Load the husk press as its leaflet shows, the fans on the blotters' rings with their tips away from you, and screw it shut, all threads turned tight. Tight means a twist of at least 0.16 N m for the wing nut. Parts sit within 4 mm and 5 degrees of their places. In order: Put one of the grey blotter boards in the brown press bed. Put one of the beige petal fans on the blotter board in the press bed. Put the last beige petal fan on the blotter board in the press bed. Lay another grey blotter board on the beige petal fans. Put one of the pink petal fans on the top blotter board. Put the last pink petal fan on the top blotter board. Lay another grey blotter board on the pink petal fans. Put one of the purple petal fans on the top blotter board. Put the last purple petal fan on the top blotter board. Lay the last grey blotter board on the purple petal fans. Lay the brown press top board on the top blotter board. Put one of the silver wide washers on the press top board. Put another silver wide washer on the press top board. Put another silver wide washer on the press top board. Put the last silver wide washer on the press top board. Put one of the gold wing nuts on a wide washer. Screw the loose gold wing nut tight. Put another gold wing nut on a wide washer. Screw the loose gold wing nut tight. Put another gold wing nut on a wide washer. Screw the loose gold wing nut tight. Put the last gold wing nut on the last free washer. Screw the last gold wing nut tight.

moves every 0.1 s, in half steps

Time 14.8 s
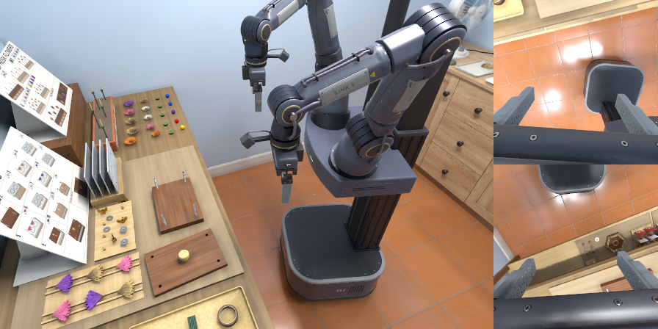C541 R505627480500600500507500400110e555550537 L519638391500600500493500600110e590551406

R501498502 L501498502
B500499502
B501498506
B501496511
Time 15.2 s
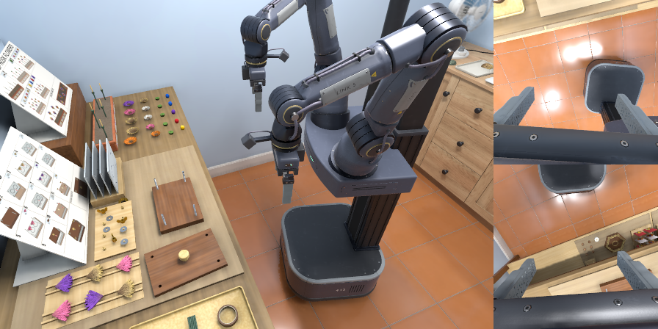C541 R504627479500600500508500400110e554550537 L520638390500600500492500600110e591551407

B502494517
R503500503 B503491523
B503489529
B503488535
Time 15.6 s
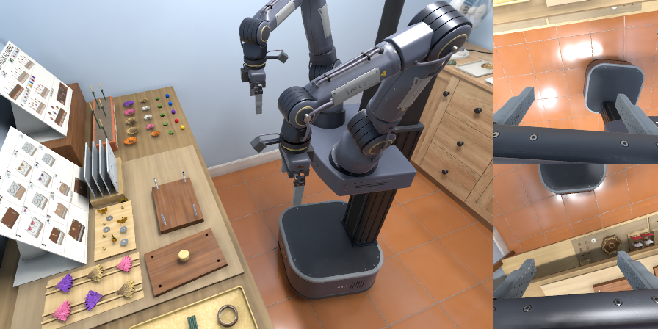C541 R504627476500600500516500401110e549550537 L526638389500600500484500599110e595551410

B504486540
R502498501 B506483546
B506482550
B506480555
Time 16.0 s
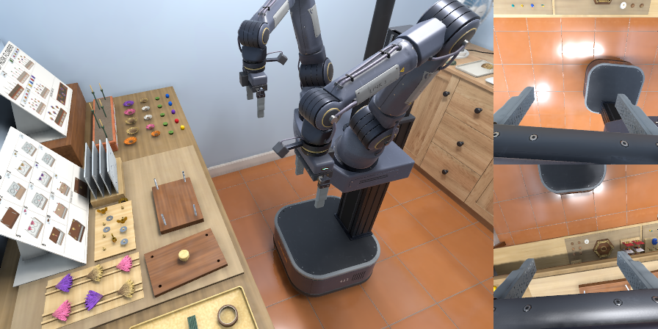C541 R503627469500600500530500405110e540550537 L538638386500600500470500595110e602551417

B507479559
B508478563
B508476567
B508475569
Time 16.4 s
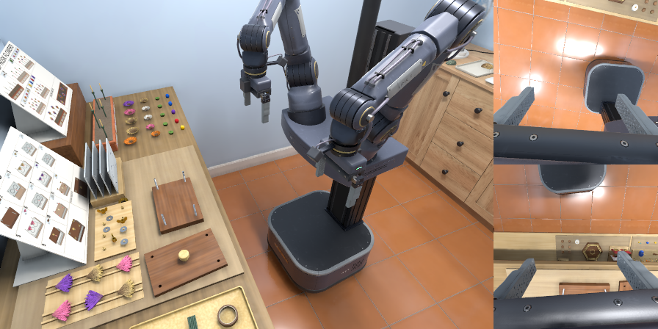C541 R504627461500600500548500412110e527550534 L554638386500600500452500588110e611551428

B509473574
L501498502 B510472577
B510472580
B510472581
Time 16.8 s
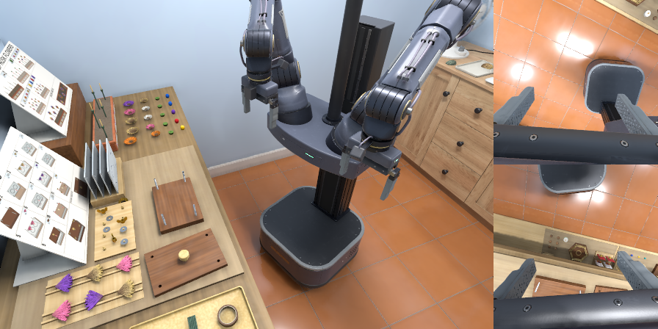C541 R507627451500600500567500426110e512550528 L573638390500600500433500574110e619551444

B511470583
B511470582
B511470585
B511470585
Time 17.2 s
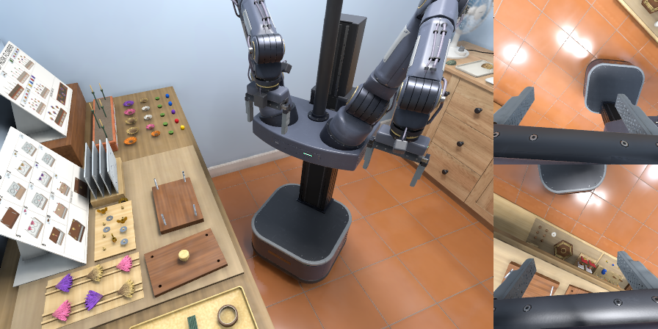C541 R512627441500600500584500445110e498550517 L592638399500600500416500555110e623551463

B511470586
B510470585
B510471582
B511470582
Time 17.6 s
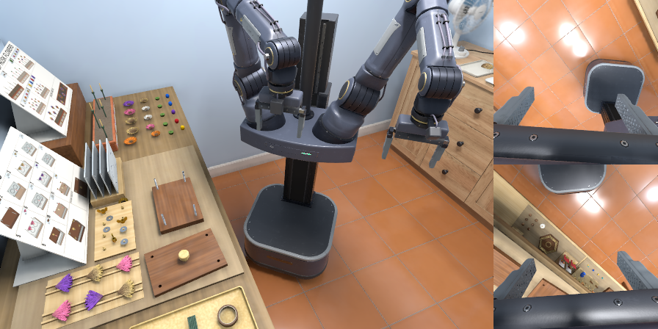C541 R521627433500600500595500469110e488550503 L609638413500600500405500531110e622551483

B510471579
B510471581
B509473576
B509475572
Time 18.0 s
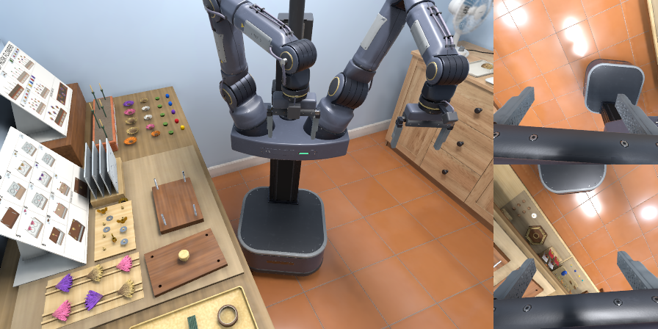C541 R530627428500600500600500492110e481550488 L620638429500600500400500508110e616551500

B509475571
B508476565
B507478562
B507479560
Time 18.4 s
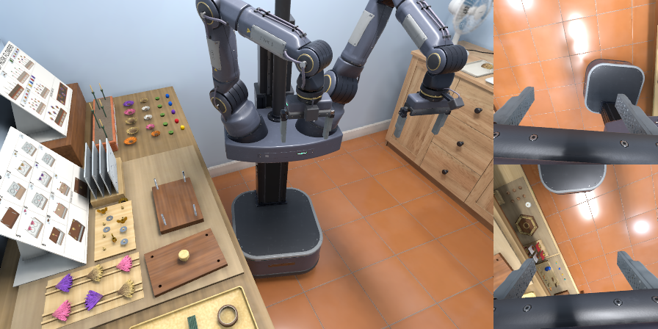C541 R538627425500600500599500512110e479550474 L626638444500600500401500488110e608551513

B507480554
B506481550
B505484545
B505486540
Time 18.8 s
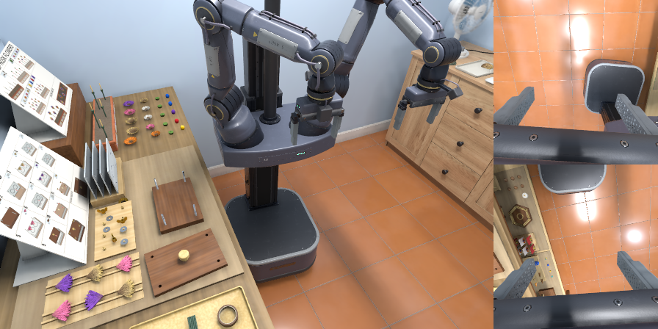C541 R545627424500600500596500526110e479550463 L629638456500600500404500474110e600551522

B504488534
B503490529
B502492523
B502493518
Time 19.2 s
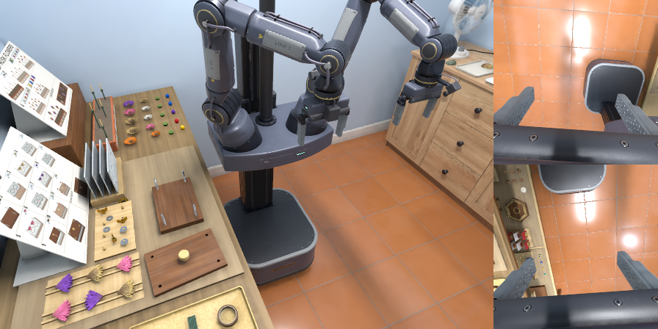C541 R548627424500600500594500534110e479550457 L630638463500600500406500466110e595551527

B501496511
B501498505
hold
hold
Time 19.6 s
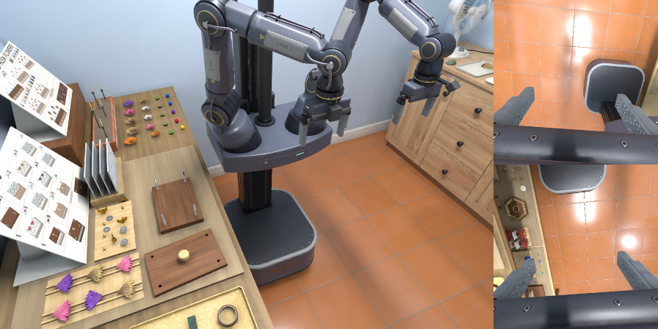C541 R549627424500600500593500536110e480550455 L630638464500600500407500464110e594551528

hold
R481488487500500500460
R459480468500500500460
R432480451500500500460
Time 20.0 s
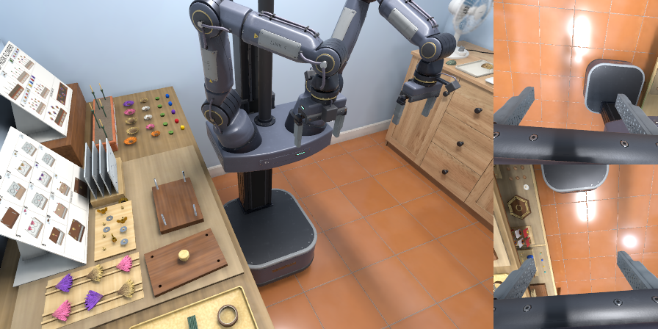C541 R543625419500600500593500536110e477550455 L630638464500600500407500464110e594551528

R415486440
R405490437500500500460
R399492438500500500460
R392496440500500500460
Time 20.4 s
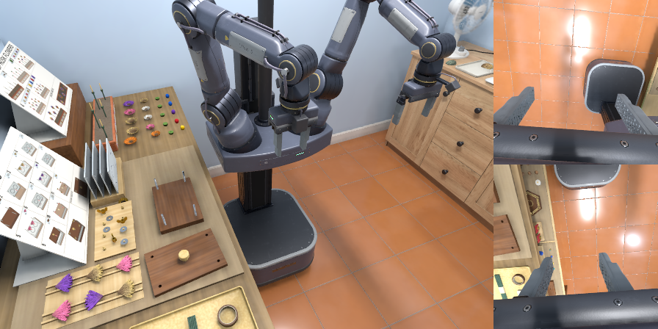C541 R523623405500600501593500536054e466550456 L630638464500600500407500464110e594551527

R390498446500500500460
R387500449499500502467
R388500456
R382502460
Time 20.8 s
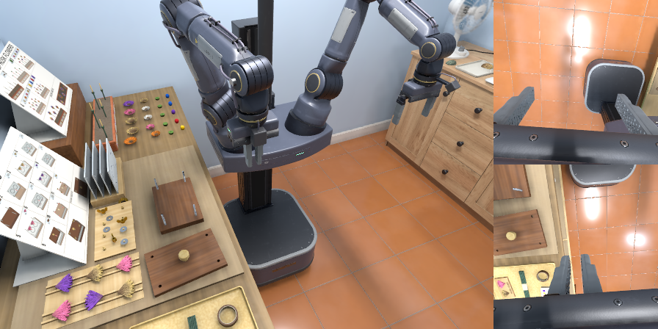C541 R498623394500600501593500536014e458550458 L630638464500600500407500464110e594551528

R384502469498500499500
R382504475
R379504482
R376506490
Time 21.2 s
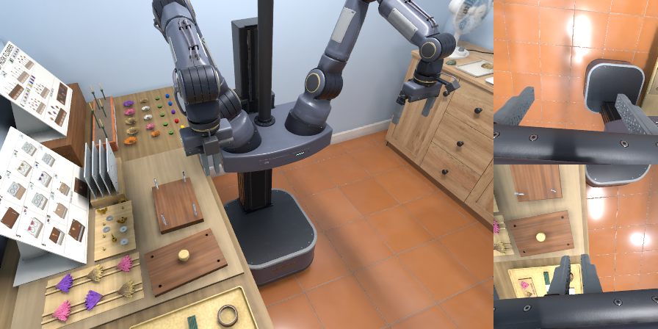C541 R472624389501600500593499536014e452551462 L630638464500600500407500464110e594551528

R379508497
R380508507
R378510515
R379510526
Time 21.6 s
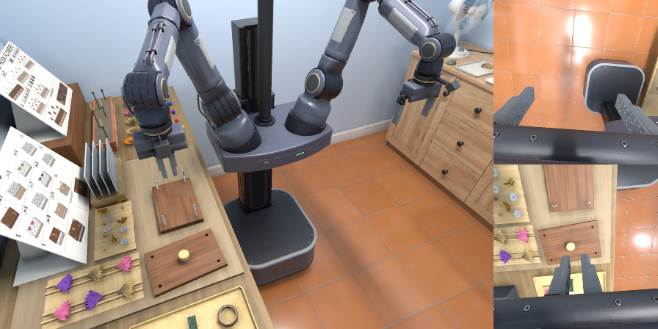C541 R445627390501600500593499536014e448551466 L630638464500600500407500464110e594551527

R385510534
R387512542
R388514549
R394516557
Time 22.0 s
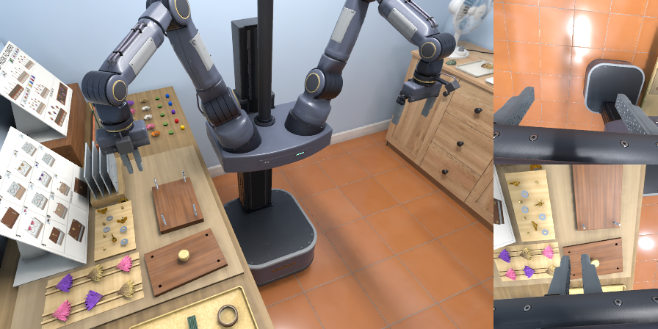C541 R421630399501600500593499536014e447551470 L630638464500600500407500464110e594551527

R398516564
R404516574
R407518579
R414520583
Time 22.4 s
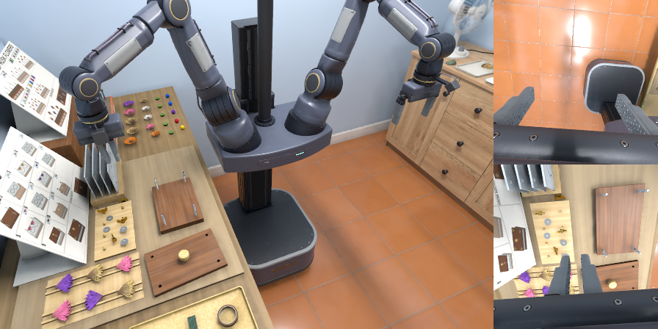C541 R399634415501600500593500536014e446551473 L630638464500600500407500464110e594551527

R417522588
R424522592
R427524594
R433528598
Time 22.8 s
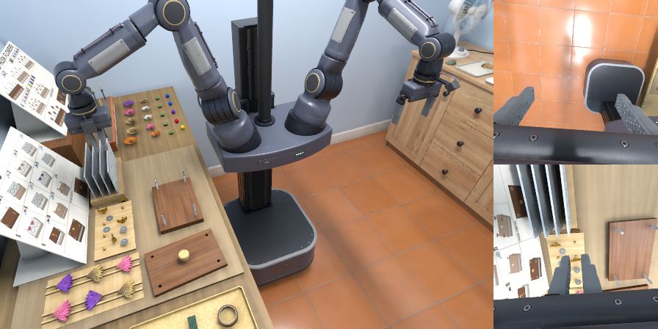C541 R383639435501600500593500536014e447551470 L630638464500600500407500464110e594551527

R436530601
R442534602
R449538600
R457544590
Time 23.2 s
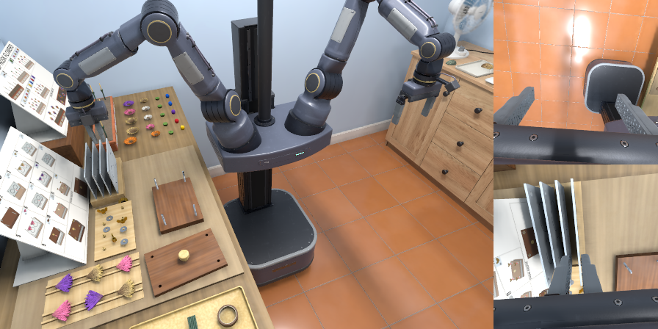C541 R371647457501600500593500536014e442555458 L630638464500600500407500464110e594551527

R468546572
R481544549e466530466
R491536525
R497520510
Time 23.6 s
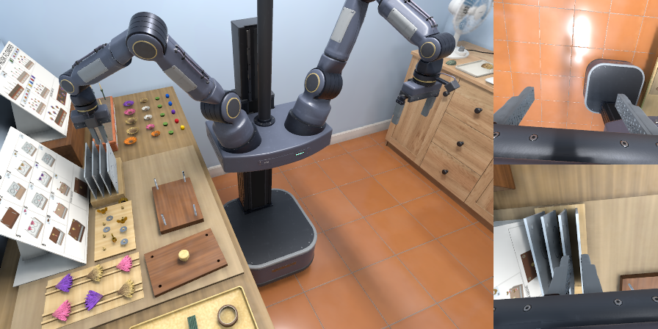C541 R367656465500600500593500536014e435562451 L630638464500600500407500464110e594551527

hold
hold
R502498501
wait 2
R502498501
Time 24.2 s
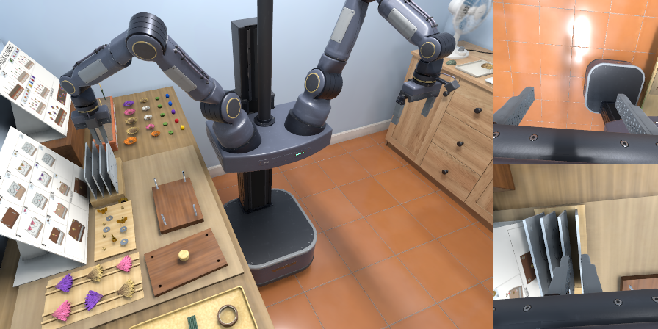C541 R367657465500600500593500536014e434562450 L630638464500600500407500464110e594551527

hold
hold
hold
R508516502
R512532503
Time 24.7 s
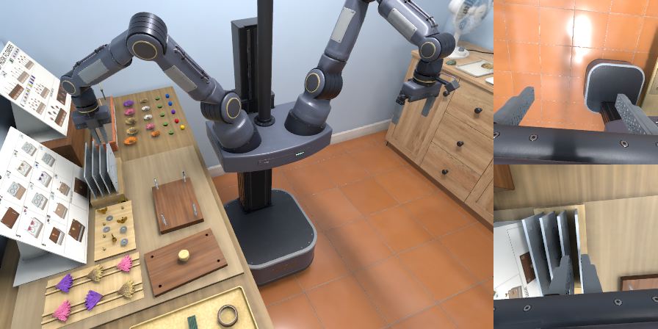C541 R368658466500600500593500536014e434562450 L630638464500600500407500464110e594551527

R508538502
R503534503
R501520502
hold
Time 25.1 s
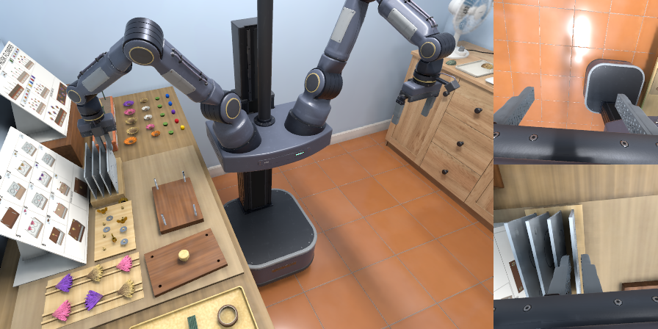C541 R369665466500600500593500536014e432564448 L630638464500600500407500464110e594551527

hold
hold
R500498500500500500486
hold
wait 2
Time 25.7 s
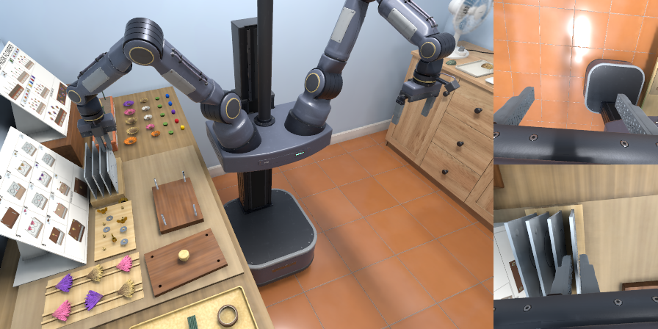C541 R368665466500600500593500536004e432564448 L630638464500600500407500464110e594551527

hold
hold
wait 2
R501476502
R501452502
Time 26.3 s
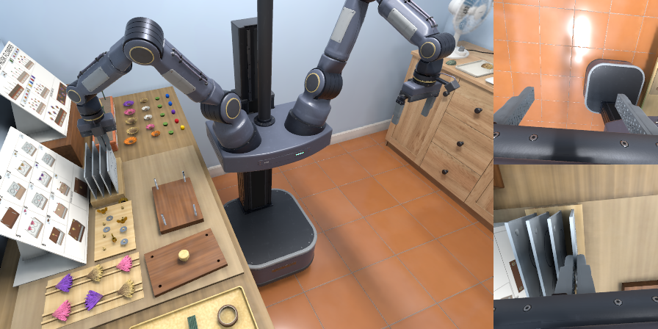C541 R369663466500600500593500536003e433563449 L630638464500600500407500464110e594551527

R505436497
R510436492504498501500
R519450491521486508500e548460552
R525470490538476514500e549460565
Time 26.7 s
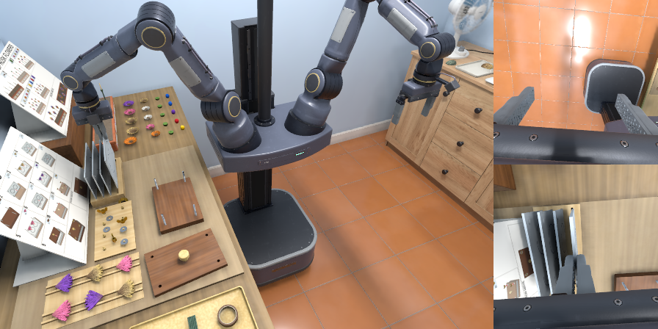C541 R371651464498600507592499540003e441556458 L630638464500600500407500464110e594551527

R530476487545466516500
R535480485553458512500
R540484482558452509500
R545486477559448505500
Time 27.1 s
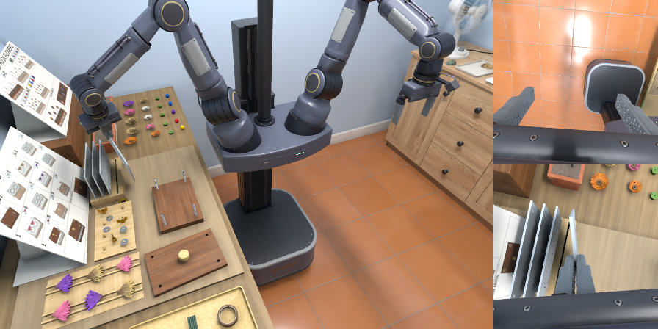C541 R379646461481590540576488564003e447551470 L630638464500600500407500464110e594551527

R551490472561442498500
R558494470560438491500
R565498468560436485500
R567502466557434480500
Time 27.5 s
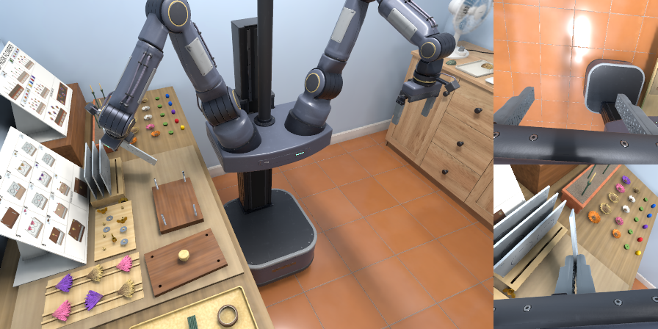C541 R391645454460568562541453578003e447552464 L630638464500600500407500464110e594551527

R572508461556432478500
R575512458552430477500
R578516455550428476500
R580522455545428479500
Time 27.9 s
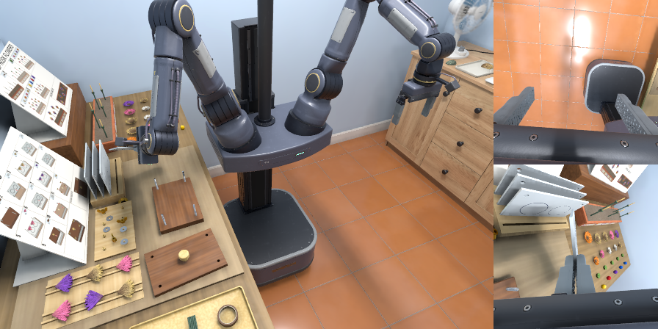C541 R407648444436551558491420560003e452553454 L630638464500600500407500464110e594551527

R581526453540428484500
R581530451536426491500
R581534453529428499500
R581538453525428507500e599528425
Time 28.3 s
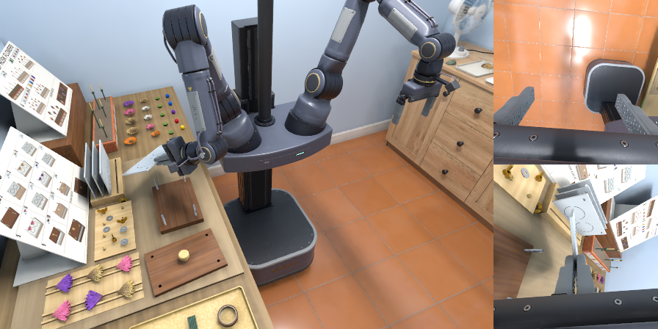C541 R426654434414543528462410521003e463556442 L630638464500600500407500464110e594551527

R579542453519432515500e625546417
R574542456510438525500
R567546460504442530500
R554548469498454532500
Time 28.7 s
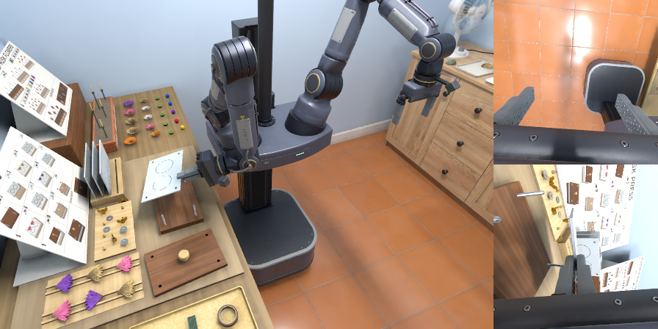C541 R442664424404525486476403496003e495572423 L630638464500600500407500464110e594551528

R542548476491464533500
R529544485490474528500
R514536493492484523500
R502522499494492513500
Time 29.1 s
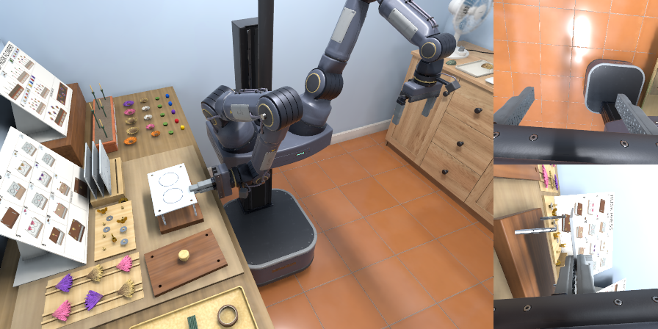C541 R449673420406502465498400499003e519599416 L630638464500600500407500464110e594551528

hold
R498500501
hold
hold
hold
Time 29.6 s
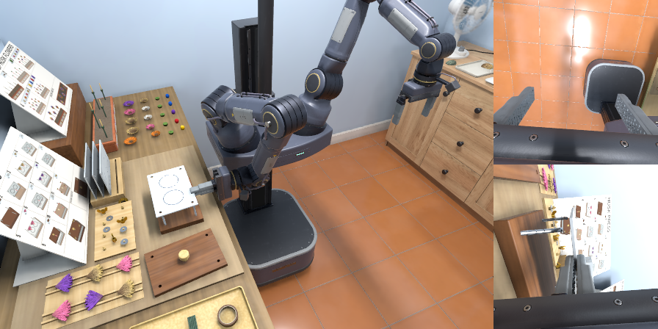C541 R449674420407500464500400500003e521602416 L630638464500600500407500464110e594551528

hold
R496500501
hold
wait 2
R503504505499502502500
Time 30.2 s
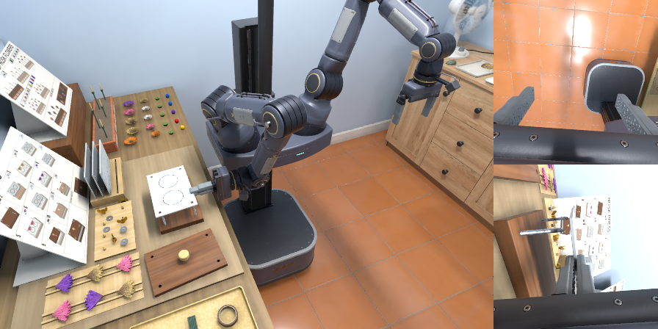C541 R449674420407500464500400500003e521602416 L630638464500600500407500464110e594551528

R507510506499504502500
R505514503
R499516502
R498516501501500498500
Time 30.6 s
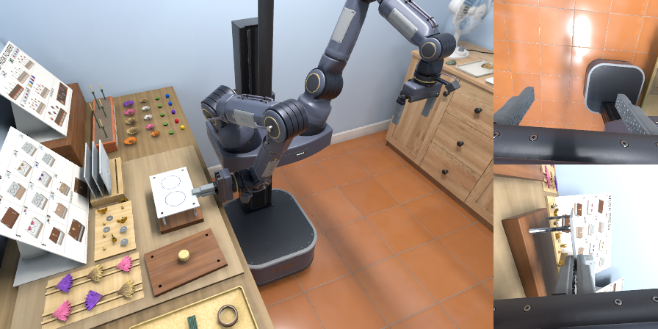C541 R450677420406499466501400500003e522605415 L630638464500600500407500464110e594551528

R498518501503500497500
R498522501505500491500
R498526501504500486500
R499528502504500486500
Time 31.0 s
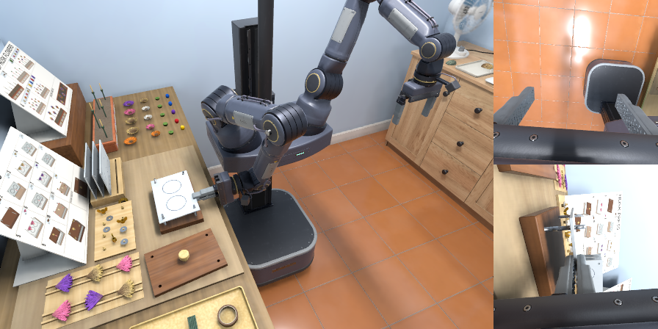C541 R450682420406506466494400498003e521607414 L630638464500600500407500464110e594551528

R500524500505500489500
R498516499
hold
hold
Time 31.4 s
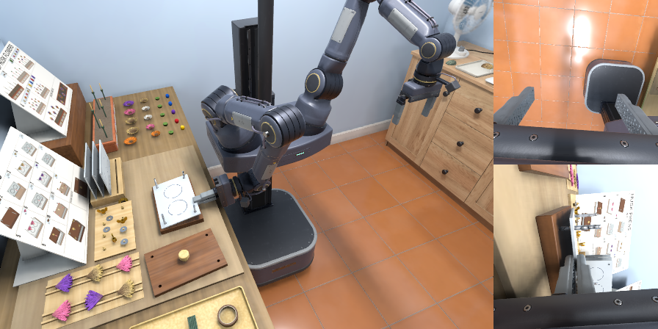C541 R450686420407512466489401495003e520607413 L630638464500600500407500464110e594551528

hold
R499498502500500500510
R499498502500500500506
hold
hold
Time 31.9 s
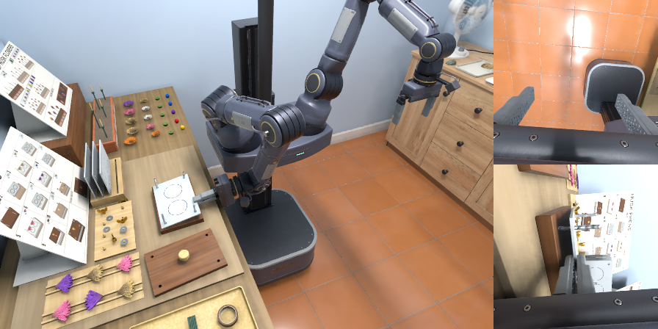C541 R450686420407512466489401495008e520607413 L630638464500600500407500464110e594551528

hold
R498500501
hold
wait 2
R514498508
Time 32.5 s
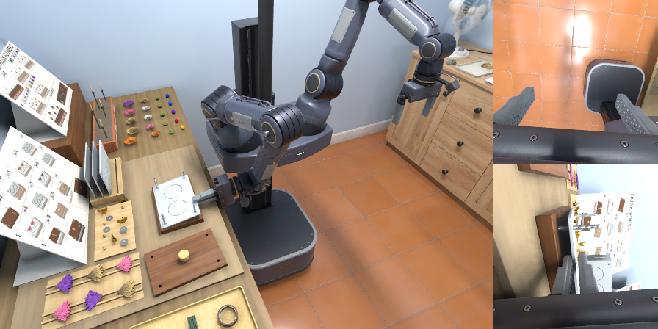C541 R450686420407512466489401495008e520607413 L630638464500600500407500464110e594551528

R530494512
R532484513
R526476511
R513482506
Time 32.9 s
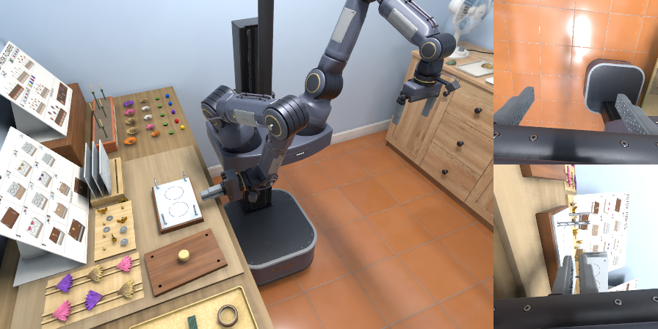C541 R457682423407512466489401495008e522603417 L630638464500600500407500464110e594551528

hold
R498498501
hold
R498496501500500500540
R498478501500500500540
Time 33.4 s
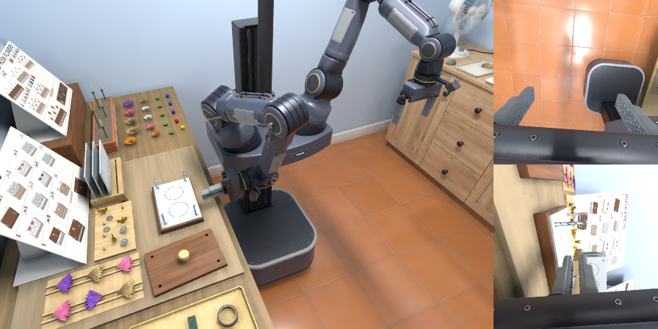C541 R457681423407512466489401495008e522601417 L630638464500600500407500464110e594551528

R496458499499502496540
R484446492496510482540
R467446483492520467537
R442456468484536459500
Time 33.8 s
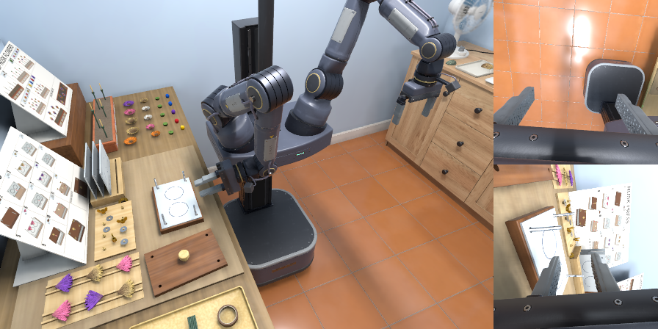C541 R454671420406523473476403499048e507580421 L630638464500600500407500464110e594551528

R423470455474548458500
R414480444465556462500
R412488441461562469500
R415494440456566478500
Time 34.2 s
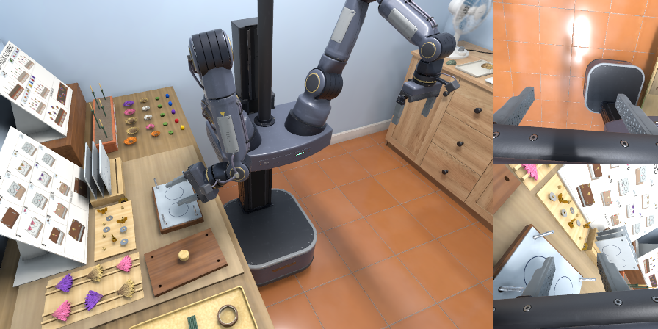C541 R436666409412548503456418536056e475564428 L630638464500600500407500464110e594551528

R418498437453568483500
R418504435448570486500
R421506438447570490500
R424510436446570492500
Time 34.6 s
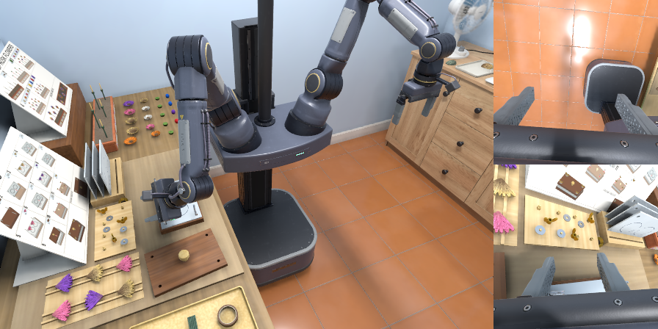C541 R418667395427563526481444581056e464567426 L630638464500600500407500464110e594551528

R430514438446570492500
R432518438447570490500
R436518437447570490500
R441520441449568489500
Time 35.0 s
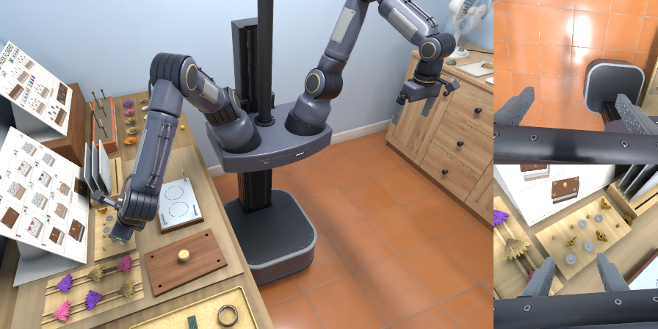C541 R403670381448579532527480594056e454575420 L630638464500600500407500464110e594551528

R446524440450568485500
R449528441453568481500
R455532444454566477500
R463536451455564474500
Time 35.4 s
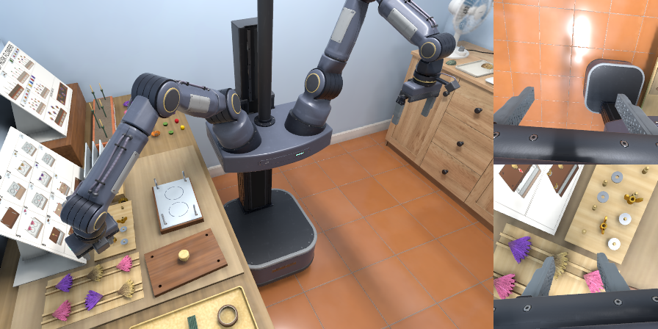C541 R392677367475594521571503571056e441586416 L630638464500600500407500464110e594551528

R471538455458562472500
R483538469466550472500
R494534482475536477500
R502520492487520486500
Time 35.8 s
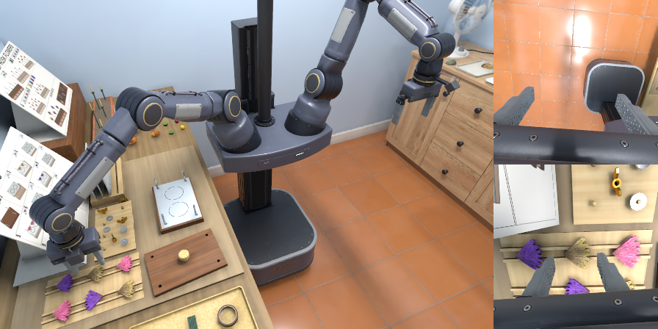C541 R387685360498600502593501537056e430595417 L630638464500600500407500464110e594551528

hold
hold
hold
hold
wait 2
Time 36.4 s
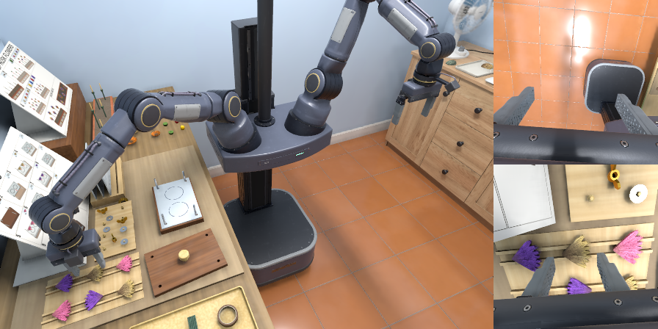C541 R387685359500600500594500535056e429595418 L630638464500600500407500464110e594551528

R503498503
hold
hold
R501498504
hold
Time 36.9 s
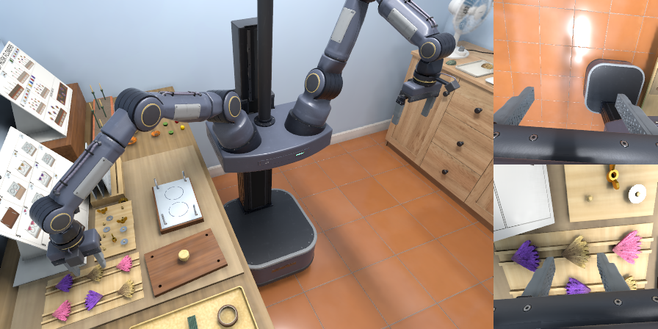C541 R388686360500600500594500535056e429595418 L630638464500600500407500464110e594551528

R501506502
R501522502
R501534502498498501500
R501532502
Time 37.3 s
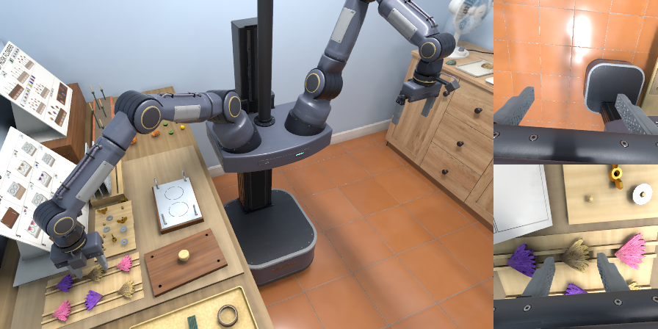C541 R388690360500600500593500536056e429597417 L630638464500600500407500464110e594551528

R501520502500500500500
hold
hold
hold
hold
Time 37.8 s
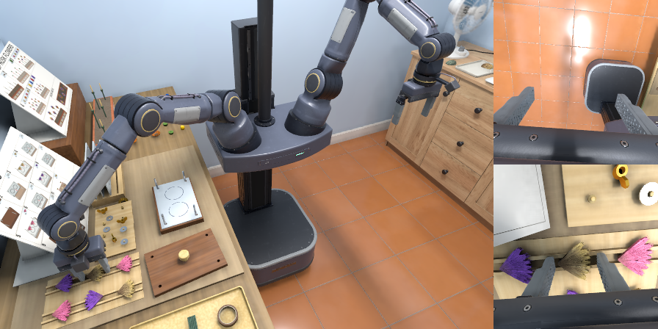C541 R388693360500600500593500536056e429598416 L630638464500600500407500464110e594551528

hold
hold
hold
R499498502500500500486
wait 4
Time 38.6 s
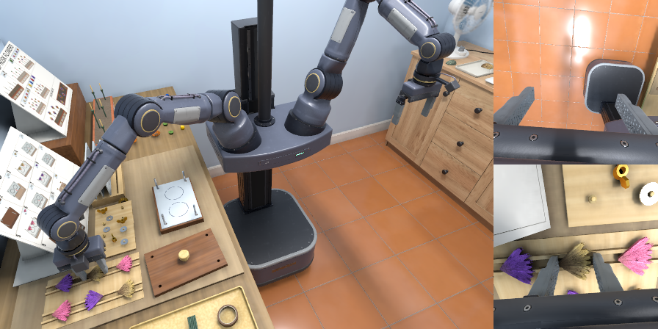C541 R388693360500600500593500536046e429598416 L630638464500600500407500464110e594551528

hold
R502498501500500500496
hold
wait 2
R502472507498506501500
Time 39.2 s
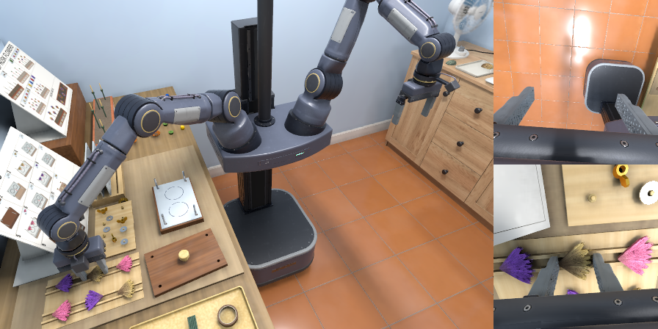C541 R388693360500600500593500536046e429599416 L630638464500600500407500464110e594551528

R508450517498518501500
R521446539500552500500
R534458559501582498500
R541466571501596498500
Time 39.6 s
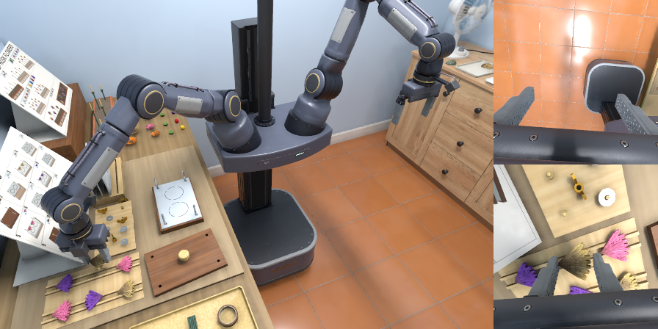C541 R392683367500600499600500501046e433585421 L630638464500600500407500464110e594551528

R545474578501600498500
R546482583501602498500
R546488583502598501500
R548490585502600501500
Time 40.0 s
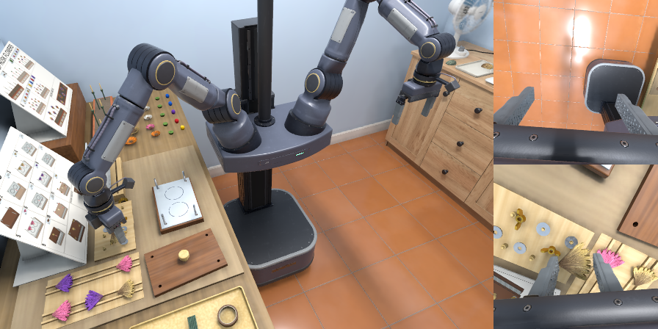C541 R402679384500600499573500432046e442571430 L630638464500600500407500464110e594551528

R548492585501600498500
R548496585501600498500
R550498586500600500500
R550500586500600500500
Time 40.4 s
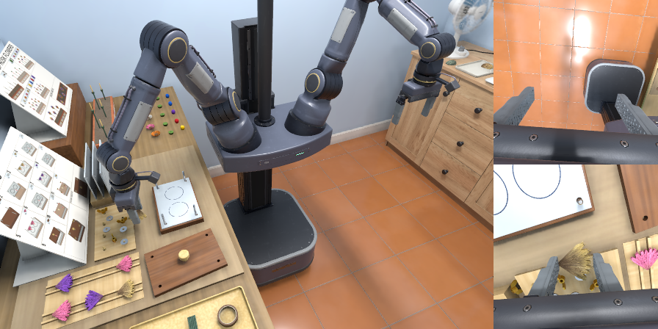C541 R412679402500600500506500400046e449561439 L630638464500600500407500464110e594551527

R549502588501600498500
R547504587501600498500
R546506583500598500500e527478532
R545512578502596501500
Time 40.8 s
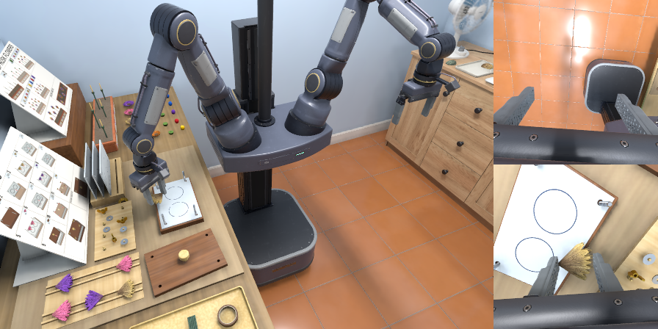C541 R423680421500600499436499423046e455555448 L630638464500600500407500464110e594551527

R543518573500592500500
R529522553500564500500
R517522536501534498500
R508514517502512499500
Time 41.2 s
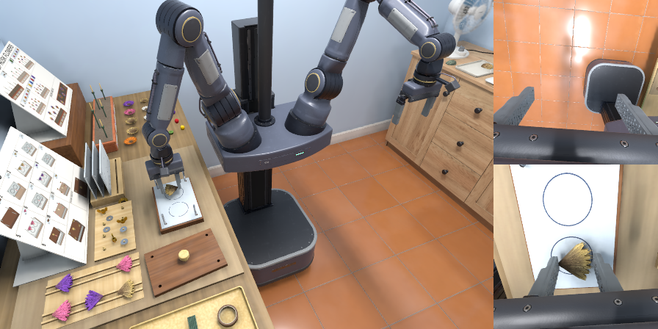C541 R430684433500600500407500463046e457554448 L630638464500600500407500464110e594551527

R502504507
R499498502500500500500
hold
hold
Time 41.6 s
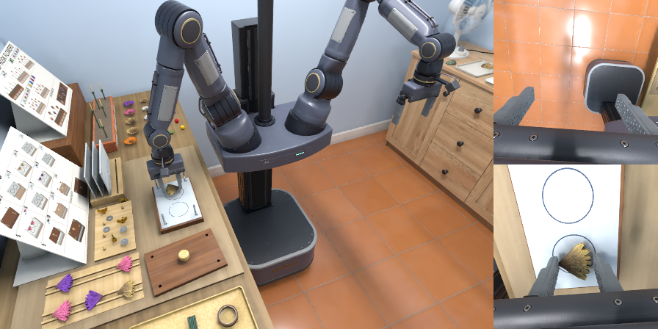C541 R430685434500600500407500464046e457554448 L630638464500600500407500464110e594551527

R500500500
R500506500
R500514500
R500518500498498501500
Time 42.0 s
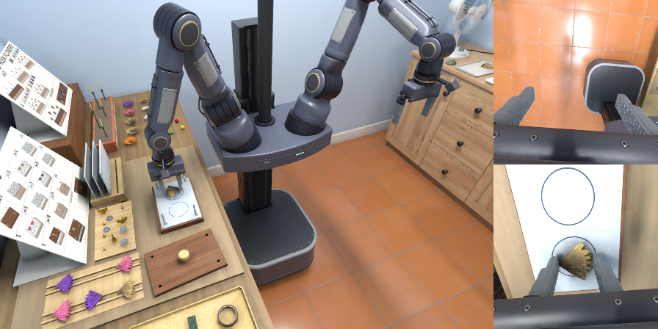C541 R430687433500600500407500464046e456555446 L630638464500600500407500464110e594551527

R502518501
R501512502
hold
hold
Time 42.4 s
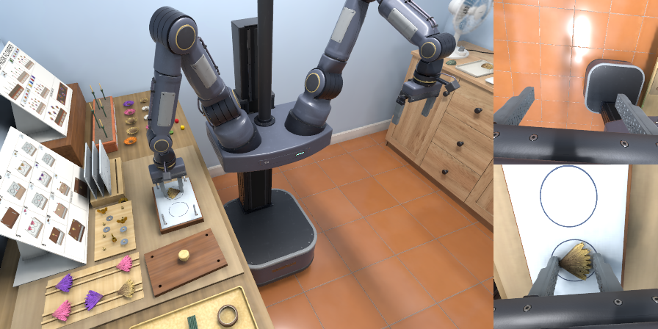C541 R430689433499600499407499463046e454557444 L630638464500600500407500464110e594551527

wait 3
R498500499
R496500499
hold
hold
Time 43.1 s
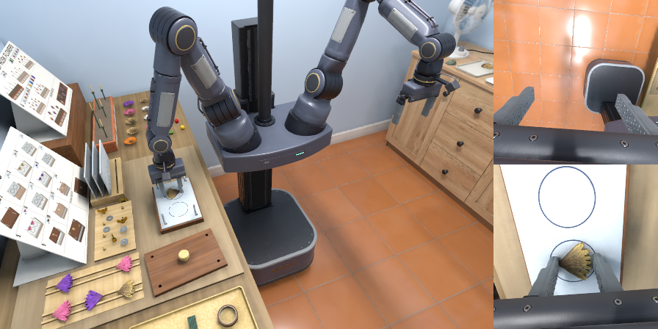C541 R430689433500600499407499463046e454557444 L630638464500600500407500464110e594551527

hold
R499500502500500500510
R499500502500500500507
hold
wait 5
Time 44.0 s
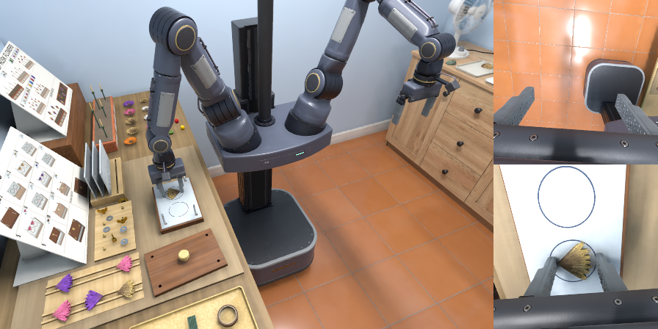C541 R430689433500600499407499463052e454557444 L630638464500600500407500464110e594551527

R498480493500500500504
R491464479
R477464453
R464472426
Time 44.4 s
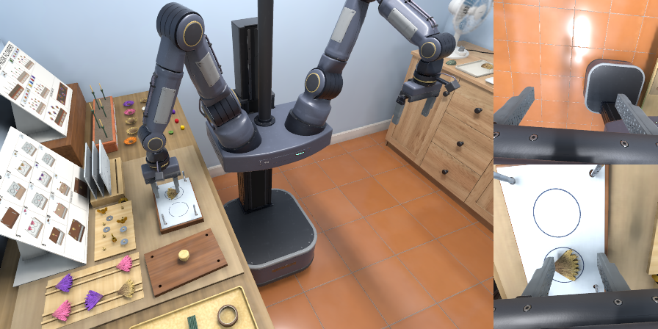C541 R426683426500600499407499463056e458555445 L630638464500600500407500464110e594551527

R458480410
R454484399
R457486397
R457488396
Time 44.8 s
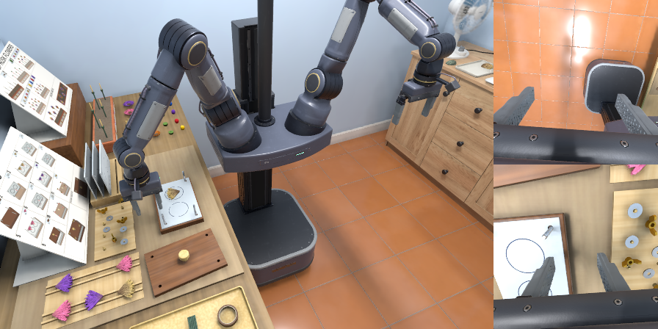C541 R417679403500600500407500463056e461561433 L630638464500600500407500464110e594551527

R458492394
R460494394
R462494395498502499500
R466494396
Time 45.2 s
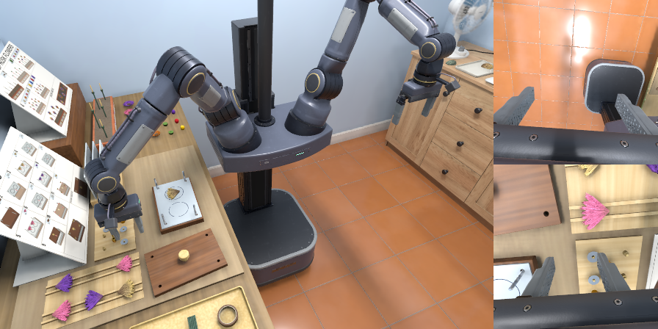C541 R409678380500600500407500464056e460572420 L630638464500600500407500464110e594551528

R469496392
R475500392
R483502392
R496506398
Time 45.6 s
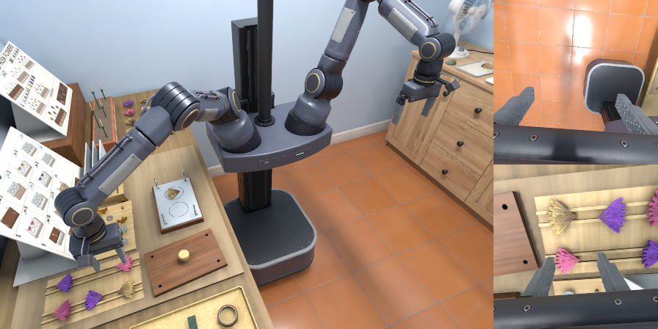C541 R404679356500600500407500464056e456589409 L630638464500600500407500464110e594551528

R524514424500500500500
R547524457
R543526485
R528522503
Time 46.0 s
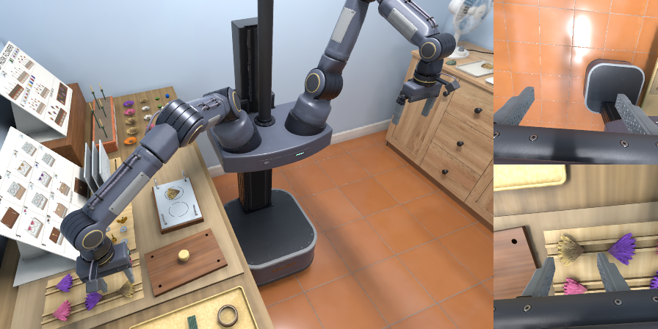C541 R412684348500600501407501464056e457597404 L630638464500600500407500464110e594551528

R513514507
R503502503
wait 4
R501498502
hold
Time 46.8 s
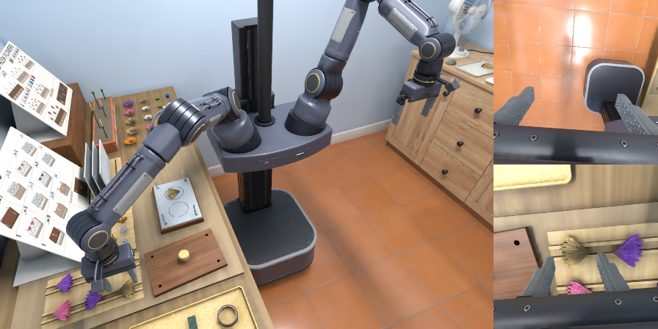C541 R413685348500600500407500464056e459597404 L630638464500600500407500464110e594551528

hold
hold
R501514504
R501530504
R501534502
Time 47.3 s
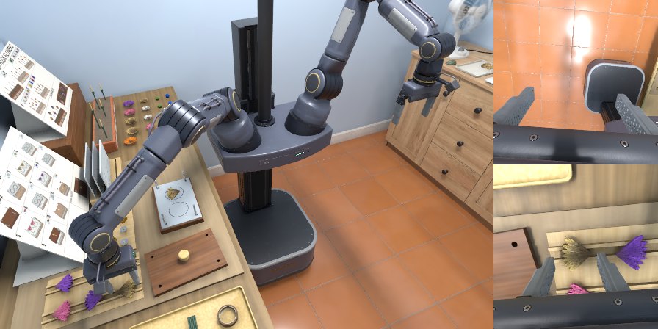C541 R414689348500600500407500464056e459598404 L630638464500600500407500464110e594551528

R501528502
R501516502498500501500
hold
hold
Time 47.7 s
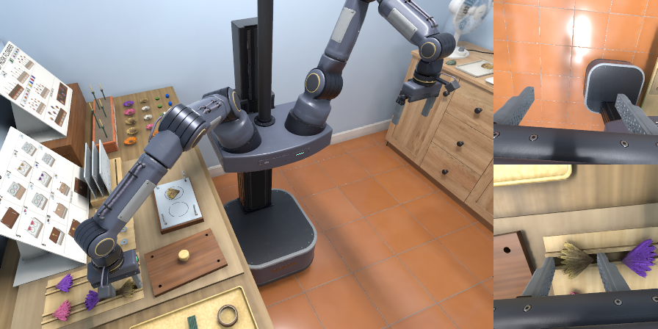C541 R414693348500600500407500464056e459599403 L630638464500600500407500464110e594551528

hold
R499498502500500500486
hold
hold
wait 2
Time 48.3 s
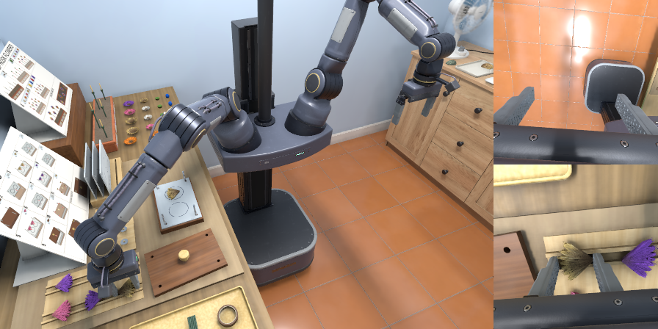C541 R414693348500600500407500464046e459600403 L630638464500600500407500464110e594551528

hold
R500498500500500500496
hold
hold
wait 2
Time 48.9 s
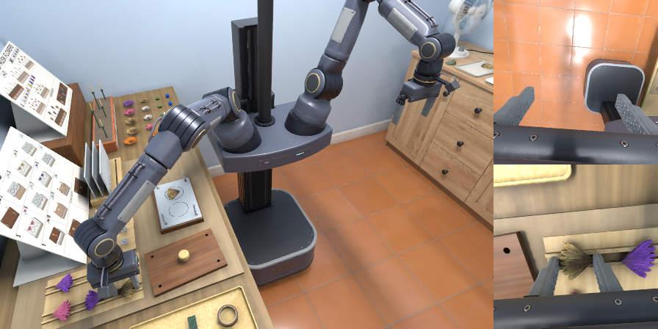C541 R414693348500600500407500464045e458600403 L630638464500600500407500464110e594551528

R502474509502484501500
R507452520506464502500
R515446543510440503500
R522450566514416504500
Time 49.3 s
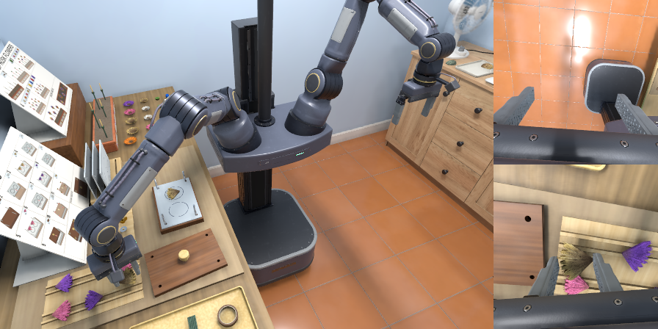C541 R416684355497600504424501435045e460592406 L630638464500600500407500464110e594551528

R526454579514406502500
R529458586515404498500
R532464589514402495500
R532470591512402493500
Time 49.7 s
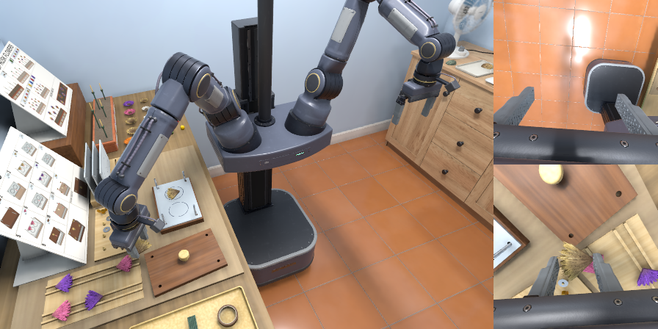C541 R422676373493599510487509401045e463574418 L630638464500600500407500464110e594551528

R530476589513406491500
R530478589511404490500
R529482584507404487500
R530488582506404487500
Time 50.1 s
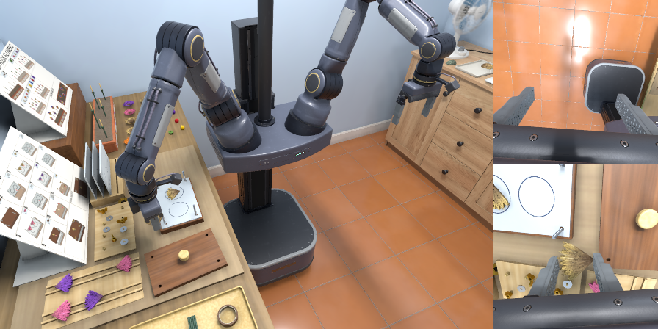C541 R428672392493599511557513419045e459561434 L630638464500600500407500464110e594551528

R528494580504404486500
R527502576502404486500
R523510570499404487500
R520520563497406489500
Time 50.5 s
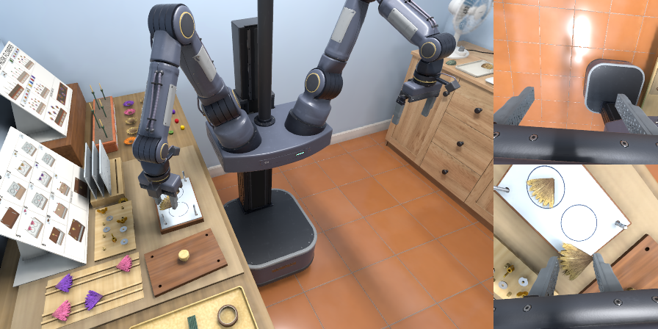C541 R434673407496600507597506478045e452555449 L630638464500600500407500464110e594551527

R519538555495408488500
R515550543492416490500
R510548525493440494500
R504536509495464497500
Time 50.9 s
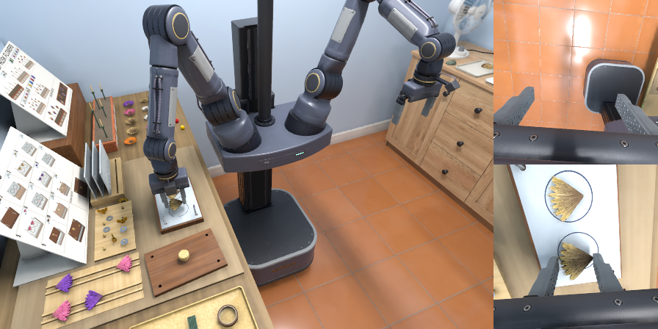C541 R437683415500600501595500532045e448555451 L630638464500600500407500464110e594551527

R501520502
R499506502500496500500
hold
hold
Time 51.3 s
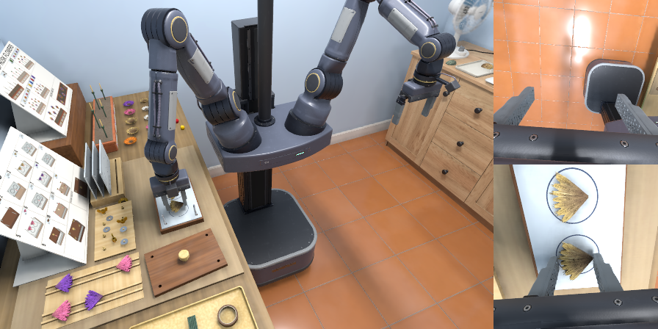C541 R437685415500600501593500536045e448557448 L630638464500600500407500464110e594551527

R499506502498512499500
R502516501498520499500
R502518501500514500500
R501514502
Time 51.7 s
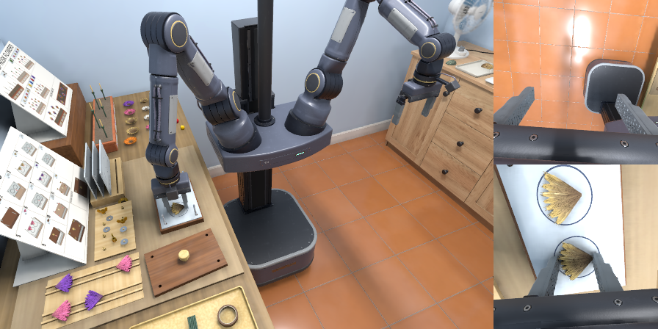C541 R437688415500600500596500527045e448558445 L630638464500600500407500464110e594551527

R499508502
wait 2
R499500502500500500510
R499500502500500500507
hold
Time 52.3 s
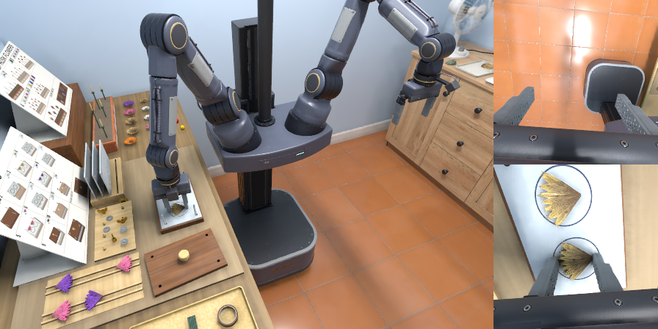C541 R437689415501600501596499526045e448558444 L630638464500600500407500464110e594551527

hold
hold
hold
hold
hold
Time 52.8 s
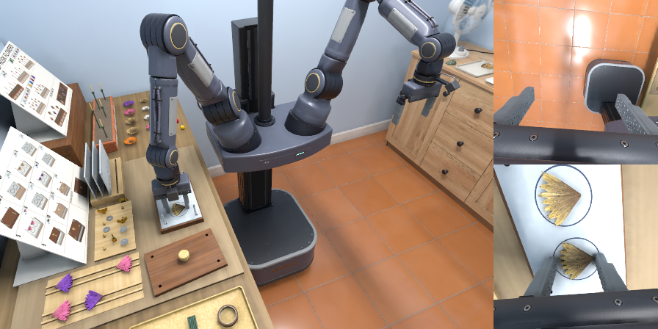C541 R437689415500600501596500527052e448559444 L630638464500600500407500464110e594551527

R499482502
R499470502
R499478502
R500492500
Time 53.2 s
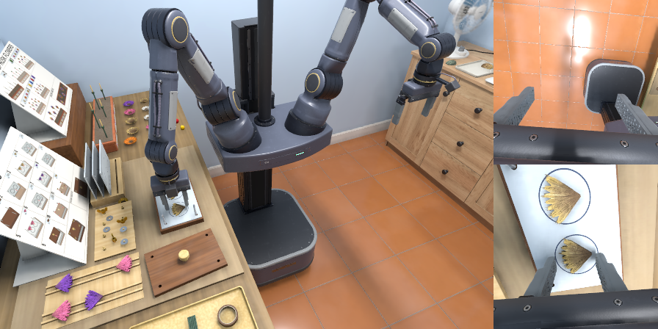C541 R437685415500600500596500526052e448556448 L630638464500600500407500464110e594551527

hold
hold
hold
hold
R497476503500500500461
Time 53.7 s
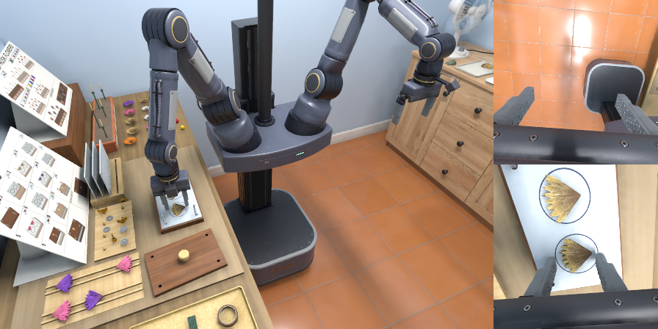C541 R437685415500600500596500527052e448556448 L630638464500600500407500464110e594551527

R492452508
R477432517
R460424527500498500500
R442426540500496500500
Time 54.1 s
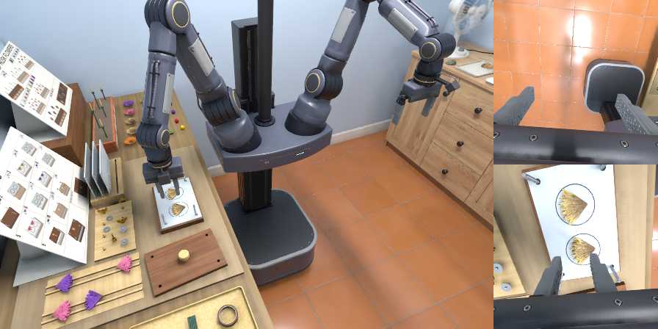C541 R432671418500600500596500527030e447552464 L630638464500600500407500464110e594551527

R428438551
R417448556500498500500
R412456559500496500500
R411464561
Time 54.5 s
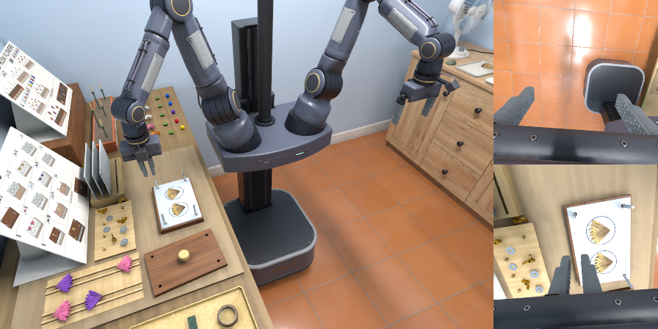C541 R415660429501600500596500530013e447550480 L630638464500600500407500464110e594551527

R411472561502496501500
R409478561
R407482562500496500500
R404484564
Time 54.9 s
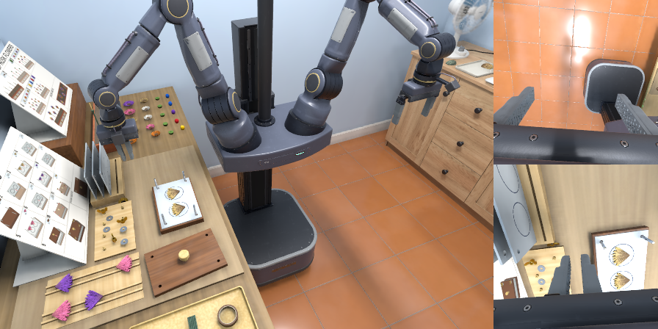C541 R395654443501600500595499532013e447550478 L630638464500600500407500464110e594551527

R407488562499496502500
R404492564501496502500
R409496561501496502500
R415502556
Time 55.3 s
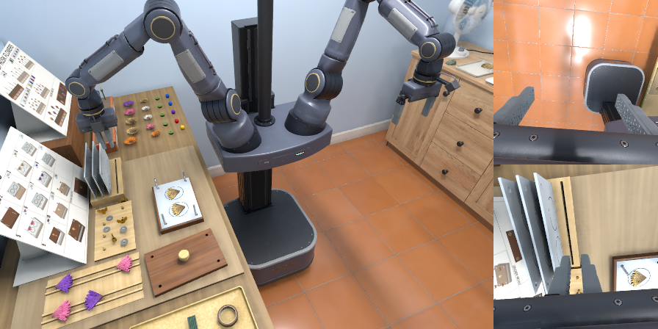C541 R375652456500600500594500534013e443555457 L630638464500600500407500464110e594551527

R427508549500496500500
R449516536
R471520523
R487512511499500502500
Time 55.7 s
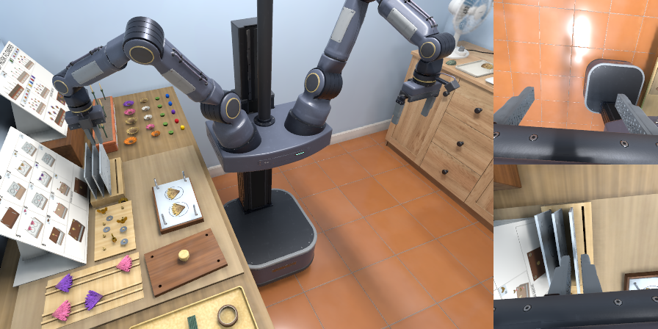C541 R363656464501600500593499536013e432564448 L630638464500600500407500464110e594551527

hold
hold
hold
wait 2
R502500501
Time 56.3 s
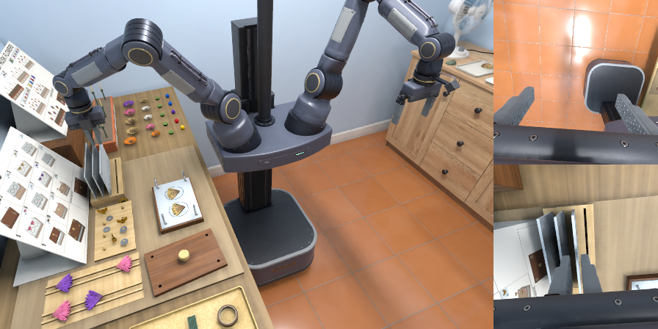C541 R362656464500600500593500536013e431564448 L630638464500600500407500464110e594551527

R502500499
hold
hold
hold
R501518502e493510488
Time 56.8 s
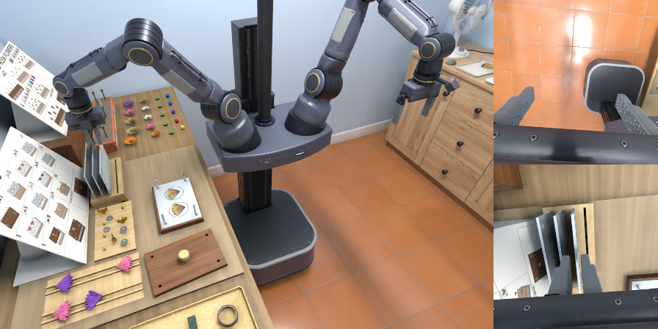C541 R363656464500600500593500536013e432564448 L630638464500600500407500464110e594551527

R501536502
R501538502
R501530502
R502518501
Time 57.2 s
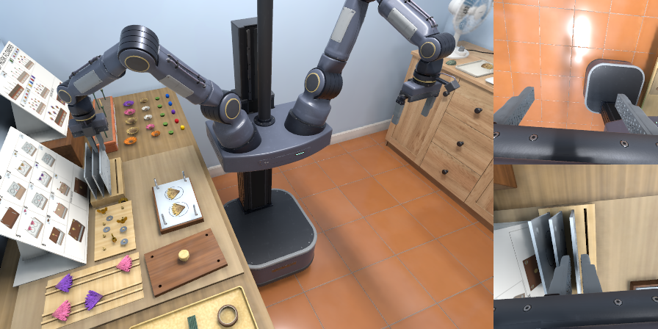C541 R363664464500600500593500536013e429568445 L630638464500600500407500464110e594551527

hold
hold
hold
R501498502500500500486
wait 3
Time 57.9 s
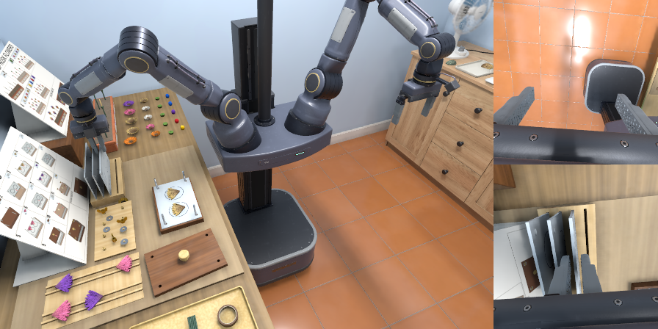C541 R363665464500600500593500536013e429568445 L630638464500600500407500464110e594551527

hold
hold
hold
hold
R500476500
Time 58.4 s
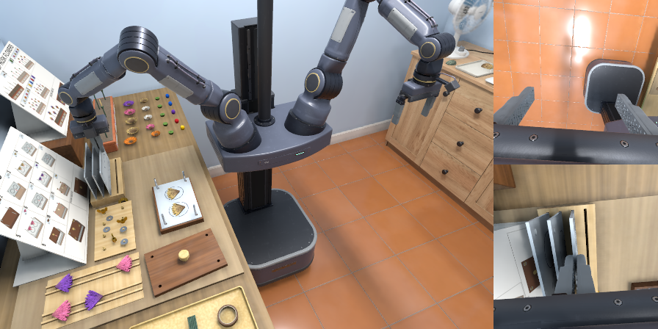C541 R363664464500600500593500536003e429568445 L630638464500600500407500464110e594551527

R502452501
R504436499
R510432492501498502500
R531434477511490505500e561446551
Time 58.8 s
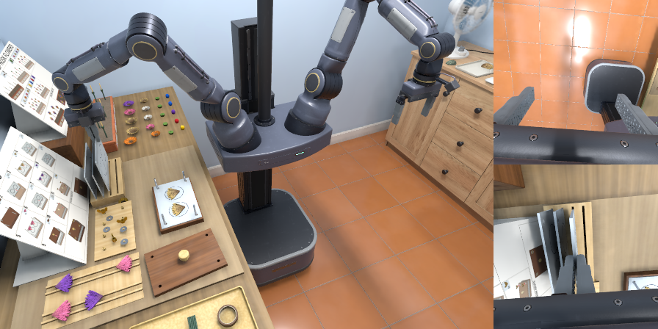C541 R365651462499600502593500537003e435562450 L630638464500600500407500464110e594551527

R551446464524480511500e572436587
R555466465535466516500e558450600
R552480468541456517500
R553490471546448512500
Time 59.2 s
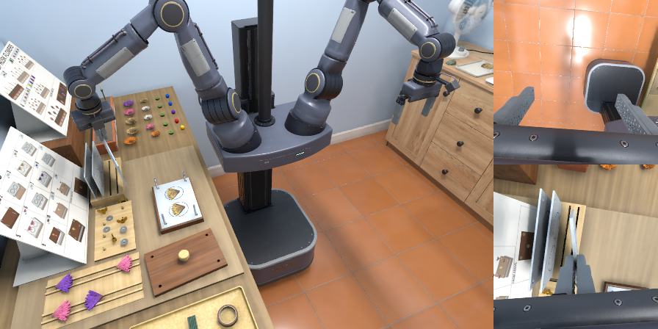C541 R377644454484595526579497561003e447551470 L630638464500600500407500464110e594551527

R558494470551442510500
R563500467554436506500
R567502466555430502500
R569506467552430497500
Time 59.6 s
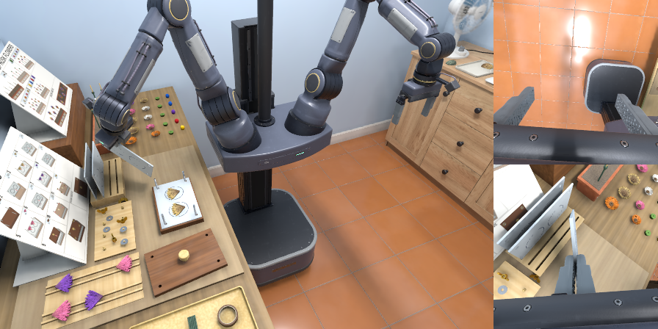C541 R391644447460578548541469586003e446551473 L630638464500600500407500464110e594551527

R571512465552428493500
R572516463552426491500
R574520464550424491500
R573524466547426494500
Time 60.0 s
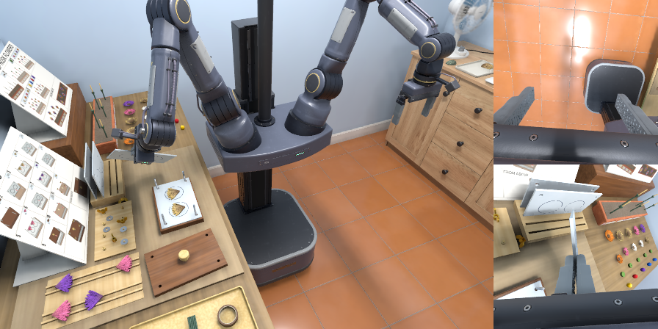C541 R407648439436562546491435576003e448552464 L630638464500600500407500464110e594551527

R578526465547424496500
R576528462541428501500
R576532462538428506500
R576536464536428514500
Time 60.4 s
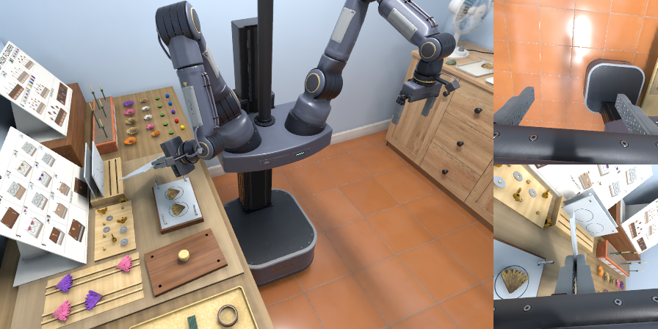C541 R424655430415548521461416537003e456554448 L630638464500600500407500464110e594551528

R575536466530432520500
R575540466526436528500
R570540469520444534500e652590387
R561540475513452539500
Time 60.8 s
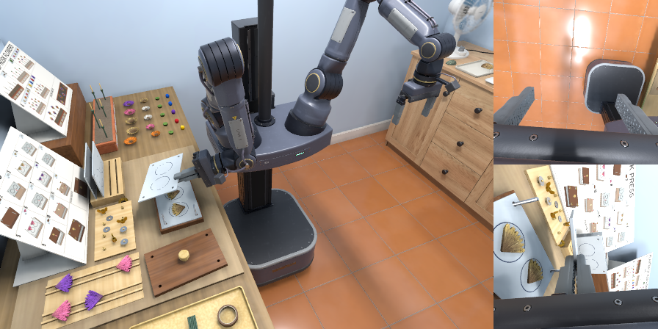C541 R440663423405526485473404504003e483568424 L630638464500600500407500464110e594551528

R551540480506460539500
R546542483502466538500
R532538490501480529500
R516536496499490518500
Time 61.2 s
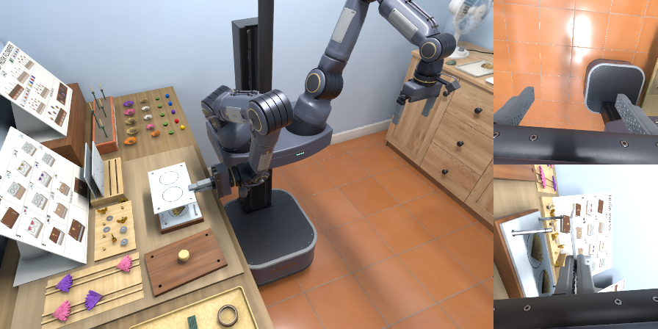C541 R449672420406502465498400500003e511596413 L630638464500600500407500464110e594551528

R504522501
R499506502499498502500
hold
R498500501
hold
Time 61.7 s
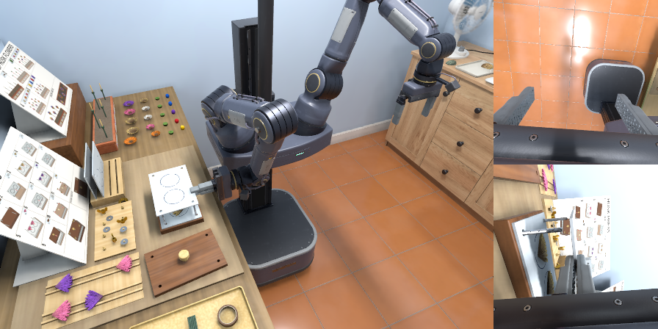C541 R449674420407500464500400500003e515603412 L630638464500600500407500464110e594551528

R499508502
R500514500
R500518500
R498518501
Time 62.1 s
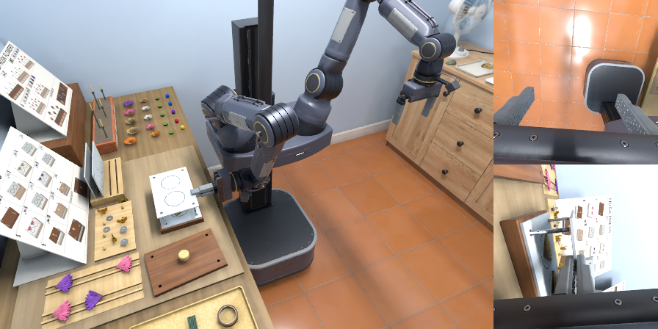C541 R450677420407500464500400500003e516606411 L630638464500600500407500464110e594551528

R498522501503500495500
R498528501505500491500
R499530502503500488500
R499530502506500487500
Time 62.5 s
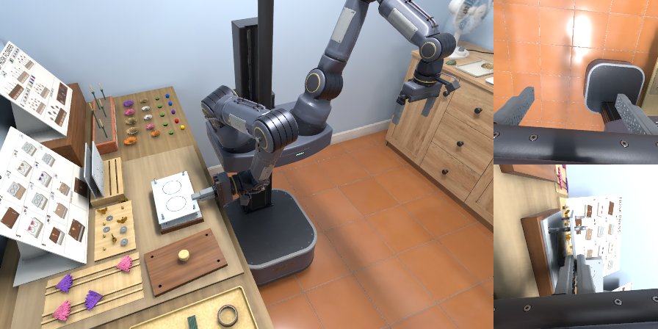C541 R449683420407506464494400498003e515608410 L630638464500600500407500464110e594551528

R499518502505500491500
hold
hold
hold
hold
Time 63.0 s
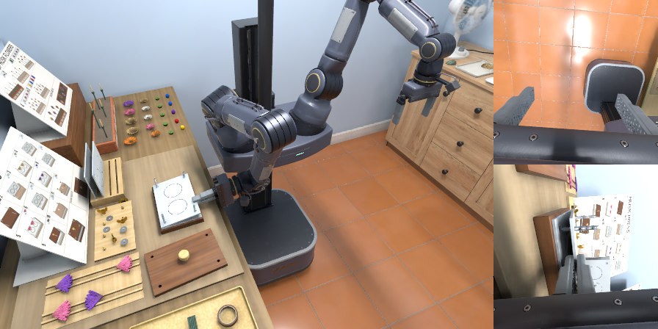C541 R450685420407511464490401496003e514608409 L630638464500600500407500464110e594551528

R496500501
hold
R496500501
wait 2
R498500501500500500510
R498500501500500500506
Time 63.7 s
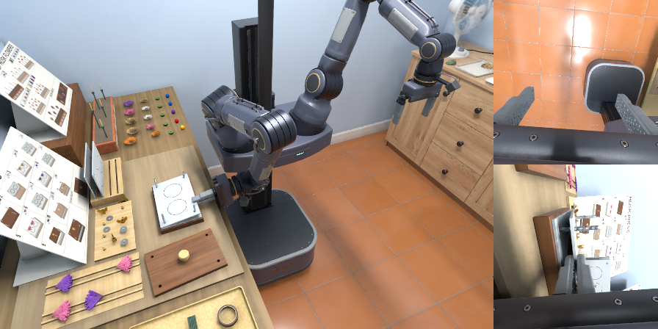C541 R449685420407511464490401496003e514608409 L630638464500600500407500464110e594551528

hold
hold
R498500501
hold
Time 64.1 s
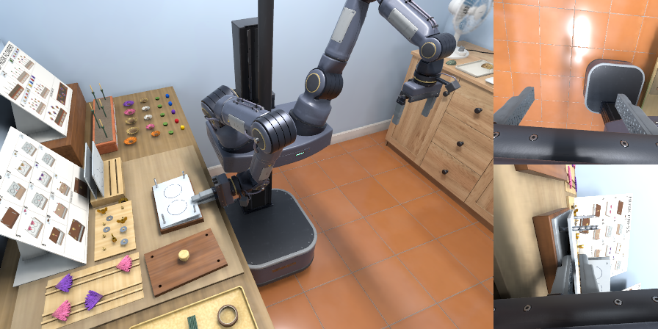C541 R449685420407510464490401496008e514608409 L630638464500600500407500464110e594551528

hold
hold
hold
R514498508
R530494512
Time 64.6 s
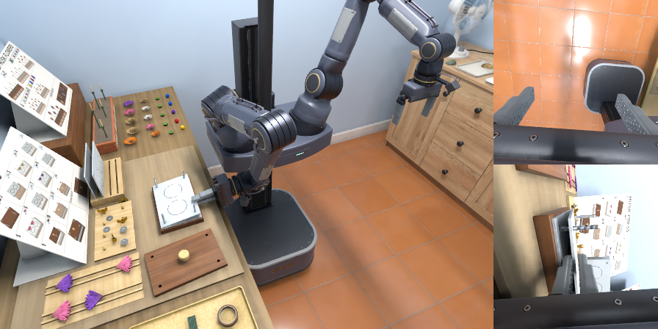C541 R450685420407511464490401496008e515608410 L630638464500600500407500464110e594551528

R532484513
R524476511
R513482507
R503494503
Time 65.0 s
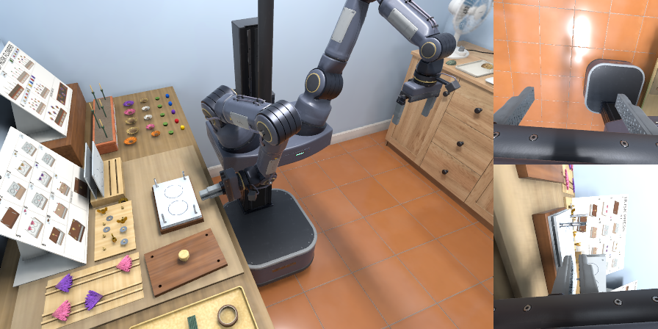C541 R456681422407511464490401496008e517604413 L630638464500600500407500464110e594551528

hold
hold
R498476501500500500540
R494454498502502499540
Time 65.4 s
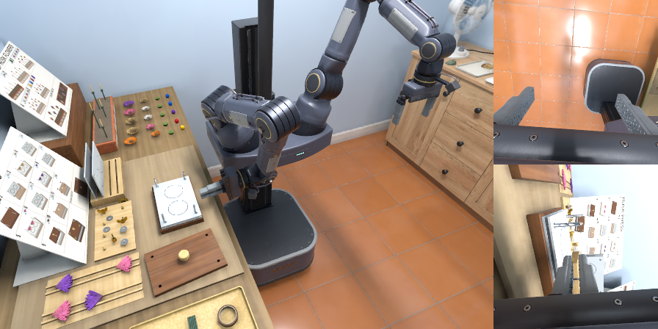C541 R456678422407511464490401495008e516602413 L630638464500600500407500464110e594551528

R479448486516504488540
R458452472531508477540
R435460456532516471540
R420468442525524469529
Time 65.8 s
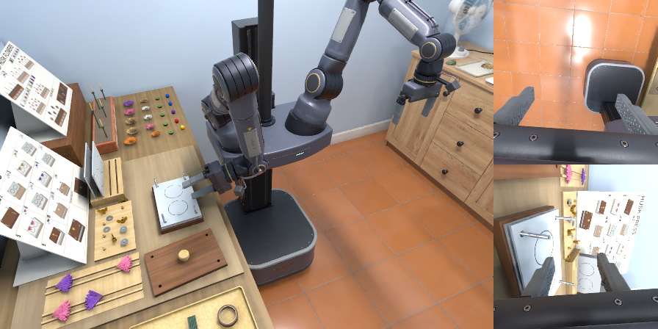C541 R446669414408533478472407478064e491576418 L630638464500600500407500464110e594551528

R413476431514530473500
R411480429502534476500
R412486425493538480500
R415492424484538481500
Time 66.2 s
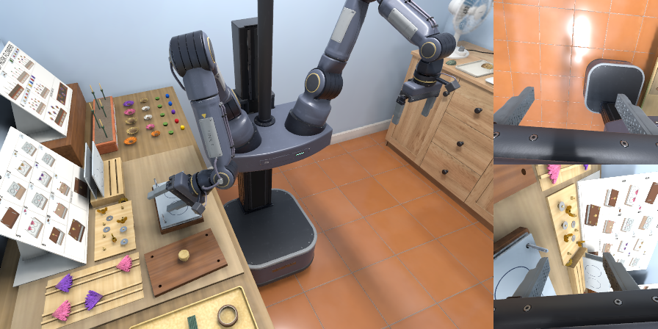C541 R427665399413549502451414488071e466565427 L630638464500600500407500464110e594551527

R416498420476542481500
R418502418470544480500
R423508417466542481500
R424512413460544481500
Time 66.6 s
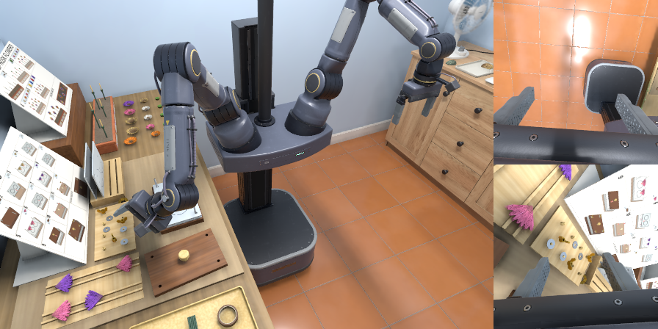C541 R409666381424563516441423524071e457569424 L630638464500600500407500464110e594551528

R428518413454546479500
R429522411450546476500
R430528407447544473500
R433532403442544470500
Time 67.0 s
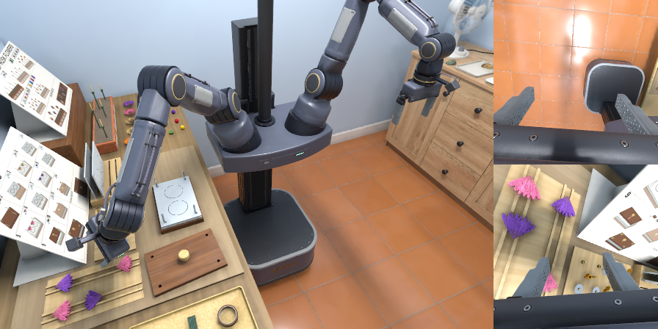C541 R394671361443581512445452568071e447580418 L630638464500600500407500464110e594551528

R436538400438544467500
R439540401441542466500
R447542411452532471500
R456544424464522478500
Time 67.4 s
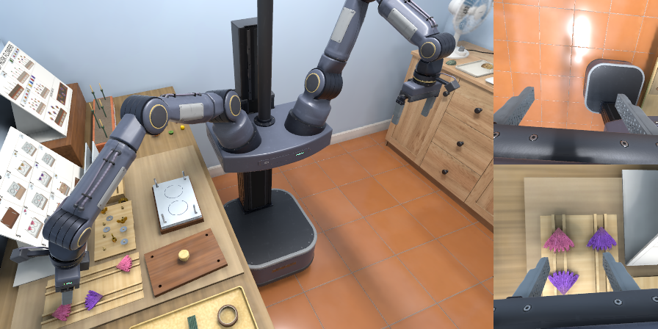C541 R380679341464593492462493592071e434596414 L630638464500600500407500464110e594551528

R471542447480510489500
R486536467493502496500
R498522485
R501508496498500499500
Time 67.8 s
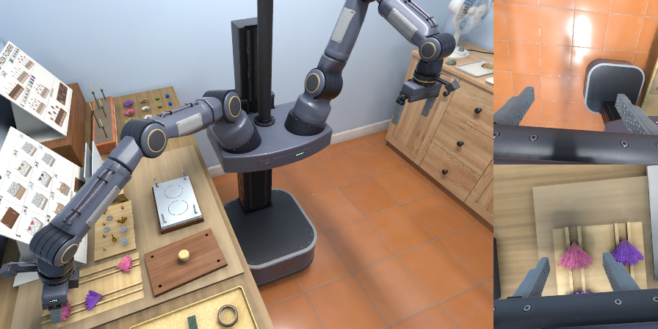C541 R377685334466593488464499593071e431612410 L630638464500600500407500464110e594551528

hold
hold
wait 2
R504498501
R506498502
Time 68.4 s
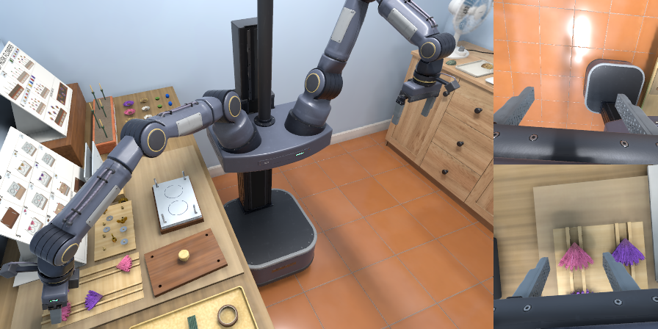C541 R377685334467593487464500593071e431611410 L630638464500600500407500464110e594551528

R505498503
hold
hold
R502514501502500494500
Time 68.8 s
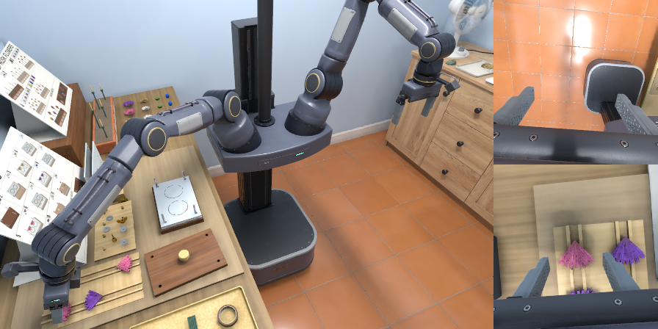C541 R378685334467593487464500593071e431611410 L630638464500600500407500464110e594551528

R502530501503502488500
R501534502
R501526504
R501512502
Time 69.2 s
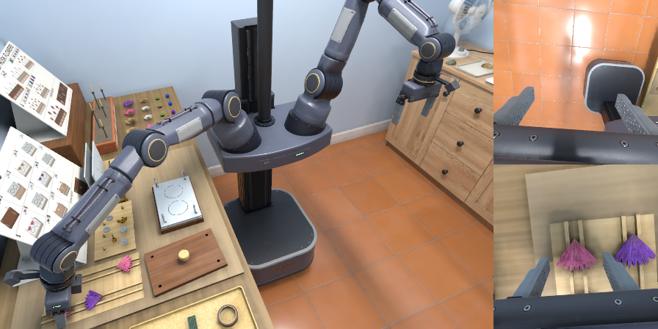C541 R378692334471595489465500594071e430619409 L630638464500600500407500464110e594551528

hold
hold
R501498502
R501498502500500500488
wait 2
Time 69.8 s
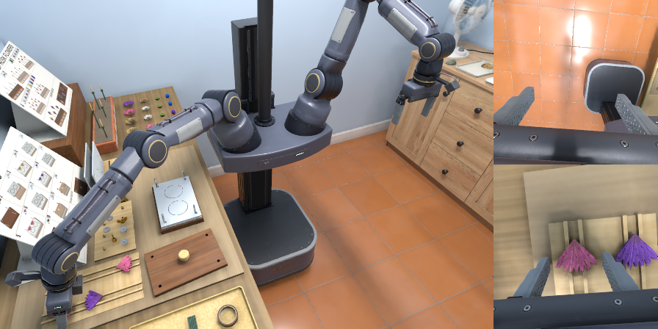C541 R378692334471595489465500594064e430620409 L630638464500600500407500464110e594551528

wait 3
R501498502500500500495
hold
hold
R502474507500502500500
R508452517499510498500
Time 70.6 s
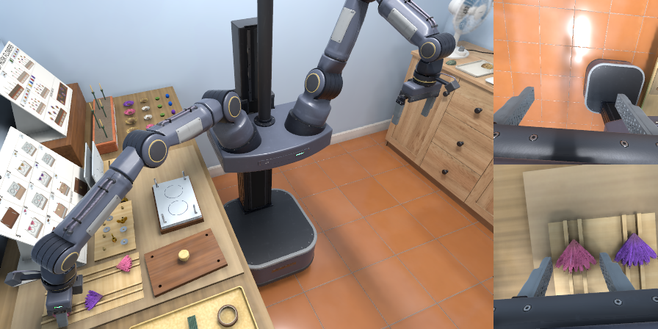C541 R378691334471595489466500594063e430618409 L630638464500600500407500464110e594551528

R520444541491540487500
R536454567487570478500
R543462586488586476500
R548472593490588477500
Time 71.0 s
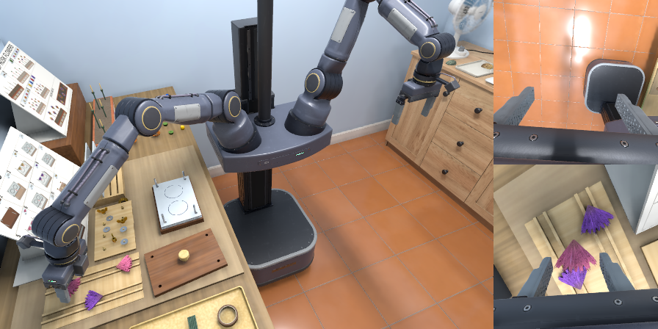C541 R384681347480598492511510599063e429596417 L630638464500600500407500464110e594551528

R552480599492590477500
R552484601495590478500
R553488605499592479500
R555490606501592480500
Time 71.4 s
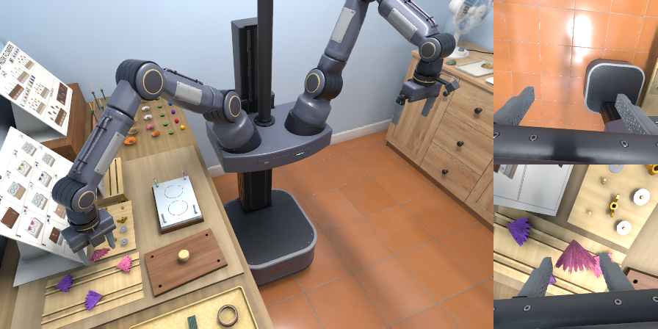C541 R396678369492600497572508569063e432578429 L630638464500600500407500464110e594551528

R555492604503592480500
R556494608507592481500
R555496606510590484500
R555498606512592485500
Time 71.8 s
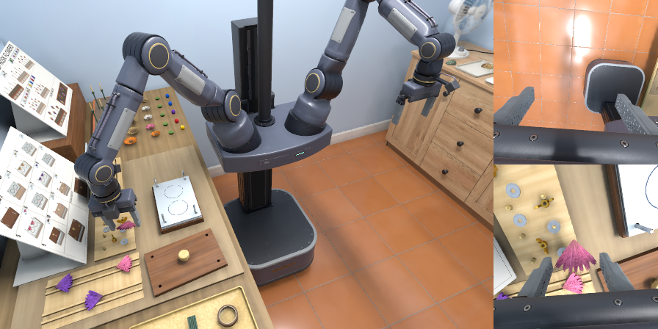C541 R407677391505600502600495507063e437566439 L630638464500600500407500464110e594551527

R556500608516594486500
R553502605518590486500
R551504603522590487500
R551506603523588490500
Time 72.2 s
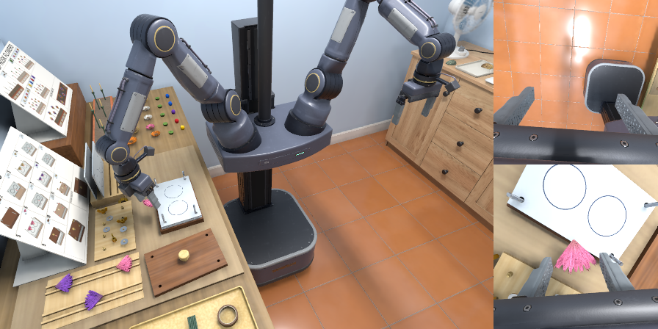C541 R419677414518598507580490440063e440560448 L630638464500600500407500464110e594551527

R550510594525582492500
R542516584525574492500
R528518557516548494500
R517520538509524498500
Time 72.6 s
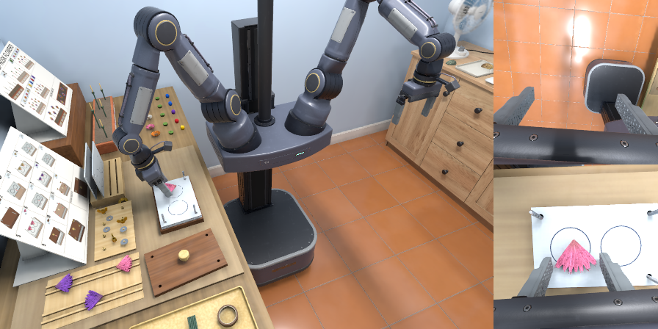C541 R428681432528595511538499408063e441558452 L630638464500600500407500464110e594551527

R506512516
hold
R499500502500500500500
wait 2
R500498500
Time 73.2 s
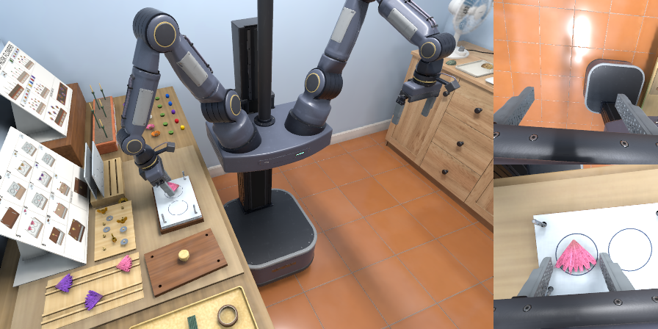C541 R429682434529595511535501406063e441558451 L630638464500600500407500464110e594551527

R500504500
R500514500
R499518502
R498516501
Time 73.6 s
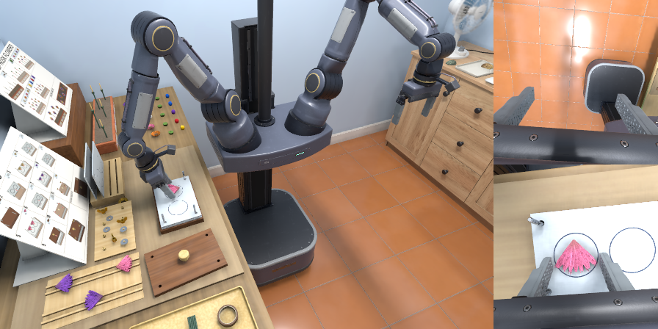C541 R429685434529595511535501406063e440559449 L630638464500600500407500464110e594551527

R499510502
hold
hold
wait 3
R498500501
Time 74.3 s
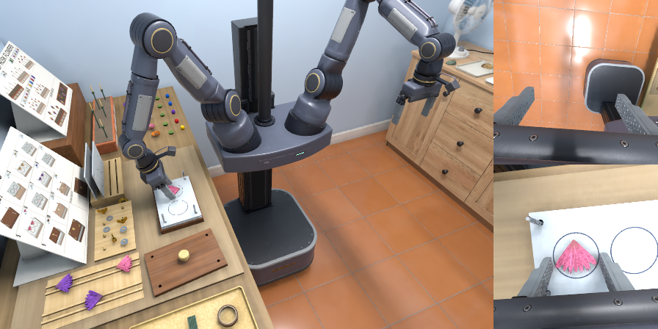C541 R429686433528595511535501406063e439560448 L630638464500600500407500464110e594551527

hold
R498500501501500498500
hold
hold
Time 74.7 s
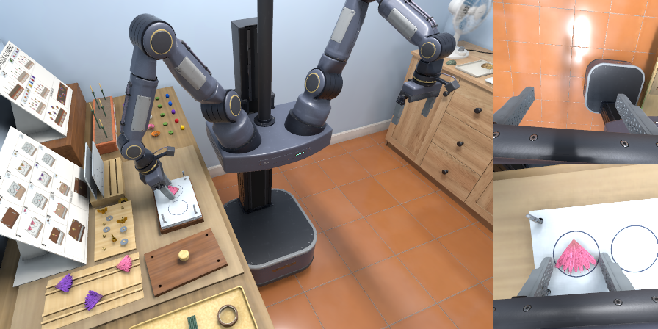C541 R428686433529595512535500406063e439561447 L630638464500600500407500464110e594551527

R501498502500500500510
R501498502500500500507
hold
R500500500
hold
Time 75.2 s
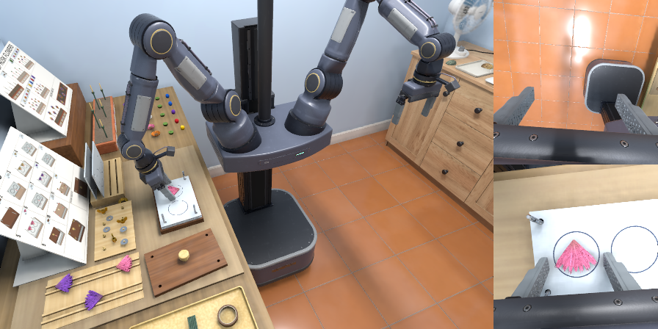C541 R428686433529595512535501406071e439561447 L630638464500600500407500464110e594551527

hold
hold
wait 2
R499484502
R499470502
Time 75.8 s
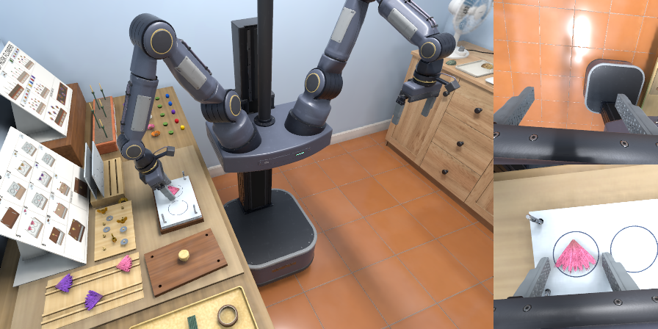C541 R428685433529595512535501406070e440560448 L630638464500600500407500464110e594551527

R501478502
R501492502
R499498502
hold
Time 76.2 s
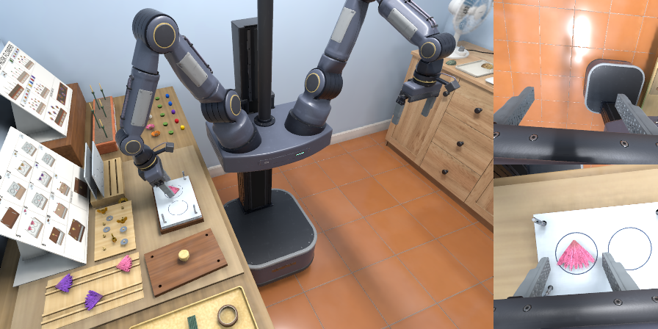C541 R428682433529595512535501407070e441558451 L630638464500600500407500464110e594551527

R500496500498498499486
R499478496498496501500
R495462486496490501500
R484460459489468503500
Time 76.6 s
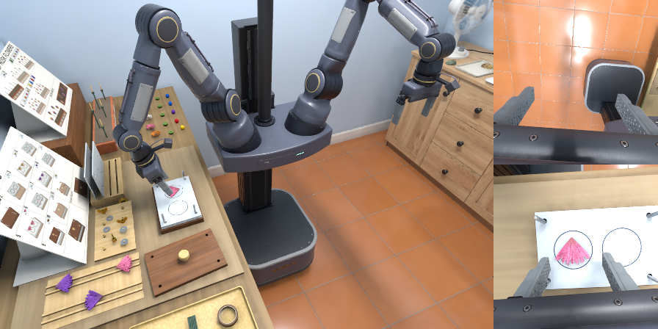C541 R427677431528595511542498409068e442556454 L630638464500600500407500464110e594551527

R474468427482444506500
R467480404480432507500
R467492400480432507500
R465498398481432507500
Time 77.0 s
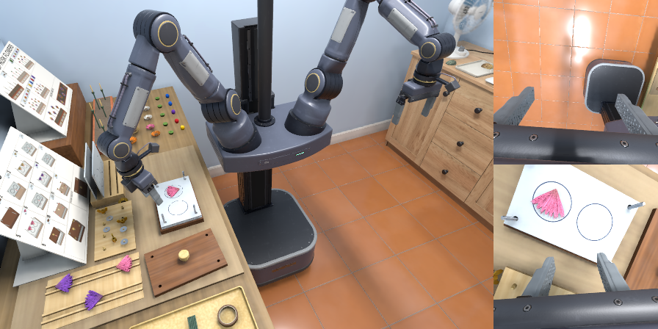C541 R421673410518598508581490442056e442558450 L630638464500600500407500464110e594551527

R465502398483432508500
R464508393483432508500
R464512395485432510500
R463518397487432511500
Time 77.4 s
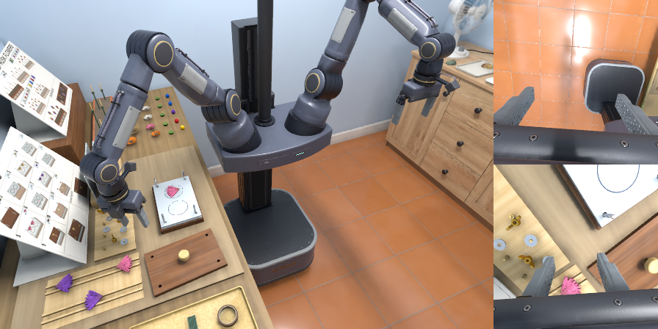C541 R413675386509600504599492491056e439566438 L630638464500600500407500464110e594551527

R466522402489436511500
R471530414491440510500
R477534432494450509500
R482534458496470507500
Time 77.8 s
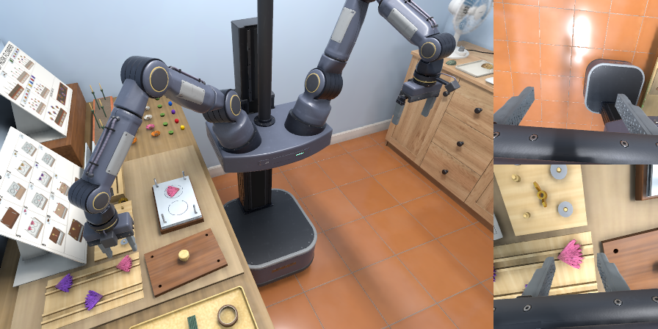C541 R407682369501600501595498532056e436577426 L630638464500600500407500464110e594551528

R491530479
R498516493498498501500
R500504500
hold
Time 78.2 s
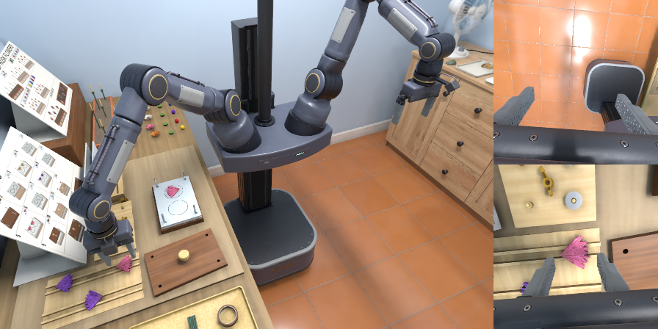C541 R407686367500600500594500535056e435581423 L630638464500600500407500464110e594551528

hold
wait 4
R501514502
R499530502500498500500
R499534502
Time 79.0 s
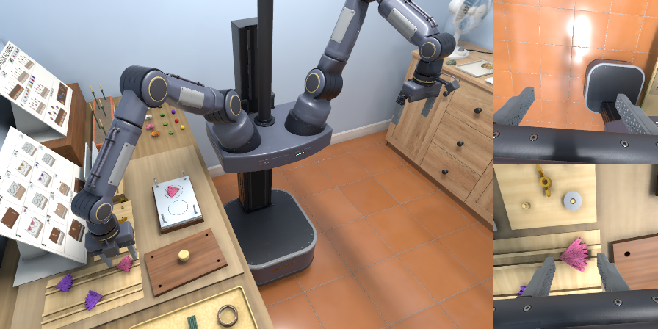C541 R407689367500600500594500535056e435583422 L630638464500600500407500464110e594551528

R499526502
R501514502
hold
hold
R499498502500500500486
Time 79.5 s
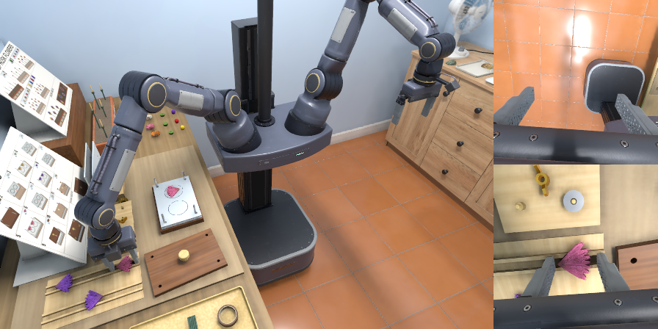C541 R407693367500600500594500535056e434585421 L630638464500600500407500464110e594551528

hold
hold
hold
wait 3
R502498501500500500496
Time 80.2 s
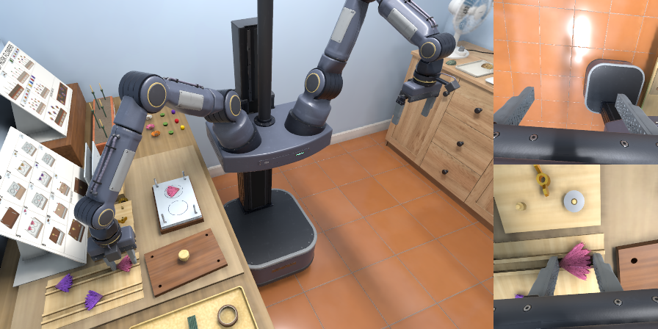C541 R406693367500600500594500535046e434585421 L630638464500600500407500464110e594551528

hold
hold
hold
R502474507499506502500
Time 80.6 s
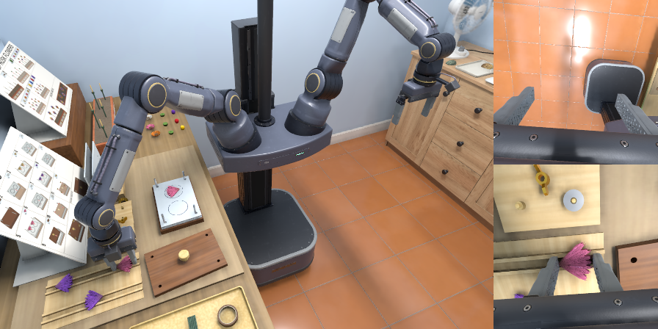C541 R407692367500600501594500535046e434585421 L630638464500600500407500464110e594551528

R509450515499516502500
R517444531499548504500
R525454546498582508500
R533462554498598508500
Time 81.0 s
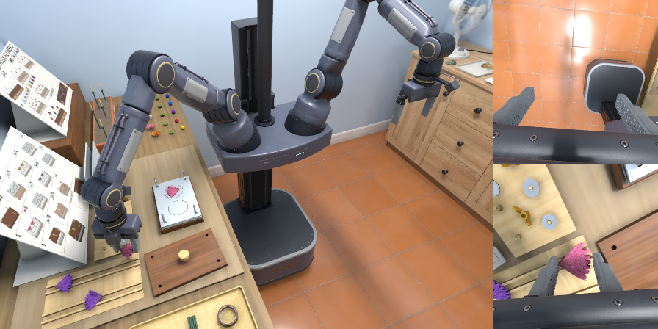C541 R411682374496600500599504490046e440574426 L630638464500600500407500464110e594551528

R536468557497600505500
R534474559495598505500
R534476559495600505500
R535480557495600503500
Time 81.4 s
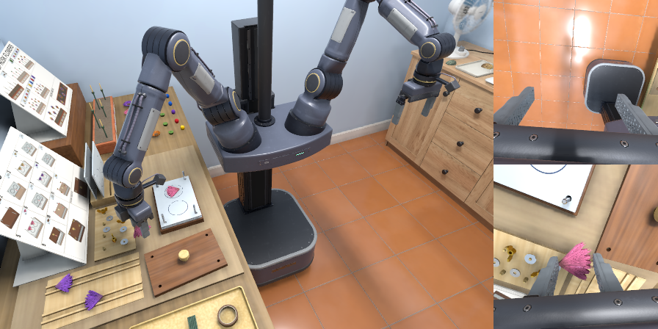C541 R419676387492600500566505425046e450564434 L630638464500600500407500464110e594551528

R535482557493600502500
R536484559491600502500
R536486559492602500500
R535492557492600498500
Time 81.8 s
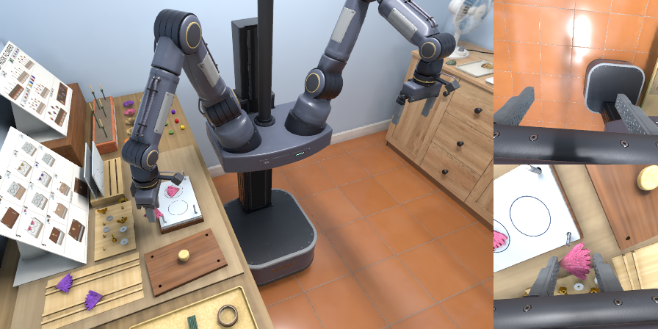C541 R426673399492600500495500400046e457557443 L630638464500600500407500464110e594551528

R535496555493600496500
R534500552493600494500e510482534
R534508552493602494500
R531522548496600493500
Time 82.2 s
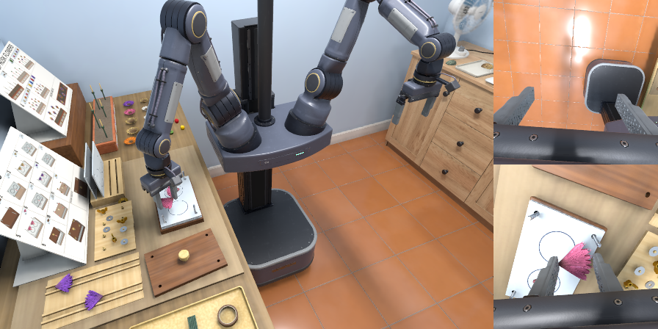C541 R434675410496600500428497431046e460553449 L630638464500600500407500464110e594551527

R527534540498590491500
R518540527498562493500
R507538514499532498500
R500520506
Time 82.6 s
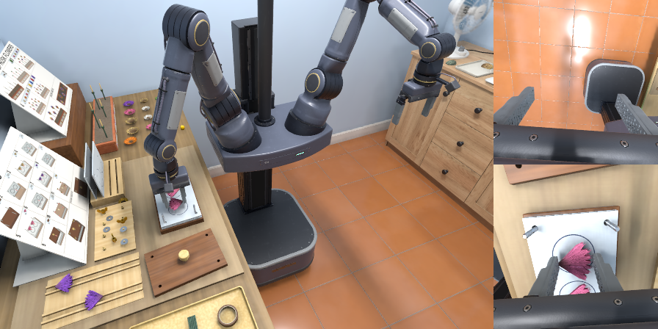C541 R437683415500600500407500464046e462555444 L630638464500600500407500464110e594551527

R499506502500502500500
hold
hold
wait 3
R498498499
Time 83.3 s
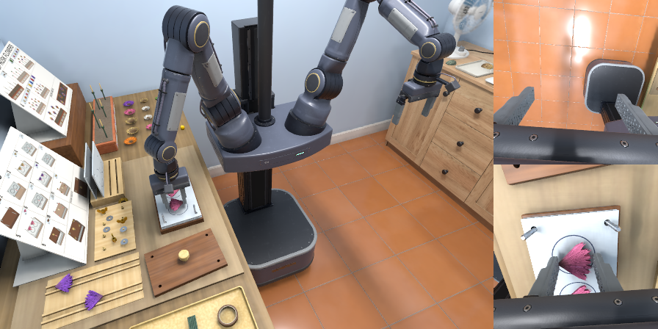C541 R437683415500600500407500464046e462556443 L630638464500600500407500464110e594551527

hold
hold
hold
R503508503
R505518505
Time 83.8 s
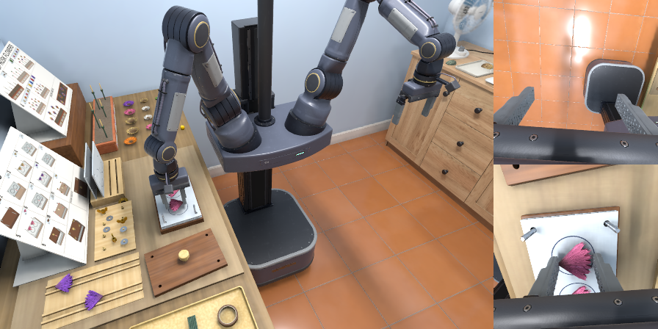C541 R437684415500600500407500464046e462556442 L630638464500600500407500464110e594551527

R501518502
R499514502
R499508502498500499500
hold
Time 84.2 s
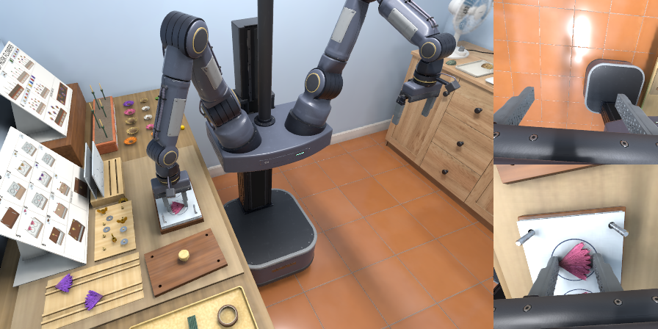C541 R437687415500600500407500464046e461558439 L630638464500600500407500464110e594551527

hold
R499498502500500500510
R499498502500500500507
hold
hold
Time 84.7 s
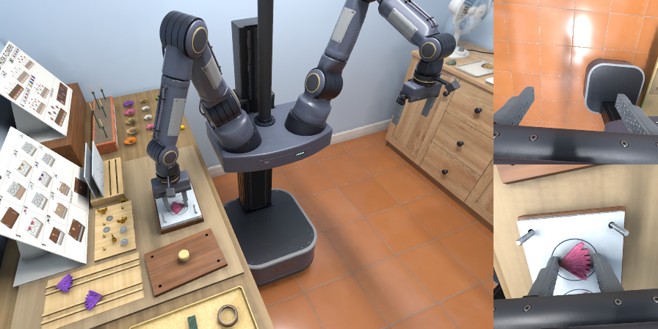C541 R437687415500600499407499464053e461558439 L630638464500600500407500464110e594551527

hold
hold
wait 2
R499484502
R499470502
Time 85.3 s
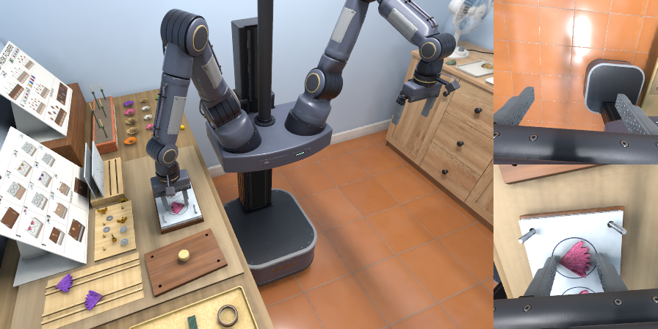C541 R437685415500600499407500464053e461557441 L630638464500600500407500464110e594551527

R499478502
hold
hold
hold
R499498502
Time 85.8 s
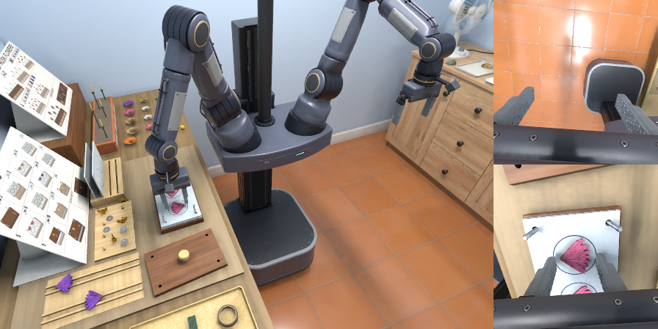C541 R437683415500600499407500464053e462555443 L630638464500600500407500464110e594551527

R493490504499486496461
R478476506500460492500
R455466515499436489500
R432462523497422487500
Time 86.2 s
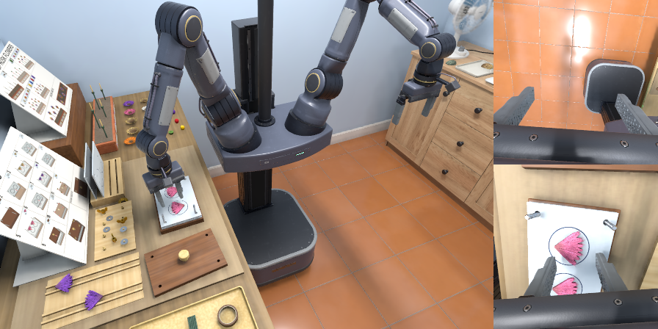C541 R432679416505600500420504440050e455554449 L630638464500600500407500464110e594551527

R413464531495418486500
R403464536491414487500
R400464542488412491500
R403466545489414493500
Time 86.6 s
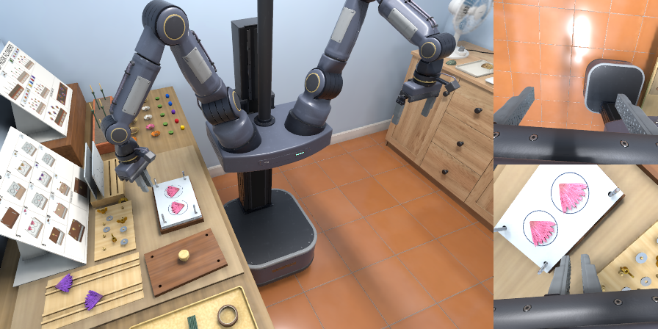C541 R412671424514599500472504404014e446555455 L630638464500600500407500464110e594551527

R405468547489416495500
R404470551486414496500
R405470555486412498500
R406468558485410500500
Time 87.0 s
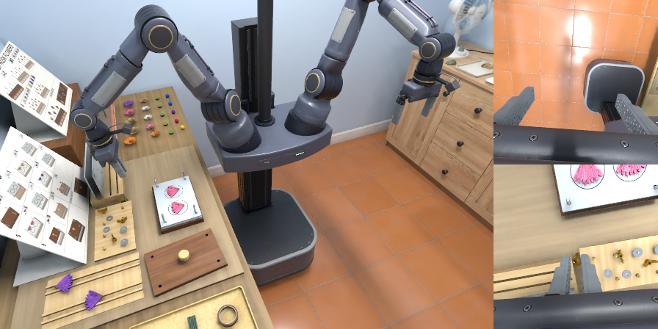C541 R391664434517599501535494407014e440558452 L630638464500600500407500464110e594551527

R410470559485408502500
R413470564486408507500
R418472565487408509500
R427474563489408510500
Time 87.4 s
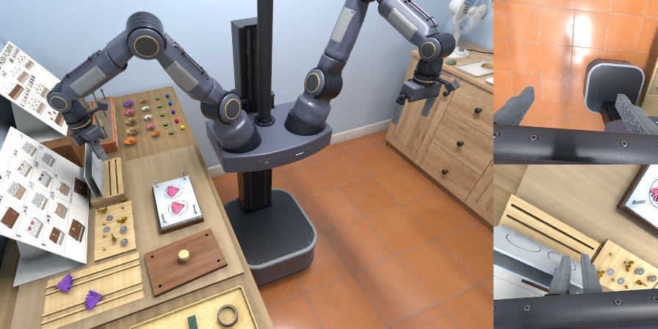C541 R371657448513599501587489452014e432562453 L630638464500600500407500464110e594551527

R434480561491408512500
R441488559493408513500
R456496548494418513500
R473506530497434512500
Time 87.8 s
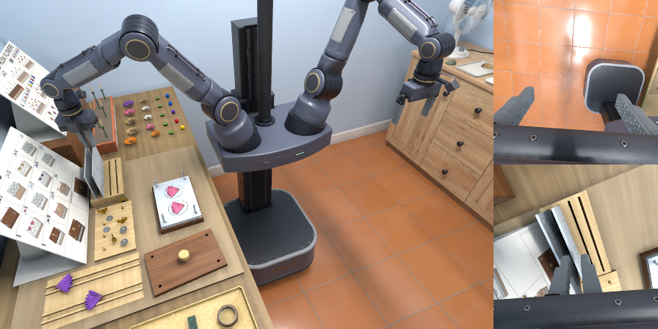C541 R359655460505600501599495516014e427564456 L630638464500600500407500464110e594551527

R488510515497456510500
R497506505498482506500
R499500502
hold
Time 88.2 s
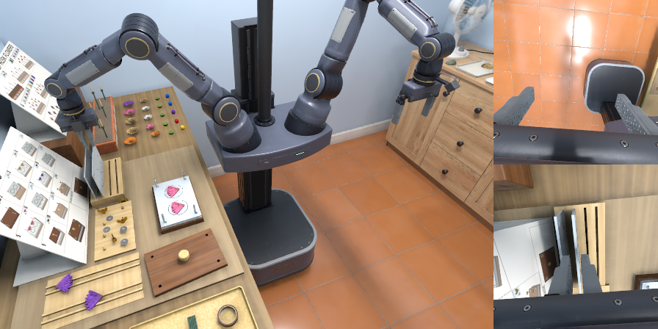C541 R357656461500600500593500536014e427564457 L630638464500600500407500464110e594551527

R502498501500500500500
R502508501
R504526501
R504536501
R502536501
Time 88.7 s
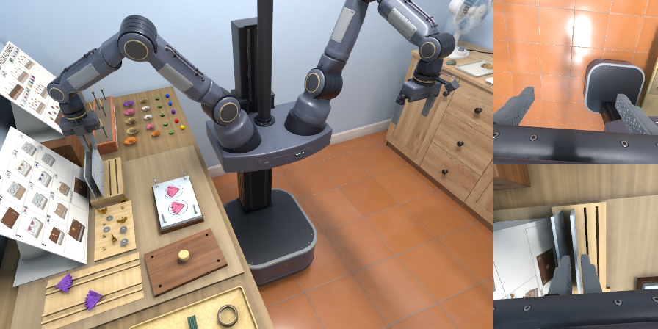C541 R357661461500600500593500536014e426565456 L630638464500600500407500464110e594551527

R501526502
hold
hold
R500498500
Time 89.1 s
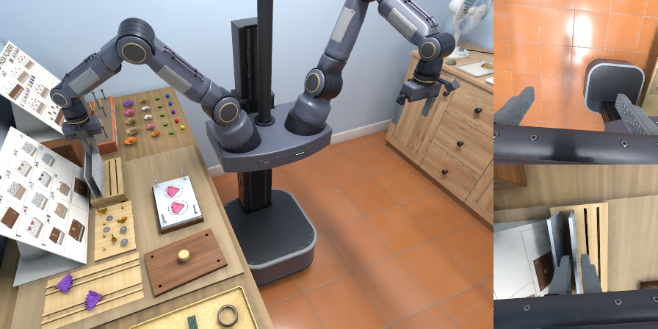C541 R357664462500600500593500536014e424566456 L630638464500600500407500464110e594551527

hold
R502500501502498501486
hold
R501498502500500500500
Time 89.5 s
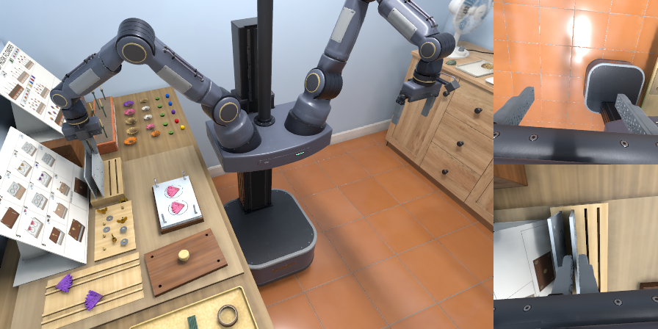C541 R357665461500600501593500537004e425566456 L630638464500600500407500464110e594551527

R499498502
hold
hold
R502498501
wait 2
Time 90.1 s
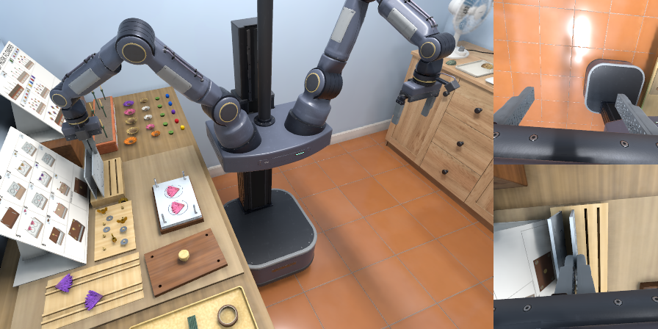C541 R357665461500600501593500536003e424566456 L630638464500600500407500464110e594551527

R501476502
R501452502
R502436501506498502500
R505434497514492504500
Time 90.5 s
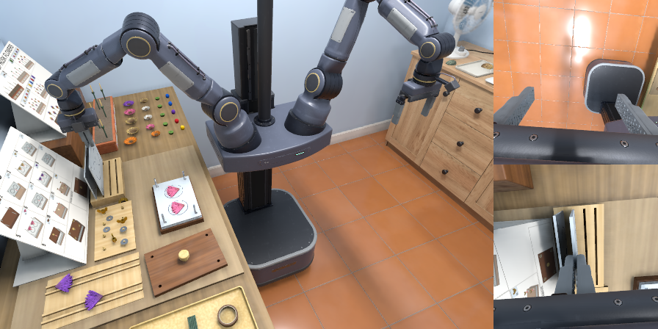C541 R358654461499600504593500537003e428563457 L630638464500600500407500464110e594551527

R520434489531480508500
R534438480550466513500
R549450472557454511500
R559464466557448503500
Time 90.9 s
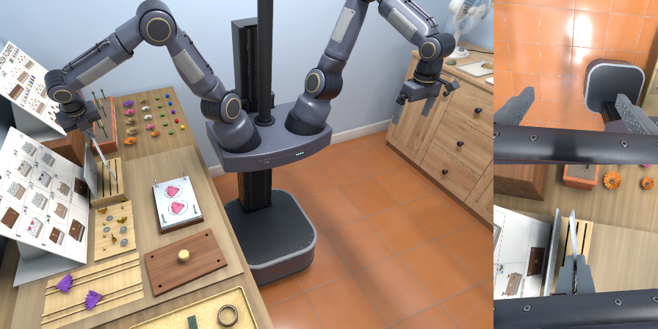C541 R366643456486592536579489560003e439556460 L630638464500600500407500464110e594551527

R566476464557442496500
R572486461554438492500
R581494461551434487500
R587502459550430482500
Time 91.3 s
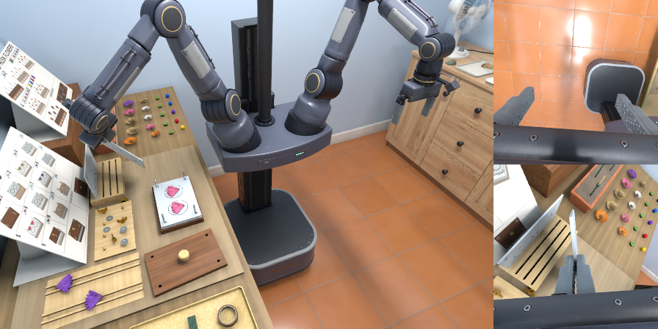C541 R382640448467574559542456579003e444553462 L630638464500600500407500464110e594551527

R587508461546430481500
R592514458544426481500
R591518460540426484500
R591522462537426487500
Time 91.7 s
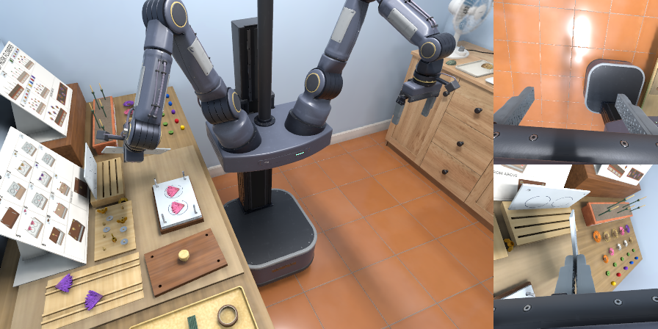C541 R400643439445561557497431572003e446553461 L630638464500600500407500464110e594551527

R590528464536426491500
R591532462534426497500
R588534463530430504500
R586538465528432512500
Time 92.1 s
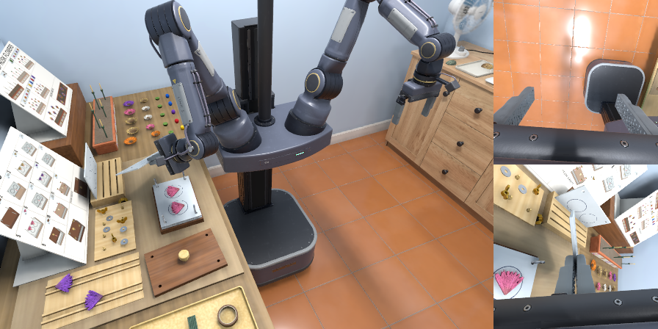C541 R422651430417548529462414535003e449555451 L630638464500600500407500464110e594551527

R585544467524432519500
R582546470520436524500
R575548474515444529500
R566548476510450532500
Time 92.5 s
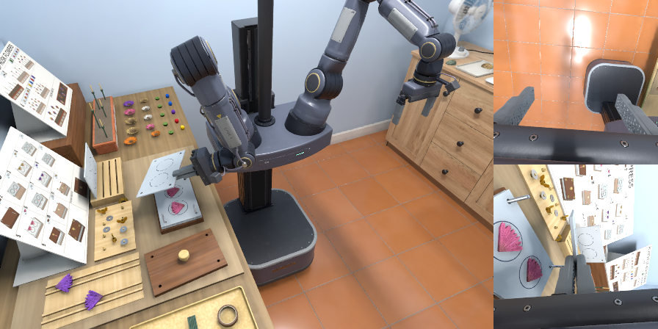C541 R440661423404528492472404506003e467568424 L630638464500600500407500464110e594551527

R555550479507456535500
R543554485503462536500
R532552490500470531500e624636452
R518542496500480525500e604606482
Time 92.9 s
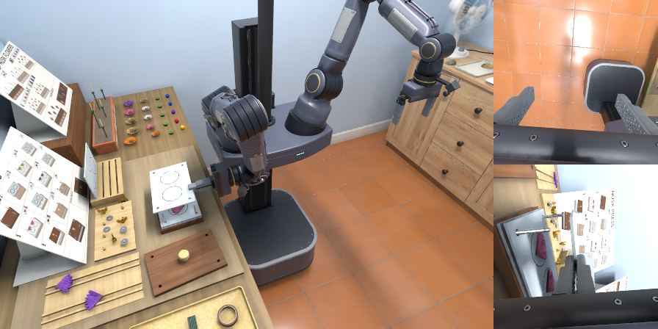C541 R449672420406504467496400500003e496596406 L630638464500600500407500464110e594551528

R504526499498488514500e565560497
Re525520500
hold
hold
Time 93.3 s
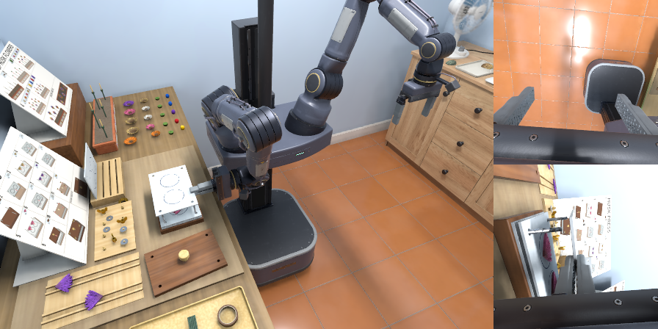C541 R449674420407500464499400500003e505604406 L630638464500600500407500464110e594551528

R499500502
R499504502
R501510502501500502500e518512503
R501514502e529516508
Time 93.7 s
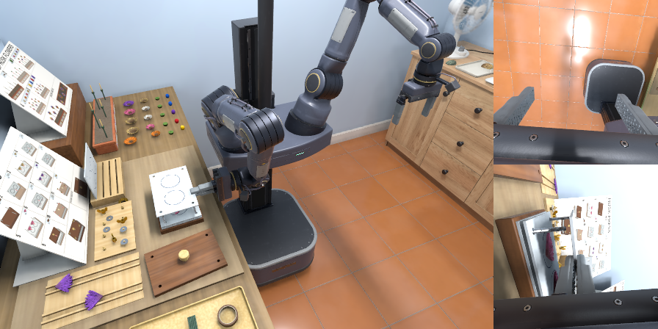C541 R449676420407500464500400500003e506606406 L630638464500600500407500464110e594551528

R501516502e527514507
R499516502501500498500e517512505
R498518499502500494500
R498520499503500490500
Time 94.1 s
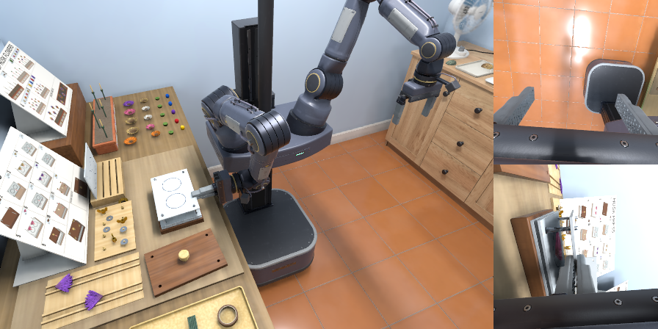C541 R450680420407502464498400499003e510608407 L630638464500600500407500464110e594551528

R498526501506500485500
R499522502506500487500
hold
R498502501501500498500
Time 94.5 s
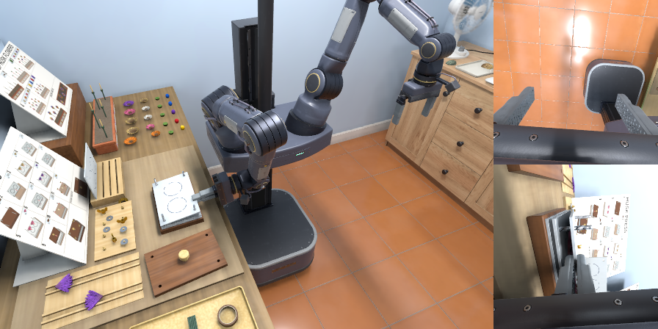C541 R450683420407510464491400496003e508608407 L630638464500600500407500464110e594551528

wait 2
R499498502
R499498502500500500510
R499500502500500500506
hold
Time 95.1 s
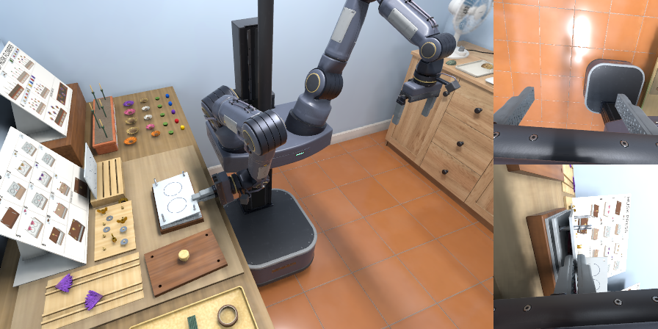C541 R450683420407510464490401496011e508607407 L630638464500600500407500464110e594551528

hold
hold
hold
hold
hold
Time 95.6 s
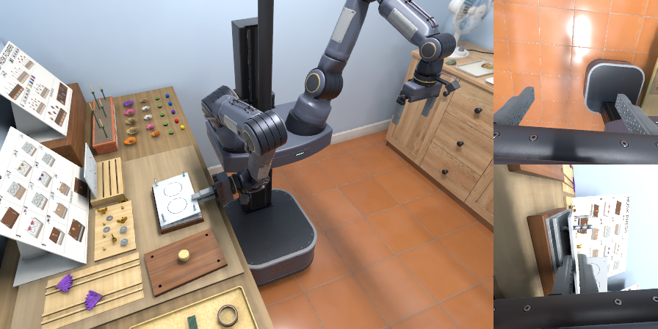C541 R450683420407510464491401496008e508608407 L630638464500600500407500464110e594551528

hold
hold
R498500501
hold
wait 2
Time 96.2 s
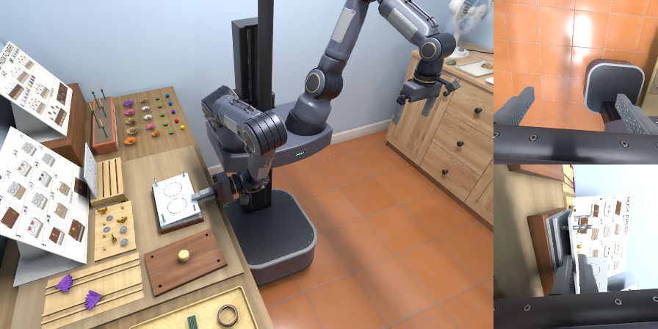C541 R449683420407510464491401496008e508608406 L630638464500600500407500464110e594551528

R513498507
R527494514
R532484513
R526476511
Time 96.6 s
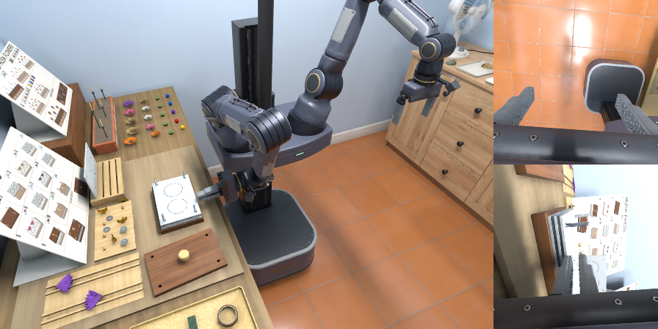C541 R454682422407510464491401496008e511606408 L630638464500600500407500464110e594551528

R514482508
hold
hold
hold
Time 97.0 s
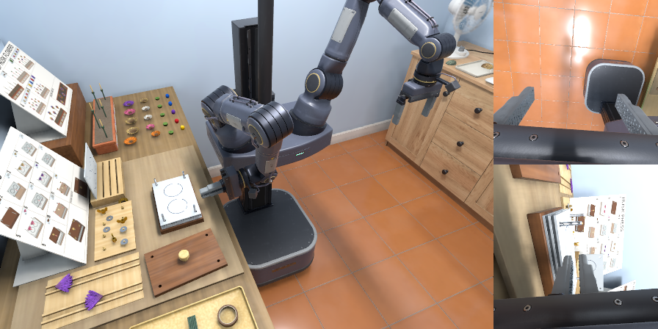C541 R456680423407510464490401496008e512603410 L630638464500600500407500464110e594551528

R498476501500500500540
R496452499499502498540
R487446488493510480540e451384537
R473450476488520460540e420342568
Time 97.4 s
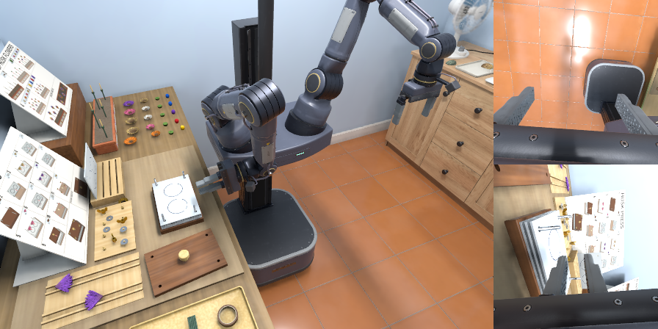C541 R454670421407519468480402500029e506590413 L630638464500600500407500464110e594551528

R457462460478534449534e373346574
R445476444473546447500e343384568
R434486431465556451500
R428492427461564459500
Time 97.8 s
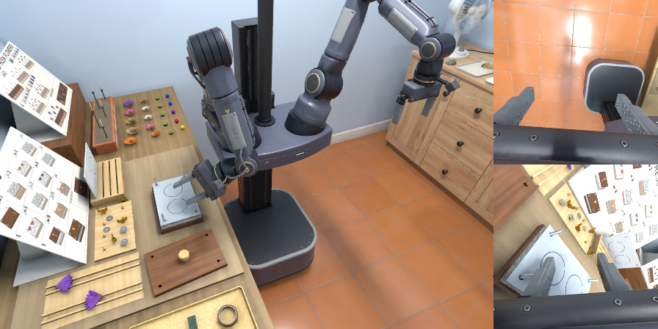C541 R442666408413549494452419534056e477564428 L630638464500600500407500464110e594551528

R427496423457568466500
R430500421455572474500
R430504421453574481500
R430508421454576486500
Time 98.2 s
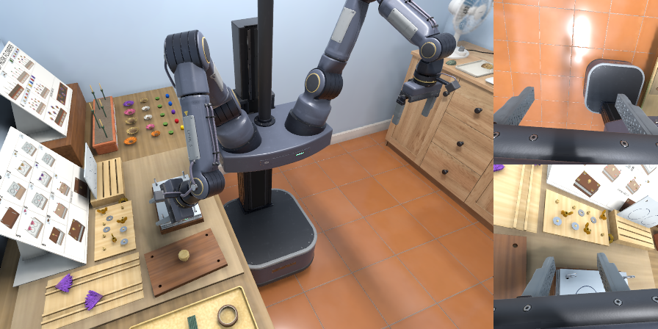C541 R427666390428567519471447580056e463565428 L630638464500600500407500464110e594551527

R432512422454578488500
R434514420451580491500
R438516423452580493500
R438518421452580493500
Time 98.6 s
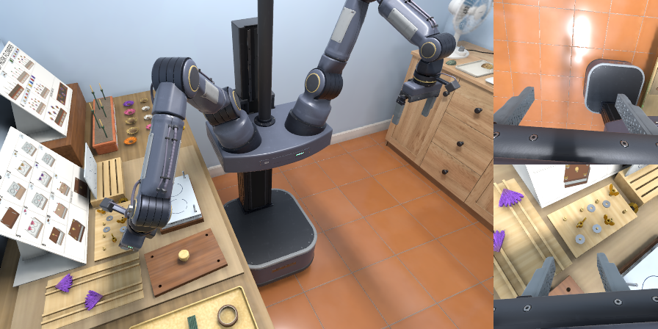C541 R413670372450581530525480595056e456575419 L630638464500600500407500464110e594551528

R442522422452580493500
R444524423453580492500
R447528426455580490500
R451530429456580486500
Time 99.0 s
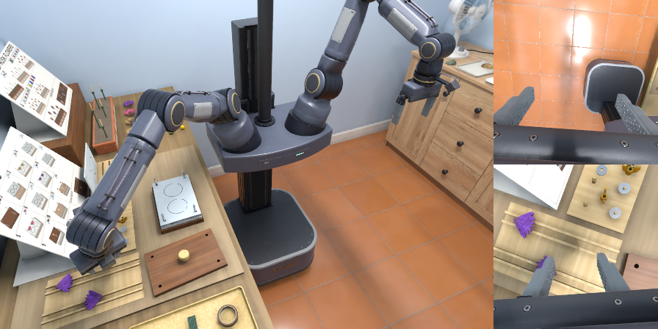C541 R400675355473593524575505566056e446592410 L630638464500600500407500464110e594551528

R457536435457578482500
R464542441458576479500
R478542457464562478500
R491538473472548480500
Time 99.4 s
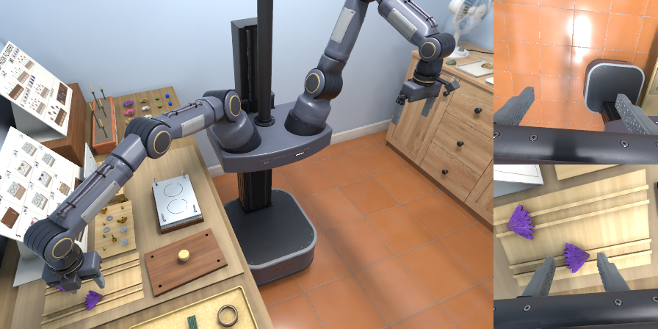C541 R393683344496600505598503518056e434610408 L630638464500600500407500464110e594551528

R499524487483528487500
hold
R502500501
hold
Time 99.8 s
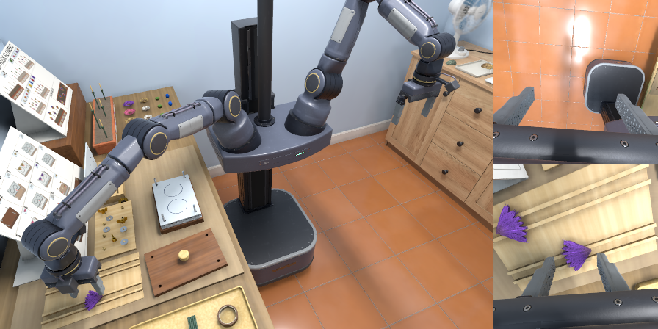C541 R393686342500600500599500511056e432612409 L630638464500600500407500464110e594551528

hold
hold
hold
R503496503
R505496503
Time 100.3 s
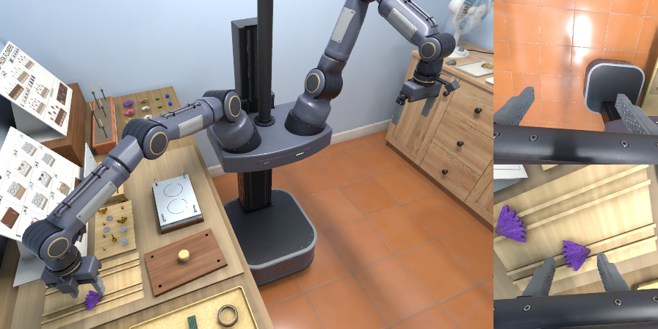C541 R393686343500600500599500511056e432612409 L630638464500600500407500464110e594551528

hold
hold
hold
R499514502500494500500
R497530503498488499500
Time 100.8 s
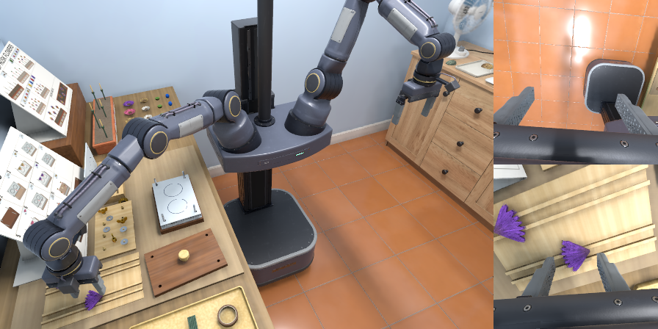C541 R394687343500600500599500513056e432612409 L630638464500600500407500464110e594551528

R497534503498490499500
R499526502
R502514501
hold
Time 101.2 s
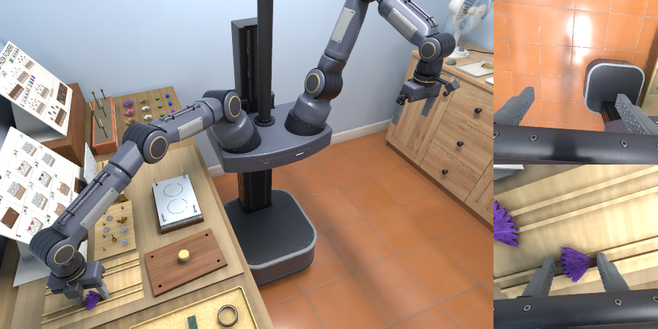C541 R393693343500600500599500517056e431615409 L630638464500600500407500464110e594551528

hold
R501498502500500500487
hold
hold
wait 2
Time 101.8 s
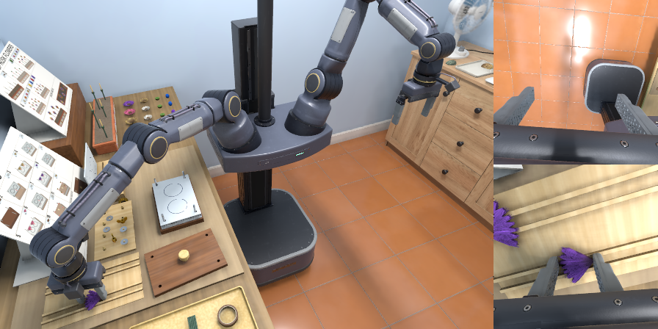C541 R393693343500600500599500517046e431615409 L630638464500600500407500464110e594551528

hold
hold
R499498502500500500496
hold
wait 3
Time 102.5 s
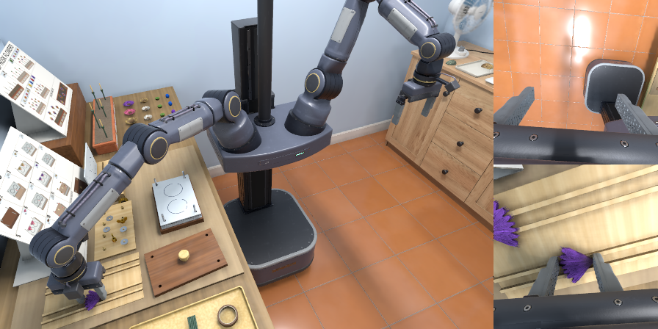C541 R393693343500600500599500517046e431615409 L630638464500600500407500464110e594551528

R503478511
R508460523
R519456546502500501500
R529466572506500502500
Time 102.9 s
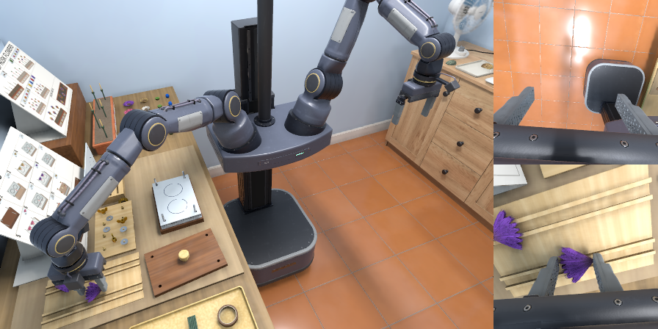C541 R395687347500600500599500517046e432603412 L630638464500600500407500464110e594551528

R535470592506500502500
R539476601506500502500
R542480608506500502500
R543484611506500502500
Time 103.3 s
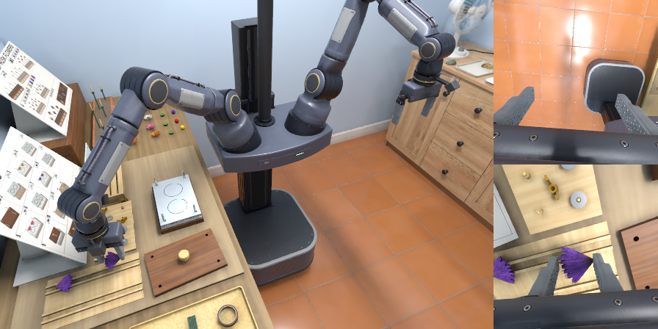C541 R403682368498600503599501517046e436580424 L630638464500600500407500464110e594551528

R542486608
R542488606
R542490606
R543492609
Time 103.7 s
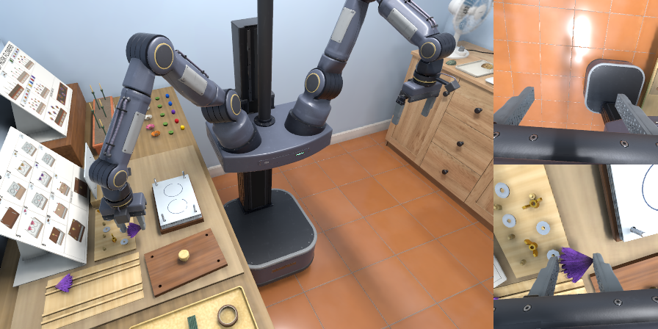C541 R412680392497600505599502517046e440566438 L630638464500600500407500464110e594551527

R543494604
R543494604501498498500
R544496607499498498500
R543498604497498497500
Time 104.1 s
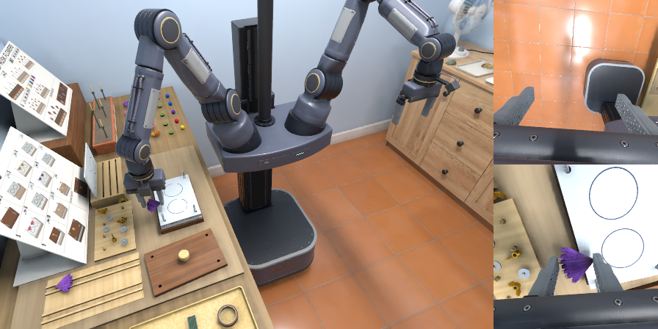C541 R421679414498600504598501518046e443557453 L630638464500600500407500464110e594551527

R539500595495498497500
R536504584495500497500
R525508561496500499500
R516512541
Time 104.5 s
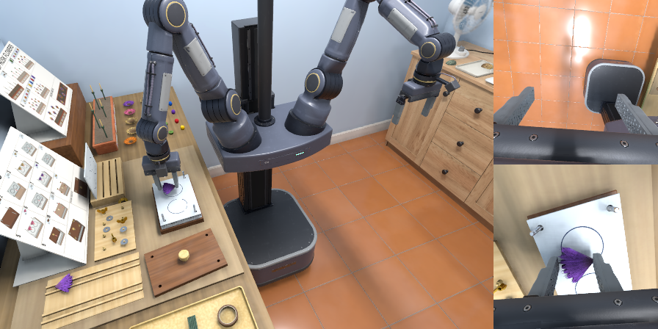C541 R428680432500600500598500519046e445552466 L630638464500600500407500464110e594551527

R508510523
R504504507501500498500
hold
hold
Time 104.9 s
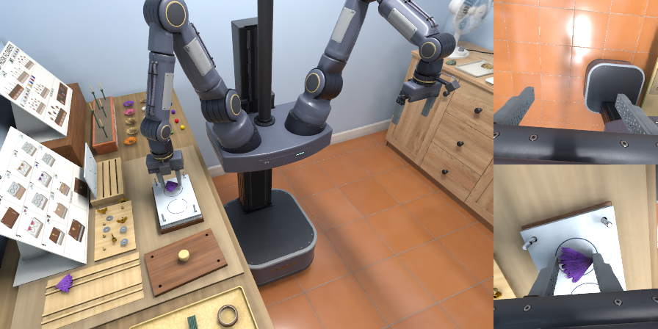C541 R430681435500600500598500519046e445552466 L630638464500600500407500464110e594551527

hold
hold
R498500501
R496500501
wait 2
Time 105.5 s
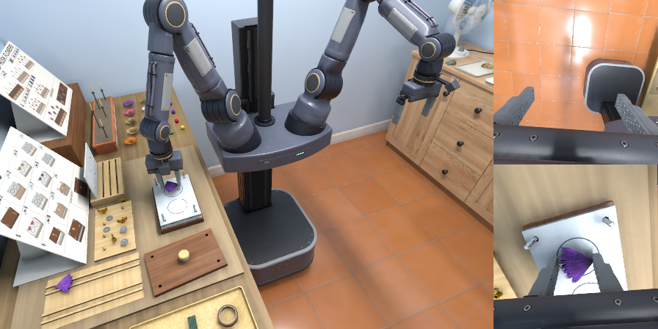C541 R429681435500600500598500519046e445552466 L630638464500600500407500464110e594551527

hold
R502508501
R504518501500498500500
R502520501
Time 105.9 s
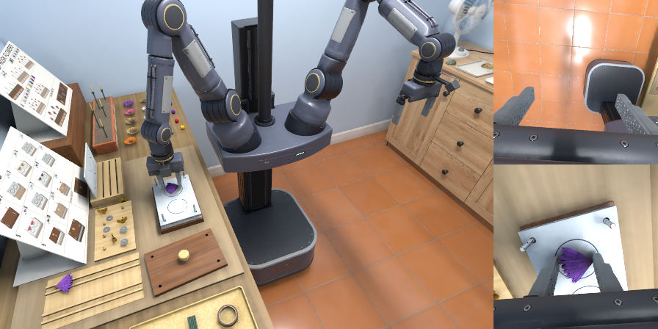C541 R430684435500600500598500520046e444553463 L630638464500600500407500464110e594551527

R499514502
R499506502
hold
hold
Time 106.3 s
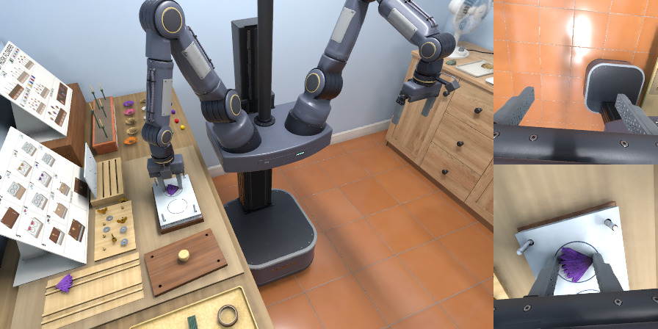C541 R430685435500600500598500520046e444554461 L630638464500600500407500464110e594551527

R500500500499500502510
R499500502499500502507
hold
R499498502
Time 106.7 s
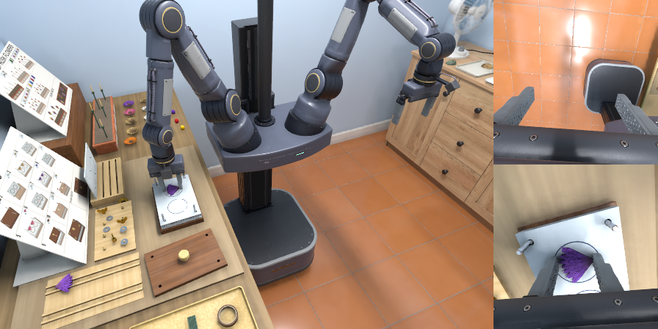C541 R430685435499600500598501520054e444554461 L630638464500600500407500464110e594551527

hold
hold
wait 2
R497478495
R490458483498500499503
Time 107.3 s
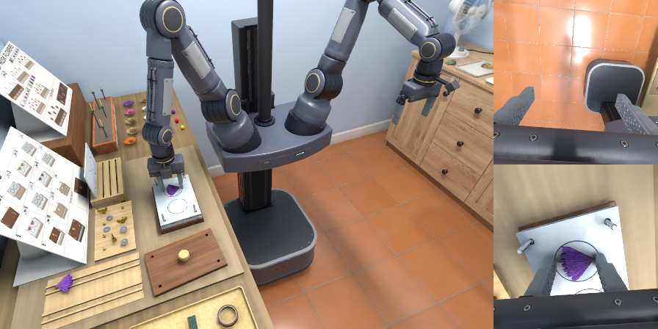C541 R429683434500600500598501520053e444553463 L630638464500600500407500464110e594551527

R473458454496502499500
R458472425496502499500
R449484406496502499500
R444490400494502498500
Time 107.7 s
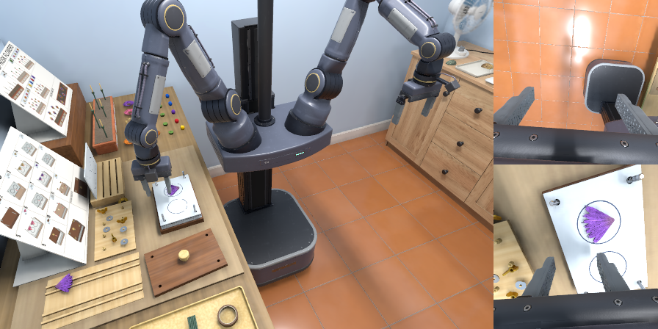C541 R421677419500600497598500518056e444554460 L630638464500600500407500464110e594551527

R441494402494502498500
R442498400494502498500
R442502400494502500500
R440504399494502500500
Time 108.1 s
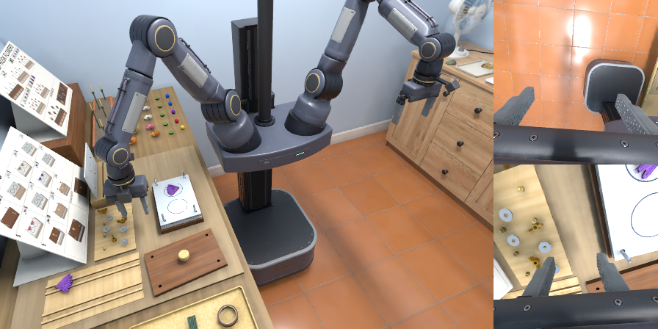C541 R409676397501600493599500517056e439562446 L630638464500600500407500464110e594551527

R441504404494502498500
R439506403494502500500
R439508403494502500500
R437510403494502500500
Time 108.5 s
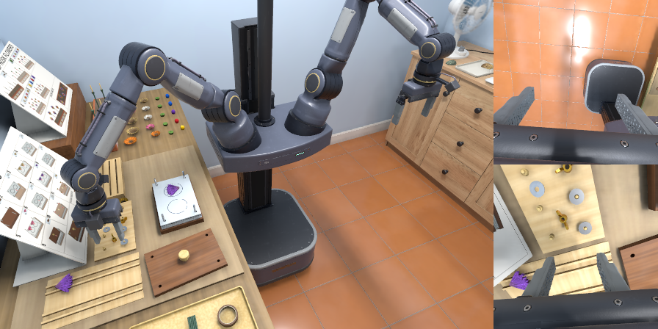C541 R396678375502599490599500516056e433574432 L630638464500600500407500464110e594551527

R434512406494502500500
R435514410
R436518421496502501500
R440522437494502500500
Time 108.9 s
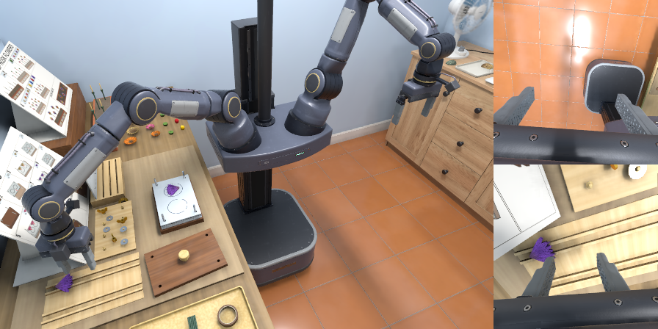C541 R382682355502599487599499514056e426595420 L630638464500600500407500464110e594551528

R453520459
R467516477
R482506491
hold
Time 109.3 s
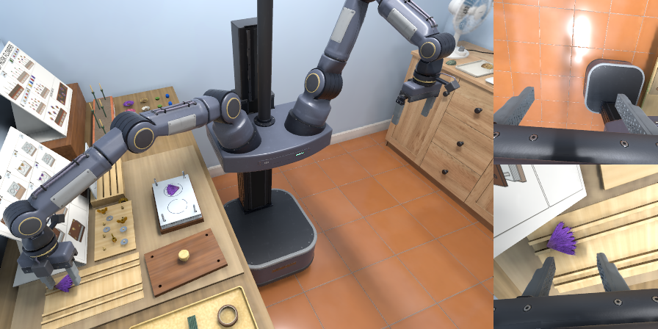C541 R374686348503599486599499514056e422611416 L630638464500600500407500464110e594551528

hold
hold
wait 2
R501496502
hold
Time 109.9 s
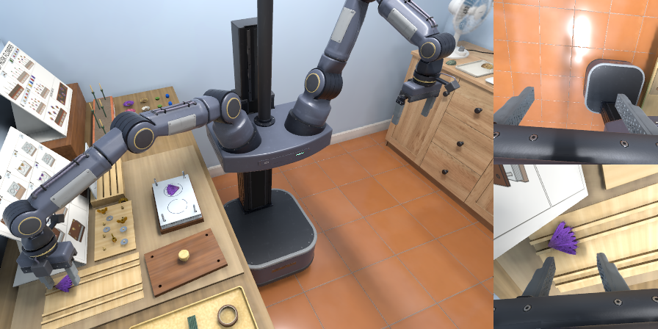C541 R374685348502599485599500514056e422611416 L630638464500600500407500464110e594551528

R501496502
hold
hold
R493506504
R483516508500498500500
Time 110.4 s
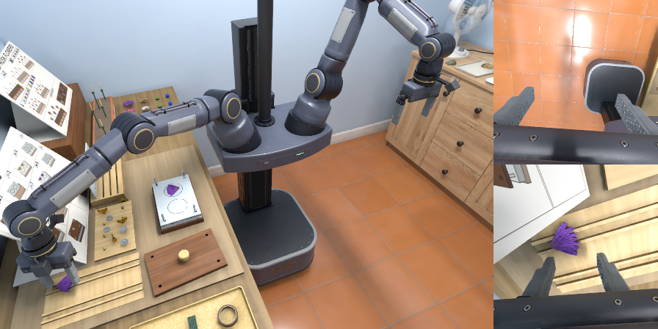C541 R373686349502599485599500514056e421612416 L630638464500600500407500464110e594551528

R481522509
R483522508500498500500
R490520506
R497518503
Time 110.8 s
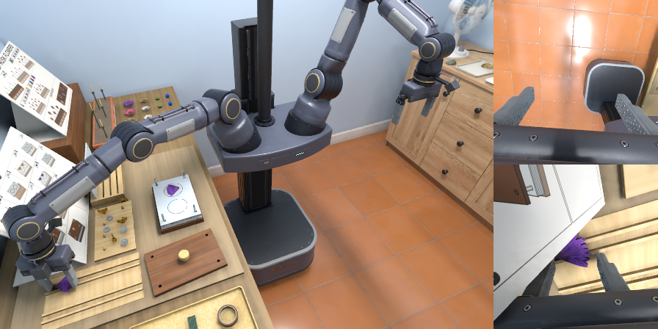C541 R370691350503599486599500515056e419619417 L630638464500600500407500464110e594551528

R499508502
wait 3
R501498502500500500487
hold
hold
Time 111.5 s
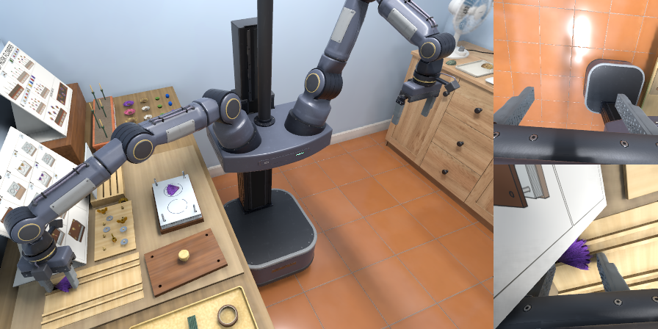C541 R370692350503599486599500515055e419620417 L630638464500600500407500464110e594551528

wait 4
R501496502500500500496
hold
hold
hold
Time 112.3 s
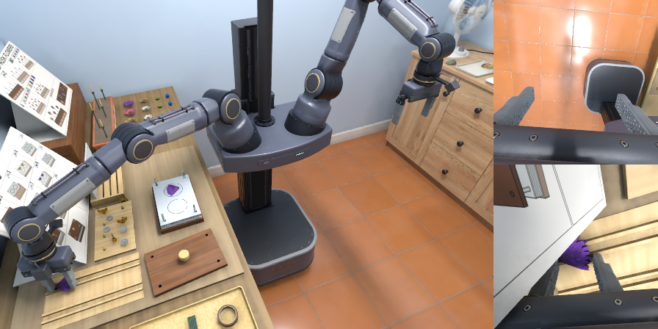C541 R370692350503599486599500515046e419620417 L630638464500600500407500464110e594551528

R515480506508508502500
R534462513517518505500
R555450533531534508500
R570450554540552513500
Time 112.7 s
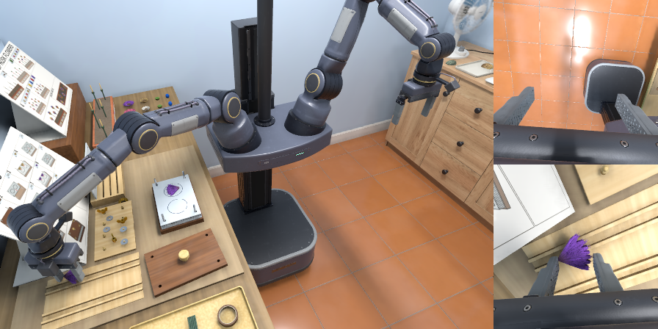C541 R378685355497600502600503496046e425610414 L630638464500600500407500464110e594551528

R579448569542564521500
R580450579540570527500
R581452586534574534500
R580454588527580540500
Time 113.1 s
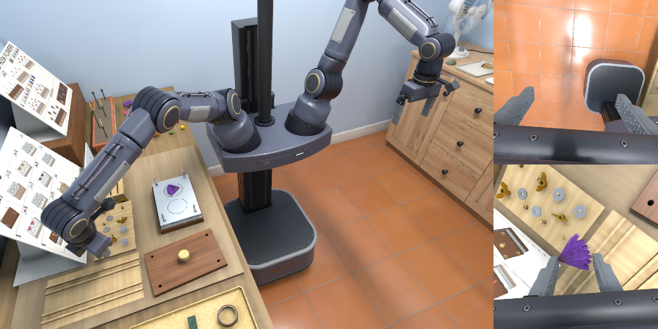C541 R396675371485593533581531450046e443592412 L630638464500600500407500464110e594551528

R580460589515580543500
R578466589507582545500
R576470588498584547500
R574476586492586547500
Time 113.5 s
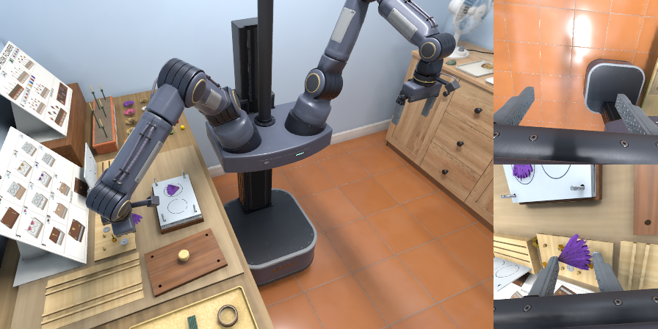C541 R410669388479587546532550420046e460577416 L630638464500600500407500464110e594551528

R571484585484588545500
R566492580477588541500
R560500570472586534500
R555506564469588531500
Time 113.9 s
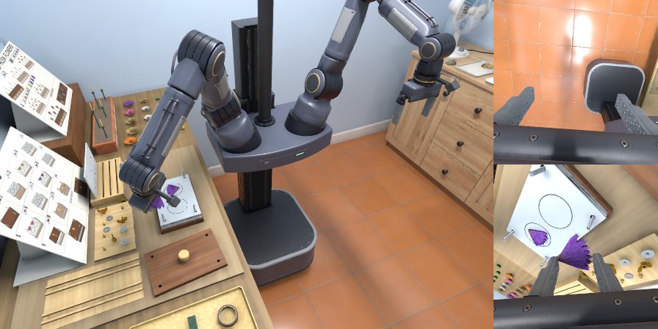C541 R426667407484589543453531417046e472565426 L630638464500600500407500464110e594551528

R549514558468586527500
R542524551466584520500
R537536541463584513500
R527544530464578509500
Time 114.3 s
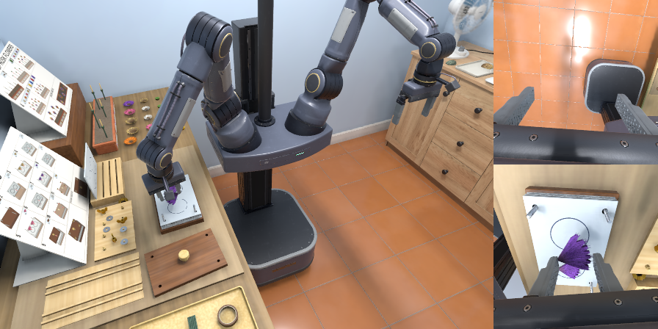C541 R435674416493596526409505459046e476558436 L630638464500600500407500464110e594551528

R516544517472562505500
R508536508481542501500
R501520502490520499500
hold
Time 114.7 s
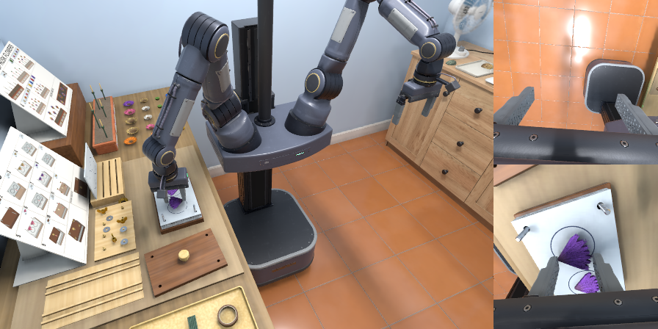C541 R436680418498599515401500485046e474558436 L630638464500600500407500464110e594551527

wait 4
R499500502
hold
hold
hold
R499510502
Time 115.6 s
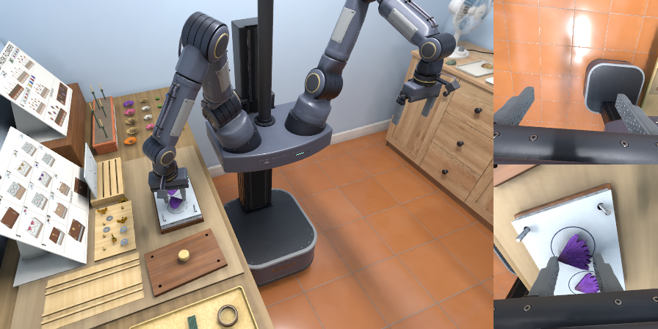C541 R436680418498599515401500484046e474558436 L630638464500600500407500464110e594551527

R499520502
R499520502
R499514502
hold
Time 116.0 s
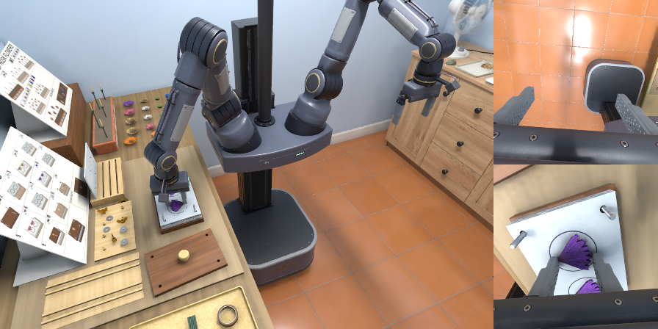C541 R437685418498599515401500484046e473561433 L630638464500600500407500464110e594551528

hold
hold
R499500502500500500510
R499500502500500500507
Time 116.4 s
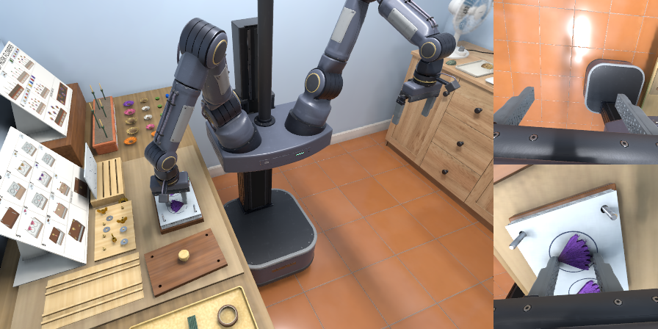C541 R437685418498599515401500484047e473561432 L630638464500600500407500464110e594551528

hold
hold
hold
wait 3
R498484501
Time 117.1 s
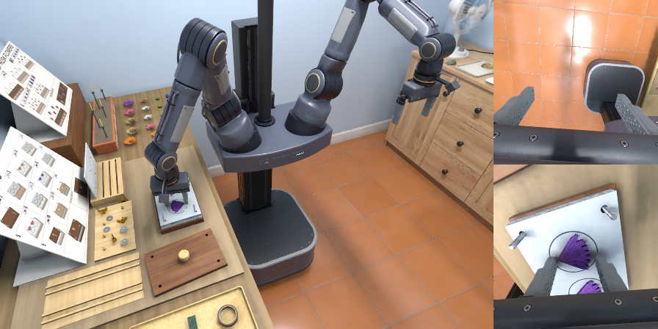C541 R437685418498599515401500484053e473561432 L630638464500600500407500464110e594551528

R498470501
R499476502
hold
hold
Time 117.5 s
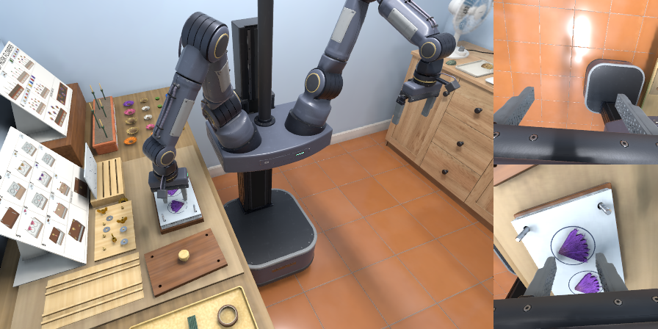C541 R436681418498599514401500484053e474559436 L630638464500600500407500464110e594551527

hold
R490478508501474488461
R477458517504444476500
R452450531502426469500
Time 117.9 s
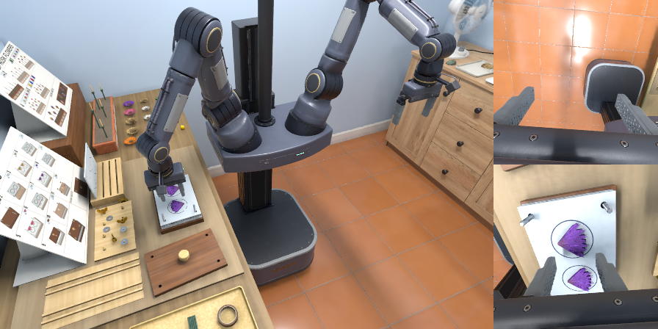C541 R434676419503599516407509465053e468556441 L630638464500600500407500464110e594551528

R434450538500416467500
R420450545497410466500
R414454550492410469500
R408458552487408470500
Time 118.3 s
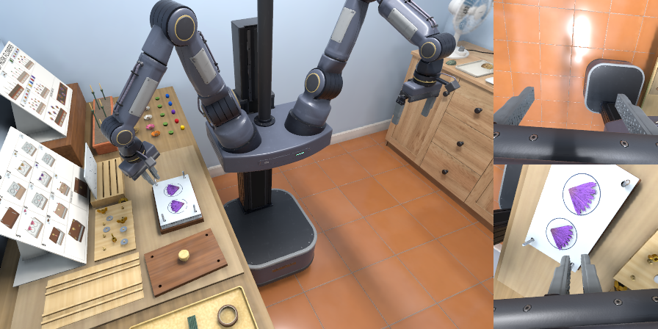C541 R418666428515597520452525416014e452554452 L630638464500600500407500464110e594551527

R406464551484410473500
R404466551481410476500
R406470550478412480500
R402472550477410484500
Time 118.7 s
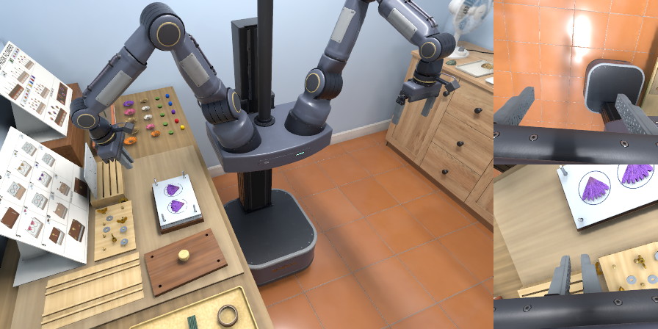C541 R399659438520596519511517402014e444557451 L630638464500600500407500464110e594551527

R397476553475404485500
R399480552476404489500
R400482550475404493500
R403486547474404497500
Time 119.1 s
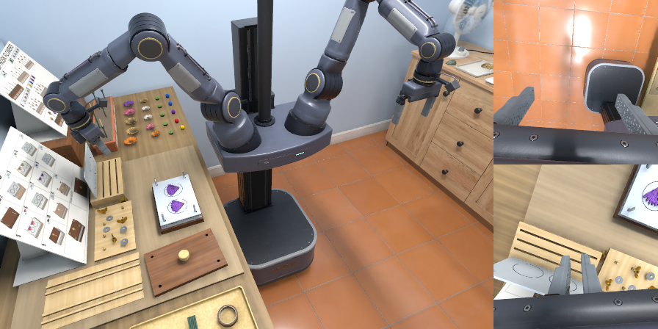C541 R374654450517597514579494439014e434562449 L630638464500600500407500464110e594551527

R410492544475406502500
R414500541477404508500
R425508534478406513500
R446514523482422512500
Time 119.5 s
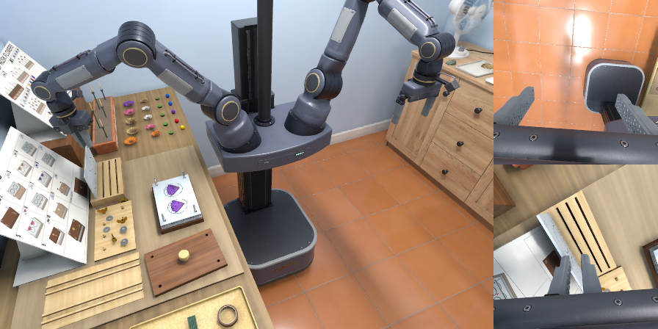C541 R356654458507600505600493506014e425567452 L630638464500600500407500464110e594551527

R467518514488438513500
R486514505493462511500
hold
hold
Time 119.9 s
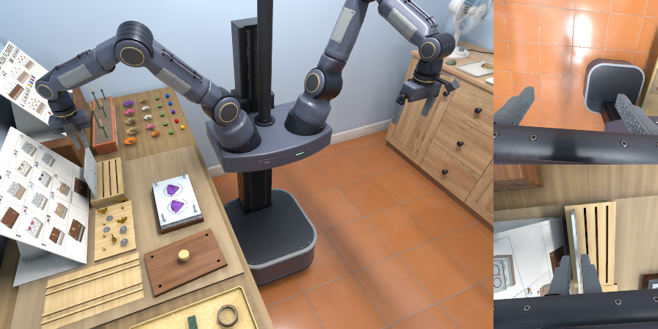C541 R351656459500600500593500536014e423568455 L630638464500600500407500464110e594551527

R499498502500500500500
hold
R502506501
R504522501
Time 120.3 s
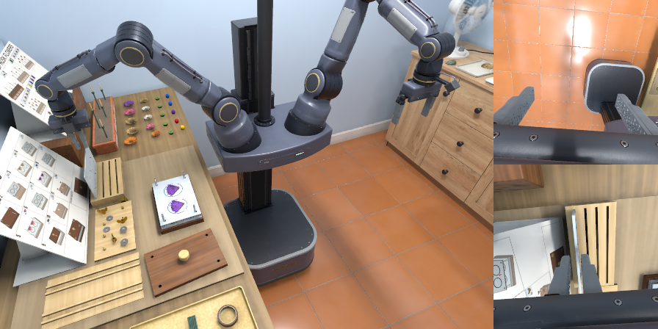C541 R351657459500600500593500536014e423568455 L630638464500600500407500464110e594551527

R504536501
R502538501
R500528500
hold
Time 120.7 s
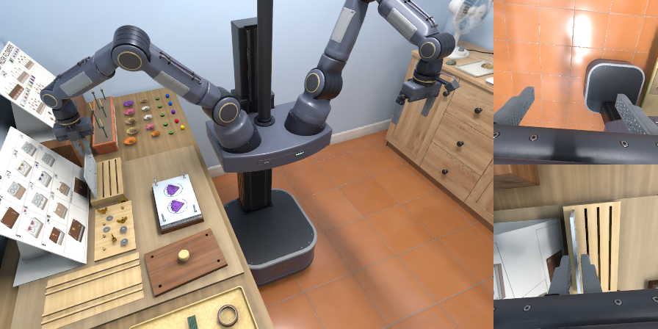C541 R351664459500600500593500536014e421570453 L630638464500600500407500464110e594551527

R501502502
hold
hold
R502498501500498500486
hold
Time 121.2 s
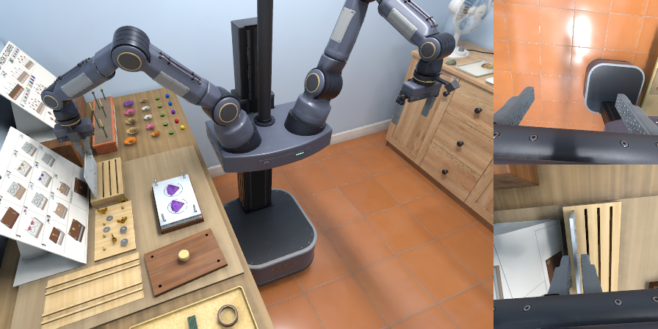C541 R352665459500600500593500536014e421570453 L630638464500600500407500464110e594551527

R502498501500500500500
hold
hold
hold
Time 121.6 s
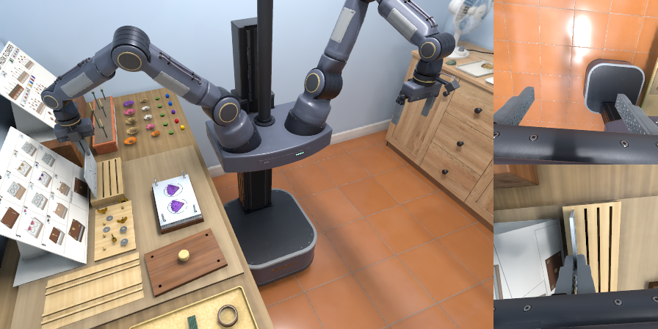C541 R352665459500600500593500536003e421570453 L630638464500600500407500464110e594551527

hold
hold
R499476502
R499452502
R502438501507496506500
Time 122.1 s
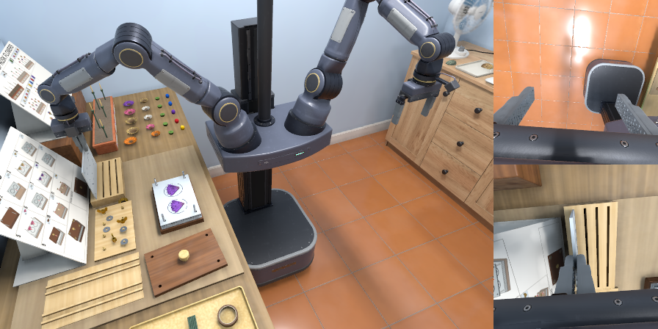C541 R352658459500600501593500536003e422569454 L630638464500600500407500464110e594551527

R504434499518488511500
R516432494535476518500
R530438487546464521500
R543450480553454518500
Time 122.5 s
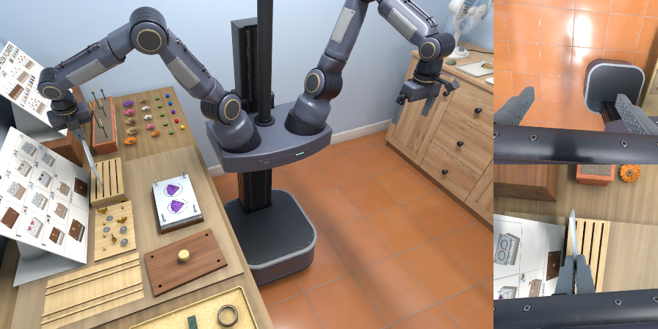C541 R356644457483595526583499556003e435560456 L630638464500600500407500464110e594551527

R552462477557448513500
R562476471557444505500
R571486467556440500500
R578494465555438496500
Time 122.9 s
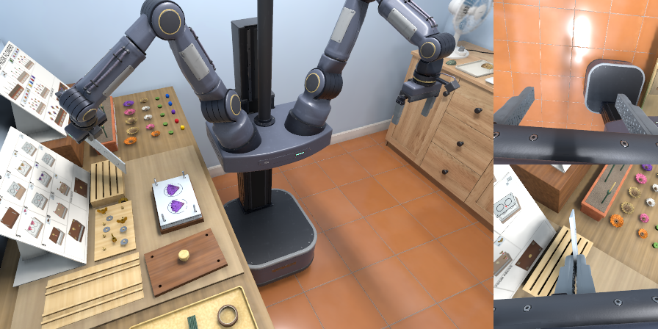C541 R370640450462577551552473581003e444554461 L630638464500600500407500464110e594551527

R582500464556436492500
R589506462555434488500
R596512459553432487500
R595518461551432489500
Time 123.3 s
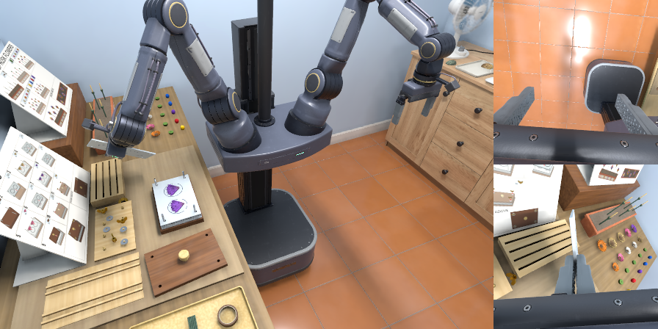C541 R390642442439558553507437577003e446553463 L630638464500600500407500464110e594551527

R597524462548432490500
R597530462544434491500
R597534464540434496500
R599538464539434502500
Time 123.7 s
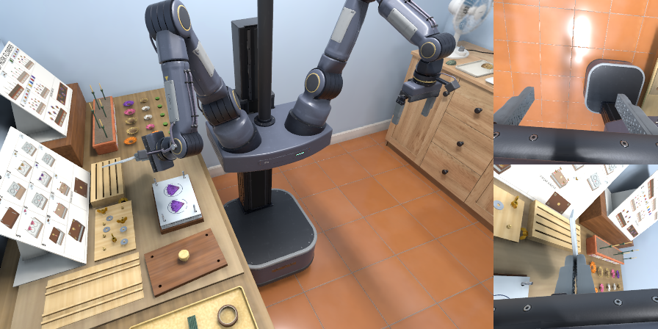C541 R412648433417545533472416546003e449554454 L630638464500600500407500464110e594551527

R596540466533438507500
R596544466530438512500e577538388
R596546467526440519500e606558375
R589548470520446526500
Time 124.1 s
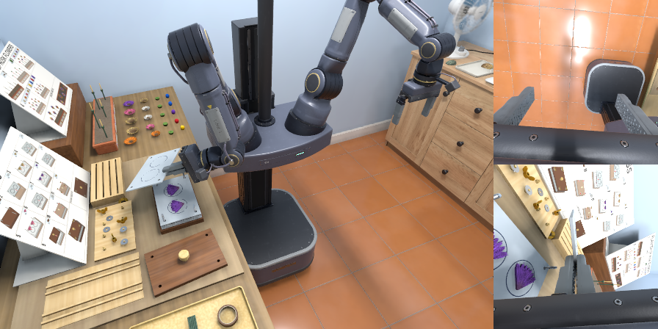C541 R433658425405530499470405512003e465562431 L630638464500600500407500464110e594551527

R581552474515450529500
R570554477510456532500
R558558482503462534500
R536550489501472529500
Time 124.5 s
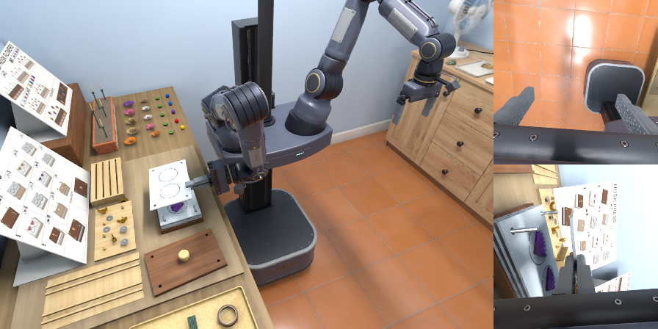C541 R448670420405507470493400500003e497590410 L630638464500600500407500464110e594551528

R518540494499482520500
R506524500499490510500
R499508502
hold
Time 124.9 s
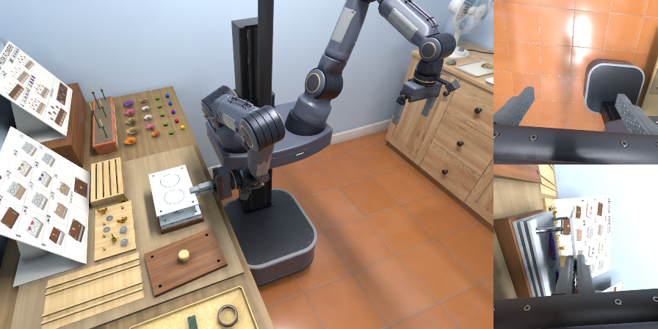C541 R449674420407500464500400500003e507604407 L630638464500600500407500464110e594551528

hold
R500508500
R500516500499500502500
R500520500
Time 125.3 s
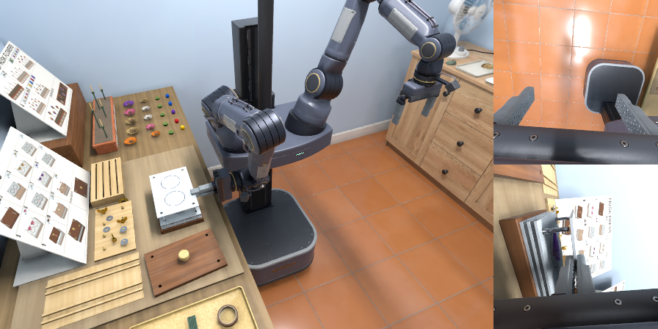C541 R449677420407500464500400500003e507606406 L630638464500600500407500464110e594551528

R499518502501500498500
R499520502503500488500
R498520501507500481500
R498514501506500485500
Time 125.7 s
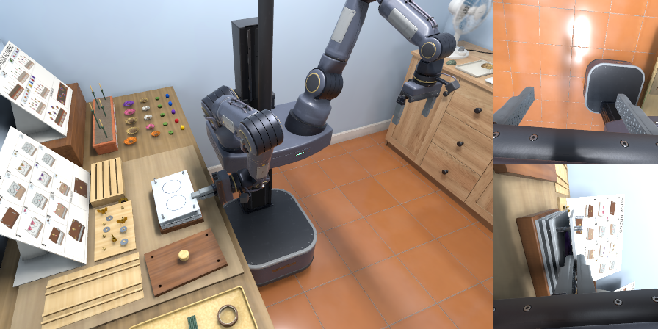C541 R449680420407507464493400497003e506607406 L630638464500600500407500464110e594551528

hold
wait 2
R498498501500500500510
R498500501500500500506
R499500502
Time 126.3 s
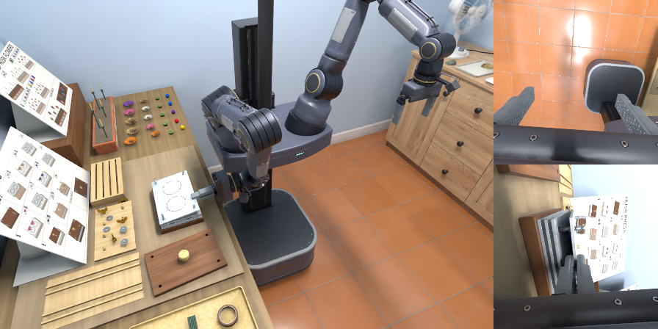C541 R449681420407510464490401496008e505606406 L630638464500600500407500464110e594551528

hold
hold
hold
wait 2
R513498506
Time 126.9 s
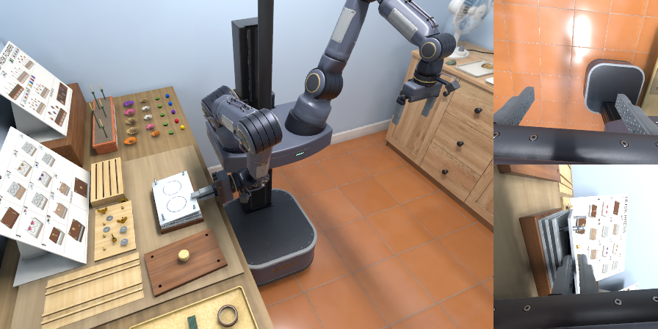C541 R450681420407510464490401496008e505606406 L630638464500600500407500464110e594551528

R528494512
R531484515
R526476513
R514482508
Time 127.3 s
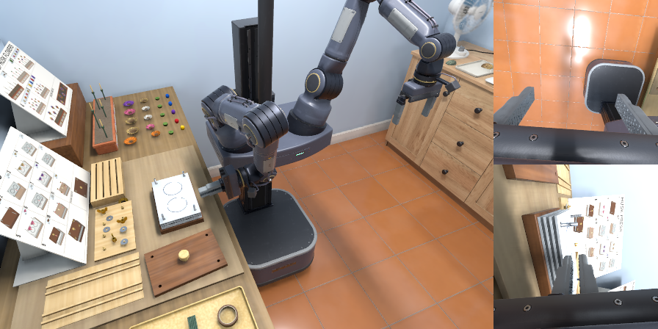C541 R456678422407510464490401496008e508602408 L630638464500600500407500464110e594551528

hold
hold
hold
hold
R498478501500502500536e483476502
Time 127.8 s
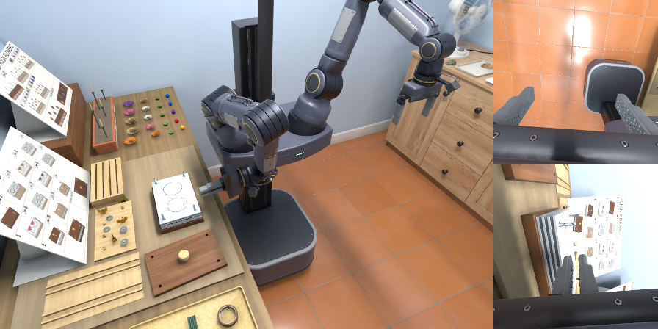C541 R456677422407510464491401496008e509602409 L630638464500600500407500464110e594551528

R499456498499504498500
R493452486495512480500
R489460470491526464500
R487474457480540459500
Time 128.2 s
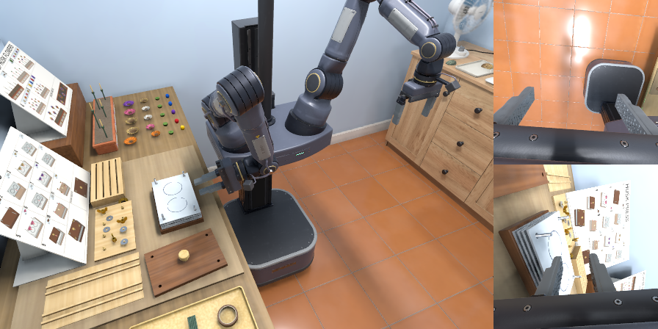C541 R455668419406522473477403501035e494582414 L630638464500600500407500464110e594551528

R485486448469552461500
R486496444459558466500
R485502446453560473500
R487504449449562480500
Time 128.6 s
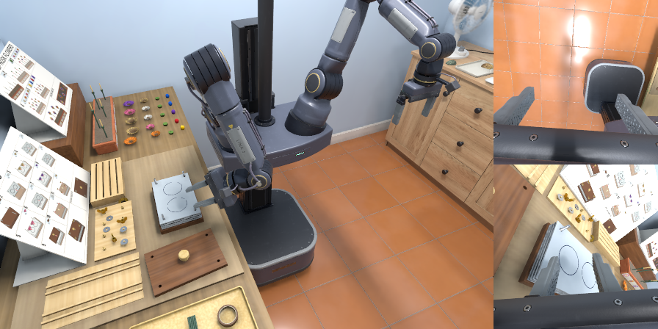C541 R452667406411545507463420548044e475571420 L630638464500600500407500464110e594551528

R488506451448562484500
R491510450446564486500
R490510452444564485500
R491512454443564487500
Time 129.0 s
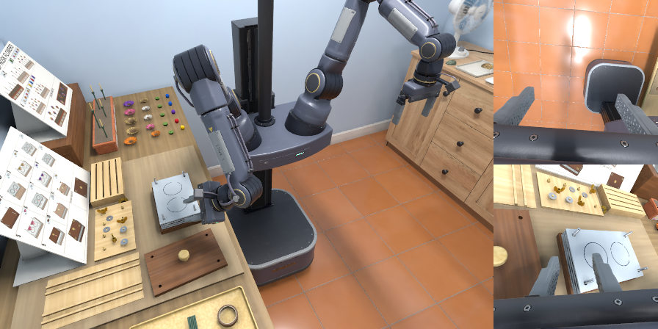C541 R450669395425562525490452587044e469571420 L630638464500600500407500464110e594551528

R491512454445564488500
R493514455446564486500
R493516455447564482500
R495518457449564480500
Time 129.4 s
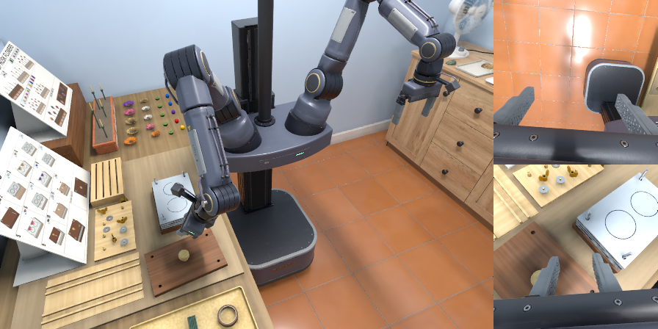C541 R449673385448580528532488594044e463571421 L630638464500600500407500464110e594551528

R496518460452562479500
R498518460453562475500
R500518461456560470500
R502518463459558466500
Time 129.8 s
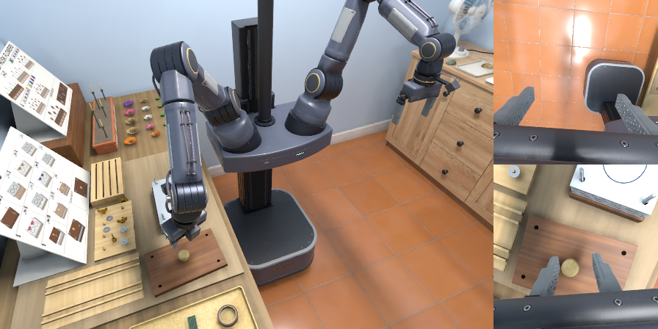C541 R449677375477596516572506569044e455570424 L630638464500600500407500464110e594551528

R502520469464554465500
R502520478471544469500
R504516486479530478500
R502508494489516487500
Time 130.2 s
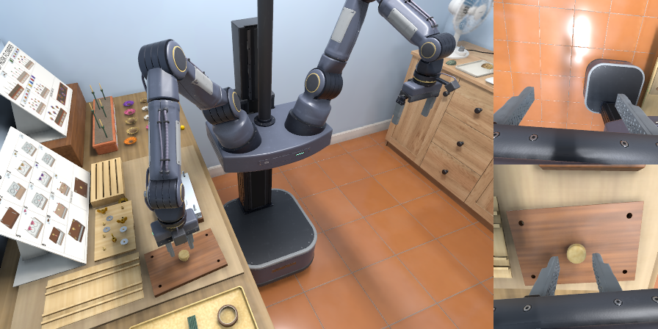C541 R450681371499600501590501544044e448569428 L630638464500600500407500464110e594551528

R500502500497504495500
hold
hold
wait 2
R501498504
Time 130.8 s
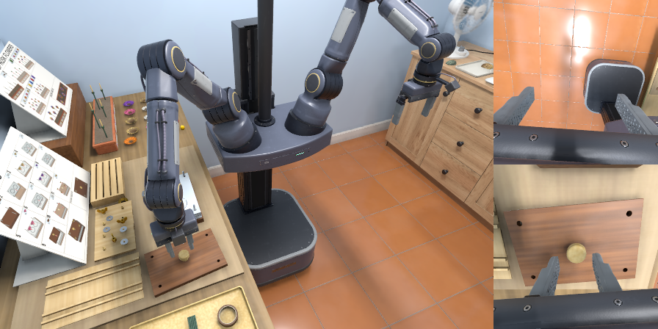C541 R450681370500600500590500544044e447569428 L630638464500600500407500464110e594551528

hold
hold
R499500502
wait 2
R499516502
R501534502
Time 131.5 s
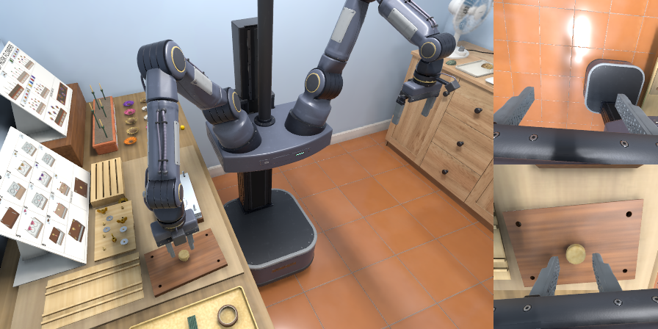C541 R450683371500600500590500544044e447570427 L630638464500600500407500464110e594551528

R499538502
R499530502
R499516502
hold
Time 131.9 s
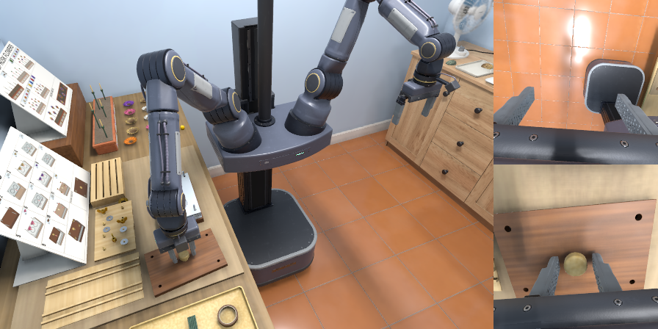C541 R450690371500600500590500544044e447573424 L630638464500600500407500464110e594551528

hold
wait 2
R499498502498500499460
R499498502498500499460
R501498502500500500460
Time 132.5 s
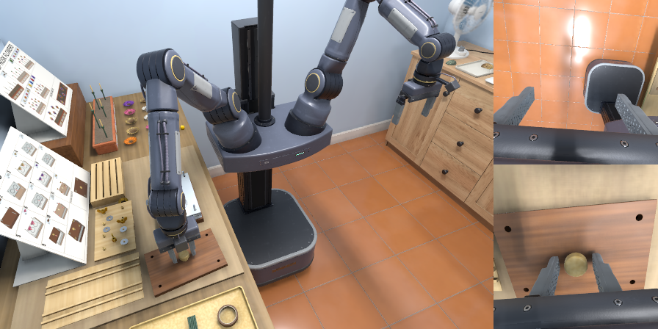C541 R450690371500600500590500544044e447573424 L630638464500600500407500464110e594551528

hold
hold
R499498502500500500469
hold
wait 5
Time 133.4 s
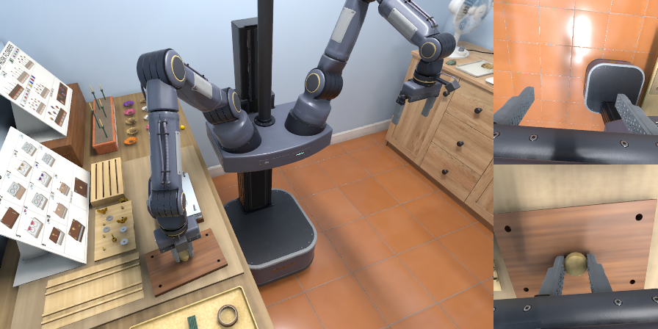C541 R450690371500600500590500544029e447573424 L630638464500600500407500464110e594551528

R499474502
R499448504
R495424517499506502500
R492416539499516502500
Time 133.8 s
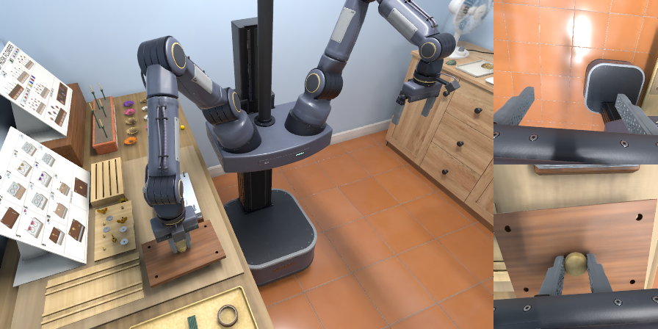C541 R449678373499600500591501541029e447568430 L630638464500600500407500464110e594551528

R482418568498542506500
R475430593500570508500
R471452610500586508500
R467470615498592506500
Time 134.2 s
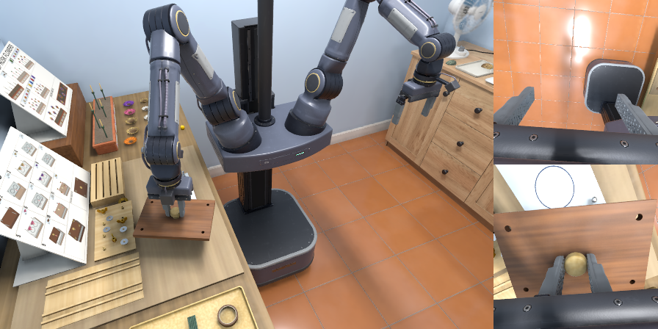C541 R444666391494600500600506497029e448556450 L630638464500600500407500464110e594551528

R465484617495596503500
R465494617494600498500
R467506607495596495500
R471514594498592493500
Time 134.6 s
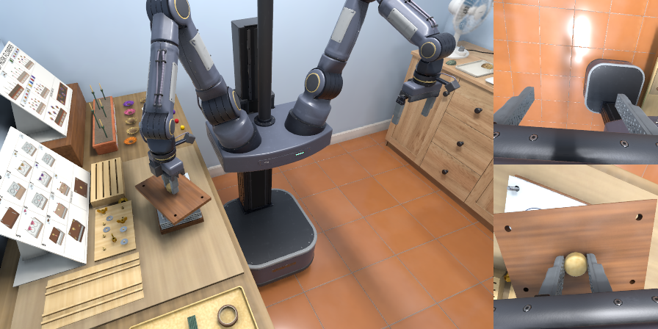C541 R436665417496600500565503424029e447551470 L630638464500600500407500464110e594551527

R478520567498576493500
R487520540498554493500
R495514519499530496500
hold
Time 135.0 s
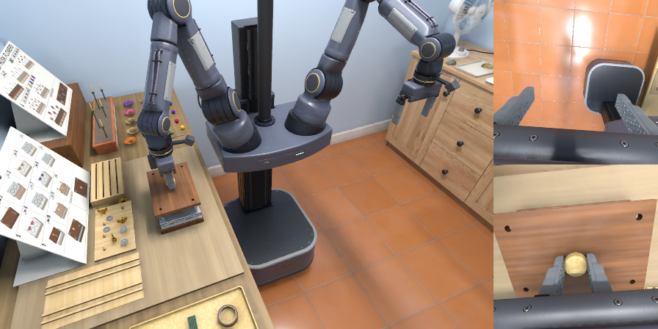C541 R434669425501600500536499407029e447551474 L630638464500600500407500464110e594551527

hold
R499496502500500500500
R499498502
R500506500
R501512498501500502500
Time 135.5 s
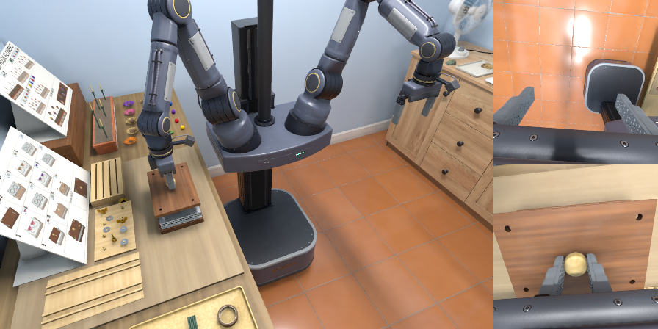C541 R434670425500600500536500407029e447551473 L630638464500600500407500464110e594551527

R500514500
R500514500
R499516502
R499518502
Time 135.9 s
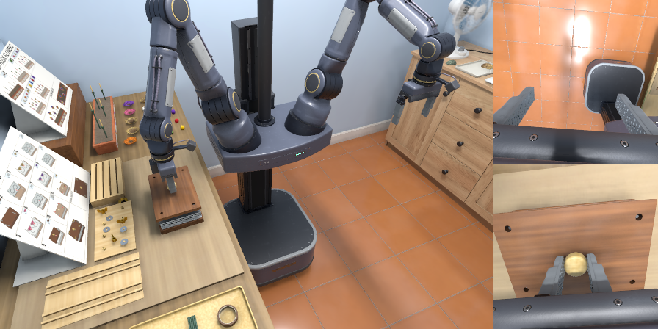C541 R434674424499600500536501407029e446551468 L630638464500600500407500464110e594551527

R499518502
R499516502
R499510502
hold
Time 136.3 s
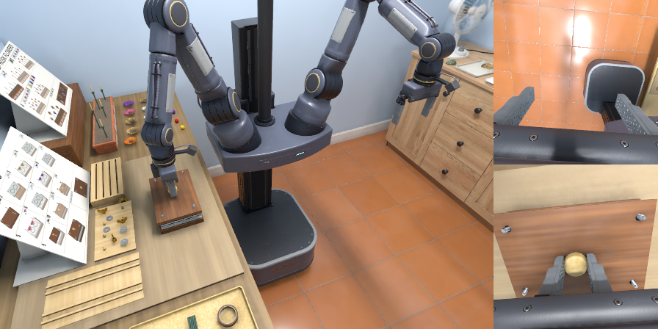C541 R434678425499600500536501407029e446552463 L630638464500600500407500464110e594551527

hold
hold
hold
R500498500
R501498498
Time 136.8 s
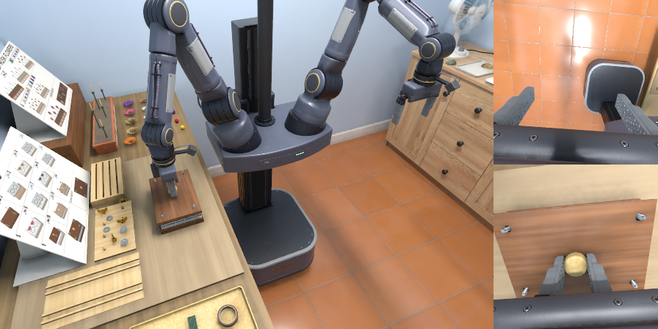C541 R434678424499600500536501407029e446552463 L630638464500600500407500464110e594551527

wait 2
R499498502
hold
R499498502500500500513
R499500502
hold
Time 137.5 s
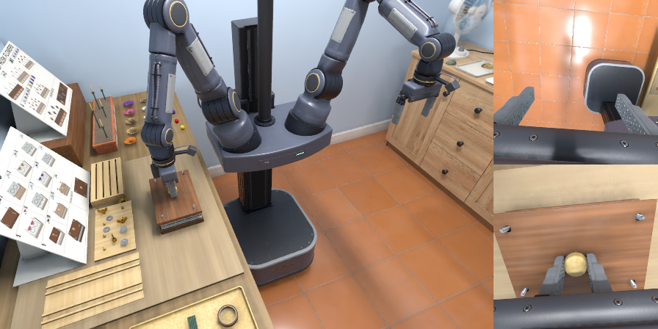C541 R434678424500600500536500407029e446552463 L630638464500600500407500464110e594551527

hold
hold
hold
R499482502
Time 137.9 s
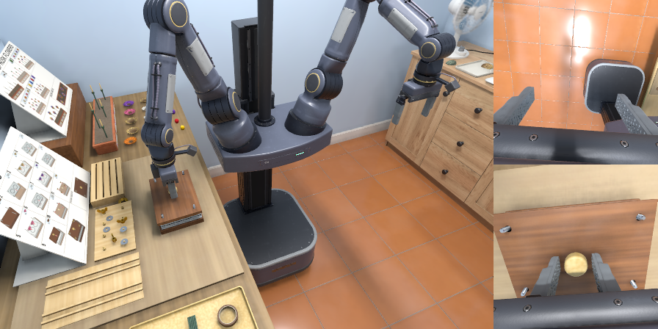C541 R434677424499600501536501407042e446552463 L630638464500600500407500464110e594551527

R499466502
R499462502
R499466502
R500480500
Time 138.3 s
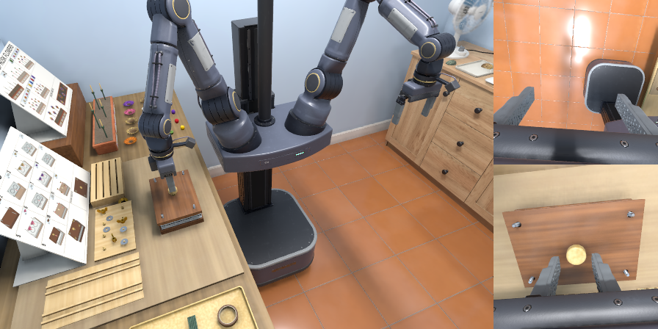C541 R434670424499600500536500407042e447551472 L630638464500600500407500464110e594551527

R500494500
hold
hold
R485488496501484502486
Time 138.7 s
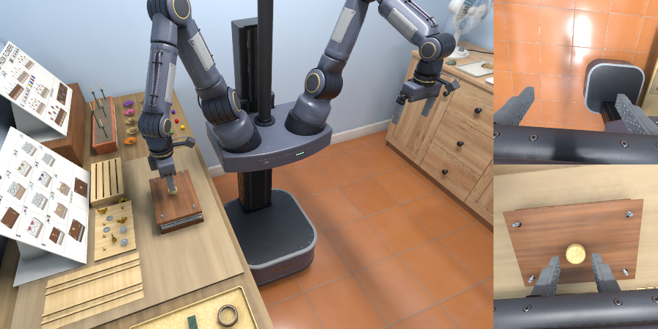C541 R433670424499600501537501407042e447551472 L630638464500600500407500464110e594551527

R466480489505466505500
R442490478507454506500
R423508469507446506500
R411522460507442504500
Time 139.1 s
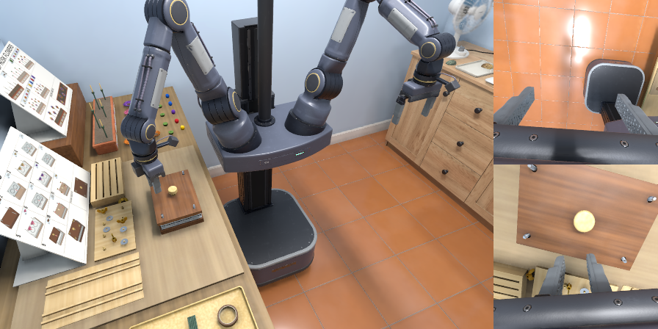C541 R420669418495600504568507427028e446552465 L630638464500600500407500464110e594551527

R408526457506438502500
R408530457504436499500e468536425
R408532457502434499500
R408532457501432496500
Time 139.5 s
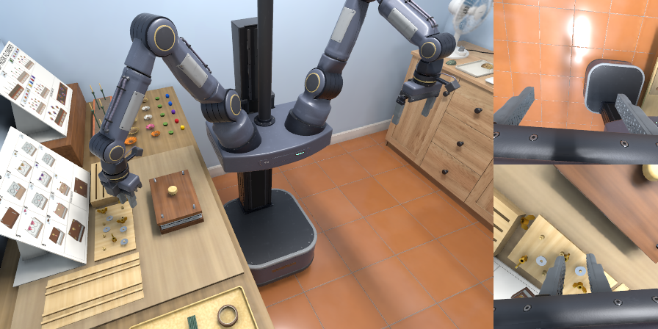C541 R399676408494600505594507468028e440560448 L630638464500600500407500464110e594551527

R414532457500430494500
R423530461498430493500
R436528467496434493500
R457524476496444493500
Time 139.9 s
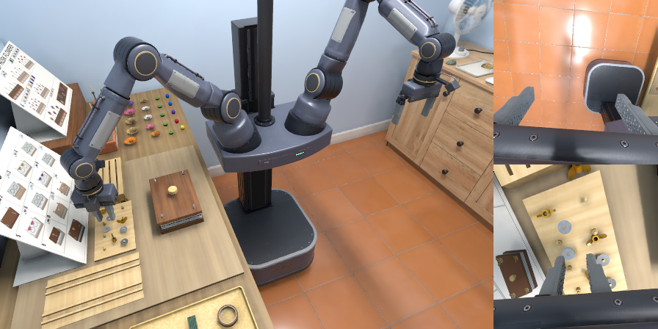C541 R384683400498600502599501517028e429571440 L630638464500600500407500464110e594551527

R474518487495456495500
R487508494497472497500
R496502499
hold
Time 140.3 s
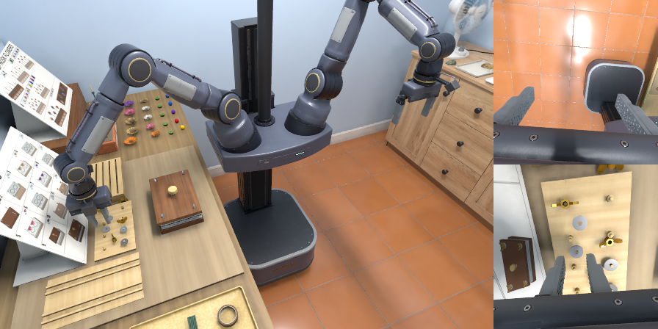C541 R382685398501600500594499533028e424575439 L630638464500600500407500464110e594551527

hold
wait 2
R501496502
hold
hold
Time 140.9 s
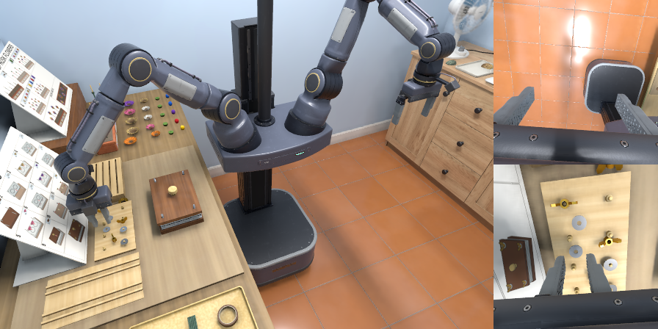C541 R382685398500600500594500533028e424575439 L630638464500600500407500464110e594551527

hold
R501512502
R501524502499500502500
R501528502
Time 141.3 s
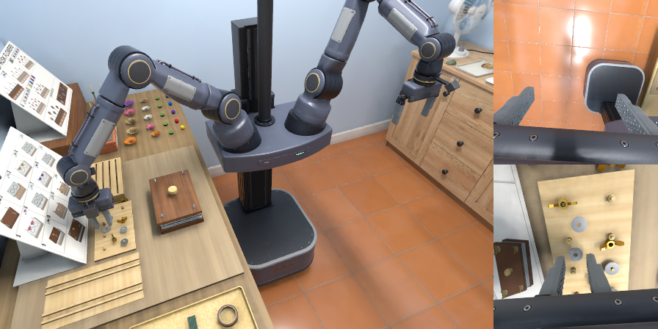C541 R382688398500600500594500533028e424576439 L630638464500600500407500464110e594551527

R501526502
R499524502
R499520502
R499510502
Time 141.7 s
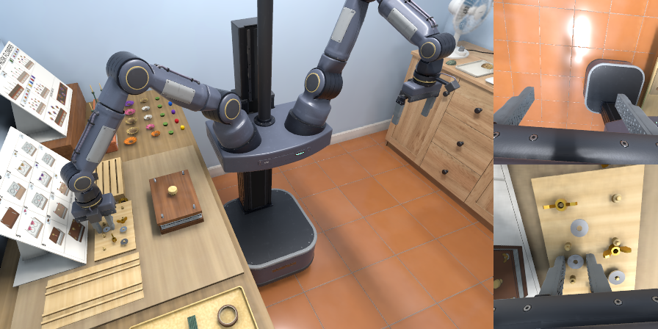C541 R382693398500600500594500533028e422579437 L630638464500600500407500464110e594551527

hold
R501500502
hold
R501500502500500500490
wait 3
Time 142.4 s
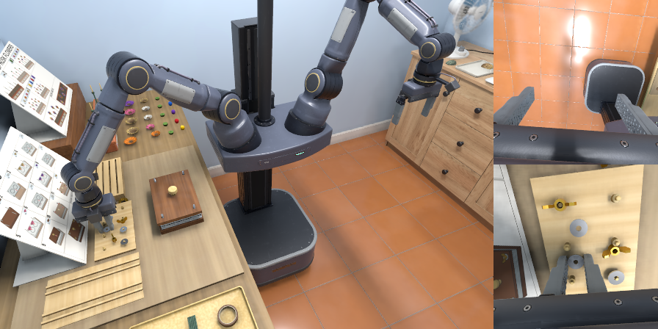C541 R382693398500600500594500533021e422579437 L630638464500600500407500464110e594551527

hold
hold
R499478502500500500495
R502454501
R514432502
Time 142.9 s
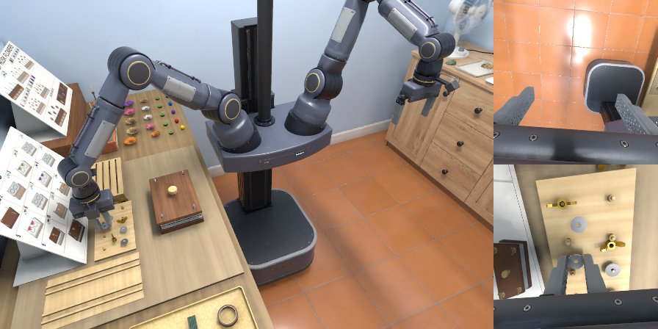C541 R382687398500600500594500533021e424577438 L630638464500600500407500464110e594551527

R531422502
R558422501
R582430501500498500500
R599446501
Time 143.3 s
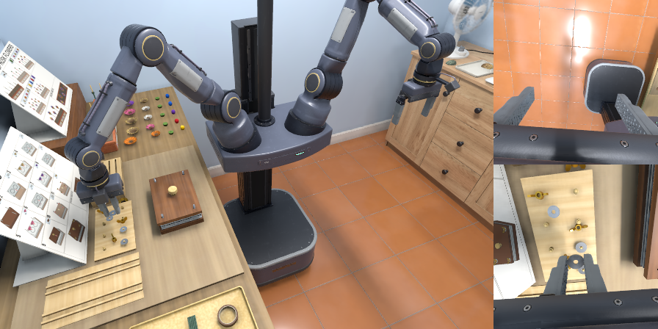C541 R396671398499600500594501534021e433565445 L630638464500600500407500464110e594551527

R605464501501498498500
R609478502501498498500
R605488501501498498500
R599500500501496498500
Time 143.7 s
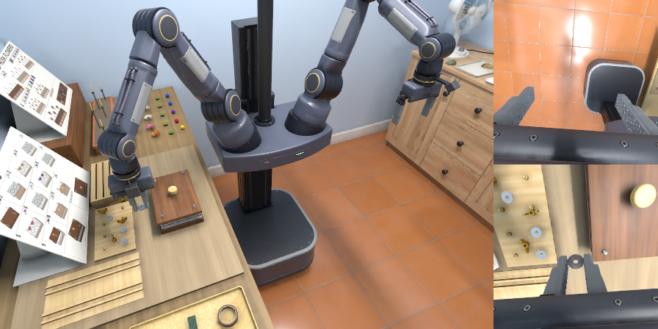C541 R420667398500600500594500535021e441557453 L630638464500600500407500464110e594551527

R581510501
R555518502
R532522502
R512514501
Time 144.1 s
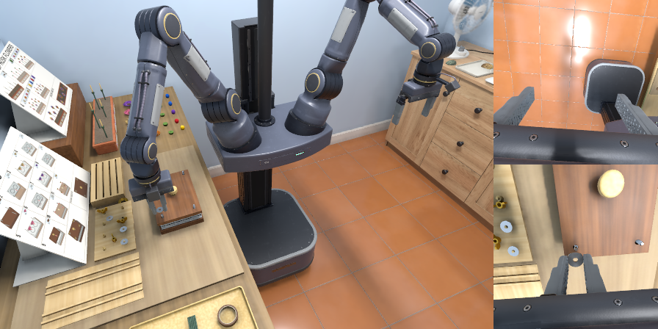C541 R430672398500600500593500536020e443557452 L630638464500600500407500464110e594551527

hold
R499500502
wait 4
R498500501
hold
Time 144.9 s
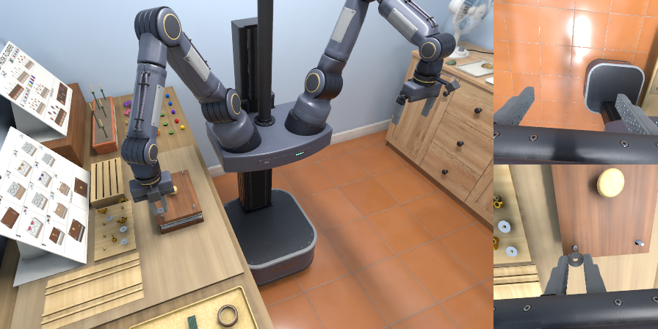C541 R430672398500600500593500536020e442557451 L630638464500600500407500464110e594551527

hold
hold
R500510506
R499520510499500502500
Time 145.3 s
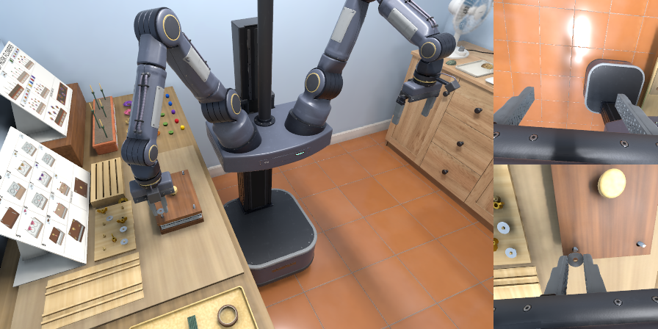C541 R430674399500600500593500536020e442557451 L630638464500600500407500464110e594551527

R498522508
R499516504
R499514504
R499514504
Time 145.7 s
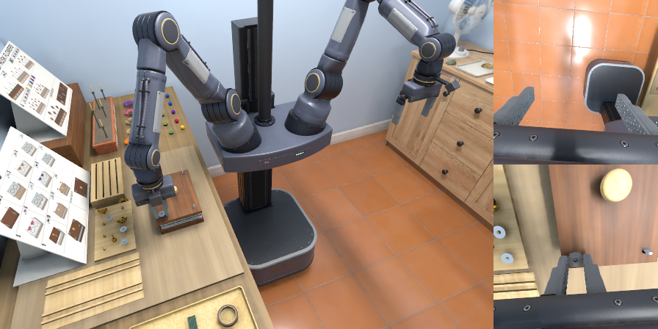C541 R430678400500600500593500536020e442559449 L630638464500600500407500464110e594551527

R499514502
R499512502
R501508502
hold
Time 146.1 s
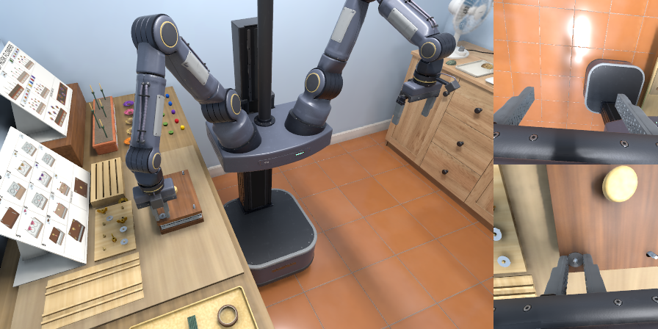C541 R430680400500600500593500536020e441560447 L630638464500600500407500464110e594551527

hold
hold
R499498502500500500510
R499498502500500500508
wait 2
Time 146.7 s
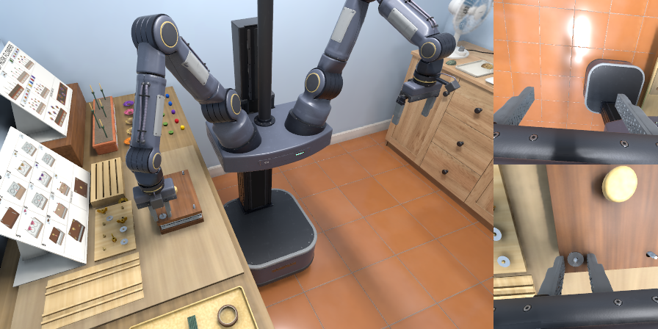C541 R430680400499600500593500536028e441560447 L630638464500600500407500464110e594551527

hold
hold
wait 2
R496476501
R485456500
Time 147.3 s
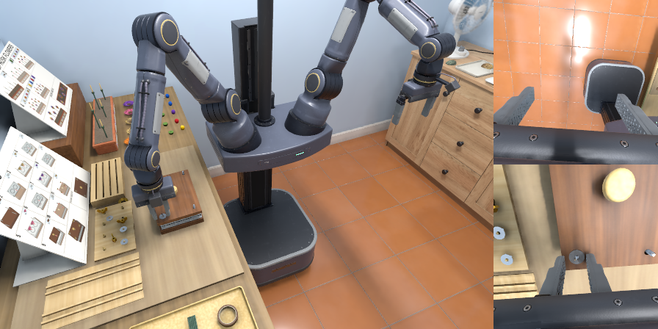C541 R429677399499600500593500536028e442559448 L630638464500600500407500464110e594551527

R455460498
R420476497500502500500
R396496495501504498500
R392514494501504498500
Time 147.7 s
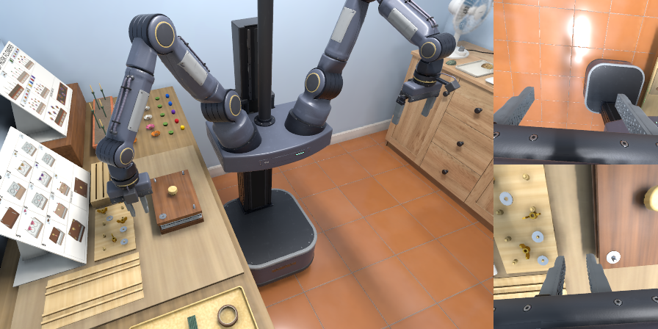C541 R411673398500600500594500534028e439560449 L630638464500600500407500464110e594551527

R402528495
R422536496499502502500
R451536497
R475532500
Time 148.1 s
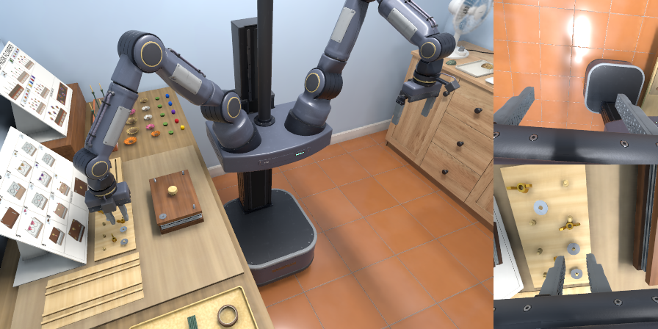C541 R397681397500600500594500533028e432568442 L630638464500600500407500464110e594551527

R491520502
hold
hold
hold
hold
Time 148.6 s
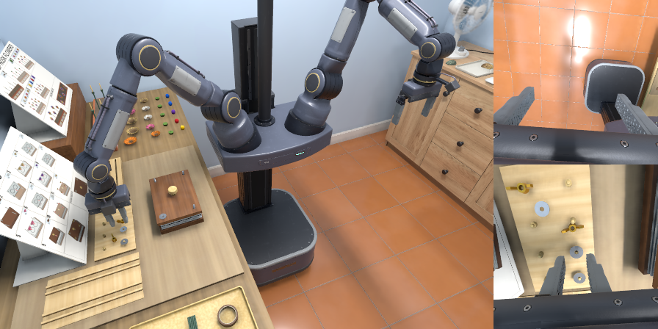C541 R396683397500600500594500533028e431569441 L630638464500600500407500464110e594551527

R502516501498502499500
R504532501
R503538503
R501532502
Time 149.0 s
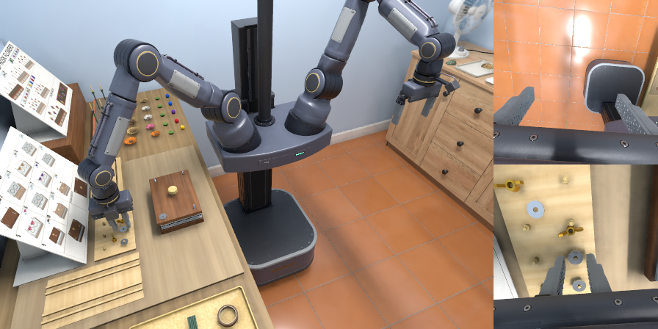C541 R397689397500600500595500532028e429572438 L630638464500600500407500464110e594551527

R501520502
hold
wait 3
R499498502500500500490
hold
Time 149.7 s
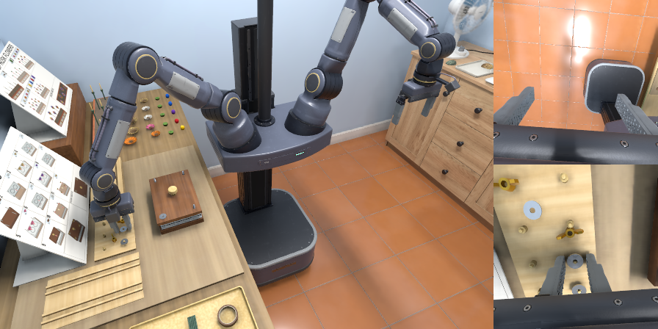C541 R397691397500600500595500532028e428573437 L630638464500600500407500464110e594551527

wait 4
R501498502500500500495
hold
R499498502
hold
hold
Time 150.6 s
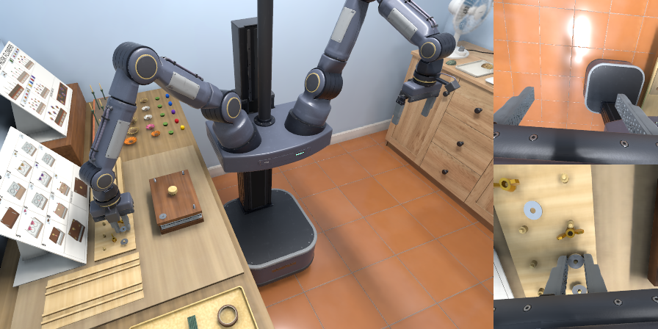C541 R397691397500600500595500532021e428573437 L630638464500600500407500464110e594551527

R501474502
R505448503
R525428507
R549420511500498500500
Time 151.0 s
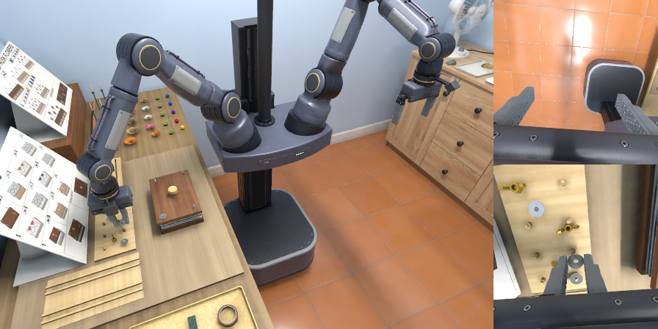C541 R399682397500600499595500532021e432567442 L630638464500600500407500464110e594551527

R575430514
R597446517501498498500
R612460522
R616474523500498500500
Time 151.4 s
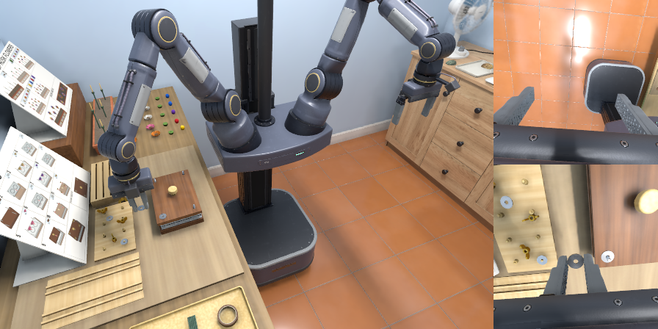C541 R419669401500600499594500534021e441557454 L630638464500600500407500464110e594551527

R618486523502498501500
R617494521502498499500
R606502520501498498500
R592512518
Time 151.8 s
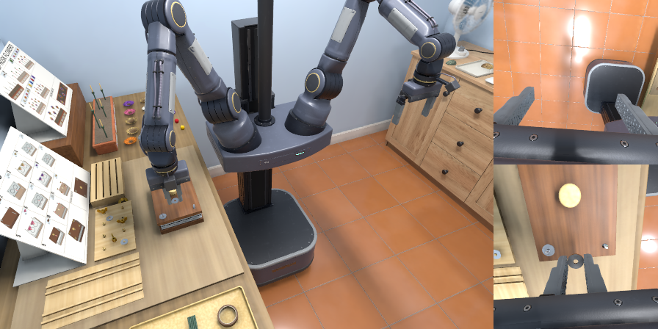C541 R444668405500600500594500535021e445553460 L630638464500600500407500464110e594551527

R565520513
R539524508501498498500
R515516504
hold
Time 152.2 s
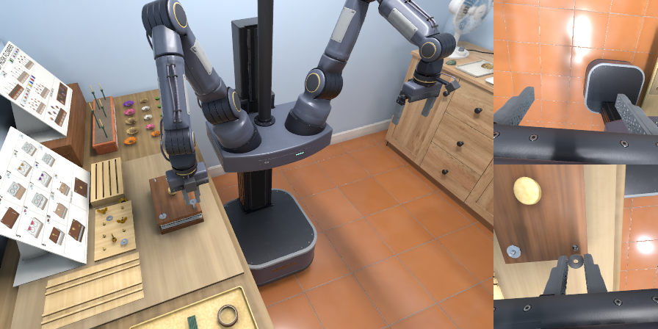C541 R454672407500600500593500536021e446554457 L630638464500600500407500464110e594551527

hold
hold
R498508508498500501500
R494518513497500503500
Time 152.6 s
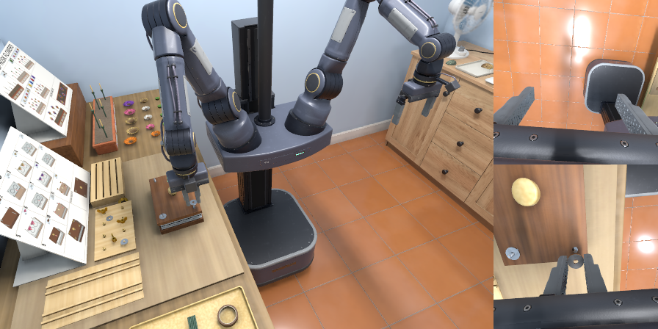C541 R453674408500600499593501536021e446554457 L630638464500600500407500464110e594551527

R495520511
R498516506
R499516502
R499516502
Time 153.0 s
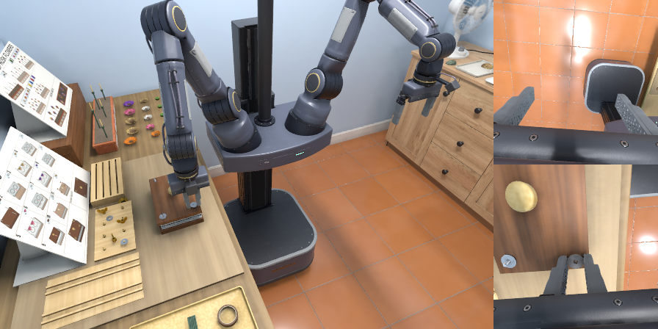C541 R453678409499600499593501536021e446555454 L630638464500600500407500464110e594551527

R499514502
R499514502
hold
R499502502
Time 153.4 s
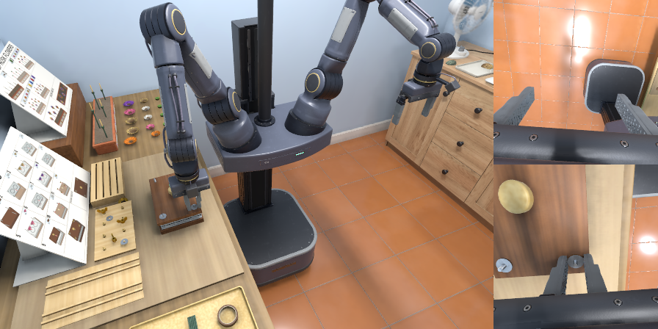C541 R453680409499600499593501536021e446556452 L630638464500600500407500464110e594551527

hold
hold
R499500502498500499510
R499500502498500499507
hold
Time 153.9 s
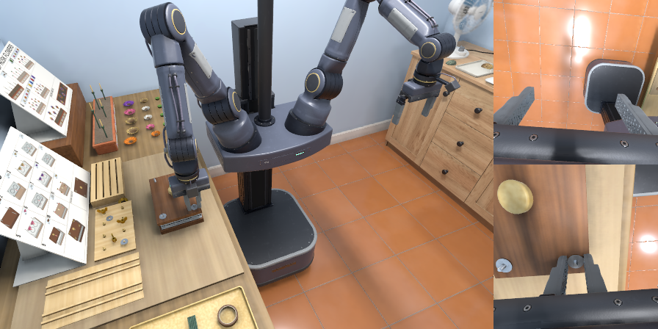C541 R453680409499600498593502536021e446556452 L630638464500600500407500464110e594551527

hold
hold
hold
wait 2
R493478502
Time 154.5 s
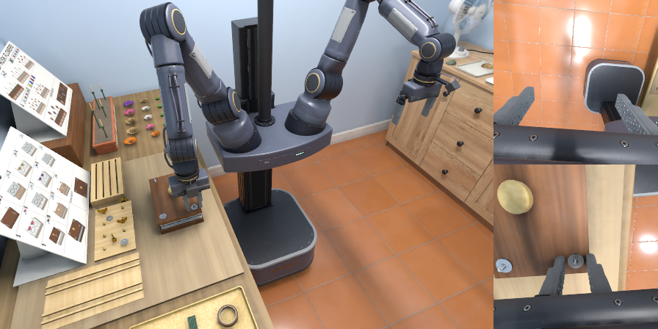C541 R453680409499600498593501536028e446556452 L630638464500600500407500464110e594551527

R481458501
R449462503500502500500
R417476503
R396488503502502501500
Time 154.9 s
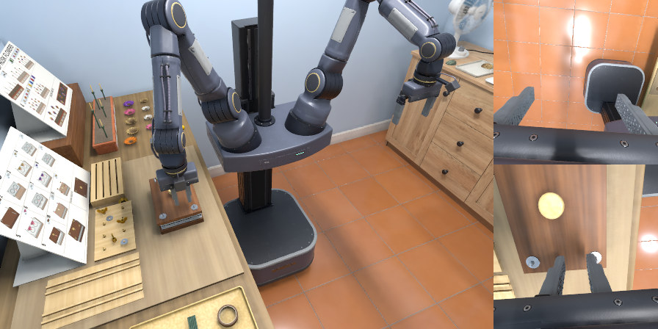C541 R443673409499600498594501535028e445554459 L630638464500600500407500464110e594551527

R385496503
R385502503
R383506504501502498500
R385510505
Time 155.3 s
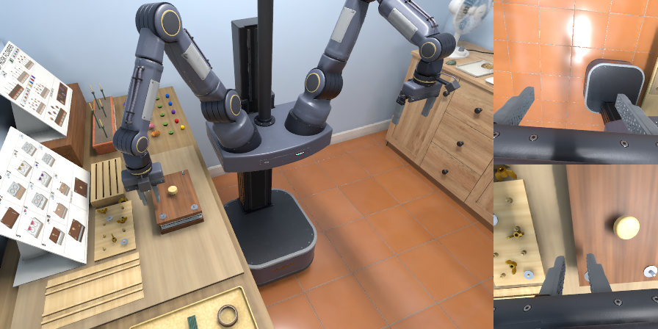C541 R417673409500600499594500534028e441556456 L630638464500600500407500464110e594551527

R387514505e462528473
R385518505
R391522504500502500500
R402526503
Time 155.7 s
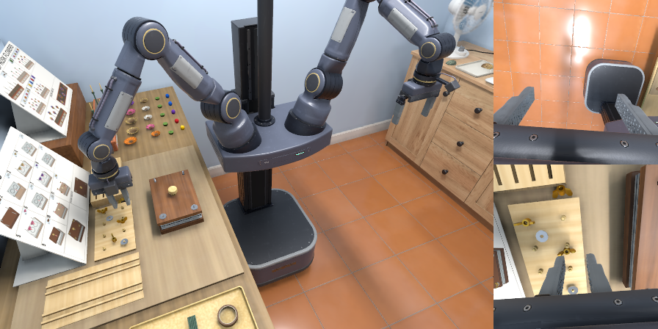C541 R393677410501600500594499533028e432564449 L630638464500600500407500464110e594551527

R418532503
R446532502
R470530502
R489516501
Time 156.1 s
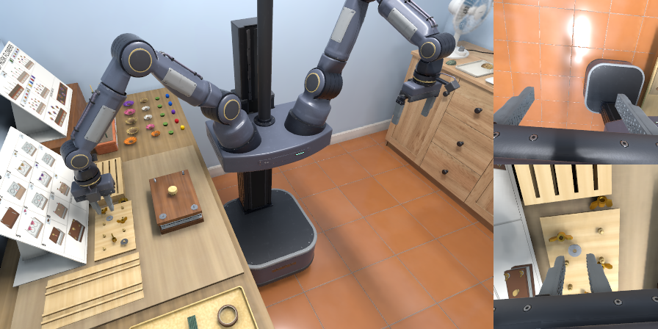C541 R380684410501600500594499533028e424571445 L630638464500600500407500464110e594551527

hold
R502498501
hold
hold
hold
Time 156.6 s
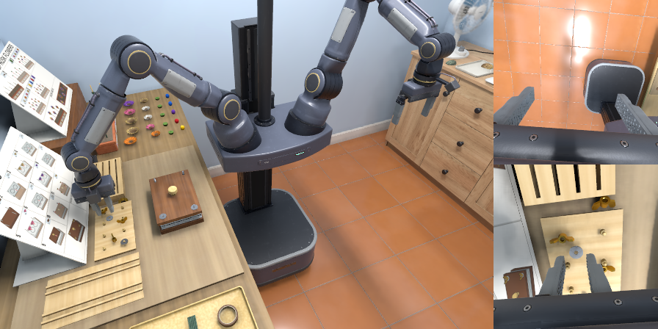C541 R380685410500600500594500533028e424572444 L630638464500600500407500464110e594551527

hold
R502498501
hold
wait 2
R501516502502500501500
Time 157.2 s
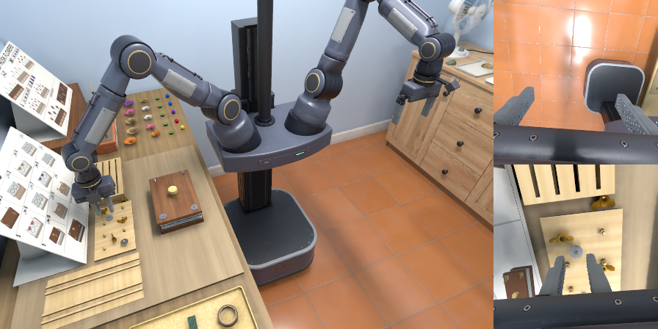C541 R380685410500600500594500533028e424572444 L630638464500600500407500464110e594551527

R501532502
R502538501
R500532500
R499518502
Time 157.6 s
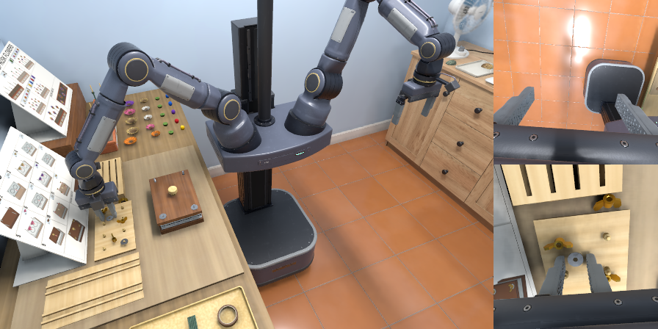C541 R380693410500600501594500533028e422576441 L630638464500600500407500464110e594551527

hold
R501500502
hold
R501500502500500500489
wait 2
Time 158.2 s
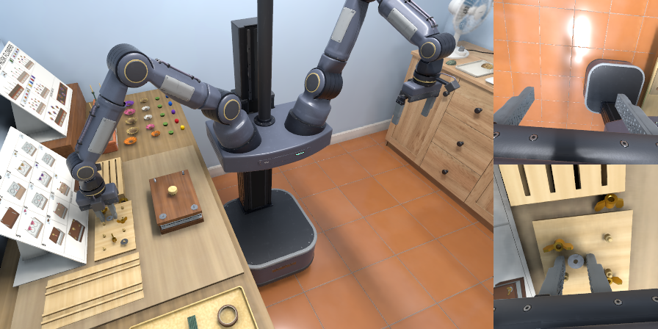C541 R380693410500600500594500533028e422576441 L630638464500600500407500464110e594551527

hold
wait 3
R499500502500500500497
hold
hold
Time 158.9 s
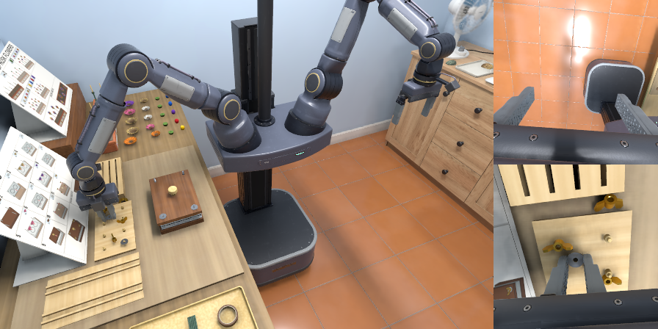C541 R380693410500600500594500533020e422576441 L630638464500600500407500464110e594551527

R499478502
R501456502
R510434509
R520424518
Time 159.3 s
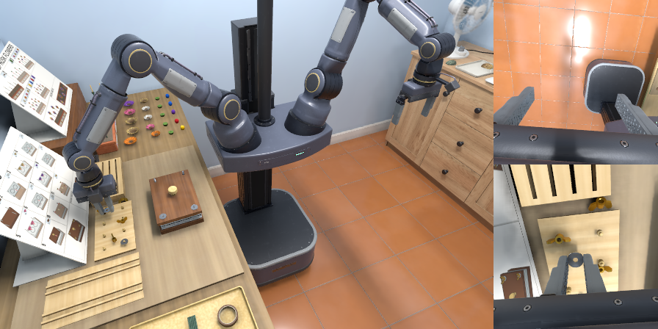C541 R382683411500600500594500533020e425571444 L630638464500600500407500464110e594551527

R539424531
R556430546500498500500
R571444558
R578460564500498500500
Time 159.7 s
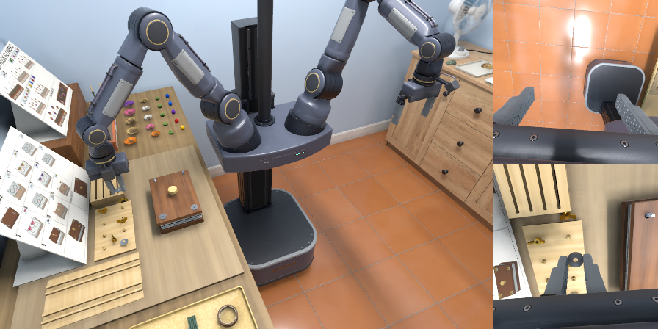C541 R394670421499600500594501534020e436559456 L630638464500600500407500464110e594551527

R583476568
R580488565501498498500
R573500561501496498500
R559510549
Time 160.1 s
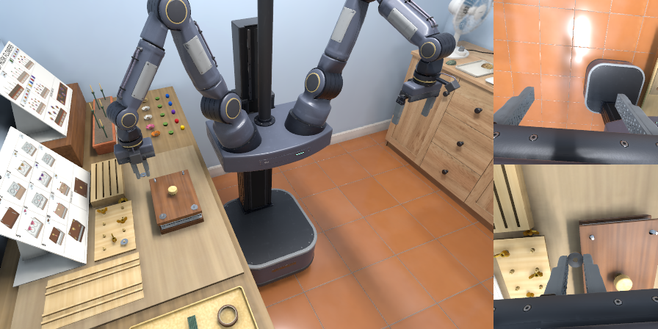C541 R411668434500600500593500536020e447551470 L630638464500600500407500464110e594551527

R541520532
R522522518
R508516508
hold
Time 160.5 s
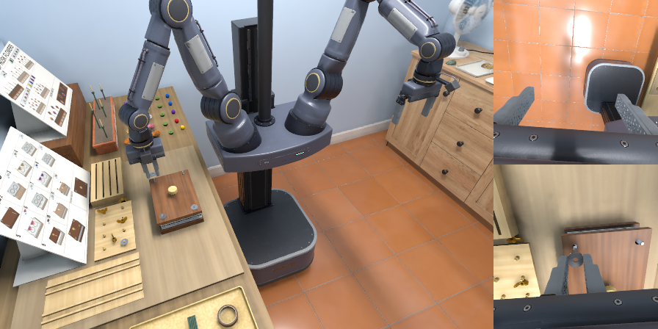C541 R415672438500600500593500536020e448550471 L630638464500600500407500464110e594551527

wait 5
R498500501
hold
hold
hold
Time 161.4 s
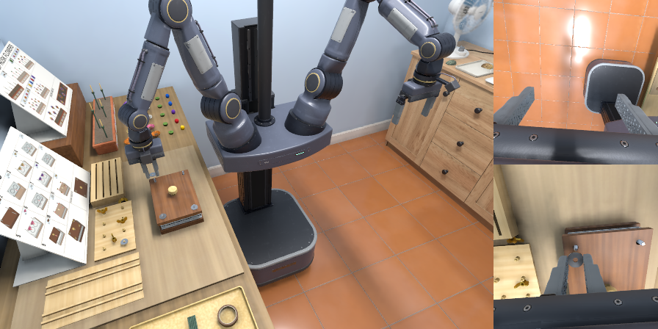C541 R415672438500600500593500536020e447550471 L630638464500600500407500464110e594551527

R499512504507500504500
R498522508515500506500
R500522508511500505500
R501518504
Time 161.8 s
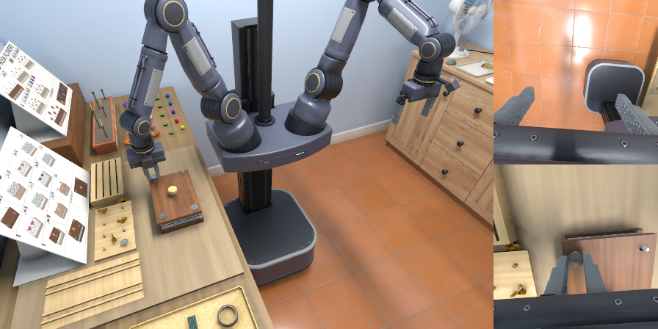C541 R415676439497600507593500536020e445552467 L630638464500600500407500464110e594551527

R501516504502500501500
R499514502
R500514500
R499514502
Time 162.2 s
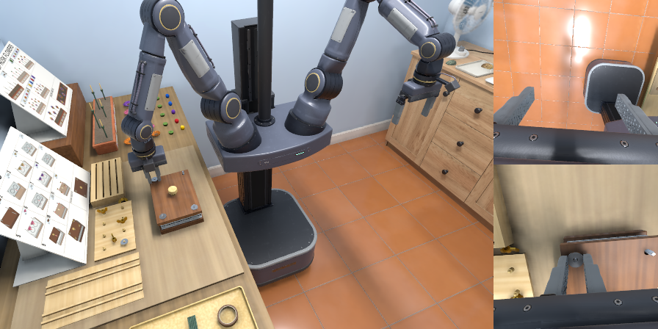C541 R415679439497600508593500536020e443553464 L630638464500600500407500464110e594551527

hold
hold
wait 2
R500500500500500500508
hold
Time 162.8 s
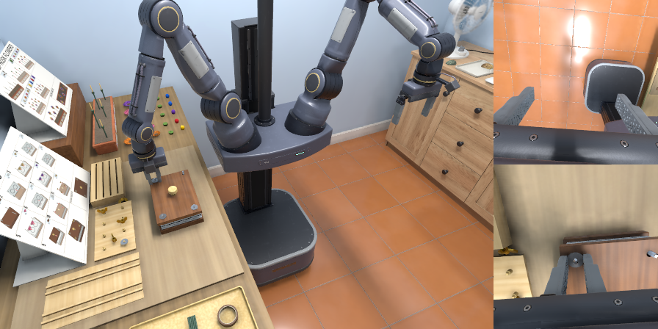C541 R415680439497600508593500536020e442554463 L630638464500600500407500464110e594551527

hold
hold
hold
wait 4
R501478498
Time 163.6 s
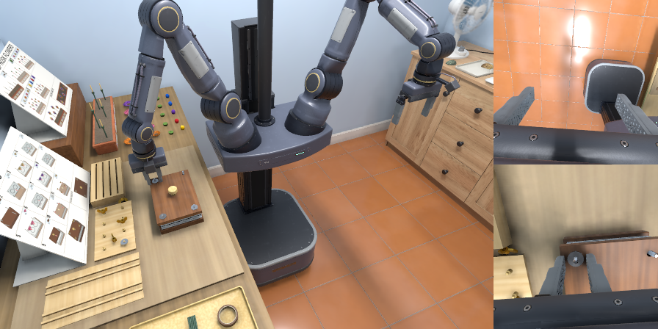C541 R415680439497600508593500536028e442554463 L630638464500600500407500464110e594551527

R497460487498498499500
R490460458496492499500
R482474429497488497500
R475488408497486497500
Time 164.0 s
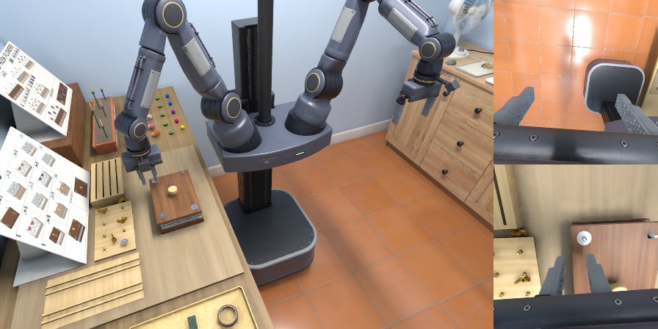C541 R413673430497600506591500540028e443553465 L630638464500600500407500464110e594551527

R471498399497484497500
R471504397497484497500
R471508397494484498500
R473514400494486498500
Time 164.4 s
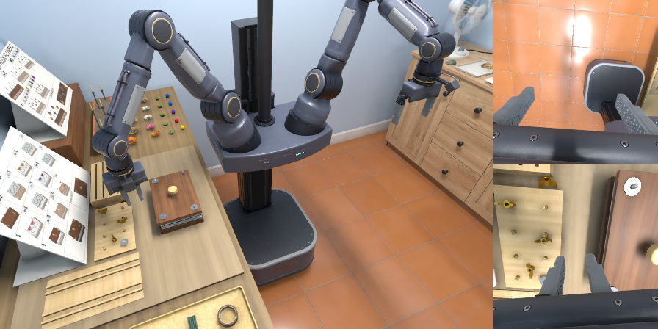C541 R407673407499600503586499551028e437559452 L630638464500600500407500464110e594551527

R474520402496486499500e465548443
R478526413496488499500
R479528432496490499500
R487528457496494499500
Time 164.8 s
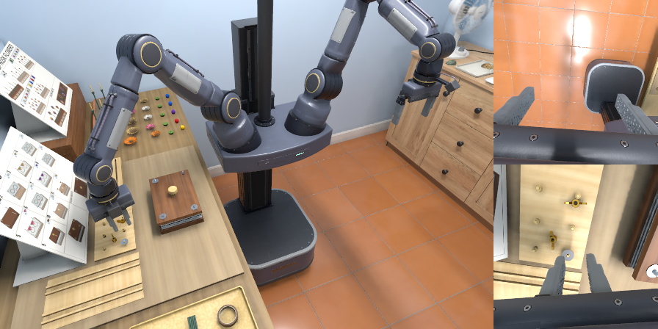C541 R402679388500600501581499559028e430570440 L630638464500600500407500464110e594551527

R493528480
R497516495498498501500
hold
hold
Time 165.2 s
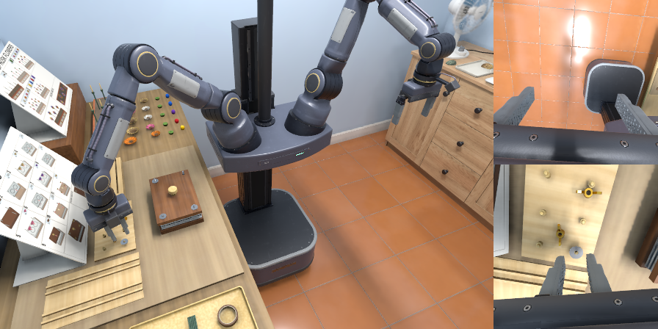C541 R401683385500600500580500561028e429573438 L630638464500600500407500464110e594551528

hold
hold
hold
R501496502
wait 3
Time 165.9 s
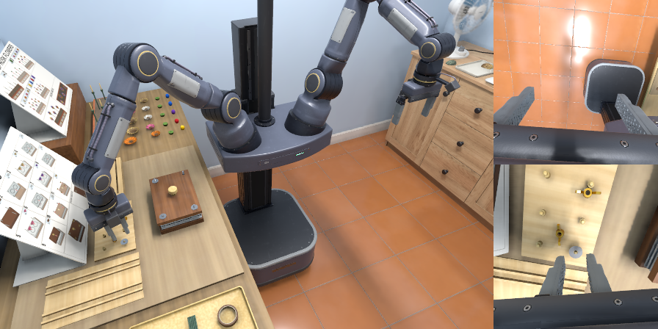C541 R401683385500600500580500561028e429573438 L630638464500600500407500464110e594551527

R499516502
R499534502500502500500
R501540502
R500532500
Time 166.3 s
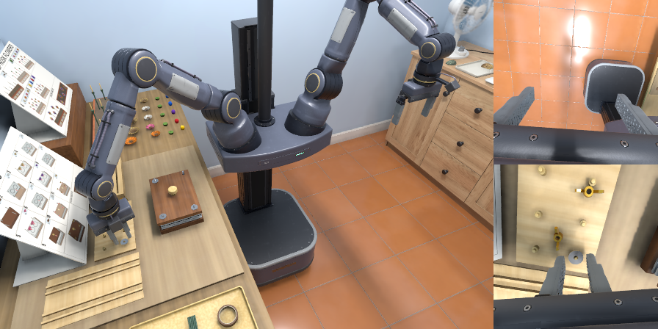C541 R401689385500600500580500560028e427576435 L630638464500600500407500464110e594551527

R501518502
hold
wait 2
R499498502500500500489
hold
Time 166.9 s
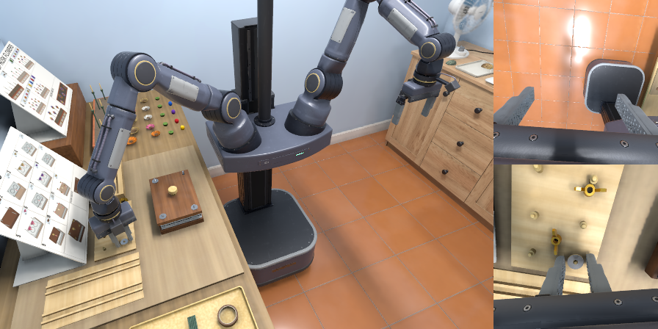C541 R401691385500600500580500560028e427577434 L630638464500600500407500464110e594551527

hold
hold
hold
hold
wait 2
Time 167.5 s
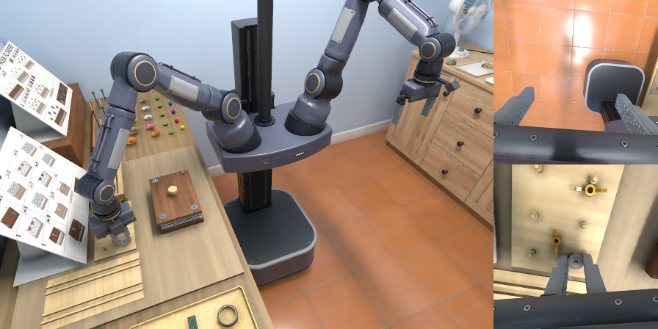C541 R401691385500600500580500560020e427577434 L630638464500600500407500464110e594551527

R501474502
R504446507
R516428527498498499500
R528424549500494500500
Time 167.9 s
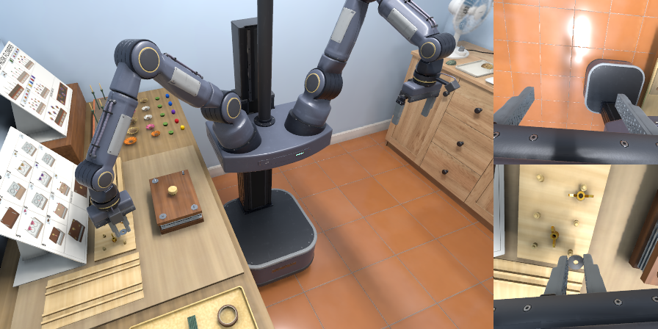C541 R403680389500600500579500561020e430571439 L630638464500600500407500464110e594551528

R544430574500494500500
R557448590500494500500
R561464599500492500500
R563474604501492498500
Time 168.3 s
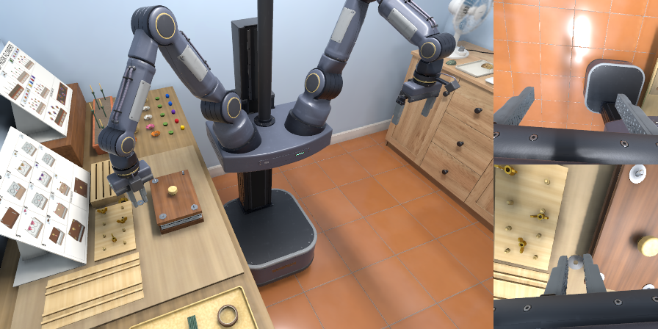C541 R415670408500600499576501565020e439557457 L630638464500600500407500464110e594551527

R563482604502492499500
R563488604502492499500
R565494604500492500500
R563498604500494500500
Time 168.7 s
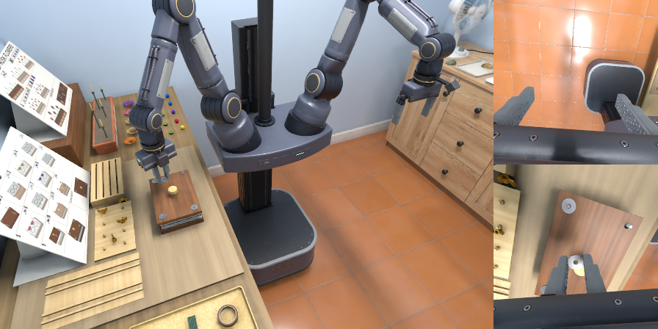C541 R429667431500600499572501569020e450550475 L630638464500600500407500464110e594551527

R559506596501494498500
R550514584502494499500
R535520557
R520522534500498500500
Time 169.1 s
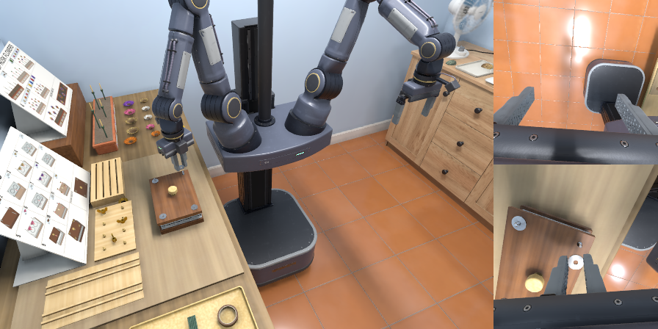C541 R438671446500600500570500572020e458548486 L630638464500600500407500464110e594551527

R508514517
hold
R500500500502500499500
R500500500
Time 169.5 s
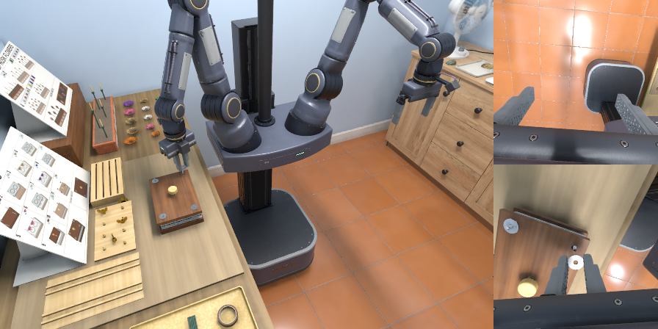C541 R439672448500600500569500572020e458548486 L630638464500600500407500464110e594551527

hold
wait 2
R498500499
R498502499
hold
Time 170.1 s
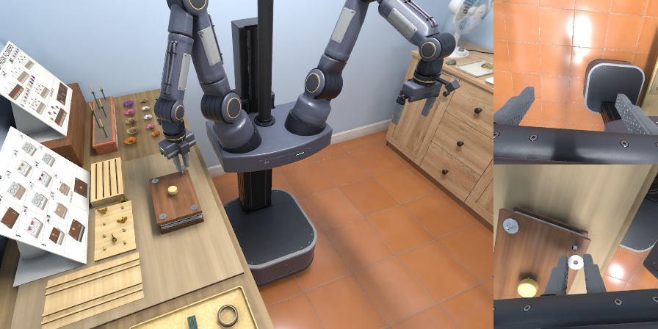C541 R439672447500600501569499572020e457548485 L630638464500600500407500464110e594551527

hold
hold
R495510505498500501500
R489520510
R492522508
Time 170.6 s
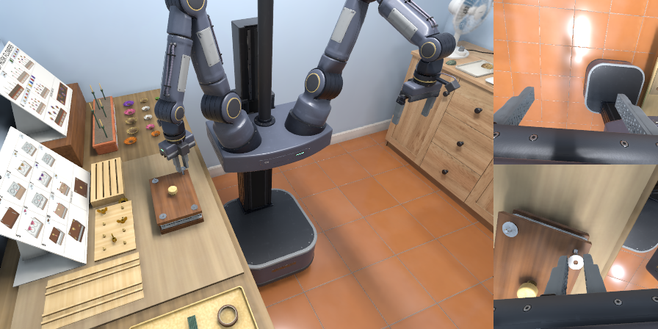C541 R438675448500600500570501572020e456548483 L630638464500600500407500464110e594551527

R497518505
R499514502
R499514502
R499516502
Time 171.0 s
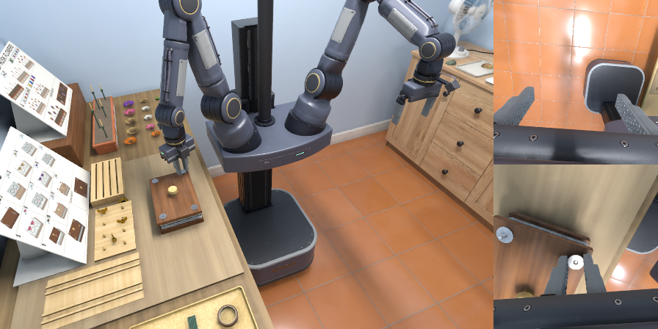C541 R438678449500600500569501572020e453549478 L630638464500600500407500464110e594551527

R499514502
R500508500
hold
hold
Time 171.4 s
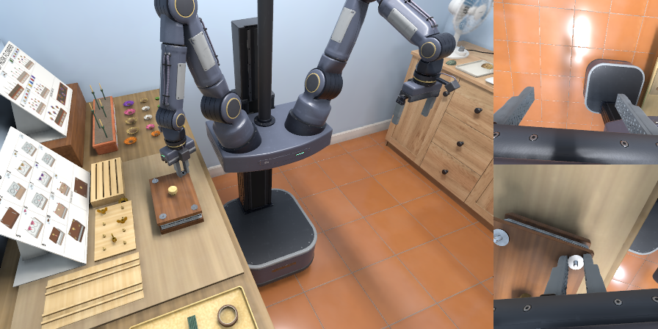C541 R438680449500600500569501572020e451549476 L630638464500600500407500464110e594551527

hold
R499500502500500500508
hold
hold
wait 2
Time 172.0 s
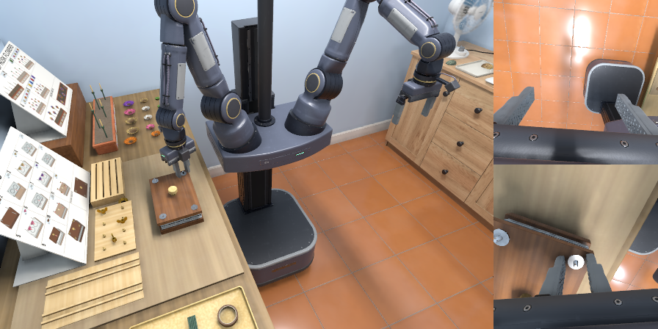C541 R438680449500600500569500572028e451549476 L630638464500600500407500464110e594551527

hold
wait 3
R495476497498502499500
R487456488498510499500
R464456465497538495500
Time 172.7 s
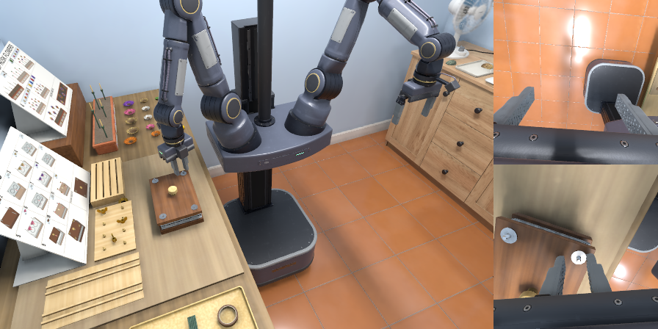C541 R436676448500600499572501570028e454548481 L630638464500600500407500464110e594551527

R439468440496566491500
R423484426496580491500
R414494419498588491500
R412504419502592494500
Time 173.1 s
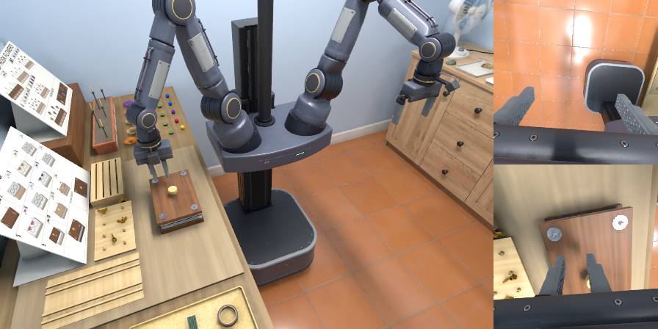C541 R423671435504600496596497528028e448550472 L630638464500600500407500464110e594551527

R415510422503590497500
R415516422505592497500
R417524424506594500500
R425532432508592502500e456548426
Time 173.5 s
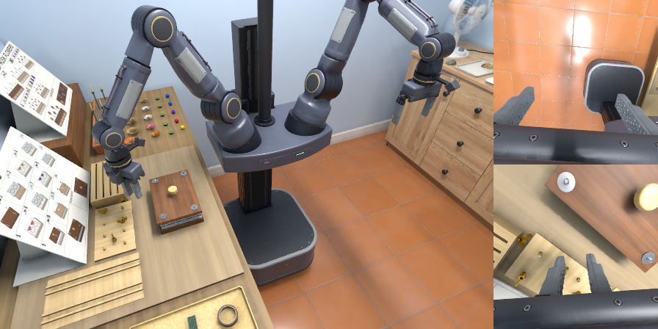C541 R402675415504600497587495452028e437559455 L630638464500600500407500464110e594551527

R438536444505586503500
R457534466505566505500
R476532481503548505500
R491518495501526502500
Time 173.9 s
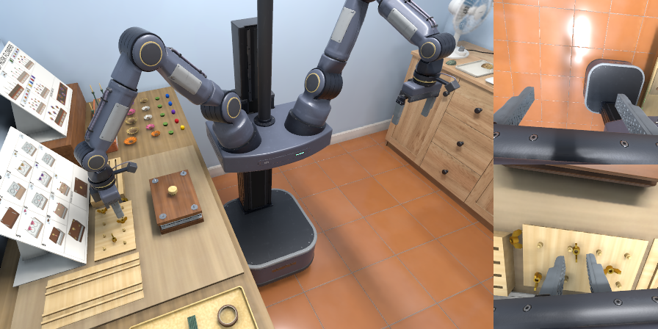C541 R393683406501600500552500415028e432567443 L630638464500600500407500464110e594551527

R498504501499508502500
R501498502
hold
hold
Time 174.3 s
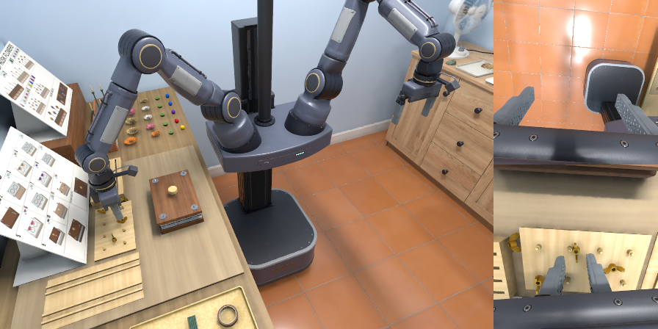C541 R392684406500600500549500413028e432568442 L630638464500600500407500464110e594551527

hold
hold
R501498502
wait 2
R501512502500500500487
R501526502
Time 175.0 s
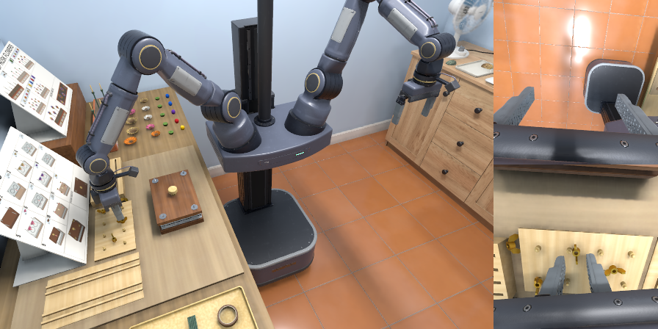C541 R393686406500600500549500413028e432568442 L630638464500600500407500464110e594551527

R501528502
R499522502
R499512502
R500502500
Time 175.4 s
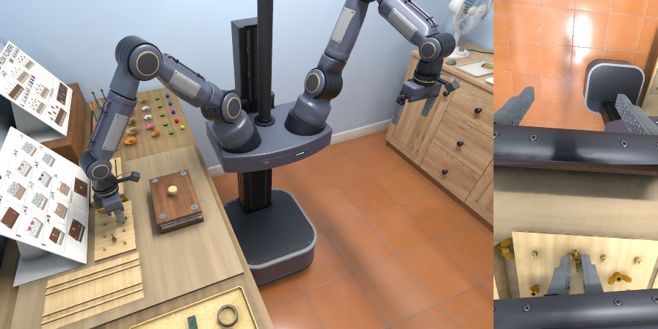C541 R393690406500600500549500413015e430571439 L630638464500600500407500464110e594551527

hold
hold
hold
hold
R501498502500500500485
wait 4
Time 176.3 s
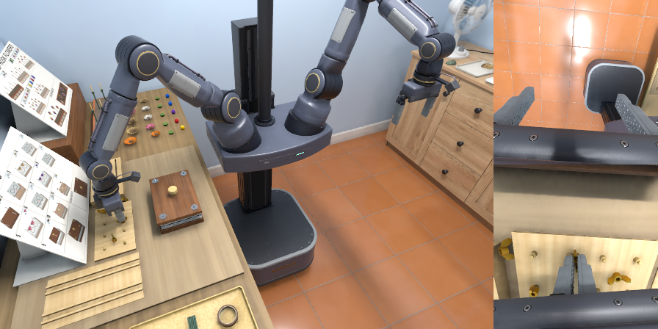C541 R393690406500600500549500413002e430571439 L630638464500600500407500464110e594551527

hold
hold
hold
R499476502
R502450501500494500500
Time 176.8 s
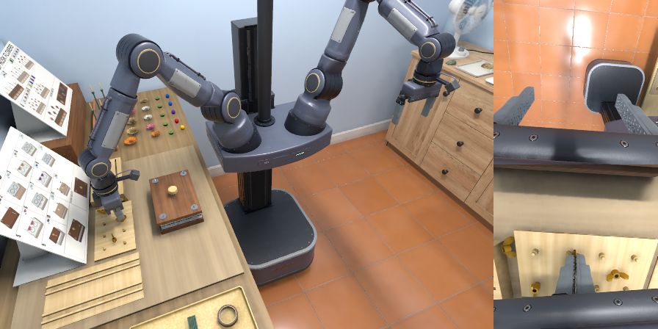C541 R393686406500600500549500413002e431570440 L630638464500600500407500464110e594551527

R510436501500466500500
R518436501500434500500
R525444500500414500500
R529458499500406500500
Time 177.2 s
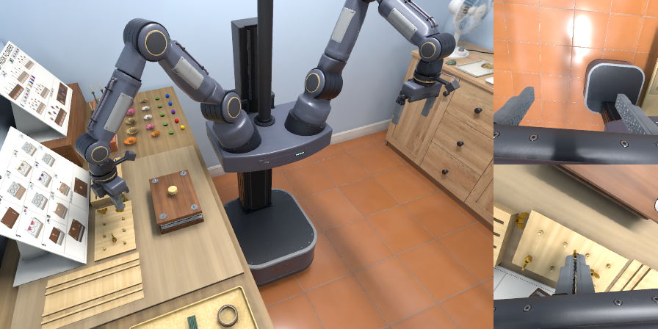C541 R397674406500600500586500448002e435563448 L630638464500600500407500464110e594551527

R531468500500400500500
R533476500500400500500
R535480499500400500500
R535482499501404498500
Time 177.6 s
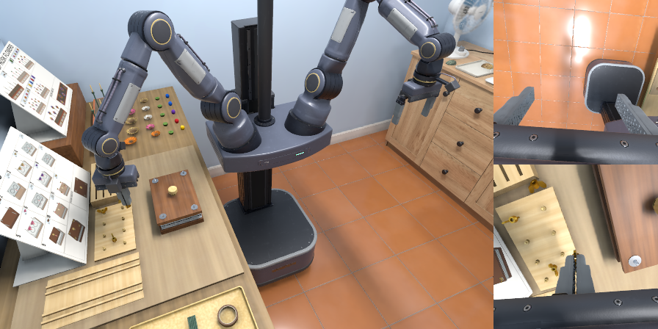C541 R404669405500600500598500521002e437559454 L630638464500600500407500464110e594551527

R535484499500402500500
R535488499500400500500
R533490499500404500500
R535492499500402500500
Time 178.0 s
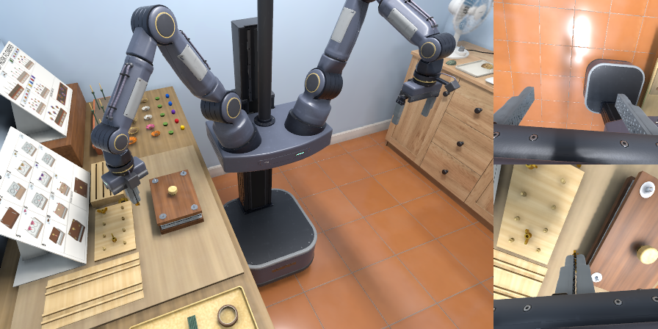C541 R412666405500600500557500582002e439557457 L630638464500600500407500464110e594551527

R536494497500402500500
R536496497500402500500
R535496499501402498500
R535498499499402498500
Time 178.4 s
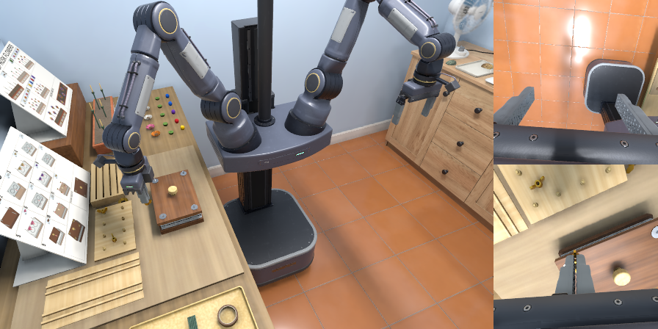C541 R420666404500600501487500599002e440556459 L630638464500600500407500464110e594551527

R535500499498402499500
R535502499498402499500
R533506499500400500500
R531512500500406500500
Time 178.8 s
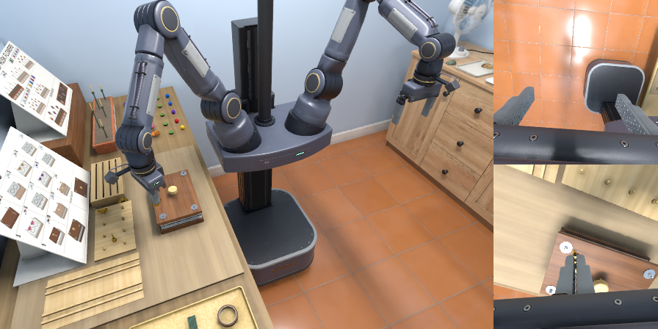C541 R428667403500600500423500564002e440556460 L630638464500600500407500464110e594551527

R525518500500432500500
R516520500498460499500
R510514501500480500500
R502504501500494500500
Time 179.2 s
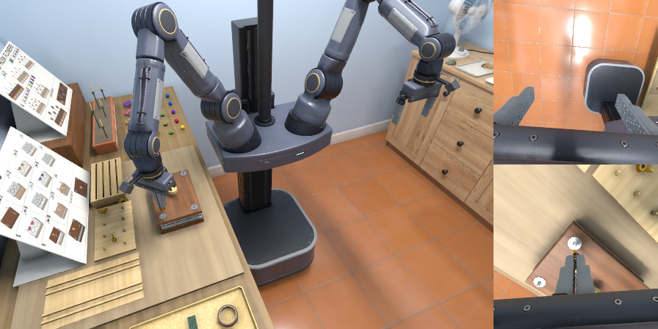C541 R431671403500600500408500540002e439557458 L630638464500600500407500464110e594551527

hold
hold
R496504493
R492512483
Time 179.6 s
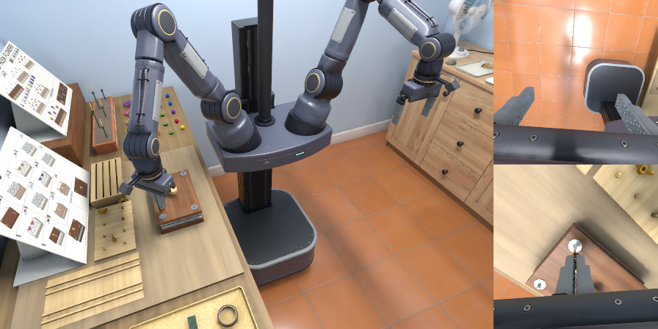C541 R430671402500600500408500540002e439557457 L630638464500600500407500464110e594551527

R493514486
R497514495
R498512499
R499512502
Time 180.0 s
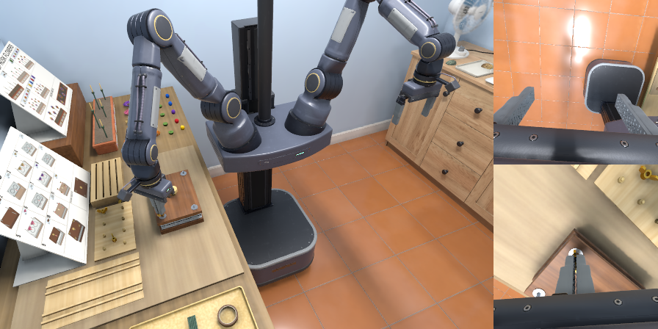C541 R429675400500600500408500540002e437559454 L630638464500600500407500464110e594551527

R499508502
hold
hold
R499502502500522500500
R499502502500550500500
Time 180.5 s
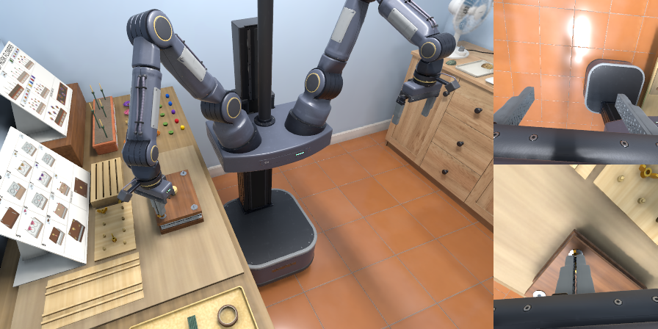C541 R430675400500600500411500546002e437559453 L630638464500600500407500464110e594551527

R499502502500580500500
R499502502500602500500e503500497
R499502502500612500500
R499502502500612500500
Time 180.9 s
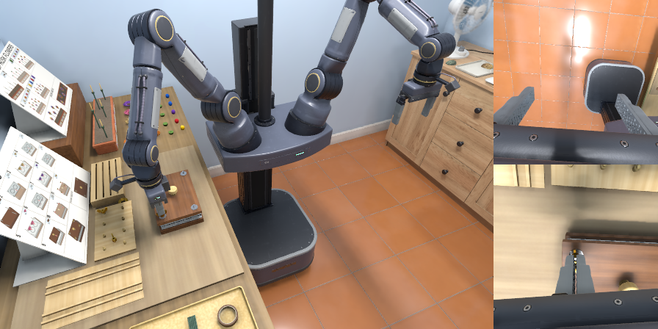C541 R429675400500600500461500592002e438559453 L630638464500600500407500464110e594551527

R499502502500614500500
R499502502500616500500
R501502502500614500500
R501502502500614500500
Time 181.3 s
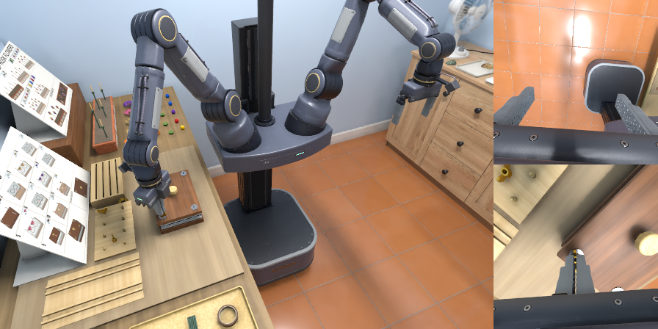C541 R429675400500600500543500590002e440558452 L630638464500600500407500464110e594551527

R501502502501616498500
R501502502501616498500
R501502502500616500500
R501502502500616500500
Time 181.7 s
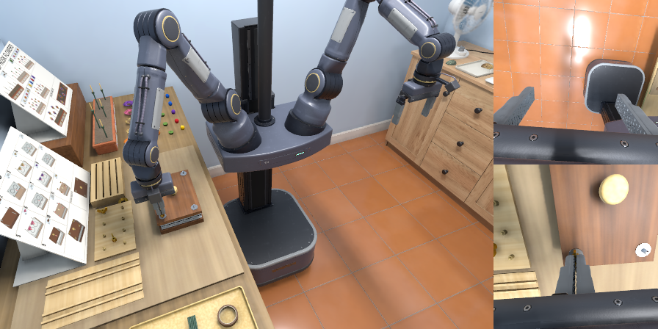C541 R430675400500600500597500525002e442558450 L630638464500600500407500464110e594551527

R501502502501614498500
R502502501501614498500
R500502500500612500500
R500502500500614500500
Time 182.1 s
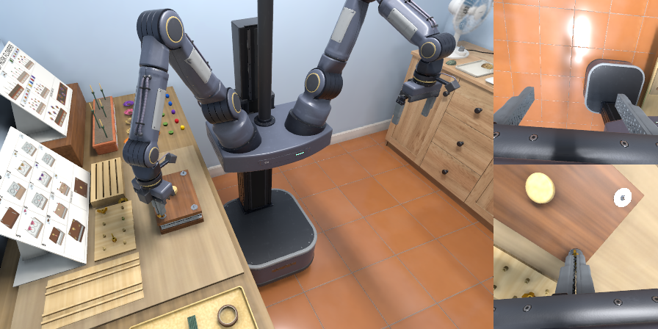C541 R430675400500600500583500444002e445557449 L630638464500600500407500464110e594551527

R500502500500616500500
R500502500498614499500
R500502500498614499500
R500502500500614500500e508500494
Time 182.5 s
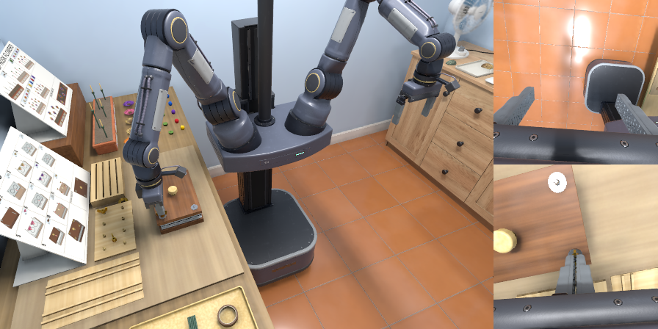C541 R430675400500600500512500401002e448557447 L630638464500600500407500464110e594551527

R500502500500616500500
R500502500498616499500
R500502500498616499500
R499502502500614500500
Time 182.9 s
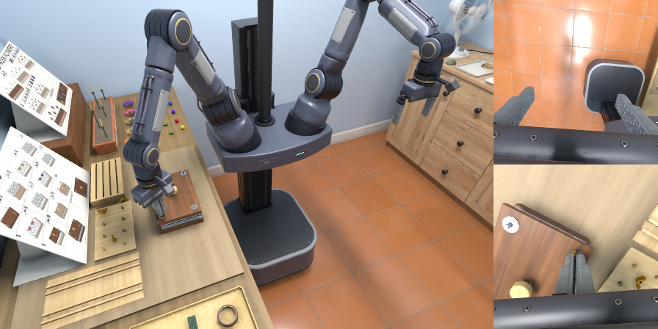C541 R430675400500600500433500426002e451557446 L630638464500600500407500464110e594551527

R499502502500614500500
R499502502500614500500
R499502502500616500500
R499502502500614500500
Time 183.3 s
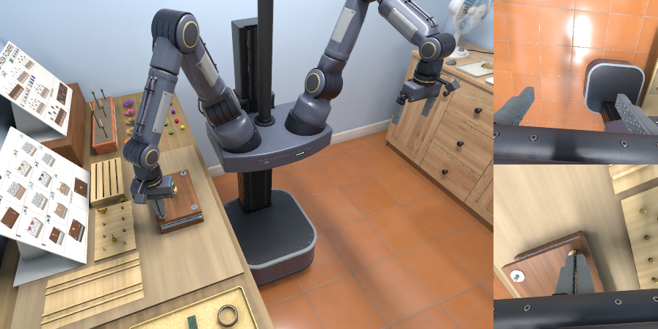C541 R430675400500600500400500502002e456557443 L630638464500600500407500464110e594551527

R499502502500602500500e555508465
R499502502500588500500e572514455
R499502502500572500500e570518454
R499502502500556500500e568524454
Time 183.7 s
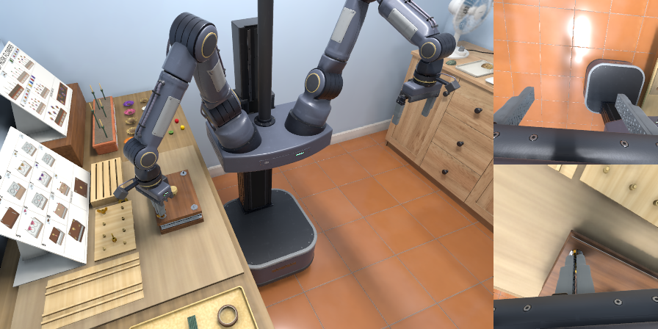C541 R430675400500600500423500564002e468559435 L630638464500600500407500464110e594551527

R499502502500532500500
hold
hold
R499502502500498500539e512506493
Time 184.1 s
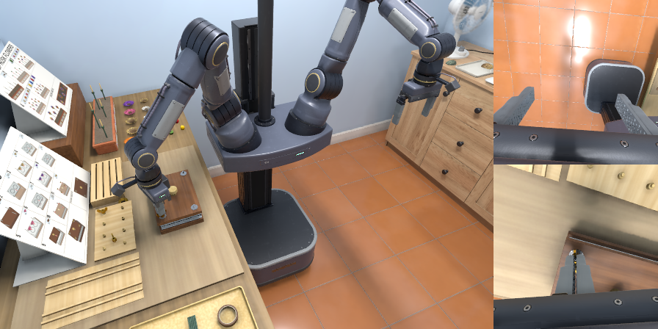C541 R430675400500600500433500574002e474561432 L630638464500600500407500464110e594551527

R499502502500494500500e515508490
R499502502500486500500e513508489
R499502502500476500500e513506491
R499498502500458500500e505502497
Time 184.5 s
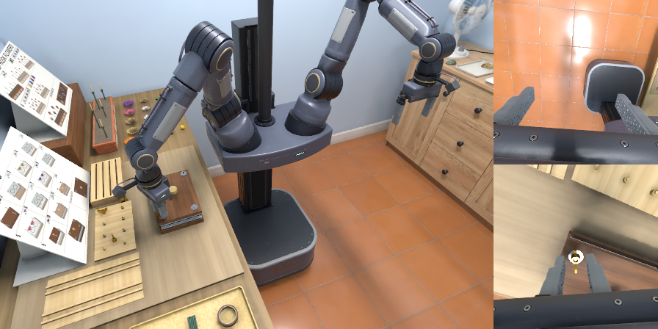C541 R429676400500600500425500566035e477562430 L630638464500600500407500464110e594551528

R502498501500438500500
R500500500500414500500
R499500502500394500500e448480532
R499500502500384500500
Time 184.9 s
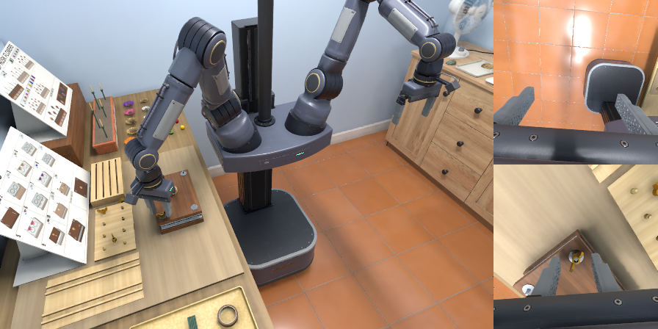C541 R430676400500600500400500510041e470560434 L630638464500600500407500464110e594551528

R499500502498384499500
R499500502498382499500
R499500502500380500500
R499500502500382500500
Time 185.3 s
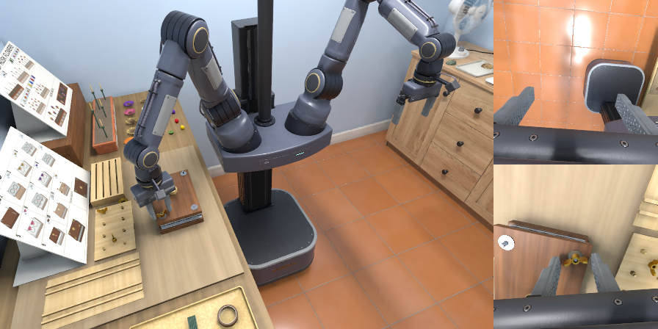C541 R430676400500600500429500429041e460557440 L630638464500600500407500464110e594551527

R499498502500382500500
R501498502500384500500
R501498502500382500500
R499500502500382500500
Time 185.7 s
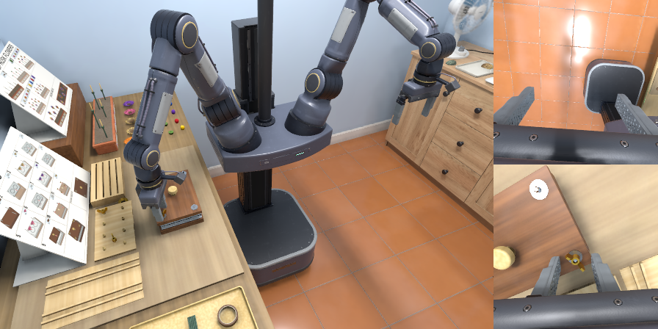C541 R430676400500600500512500401041e454557444 L630638464500600500407500464110e594551527

R499500504500384500500
R499498502500380500500
R499498502500384500500
R499500502500386500500
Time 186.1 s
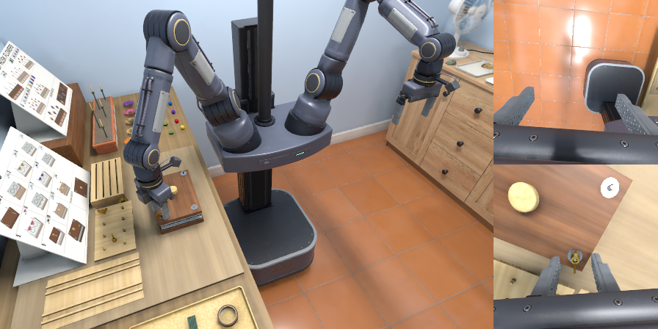C541 R430676400500600500584500445041e449557446 L630638464500600500407500464110e594551527

R499500502500380500500
R499498502500384500500
R499498502500384500500
R499498502500382500500
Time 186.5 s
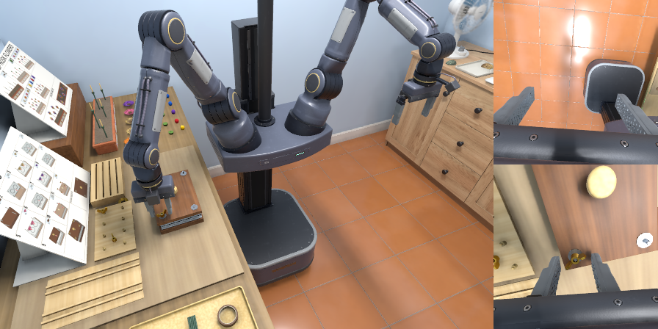C541 R430676400500600500595500531041e445558448 L630638464500600500407500464110e594551527

R499498502500384500500
R499498502500384500500
R499500502500380500500
R499500502500382500500
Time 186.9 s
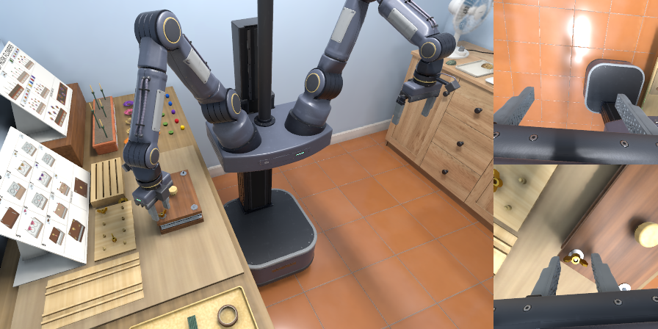C541 R430676400500600500535500594041e443558449 L630638464500600500407500464110e594551527

R499498502500392500500
R499498502500432500500
R499500502498476499500
hold
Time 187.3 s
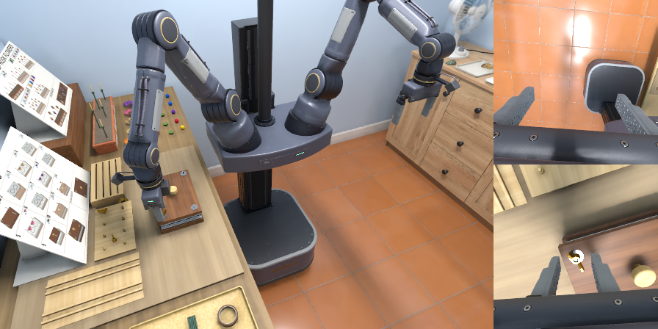C541 R430676400500600500484500599041e441559450 L630638464500600500407500464110e594551527

R499498502500500500500
hold
hold
R501498502500502500460
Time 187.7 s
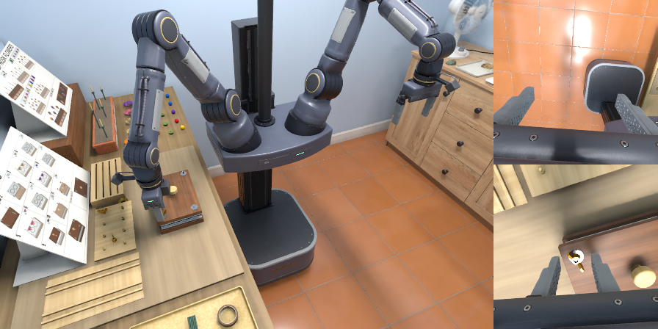C541 R430676400500600500484500599041e441559450 L630638464500600500407500464110e594551527

R501498502500504500500
R499500502500508500500
R499500502500514500500
R499498502500530500500
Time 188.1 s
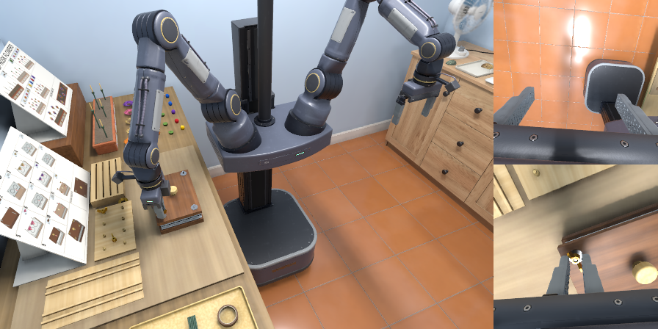C541 R430676400500600500493500600009e441559450 L630638464500600500407500464110e594551527

R499498502500548500500
R499498502500576500500
R499498502500598500500
R499498502500608500500
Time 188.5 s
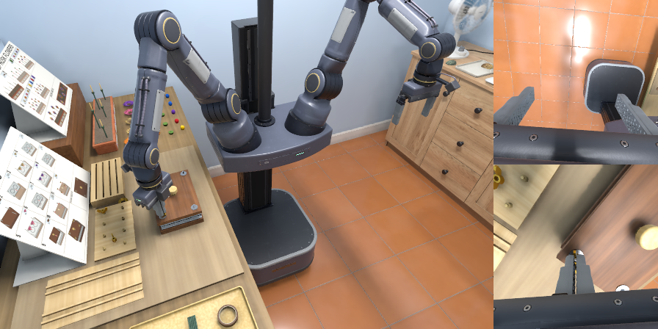C541 R430676400500600500552500586002e443558449 L630638464500600500407500464110e594551527

R499498502500612500500
R499498502500610500500
R501498502500610500500
R501498502500612500500
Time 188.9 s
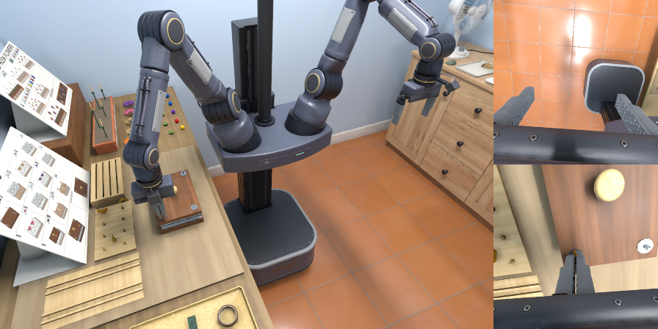C541 R430676400500600500598500518002e445558448 L630638464500600500407500464110e594551527

R501498502500610500500
R501498502500610500500
R501498502500610500500
R501498502501612498500
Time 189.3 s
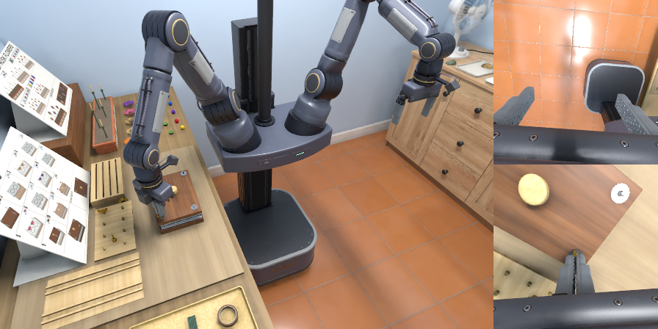C541 R430676400500600500580500440002e449557446 L630638464500600500407500464110e594551527

R501498502501610498500
R501498502500612500500
R501498502500608500500
R501498502500608500500
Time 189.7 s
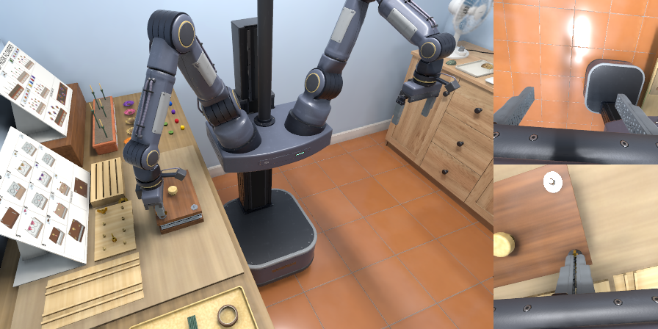C541 R430676400500600500508500400002e453557444 L630638464500600500407500464110e594551527

R501498502500610500500
R501498502500610500500
R502498501500610500500
R502498501500612500500
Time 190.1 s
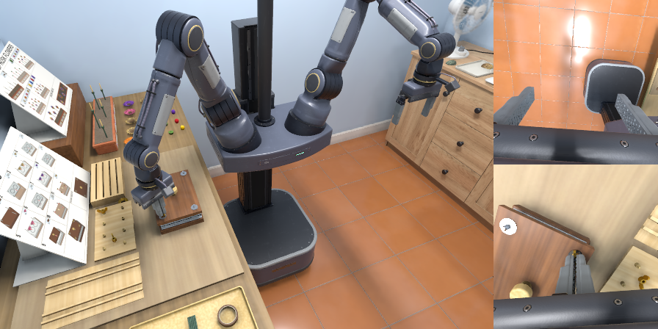C541 R430677400500600500431500427002e458557441 L630638464500600500407500464110e594551527

R502498501498608499500
R500498500498610499500
R500498500500610500500
R499498502500610500500
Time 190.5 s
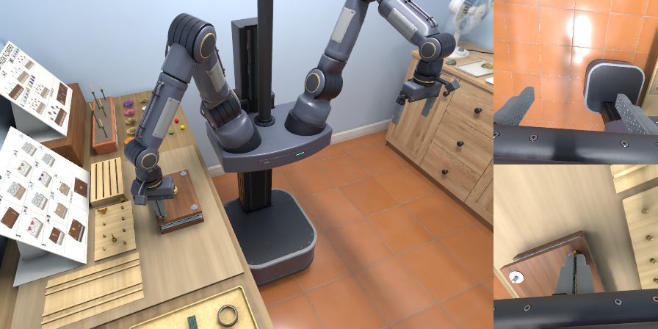C541 R430677400500600500400500503002e466559436 L630638464500600500407500464110e594551527

R499498502500612500500
R499500502500608500500e557524464
R499500502499604502500e577538450
R499498502501564502500
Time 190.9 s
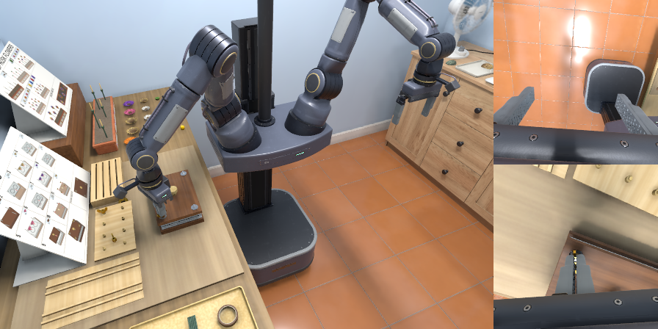C541 R430677400500600500426501568002e479564428 L630638464500600500407500464110e594551527

R498498501502520501500
R498498501
hold
R498498501500500500539e507504498
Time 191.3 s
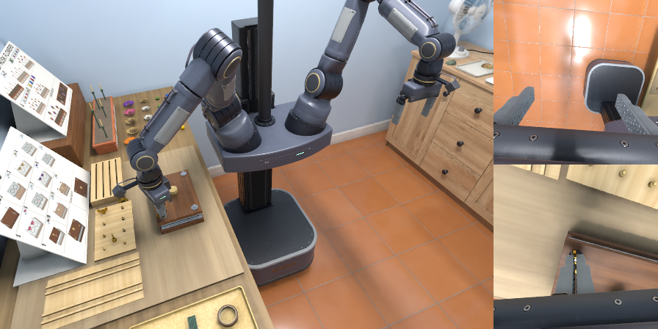C541 R430677400500600500433500574002e481565427 L630638464500600500407500464110e594551528

R498498501500498500500e510506494
R498498501500494500500e510506494
R498498501500484500500e510506494
R498498501499474502500
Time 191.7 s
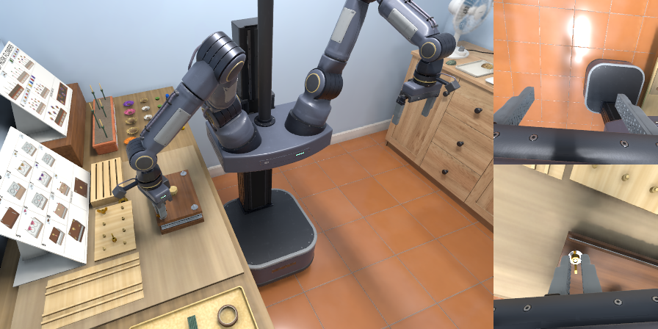C541 R430676400500600500427500569020e483567426 L630638464500600500407500464110e594551528

R499500502500458500500
R501500502500438500500
R499500502500414500500
R499500502500394500500e446472533
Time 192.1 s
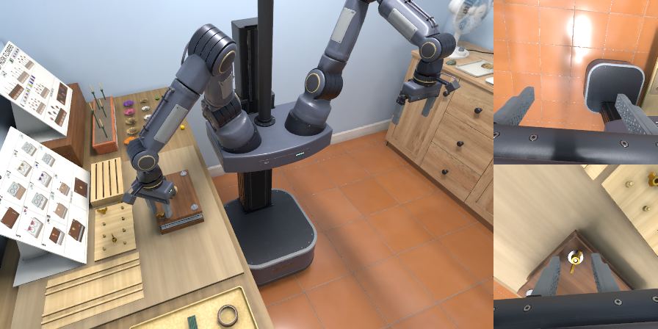C541 R430677400500600500402500521041e478563429 L630638464500600500407500464110e594551528

R499498502500384500500
R499498502500382500500
R499500502500382500500
R499498502501384498500
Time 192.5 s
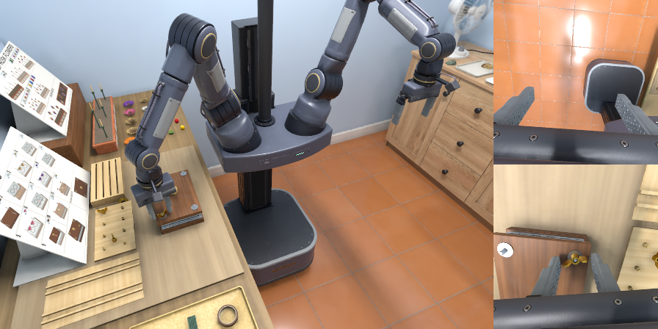C541 R430677400500600500422500437041e466559436 L630638464500600500407500464110e594551528

R501498502501384498500
R499498502498384499500
R499500502498382499500
R499500502500384500500
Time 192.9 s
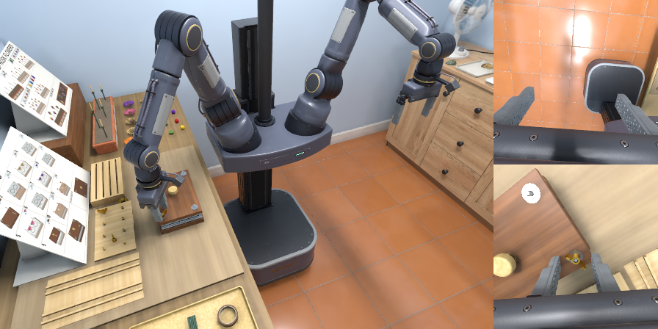C541 R430677400500600500500500400041e457557441 L630638464500600500407500464110e594551527

R499498502500384500500
R499498502500382500500
R499498502500384500500
R499498502500384500500
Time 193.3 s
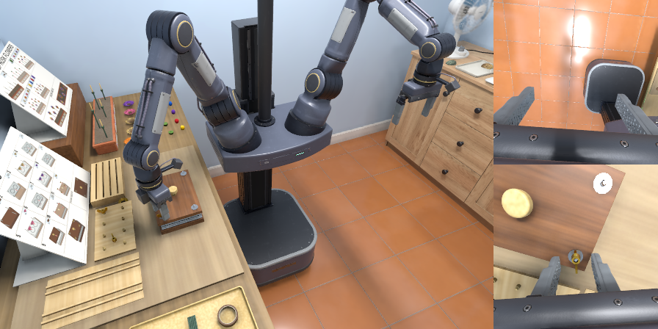C541 R430677400500600500577500437041e451557444 L630638464500600500407500464110e594551527

R499498502500384500500
R499498502500384500500
R501500502500384500500
R501500502500382500500
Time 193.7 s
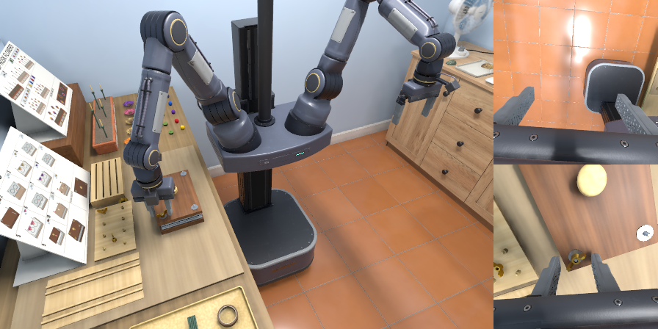C541 R430677400500600500598500520041e447558447 L630638464500600500407500464110e594551527

R499498502500384500500
R498498501500384500500
R499498502500384500500
R499498502498382499500
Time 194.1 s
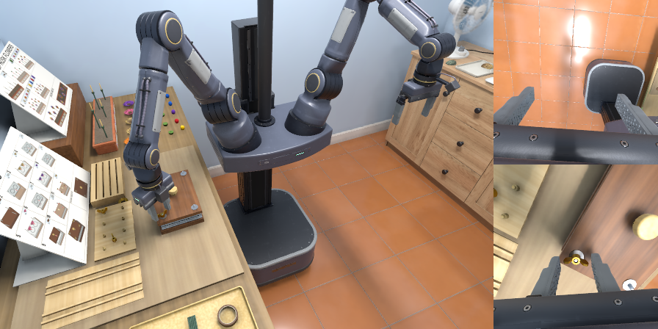C541 R430677400500600501546500589041e444558448 L630638464500600500407500464110e594551527

R499500502498382499500
R499500502500392500500
R499498502500434500500
R499498502500476500500
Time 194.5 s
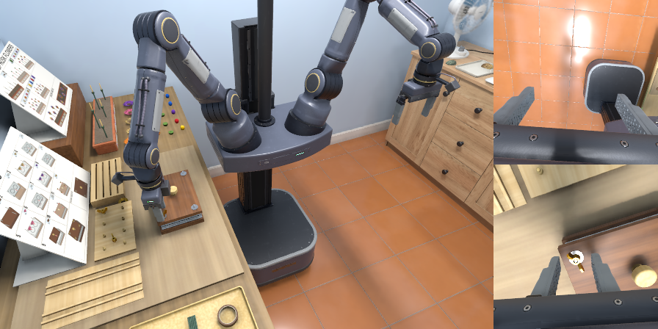C541 R430677400500600500486500599041e442558450 L630638464500600500407500464110e594551527

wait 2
R499500502500502500460
hold
R499498502500506500500
R501498502500514500500
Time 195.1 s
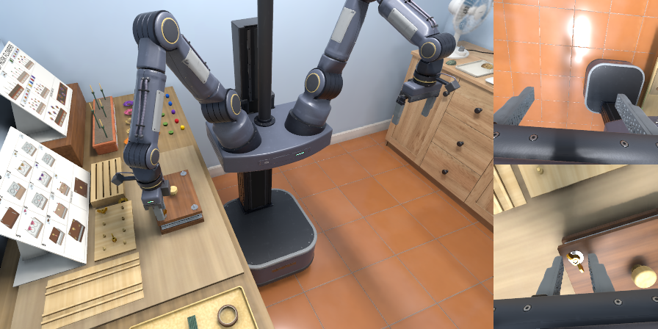C541 R430677400500600501486499599026e442559449 L630638464500600500407500464110e594551527

R501498502500530500500
R499500504500550500500
R499498504500576500500
R499500504500600500500
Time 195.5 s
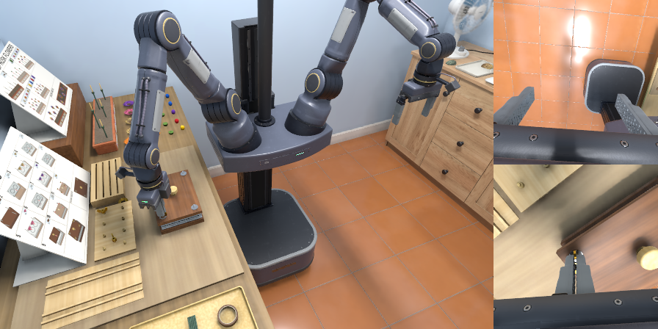C541 R430677400500600500523500597002e443558449 L630638464500600500407500464110e594551527

R499500504500612500500
R501500504500612500500
R501500504500614500500
R501500504500612500500
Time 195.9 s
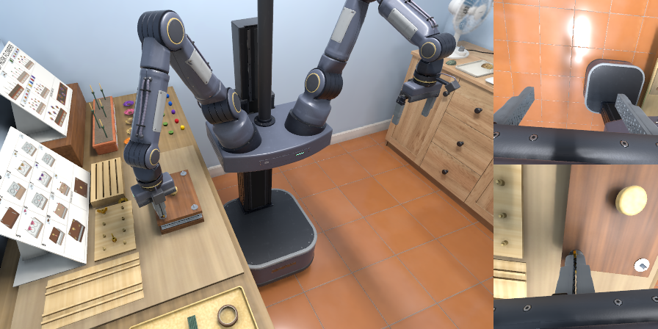C541 R430677400500600500588500547002e446558448 L630638464500600500407500464110e594551527

R501500504501610498500
R501500504501614498500
R503500505500612500500
R503500503500610500500e524498486
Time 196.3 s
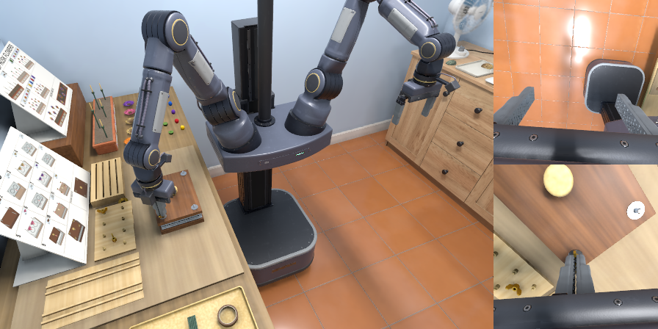C541 R430677400500600500594500465002e449557446 L630638464500600500407500464110e594551528

R503500503501612498500
R503500503501614498500
R503500503501612498500
R503500503500612500500
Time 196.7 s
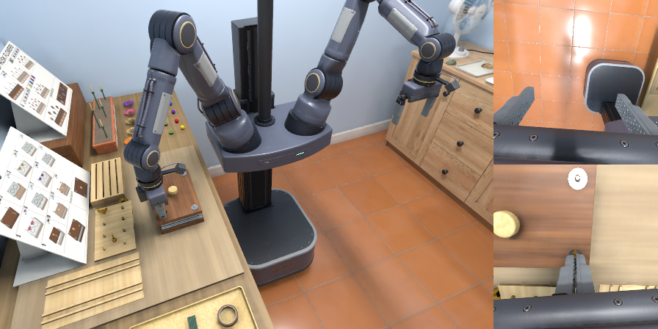C541 R430677400500600500537500407002e454557443 L630638464500600500407500464110e594551527

R503500503500612500500
R502500501501610498500
R502500501501614498500
R502500501500612500500
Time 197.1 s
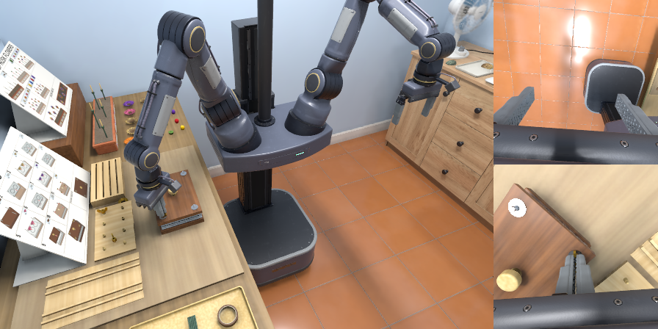C541 R430677400500600500455500411002e460558439 L630638464500600500407500464110e594551527

R502500501500612500500
R502500501500610500500
R502500501500612500500
R500500500500610500500
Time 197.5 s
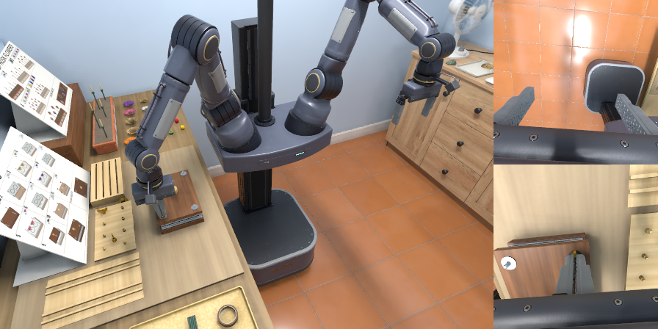C541 R430677400500600500406500465002e469560434 L630638464500600500407500464110e594551527

R500500500500612500500
R499500502500612500500
R499500502499612502500
R499500502499606502500e563540459
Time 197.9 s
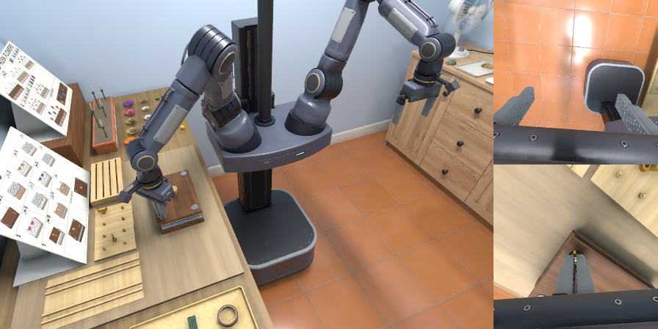C541 R430677400500600500418500557002e480565428 L630638464500600500407500464110e594551527

R499500502500564500500
R498498501500522500500e520516487
hold
hold
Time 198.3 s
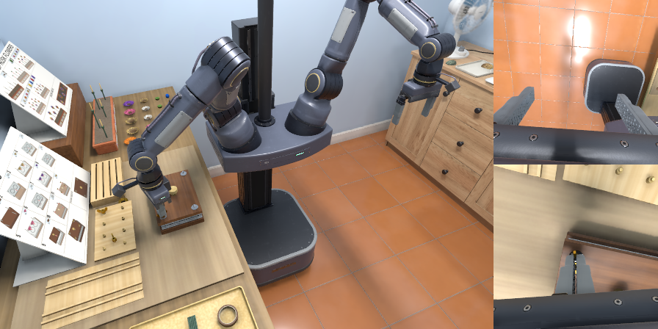C541 R430677400500600500437500578002e486569424 L630638464500600500407500464110e594551528

R498498501500498500539
R499498502500494500500
R499498502499486502500
R499498502500474500500
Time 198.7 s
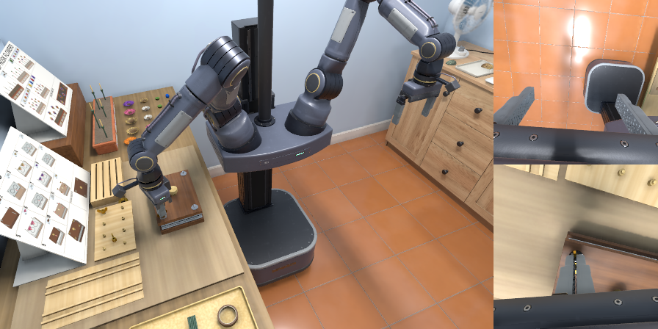C541 R430677400500600500433500574002e485568424 L630638464500600500407500464110e594551528

R499500502500456500500
R500500500500438500500
R500500500500414500500
R499498502500394500500
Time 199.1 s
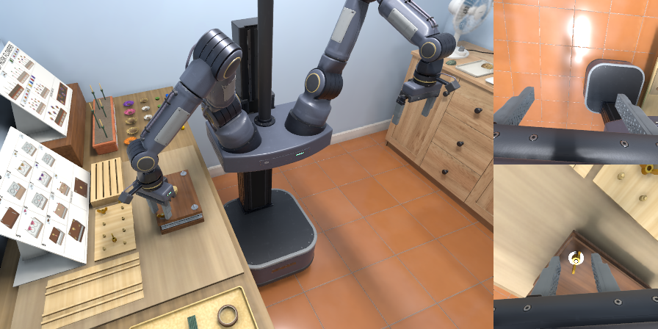C541 R430677400500600500410500545041e480565427 L630638464500600500407500464110e594551528

R499498504498386499500
R501498502498384499500
R501500502500382500500
R501500502500382500500
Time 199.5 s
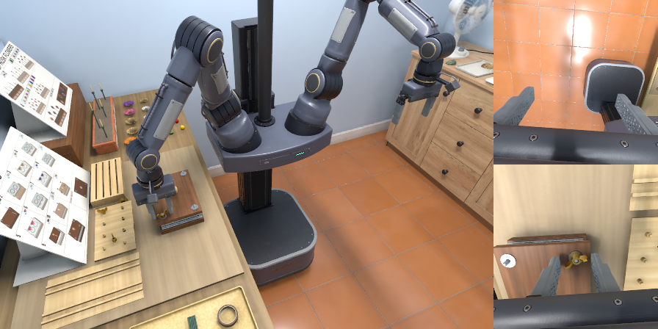C541 R430677400500600500413500450041e469560434 L630638464500600500407500464110e594551528

R499498502500384500500
R499498502500382500500
R499498502500384500500
R499498502500382500500
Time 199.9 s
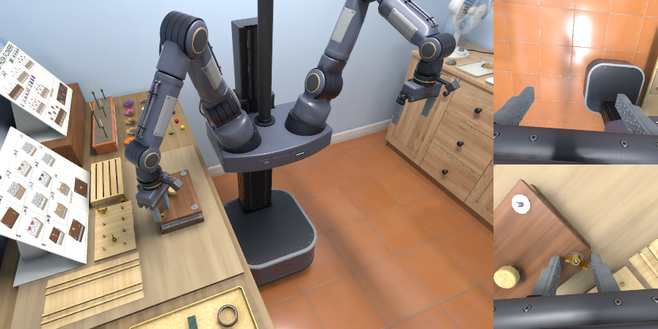C541 R430677400500600500483500401041e460558440 L630638464500600500407500464110e594551527

R499498502500382500500
R499500504500382500500
R499500504500382500500
R499498502500382500500
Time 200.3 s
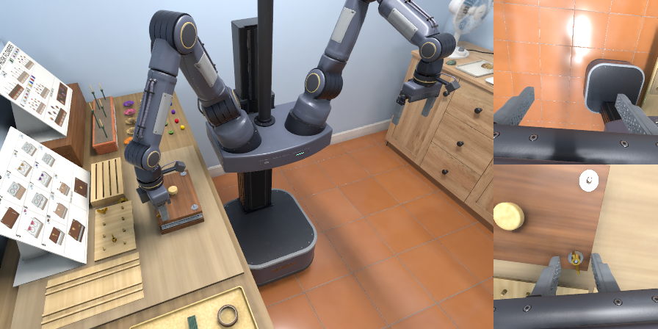C541 R430677400500600500566500425041e453557443 L630638464500600500407500464110e594551527

R499498502500382500500
R499498502500384500500
R499498502500382500500
R499500502500382500500
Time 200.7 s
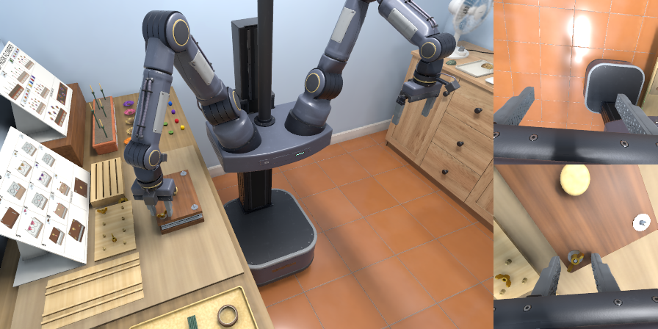C541 R430677400500600500600500504041e448557446 L630638464500600500407500464110e594551527

R499500502500382500500
R499498502500382500500
R499498502500384500500
R499498502500384500500
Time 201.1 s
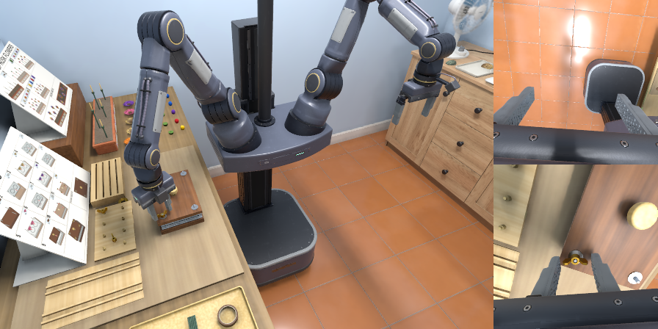C541 R430677400500600500559500581041e445558448 L630638464500600500407500464110e594551527

R499498502500384500500
R499498502500388500500
R499500502500432500500
R500500500498478499500
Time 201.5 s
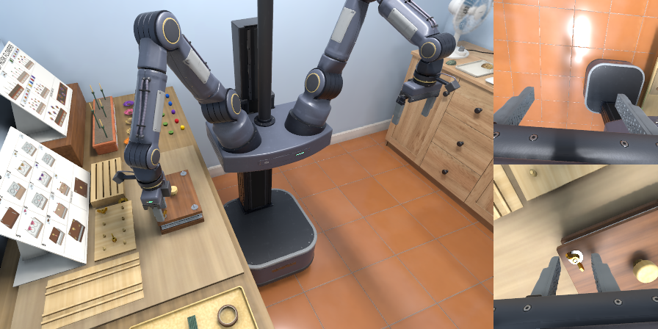C541 R430677400500600501491499600041e442558449 L630638464500600500407500464110e594551527

hold
R499498502500500500500
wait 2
R499500502500502500460
R499500502500504500500
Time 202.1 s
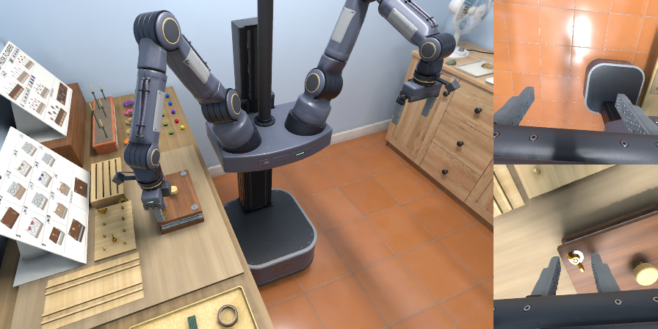C541 R430677400500600500489500599041e442558449 L630638464500600500407500464110e594551527

R499498502500508500500
R501498502500514500500
R501498502500528500500
R499498502500548500500
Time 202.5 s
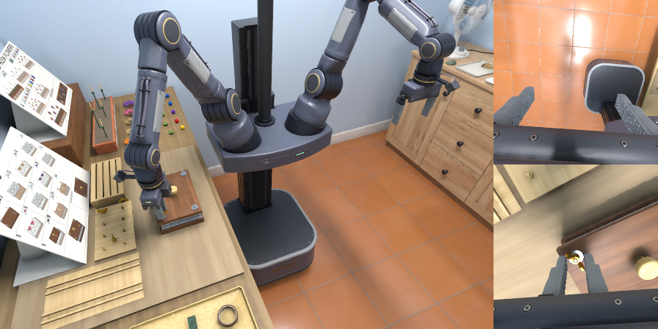C541 R430677400500600501502499600016e443558449 L630638464500600500407500464110e594551527

R499500502500578500500
R499500502500602500500
R499500502500610500500
R499500502500614500500
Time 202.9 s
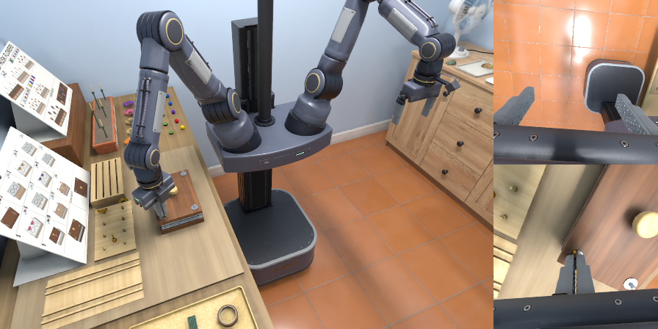C541 R430677400500600500566500575002e445558448 L630638464500600500407500464110e594551527

R499500502500614500500
R499500502500614500500
R499500502500614500500
R501500502500614500500e522498487
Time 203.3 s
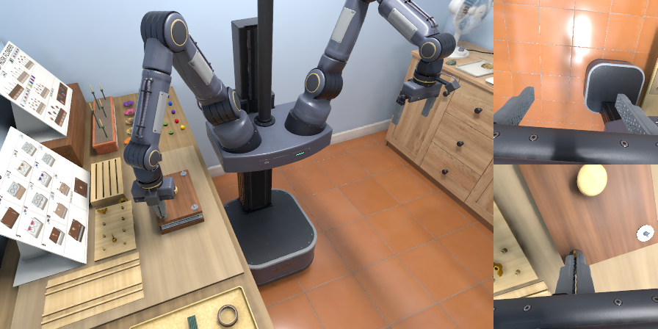C541 R430677400500600500600500499002e448558446 L630638464500600500407500464110e594551527

R501500502500614500500
R501500502500614500500
R501500502500616500500
R501500502500612500500
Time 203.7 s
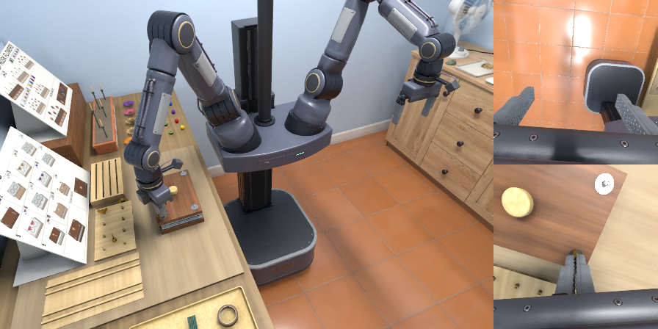C541 R430677400500600500564500423002e453557443 L630638464500600500407500464110e594551527

R501500502500612500500
R501500502500616500500
R501500502498612499500
R501500502498612499500
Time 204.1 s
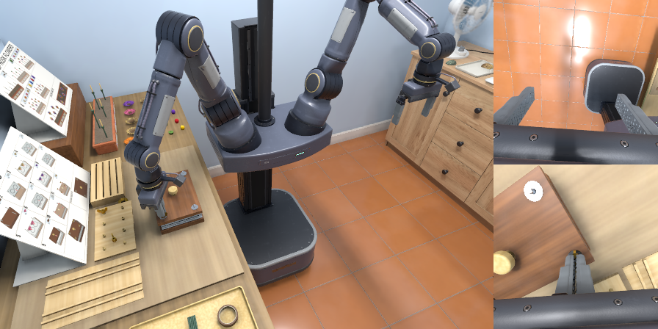C541 R430677400500600500483500401002e459557440 L630638464500600500407500464110e594551527

R501500502500614500500e542508474
R501500502501614498500
R501500502500612500500
R499500502500604500500
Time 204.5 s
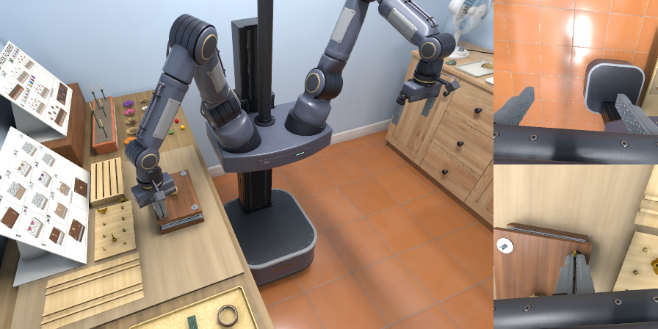C541 R430677400500600500414500449002e468559435 L630638464500600500407500464110e594551527

R499500502500564500500
R499500502500524500500
hold
hold
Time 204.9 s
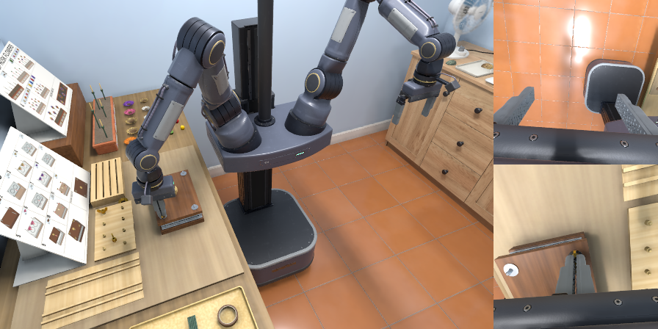C541 R430677400500600500403500476002e471561433 L630638464500600500407500464110e594551527

R499500502500526500506
R499500502500554500500
R499500502500564500500
R499500502500564500500
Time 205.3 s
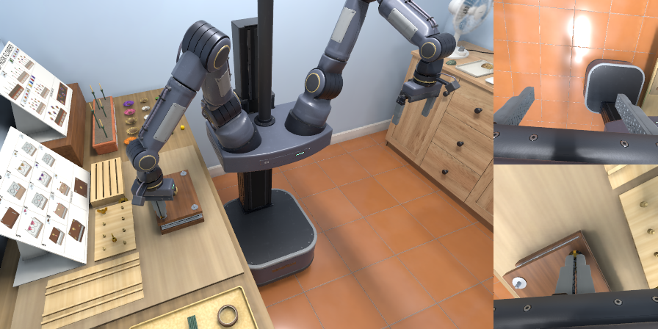C541 R430677400500600500400500507002e475562430 L630638464500600500407500464110e594551527

R499500502500560500500
R499500502500556500500
R499500502500546500500
R499500502500536500500
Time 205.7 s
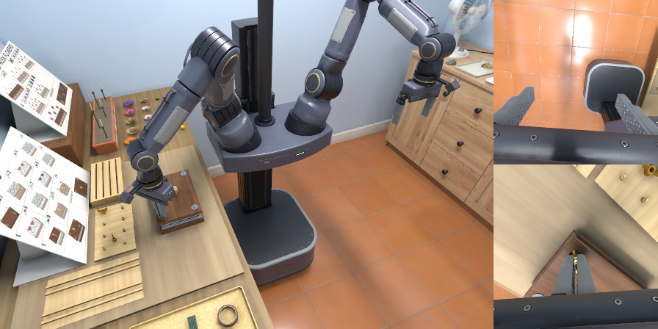C541 R430677400500600500411500545003e480565427 L630638464500600500407500464110e594551528

R499500502500530500506
R499500502500522500500
R499500502500512500506
R499500502500506500500
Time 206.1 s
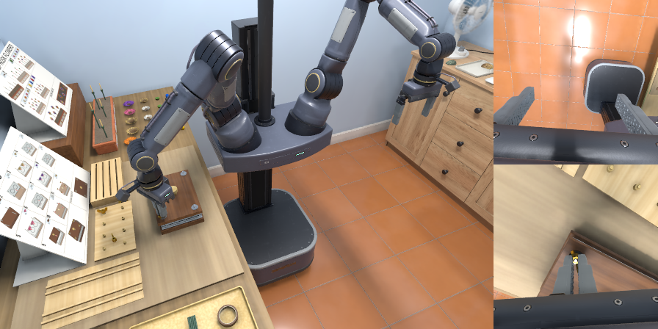C541 R430677400500600500418500558006e482566426 L630638464500600500407500464110e594551528

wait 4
R499500502500502500518
hold
hold
hold
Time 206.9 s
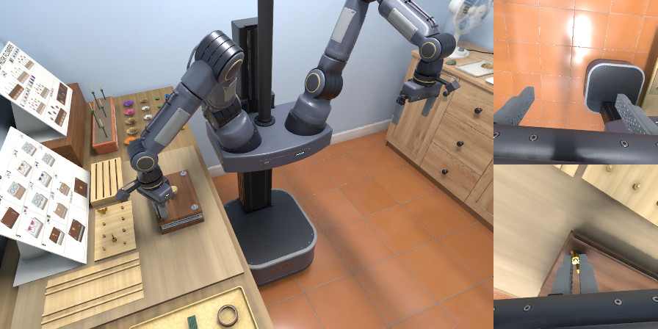C541 R430677400500600500419500558016e482566426 L630638464500600500407500464110e594551528

hold
R499498502
hold
hold
R495478503500494500491
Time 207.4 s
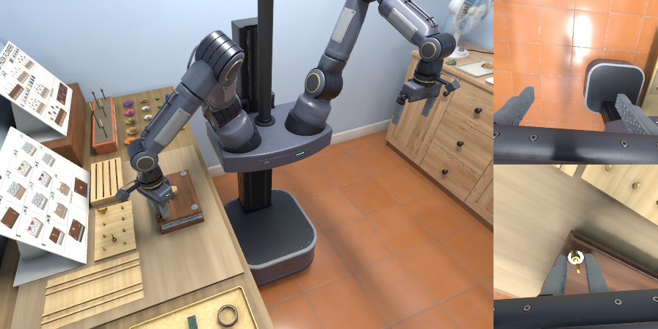C541 R430677400500600500419500558024e482566426 L630638464500600500407500464110e594551528

R486460505500482500500
R468462510500452500500
R448476515500424500500
R435488518500410500500
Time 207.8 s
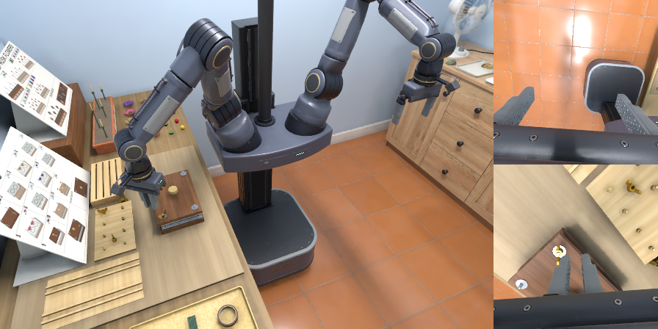C541 R422670402500600500402500520015e475561432 L630638464500600500407500464110e594551528

R433496519500408500500
R428500522500406500500
R428500522500406500500
R428502520500408500500
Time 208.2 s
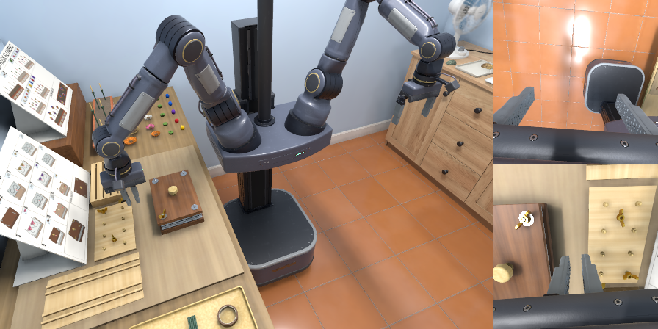C541 R406670407500600500413500450015e459560436 L630638464500600500407500464110e594551527

R424506521500406500500
R426510522498406499500
R425512524498404499500
R425514524500406500500
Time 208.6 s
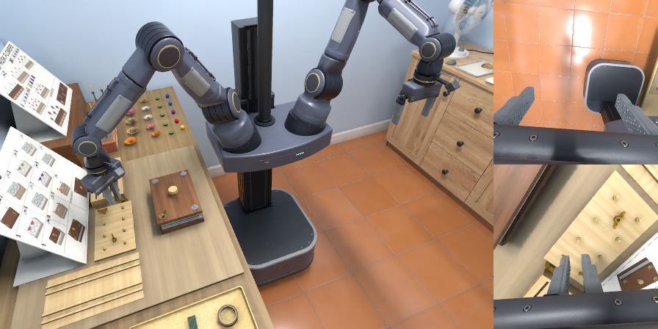C541 R390673411500600500466500406015e445563437 L630638464500600500407500464110e594551527

R428518522500408500500
R430526521500408500500
R437532518498416501500
R459532514498446501500
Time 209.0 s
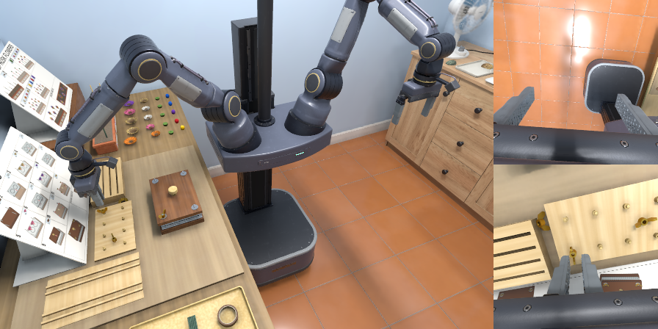C541 R375679415500600500528500404015e433570436 L630638464500600500407500464110e594551527

R479530509500474500500
R491518504
R498504501
R501498502499500502500
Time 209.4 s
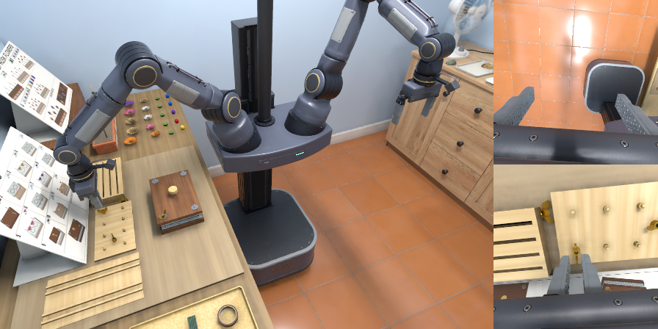C541 R373682415501600500535500406015e430574435 L630638464500600500407500464110e594551527

hold
hold
R500512500
R502524501
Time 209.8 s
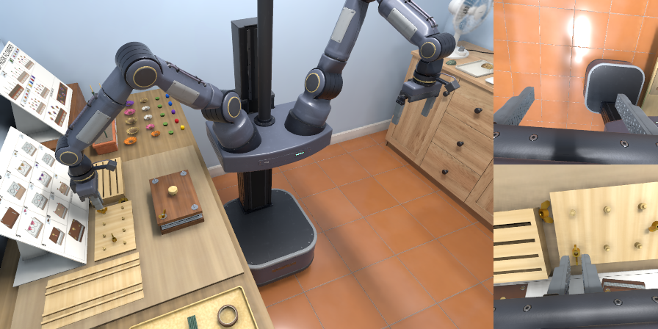C541 R374684415500600500535500406015e430574435 L630638464500600500407500464110e594551527

R502528501
R501524502
R501512502
hold
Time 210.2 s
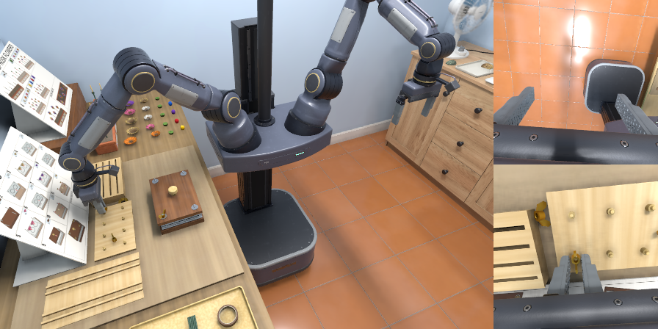C541 R374688415500600500535500406015e428577433 L630638464500600500407500464110e594551527

hold
R499498502498500499485
hold
hold
hold
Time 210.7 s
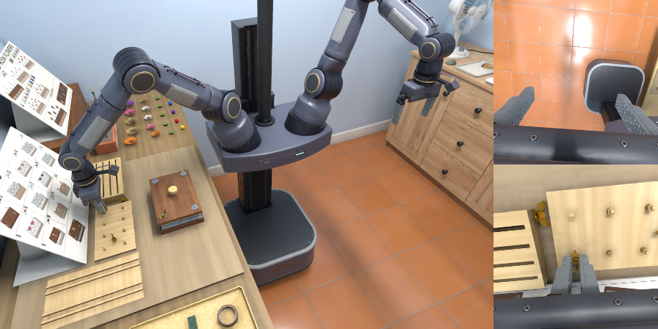C541 R374688415500600500535499406002e428577433 L630638464500600500407500464110e594551527

hold
hold
hold
hold
R502474501
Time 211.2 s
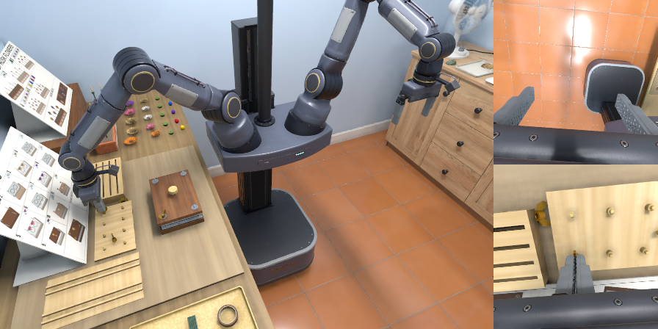C541 R374688415500600500535499406002e428577433 L630638464500600500407500464110e594551527

R506450502500494500500
R520440501500462500500
R537442502500428500500
R551450501500410500500
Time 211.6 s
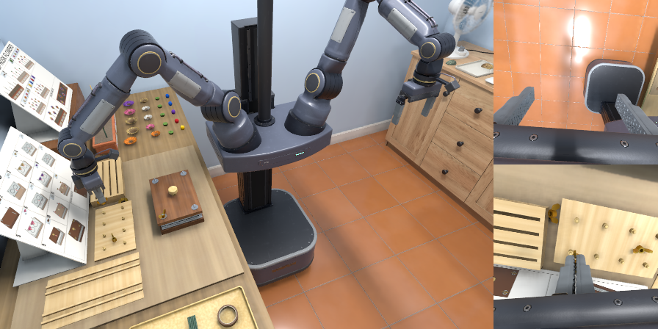C541 R379676415500600499566499425002e433568440 L630638464500600500407500464110e594551527

R558462499500402500500
R560472499502398501500
R563478498500400500500
R563482498500402500500
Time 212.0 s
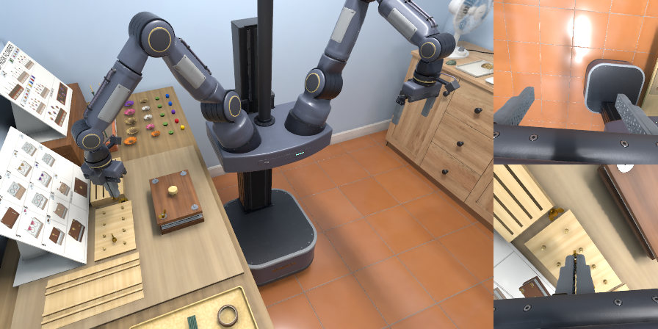C541 R393670414500600500600500491002e438560450 L630638464500600500407500464110e594551527

R565484499500400500500
R566486499500400500500
R568488500500400500500
R566492499500400500500
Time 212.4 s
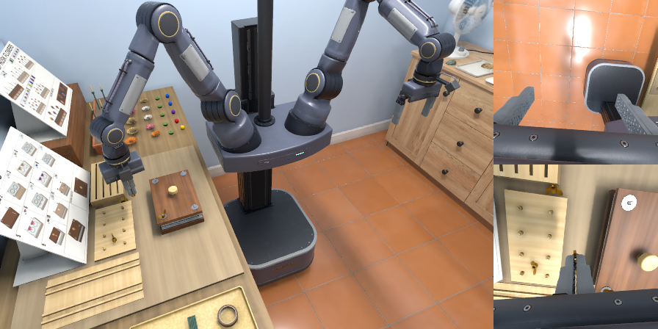C541 R407667414500600500578501562002e442555458 L630638464500600500407500464110e594551527

R569492498501400498500
R569494498501400498500
R568494500500400500500
R566496499500400500500
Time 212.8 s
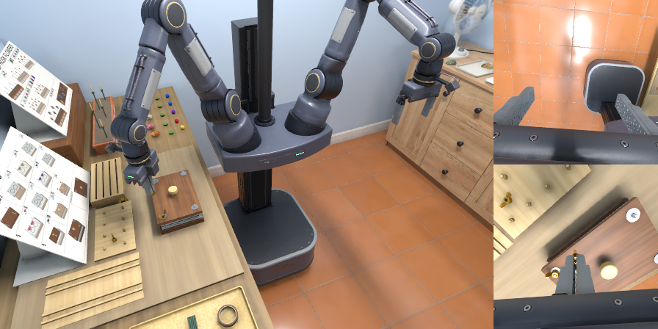C541 R422666413500600500514500599002e444553464 L630638464500600500407500464110e594551527

R566498499500400500500
R568500500500400500500
R566500499500402500500
R565502499501402498500
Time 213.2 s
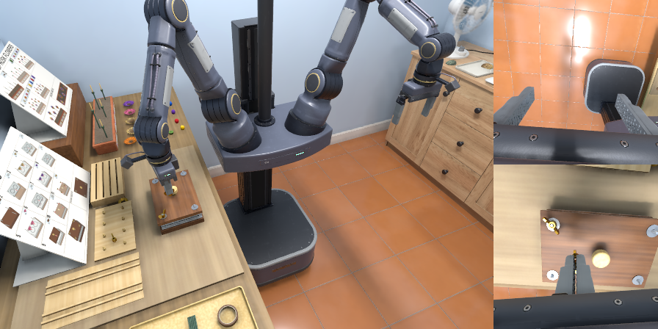C541 R437666413500600500441500581002e446552467 L630638464500600500407500464110e594551527

R565504499501400498500
R565508499500400500500
R560512499500404500500
R548518500499430498500
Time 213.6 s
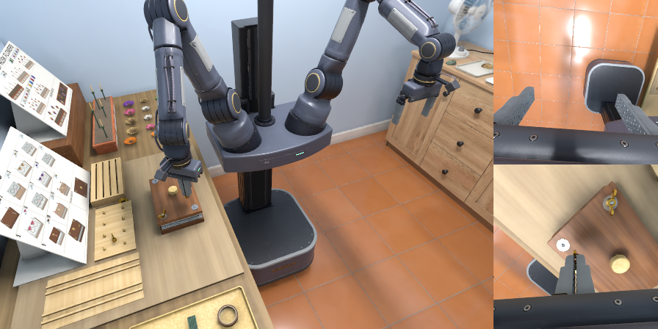C541 R450669412499600500402499522002e446552465 L630638464500600500407500464110e594551527

R531522500499462498500
R515514500500484500500
hold
hold
R499498502
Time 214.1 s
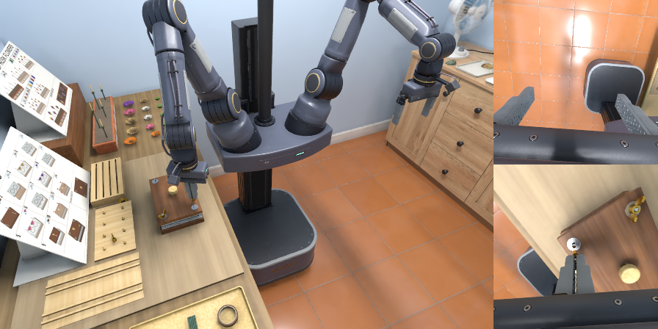C541 R453671412500600500401500511002e446553462 L630638464500600500407500464110e594551527

R500500500
R500506492
R500512484
R499514487
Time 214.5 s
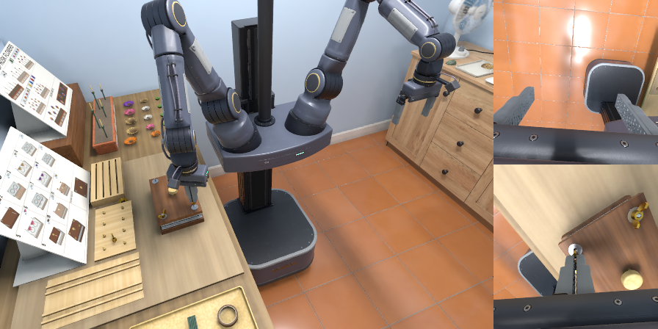C541 R453673410500600500401500511002e445554459 L630638464500600500407500464110e594551527

R500514494498500499500
R498514499
R499512502
R499506502
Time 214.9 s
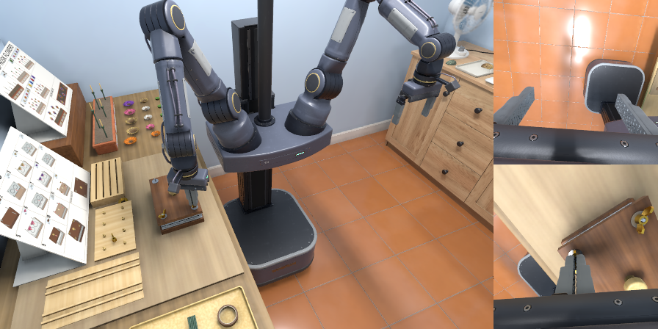C541 R453676409500600500401500511002e445555456 L630638464500600500407500464110e594551527

R499502502
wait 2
R499502502500522500500
R499502502500548500500
R499502502500578500500
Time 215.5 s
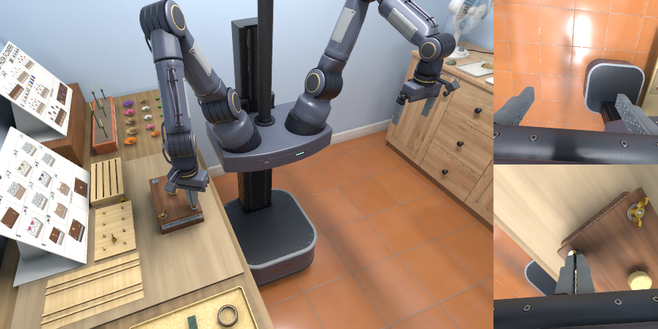C541 R453676409500600500404500527002e445555456 L630638464500600500407500464110e594551527

R499502502500600500500
R499502502500610500500
R499502502500612500500
R499502502500612500500
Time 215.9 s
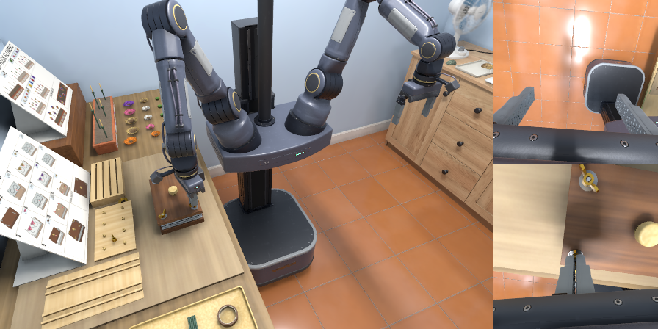C541 R453676409500600500452500588002e446554455 L630638464500600500407500464110e594551527

R499502502500612500500
R499502502500614500500
R499502502500614500500
R500502500500612500500
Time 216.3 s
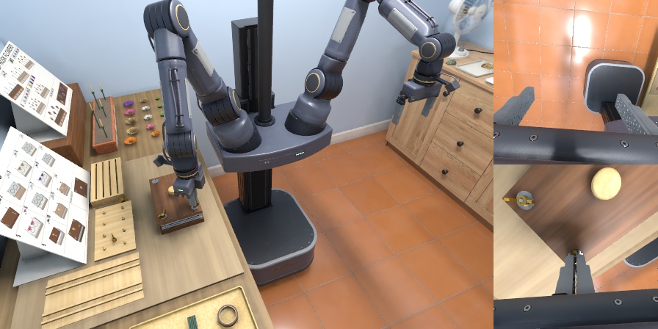C541 R453676409499600500533500594002e448554455 L630638464500600500407500464110e594551527

R500502500500614500500
R500502500500612500500
R499502502498614499500
R499502502498616499500
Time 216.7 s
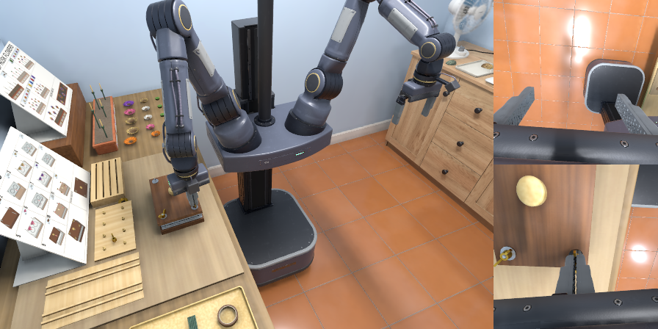C541 R453676409499600500592501538002e450554454 L630638464500600500407500464110e594551527

R499502502501614498500
R499502502501614498500
R499502502500612500500
R498502501500614500500
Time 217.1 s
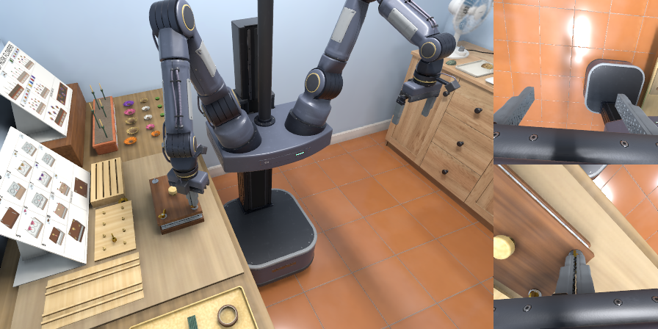C541 R453676409500600500590500456002e452553454 L630638464500600500407500464110e594551527

R498502501500612500500e521498491
R498502501500616500500
R499502502500616500500
R499502502500614500500
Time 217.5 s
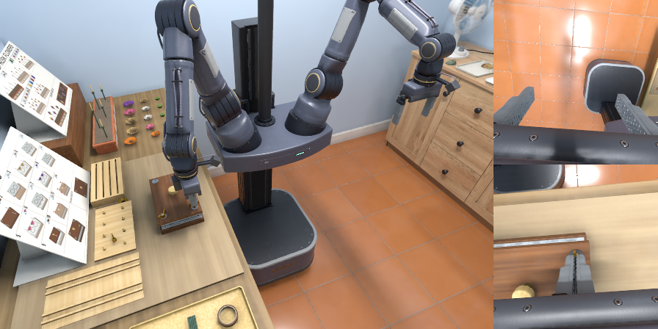C541 R453676409500600500527500404002e456552453 L630638464500600500407500464110e594551527

R499502502500612500500
R499502502500612500500
R499502502500614500500
R499502502500612500500
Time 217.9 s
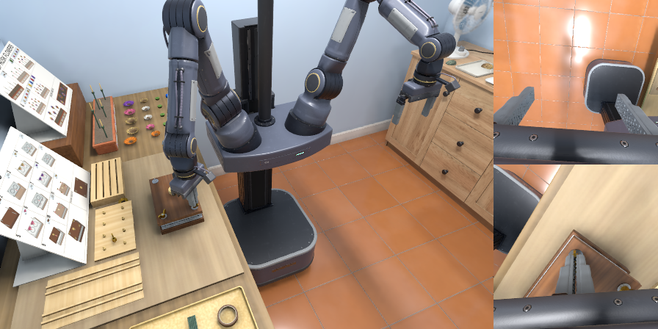C541 R453676409500600500446500416002e461552451 L630638464500600500407500464110e594551527

R499502502500612500500
R499502502500612500500
R499502502500614500500
R499504502500610500500e571508475
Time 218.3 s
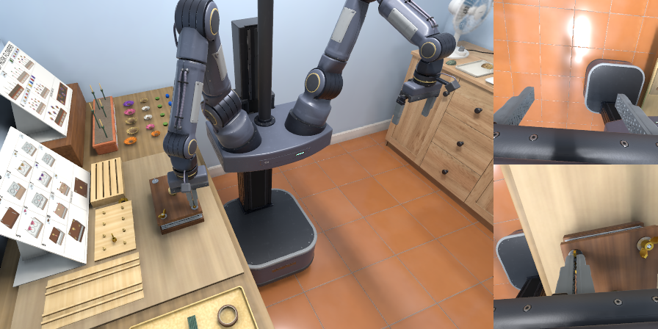C541 R453676409501600500401501484002e469552449 L630638464500600500407500464110e594551527

R499504504502604501500e599518464
R499502502502584501500e605526462
R499502502499562502500e590530464
R499502502499536502500
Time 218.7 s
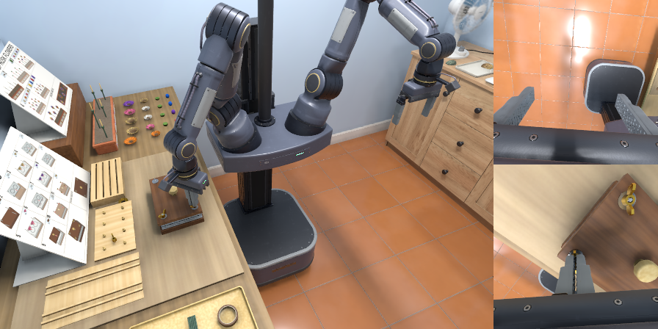C541 R453676409501600500409501541002e489556442 L630638464500600500407500464110e594551527

hold
hold
hold
R499502502501498498539e508506494
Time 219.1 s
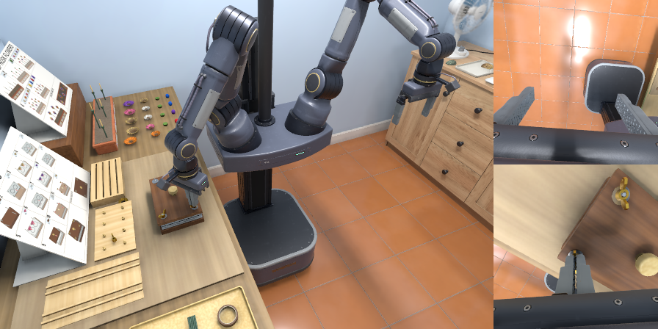C541 R453676409500600500413500550002e491557441 L630638464500600500407500464110e594551527

R499502502501494498500e512508493
R499502502500486500500e510506494
R499502502500476500500
R499502502500458500500
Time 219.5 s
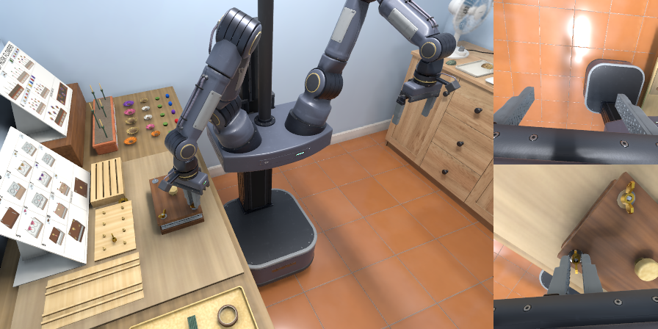C541 R453677409500600500409500541022e493558441 L630638464500600500407500464110e594551527

R498500501500438500500
R499498502500414500500
R499498502500394500500e433478526
R499498502501386498500
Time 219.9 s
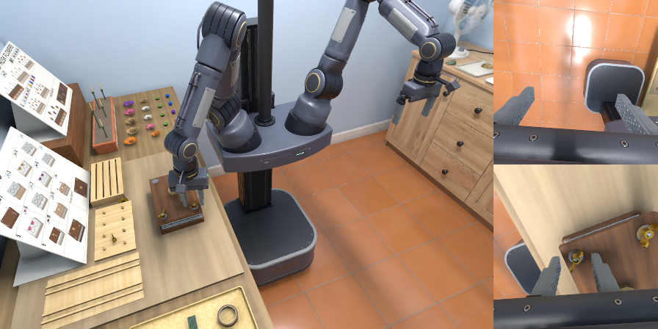C541 R453677409500600500402500480041e482554444 L630638464500600500407500464110e594551527

R498498501501382498500
R498498501498384499500
R500498500498384499500
R499498502500386500500
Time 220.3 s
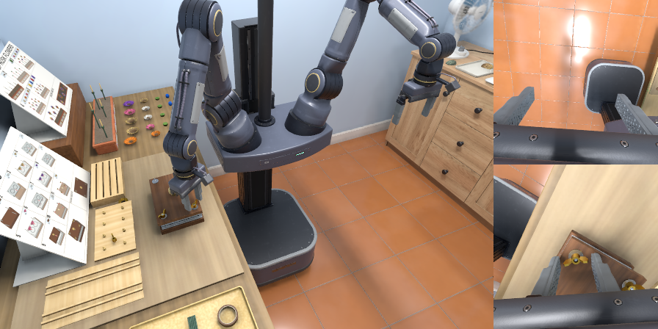C541 R453676409501600500455500411041e469552449 L630638464500600500407500464110e594551527

R498498501500384500500
R499498502500382500500
R499500502500382500500
R499500502500382500500
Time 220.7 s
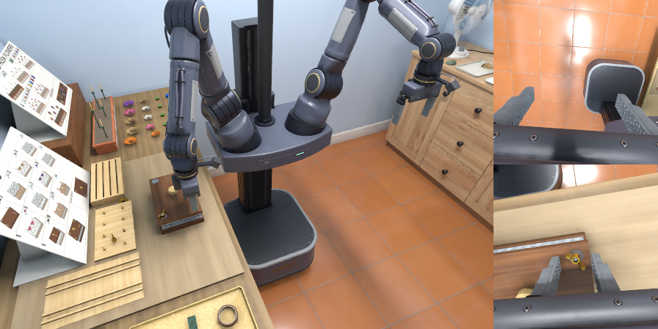C541 R453676409500600500541500409041e461552451 L630638464500600500407500464110e594551527

R499498502500384500500
R499498502500384500500
R499500502500382500500
R499500502500382500500
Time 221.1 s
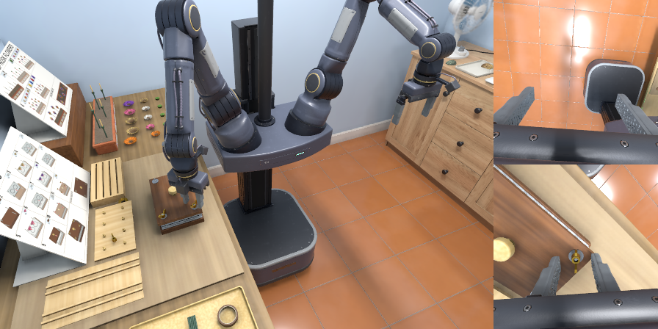C541 R453676409500600500596500473041e455553453 L630638464500600500407500464110e594551527

R499498502500380500500
R499498502500384500500
R499500502500382500500
R499500502500384500500
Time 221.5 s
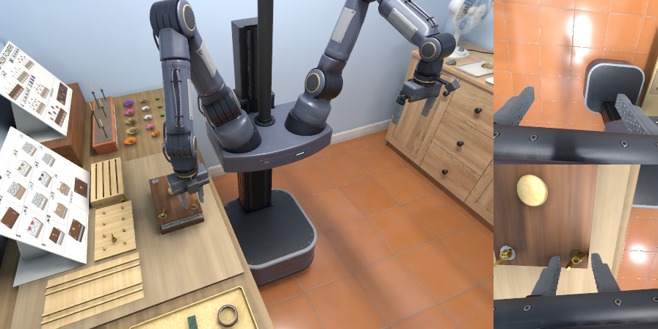C541 R453676409500600500581500558041e452553454 L630638464500600500407500464110e594551527

R499498502500382500500
R499498502500382500500
R499500502500380500500
R499500502500382500500
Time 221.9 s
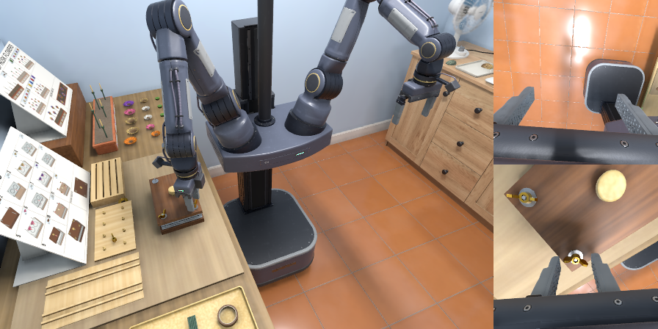C541 R453676409500600500518500598041e449554454 L630638464500600500407500464110e594551527

R499498502500390500500
R500498500498432499500
hold
hold
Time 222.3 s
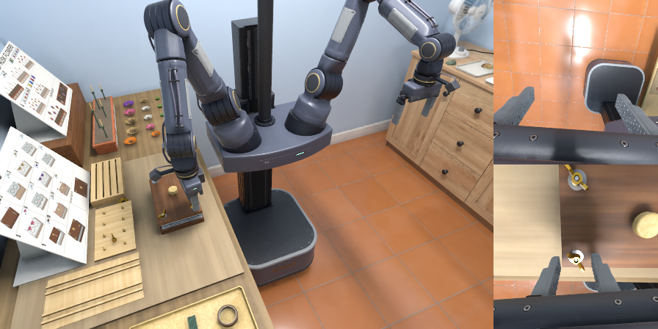C541 R453676409500600499455500589041e448554455 L630638464500600500407500464110e594551527

hold
R499500502500502500460
hold
R499498502500506500500
R499498502500514500500
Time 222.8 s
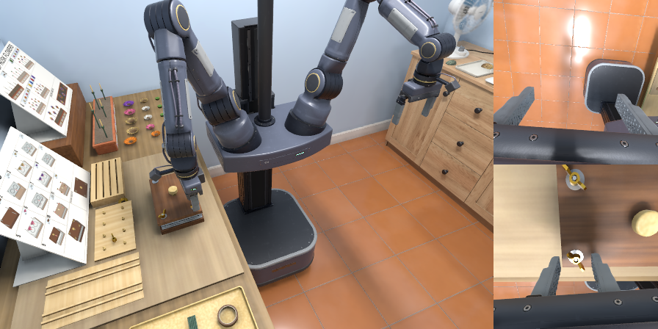C541 R453676409500600500458500591039e448554455 L630638464500600500407500464110e594551527

R499498502500530500500
R499500502500550500500
R499500502500576500500
R499500502500602500500
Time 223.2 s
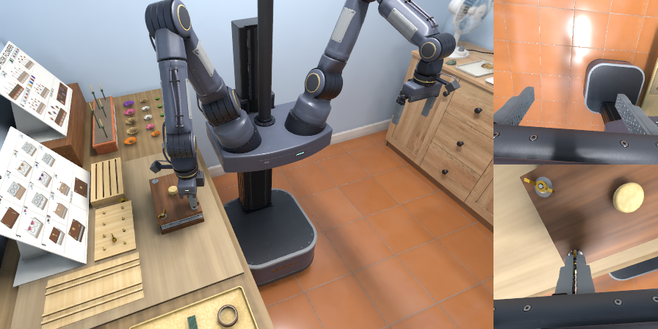C541 R453676409500600500503500600002e449554455 L630638464500600500407500464110e594551527

R499500502500610500500
R499500502500614500500
R499500502500612500500
R499500502500612500500
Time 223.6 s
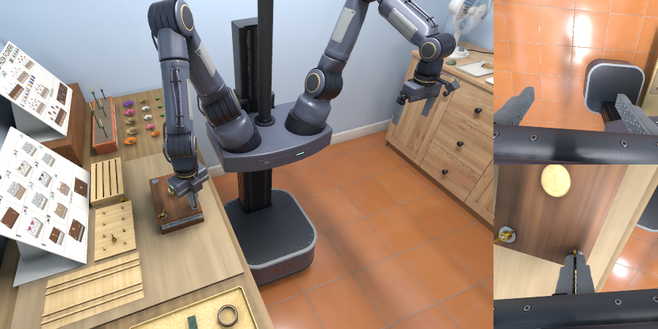C541 R453676409500600500578500563002e451553454 L630638464500600500407500464110e594551527

R499500502500614500500e518496494
R499500502500612500500
R499500502500612500500
R499500502500614500500
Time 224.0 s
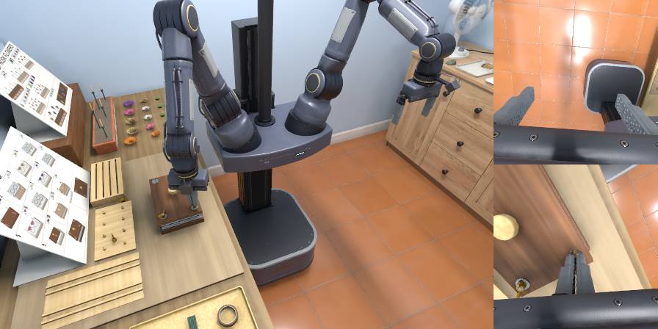C541 R453676409500600500598500482002e454553453 L630638464500600500407500464110e594551527

R499500502500614500500
R499500502500612500500
R499500502500614500500
R499500502500612500500
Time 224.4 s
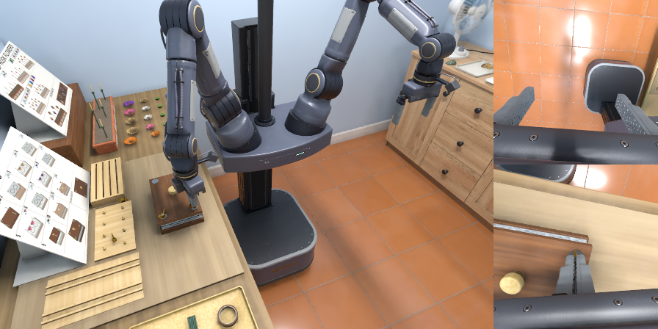C541 R453676409500600501552500414002e458552452 L630638464500600500407500464110e594551527

R499500502500612500500e533498492
R499500502500612500500
R499500502500612500500
R499500502500614500500
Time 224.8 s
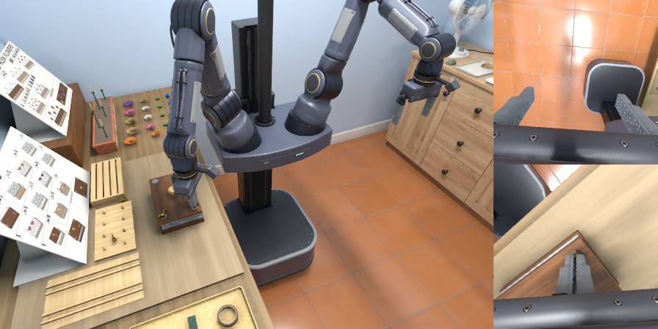C541 R453676409501600500469501405002e466552450 L630638464500600500407500464110e594551528

R499500502500614500500
R499500502500612500500
R499500502500612500500
R499500502500612500500
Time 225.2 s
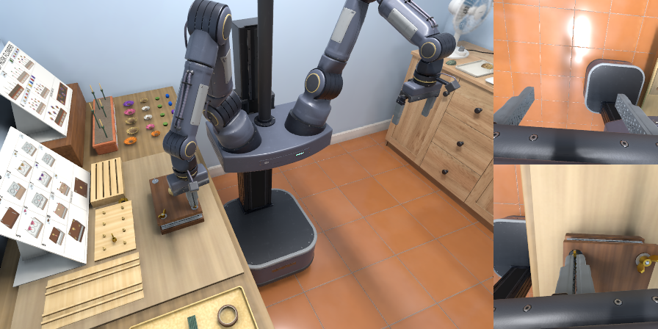C541 R453676409501600500408501461002e476553447 L630638464500600500407500464110e594551528

R499500502502612501500
R499500502502614501500
R499500502501614502500
R499500504501602502500e588538465
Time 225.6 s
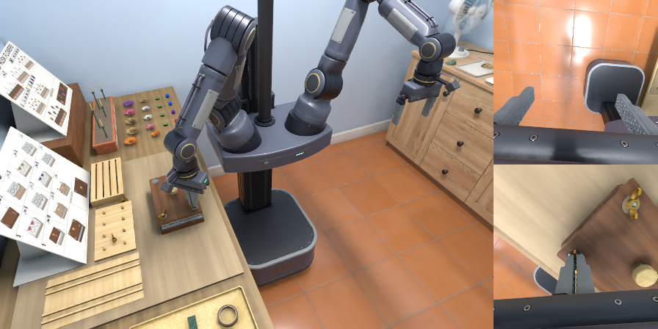C541 R453676409500600500410500543002e490557442 L630638464500600500407500464110e594551528

R499500502500564500500e567534472
R499500502500524500500
hold
hold
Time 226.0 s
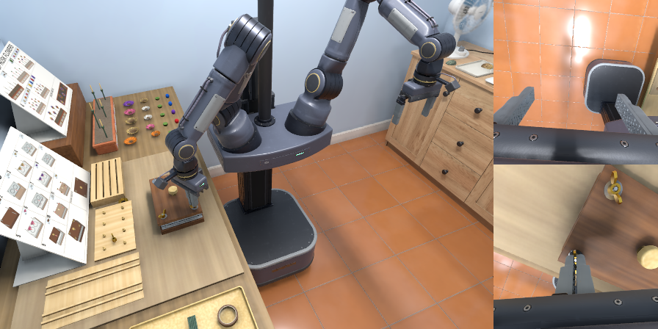C541 R453676409500600500420500560002e499561439 L630638464500600500407500464110e594551528

R499500502500496500539
R499500502500492500500
R499500502500486500500
R499500502500476500500
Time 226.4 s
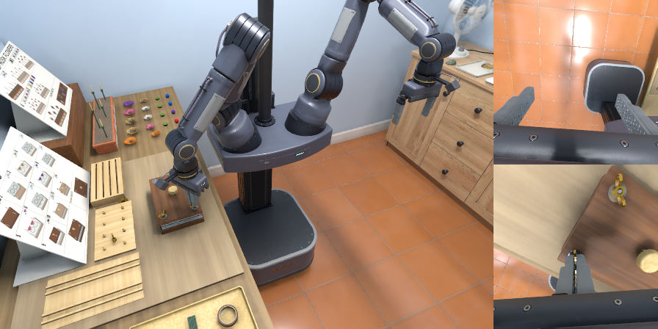C541 R453677409500600500415500553006e498561439 L630638464500600500407500464110e594551528

R499500502500458500500
R498500501501438498500
R498498501500412500500
R498498501500394500500
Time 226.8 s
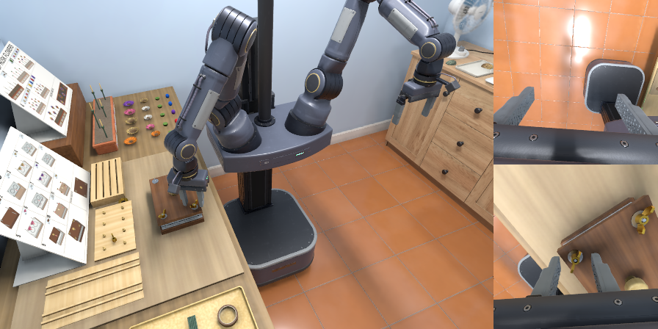C541 R453677409500600500400500501041e491557441 L630638464500600500407500464110e594551528

R499500502500386500500
R499500502500384500500
R499498502500382500500
R499498502500382500500
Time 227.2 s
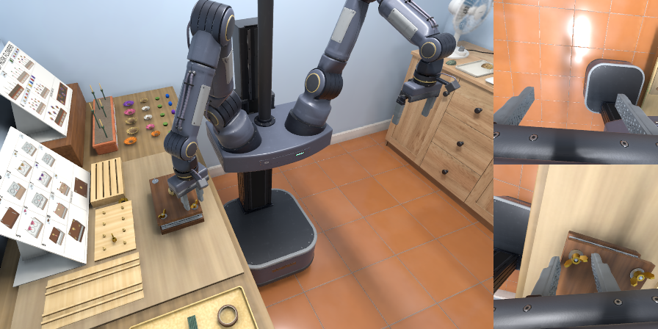C541 R453677409500600500436500423041e478553446 L630638464500600500407500464110e594551528

R499500502501384498500
R499500502501384498500
R498498501498382499500
R499498502498382499500
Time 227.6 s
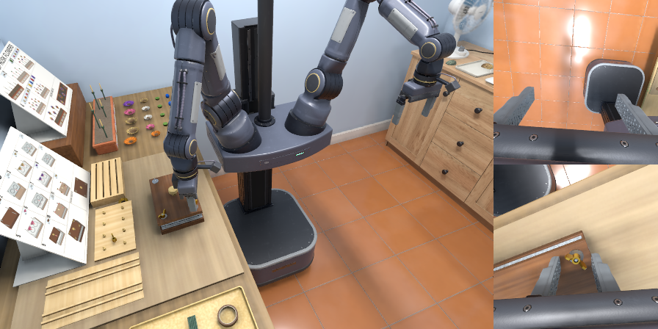C541 R453677409500600500519500402041e466552450 L630638464500600500407500464110e594551527

R499498502500384500500
R499500502500384500500
R499500502500384500500
R499498502500382500500
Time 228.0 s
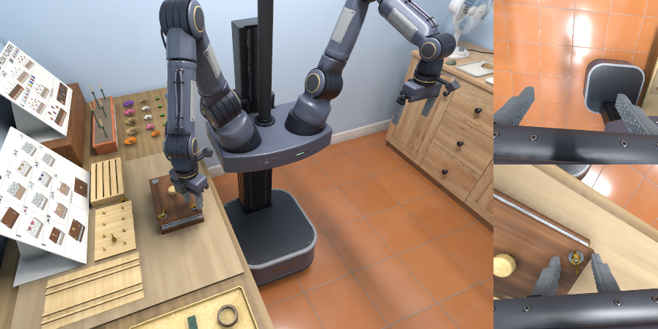C541 R453677409500600500588500453041e458552452 L630638464500600500407500464110e594551527

R499498502500382500500
R498500501500384500500
R499500502500386500500
R499498502500384500500
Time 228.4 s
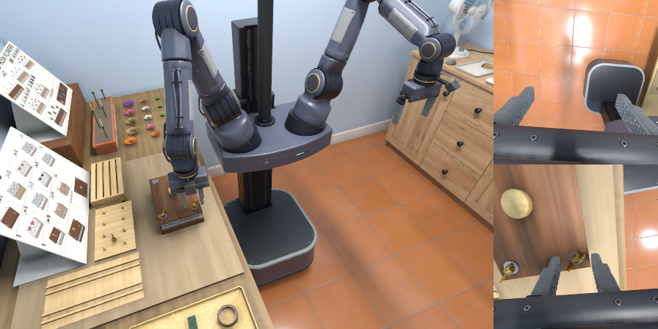C541 R453677409500600500592500539041e454553453 L630638464500600500407500464110e594551527

R499498502500380500500
R499500502500384500500
R499500502500384500500
R499498502500382500500
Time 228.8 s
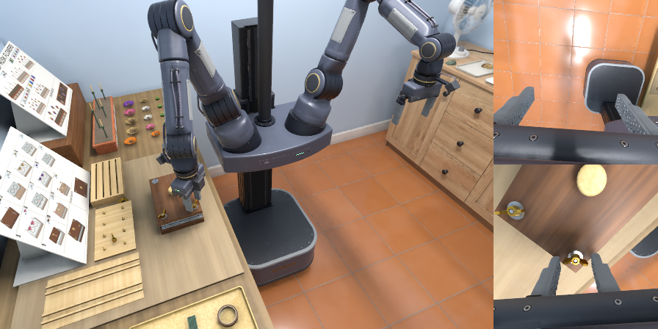C541 R453677409500600500528500596041e451554454 L630638464500600500407500464110e594551527

R499498502498382499500
R500500500498392499500
R499500502500432500500
R499498502500476500500
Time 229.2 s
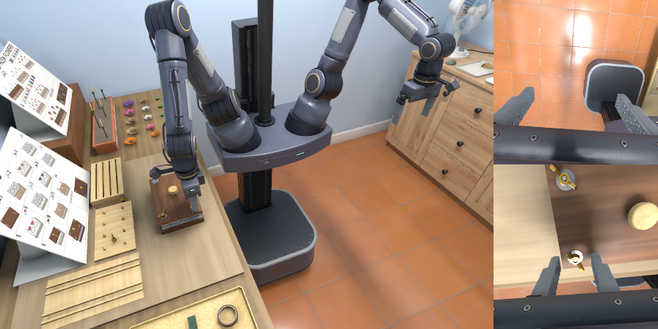C541 R453677409500600500465500594041e449554454 L630638464500600500407500464110e594551527

hold
hold
R499500502500502500460
R499500502500504500500
R499500502500508500500
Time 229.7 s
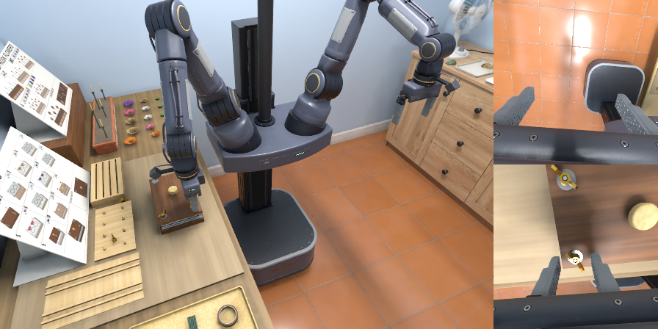C541 R453677409500600500466500594041e449554454 L630638464500600500407500464110e594551527

R499498502500514500500
R499498502500530500500
R499498502500548500500
R499500502500576500500
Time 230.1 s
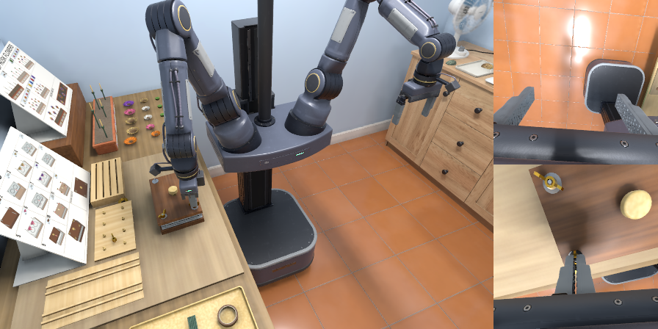C541 R453677409500600500488500599002e449554454 L630638464500600500407500464110e594551527

R499500502500600500500
R499500502500610500500
R499500502500614500500
R499500502500616500500
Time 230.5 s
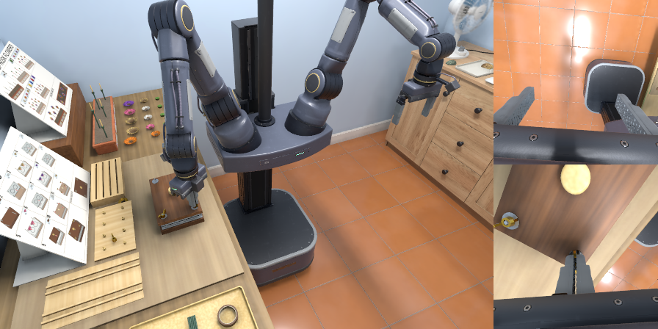C541 R453677409500600500562500578002e451553454 L630638464500600500407500464110e594551527

R499500502500614500500e520496493
R499500502500614500500
R499500502500612500500
R499500502500612500500
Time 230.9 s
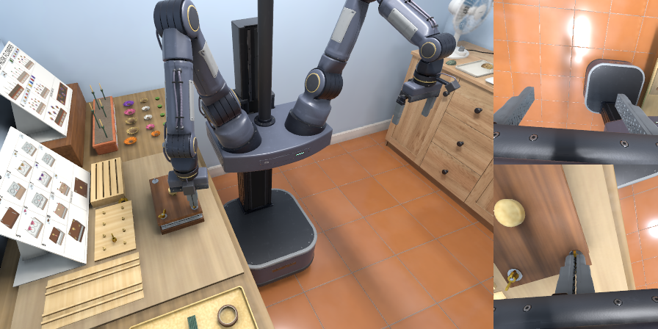C541 R453677409500600500600500504002e455553452 L630638464500600500407500464110e594551527

R498500501500614500500
R498500501500616500500
R499500502500612500500
R499500502500612500500
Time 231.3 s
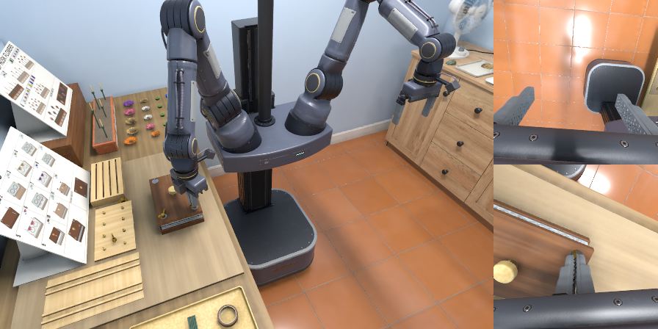C541 R453677409500600500569500427002e460552451 L630638464500600500407500464110e594551527

R499500502500614500500
R499500502500614500500
R499500502500614500500e545500485
R499500502500612500500
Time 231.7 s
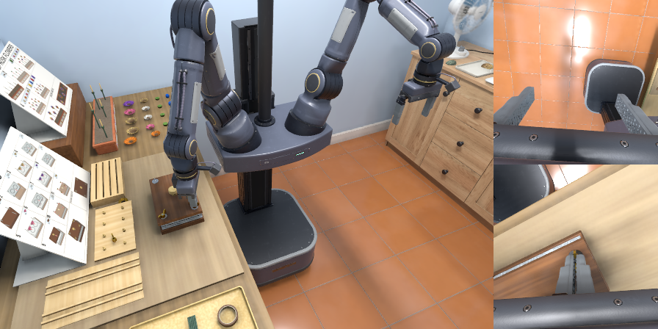C541 R453677409500600500500500400002e467552449 L630638464500600500407500464110e594551527

R499500502500612500500
R499500502500612500500
R499500502500612500500
R499500502500612500500
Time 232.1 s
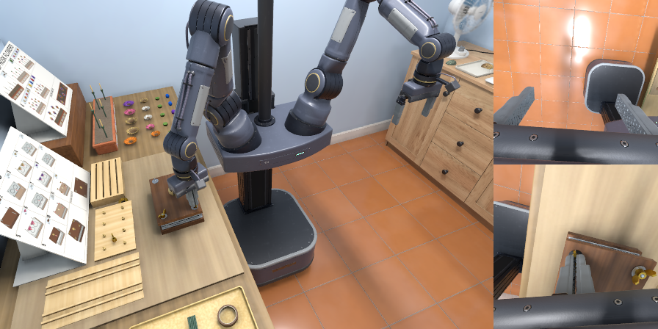C541 R453677409501600500418501443002e478554445 L630638464500600500407500464110e594551527

R499500502500612500500
R499500502500612500500
R499500502502612501500
R499500502502612501500
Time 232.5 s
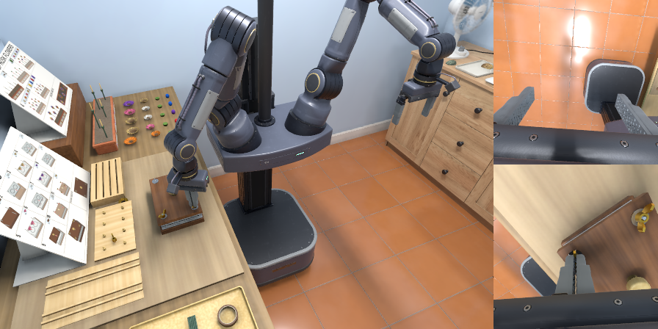C541 R453677409501600500403501525002e492558440 L630638464500600500407500464110e594551527

R499500502501602502500e574542472
R499500502500564500500e556536478
R499500502500524500500
hold
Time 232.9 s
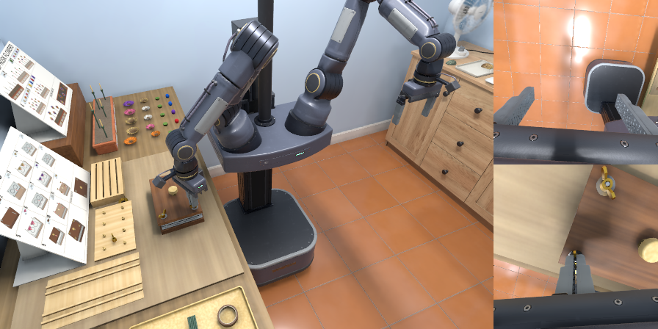C541 R453677409500600500427500569002e503565436 L630638464500600500407500464110e594551528

hold
hold
hold
R499500502500496500539
R499500502500494500500
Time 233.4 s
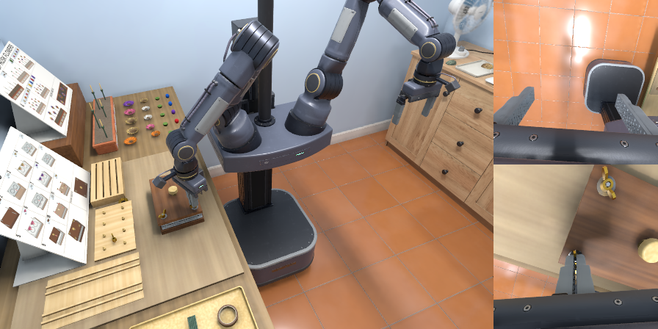C541 R453677409500600500426500567002e503565436 L630638464500600500407500464110e594551528

R499500502500486500500
R499500502500474500500
R498498501500456500500
R498498501500438500500
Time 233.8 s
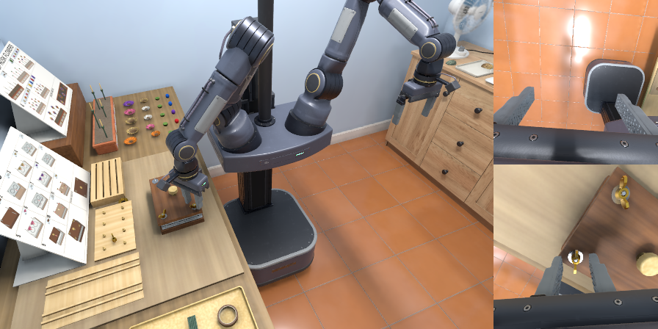C541 R453677409500600500411500546041e501563438 L630638464500600500407500464110e594551528

R498500501501416498500
R499500502501394498500
R498498501500384500500
R499498502498384499500
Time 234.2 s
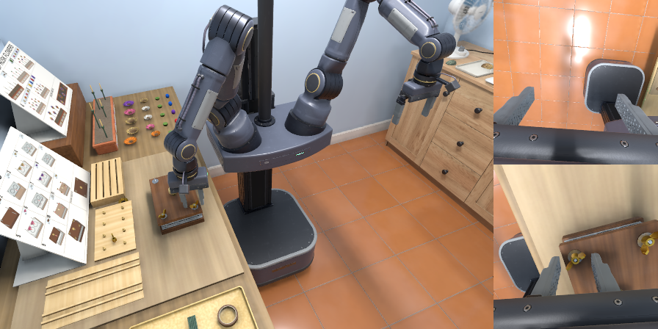C541 R453677409500600500405500469041e489557442 L630638464500600500407500464110e594551528

R500500500498382499500
R498500501500384500500
R499498502500382500500
R499498502500382500500
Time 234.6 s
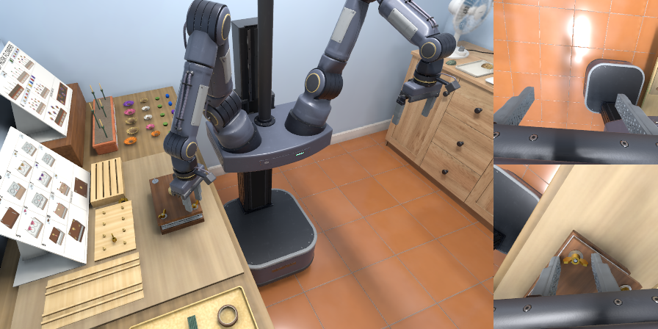C541 R453677409500600500464500407041e475553446 L630638464500600500407500464110e594551527

R499498502500384500500
R498500501500382500500
R498500501500384500500
R499498502500382500500
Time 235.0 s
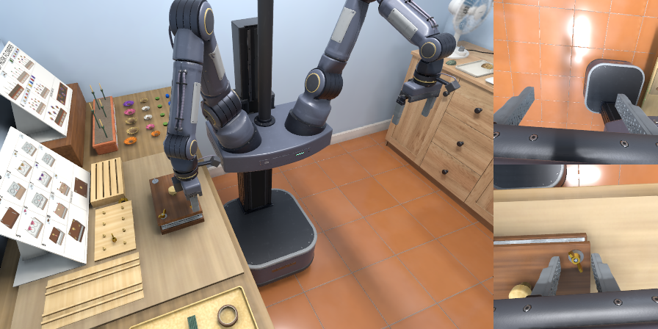C541 R453677409500600500550500413041e465552449 L630638464500600500407500464110e594551527

R499498502500384500500
R499500502500382500500
R499500502500384500500
R499498502500384500500
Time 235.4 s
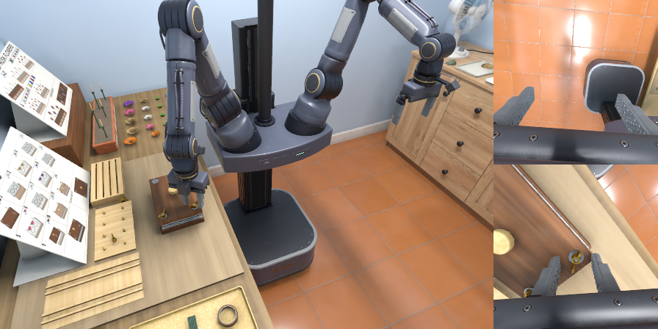C541 R453677409500600500599500484041e458553451 L630638464500600500407500464110e594551527

R499498502500384500500
R499498502500382500500
R499500502500384500500
R499500502500382500500
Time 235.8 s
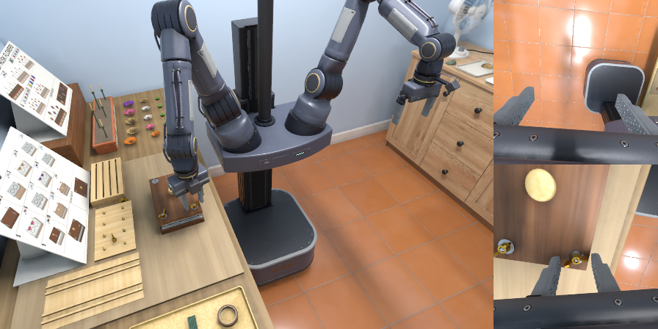C541 R453677409500600500581500558041e453553453 L630638464500600500407500464110e594551527

R499498502500384500500
R499498502500382500500
R499500502500384500500
R499500502500392500500
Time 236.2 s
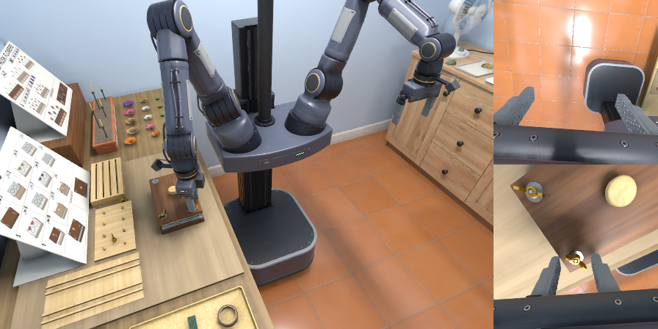C541 R453677409500600500496500600041e450554454 L630638464500600500407500464110e594551527

R499498502500432500500
R499498502500476500500
hold
hold
R500500500500502500460
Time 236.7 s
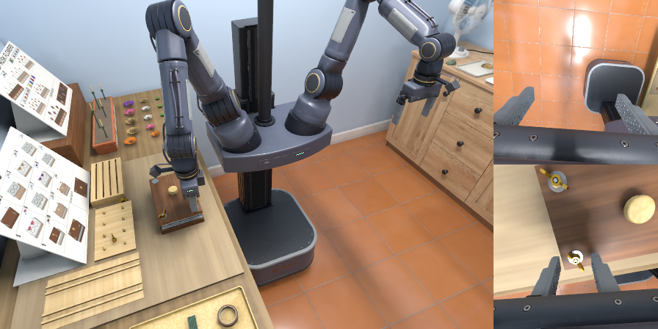C541 R453677409500600500476500597041e449554454 L630638464500600500407500464110e594551527

hold
R499498502500506500500
R499498502498514499500
R499500502498530499500
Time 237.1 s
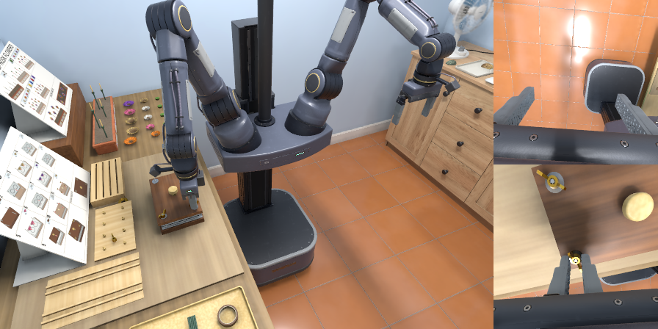C541 R453677409500600500481500598007e449554454 L630638464500600500407500464110e594551527

R498500501500550500500
R499500502500576500500
R499500502500598500500
R499500502500608500500
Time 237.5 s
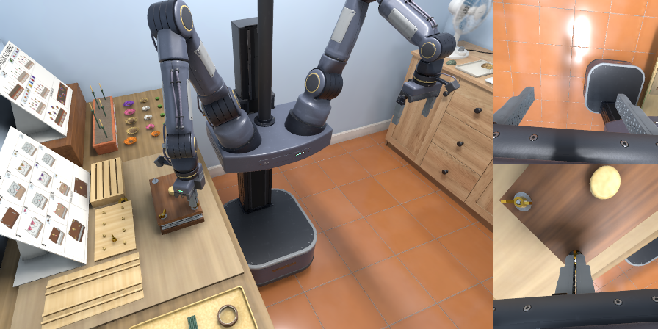C541 R453677409500600500535500594002e451554454 L630638464500600500407500464110e594551527

R499500502500610500500
R499500502500610500500e519496493
R499500502500610500500
R499500502500610500500
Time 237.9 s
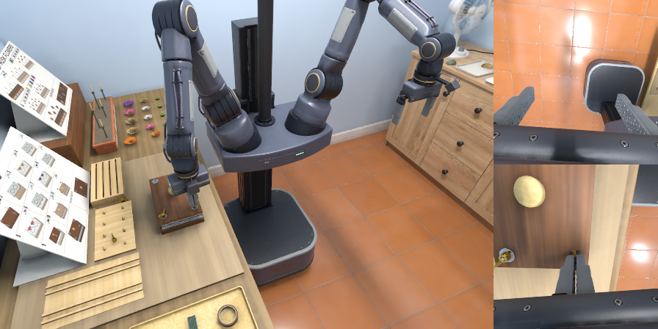C541 R453677409499600500593500538002e454553452 L630638464500600500407500464110e594551527

R499500502501610498500
R499500502500610500500
R499500502500610500500
R499500502500610500500
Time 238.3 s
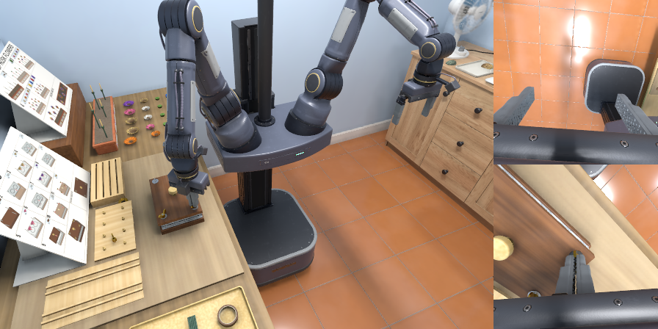C541 R453677409500600500590500457002e458552451 L630638464500600500407500464110e594551527

R499500502500610500500e532498490
R499500502500608500500
R499500502500612500500
R499500502500612500500
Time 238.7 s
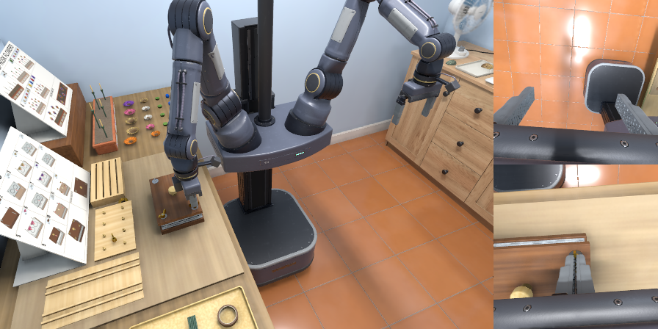C541 R453677409500600500529500404002e465552449 L630638464500600500407500464110e594551527

R499500502500610500500
R499500502500610500500
R499500502500608500500
R499500502500610500500
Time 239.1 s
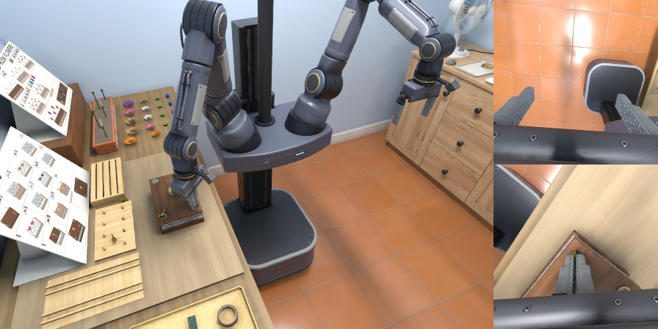C541 R453677409501600500448500414002e474553446 L630638464500600500407500464110e594551527

R499500502500604500500
R500500500500564500500
R500500500500520500500
hold
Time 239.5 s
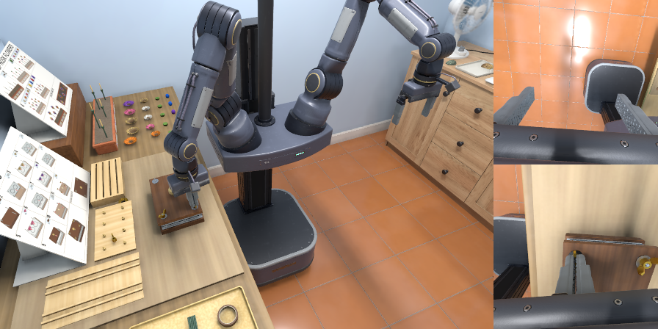C541 R453677409500600500414500450002e482554444 L630638464500600500407500464110e594551527

hold
R499500502500526500506
R499500502500552500500
R499500502500562500500
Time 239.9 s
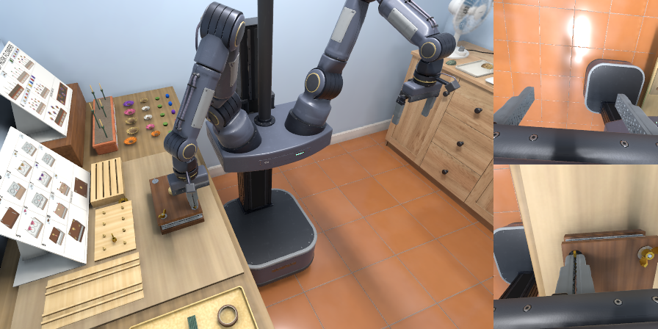C541 R453677409501600500405501468002e485555443 L630638464500600500407500464110e594551527

R499500502500562500500
R500500500500560500500
R500500500500554500500
R499500502500544500500
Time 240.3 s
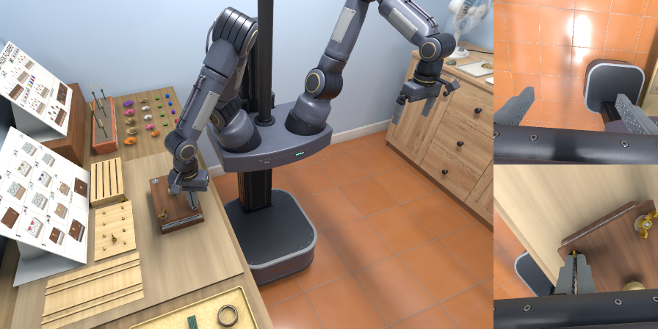C541 R453677409500600500401500510003e492558440 L630638464500600500407500464110e594551527

R499500502500536500506
R499500502500528500500
R499500502500522500500
R499500502500512500506
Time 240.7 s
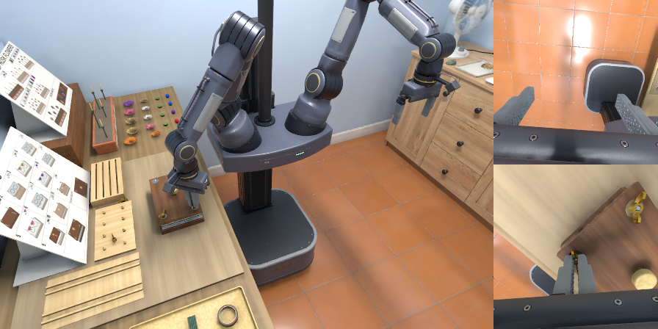C541 R453677409500600500405500531006e496560439 L630638464500600500407500464110e594551527

hold
hold
R499500502500502500518
hold
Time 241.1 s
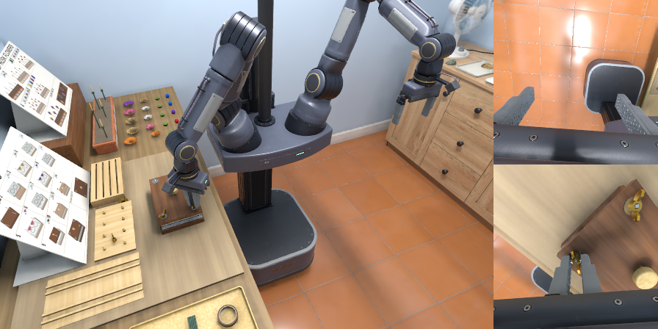C541 R453677409500600500405500532020e496560439 L630638464500600500407500464110e594551527

hold
R498498501
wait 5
R498500501
hold
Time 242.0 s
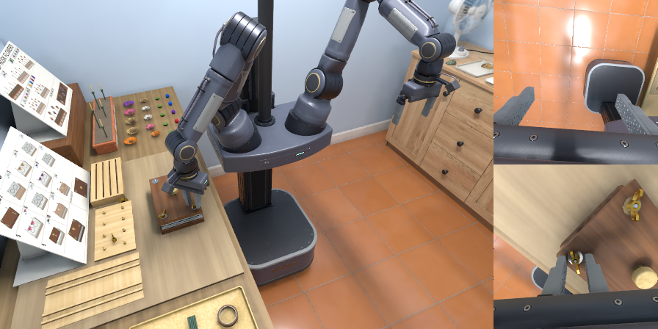C541 R453677409500600500406500533024e496560439 L630638464500600500407500464110e594551527

hold
hold
R495478503502494501517
R488460505504482501500
R475464510510452501500
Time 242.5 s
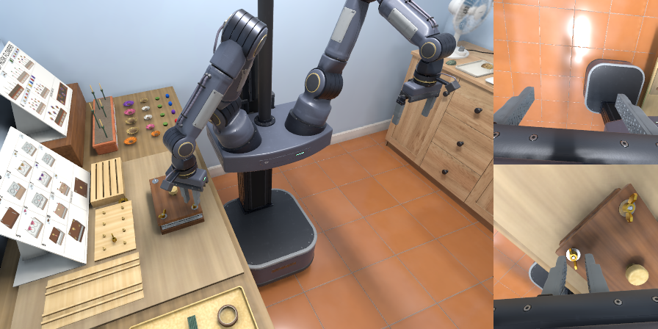C541 R452673409499600501404499527024e497559442 L630638464500600500407500464110e594551527

R461480514518422501500
R451488514525410500500
R448492515525408498500
R446494517527410493500
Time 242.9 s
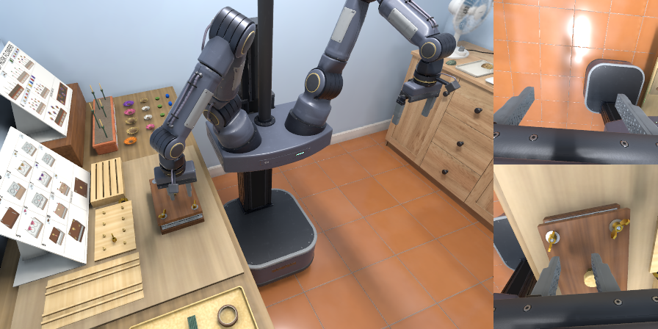C541 R444670412495599514404499473041e488557440 L630638464500600500407500464110e594551527

R445496519528412489500
R443498518528410487500
R444500516529412483500
R444500516530416479500
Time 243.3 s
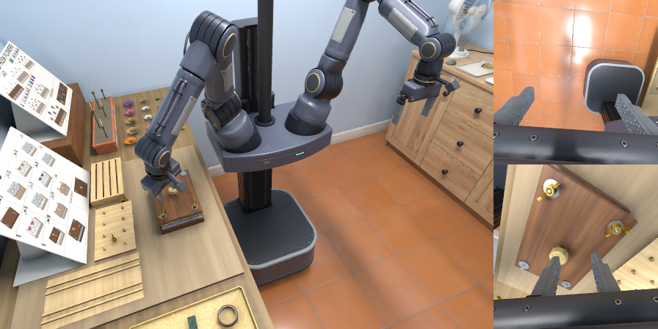C541 R432669415489595529443518420041e477559436 L630638464500600500407500464110e594551527

R442502518533416476500
R441502519534416472500
R443504518535418470500
R444504516536422466500
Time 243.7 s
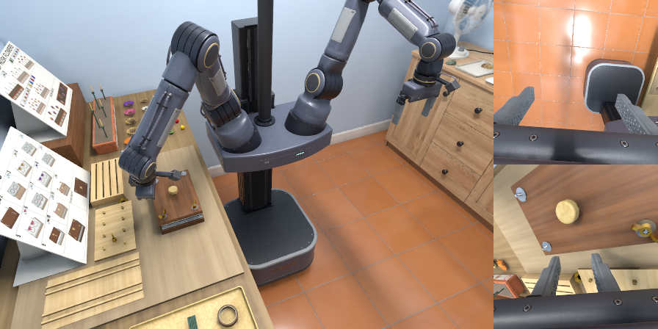C541 R418670419482587546514548414041e467563430 L630638464500600500407500464110e594551527

R444506516536424464500
R442506518537424460500
R442508518540426457500
R442510516541428453500
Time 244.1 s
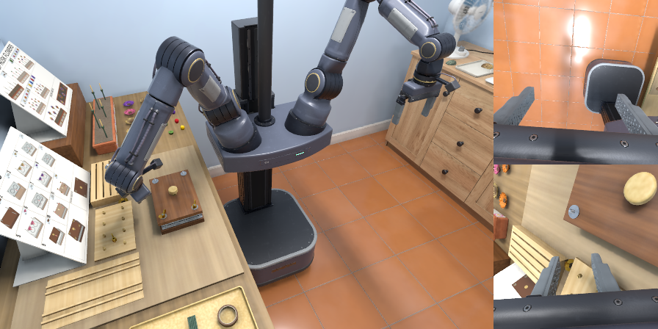C541 R405672422477578559570555454041e458569424 L630638464500600500407500464110e594551527

R444514516542430451500
R446518517542434449500
R446522517543436447500
R448530515543442447500
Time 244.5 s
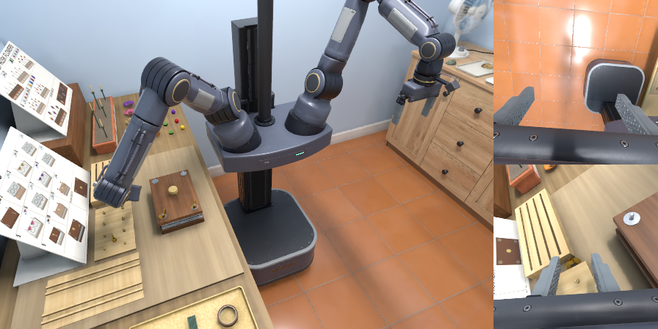C541 R393676425472566570595527512041e449579418 L630638464500600500407500464110e594551527

R455538513540450451500
R471540509525470469500
R486536507
R495520503
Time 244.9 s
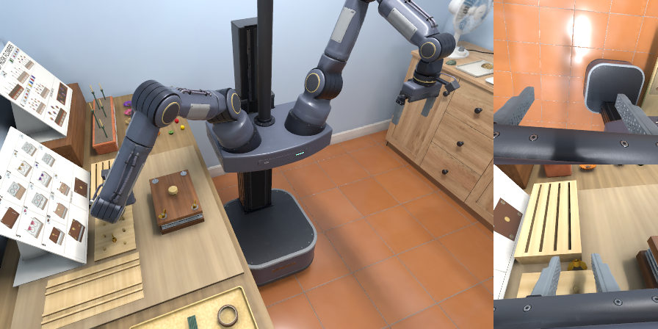C541 R386684427470558576593499537041e443589413 L630638464500600500407500464110e594551527

hold
hold
hold
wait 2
R504498501
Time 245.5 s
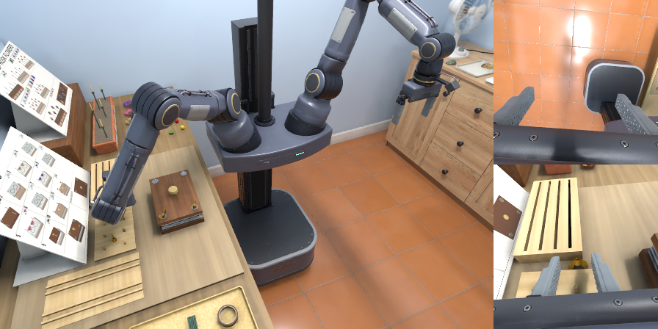C541 R386685427470559575593500537041e443590413 L630638464500600500407500464110e594551527

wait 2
R499498502
hold
R499500504
R498510508
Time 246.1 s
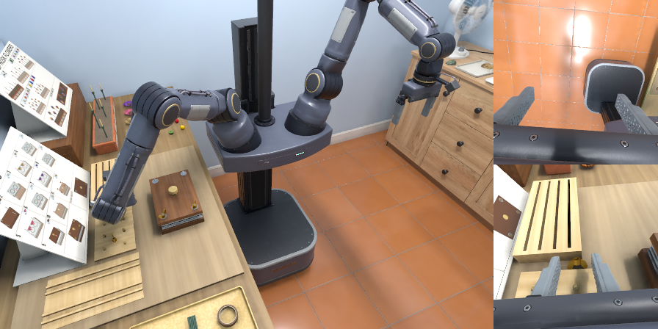C541 R386685427470559575593500537041e443590413 L630638464500600500407500464110e594551527

R496522514
R496526515
R496522515
R496520514
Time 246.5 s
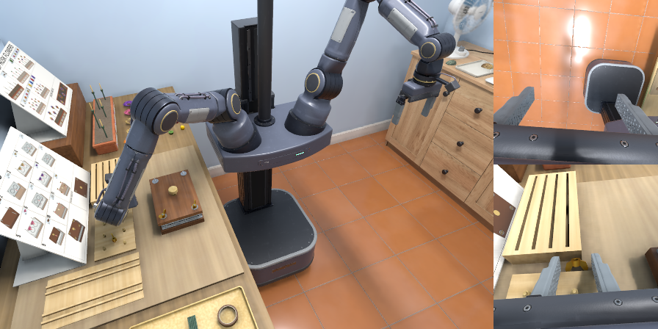C541 R385690430470559575593500537041e442593411 L630638464500600500407500464110e594551527

R497514510
R498508506
hold
hold
hold
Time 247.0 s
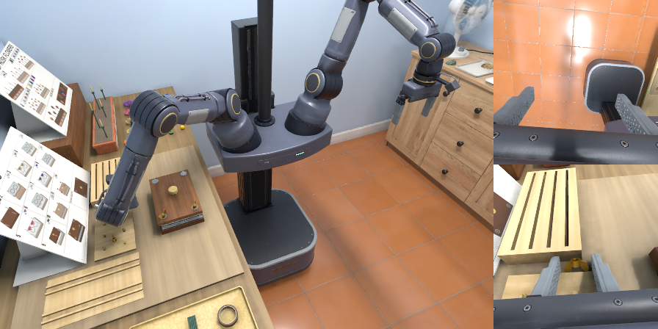C541 R385692431470559575593500537041e441594411 L630638464500600500407500464110e594551527

R499498502498500499488
hold
hold
hold
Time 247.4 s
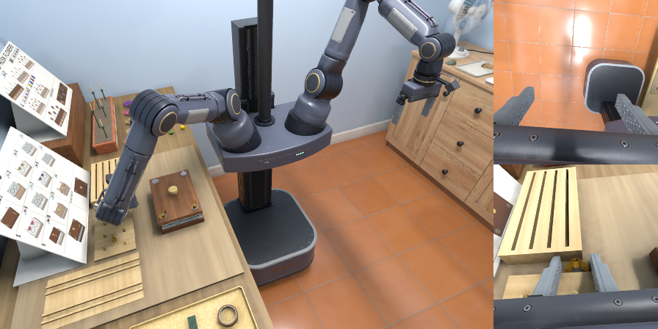C541 R384692431470559575593500537033e441594411 L630638464500600500407500464110e594551527

hold
hold
hold
R501498502500500500497
hold
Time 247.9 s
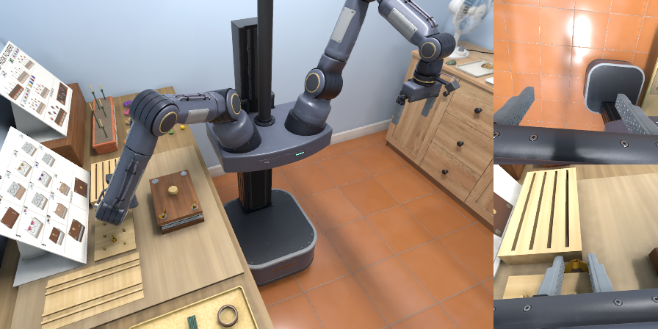C541 R385692431470559575593500537031e441594411 L630638464500600500407500464110e594551527

hold
R500500500
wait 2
R500492500
R502484501
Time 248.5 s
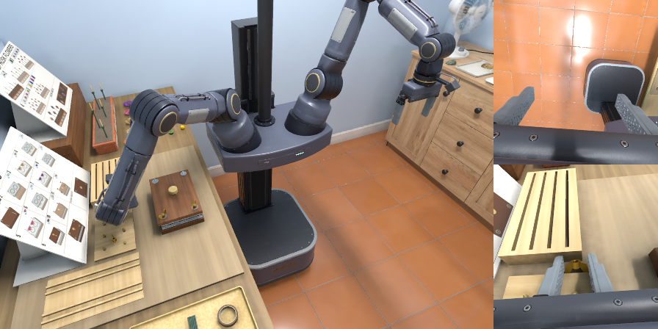C541 R385692431470559575593500537031e441594411 L630638464500600500407500464110e594551527

R504476501
R506472502
R506478502
hold
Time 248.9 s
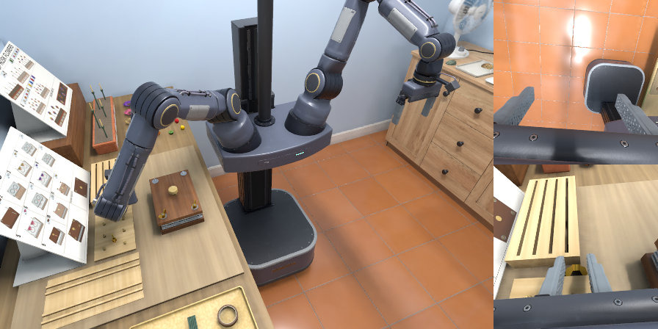C541 R386687430470559575593500537029e442590413 L630638464500600500407500464110e594551527

hold
hold
hold
R500502500486498496511
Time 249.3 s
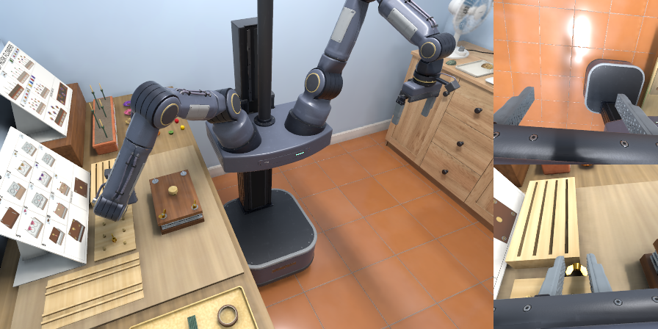C541 R386687430470559575593500537029e442590413 L630638464500600500407500464110e594551527

R500504500474496495500
R501506502469496494500
R502506501469498494500
R501506498469498494500
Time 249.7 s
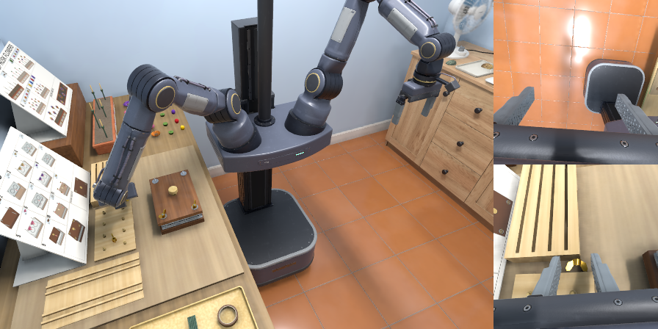C541 R386688430471575560592504539040e440581420 L630638464500600500407500464110e594551527

R501506496469496492500
R501506498471496492500
R500506500474496495500
R499510504484498498500
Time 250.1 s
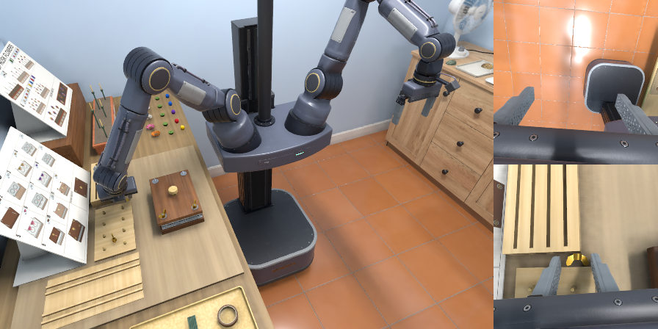C541 R386690429474587542591508541040e438574429 L630638464500600500407500464110e594551527

R498514506
R498516506
R498514506
R498508506
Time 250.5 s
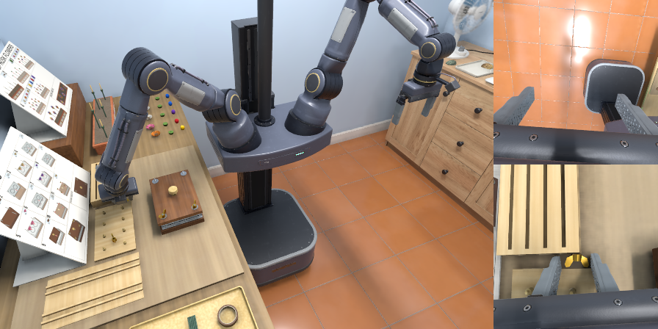C541 R385693430474588540591509541040e437575428 L630638464500600500407500464110e594551527

hold
R499504504501500498500
hold
hold
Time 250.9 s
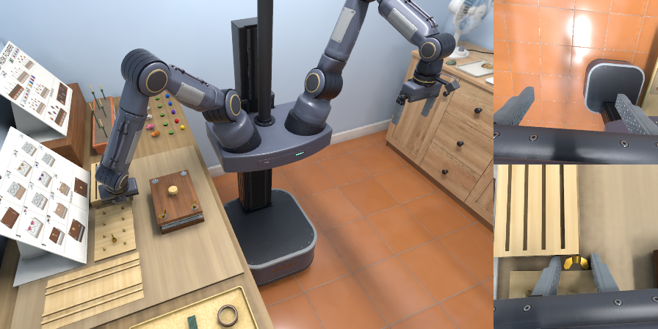C541 R385694430475588540591508541040e436575428 L630638464500600500407500464110e594551527

R499498502500500500490
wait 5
R501500502500500500496
hold
hold
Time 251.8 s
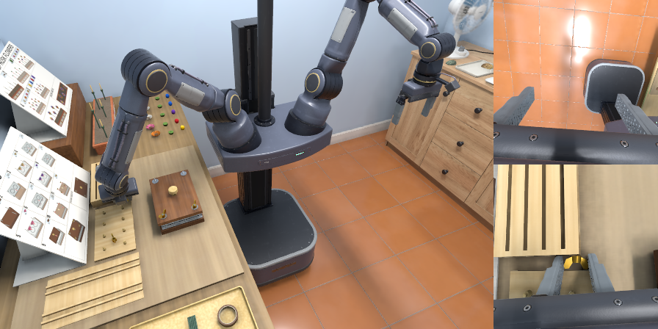C541 R385694430475588540591508541032e436576428 L630638464500600500407500464110e594551527

R509498505
R519496507
R522490510
R520482510
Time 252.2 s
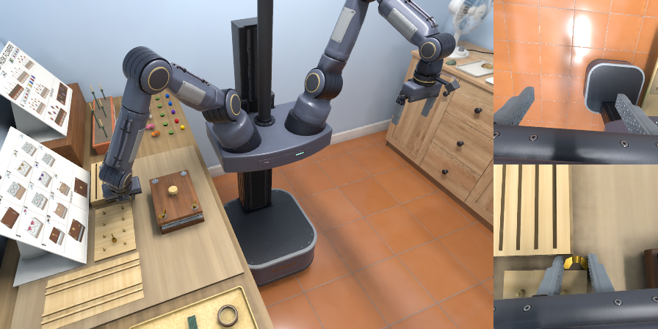C541 R388693432474588540591508541032e438574429 L630638464500600500407500464110e594551527

R519478507
R515476506
R509484505
hold
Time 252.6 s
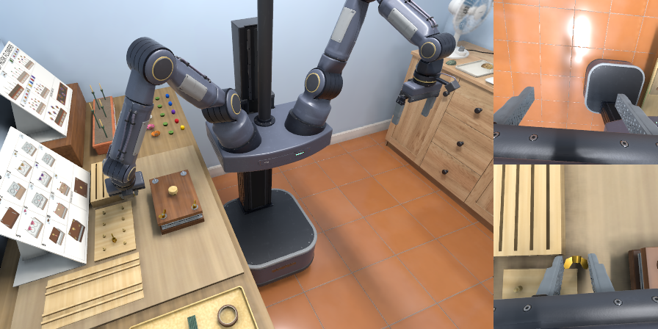C541 R392688432474588540591508541032e440570432 L630638464500600500407500464110e594551527

hold
hold
hold
R504486501490496491500
R508472500482494481500
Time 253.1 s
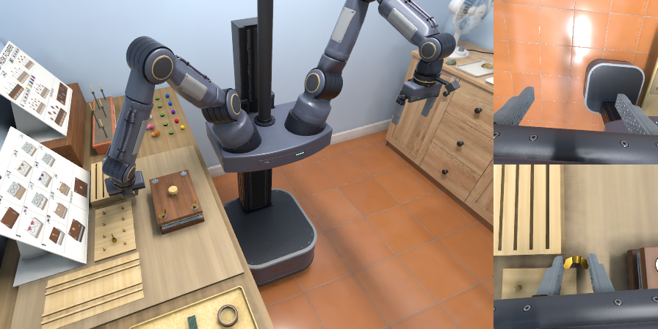C541 R392688432476590538591507541032e439568434 L630638464500600500407500464110e594551527

R514464502476494475500
R522464502474494474500
R530462504470494471500
R536462505470496471500
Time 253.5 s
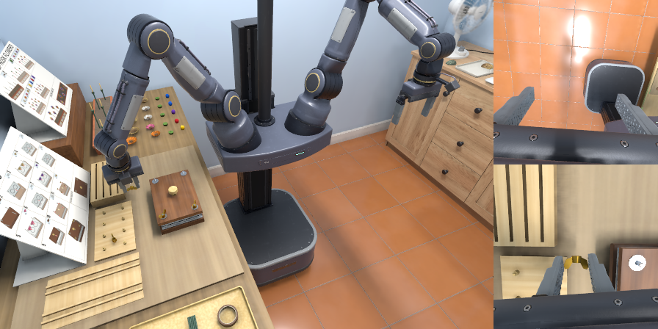C541 R396680433494598519589497545032e437560450 L630638464500600500407500464110e594551527

R542462507468498473500
R547468508466500472500
R551472511464502474500
R555476512464504478500
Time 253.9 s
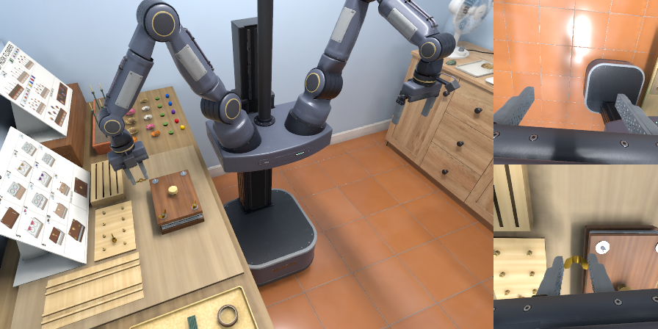C541 R406673434513599494588491547032e441554463 L630638464500600500407500464110e594551527

R563482513462508480500
R564490515463510482500
R560498514464510486500
R555504512467510493500
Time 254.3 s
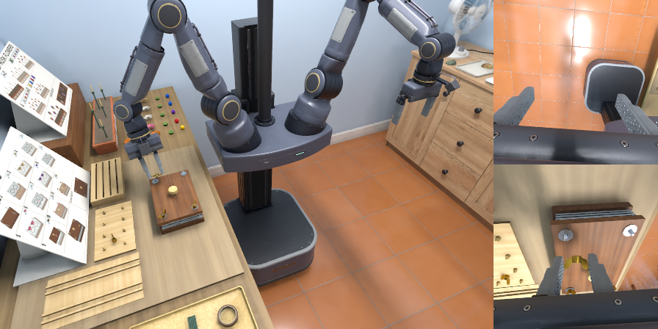C541 R420671437524591466590492543032e446551469 L630638464500600500407500464110e594551527

R544510512472510497500
R533514509476508498500
R522516504480508499500
R510516501485506500500
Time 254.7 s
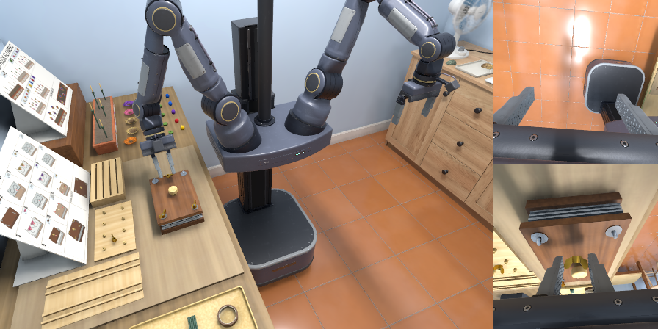C541 R427673439523582448593498537032e443553467 L630638464500600500407500464110e594551527

R504510501491504502500
hold
hold
hold
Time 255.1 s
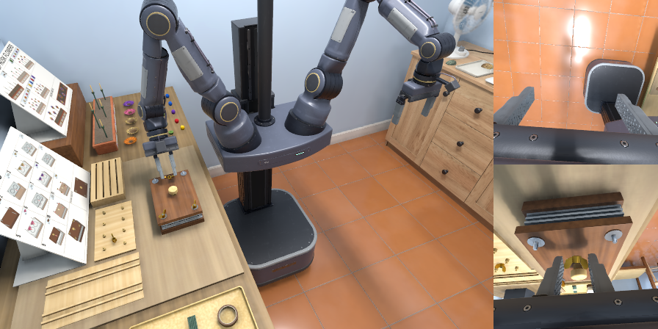C541 R428675439521580444593500536032e441554466 L630638464500600500407500464110e594551527

hold
hold
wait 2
R498506499498500499500
R498512499
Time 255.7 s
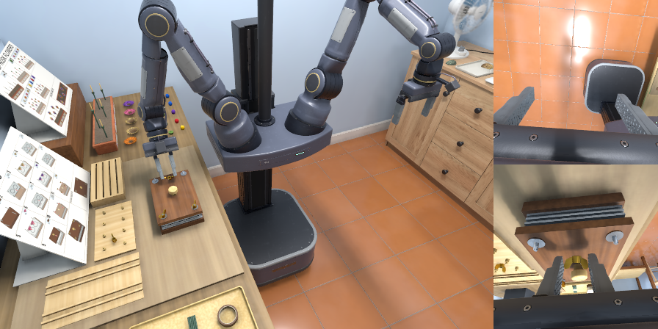C541 R428676439521580444593500536032e440554465 L630638464500600500407500464110e594551527

R500514500497500497500
R502512499
R500508500498500499500
hold
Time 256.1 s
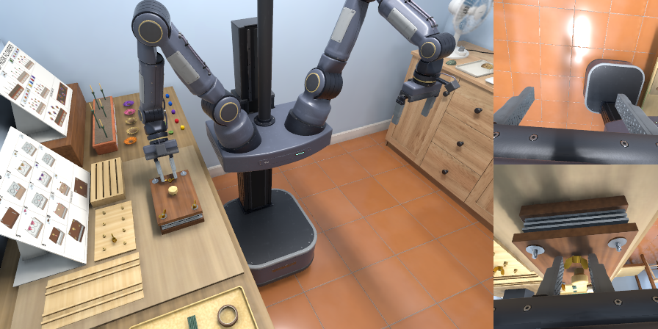C541 R428678438522579442593500536032e436557463 L630638464500600500407500464110e594551527

hold
R501498502500500500510
R502498501500500500509
R500500500
hold
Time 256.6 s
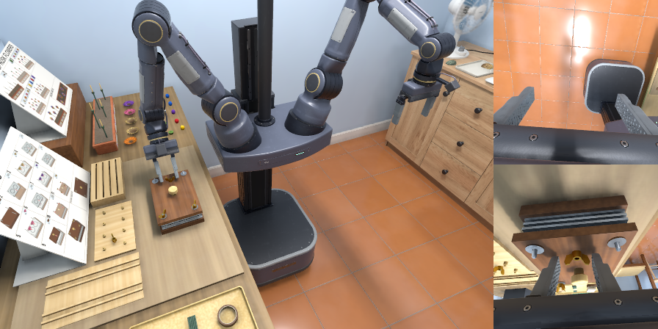C541 R428678438522579442593500536042e436557463 L630638464500600500407500464110e594551527

hold
hold
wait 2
R498478508499498502500
R497460512502490507500
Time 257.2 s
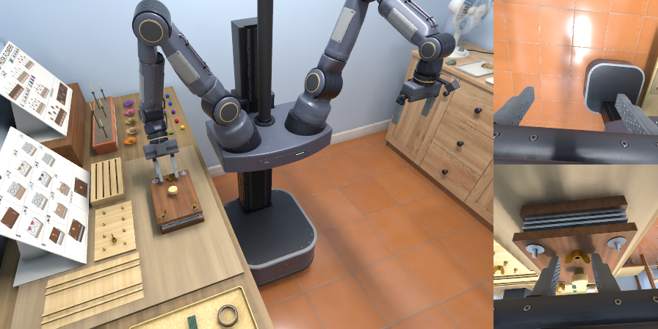C541 R428676439522579443593500536041e437556464 L630638464500600500407500464110e594551527

R499464510510468525500
R501478504515446543500
R502488501520434549500
R500494500521432545500
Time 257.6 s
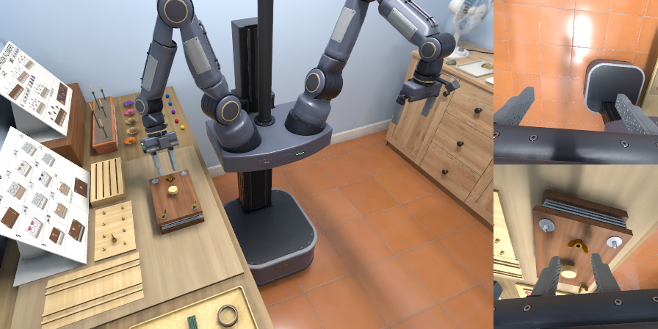C541 R428671440517589458572517567041e452549474 L630638464500600500407500464110e594551527

R498496501524426542500
R499500502525426538500
R499502502527424532500
R501502502528424526500
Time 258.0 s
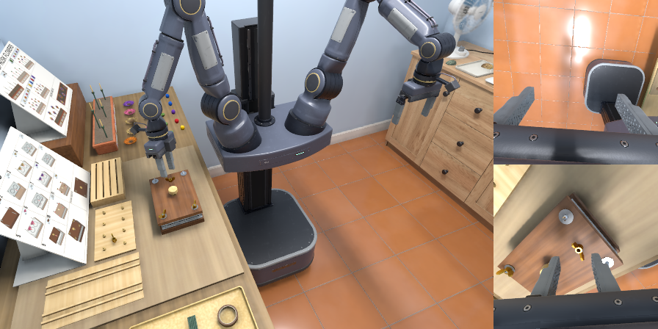C541 R428671440507598483519516597041e456548479 L630638464500600500407500464110e594551527

R499504502526438519500
R498504501520454511500
R499504504511474505500
hold
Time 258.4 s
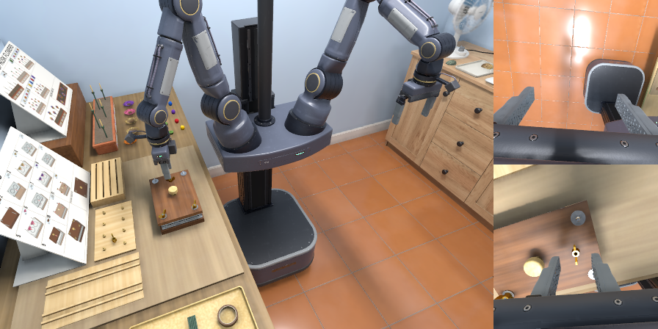C541 R428671440500600498482502598041e454548477 L630638464500600500407500464110e594551527

hold
hold
hold
R500486500
R500478500
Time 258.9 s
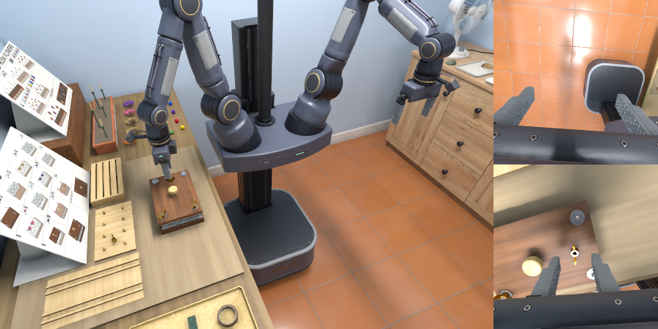C541 R428671440500600499482501598041e454548478 L630638464500600500407500464110e594551527

R502494501502500499500
R502516499502498499500
R499516498
hold
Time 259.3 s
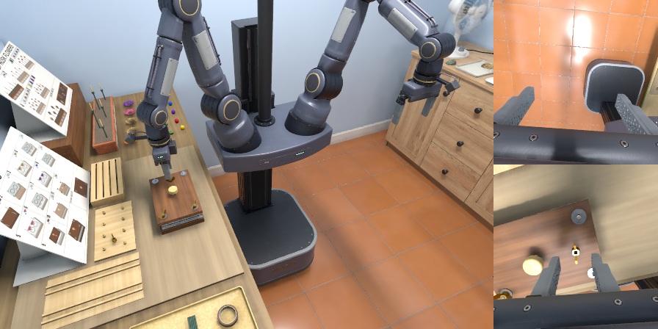C541 R428672440500600500481500598041e453548476 L630638464500600500407500464110e594551527

hold
hold
R499514502500500500474
R501528502
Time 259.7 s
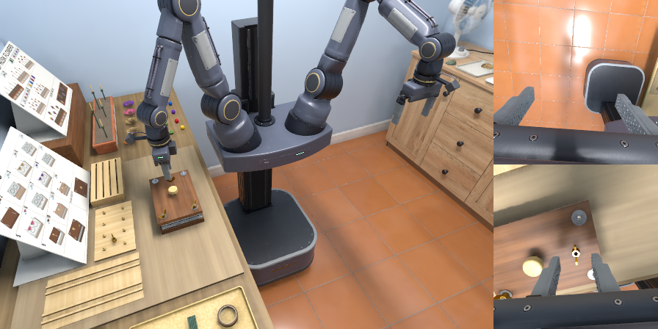C541 R428673440500600500481500598041e452549475 L630638464500600500407500464110e594551527

R501530502501502498500
R500524500
R500512500
hold
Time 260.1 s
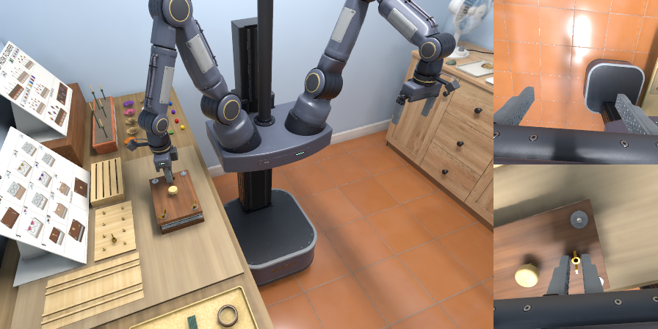C541 R428678440501600500482500598015e448550471 L630638464500600500407500464110e594551527

hold
hold
R499500502
hold
hold
R499500502500500500485
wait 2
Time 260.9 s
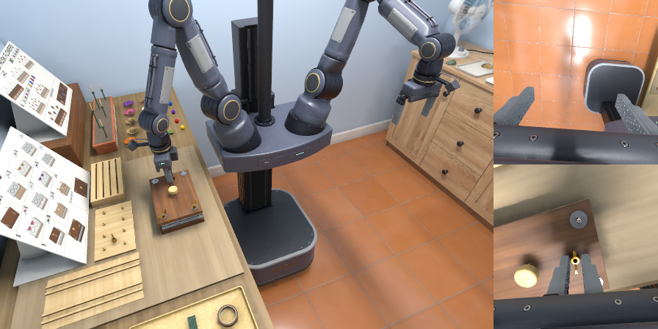C541 R428678440501600500482500598015e448550471 L630638464500600500407500464110e594551527

hold
hold
hold
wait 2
R500474500
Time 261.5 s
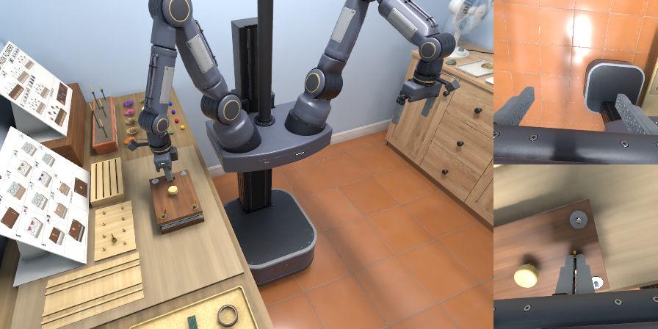C541 R428678440501600500482500598002e448550471 L630638464500600500407500464110e594551527

R503450505500494500500
R518438519500470500500e567480559
R534444534500444500500e577484570
R548476546499428502500e560492563
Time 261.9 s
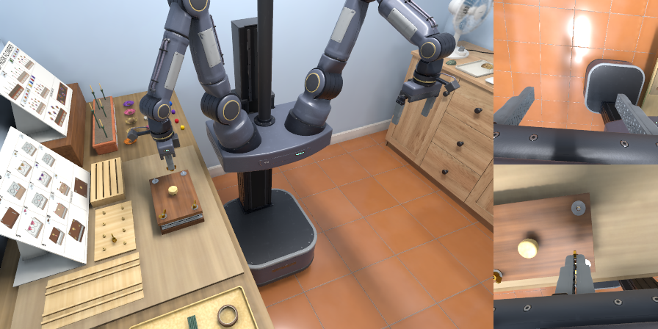C541 R432666444500600500461500592002e461547483 L630638464500600500407500464110e594551527

R552510547500426500500e525500548
R536530535500448500500e490504520
R516534517500474500500e472504495
R505522505
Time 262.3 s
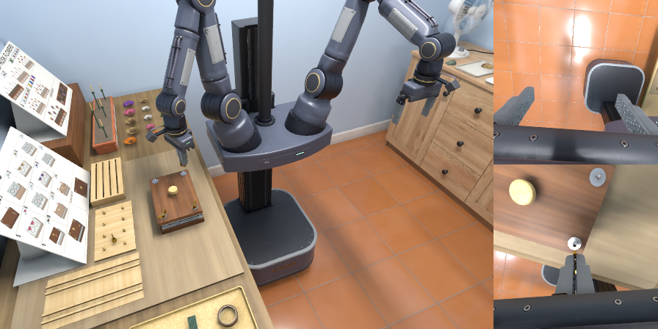C541 R440671451500600500429500570002e461547489 L630638464500600500407500464110e594551527

R501508502500498500500
R499500502
hold
R498500499
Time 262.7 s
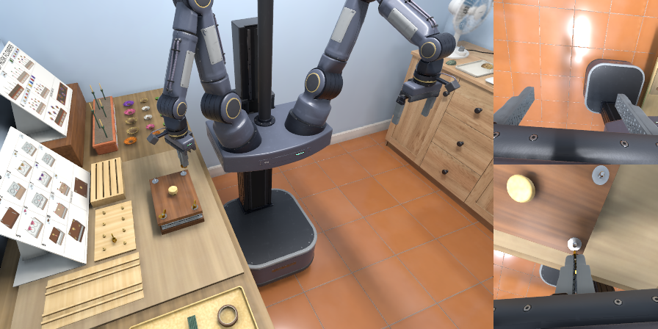C541 R440672451500600500428500569002e461547488 L630638464500600500407500464110e594551527

R492506492
R485510486
R489514489
R493514494
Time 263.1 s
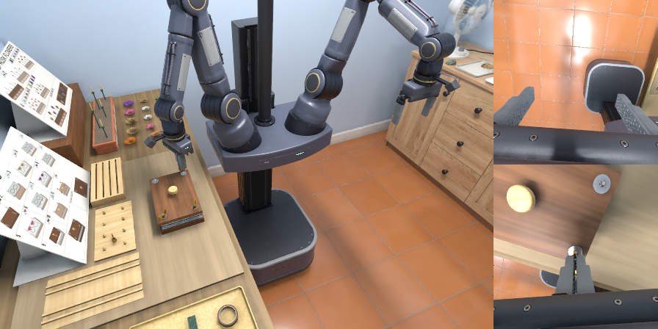C541 R438674449500600500428500569002e457548483 L630638464500600500407500464110e594551527

R498514499
R500512500
R499510502
hold
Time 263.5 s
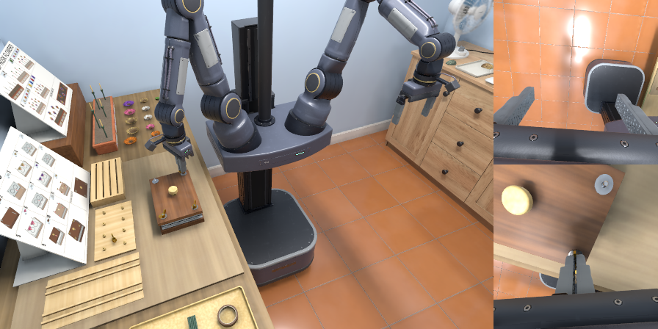C541 R438676449500600500428500569002e455548480 L630638464500600500407500464110e594551527

hold
hold
R498502501500522500500
R498502499500550500500
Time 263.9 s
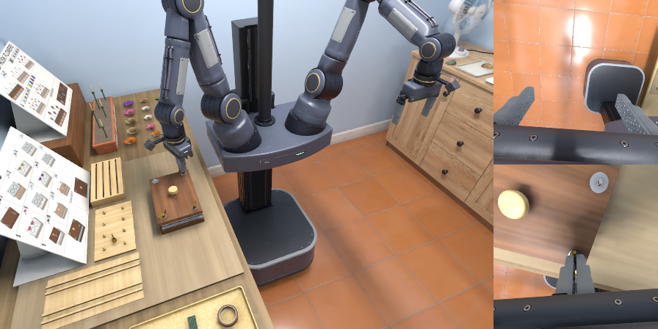C541 R438676449500600500437500577002e455548480 L630638464500600500407500464110e594551527

R498502499500580500500
R498502499500604500500
R498502499500616500500
R498502499500620500500
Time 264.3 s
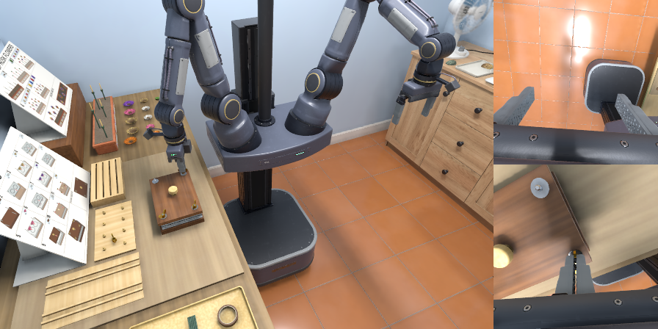C541 R438676449500600500508500600002e455548479 L630638464500600500407500464110e594551527

R498502499500618500500
R498502499500620500500
R498502499500618500500
R498502499498620499500
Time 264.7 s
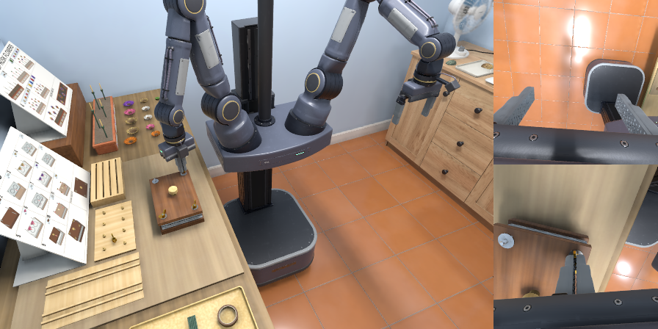C541 R438676449500600500583500556002e456548478 L630638464500600500407500464110e594551527

R498502499498618499500e508498486
R498502499500618500500
R498502499500620500500
R498502499500618500500
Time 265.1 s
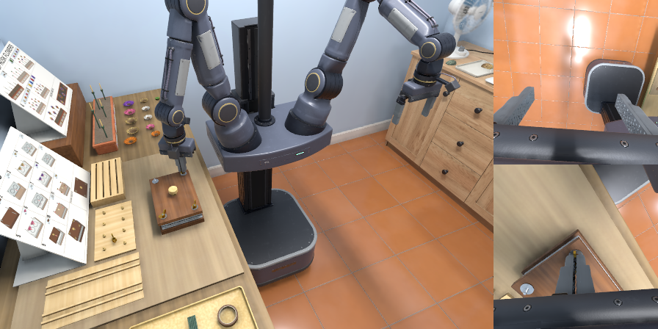C541 R438676449500600500596500472002e458547476 L630638464500600500407500464110e594551527

R498502499500620500500
R498502501500620500500
R498502501500618500500
R498502501499620502500e510500486
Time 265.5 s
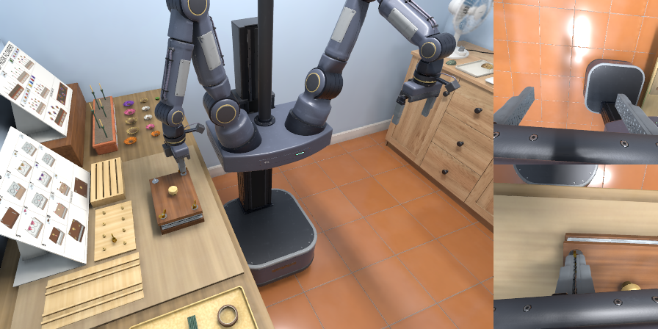C541 R438676449500600500538500407002e459547474 L630638464500600500407500464110e594551527

R498502501499618502500
R498502501500618500500
R498502501500620500500
R498502501499622502500e513500483
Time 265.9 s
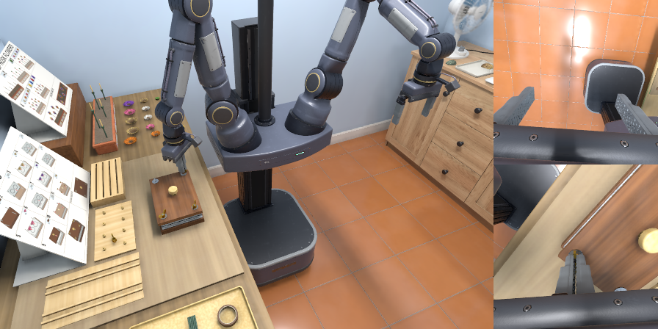C541 R438676449500600500453500412002e461547472 L630638464500600500407500464110e594551527

R498502501499622502500
R498502501500620500500e505502491
R498502501500620500500
R498502501500620500500e496500501
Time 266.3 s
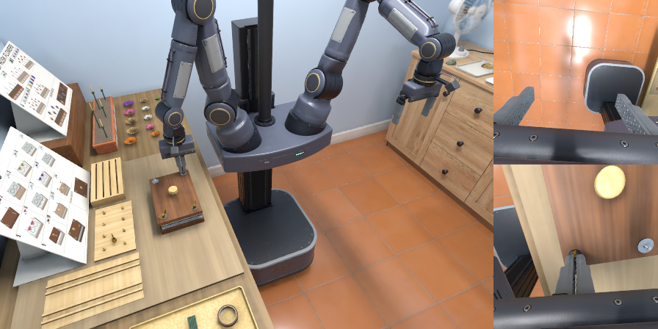C541 R438677449500600500402500482002e464547469 L630638464500600500407500464110e594551527

R498502501499618502500
R498502501499620502500e500500494
R498502501500620500500
R498502501500610500500e514502479
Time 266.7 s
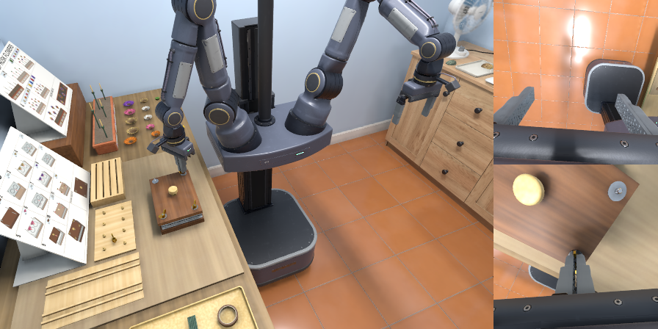C541 R438677449501600500423500564002e464547468 L630638464500600500407500464110e594551527

R498502501500572500500
hold
hold
hold
R498502501500498500539
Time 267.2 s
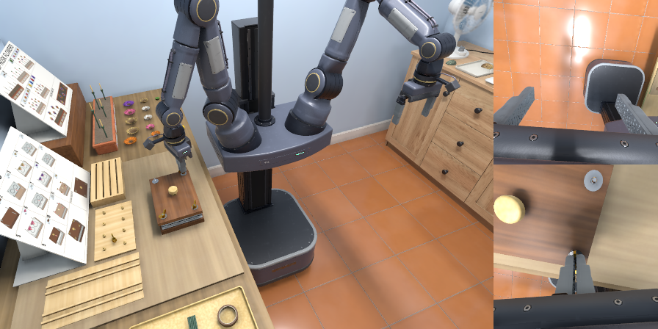C541 R438677449501600500438500578002e466547466 L630638464500600500407500464110e594551527

R498502501500496500500
R498502501500486500500
R498502501500474500500
R499500502500458500500
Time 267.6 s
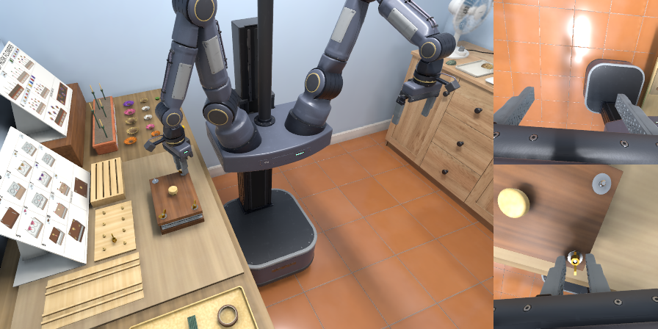C541 R438677449501600500427500568033e465547467 L630638464500600500407500464110e594551527

R499498502500438500500
R500498500500414500500
R500498500500392500500
R499498502500386500500
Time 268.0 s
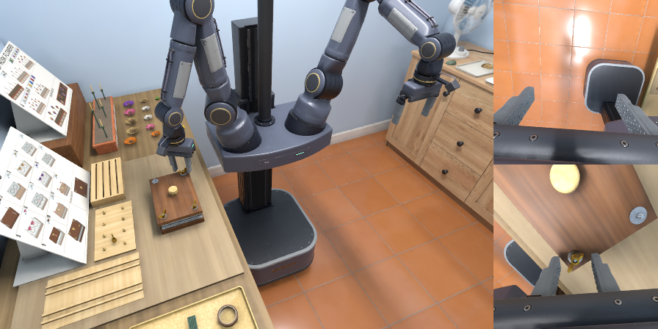C541 R438677449500600500400500506041e463547470 L630638464500600500407500464110e594551527

R499498502500384500500
R499498502500382500500
R499498502500382500500
R498500499500382500500
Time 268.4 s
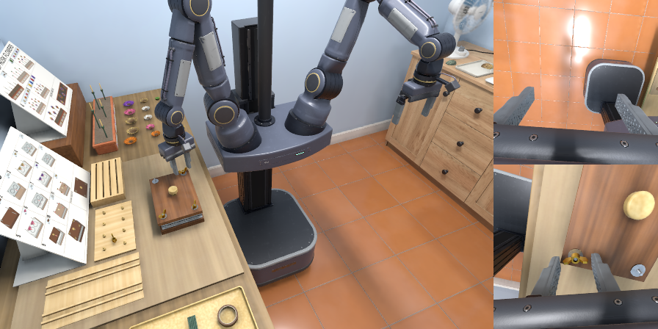C541 R438676449500600500432500427041e461547473 L630638464500600500407500464110e594551527

R498500499500382500500
R500500500500382500500
R499498502500384500500
R499498502500384500500
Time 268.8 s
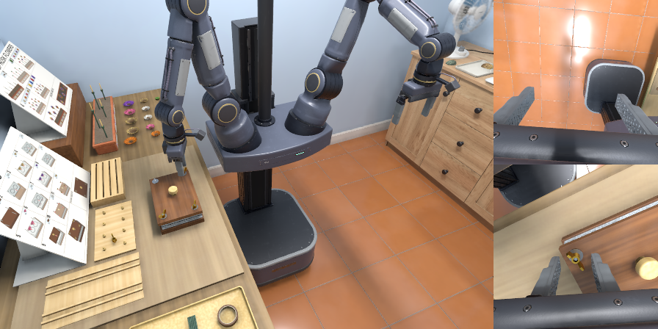C541 R438676449499600500515500401041e459547476 L630638464500600500407500464110e594551527

R500500500500384500500
R500500500500384500500
R498500501500382500500e497500503
R499500502500382500500
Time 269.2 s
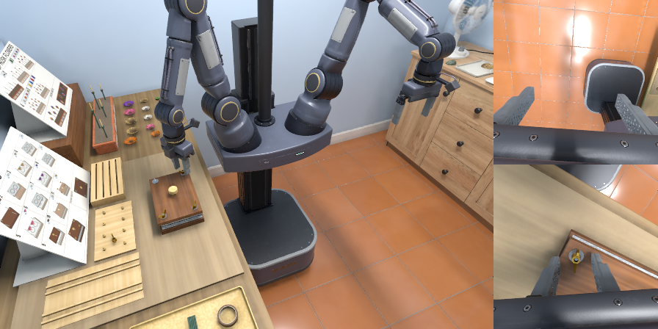C541 R437676449500600500586500449041e457547477 L630638464500600500407500464110e594551527

R499500502500384500500
R500498500500382500500
R500498500500382500500
R499500502500384500500
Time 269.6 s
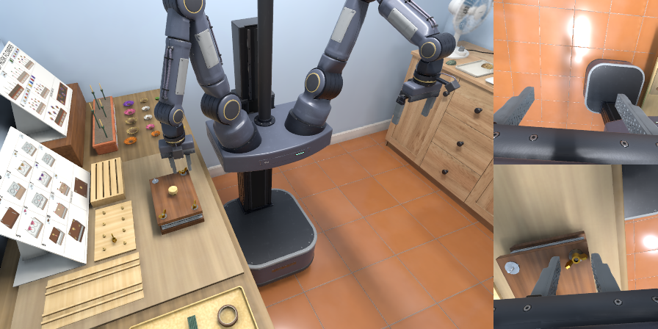C541 R438676449500600499594500535041e456548479 L630638464500600500407500464110e594551527

R499500502500386500500
R499500502500382500500
R499500502500384500500
R500500500499382502500
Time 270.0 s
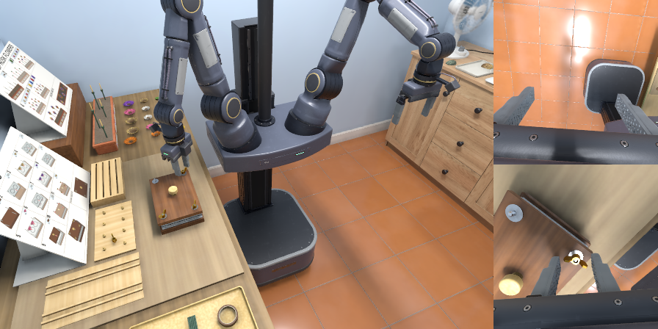C541 R438676449501600500532500595041e454548480 L630638464500600500407500464110e594551527

R498498499499390502500
R499498502500430500500e502500501
hold
hold
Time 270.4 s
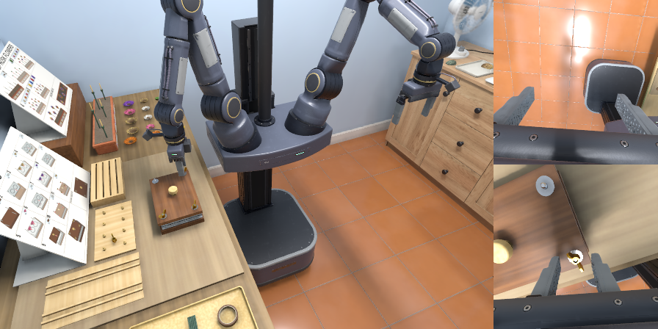C541 R438676449500600500491500600041e454548481 L630638464500600500407500464110e594551527

hold
R498500499500502500460
hold
R499500502500506500500
R499500502500514500500
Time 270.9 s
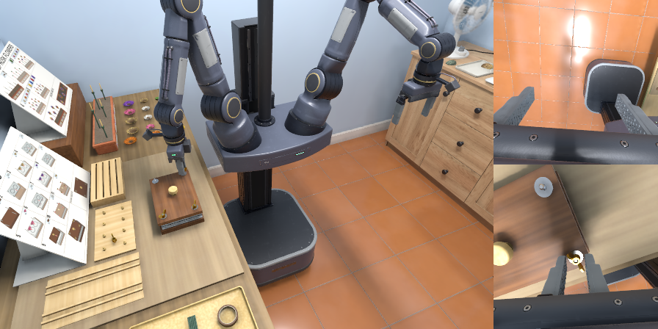C541 R438676449500600500495500600017e454548481 L630638464500600500407500464110e594551527

R500500500500530500500
R501498502500550500500
R500498500500580500500
R500498500500604500500
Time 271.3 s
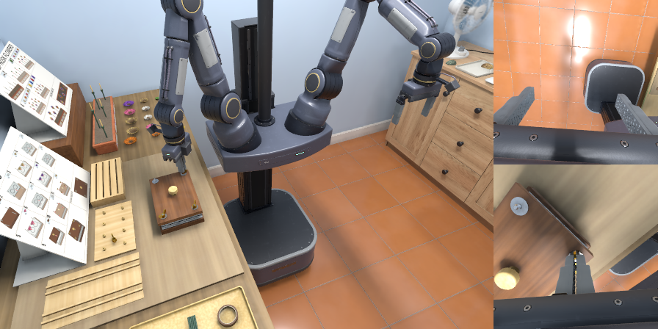C541 R438676449500600500541500591002e454548480 L630638464500600500407500464110e594551527

R500498500500614500500
R500498500498618499500
R500498500500618500500
R500498500500620500500
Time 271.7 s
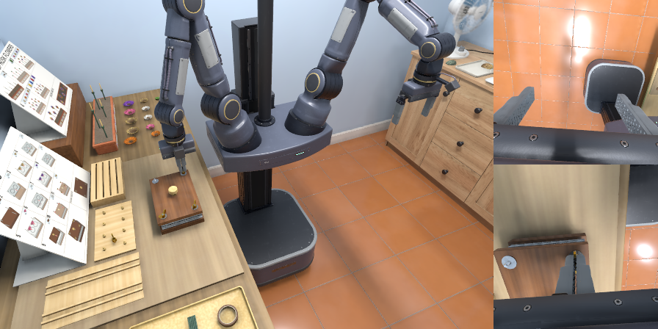C541 R438676449500600500596500526002e455548479 L630638464500600500407500464110e594551527

R500498500500618500500
R500498500500618500500
R500498500500618500500
R500498500500616500500e511498489
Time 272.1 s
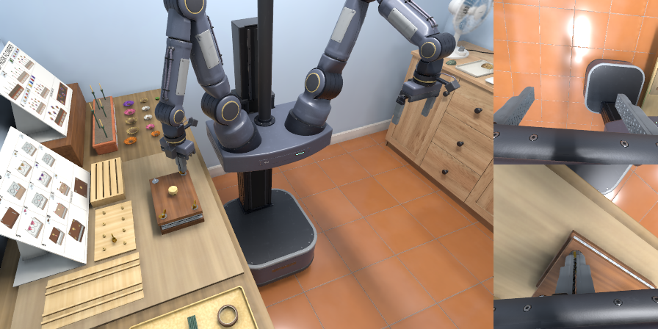C541 R438676449500600500581500442002e457548478 L630638464500600500407500464110e594551527

R498498499500616500500
R498498499500618500500
R498498499499620502500
R500498500500616500500
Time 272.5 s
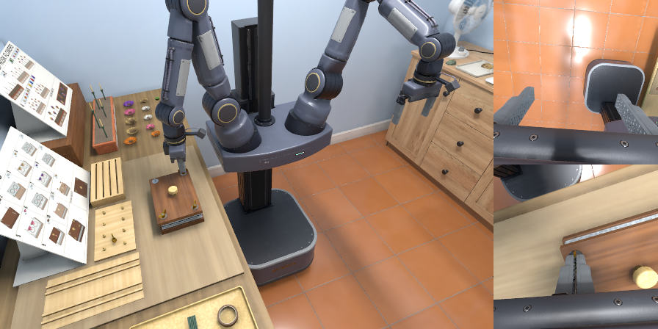C541 R438677449500600500516500401002e458547475 L630638464500600500407500464110e594551527

R498498499498616499500
R498498499499616502500
R498498499500618500500e514500485
R498498499500618500500
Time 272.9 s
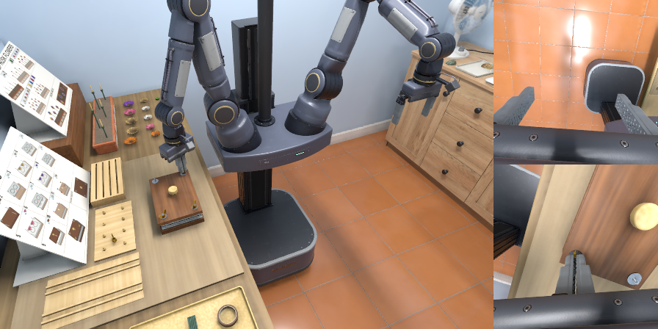C541 R438677449500600500426500433002e460547473 L630638464500600500407500464110e594551527

R500498500499616502500
R500498500500616500500
R500498500500616500500
R499498502500618500500
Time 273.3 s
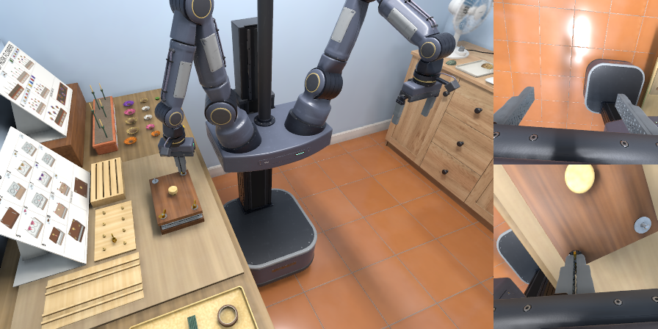C541 R438677449500600500401500513002e462547470 L630638464500600500407500464110e594551527

R499498502500618500500
R499498502500610500500
R500498500500570500500
hold
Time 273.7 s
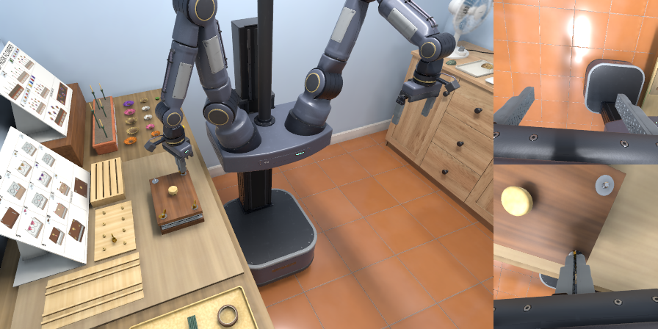C541 R438677449500600500429500570002e465547467 L630638464500600500407500464110e594551527

hold
hold
R500498500500498500539
R500498500500494500500
R500498500500486500500
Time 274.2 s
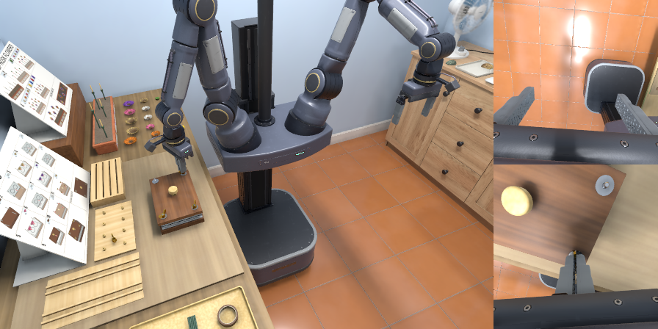C541 R438677448500600500427500568008e465547467 L630638464500600500407500464110e594551527

R500498500500474500500
R499500502500456500500
R499500502500438500500
R499500502500416500500
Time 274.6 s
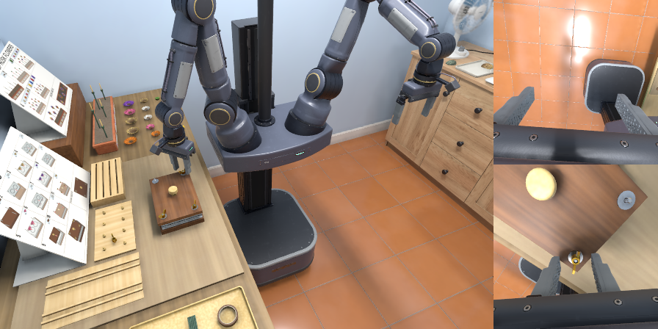C541 R438676448500600501406500535041e464547469 L630638464500600500407500464110e594551527

R499500502500394500500
R499500502500382500500
R499500502500382500500
R499500502500384500500
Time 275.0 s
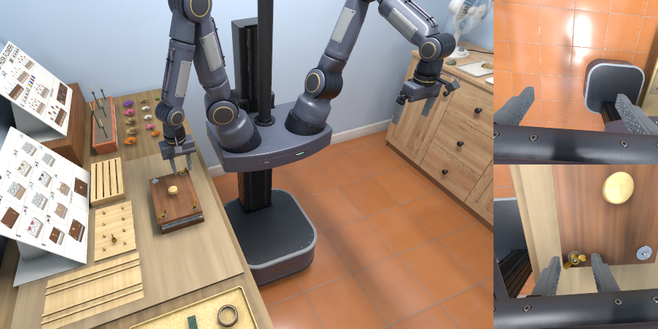C541 R438677449499600500413499451041e461547472 L630638464500600500407500464110e594551527

R499500502500382500500
R500500500500382500500
R500500500500382500500e495500505
R499500502500384500500
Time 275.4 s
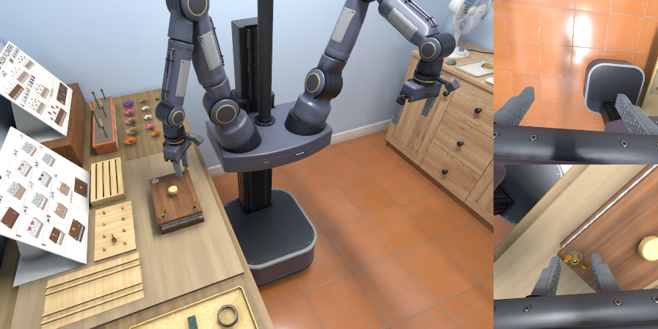C541 R438677449499600500473499404041e459547474 L630638464500600500407500464110e594551527

R499500502502384501500
R499498502502384501500
R499498502500384500500
R499500502500382500500
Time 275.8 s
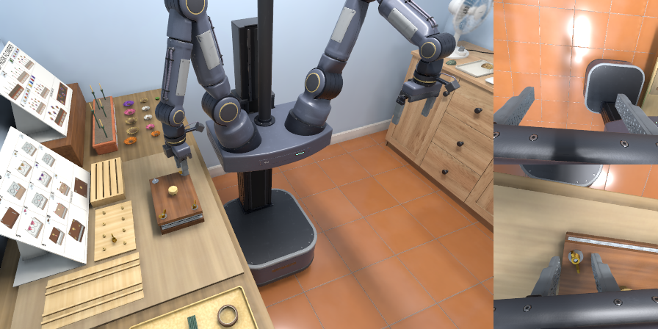C541 R438677449500600499566500425041e458547476 L630638464500600500407500464110e594551527

R499500502500382500500
R500500500500382500500
R498498499500384500500
R498498501500384500500
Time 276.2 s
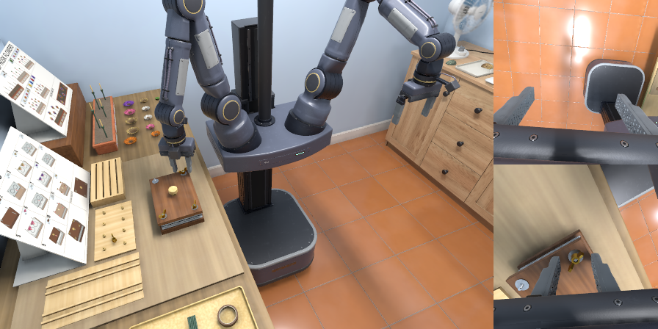C541 R438677449500600499600500504041e456548478 L630638464500600500407500464110e594551527

R499500502500384500500
R500500500500384500500
R500500500500382500500e498500499
R499500502499382502500
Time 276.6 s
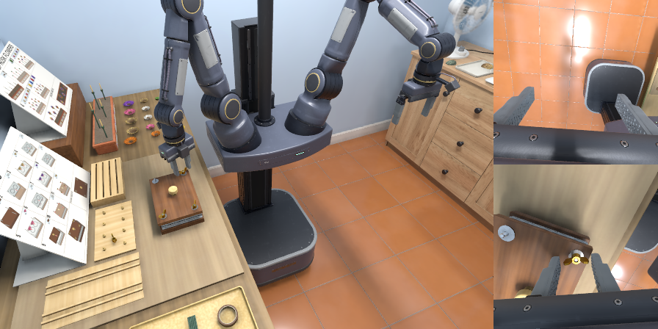C541 R438677449501600500560500580041e454548479 L630638464500600500407500464110e594551527

R499500502499382502500
R500498500500382500500
R498498499500392500500
R499500502500432500500
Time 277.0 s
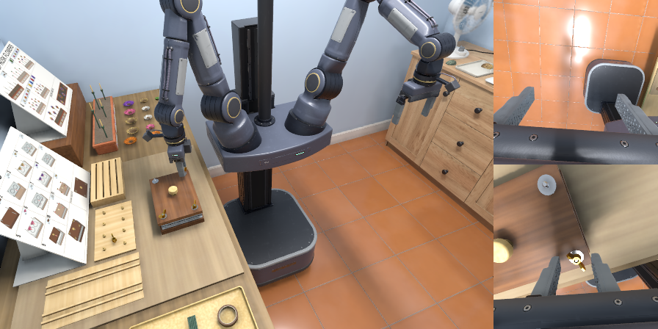C541 R438677449500600500483500598041e453548480 L630638464500600500407500464110e594551527

R499500502500474500500
hold
hold
R500500500500502500460
R499500502500504500500
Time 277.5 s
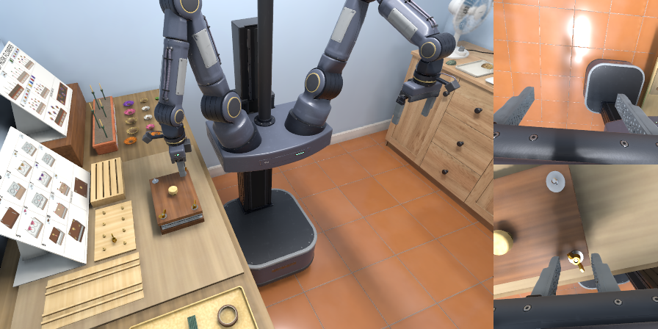C541 R438677449500600500478500598041e453548480 L630638464500600500407500464110e594551527

R499498502500508500500
R499498502500514500500
R500500500500530500500
R500500500500550500500
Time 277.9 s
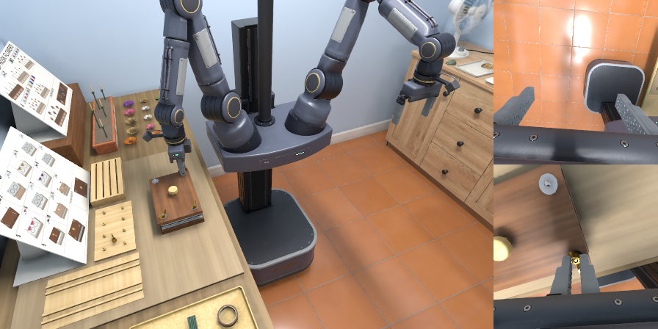C541 R438677449500600500491500600003e453548480 L630638464500600500407500464110e594551527

R500500500500576500500
R499500502500598500500
R499500502500606500500
R499500502500608500500
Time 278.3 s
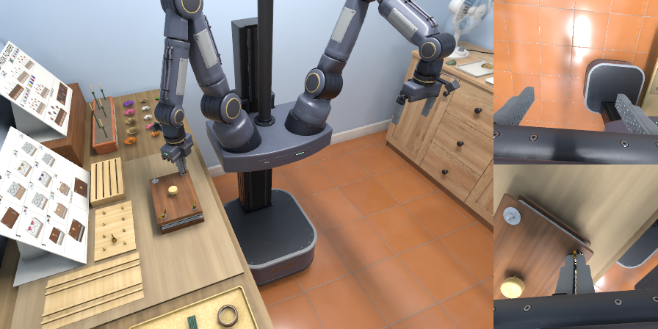C541 R438677449500600500556500583002e454548480 L630638464500600500407500464110e594551527

R499500502500608500500
R499500502500608500500
R499500502500610500500
R499500502500612500500e509498488
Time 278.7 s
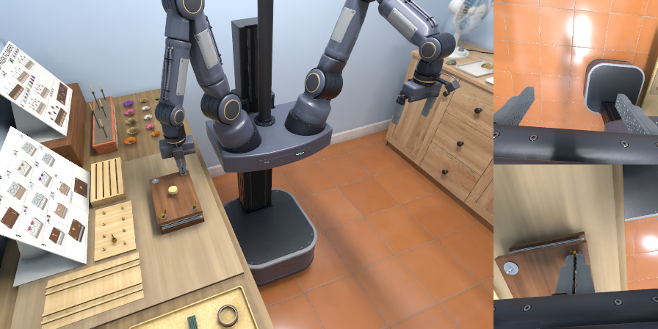C541 R438677449500600500599500516002e455548479 L630638464500600500407500464110e594551527

R500500500500610500500
R500500500500612500500
R500500500500610500500
R500500500498610499500
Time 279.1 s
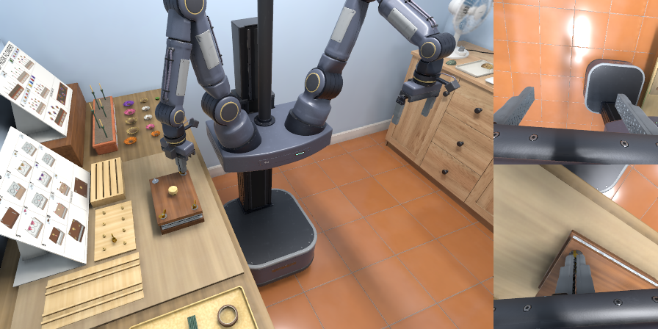C541 R438677449499600500579500438002e457548477 L630638464500600500407500464110e594551527

R500500500498610499500
R500500500500608500500
R500500500500610500500
R500500500498610499500
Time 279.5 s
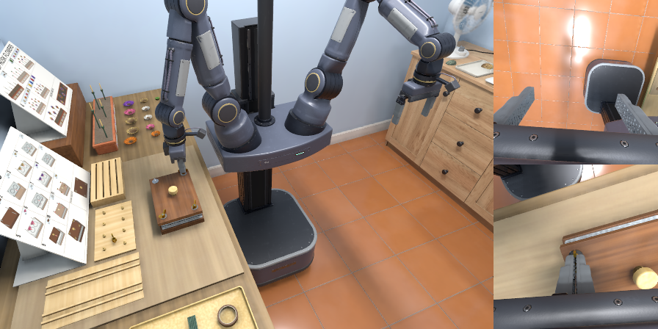C541 R438677449500600500507500400002e458547475 L630638464500600500407500464110e594551527

R500500500498610499500
R500500500500610500500e512500487
R500500500500610500500
R500500500500610500500
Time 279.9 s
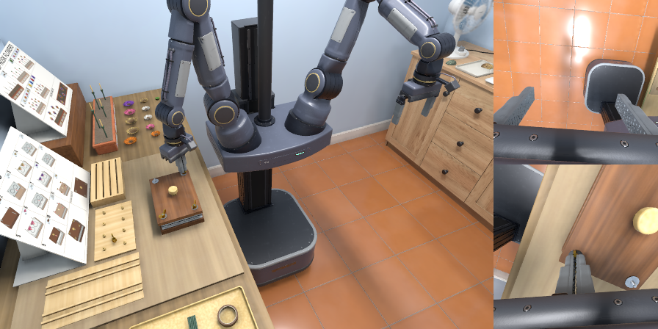C541 R438677449500600500431500427002e460547473 L630638464500600500407500464110e594551527

R500500500500610500500
R500500500500610500500
R500500500500608500500
R500500500500610500500
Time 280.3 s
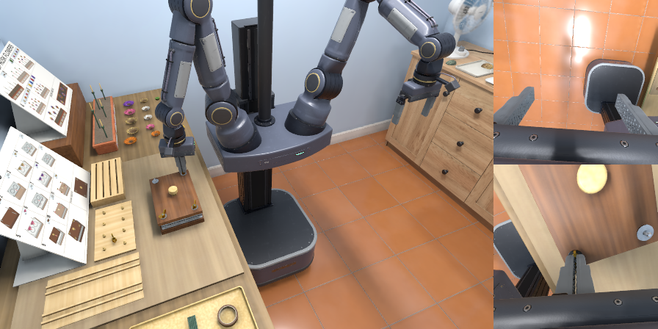C541 R438677449500600501400500501002e462547471 L630638464500600500407500464110e594551527

R500500500500610500500
R500500500500602500500e516500479
R500500500500562500500
R500500500500524500500
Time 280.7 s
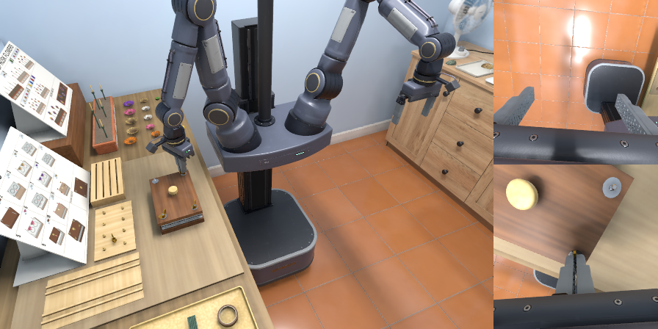C541 R438677449500600500423500564002e464547467 L630638464500600500407500464110e594551527

hold
hold
R500500500500496500539
R500500500500492500500
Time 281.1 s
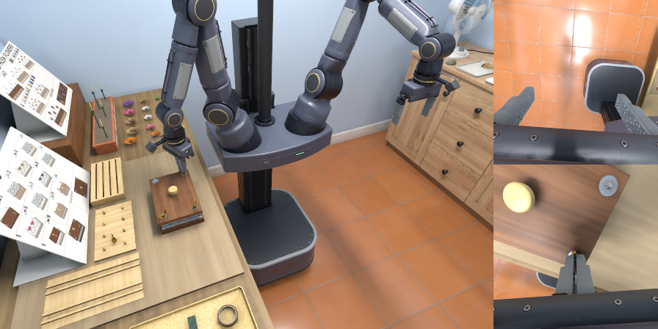C541 R438677449500600501424500566002e465547467 L630638464500600500407500464110e594551527

R500500500500484500500
R500500500500474500500
R499500502500456500500
R499500502498438499500
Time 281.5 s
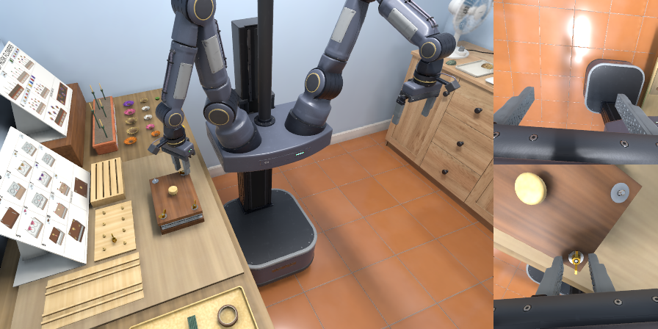C541 R438677449500600501413500548040e464547468 L630638464500600500407500464110e594551527

R499498502498414499500
R499498502500392500500
R499500502502384501500
R498500499500380500500
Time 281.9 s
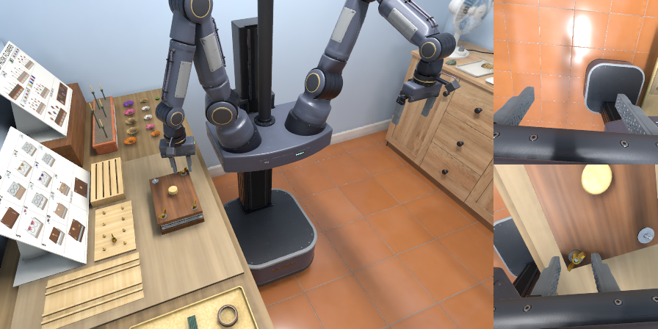C541 R438677449500600501403500475041e461547472 L630638464500600500407500464110e594551527

R498500499500384500500
R499500502500384500500
R499498502500382500500
R499498502500382500500
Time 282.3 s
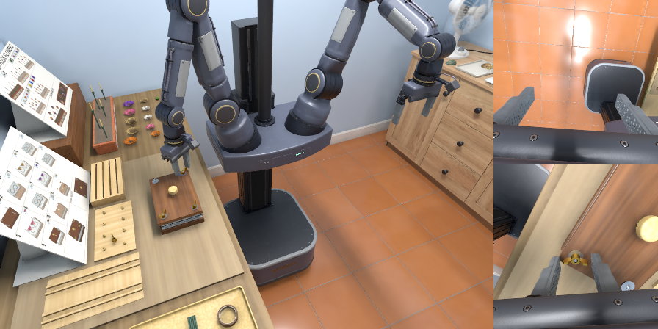C541 R438677449500600500458500409041e459547474 L630638464500600500407500464110e594551527

R499500502500384500500
R499500502500382500500
R500500500500382500500
R500500500500384500500
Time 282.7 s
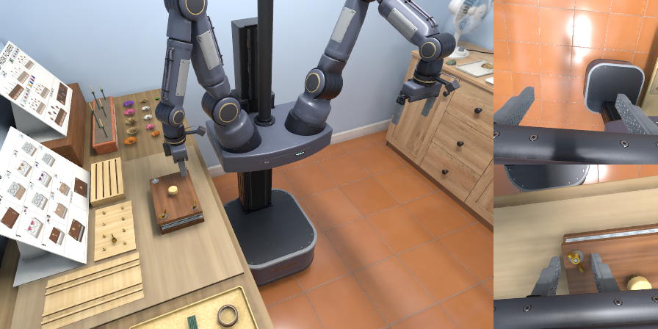C541 R438677449500600499544500410041e457548476 L630638464500600500407500464110e594551527

R499498502500384500500
R499498502500384500500e499500502
R499500502500384500500
R498500499499382502500
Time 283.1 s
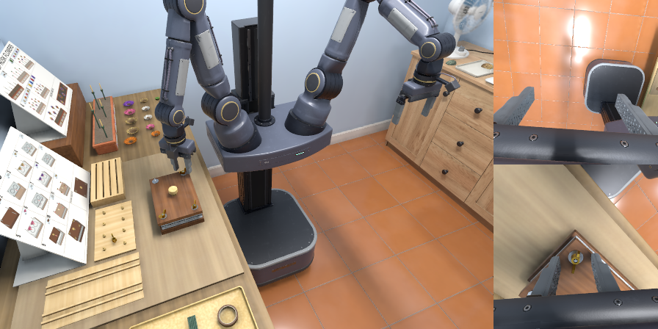C541 R438677449500600499597500477041e456548477 L630638464500600500407500464110e594551527

R498500499499382502500
R499500502500384500500
R499498502502380501500
R499498502500382500500
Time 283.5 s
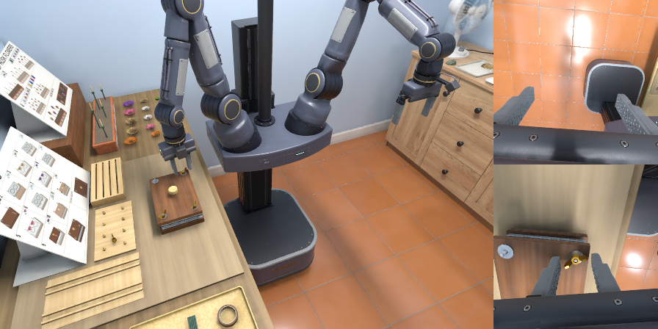C541 R438677449500600500579500562041e455548479 L630638464500600500407500464110e594551527

R500500500500384500500
R500500500500382500500
R499500502500382500500
R499500502500390500500
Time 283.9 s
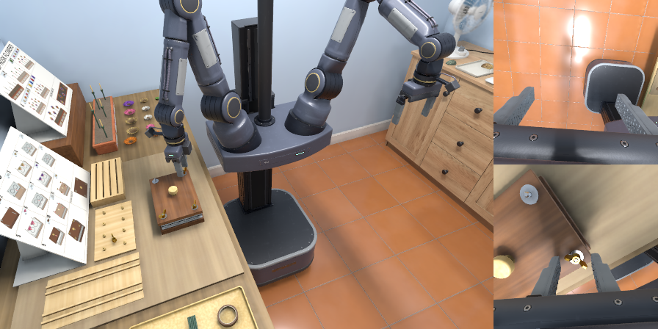C541 R438677449501600500502500600041e453548480 L630638464500600500407500464110e594551527

R499500502500432500500
hold
hold
R500498500500500500500
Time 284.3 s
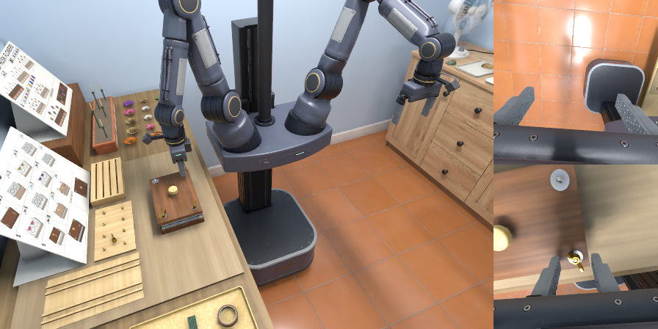C541 R438677449500600500472500596041e452548481 L630638464500600500407500464110e594551527

hold
R500500500500500500460
R500500500500502500500
R499500502500504500500
R499500502498508499500
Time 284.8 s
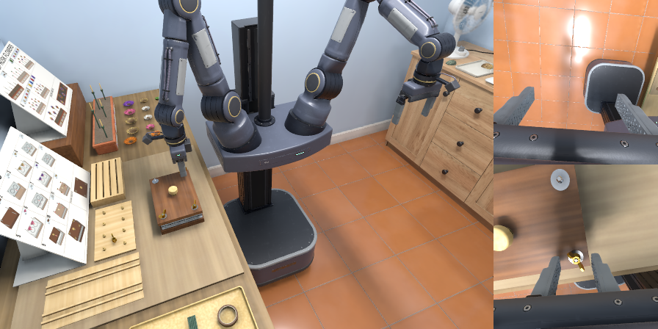C541 R438677449500600501473500596040e452548481 L630638464500600500407500464110e594551527

R499500502498514499500
R499498502500530500500
R500498500500548500500
R500498500500576500500
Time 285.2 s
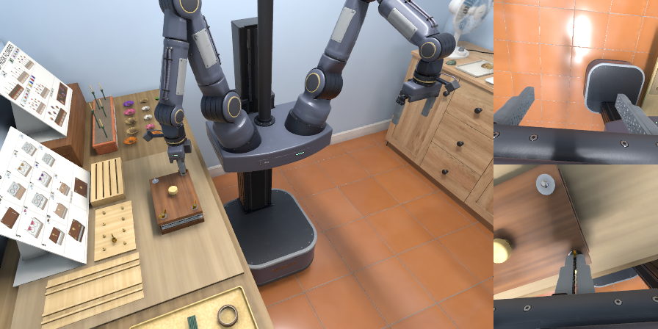C541 R438677449501600500495500600002e453548481 L630638464500600500407500464110e594551527

R500500500500598500500
R500500500500608500500e511498489
R500500500500610500500
R499500502500610500500
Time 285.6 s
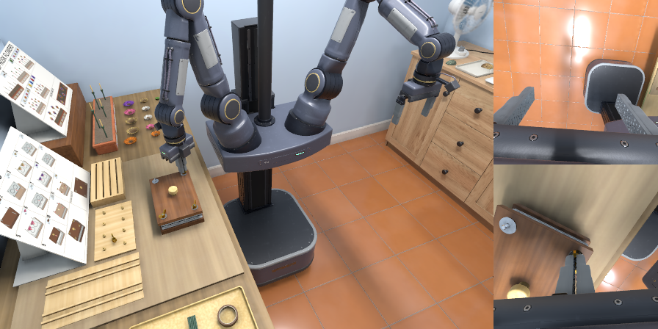C541 R438677449500600500567500574002e455548479 L630638464500600500407500464110e594551527

R499498502500610500500
R499500502500612500500
R499500502500612500500
R499500502501610498500
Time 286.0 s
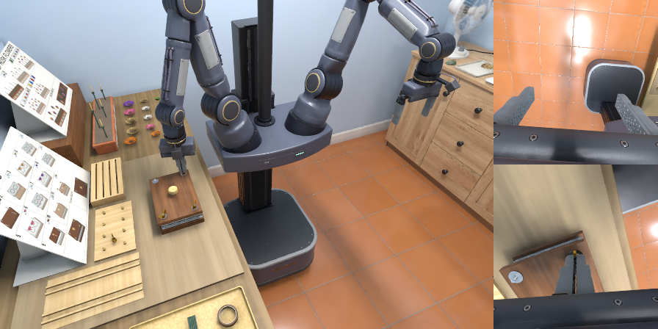C541 R438677449499600499600501500002e456548478 L630638464500600500407500464110e594551527

R500500500501612498500
R500500500500610500500
R500498500500610500500
R500498500500612500500
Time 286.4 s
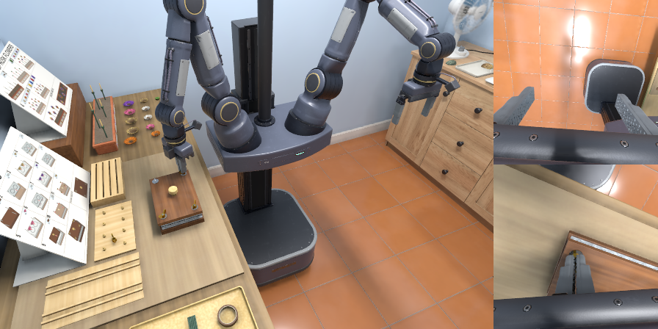C541 R438677449500600500574500432002e457548477 L630638464500600500407500464110e594551527

R500500500500610500500
R500500500498612499500
R500500500498610499500e511498489
R500500500500612500500
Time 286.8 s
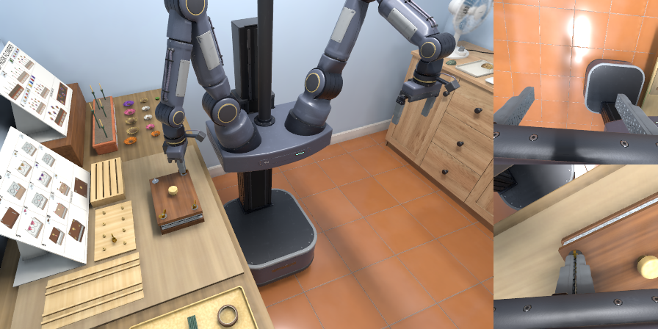C541 R438677449500600500489500401002e458547475 L630638464500600500407500464110e594551527

R500498500500612500500
R500498500500612500500
R500500500500604500500
R500498500500564500500
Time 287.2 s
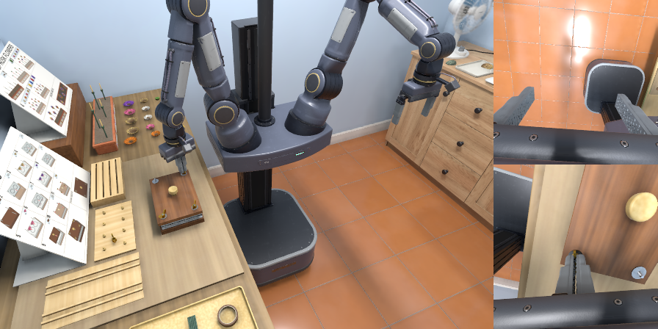C541 R438677449500600501420500440002e460547473 L630638464500600500407500464110e594551527

hold
hold
hold
R500498500498498499539
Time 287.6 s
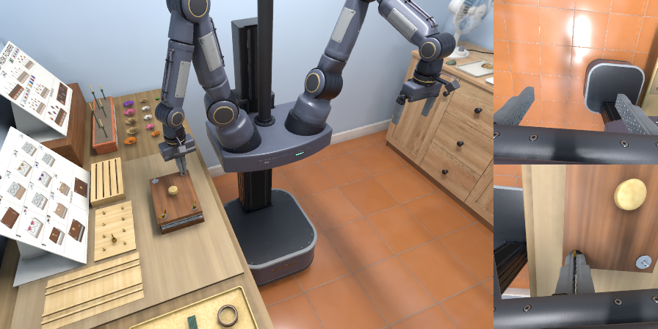C541 R438677449500600501414500449002e460547473 L630638464500600500407500464110e594551527

R500498500498494499500
R500498500500486500500
R500500500500474500500
R499500502500456500500
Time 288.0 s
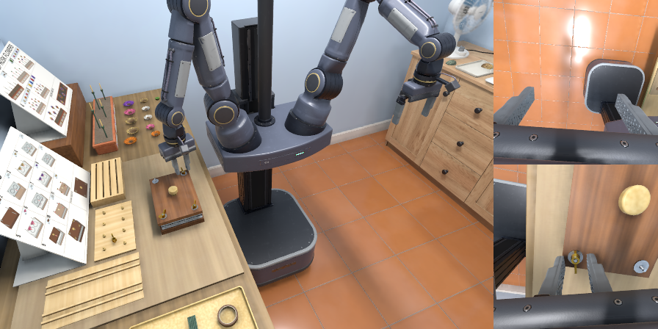C541 R438677449500600500420500439036e460547473 L630638464500600500407500464110e594551527

R499500502500440500500
R499500502500416500500
R499500502500394500500
R500500500500386500500
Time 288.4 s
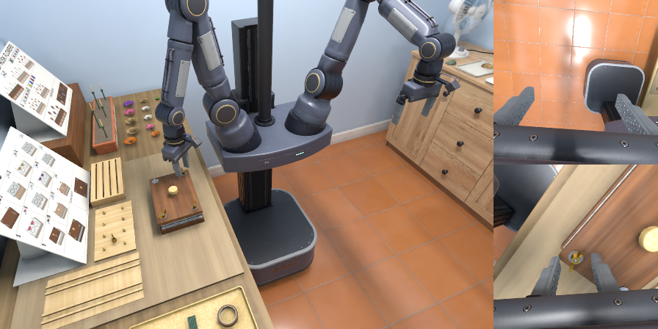C541 R438677449500600500470500405041e458547475 L630638464500600500407500464110e594551527

R500498500500384500500
R499498502500384500500
R499500502500384500500
R499500502500382500500
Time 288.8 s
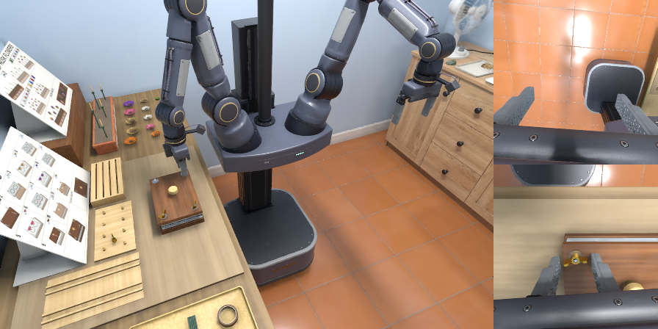C541 R438677449500600500554500416041e457548477 L630638464500600500407500464110e594551527

R500500500500382500500
R500500500500382500500e498500501
R498500501500394500500
R498498501500436500500
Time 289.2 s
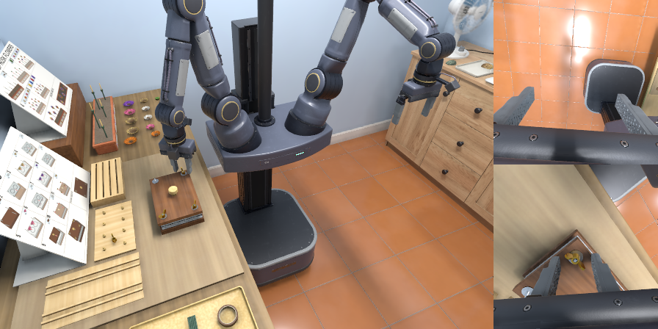C541 R438677449500600499599500486041e456548477 L630638464500600500407500464110e594551527

R499498502500476500500
hold
hold
R500500500500500500460
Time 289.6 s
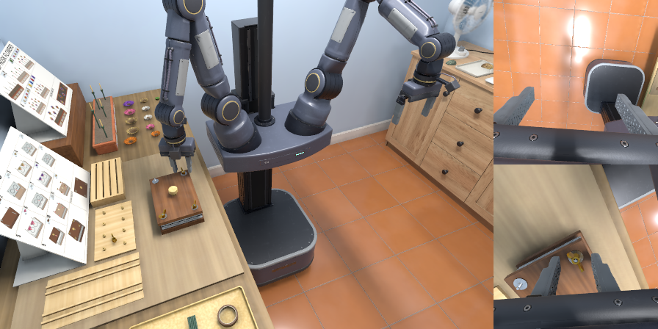C541 R438677449500600500600500497041e456548478 L630638464500600500407500464110e594551527

hold
hold
hold
hold
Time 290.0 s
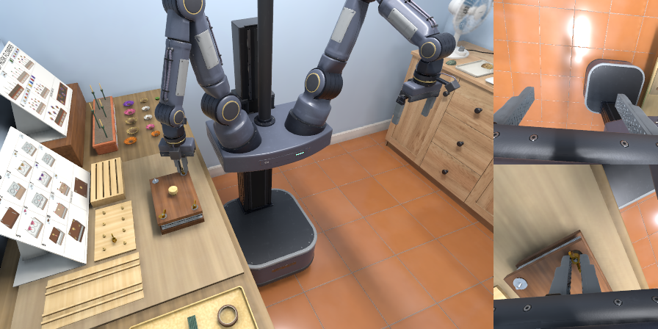C541 R438677449500600500600500497005e456548478 L630638464500600500407500464110e594551527

hold
hold
hold
R499500502500532500500
R499500502500564500506
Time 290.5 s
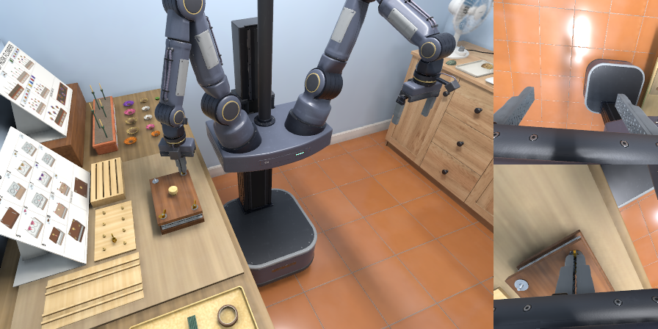C541 R438677449500600499599500487002e456548478 L630638464500600500407500464110e594551527

R499500502500576500500
R499500502500576500500
R499500502500566500500
R500500500500556500500
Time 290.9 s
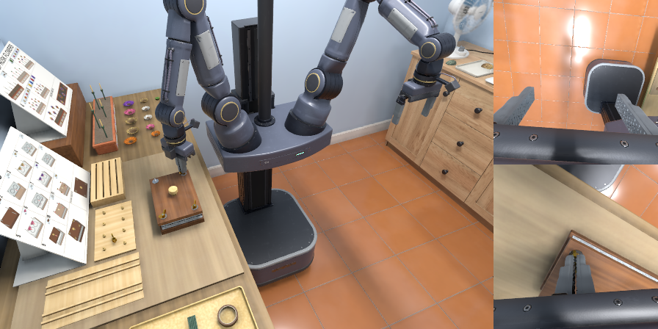C541 R438677449500600500579500438003e457548477 L630638464500600500407500464110e594551527

R500500500500546500500
R500500500500538500506
R500500500500530500500
R500500500498522499506
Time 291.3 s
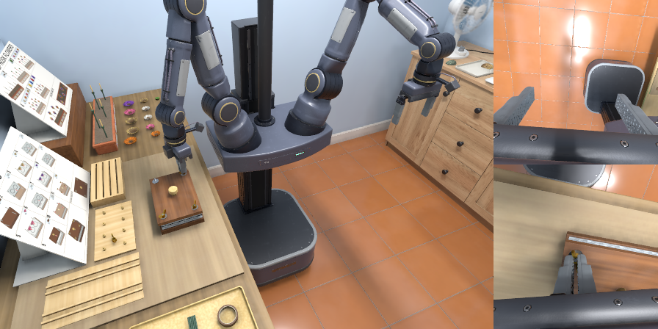C541 R438677449499600500560501420005e457548476 L630638464500600500407500464110e594551527

hold
R499500502500504500506
hold
hold
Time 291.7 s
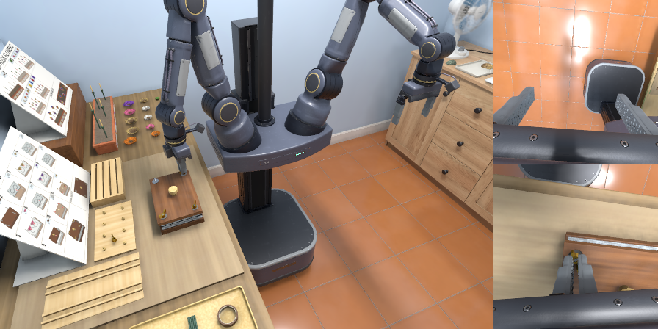C541 R438677449499600500555500416006e457548476 L630638464500600500407500464110e594551527

R500500500501502498518
hold
R499500502500502500500
hold
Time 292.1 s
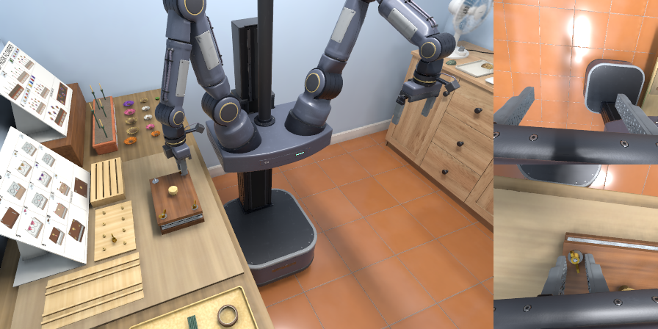C541 R438677449500600500554500416024e457548476 L630638464500600500407500464110e594551527

hold
R500498500
hold
hold
hold
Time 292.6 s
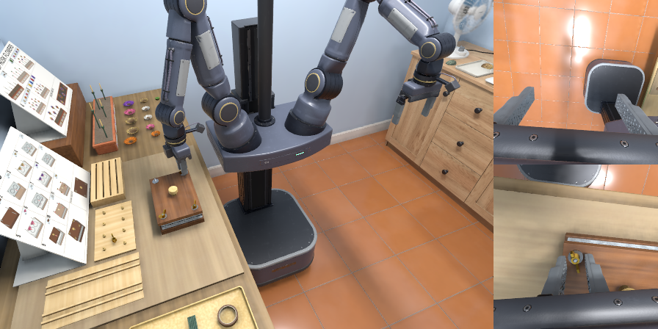C541 R438677449500600500554500416024e457548476 L630638464500600500407500464110e594551527

R493478496500494500491
R486460484500486500500
R468462458500462500500
R446478432500440500500
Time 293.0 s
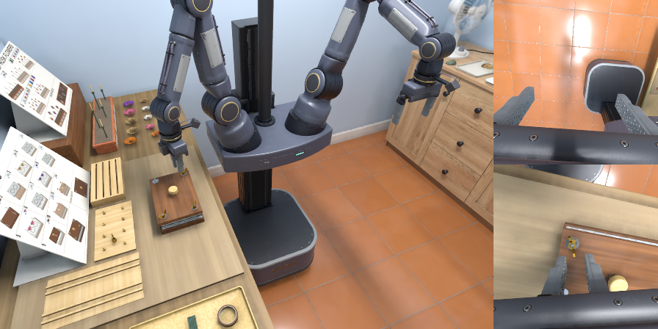C541 R435671444499600500565500424024e460547479 L630638464500600500407500464110e594551527

R432492414500432500500
R427500408500430500500
R427506408500430500500
R426508406500432500500
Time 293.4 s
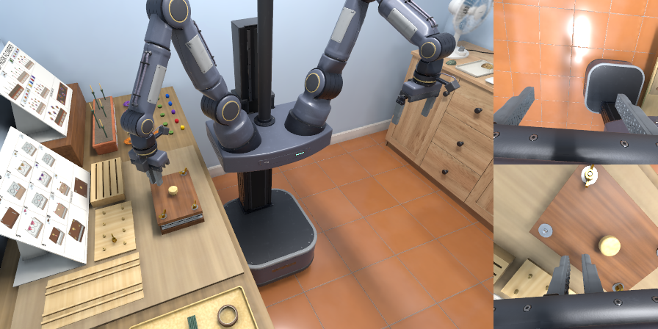C541 R419670424500600500595500468015e445552468 L630638464500600500407500464110e594551527

R426512406499432502500e426544445
R429516411498434501500e428548450
R429520411498434499500
R432526412500434500500
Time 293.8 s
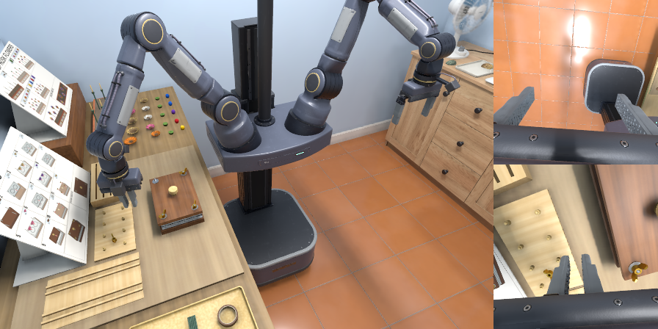C541 R403674404501600500598499518015e429563456 L630638464500600500407500464110e594551527

R438534421499438502500
R449538435498448501500
R466536458498468501500
R483532479
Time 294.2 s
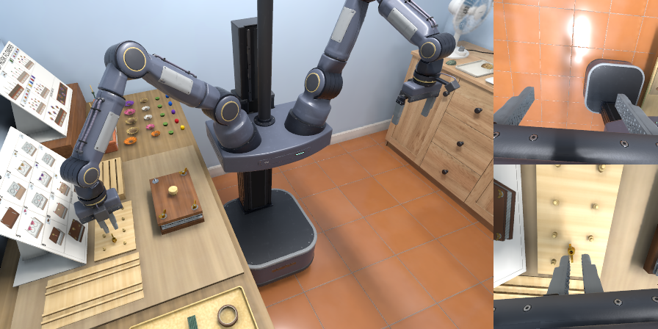C541 R392682389500600501585499553015e418576446 L630638464500600500407500464110e594551527

R495518495498498501500
hold
hold
hold
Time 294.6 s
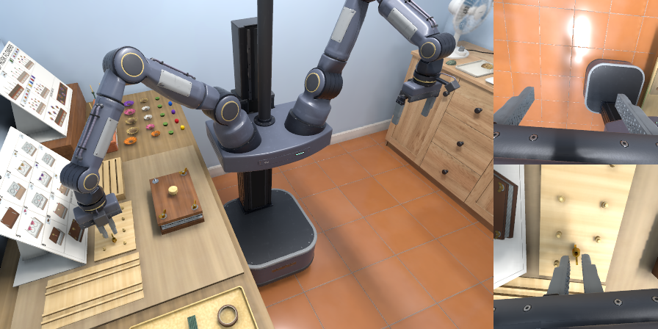C541 R392685388500600500584500554015e417578445 L630638464500600500407500464110e594551527

hold
hold
hold
R501496502
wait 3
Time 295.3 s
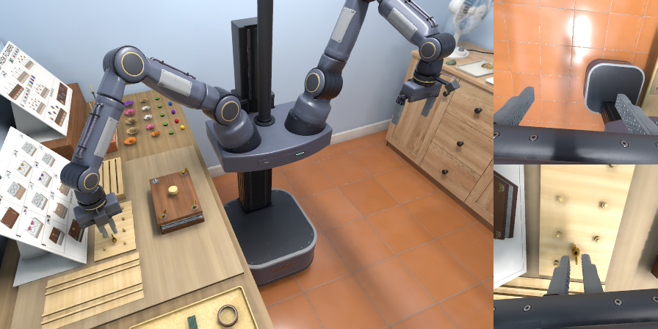C541 R392684388500600500584500554015e417578445 L630638464500600500407500464110e594551527

R501512502502500501500
R502526501
R500530500
R500524500
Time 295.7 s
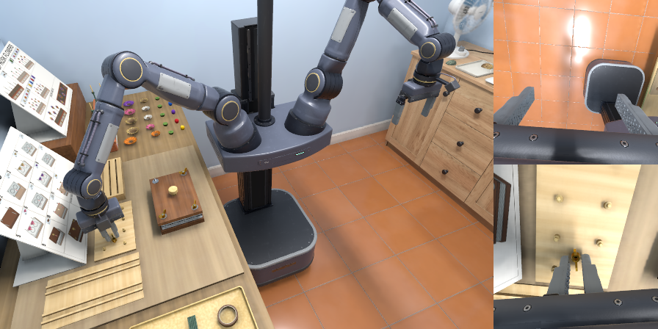C541 R392690388500600501584500554015e416580443 L630638464500600500407500464110e594551527

R501514502
hold
R501498502
hold
R499498502500500500485
R499498502
hold
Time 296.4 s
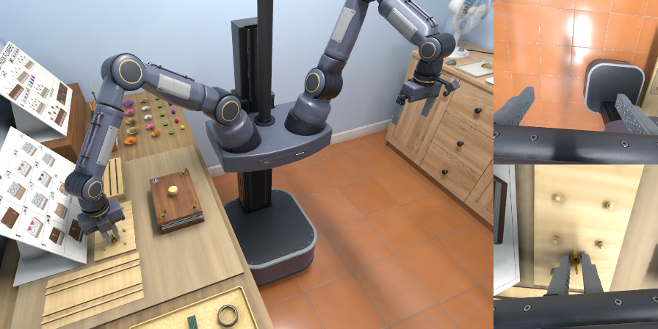C541 R392691388500600501584500554015e416582442 L630638464500600500407500464110e594551527

hold
hold
hold
hold
hold
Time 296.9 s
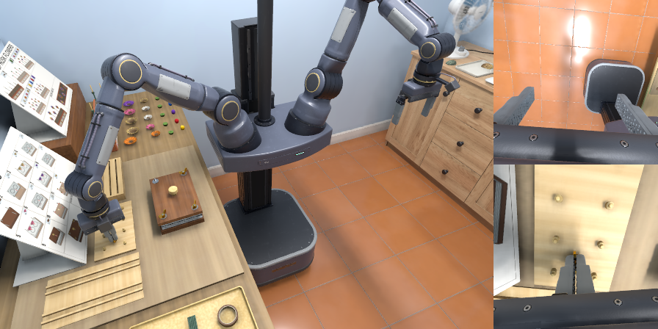C541 R392691388500600501584500554002e416582442 L630638464500600500407500464110e594551527

R503476503500498500500
R506454510501490498500
R517444536503468497500
R531448564505444495500
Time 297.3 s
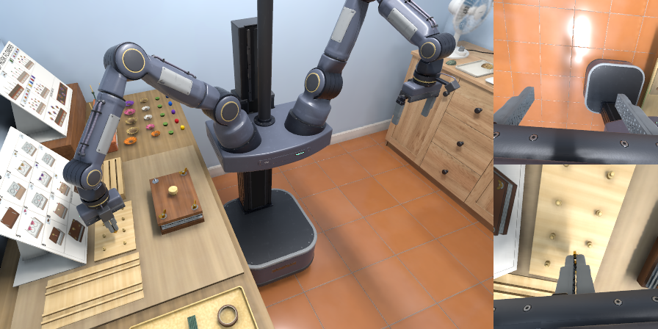C541 R394682393501600502574498568002e418576447 L630638464500600500407500464110e594551527

R541454586503432495500
R547460597503428495500
R549466602502428494500
R549472602502430494500
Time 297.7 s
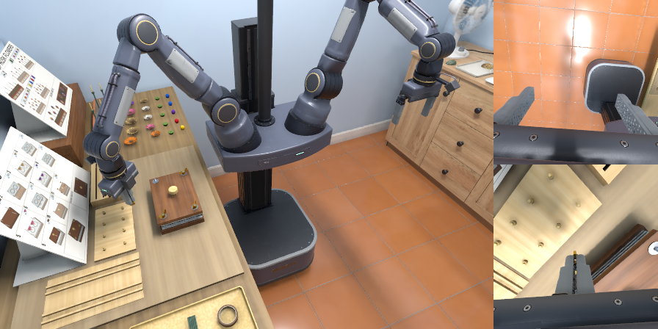C541 R404674414502600505529495596002e426563460 L630638464500600500407500464110e594551527

R548476606499428498500
R547478604497430497500
R544484592494434498500
R537492580494436500500
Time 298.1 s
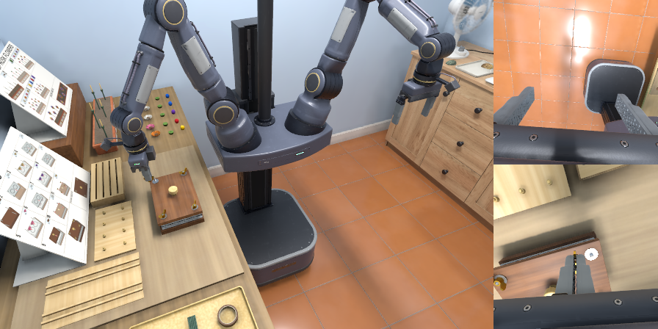C541 R414670435501600502478498597002e444552469 L630638464500600500407500464110e594551527

R524502556496448501500
R515510537496458501500
R506510518498476501500
hold
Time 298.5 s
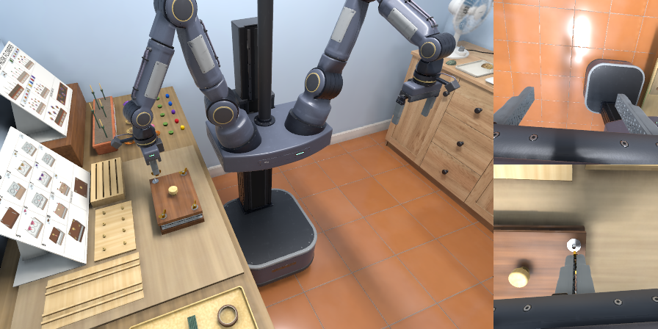C541 R417672441500600500454500589002e451549471 L630638464500600500407500464110e594551527

hold
R500498500
R500500500
R493506496
R486512490
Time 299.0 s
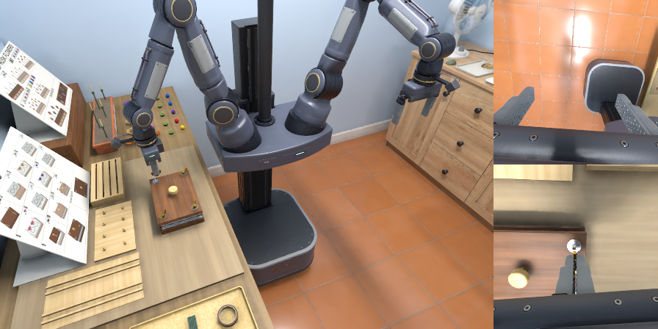C541 R416672441500600500454500589002e450550470 L630638464500600500407500464110e594551527

R487514493
R493514496
R498514499
R500512500
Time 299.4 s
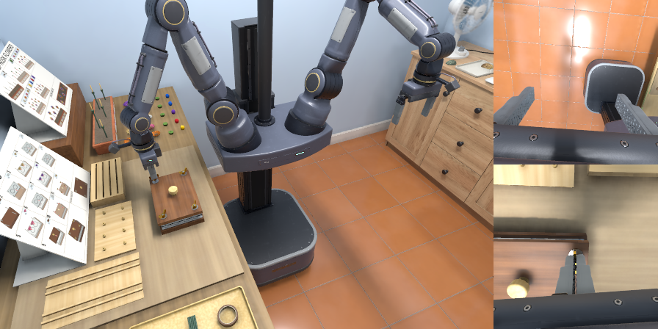C541 R415676440500600500454500589002e445551470 L630638464500600500407500464110e594551527

R499508502
hold
hold
R499502502500522500500
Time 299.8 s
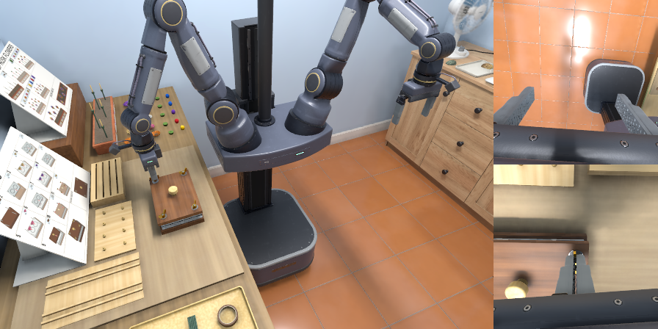C541 R415676440500600500456500590002e444552469 L630638464500600500407500464110e594551527

R499502502498548499500
R499502502498576499500
R499502502500600500500
R499502502500614500500
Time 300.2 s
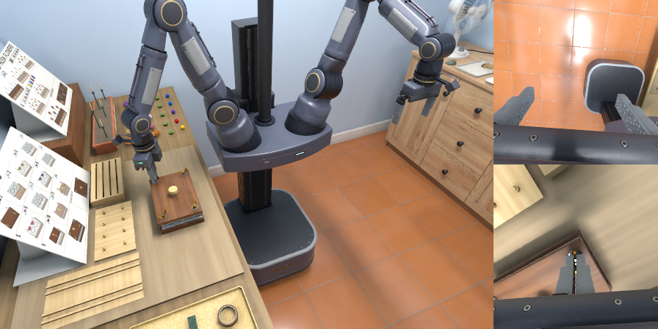C541 R415676440500600500516500599002e444552469 L630638464500600500407500464110e594551527

R499502502500614500500
R499502502500616500500
R499502502500614500500
R499502502500616500500
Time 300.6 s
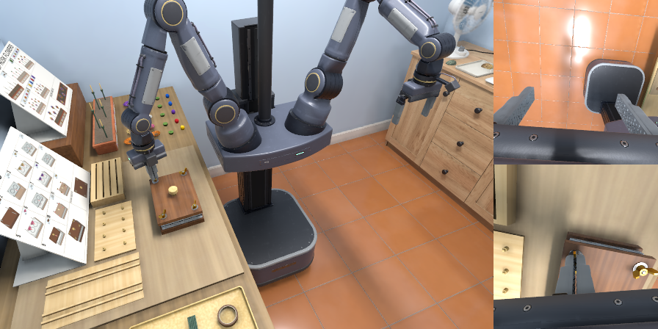C541 R415677440499600500585501552002e444552469 L630638464500600500407500464110e594551527

R499502502500616500500
R499502502500616500500
R499502502498614499500
R499502502498614499500
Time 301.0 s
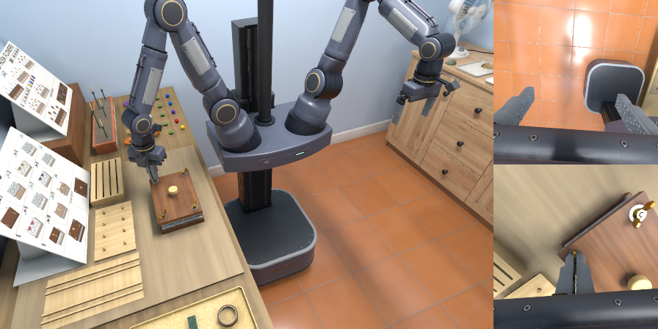C541 R415677440499600500595501470002e444552469 L630638464500600500407500464110e594551527

R499502502500614500500
R499502502500616500500
R499502502498616499500
R499502502498616499500
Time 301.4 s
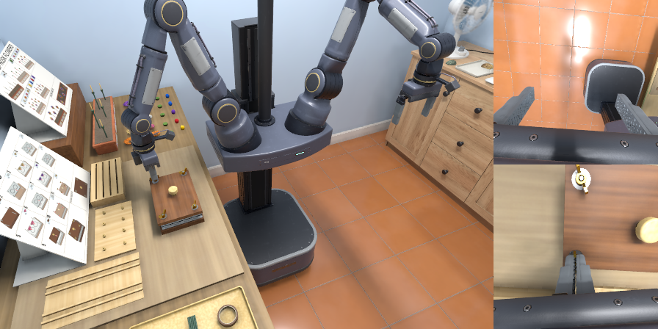C541 R415677440500600500540500408002e444552469 L630638464500600500407500464110e594551527

R499502502500616500500
R499502502500614500500
R499502502500616500500
R499502502500614500500
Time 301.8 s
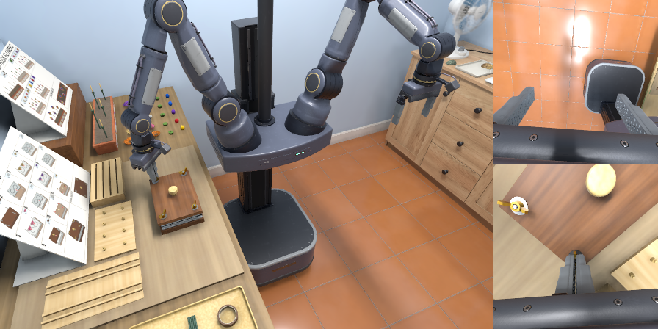C541 R415677440500600500457500410002e444552469 L630638464500600500407500464110e594551527

R499502502500618500500
R499502502500614500500
R499502502500616500500
R499502502500616500500
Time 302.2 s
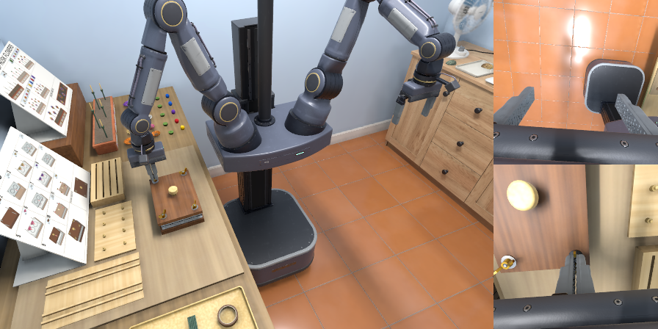C541 R415677440500600500404500473002e444552468 L630638464500600500407500464110e594551527

R499502502500614500500
R499502502500616500500
R499502502500606500500
R499502502500568500500
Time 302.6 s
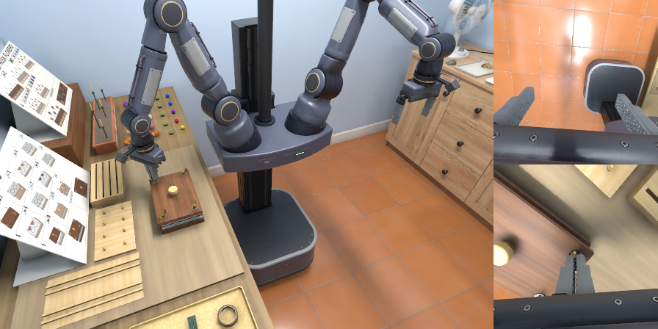C541 R415677440500600500413500549002e444552468 L630638464500600500407500464110e594551527

hold
hold
hold
R499502502500498500539
R499502502500496500500
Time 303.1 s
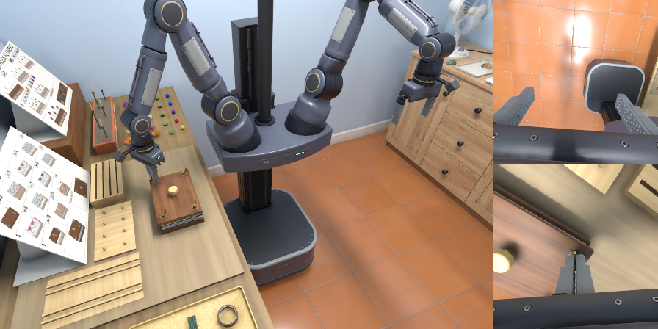C541 R415677440500600500415500553002e444552468 L630638464500600500407500464110e594551527

R499502502500486500500
R499500502500474500500
R499500502500458500500
R500498500500440500500
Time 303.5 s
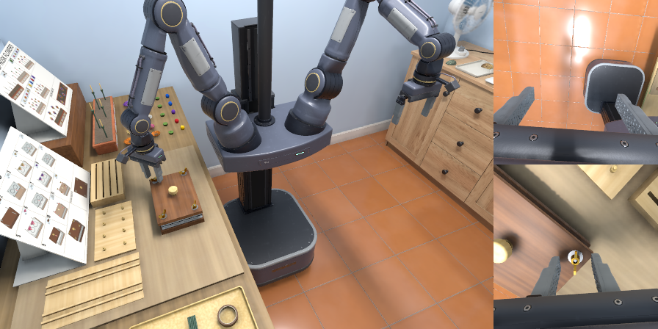C541 R414677440500600500406500535041e444552468 L630638464500600500407500464110e594551527

R500498500500416500500
R499498502500394500500
R501498502500382500500
R501496502500380500500
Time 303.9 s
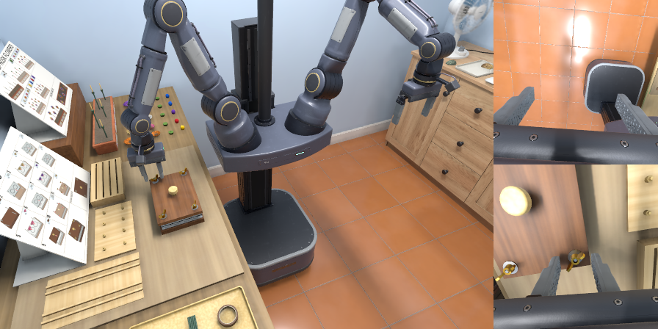C541 R415677440500600500408500462041e445552468 L630638464500600500407500464110e594551527

R500496500500384500500
R500498500500384500500
R499500502500380500500
R499498502500384500500
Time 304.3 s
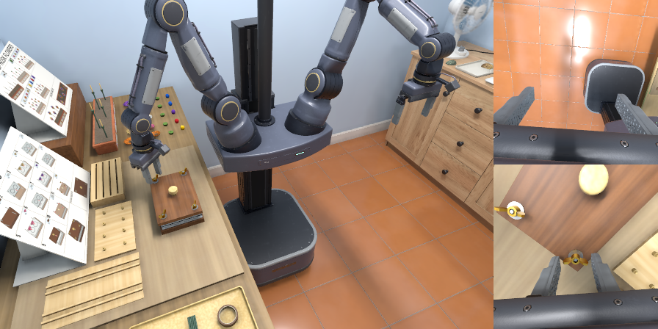C541 R415676440499600500471500404041e445552469 L630638464500600500407500464110e594551527

R499498502500382500500
R499500502500382500500
R499500502500380500500
R500500500502382501500
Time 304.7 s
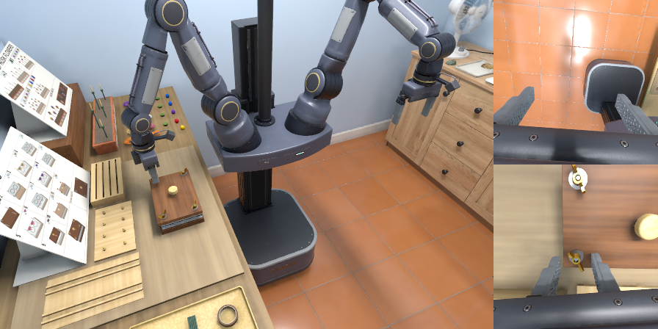C541 R415676440500600500546500411041e445551469 L630638464500600500407500464110e594551527

R500498500502382501500
R499500502500384500500
R499500502500382500500
R499500502500384500500
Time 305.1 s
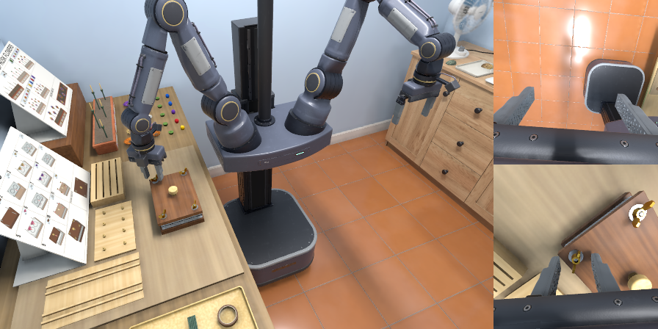C541 R415676440500600500600500490041e445552469 L630638464500600500407500464110e594551527

R500498500500380500500
R499498502500380500500
R499498502500382500500
R499500502500382500500
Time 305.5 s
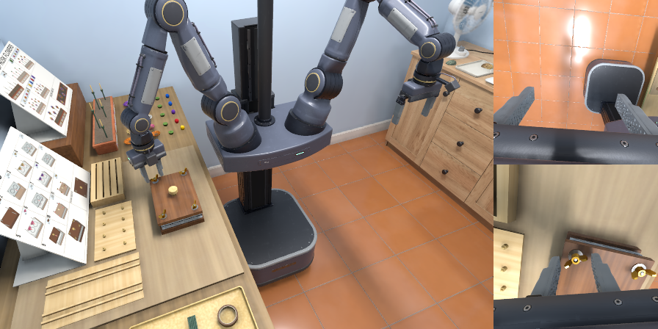C541 R415676440500600500569500572041e445551469 L630638464500600500407500464110e594551527

R500500500500382500500
R500500500500384500500
R499500502500384500500
R499498502500390500500
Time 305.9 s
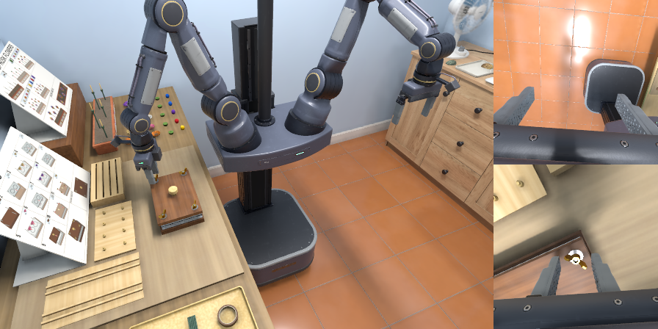C541 R415676440500600500487500599041e445552468 L630638464500600500407500464110e594551527

R499498502500434500500
R500500500498476499500
hold
hold
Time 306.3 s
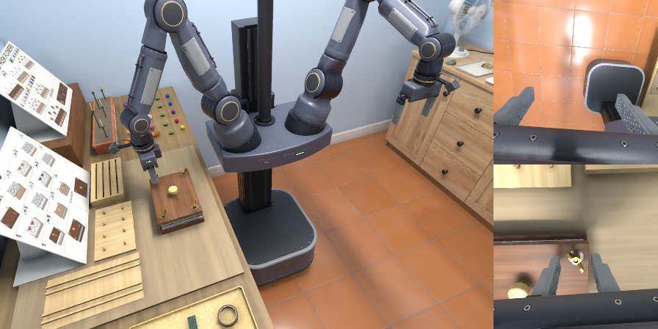C541 R415676440501600500458501591041e445552468 L630638464500600500407500464110e594551527

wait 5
R500500500500500500460
R500500500500502500500
R499500502500508500500
R499500502500514500500
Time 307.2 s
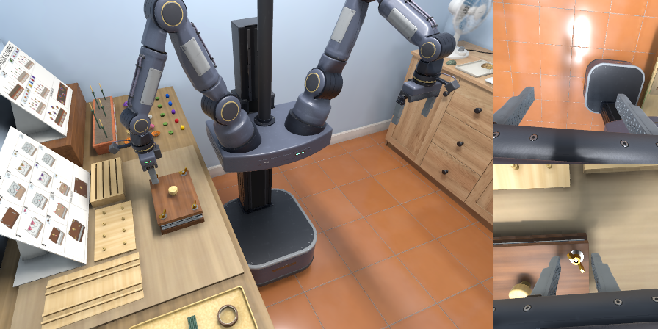C541 R414676440501600500461500592041e445552468 L630638464500600500407500464110e594551527

R501498502500530500500
R499498502500548500500
R499500502500576500500
R500500500500600500500
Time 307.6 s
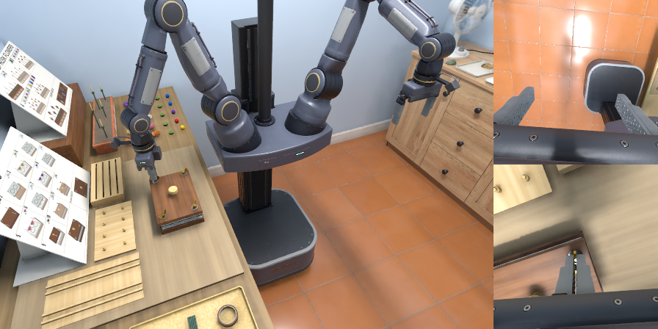C541 R415676440501600500498500600002e445552468 L630638464500600500407500464110e594551527

R500500500500608500500
R499500502500610500500
R499500502500612500500
R499500502500612500500
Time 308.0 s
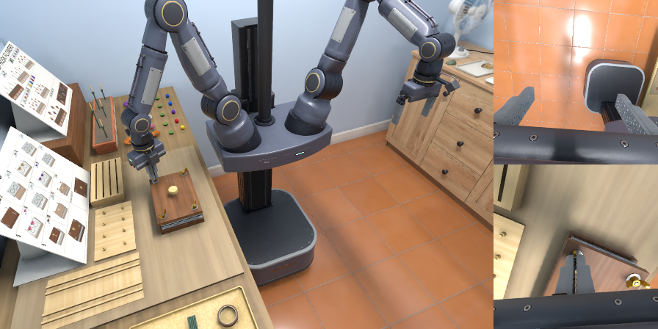C541 R415676440500600499572500569002e445552468 L630638464500600500407500464110e594551527

R499500502500614500500
R500500500500614500500
R502500501500612500500
R502500501500612500500
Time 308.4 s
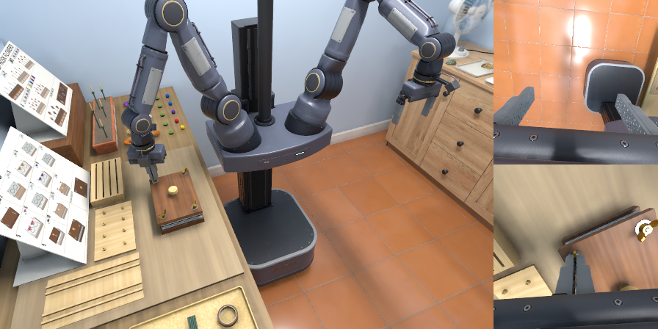C541 R415676440499600500600501491002e445551468 L630638464500600500407500464110e594551527

R502500501501612498500
R502500501499612498500
R502500501500614500500
R502500501500612500500
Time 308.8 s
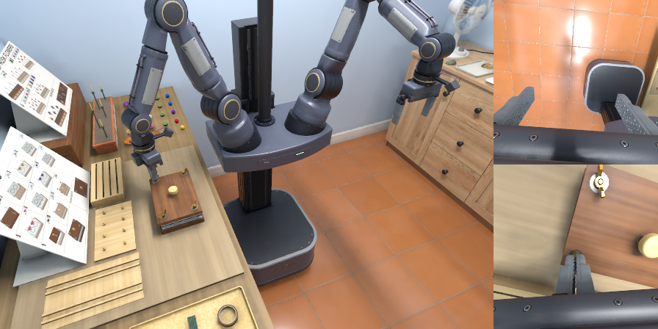C541 R415676440499600500559501419002e445552468 L630638464500600500407500464110e594551527

R502500501498610499500
R502500501498612499500
R500500500500612500500
R500500500500614500500
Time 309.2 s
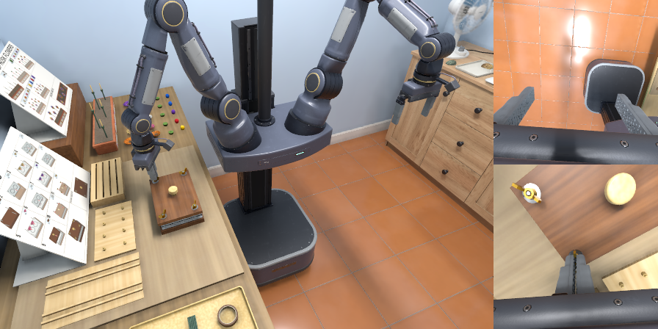C541 R415677440499600500479500402002e445552468 L630638464500600500407500464110e594551527

R500500500500612500500
R500500500498614499500
R500500500498614499500
R500500500500612500500
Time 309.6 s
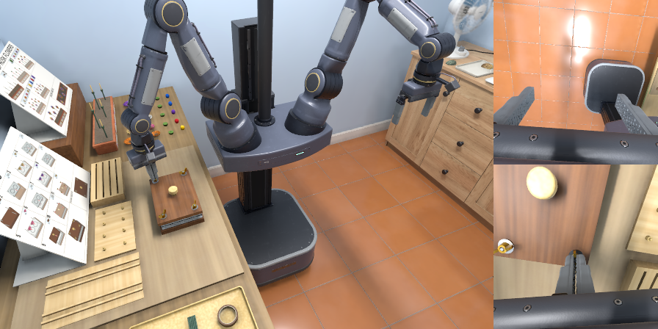C541 R415677440500600500413500450002e445552468 L630638464500600500407500464110e594551527

R500500500500612500500
R500500500498612499500
R500500500498614499500
R500500500500602500500
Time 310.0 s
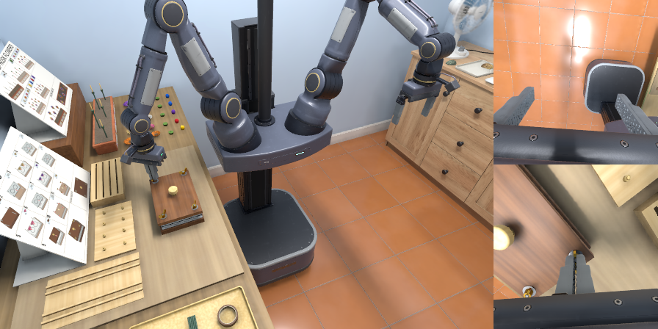C541 R415677440500600500406500533002e445552468 L630638464500600500407500464110e594551527

R500500500500564500500
hold
hold
R500500500500500500500
hold
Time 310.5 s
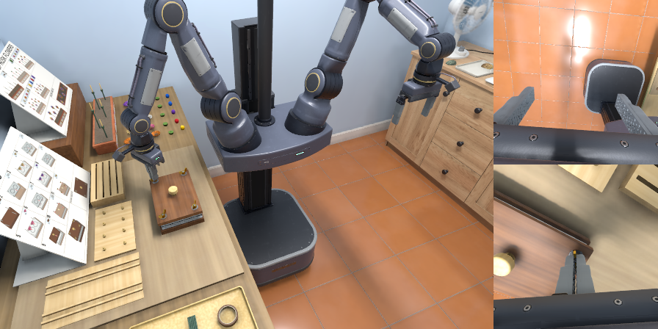C541 R415677440500600500419500558002e445552468 L630638464500600500407500464110e594551527

hold
R500500500500498500539
R500500500500494500500
R500500500500486500500
R500500500500476500500
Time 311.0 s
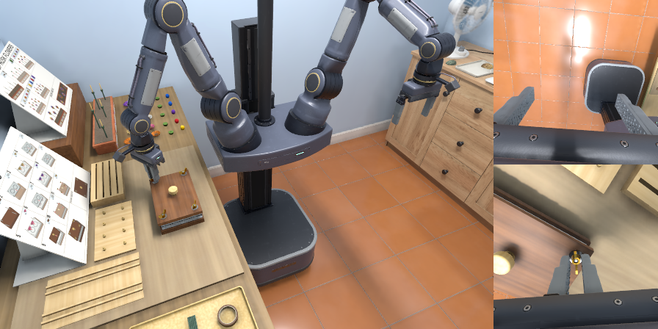C541 R415677439500600500416500554022e445552467 L630638464500600500407500464110e594551527

R499498502498458499500
R501498502498438499500
R501500502500414500500
R499500502500394500500
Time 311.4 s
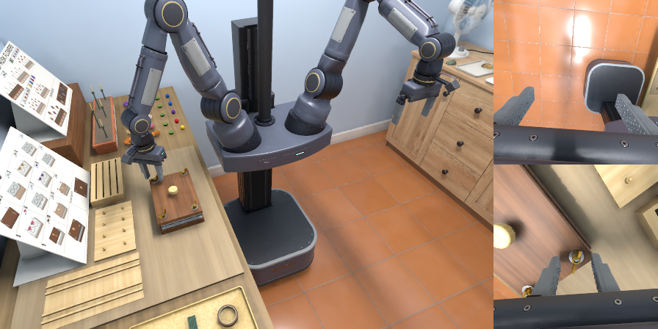C541 R415677439500600500401500511041e445552468 L630638464500600500407500464110e594551527

R499500502500384500500
R500500500500384500500
R500498500500382500500
R499498502500382500500
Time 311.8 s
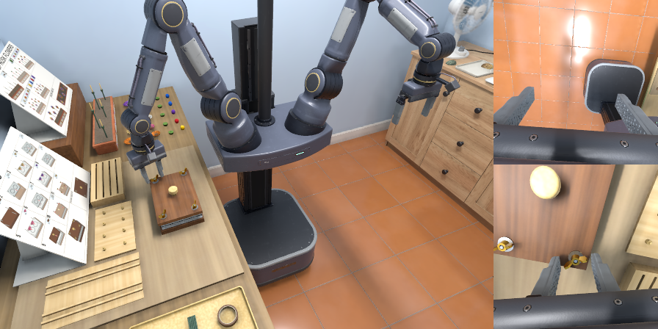C541 R415677439500600500429500430041e445552468 L630638464500600500407500464110e594551527

R501500502500382500500
R499500502500380500500
R499500502500384500500
R499498502500382500500
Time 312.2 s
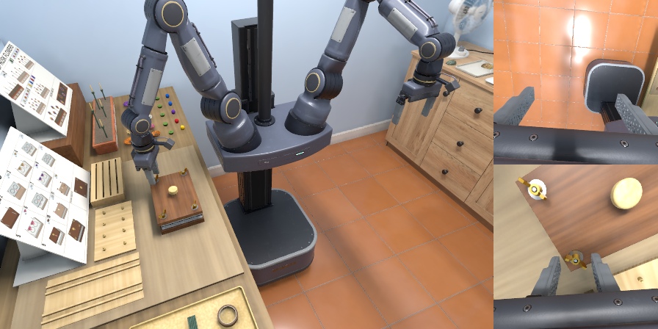C541 R415677440500600500509500400041e445552468 L630638464500600500407500464110e594551527

R499498502500382500500
R499500502500380500500
R500500500500384500500
R500500500500382500500
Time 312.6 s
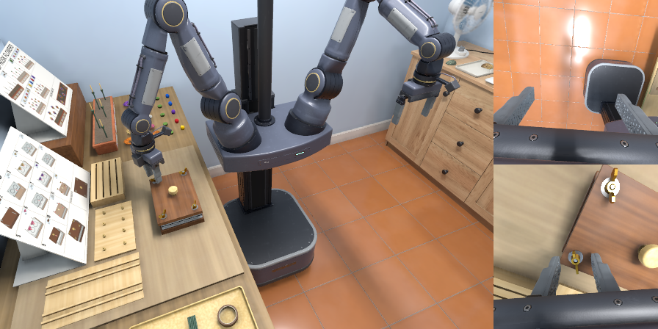C541 R415677440500600500584500445041e445552468 L630638464500600500407500464110e594551527

R499498502500384500500
R499498502500382500500
R499500502500382500500
R500500500500380500500
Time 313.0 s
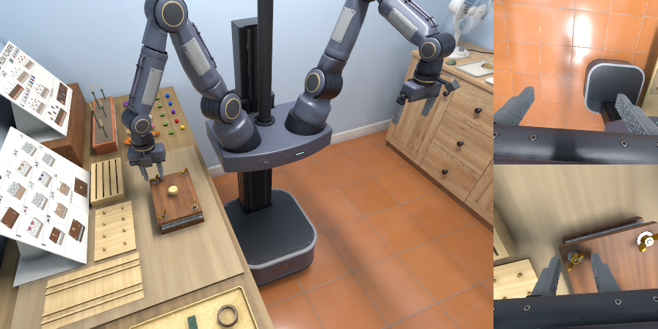C541 R415677440500600500595500530041e445552468 L630638464500600500407500464110e594551527

R500500500500382500500
R499498502500382500500
R499498502500382500500
R500500500500382500500
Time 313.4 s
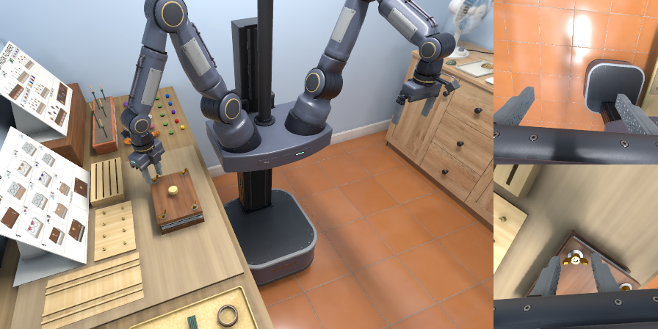C541 R415677440500600500537500593041e445552468 L630638464500600500407500464110e594551527

R500500500500382500500
R499500502498392499500
R499498502498434499500
R499498502500476500500
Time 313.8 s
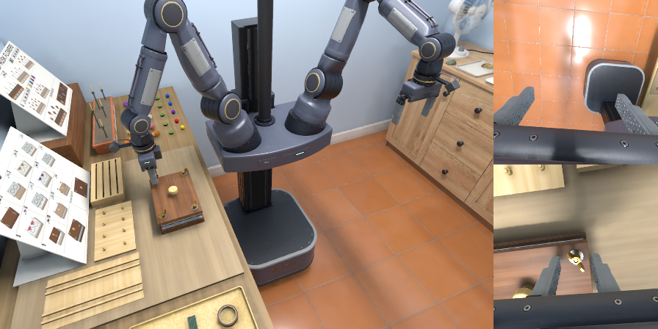C541 R415677440501600500466501594041e445552468 L630638464500600500407500464110e594551527

hold
hold
R499500502500502500460
R499500502500504500500
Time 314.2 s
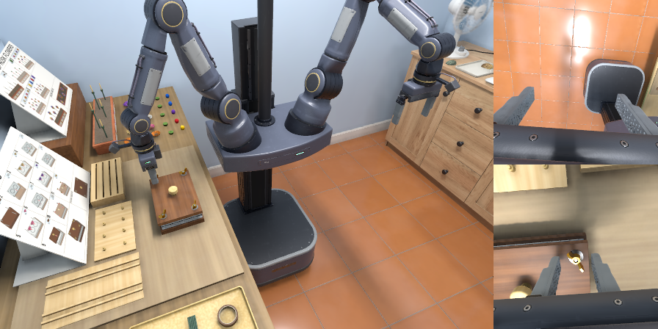C541 R415677440501600500464500593041e445552468 L630638464500600500407500464110e594551527

R500500500499508502500
R502500501499514502500
R501498502500530500500
R500498500498548499500
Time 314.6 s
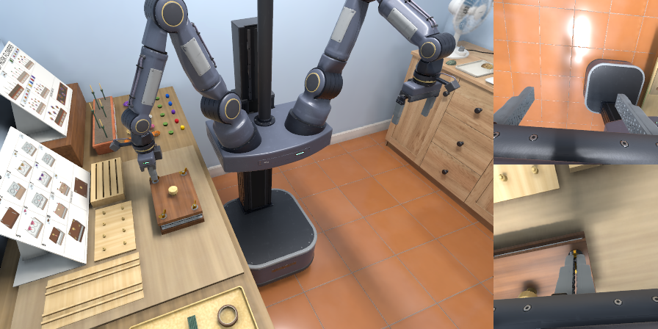C541 R415677440500600500481500598002e445552468 L630638464500600500407500464110e594551527

R500498500500576500500
R500500500500598500500
R499500502500608500500
R499500502500612500500
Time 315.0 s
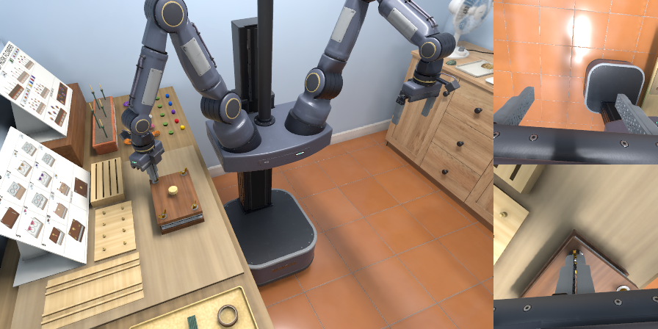C541 R415677440500600500551500586002e445552468 L630638464500600500407500464110e594551527

R499500502500612500500
R499498502500610500500
R499498502500610500500
R499500502500612500500
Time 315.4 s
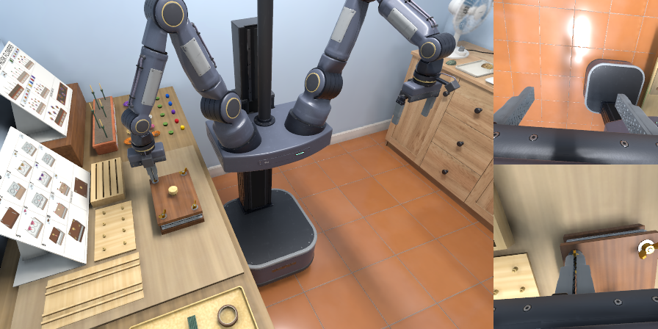C541 R415677439500600500598500519002e445552468 L630638464500600500407500464110e594551527

R499500502500614500500
R499500502500610500500
R501500502500612500500
R501498502500610500500
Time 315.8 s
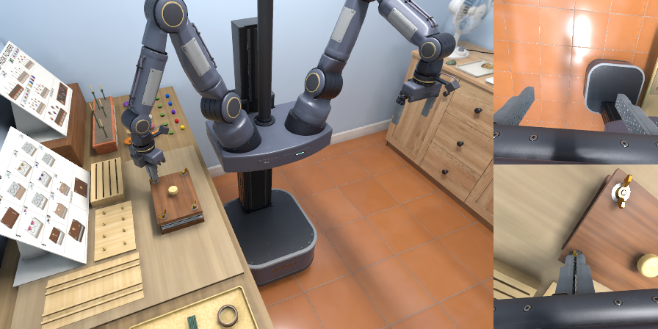C541 R415677440499600500580501439002e445552468 L630638464500600500407500464110e594551527

R501498502498610499500
R501500502498610499500
R501500502500610500500
R501500502500610500500
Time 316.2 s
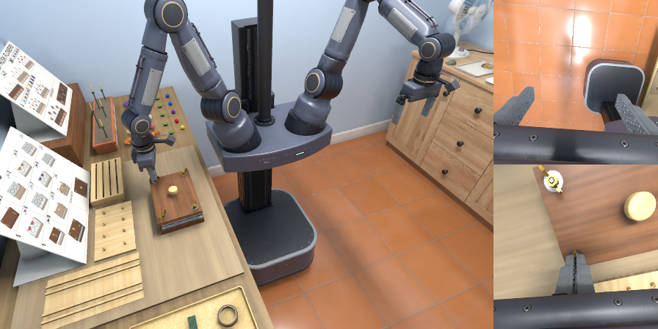C541 R414677440500600500509500400002e445552467 L630638464500600500407500464110e594551527

R502500501500612500500
R502498501500610500500
R502498501500610500500
R502500501498610499500
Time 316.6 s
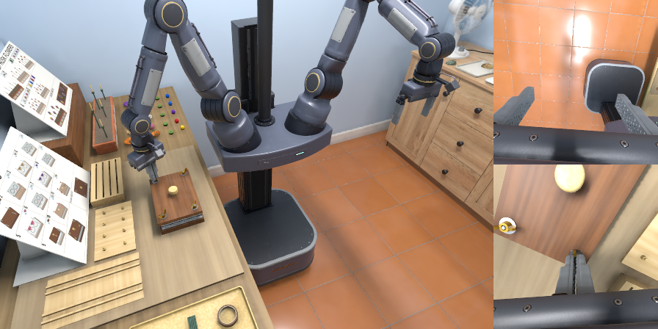C541 R415677440500600501432500427002e445552467 L630638464500600500407500464110e594551527

R502500501498610499500
R502500501500610500500
R500500500500610500500
R500498500500610500500
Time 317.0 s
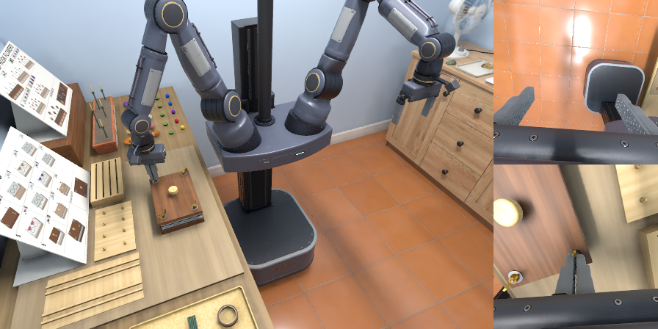C541 R415677440500600500400500500002e445552467 L630638464500600500407500464110e594551527

R500498500500614500500
R500500500500604500500
R500498500500562500500
hold
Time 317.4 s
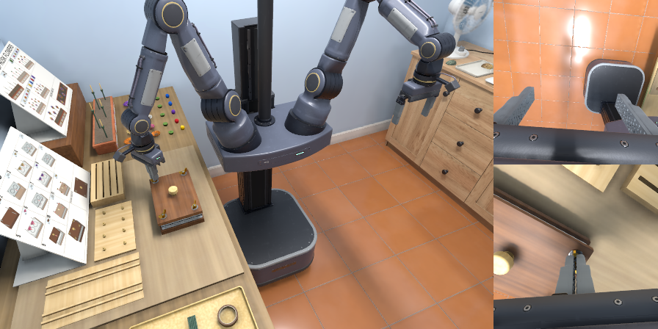C541 R415677440500600500418500557002e445552467 L630638464500600500407500464110e594551527

R500498500500504500500
hold
hold
R500498500498498499539
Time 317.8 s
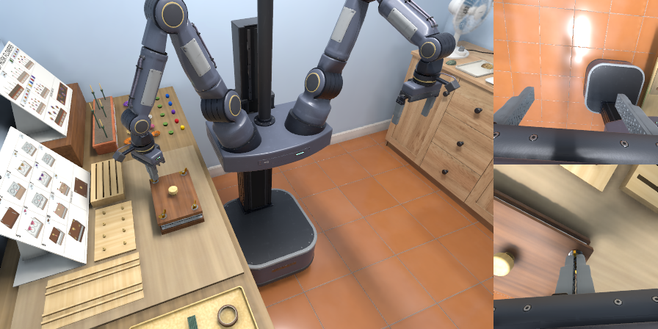C541 R415677440500600500418500558002e445552467 L630638464500600500407500464110e594551527

R500498500498494499500
R500498500500486500500
R500498500500474500500
R500500500500456500500
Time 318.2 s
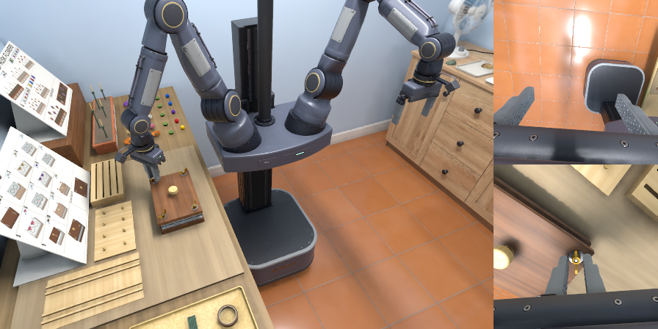C541 R415677440501600500411500545026e445552467 L630638464500600500407500464110e594551527

R499500502500438500500
R499500502500414500500
R499500502500394500500
R501500502500386500500
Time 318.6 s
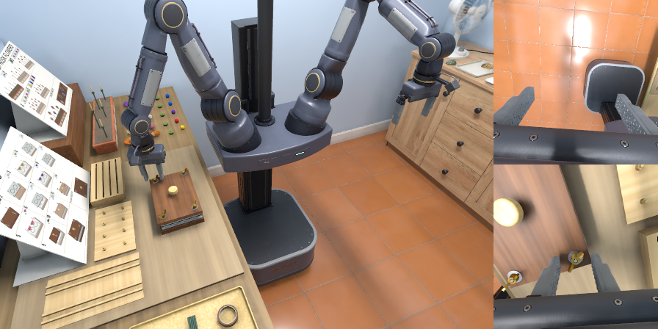C541 R415677440500600501403500478041e445552467 L630638464500600500407500464110e594551527

R502498501500382500500
R499498502498382499500
R499500502500380500500
R500500500500384500500
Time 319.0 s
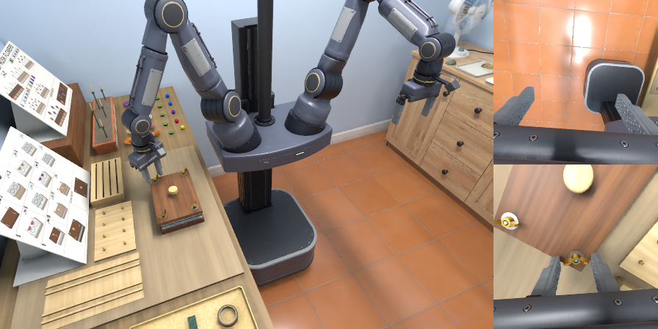C541 R415677440500600500456500410041e445552467 L630638464500600500407500464110e594551527

R500500500500382500500
R499498502500380500500
R499498502500382500500
R499500502500382500500
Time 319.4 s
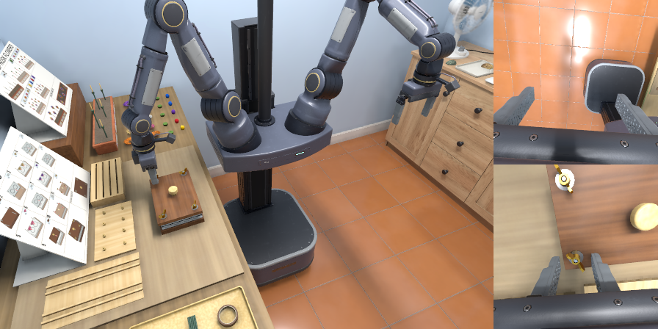C541 R415677440500600500542500409041e445552467 L630638464500600500407500464110e594551527

R500500500500384500500
R500500500500382500500
R499498502500382500500
R499498502500384500500
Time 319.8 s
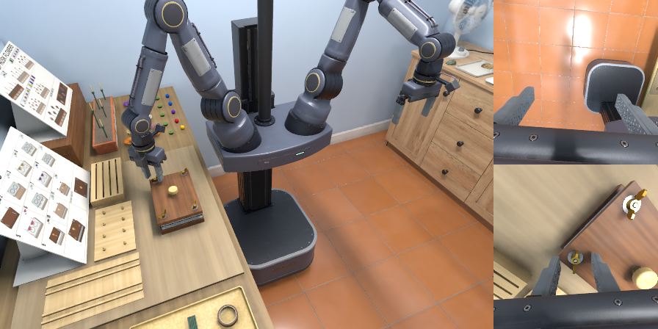C541 R415677440500600500597500476041e445552467 L630638464500600500407500464110e594551527

R499500502500384500500
R500500500500382500500
R500500500499384502500
R499498502499384502500
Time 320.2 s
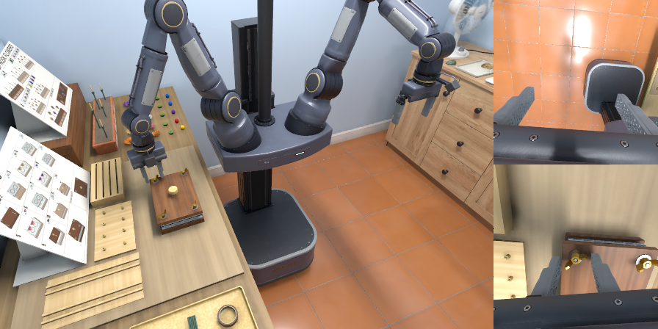C541 R415677440500600499580501560041e445552467 L630638464500600500407500464110e594551527

R499498502500382500500
R499500502500380500500
R499500502500382500500
R499500502500382500500
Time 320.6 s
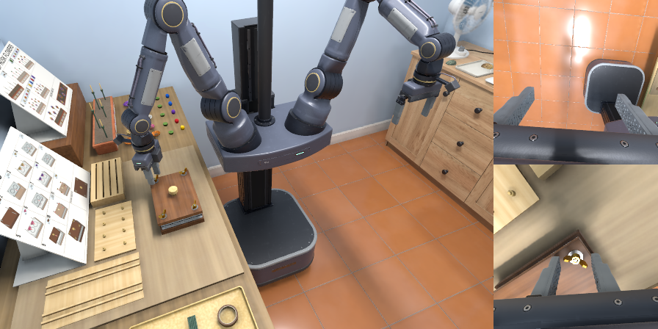C541 R415677440500600500503500600041e445552467 L630638464500600500407500464110e594551527

R500500500500392500500
R500498500500432500500
R499498502500478500500
hold
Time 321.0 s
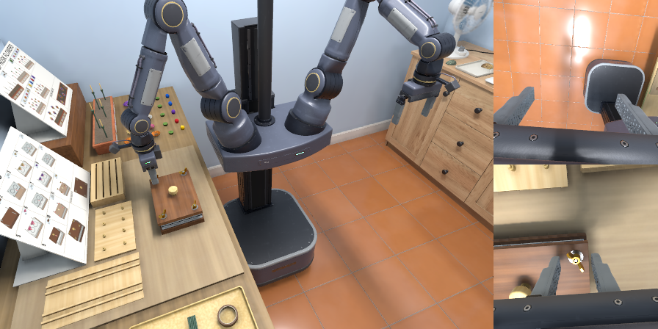C541 R415677440500600500463500593041e445552467 L630638464500600500407500464110e594551527

hold
R500500500500502500460
hold
R500500500500506500500
R501498502500514500500
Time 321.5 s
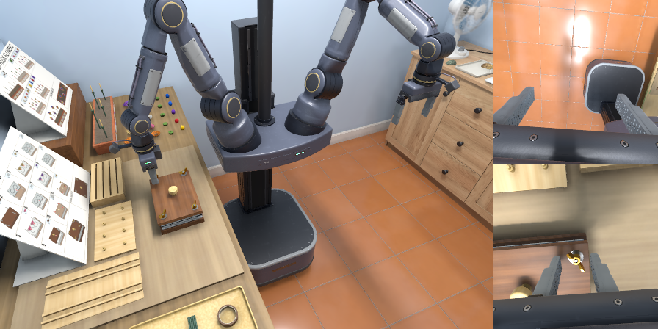C541 R415677440500600500465500594031e445552467 L630638464500600500407500464110e594551527

R499498502500530500500
R500500500500550500500
R500500500500576500500
R500500500500598500500
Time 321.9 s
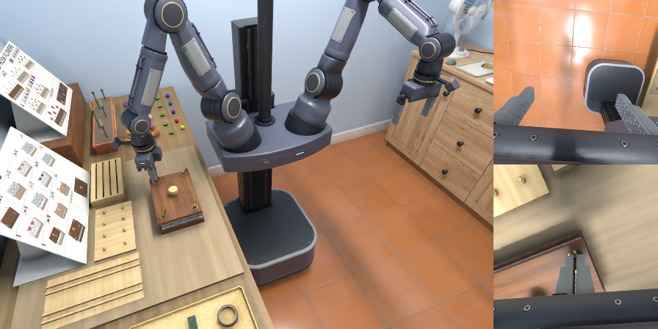C541 R415677440500600500502500600002e445552467 L630638464500600500407500464110e594551527

R499500502500608500500
R499500502500610500500
R499500502500610500500
R499500502500610500500
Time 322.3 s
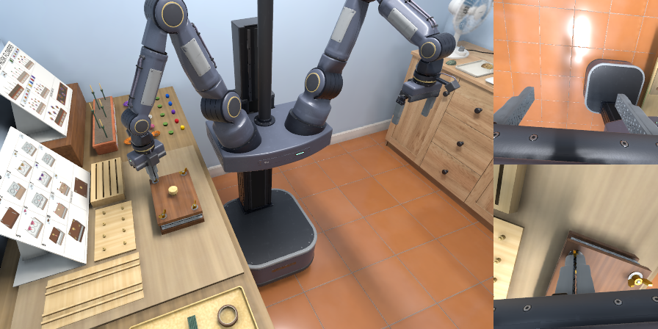C541 R415677440500600500575500566002e445552467 L630638464500600500407500464110e594551527

R499500502500612500500
R499500502500612500500
R499500502500610500500
R501500502500612500500
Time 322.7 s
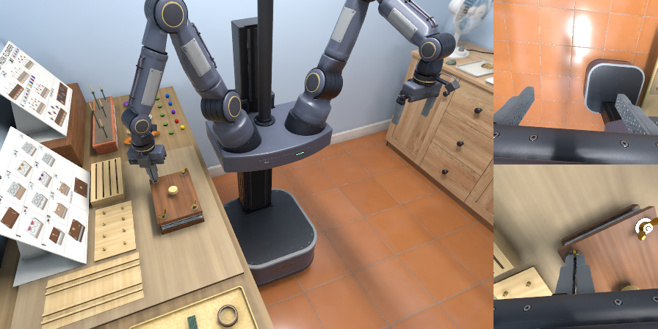C541 R415677440500600500599500489002e445552467 L630638464500600500407500464110e594551527

R501500502500612500500
R501500502500610500500
R501500502500610500500
R501500502500610500500
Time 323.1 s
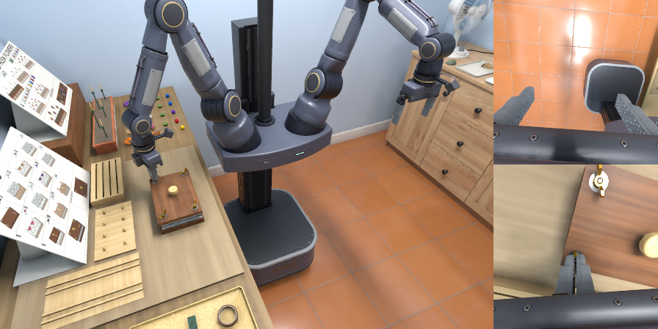C541 R415677440499600500558500419002e445552467 L630638464500600500407500464110e594551527

R502500501501610498500
R502500501498612499500
R502500501498610499500
R502500501501612498500
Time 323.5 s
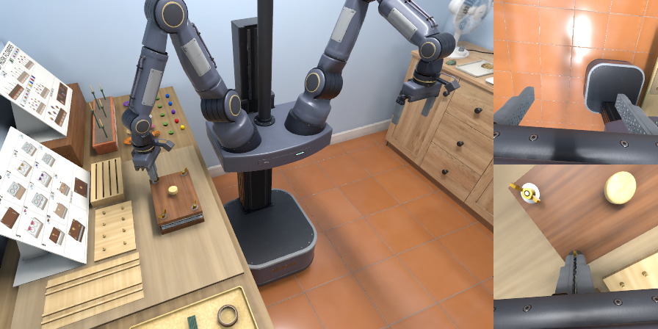C541 R415677440500600500478500402002e445552467 L630638464500600500407500464110e594551527

R502500501500610500500
R502500501500612500500
R502500501498610499500
R500500500498602499500
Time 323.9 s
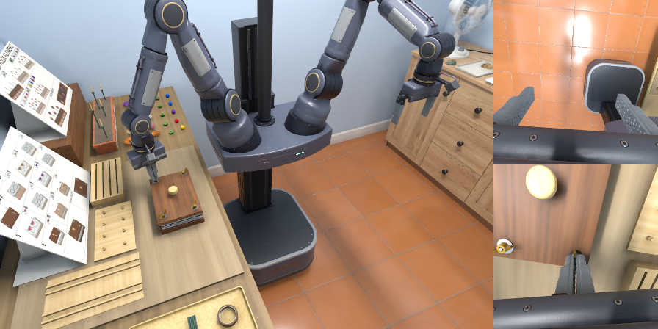C541 R415677440500600500413500450002e445552467 L630638464500600500407500464110e594551527

R500500500500564500500
R500500500500524500500
hold
hold
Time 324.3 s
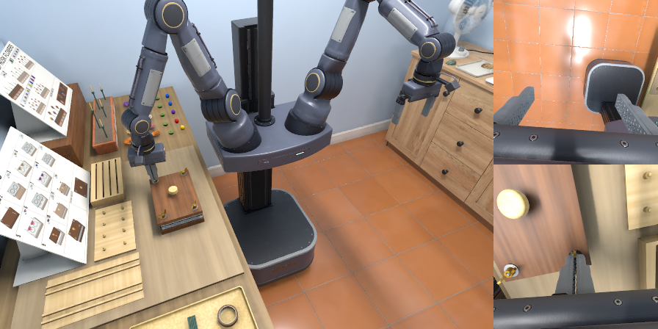C541 R415677440500600500403500477002e445552466 L630638464500600500407500464110e594551527

R500500500500498500539
R500500500498494499500
R500500500498486499500
R500500500500474500500
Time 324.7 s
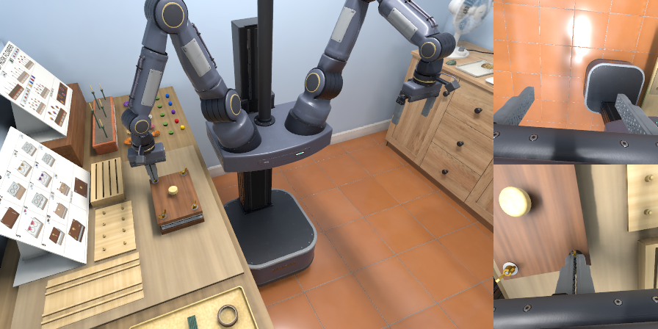C541 R415677440500600500404500472008e445552466 L630638464500600500407500464110e594551527

R500500500500456500500
R501498502500438500500
R501498502500414500500
R499500502500396500500
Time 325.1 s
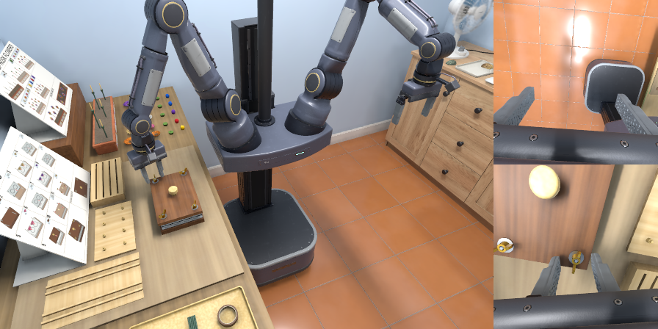C541 R415677440500600500426500432041e445552467 L630638464500600500407500464110e594551527

R499500502500386500500
R499500502500386500500
R500498500500382500500
R499498502500384500500
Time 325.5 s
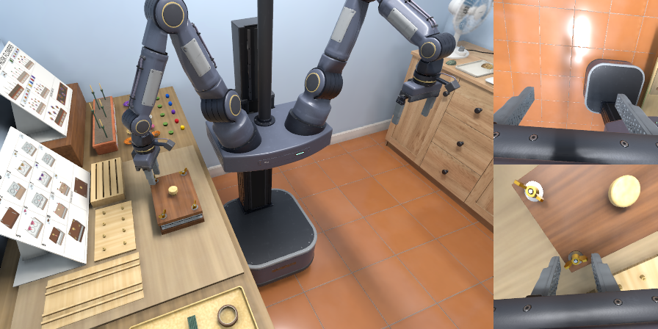C541 R415677440500600500505500400041e445552467 L630638464500600500407500464110e594551527

R499500502500384500500
R500500500500384500500
R500500500500384500500
R499498502500394500500
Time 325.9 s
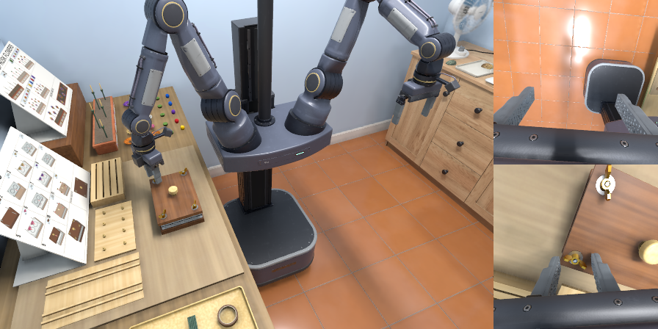C541 R415677440500600500580500440041e445552467 L630638464500600500407500464110e594551527

R499498502500432500500
R500500500500476500500
hold
hold
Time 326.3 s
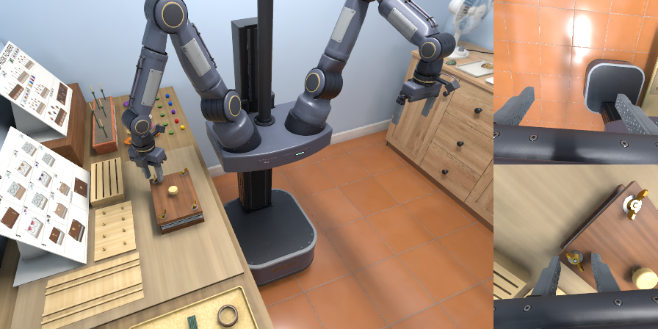C541 R415677440500600500594500466041e445552467 L630638464500600500407500464110e594551527

R499498502500500500460
hold
hold
hold
hold
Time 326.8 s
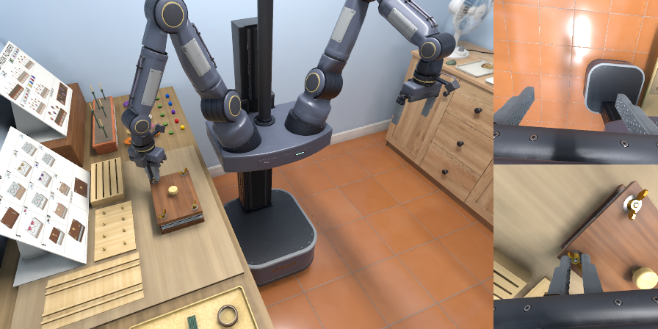C541 R415677440500600500594500467007e445552467 L630638464500600500407500464110e594551527

hold
hold
hold
R500500500500532500500
R499500502500564500506
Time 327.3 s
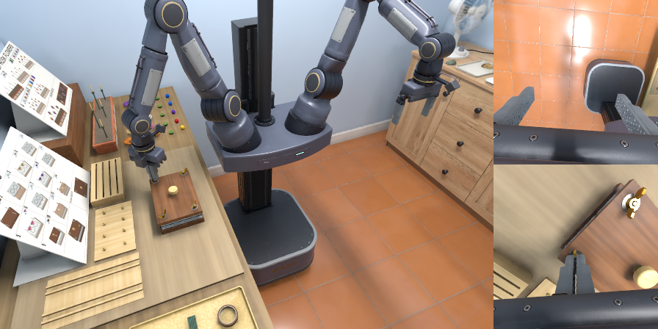C541 R415677440500600500591500458002e445552467 L630638464500600500407500464110e594551527

R499500502500576500500
R499500502500574500500
R499500502500566500500
R499500502500556500500
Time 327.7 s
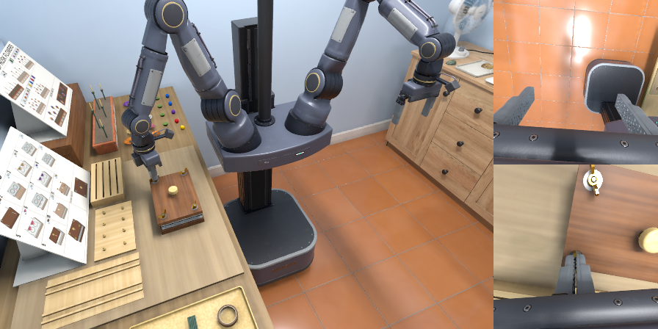C541 R415677440500600500557500418003e445552467 L630638464500600500407500464110e594551527

R499500502500546500500
R499500502500538500500
R499500502500530500506
R499500502500522500500
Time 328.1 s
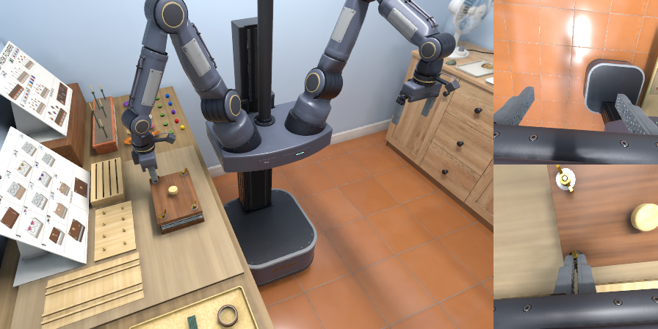C541 R415677440500600500532500405005e445552467 L630638464500600500407500464110e594551527

R499500502500512500506
R499500502500506500500
hold
hold
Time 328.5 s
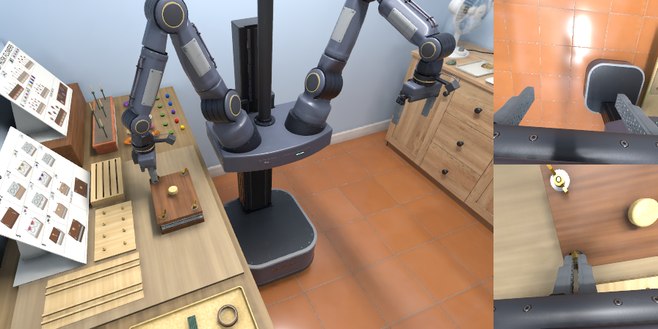C541 R415677440500600500527500404006e445552467 L630638464500600500407500464110e594551527

R499500502500502500518
hold
hold
hold
hold
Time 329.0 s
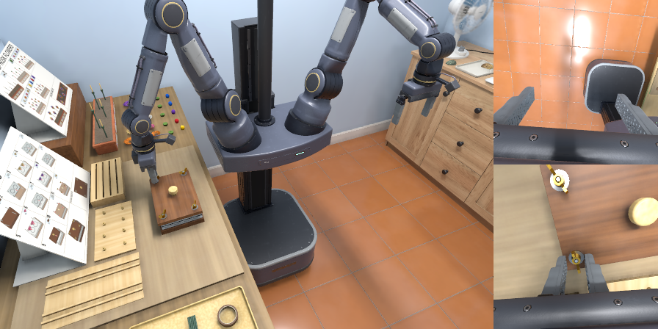C541 R415677440500600500526500403024e445552467 L630638464500600500407500464110e594551527

hold
R500474500500500500540
R500444500500500500540
R499420502500500500540
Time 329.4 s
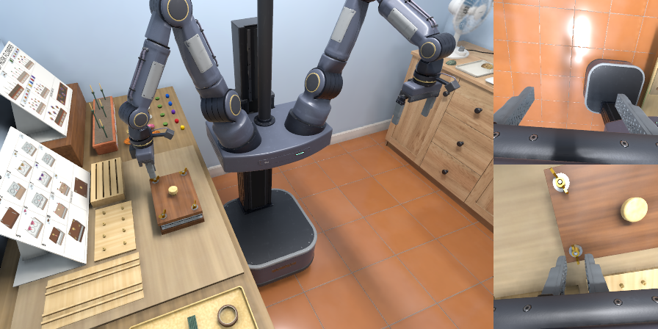C541 R415669440500600500526500403025e448550473 L630638464500600500407500464110e594551527

R499406502500500500540
R499400502500500500540
R501408502500500500533
R500430500
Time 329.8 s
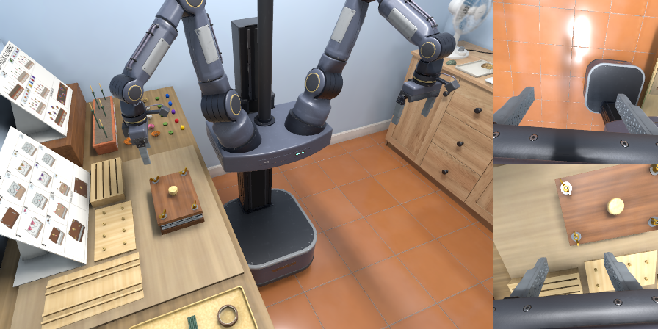C541 R415649440499600500526500403080e455549491 L630638464500600500407500464110e594551527

R500452500
R500476500
hold
hold
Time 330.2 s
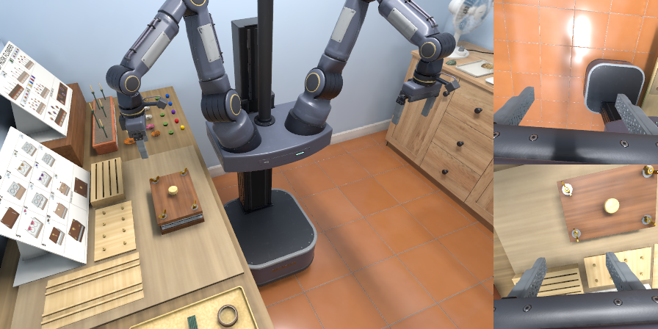C541 R415645440499600500526500403080e456549495 L630638464500600500407500464110e594551527

hold
hold
hold
hold
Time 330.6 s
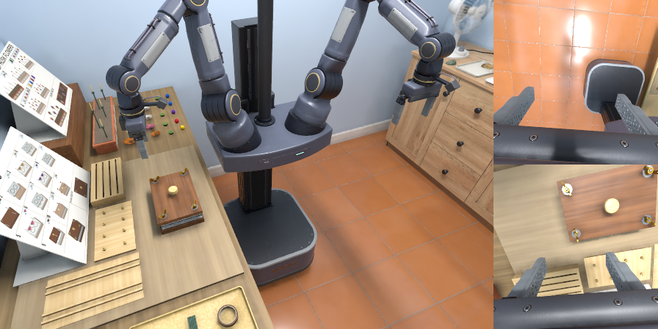C541 R415645440499600500526500403080e456549495 L630638464500600500407500464110e594551527

hold
hold
hold
hold
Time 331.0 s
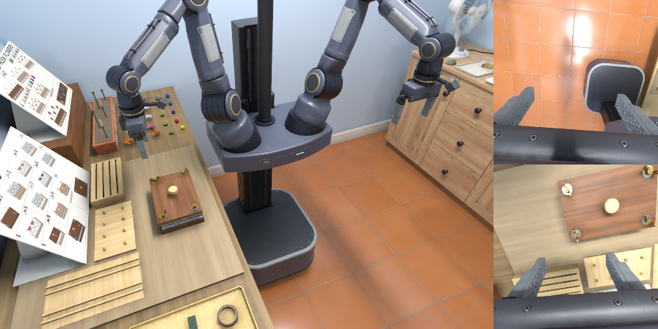C541 R415645440499600500526500403080e456549495 L630638464500600500407500464110e594551527

done
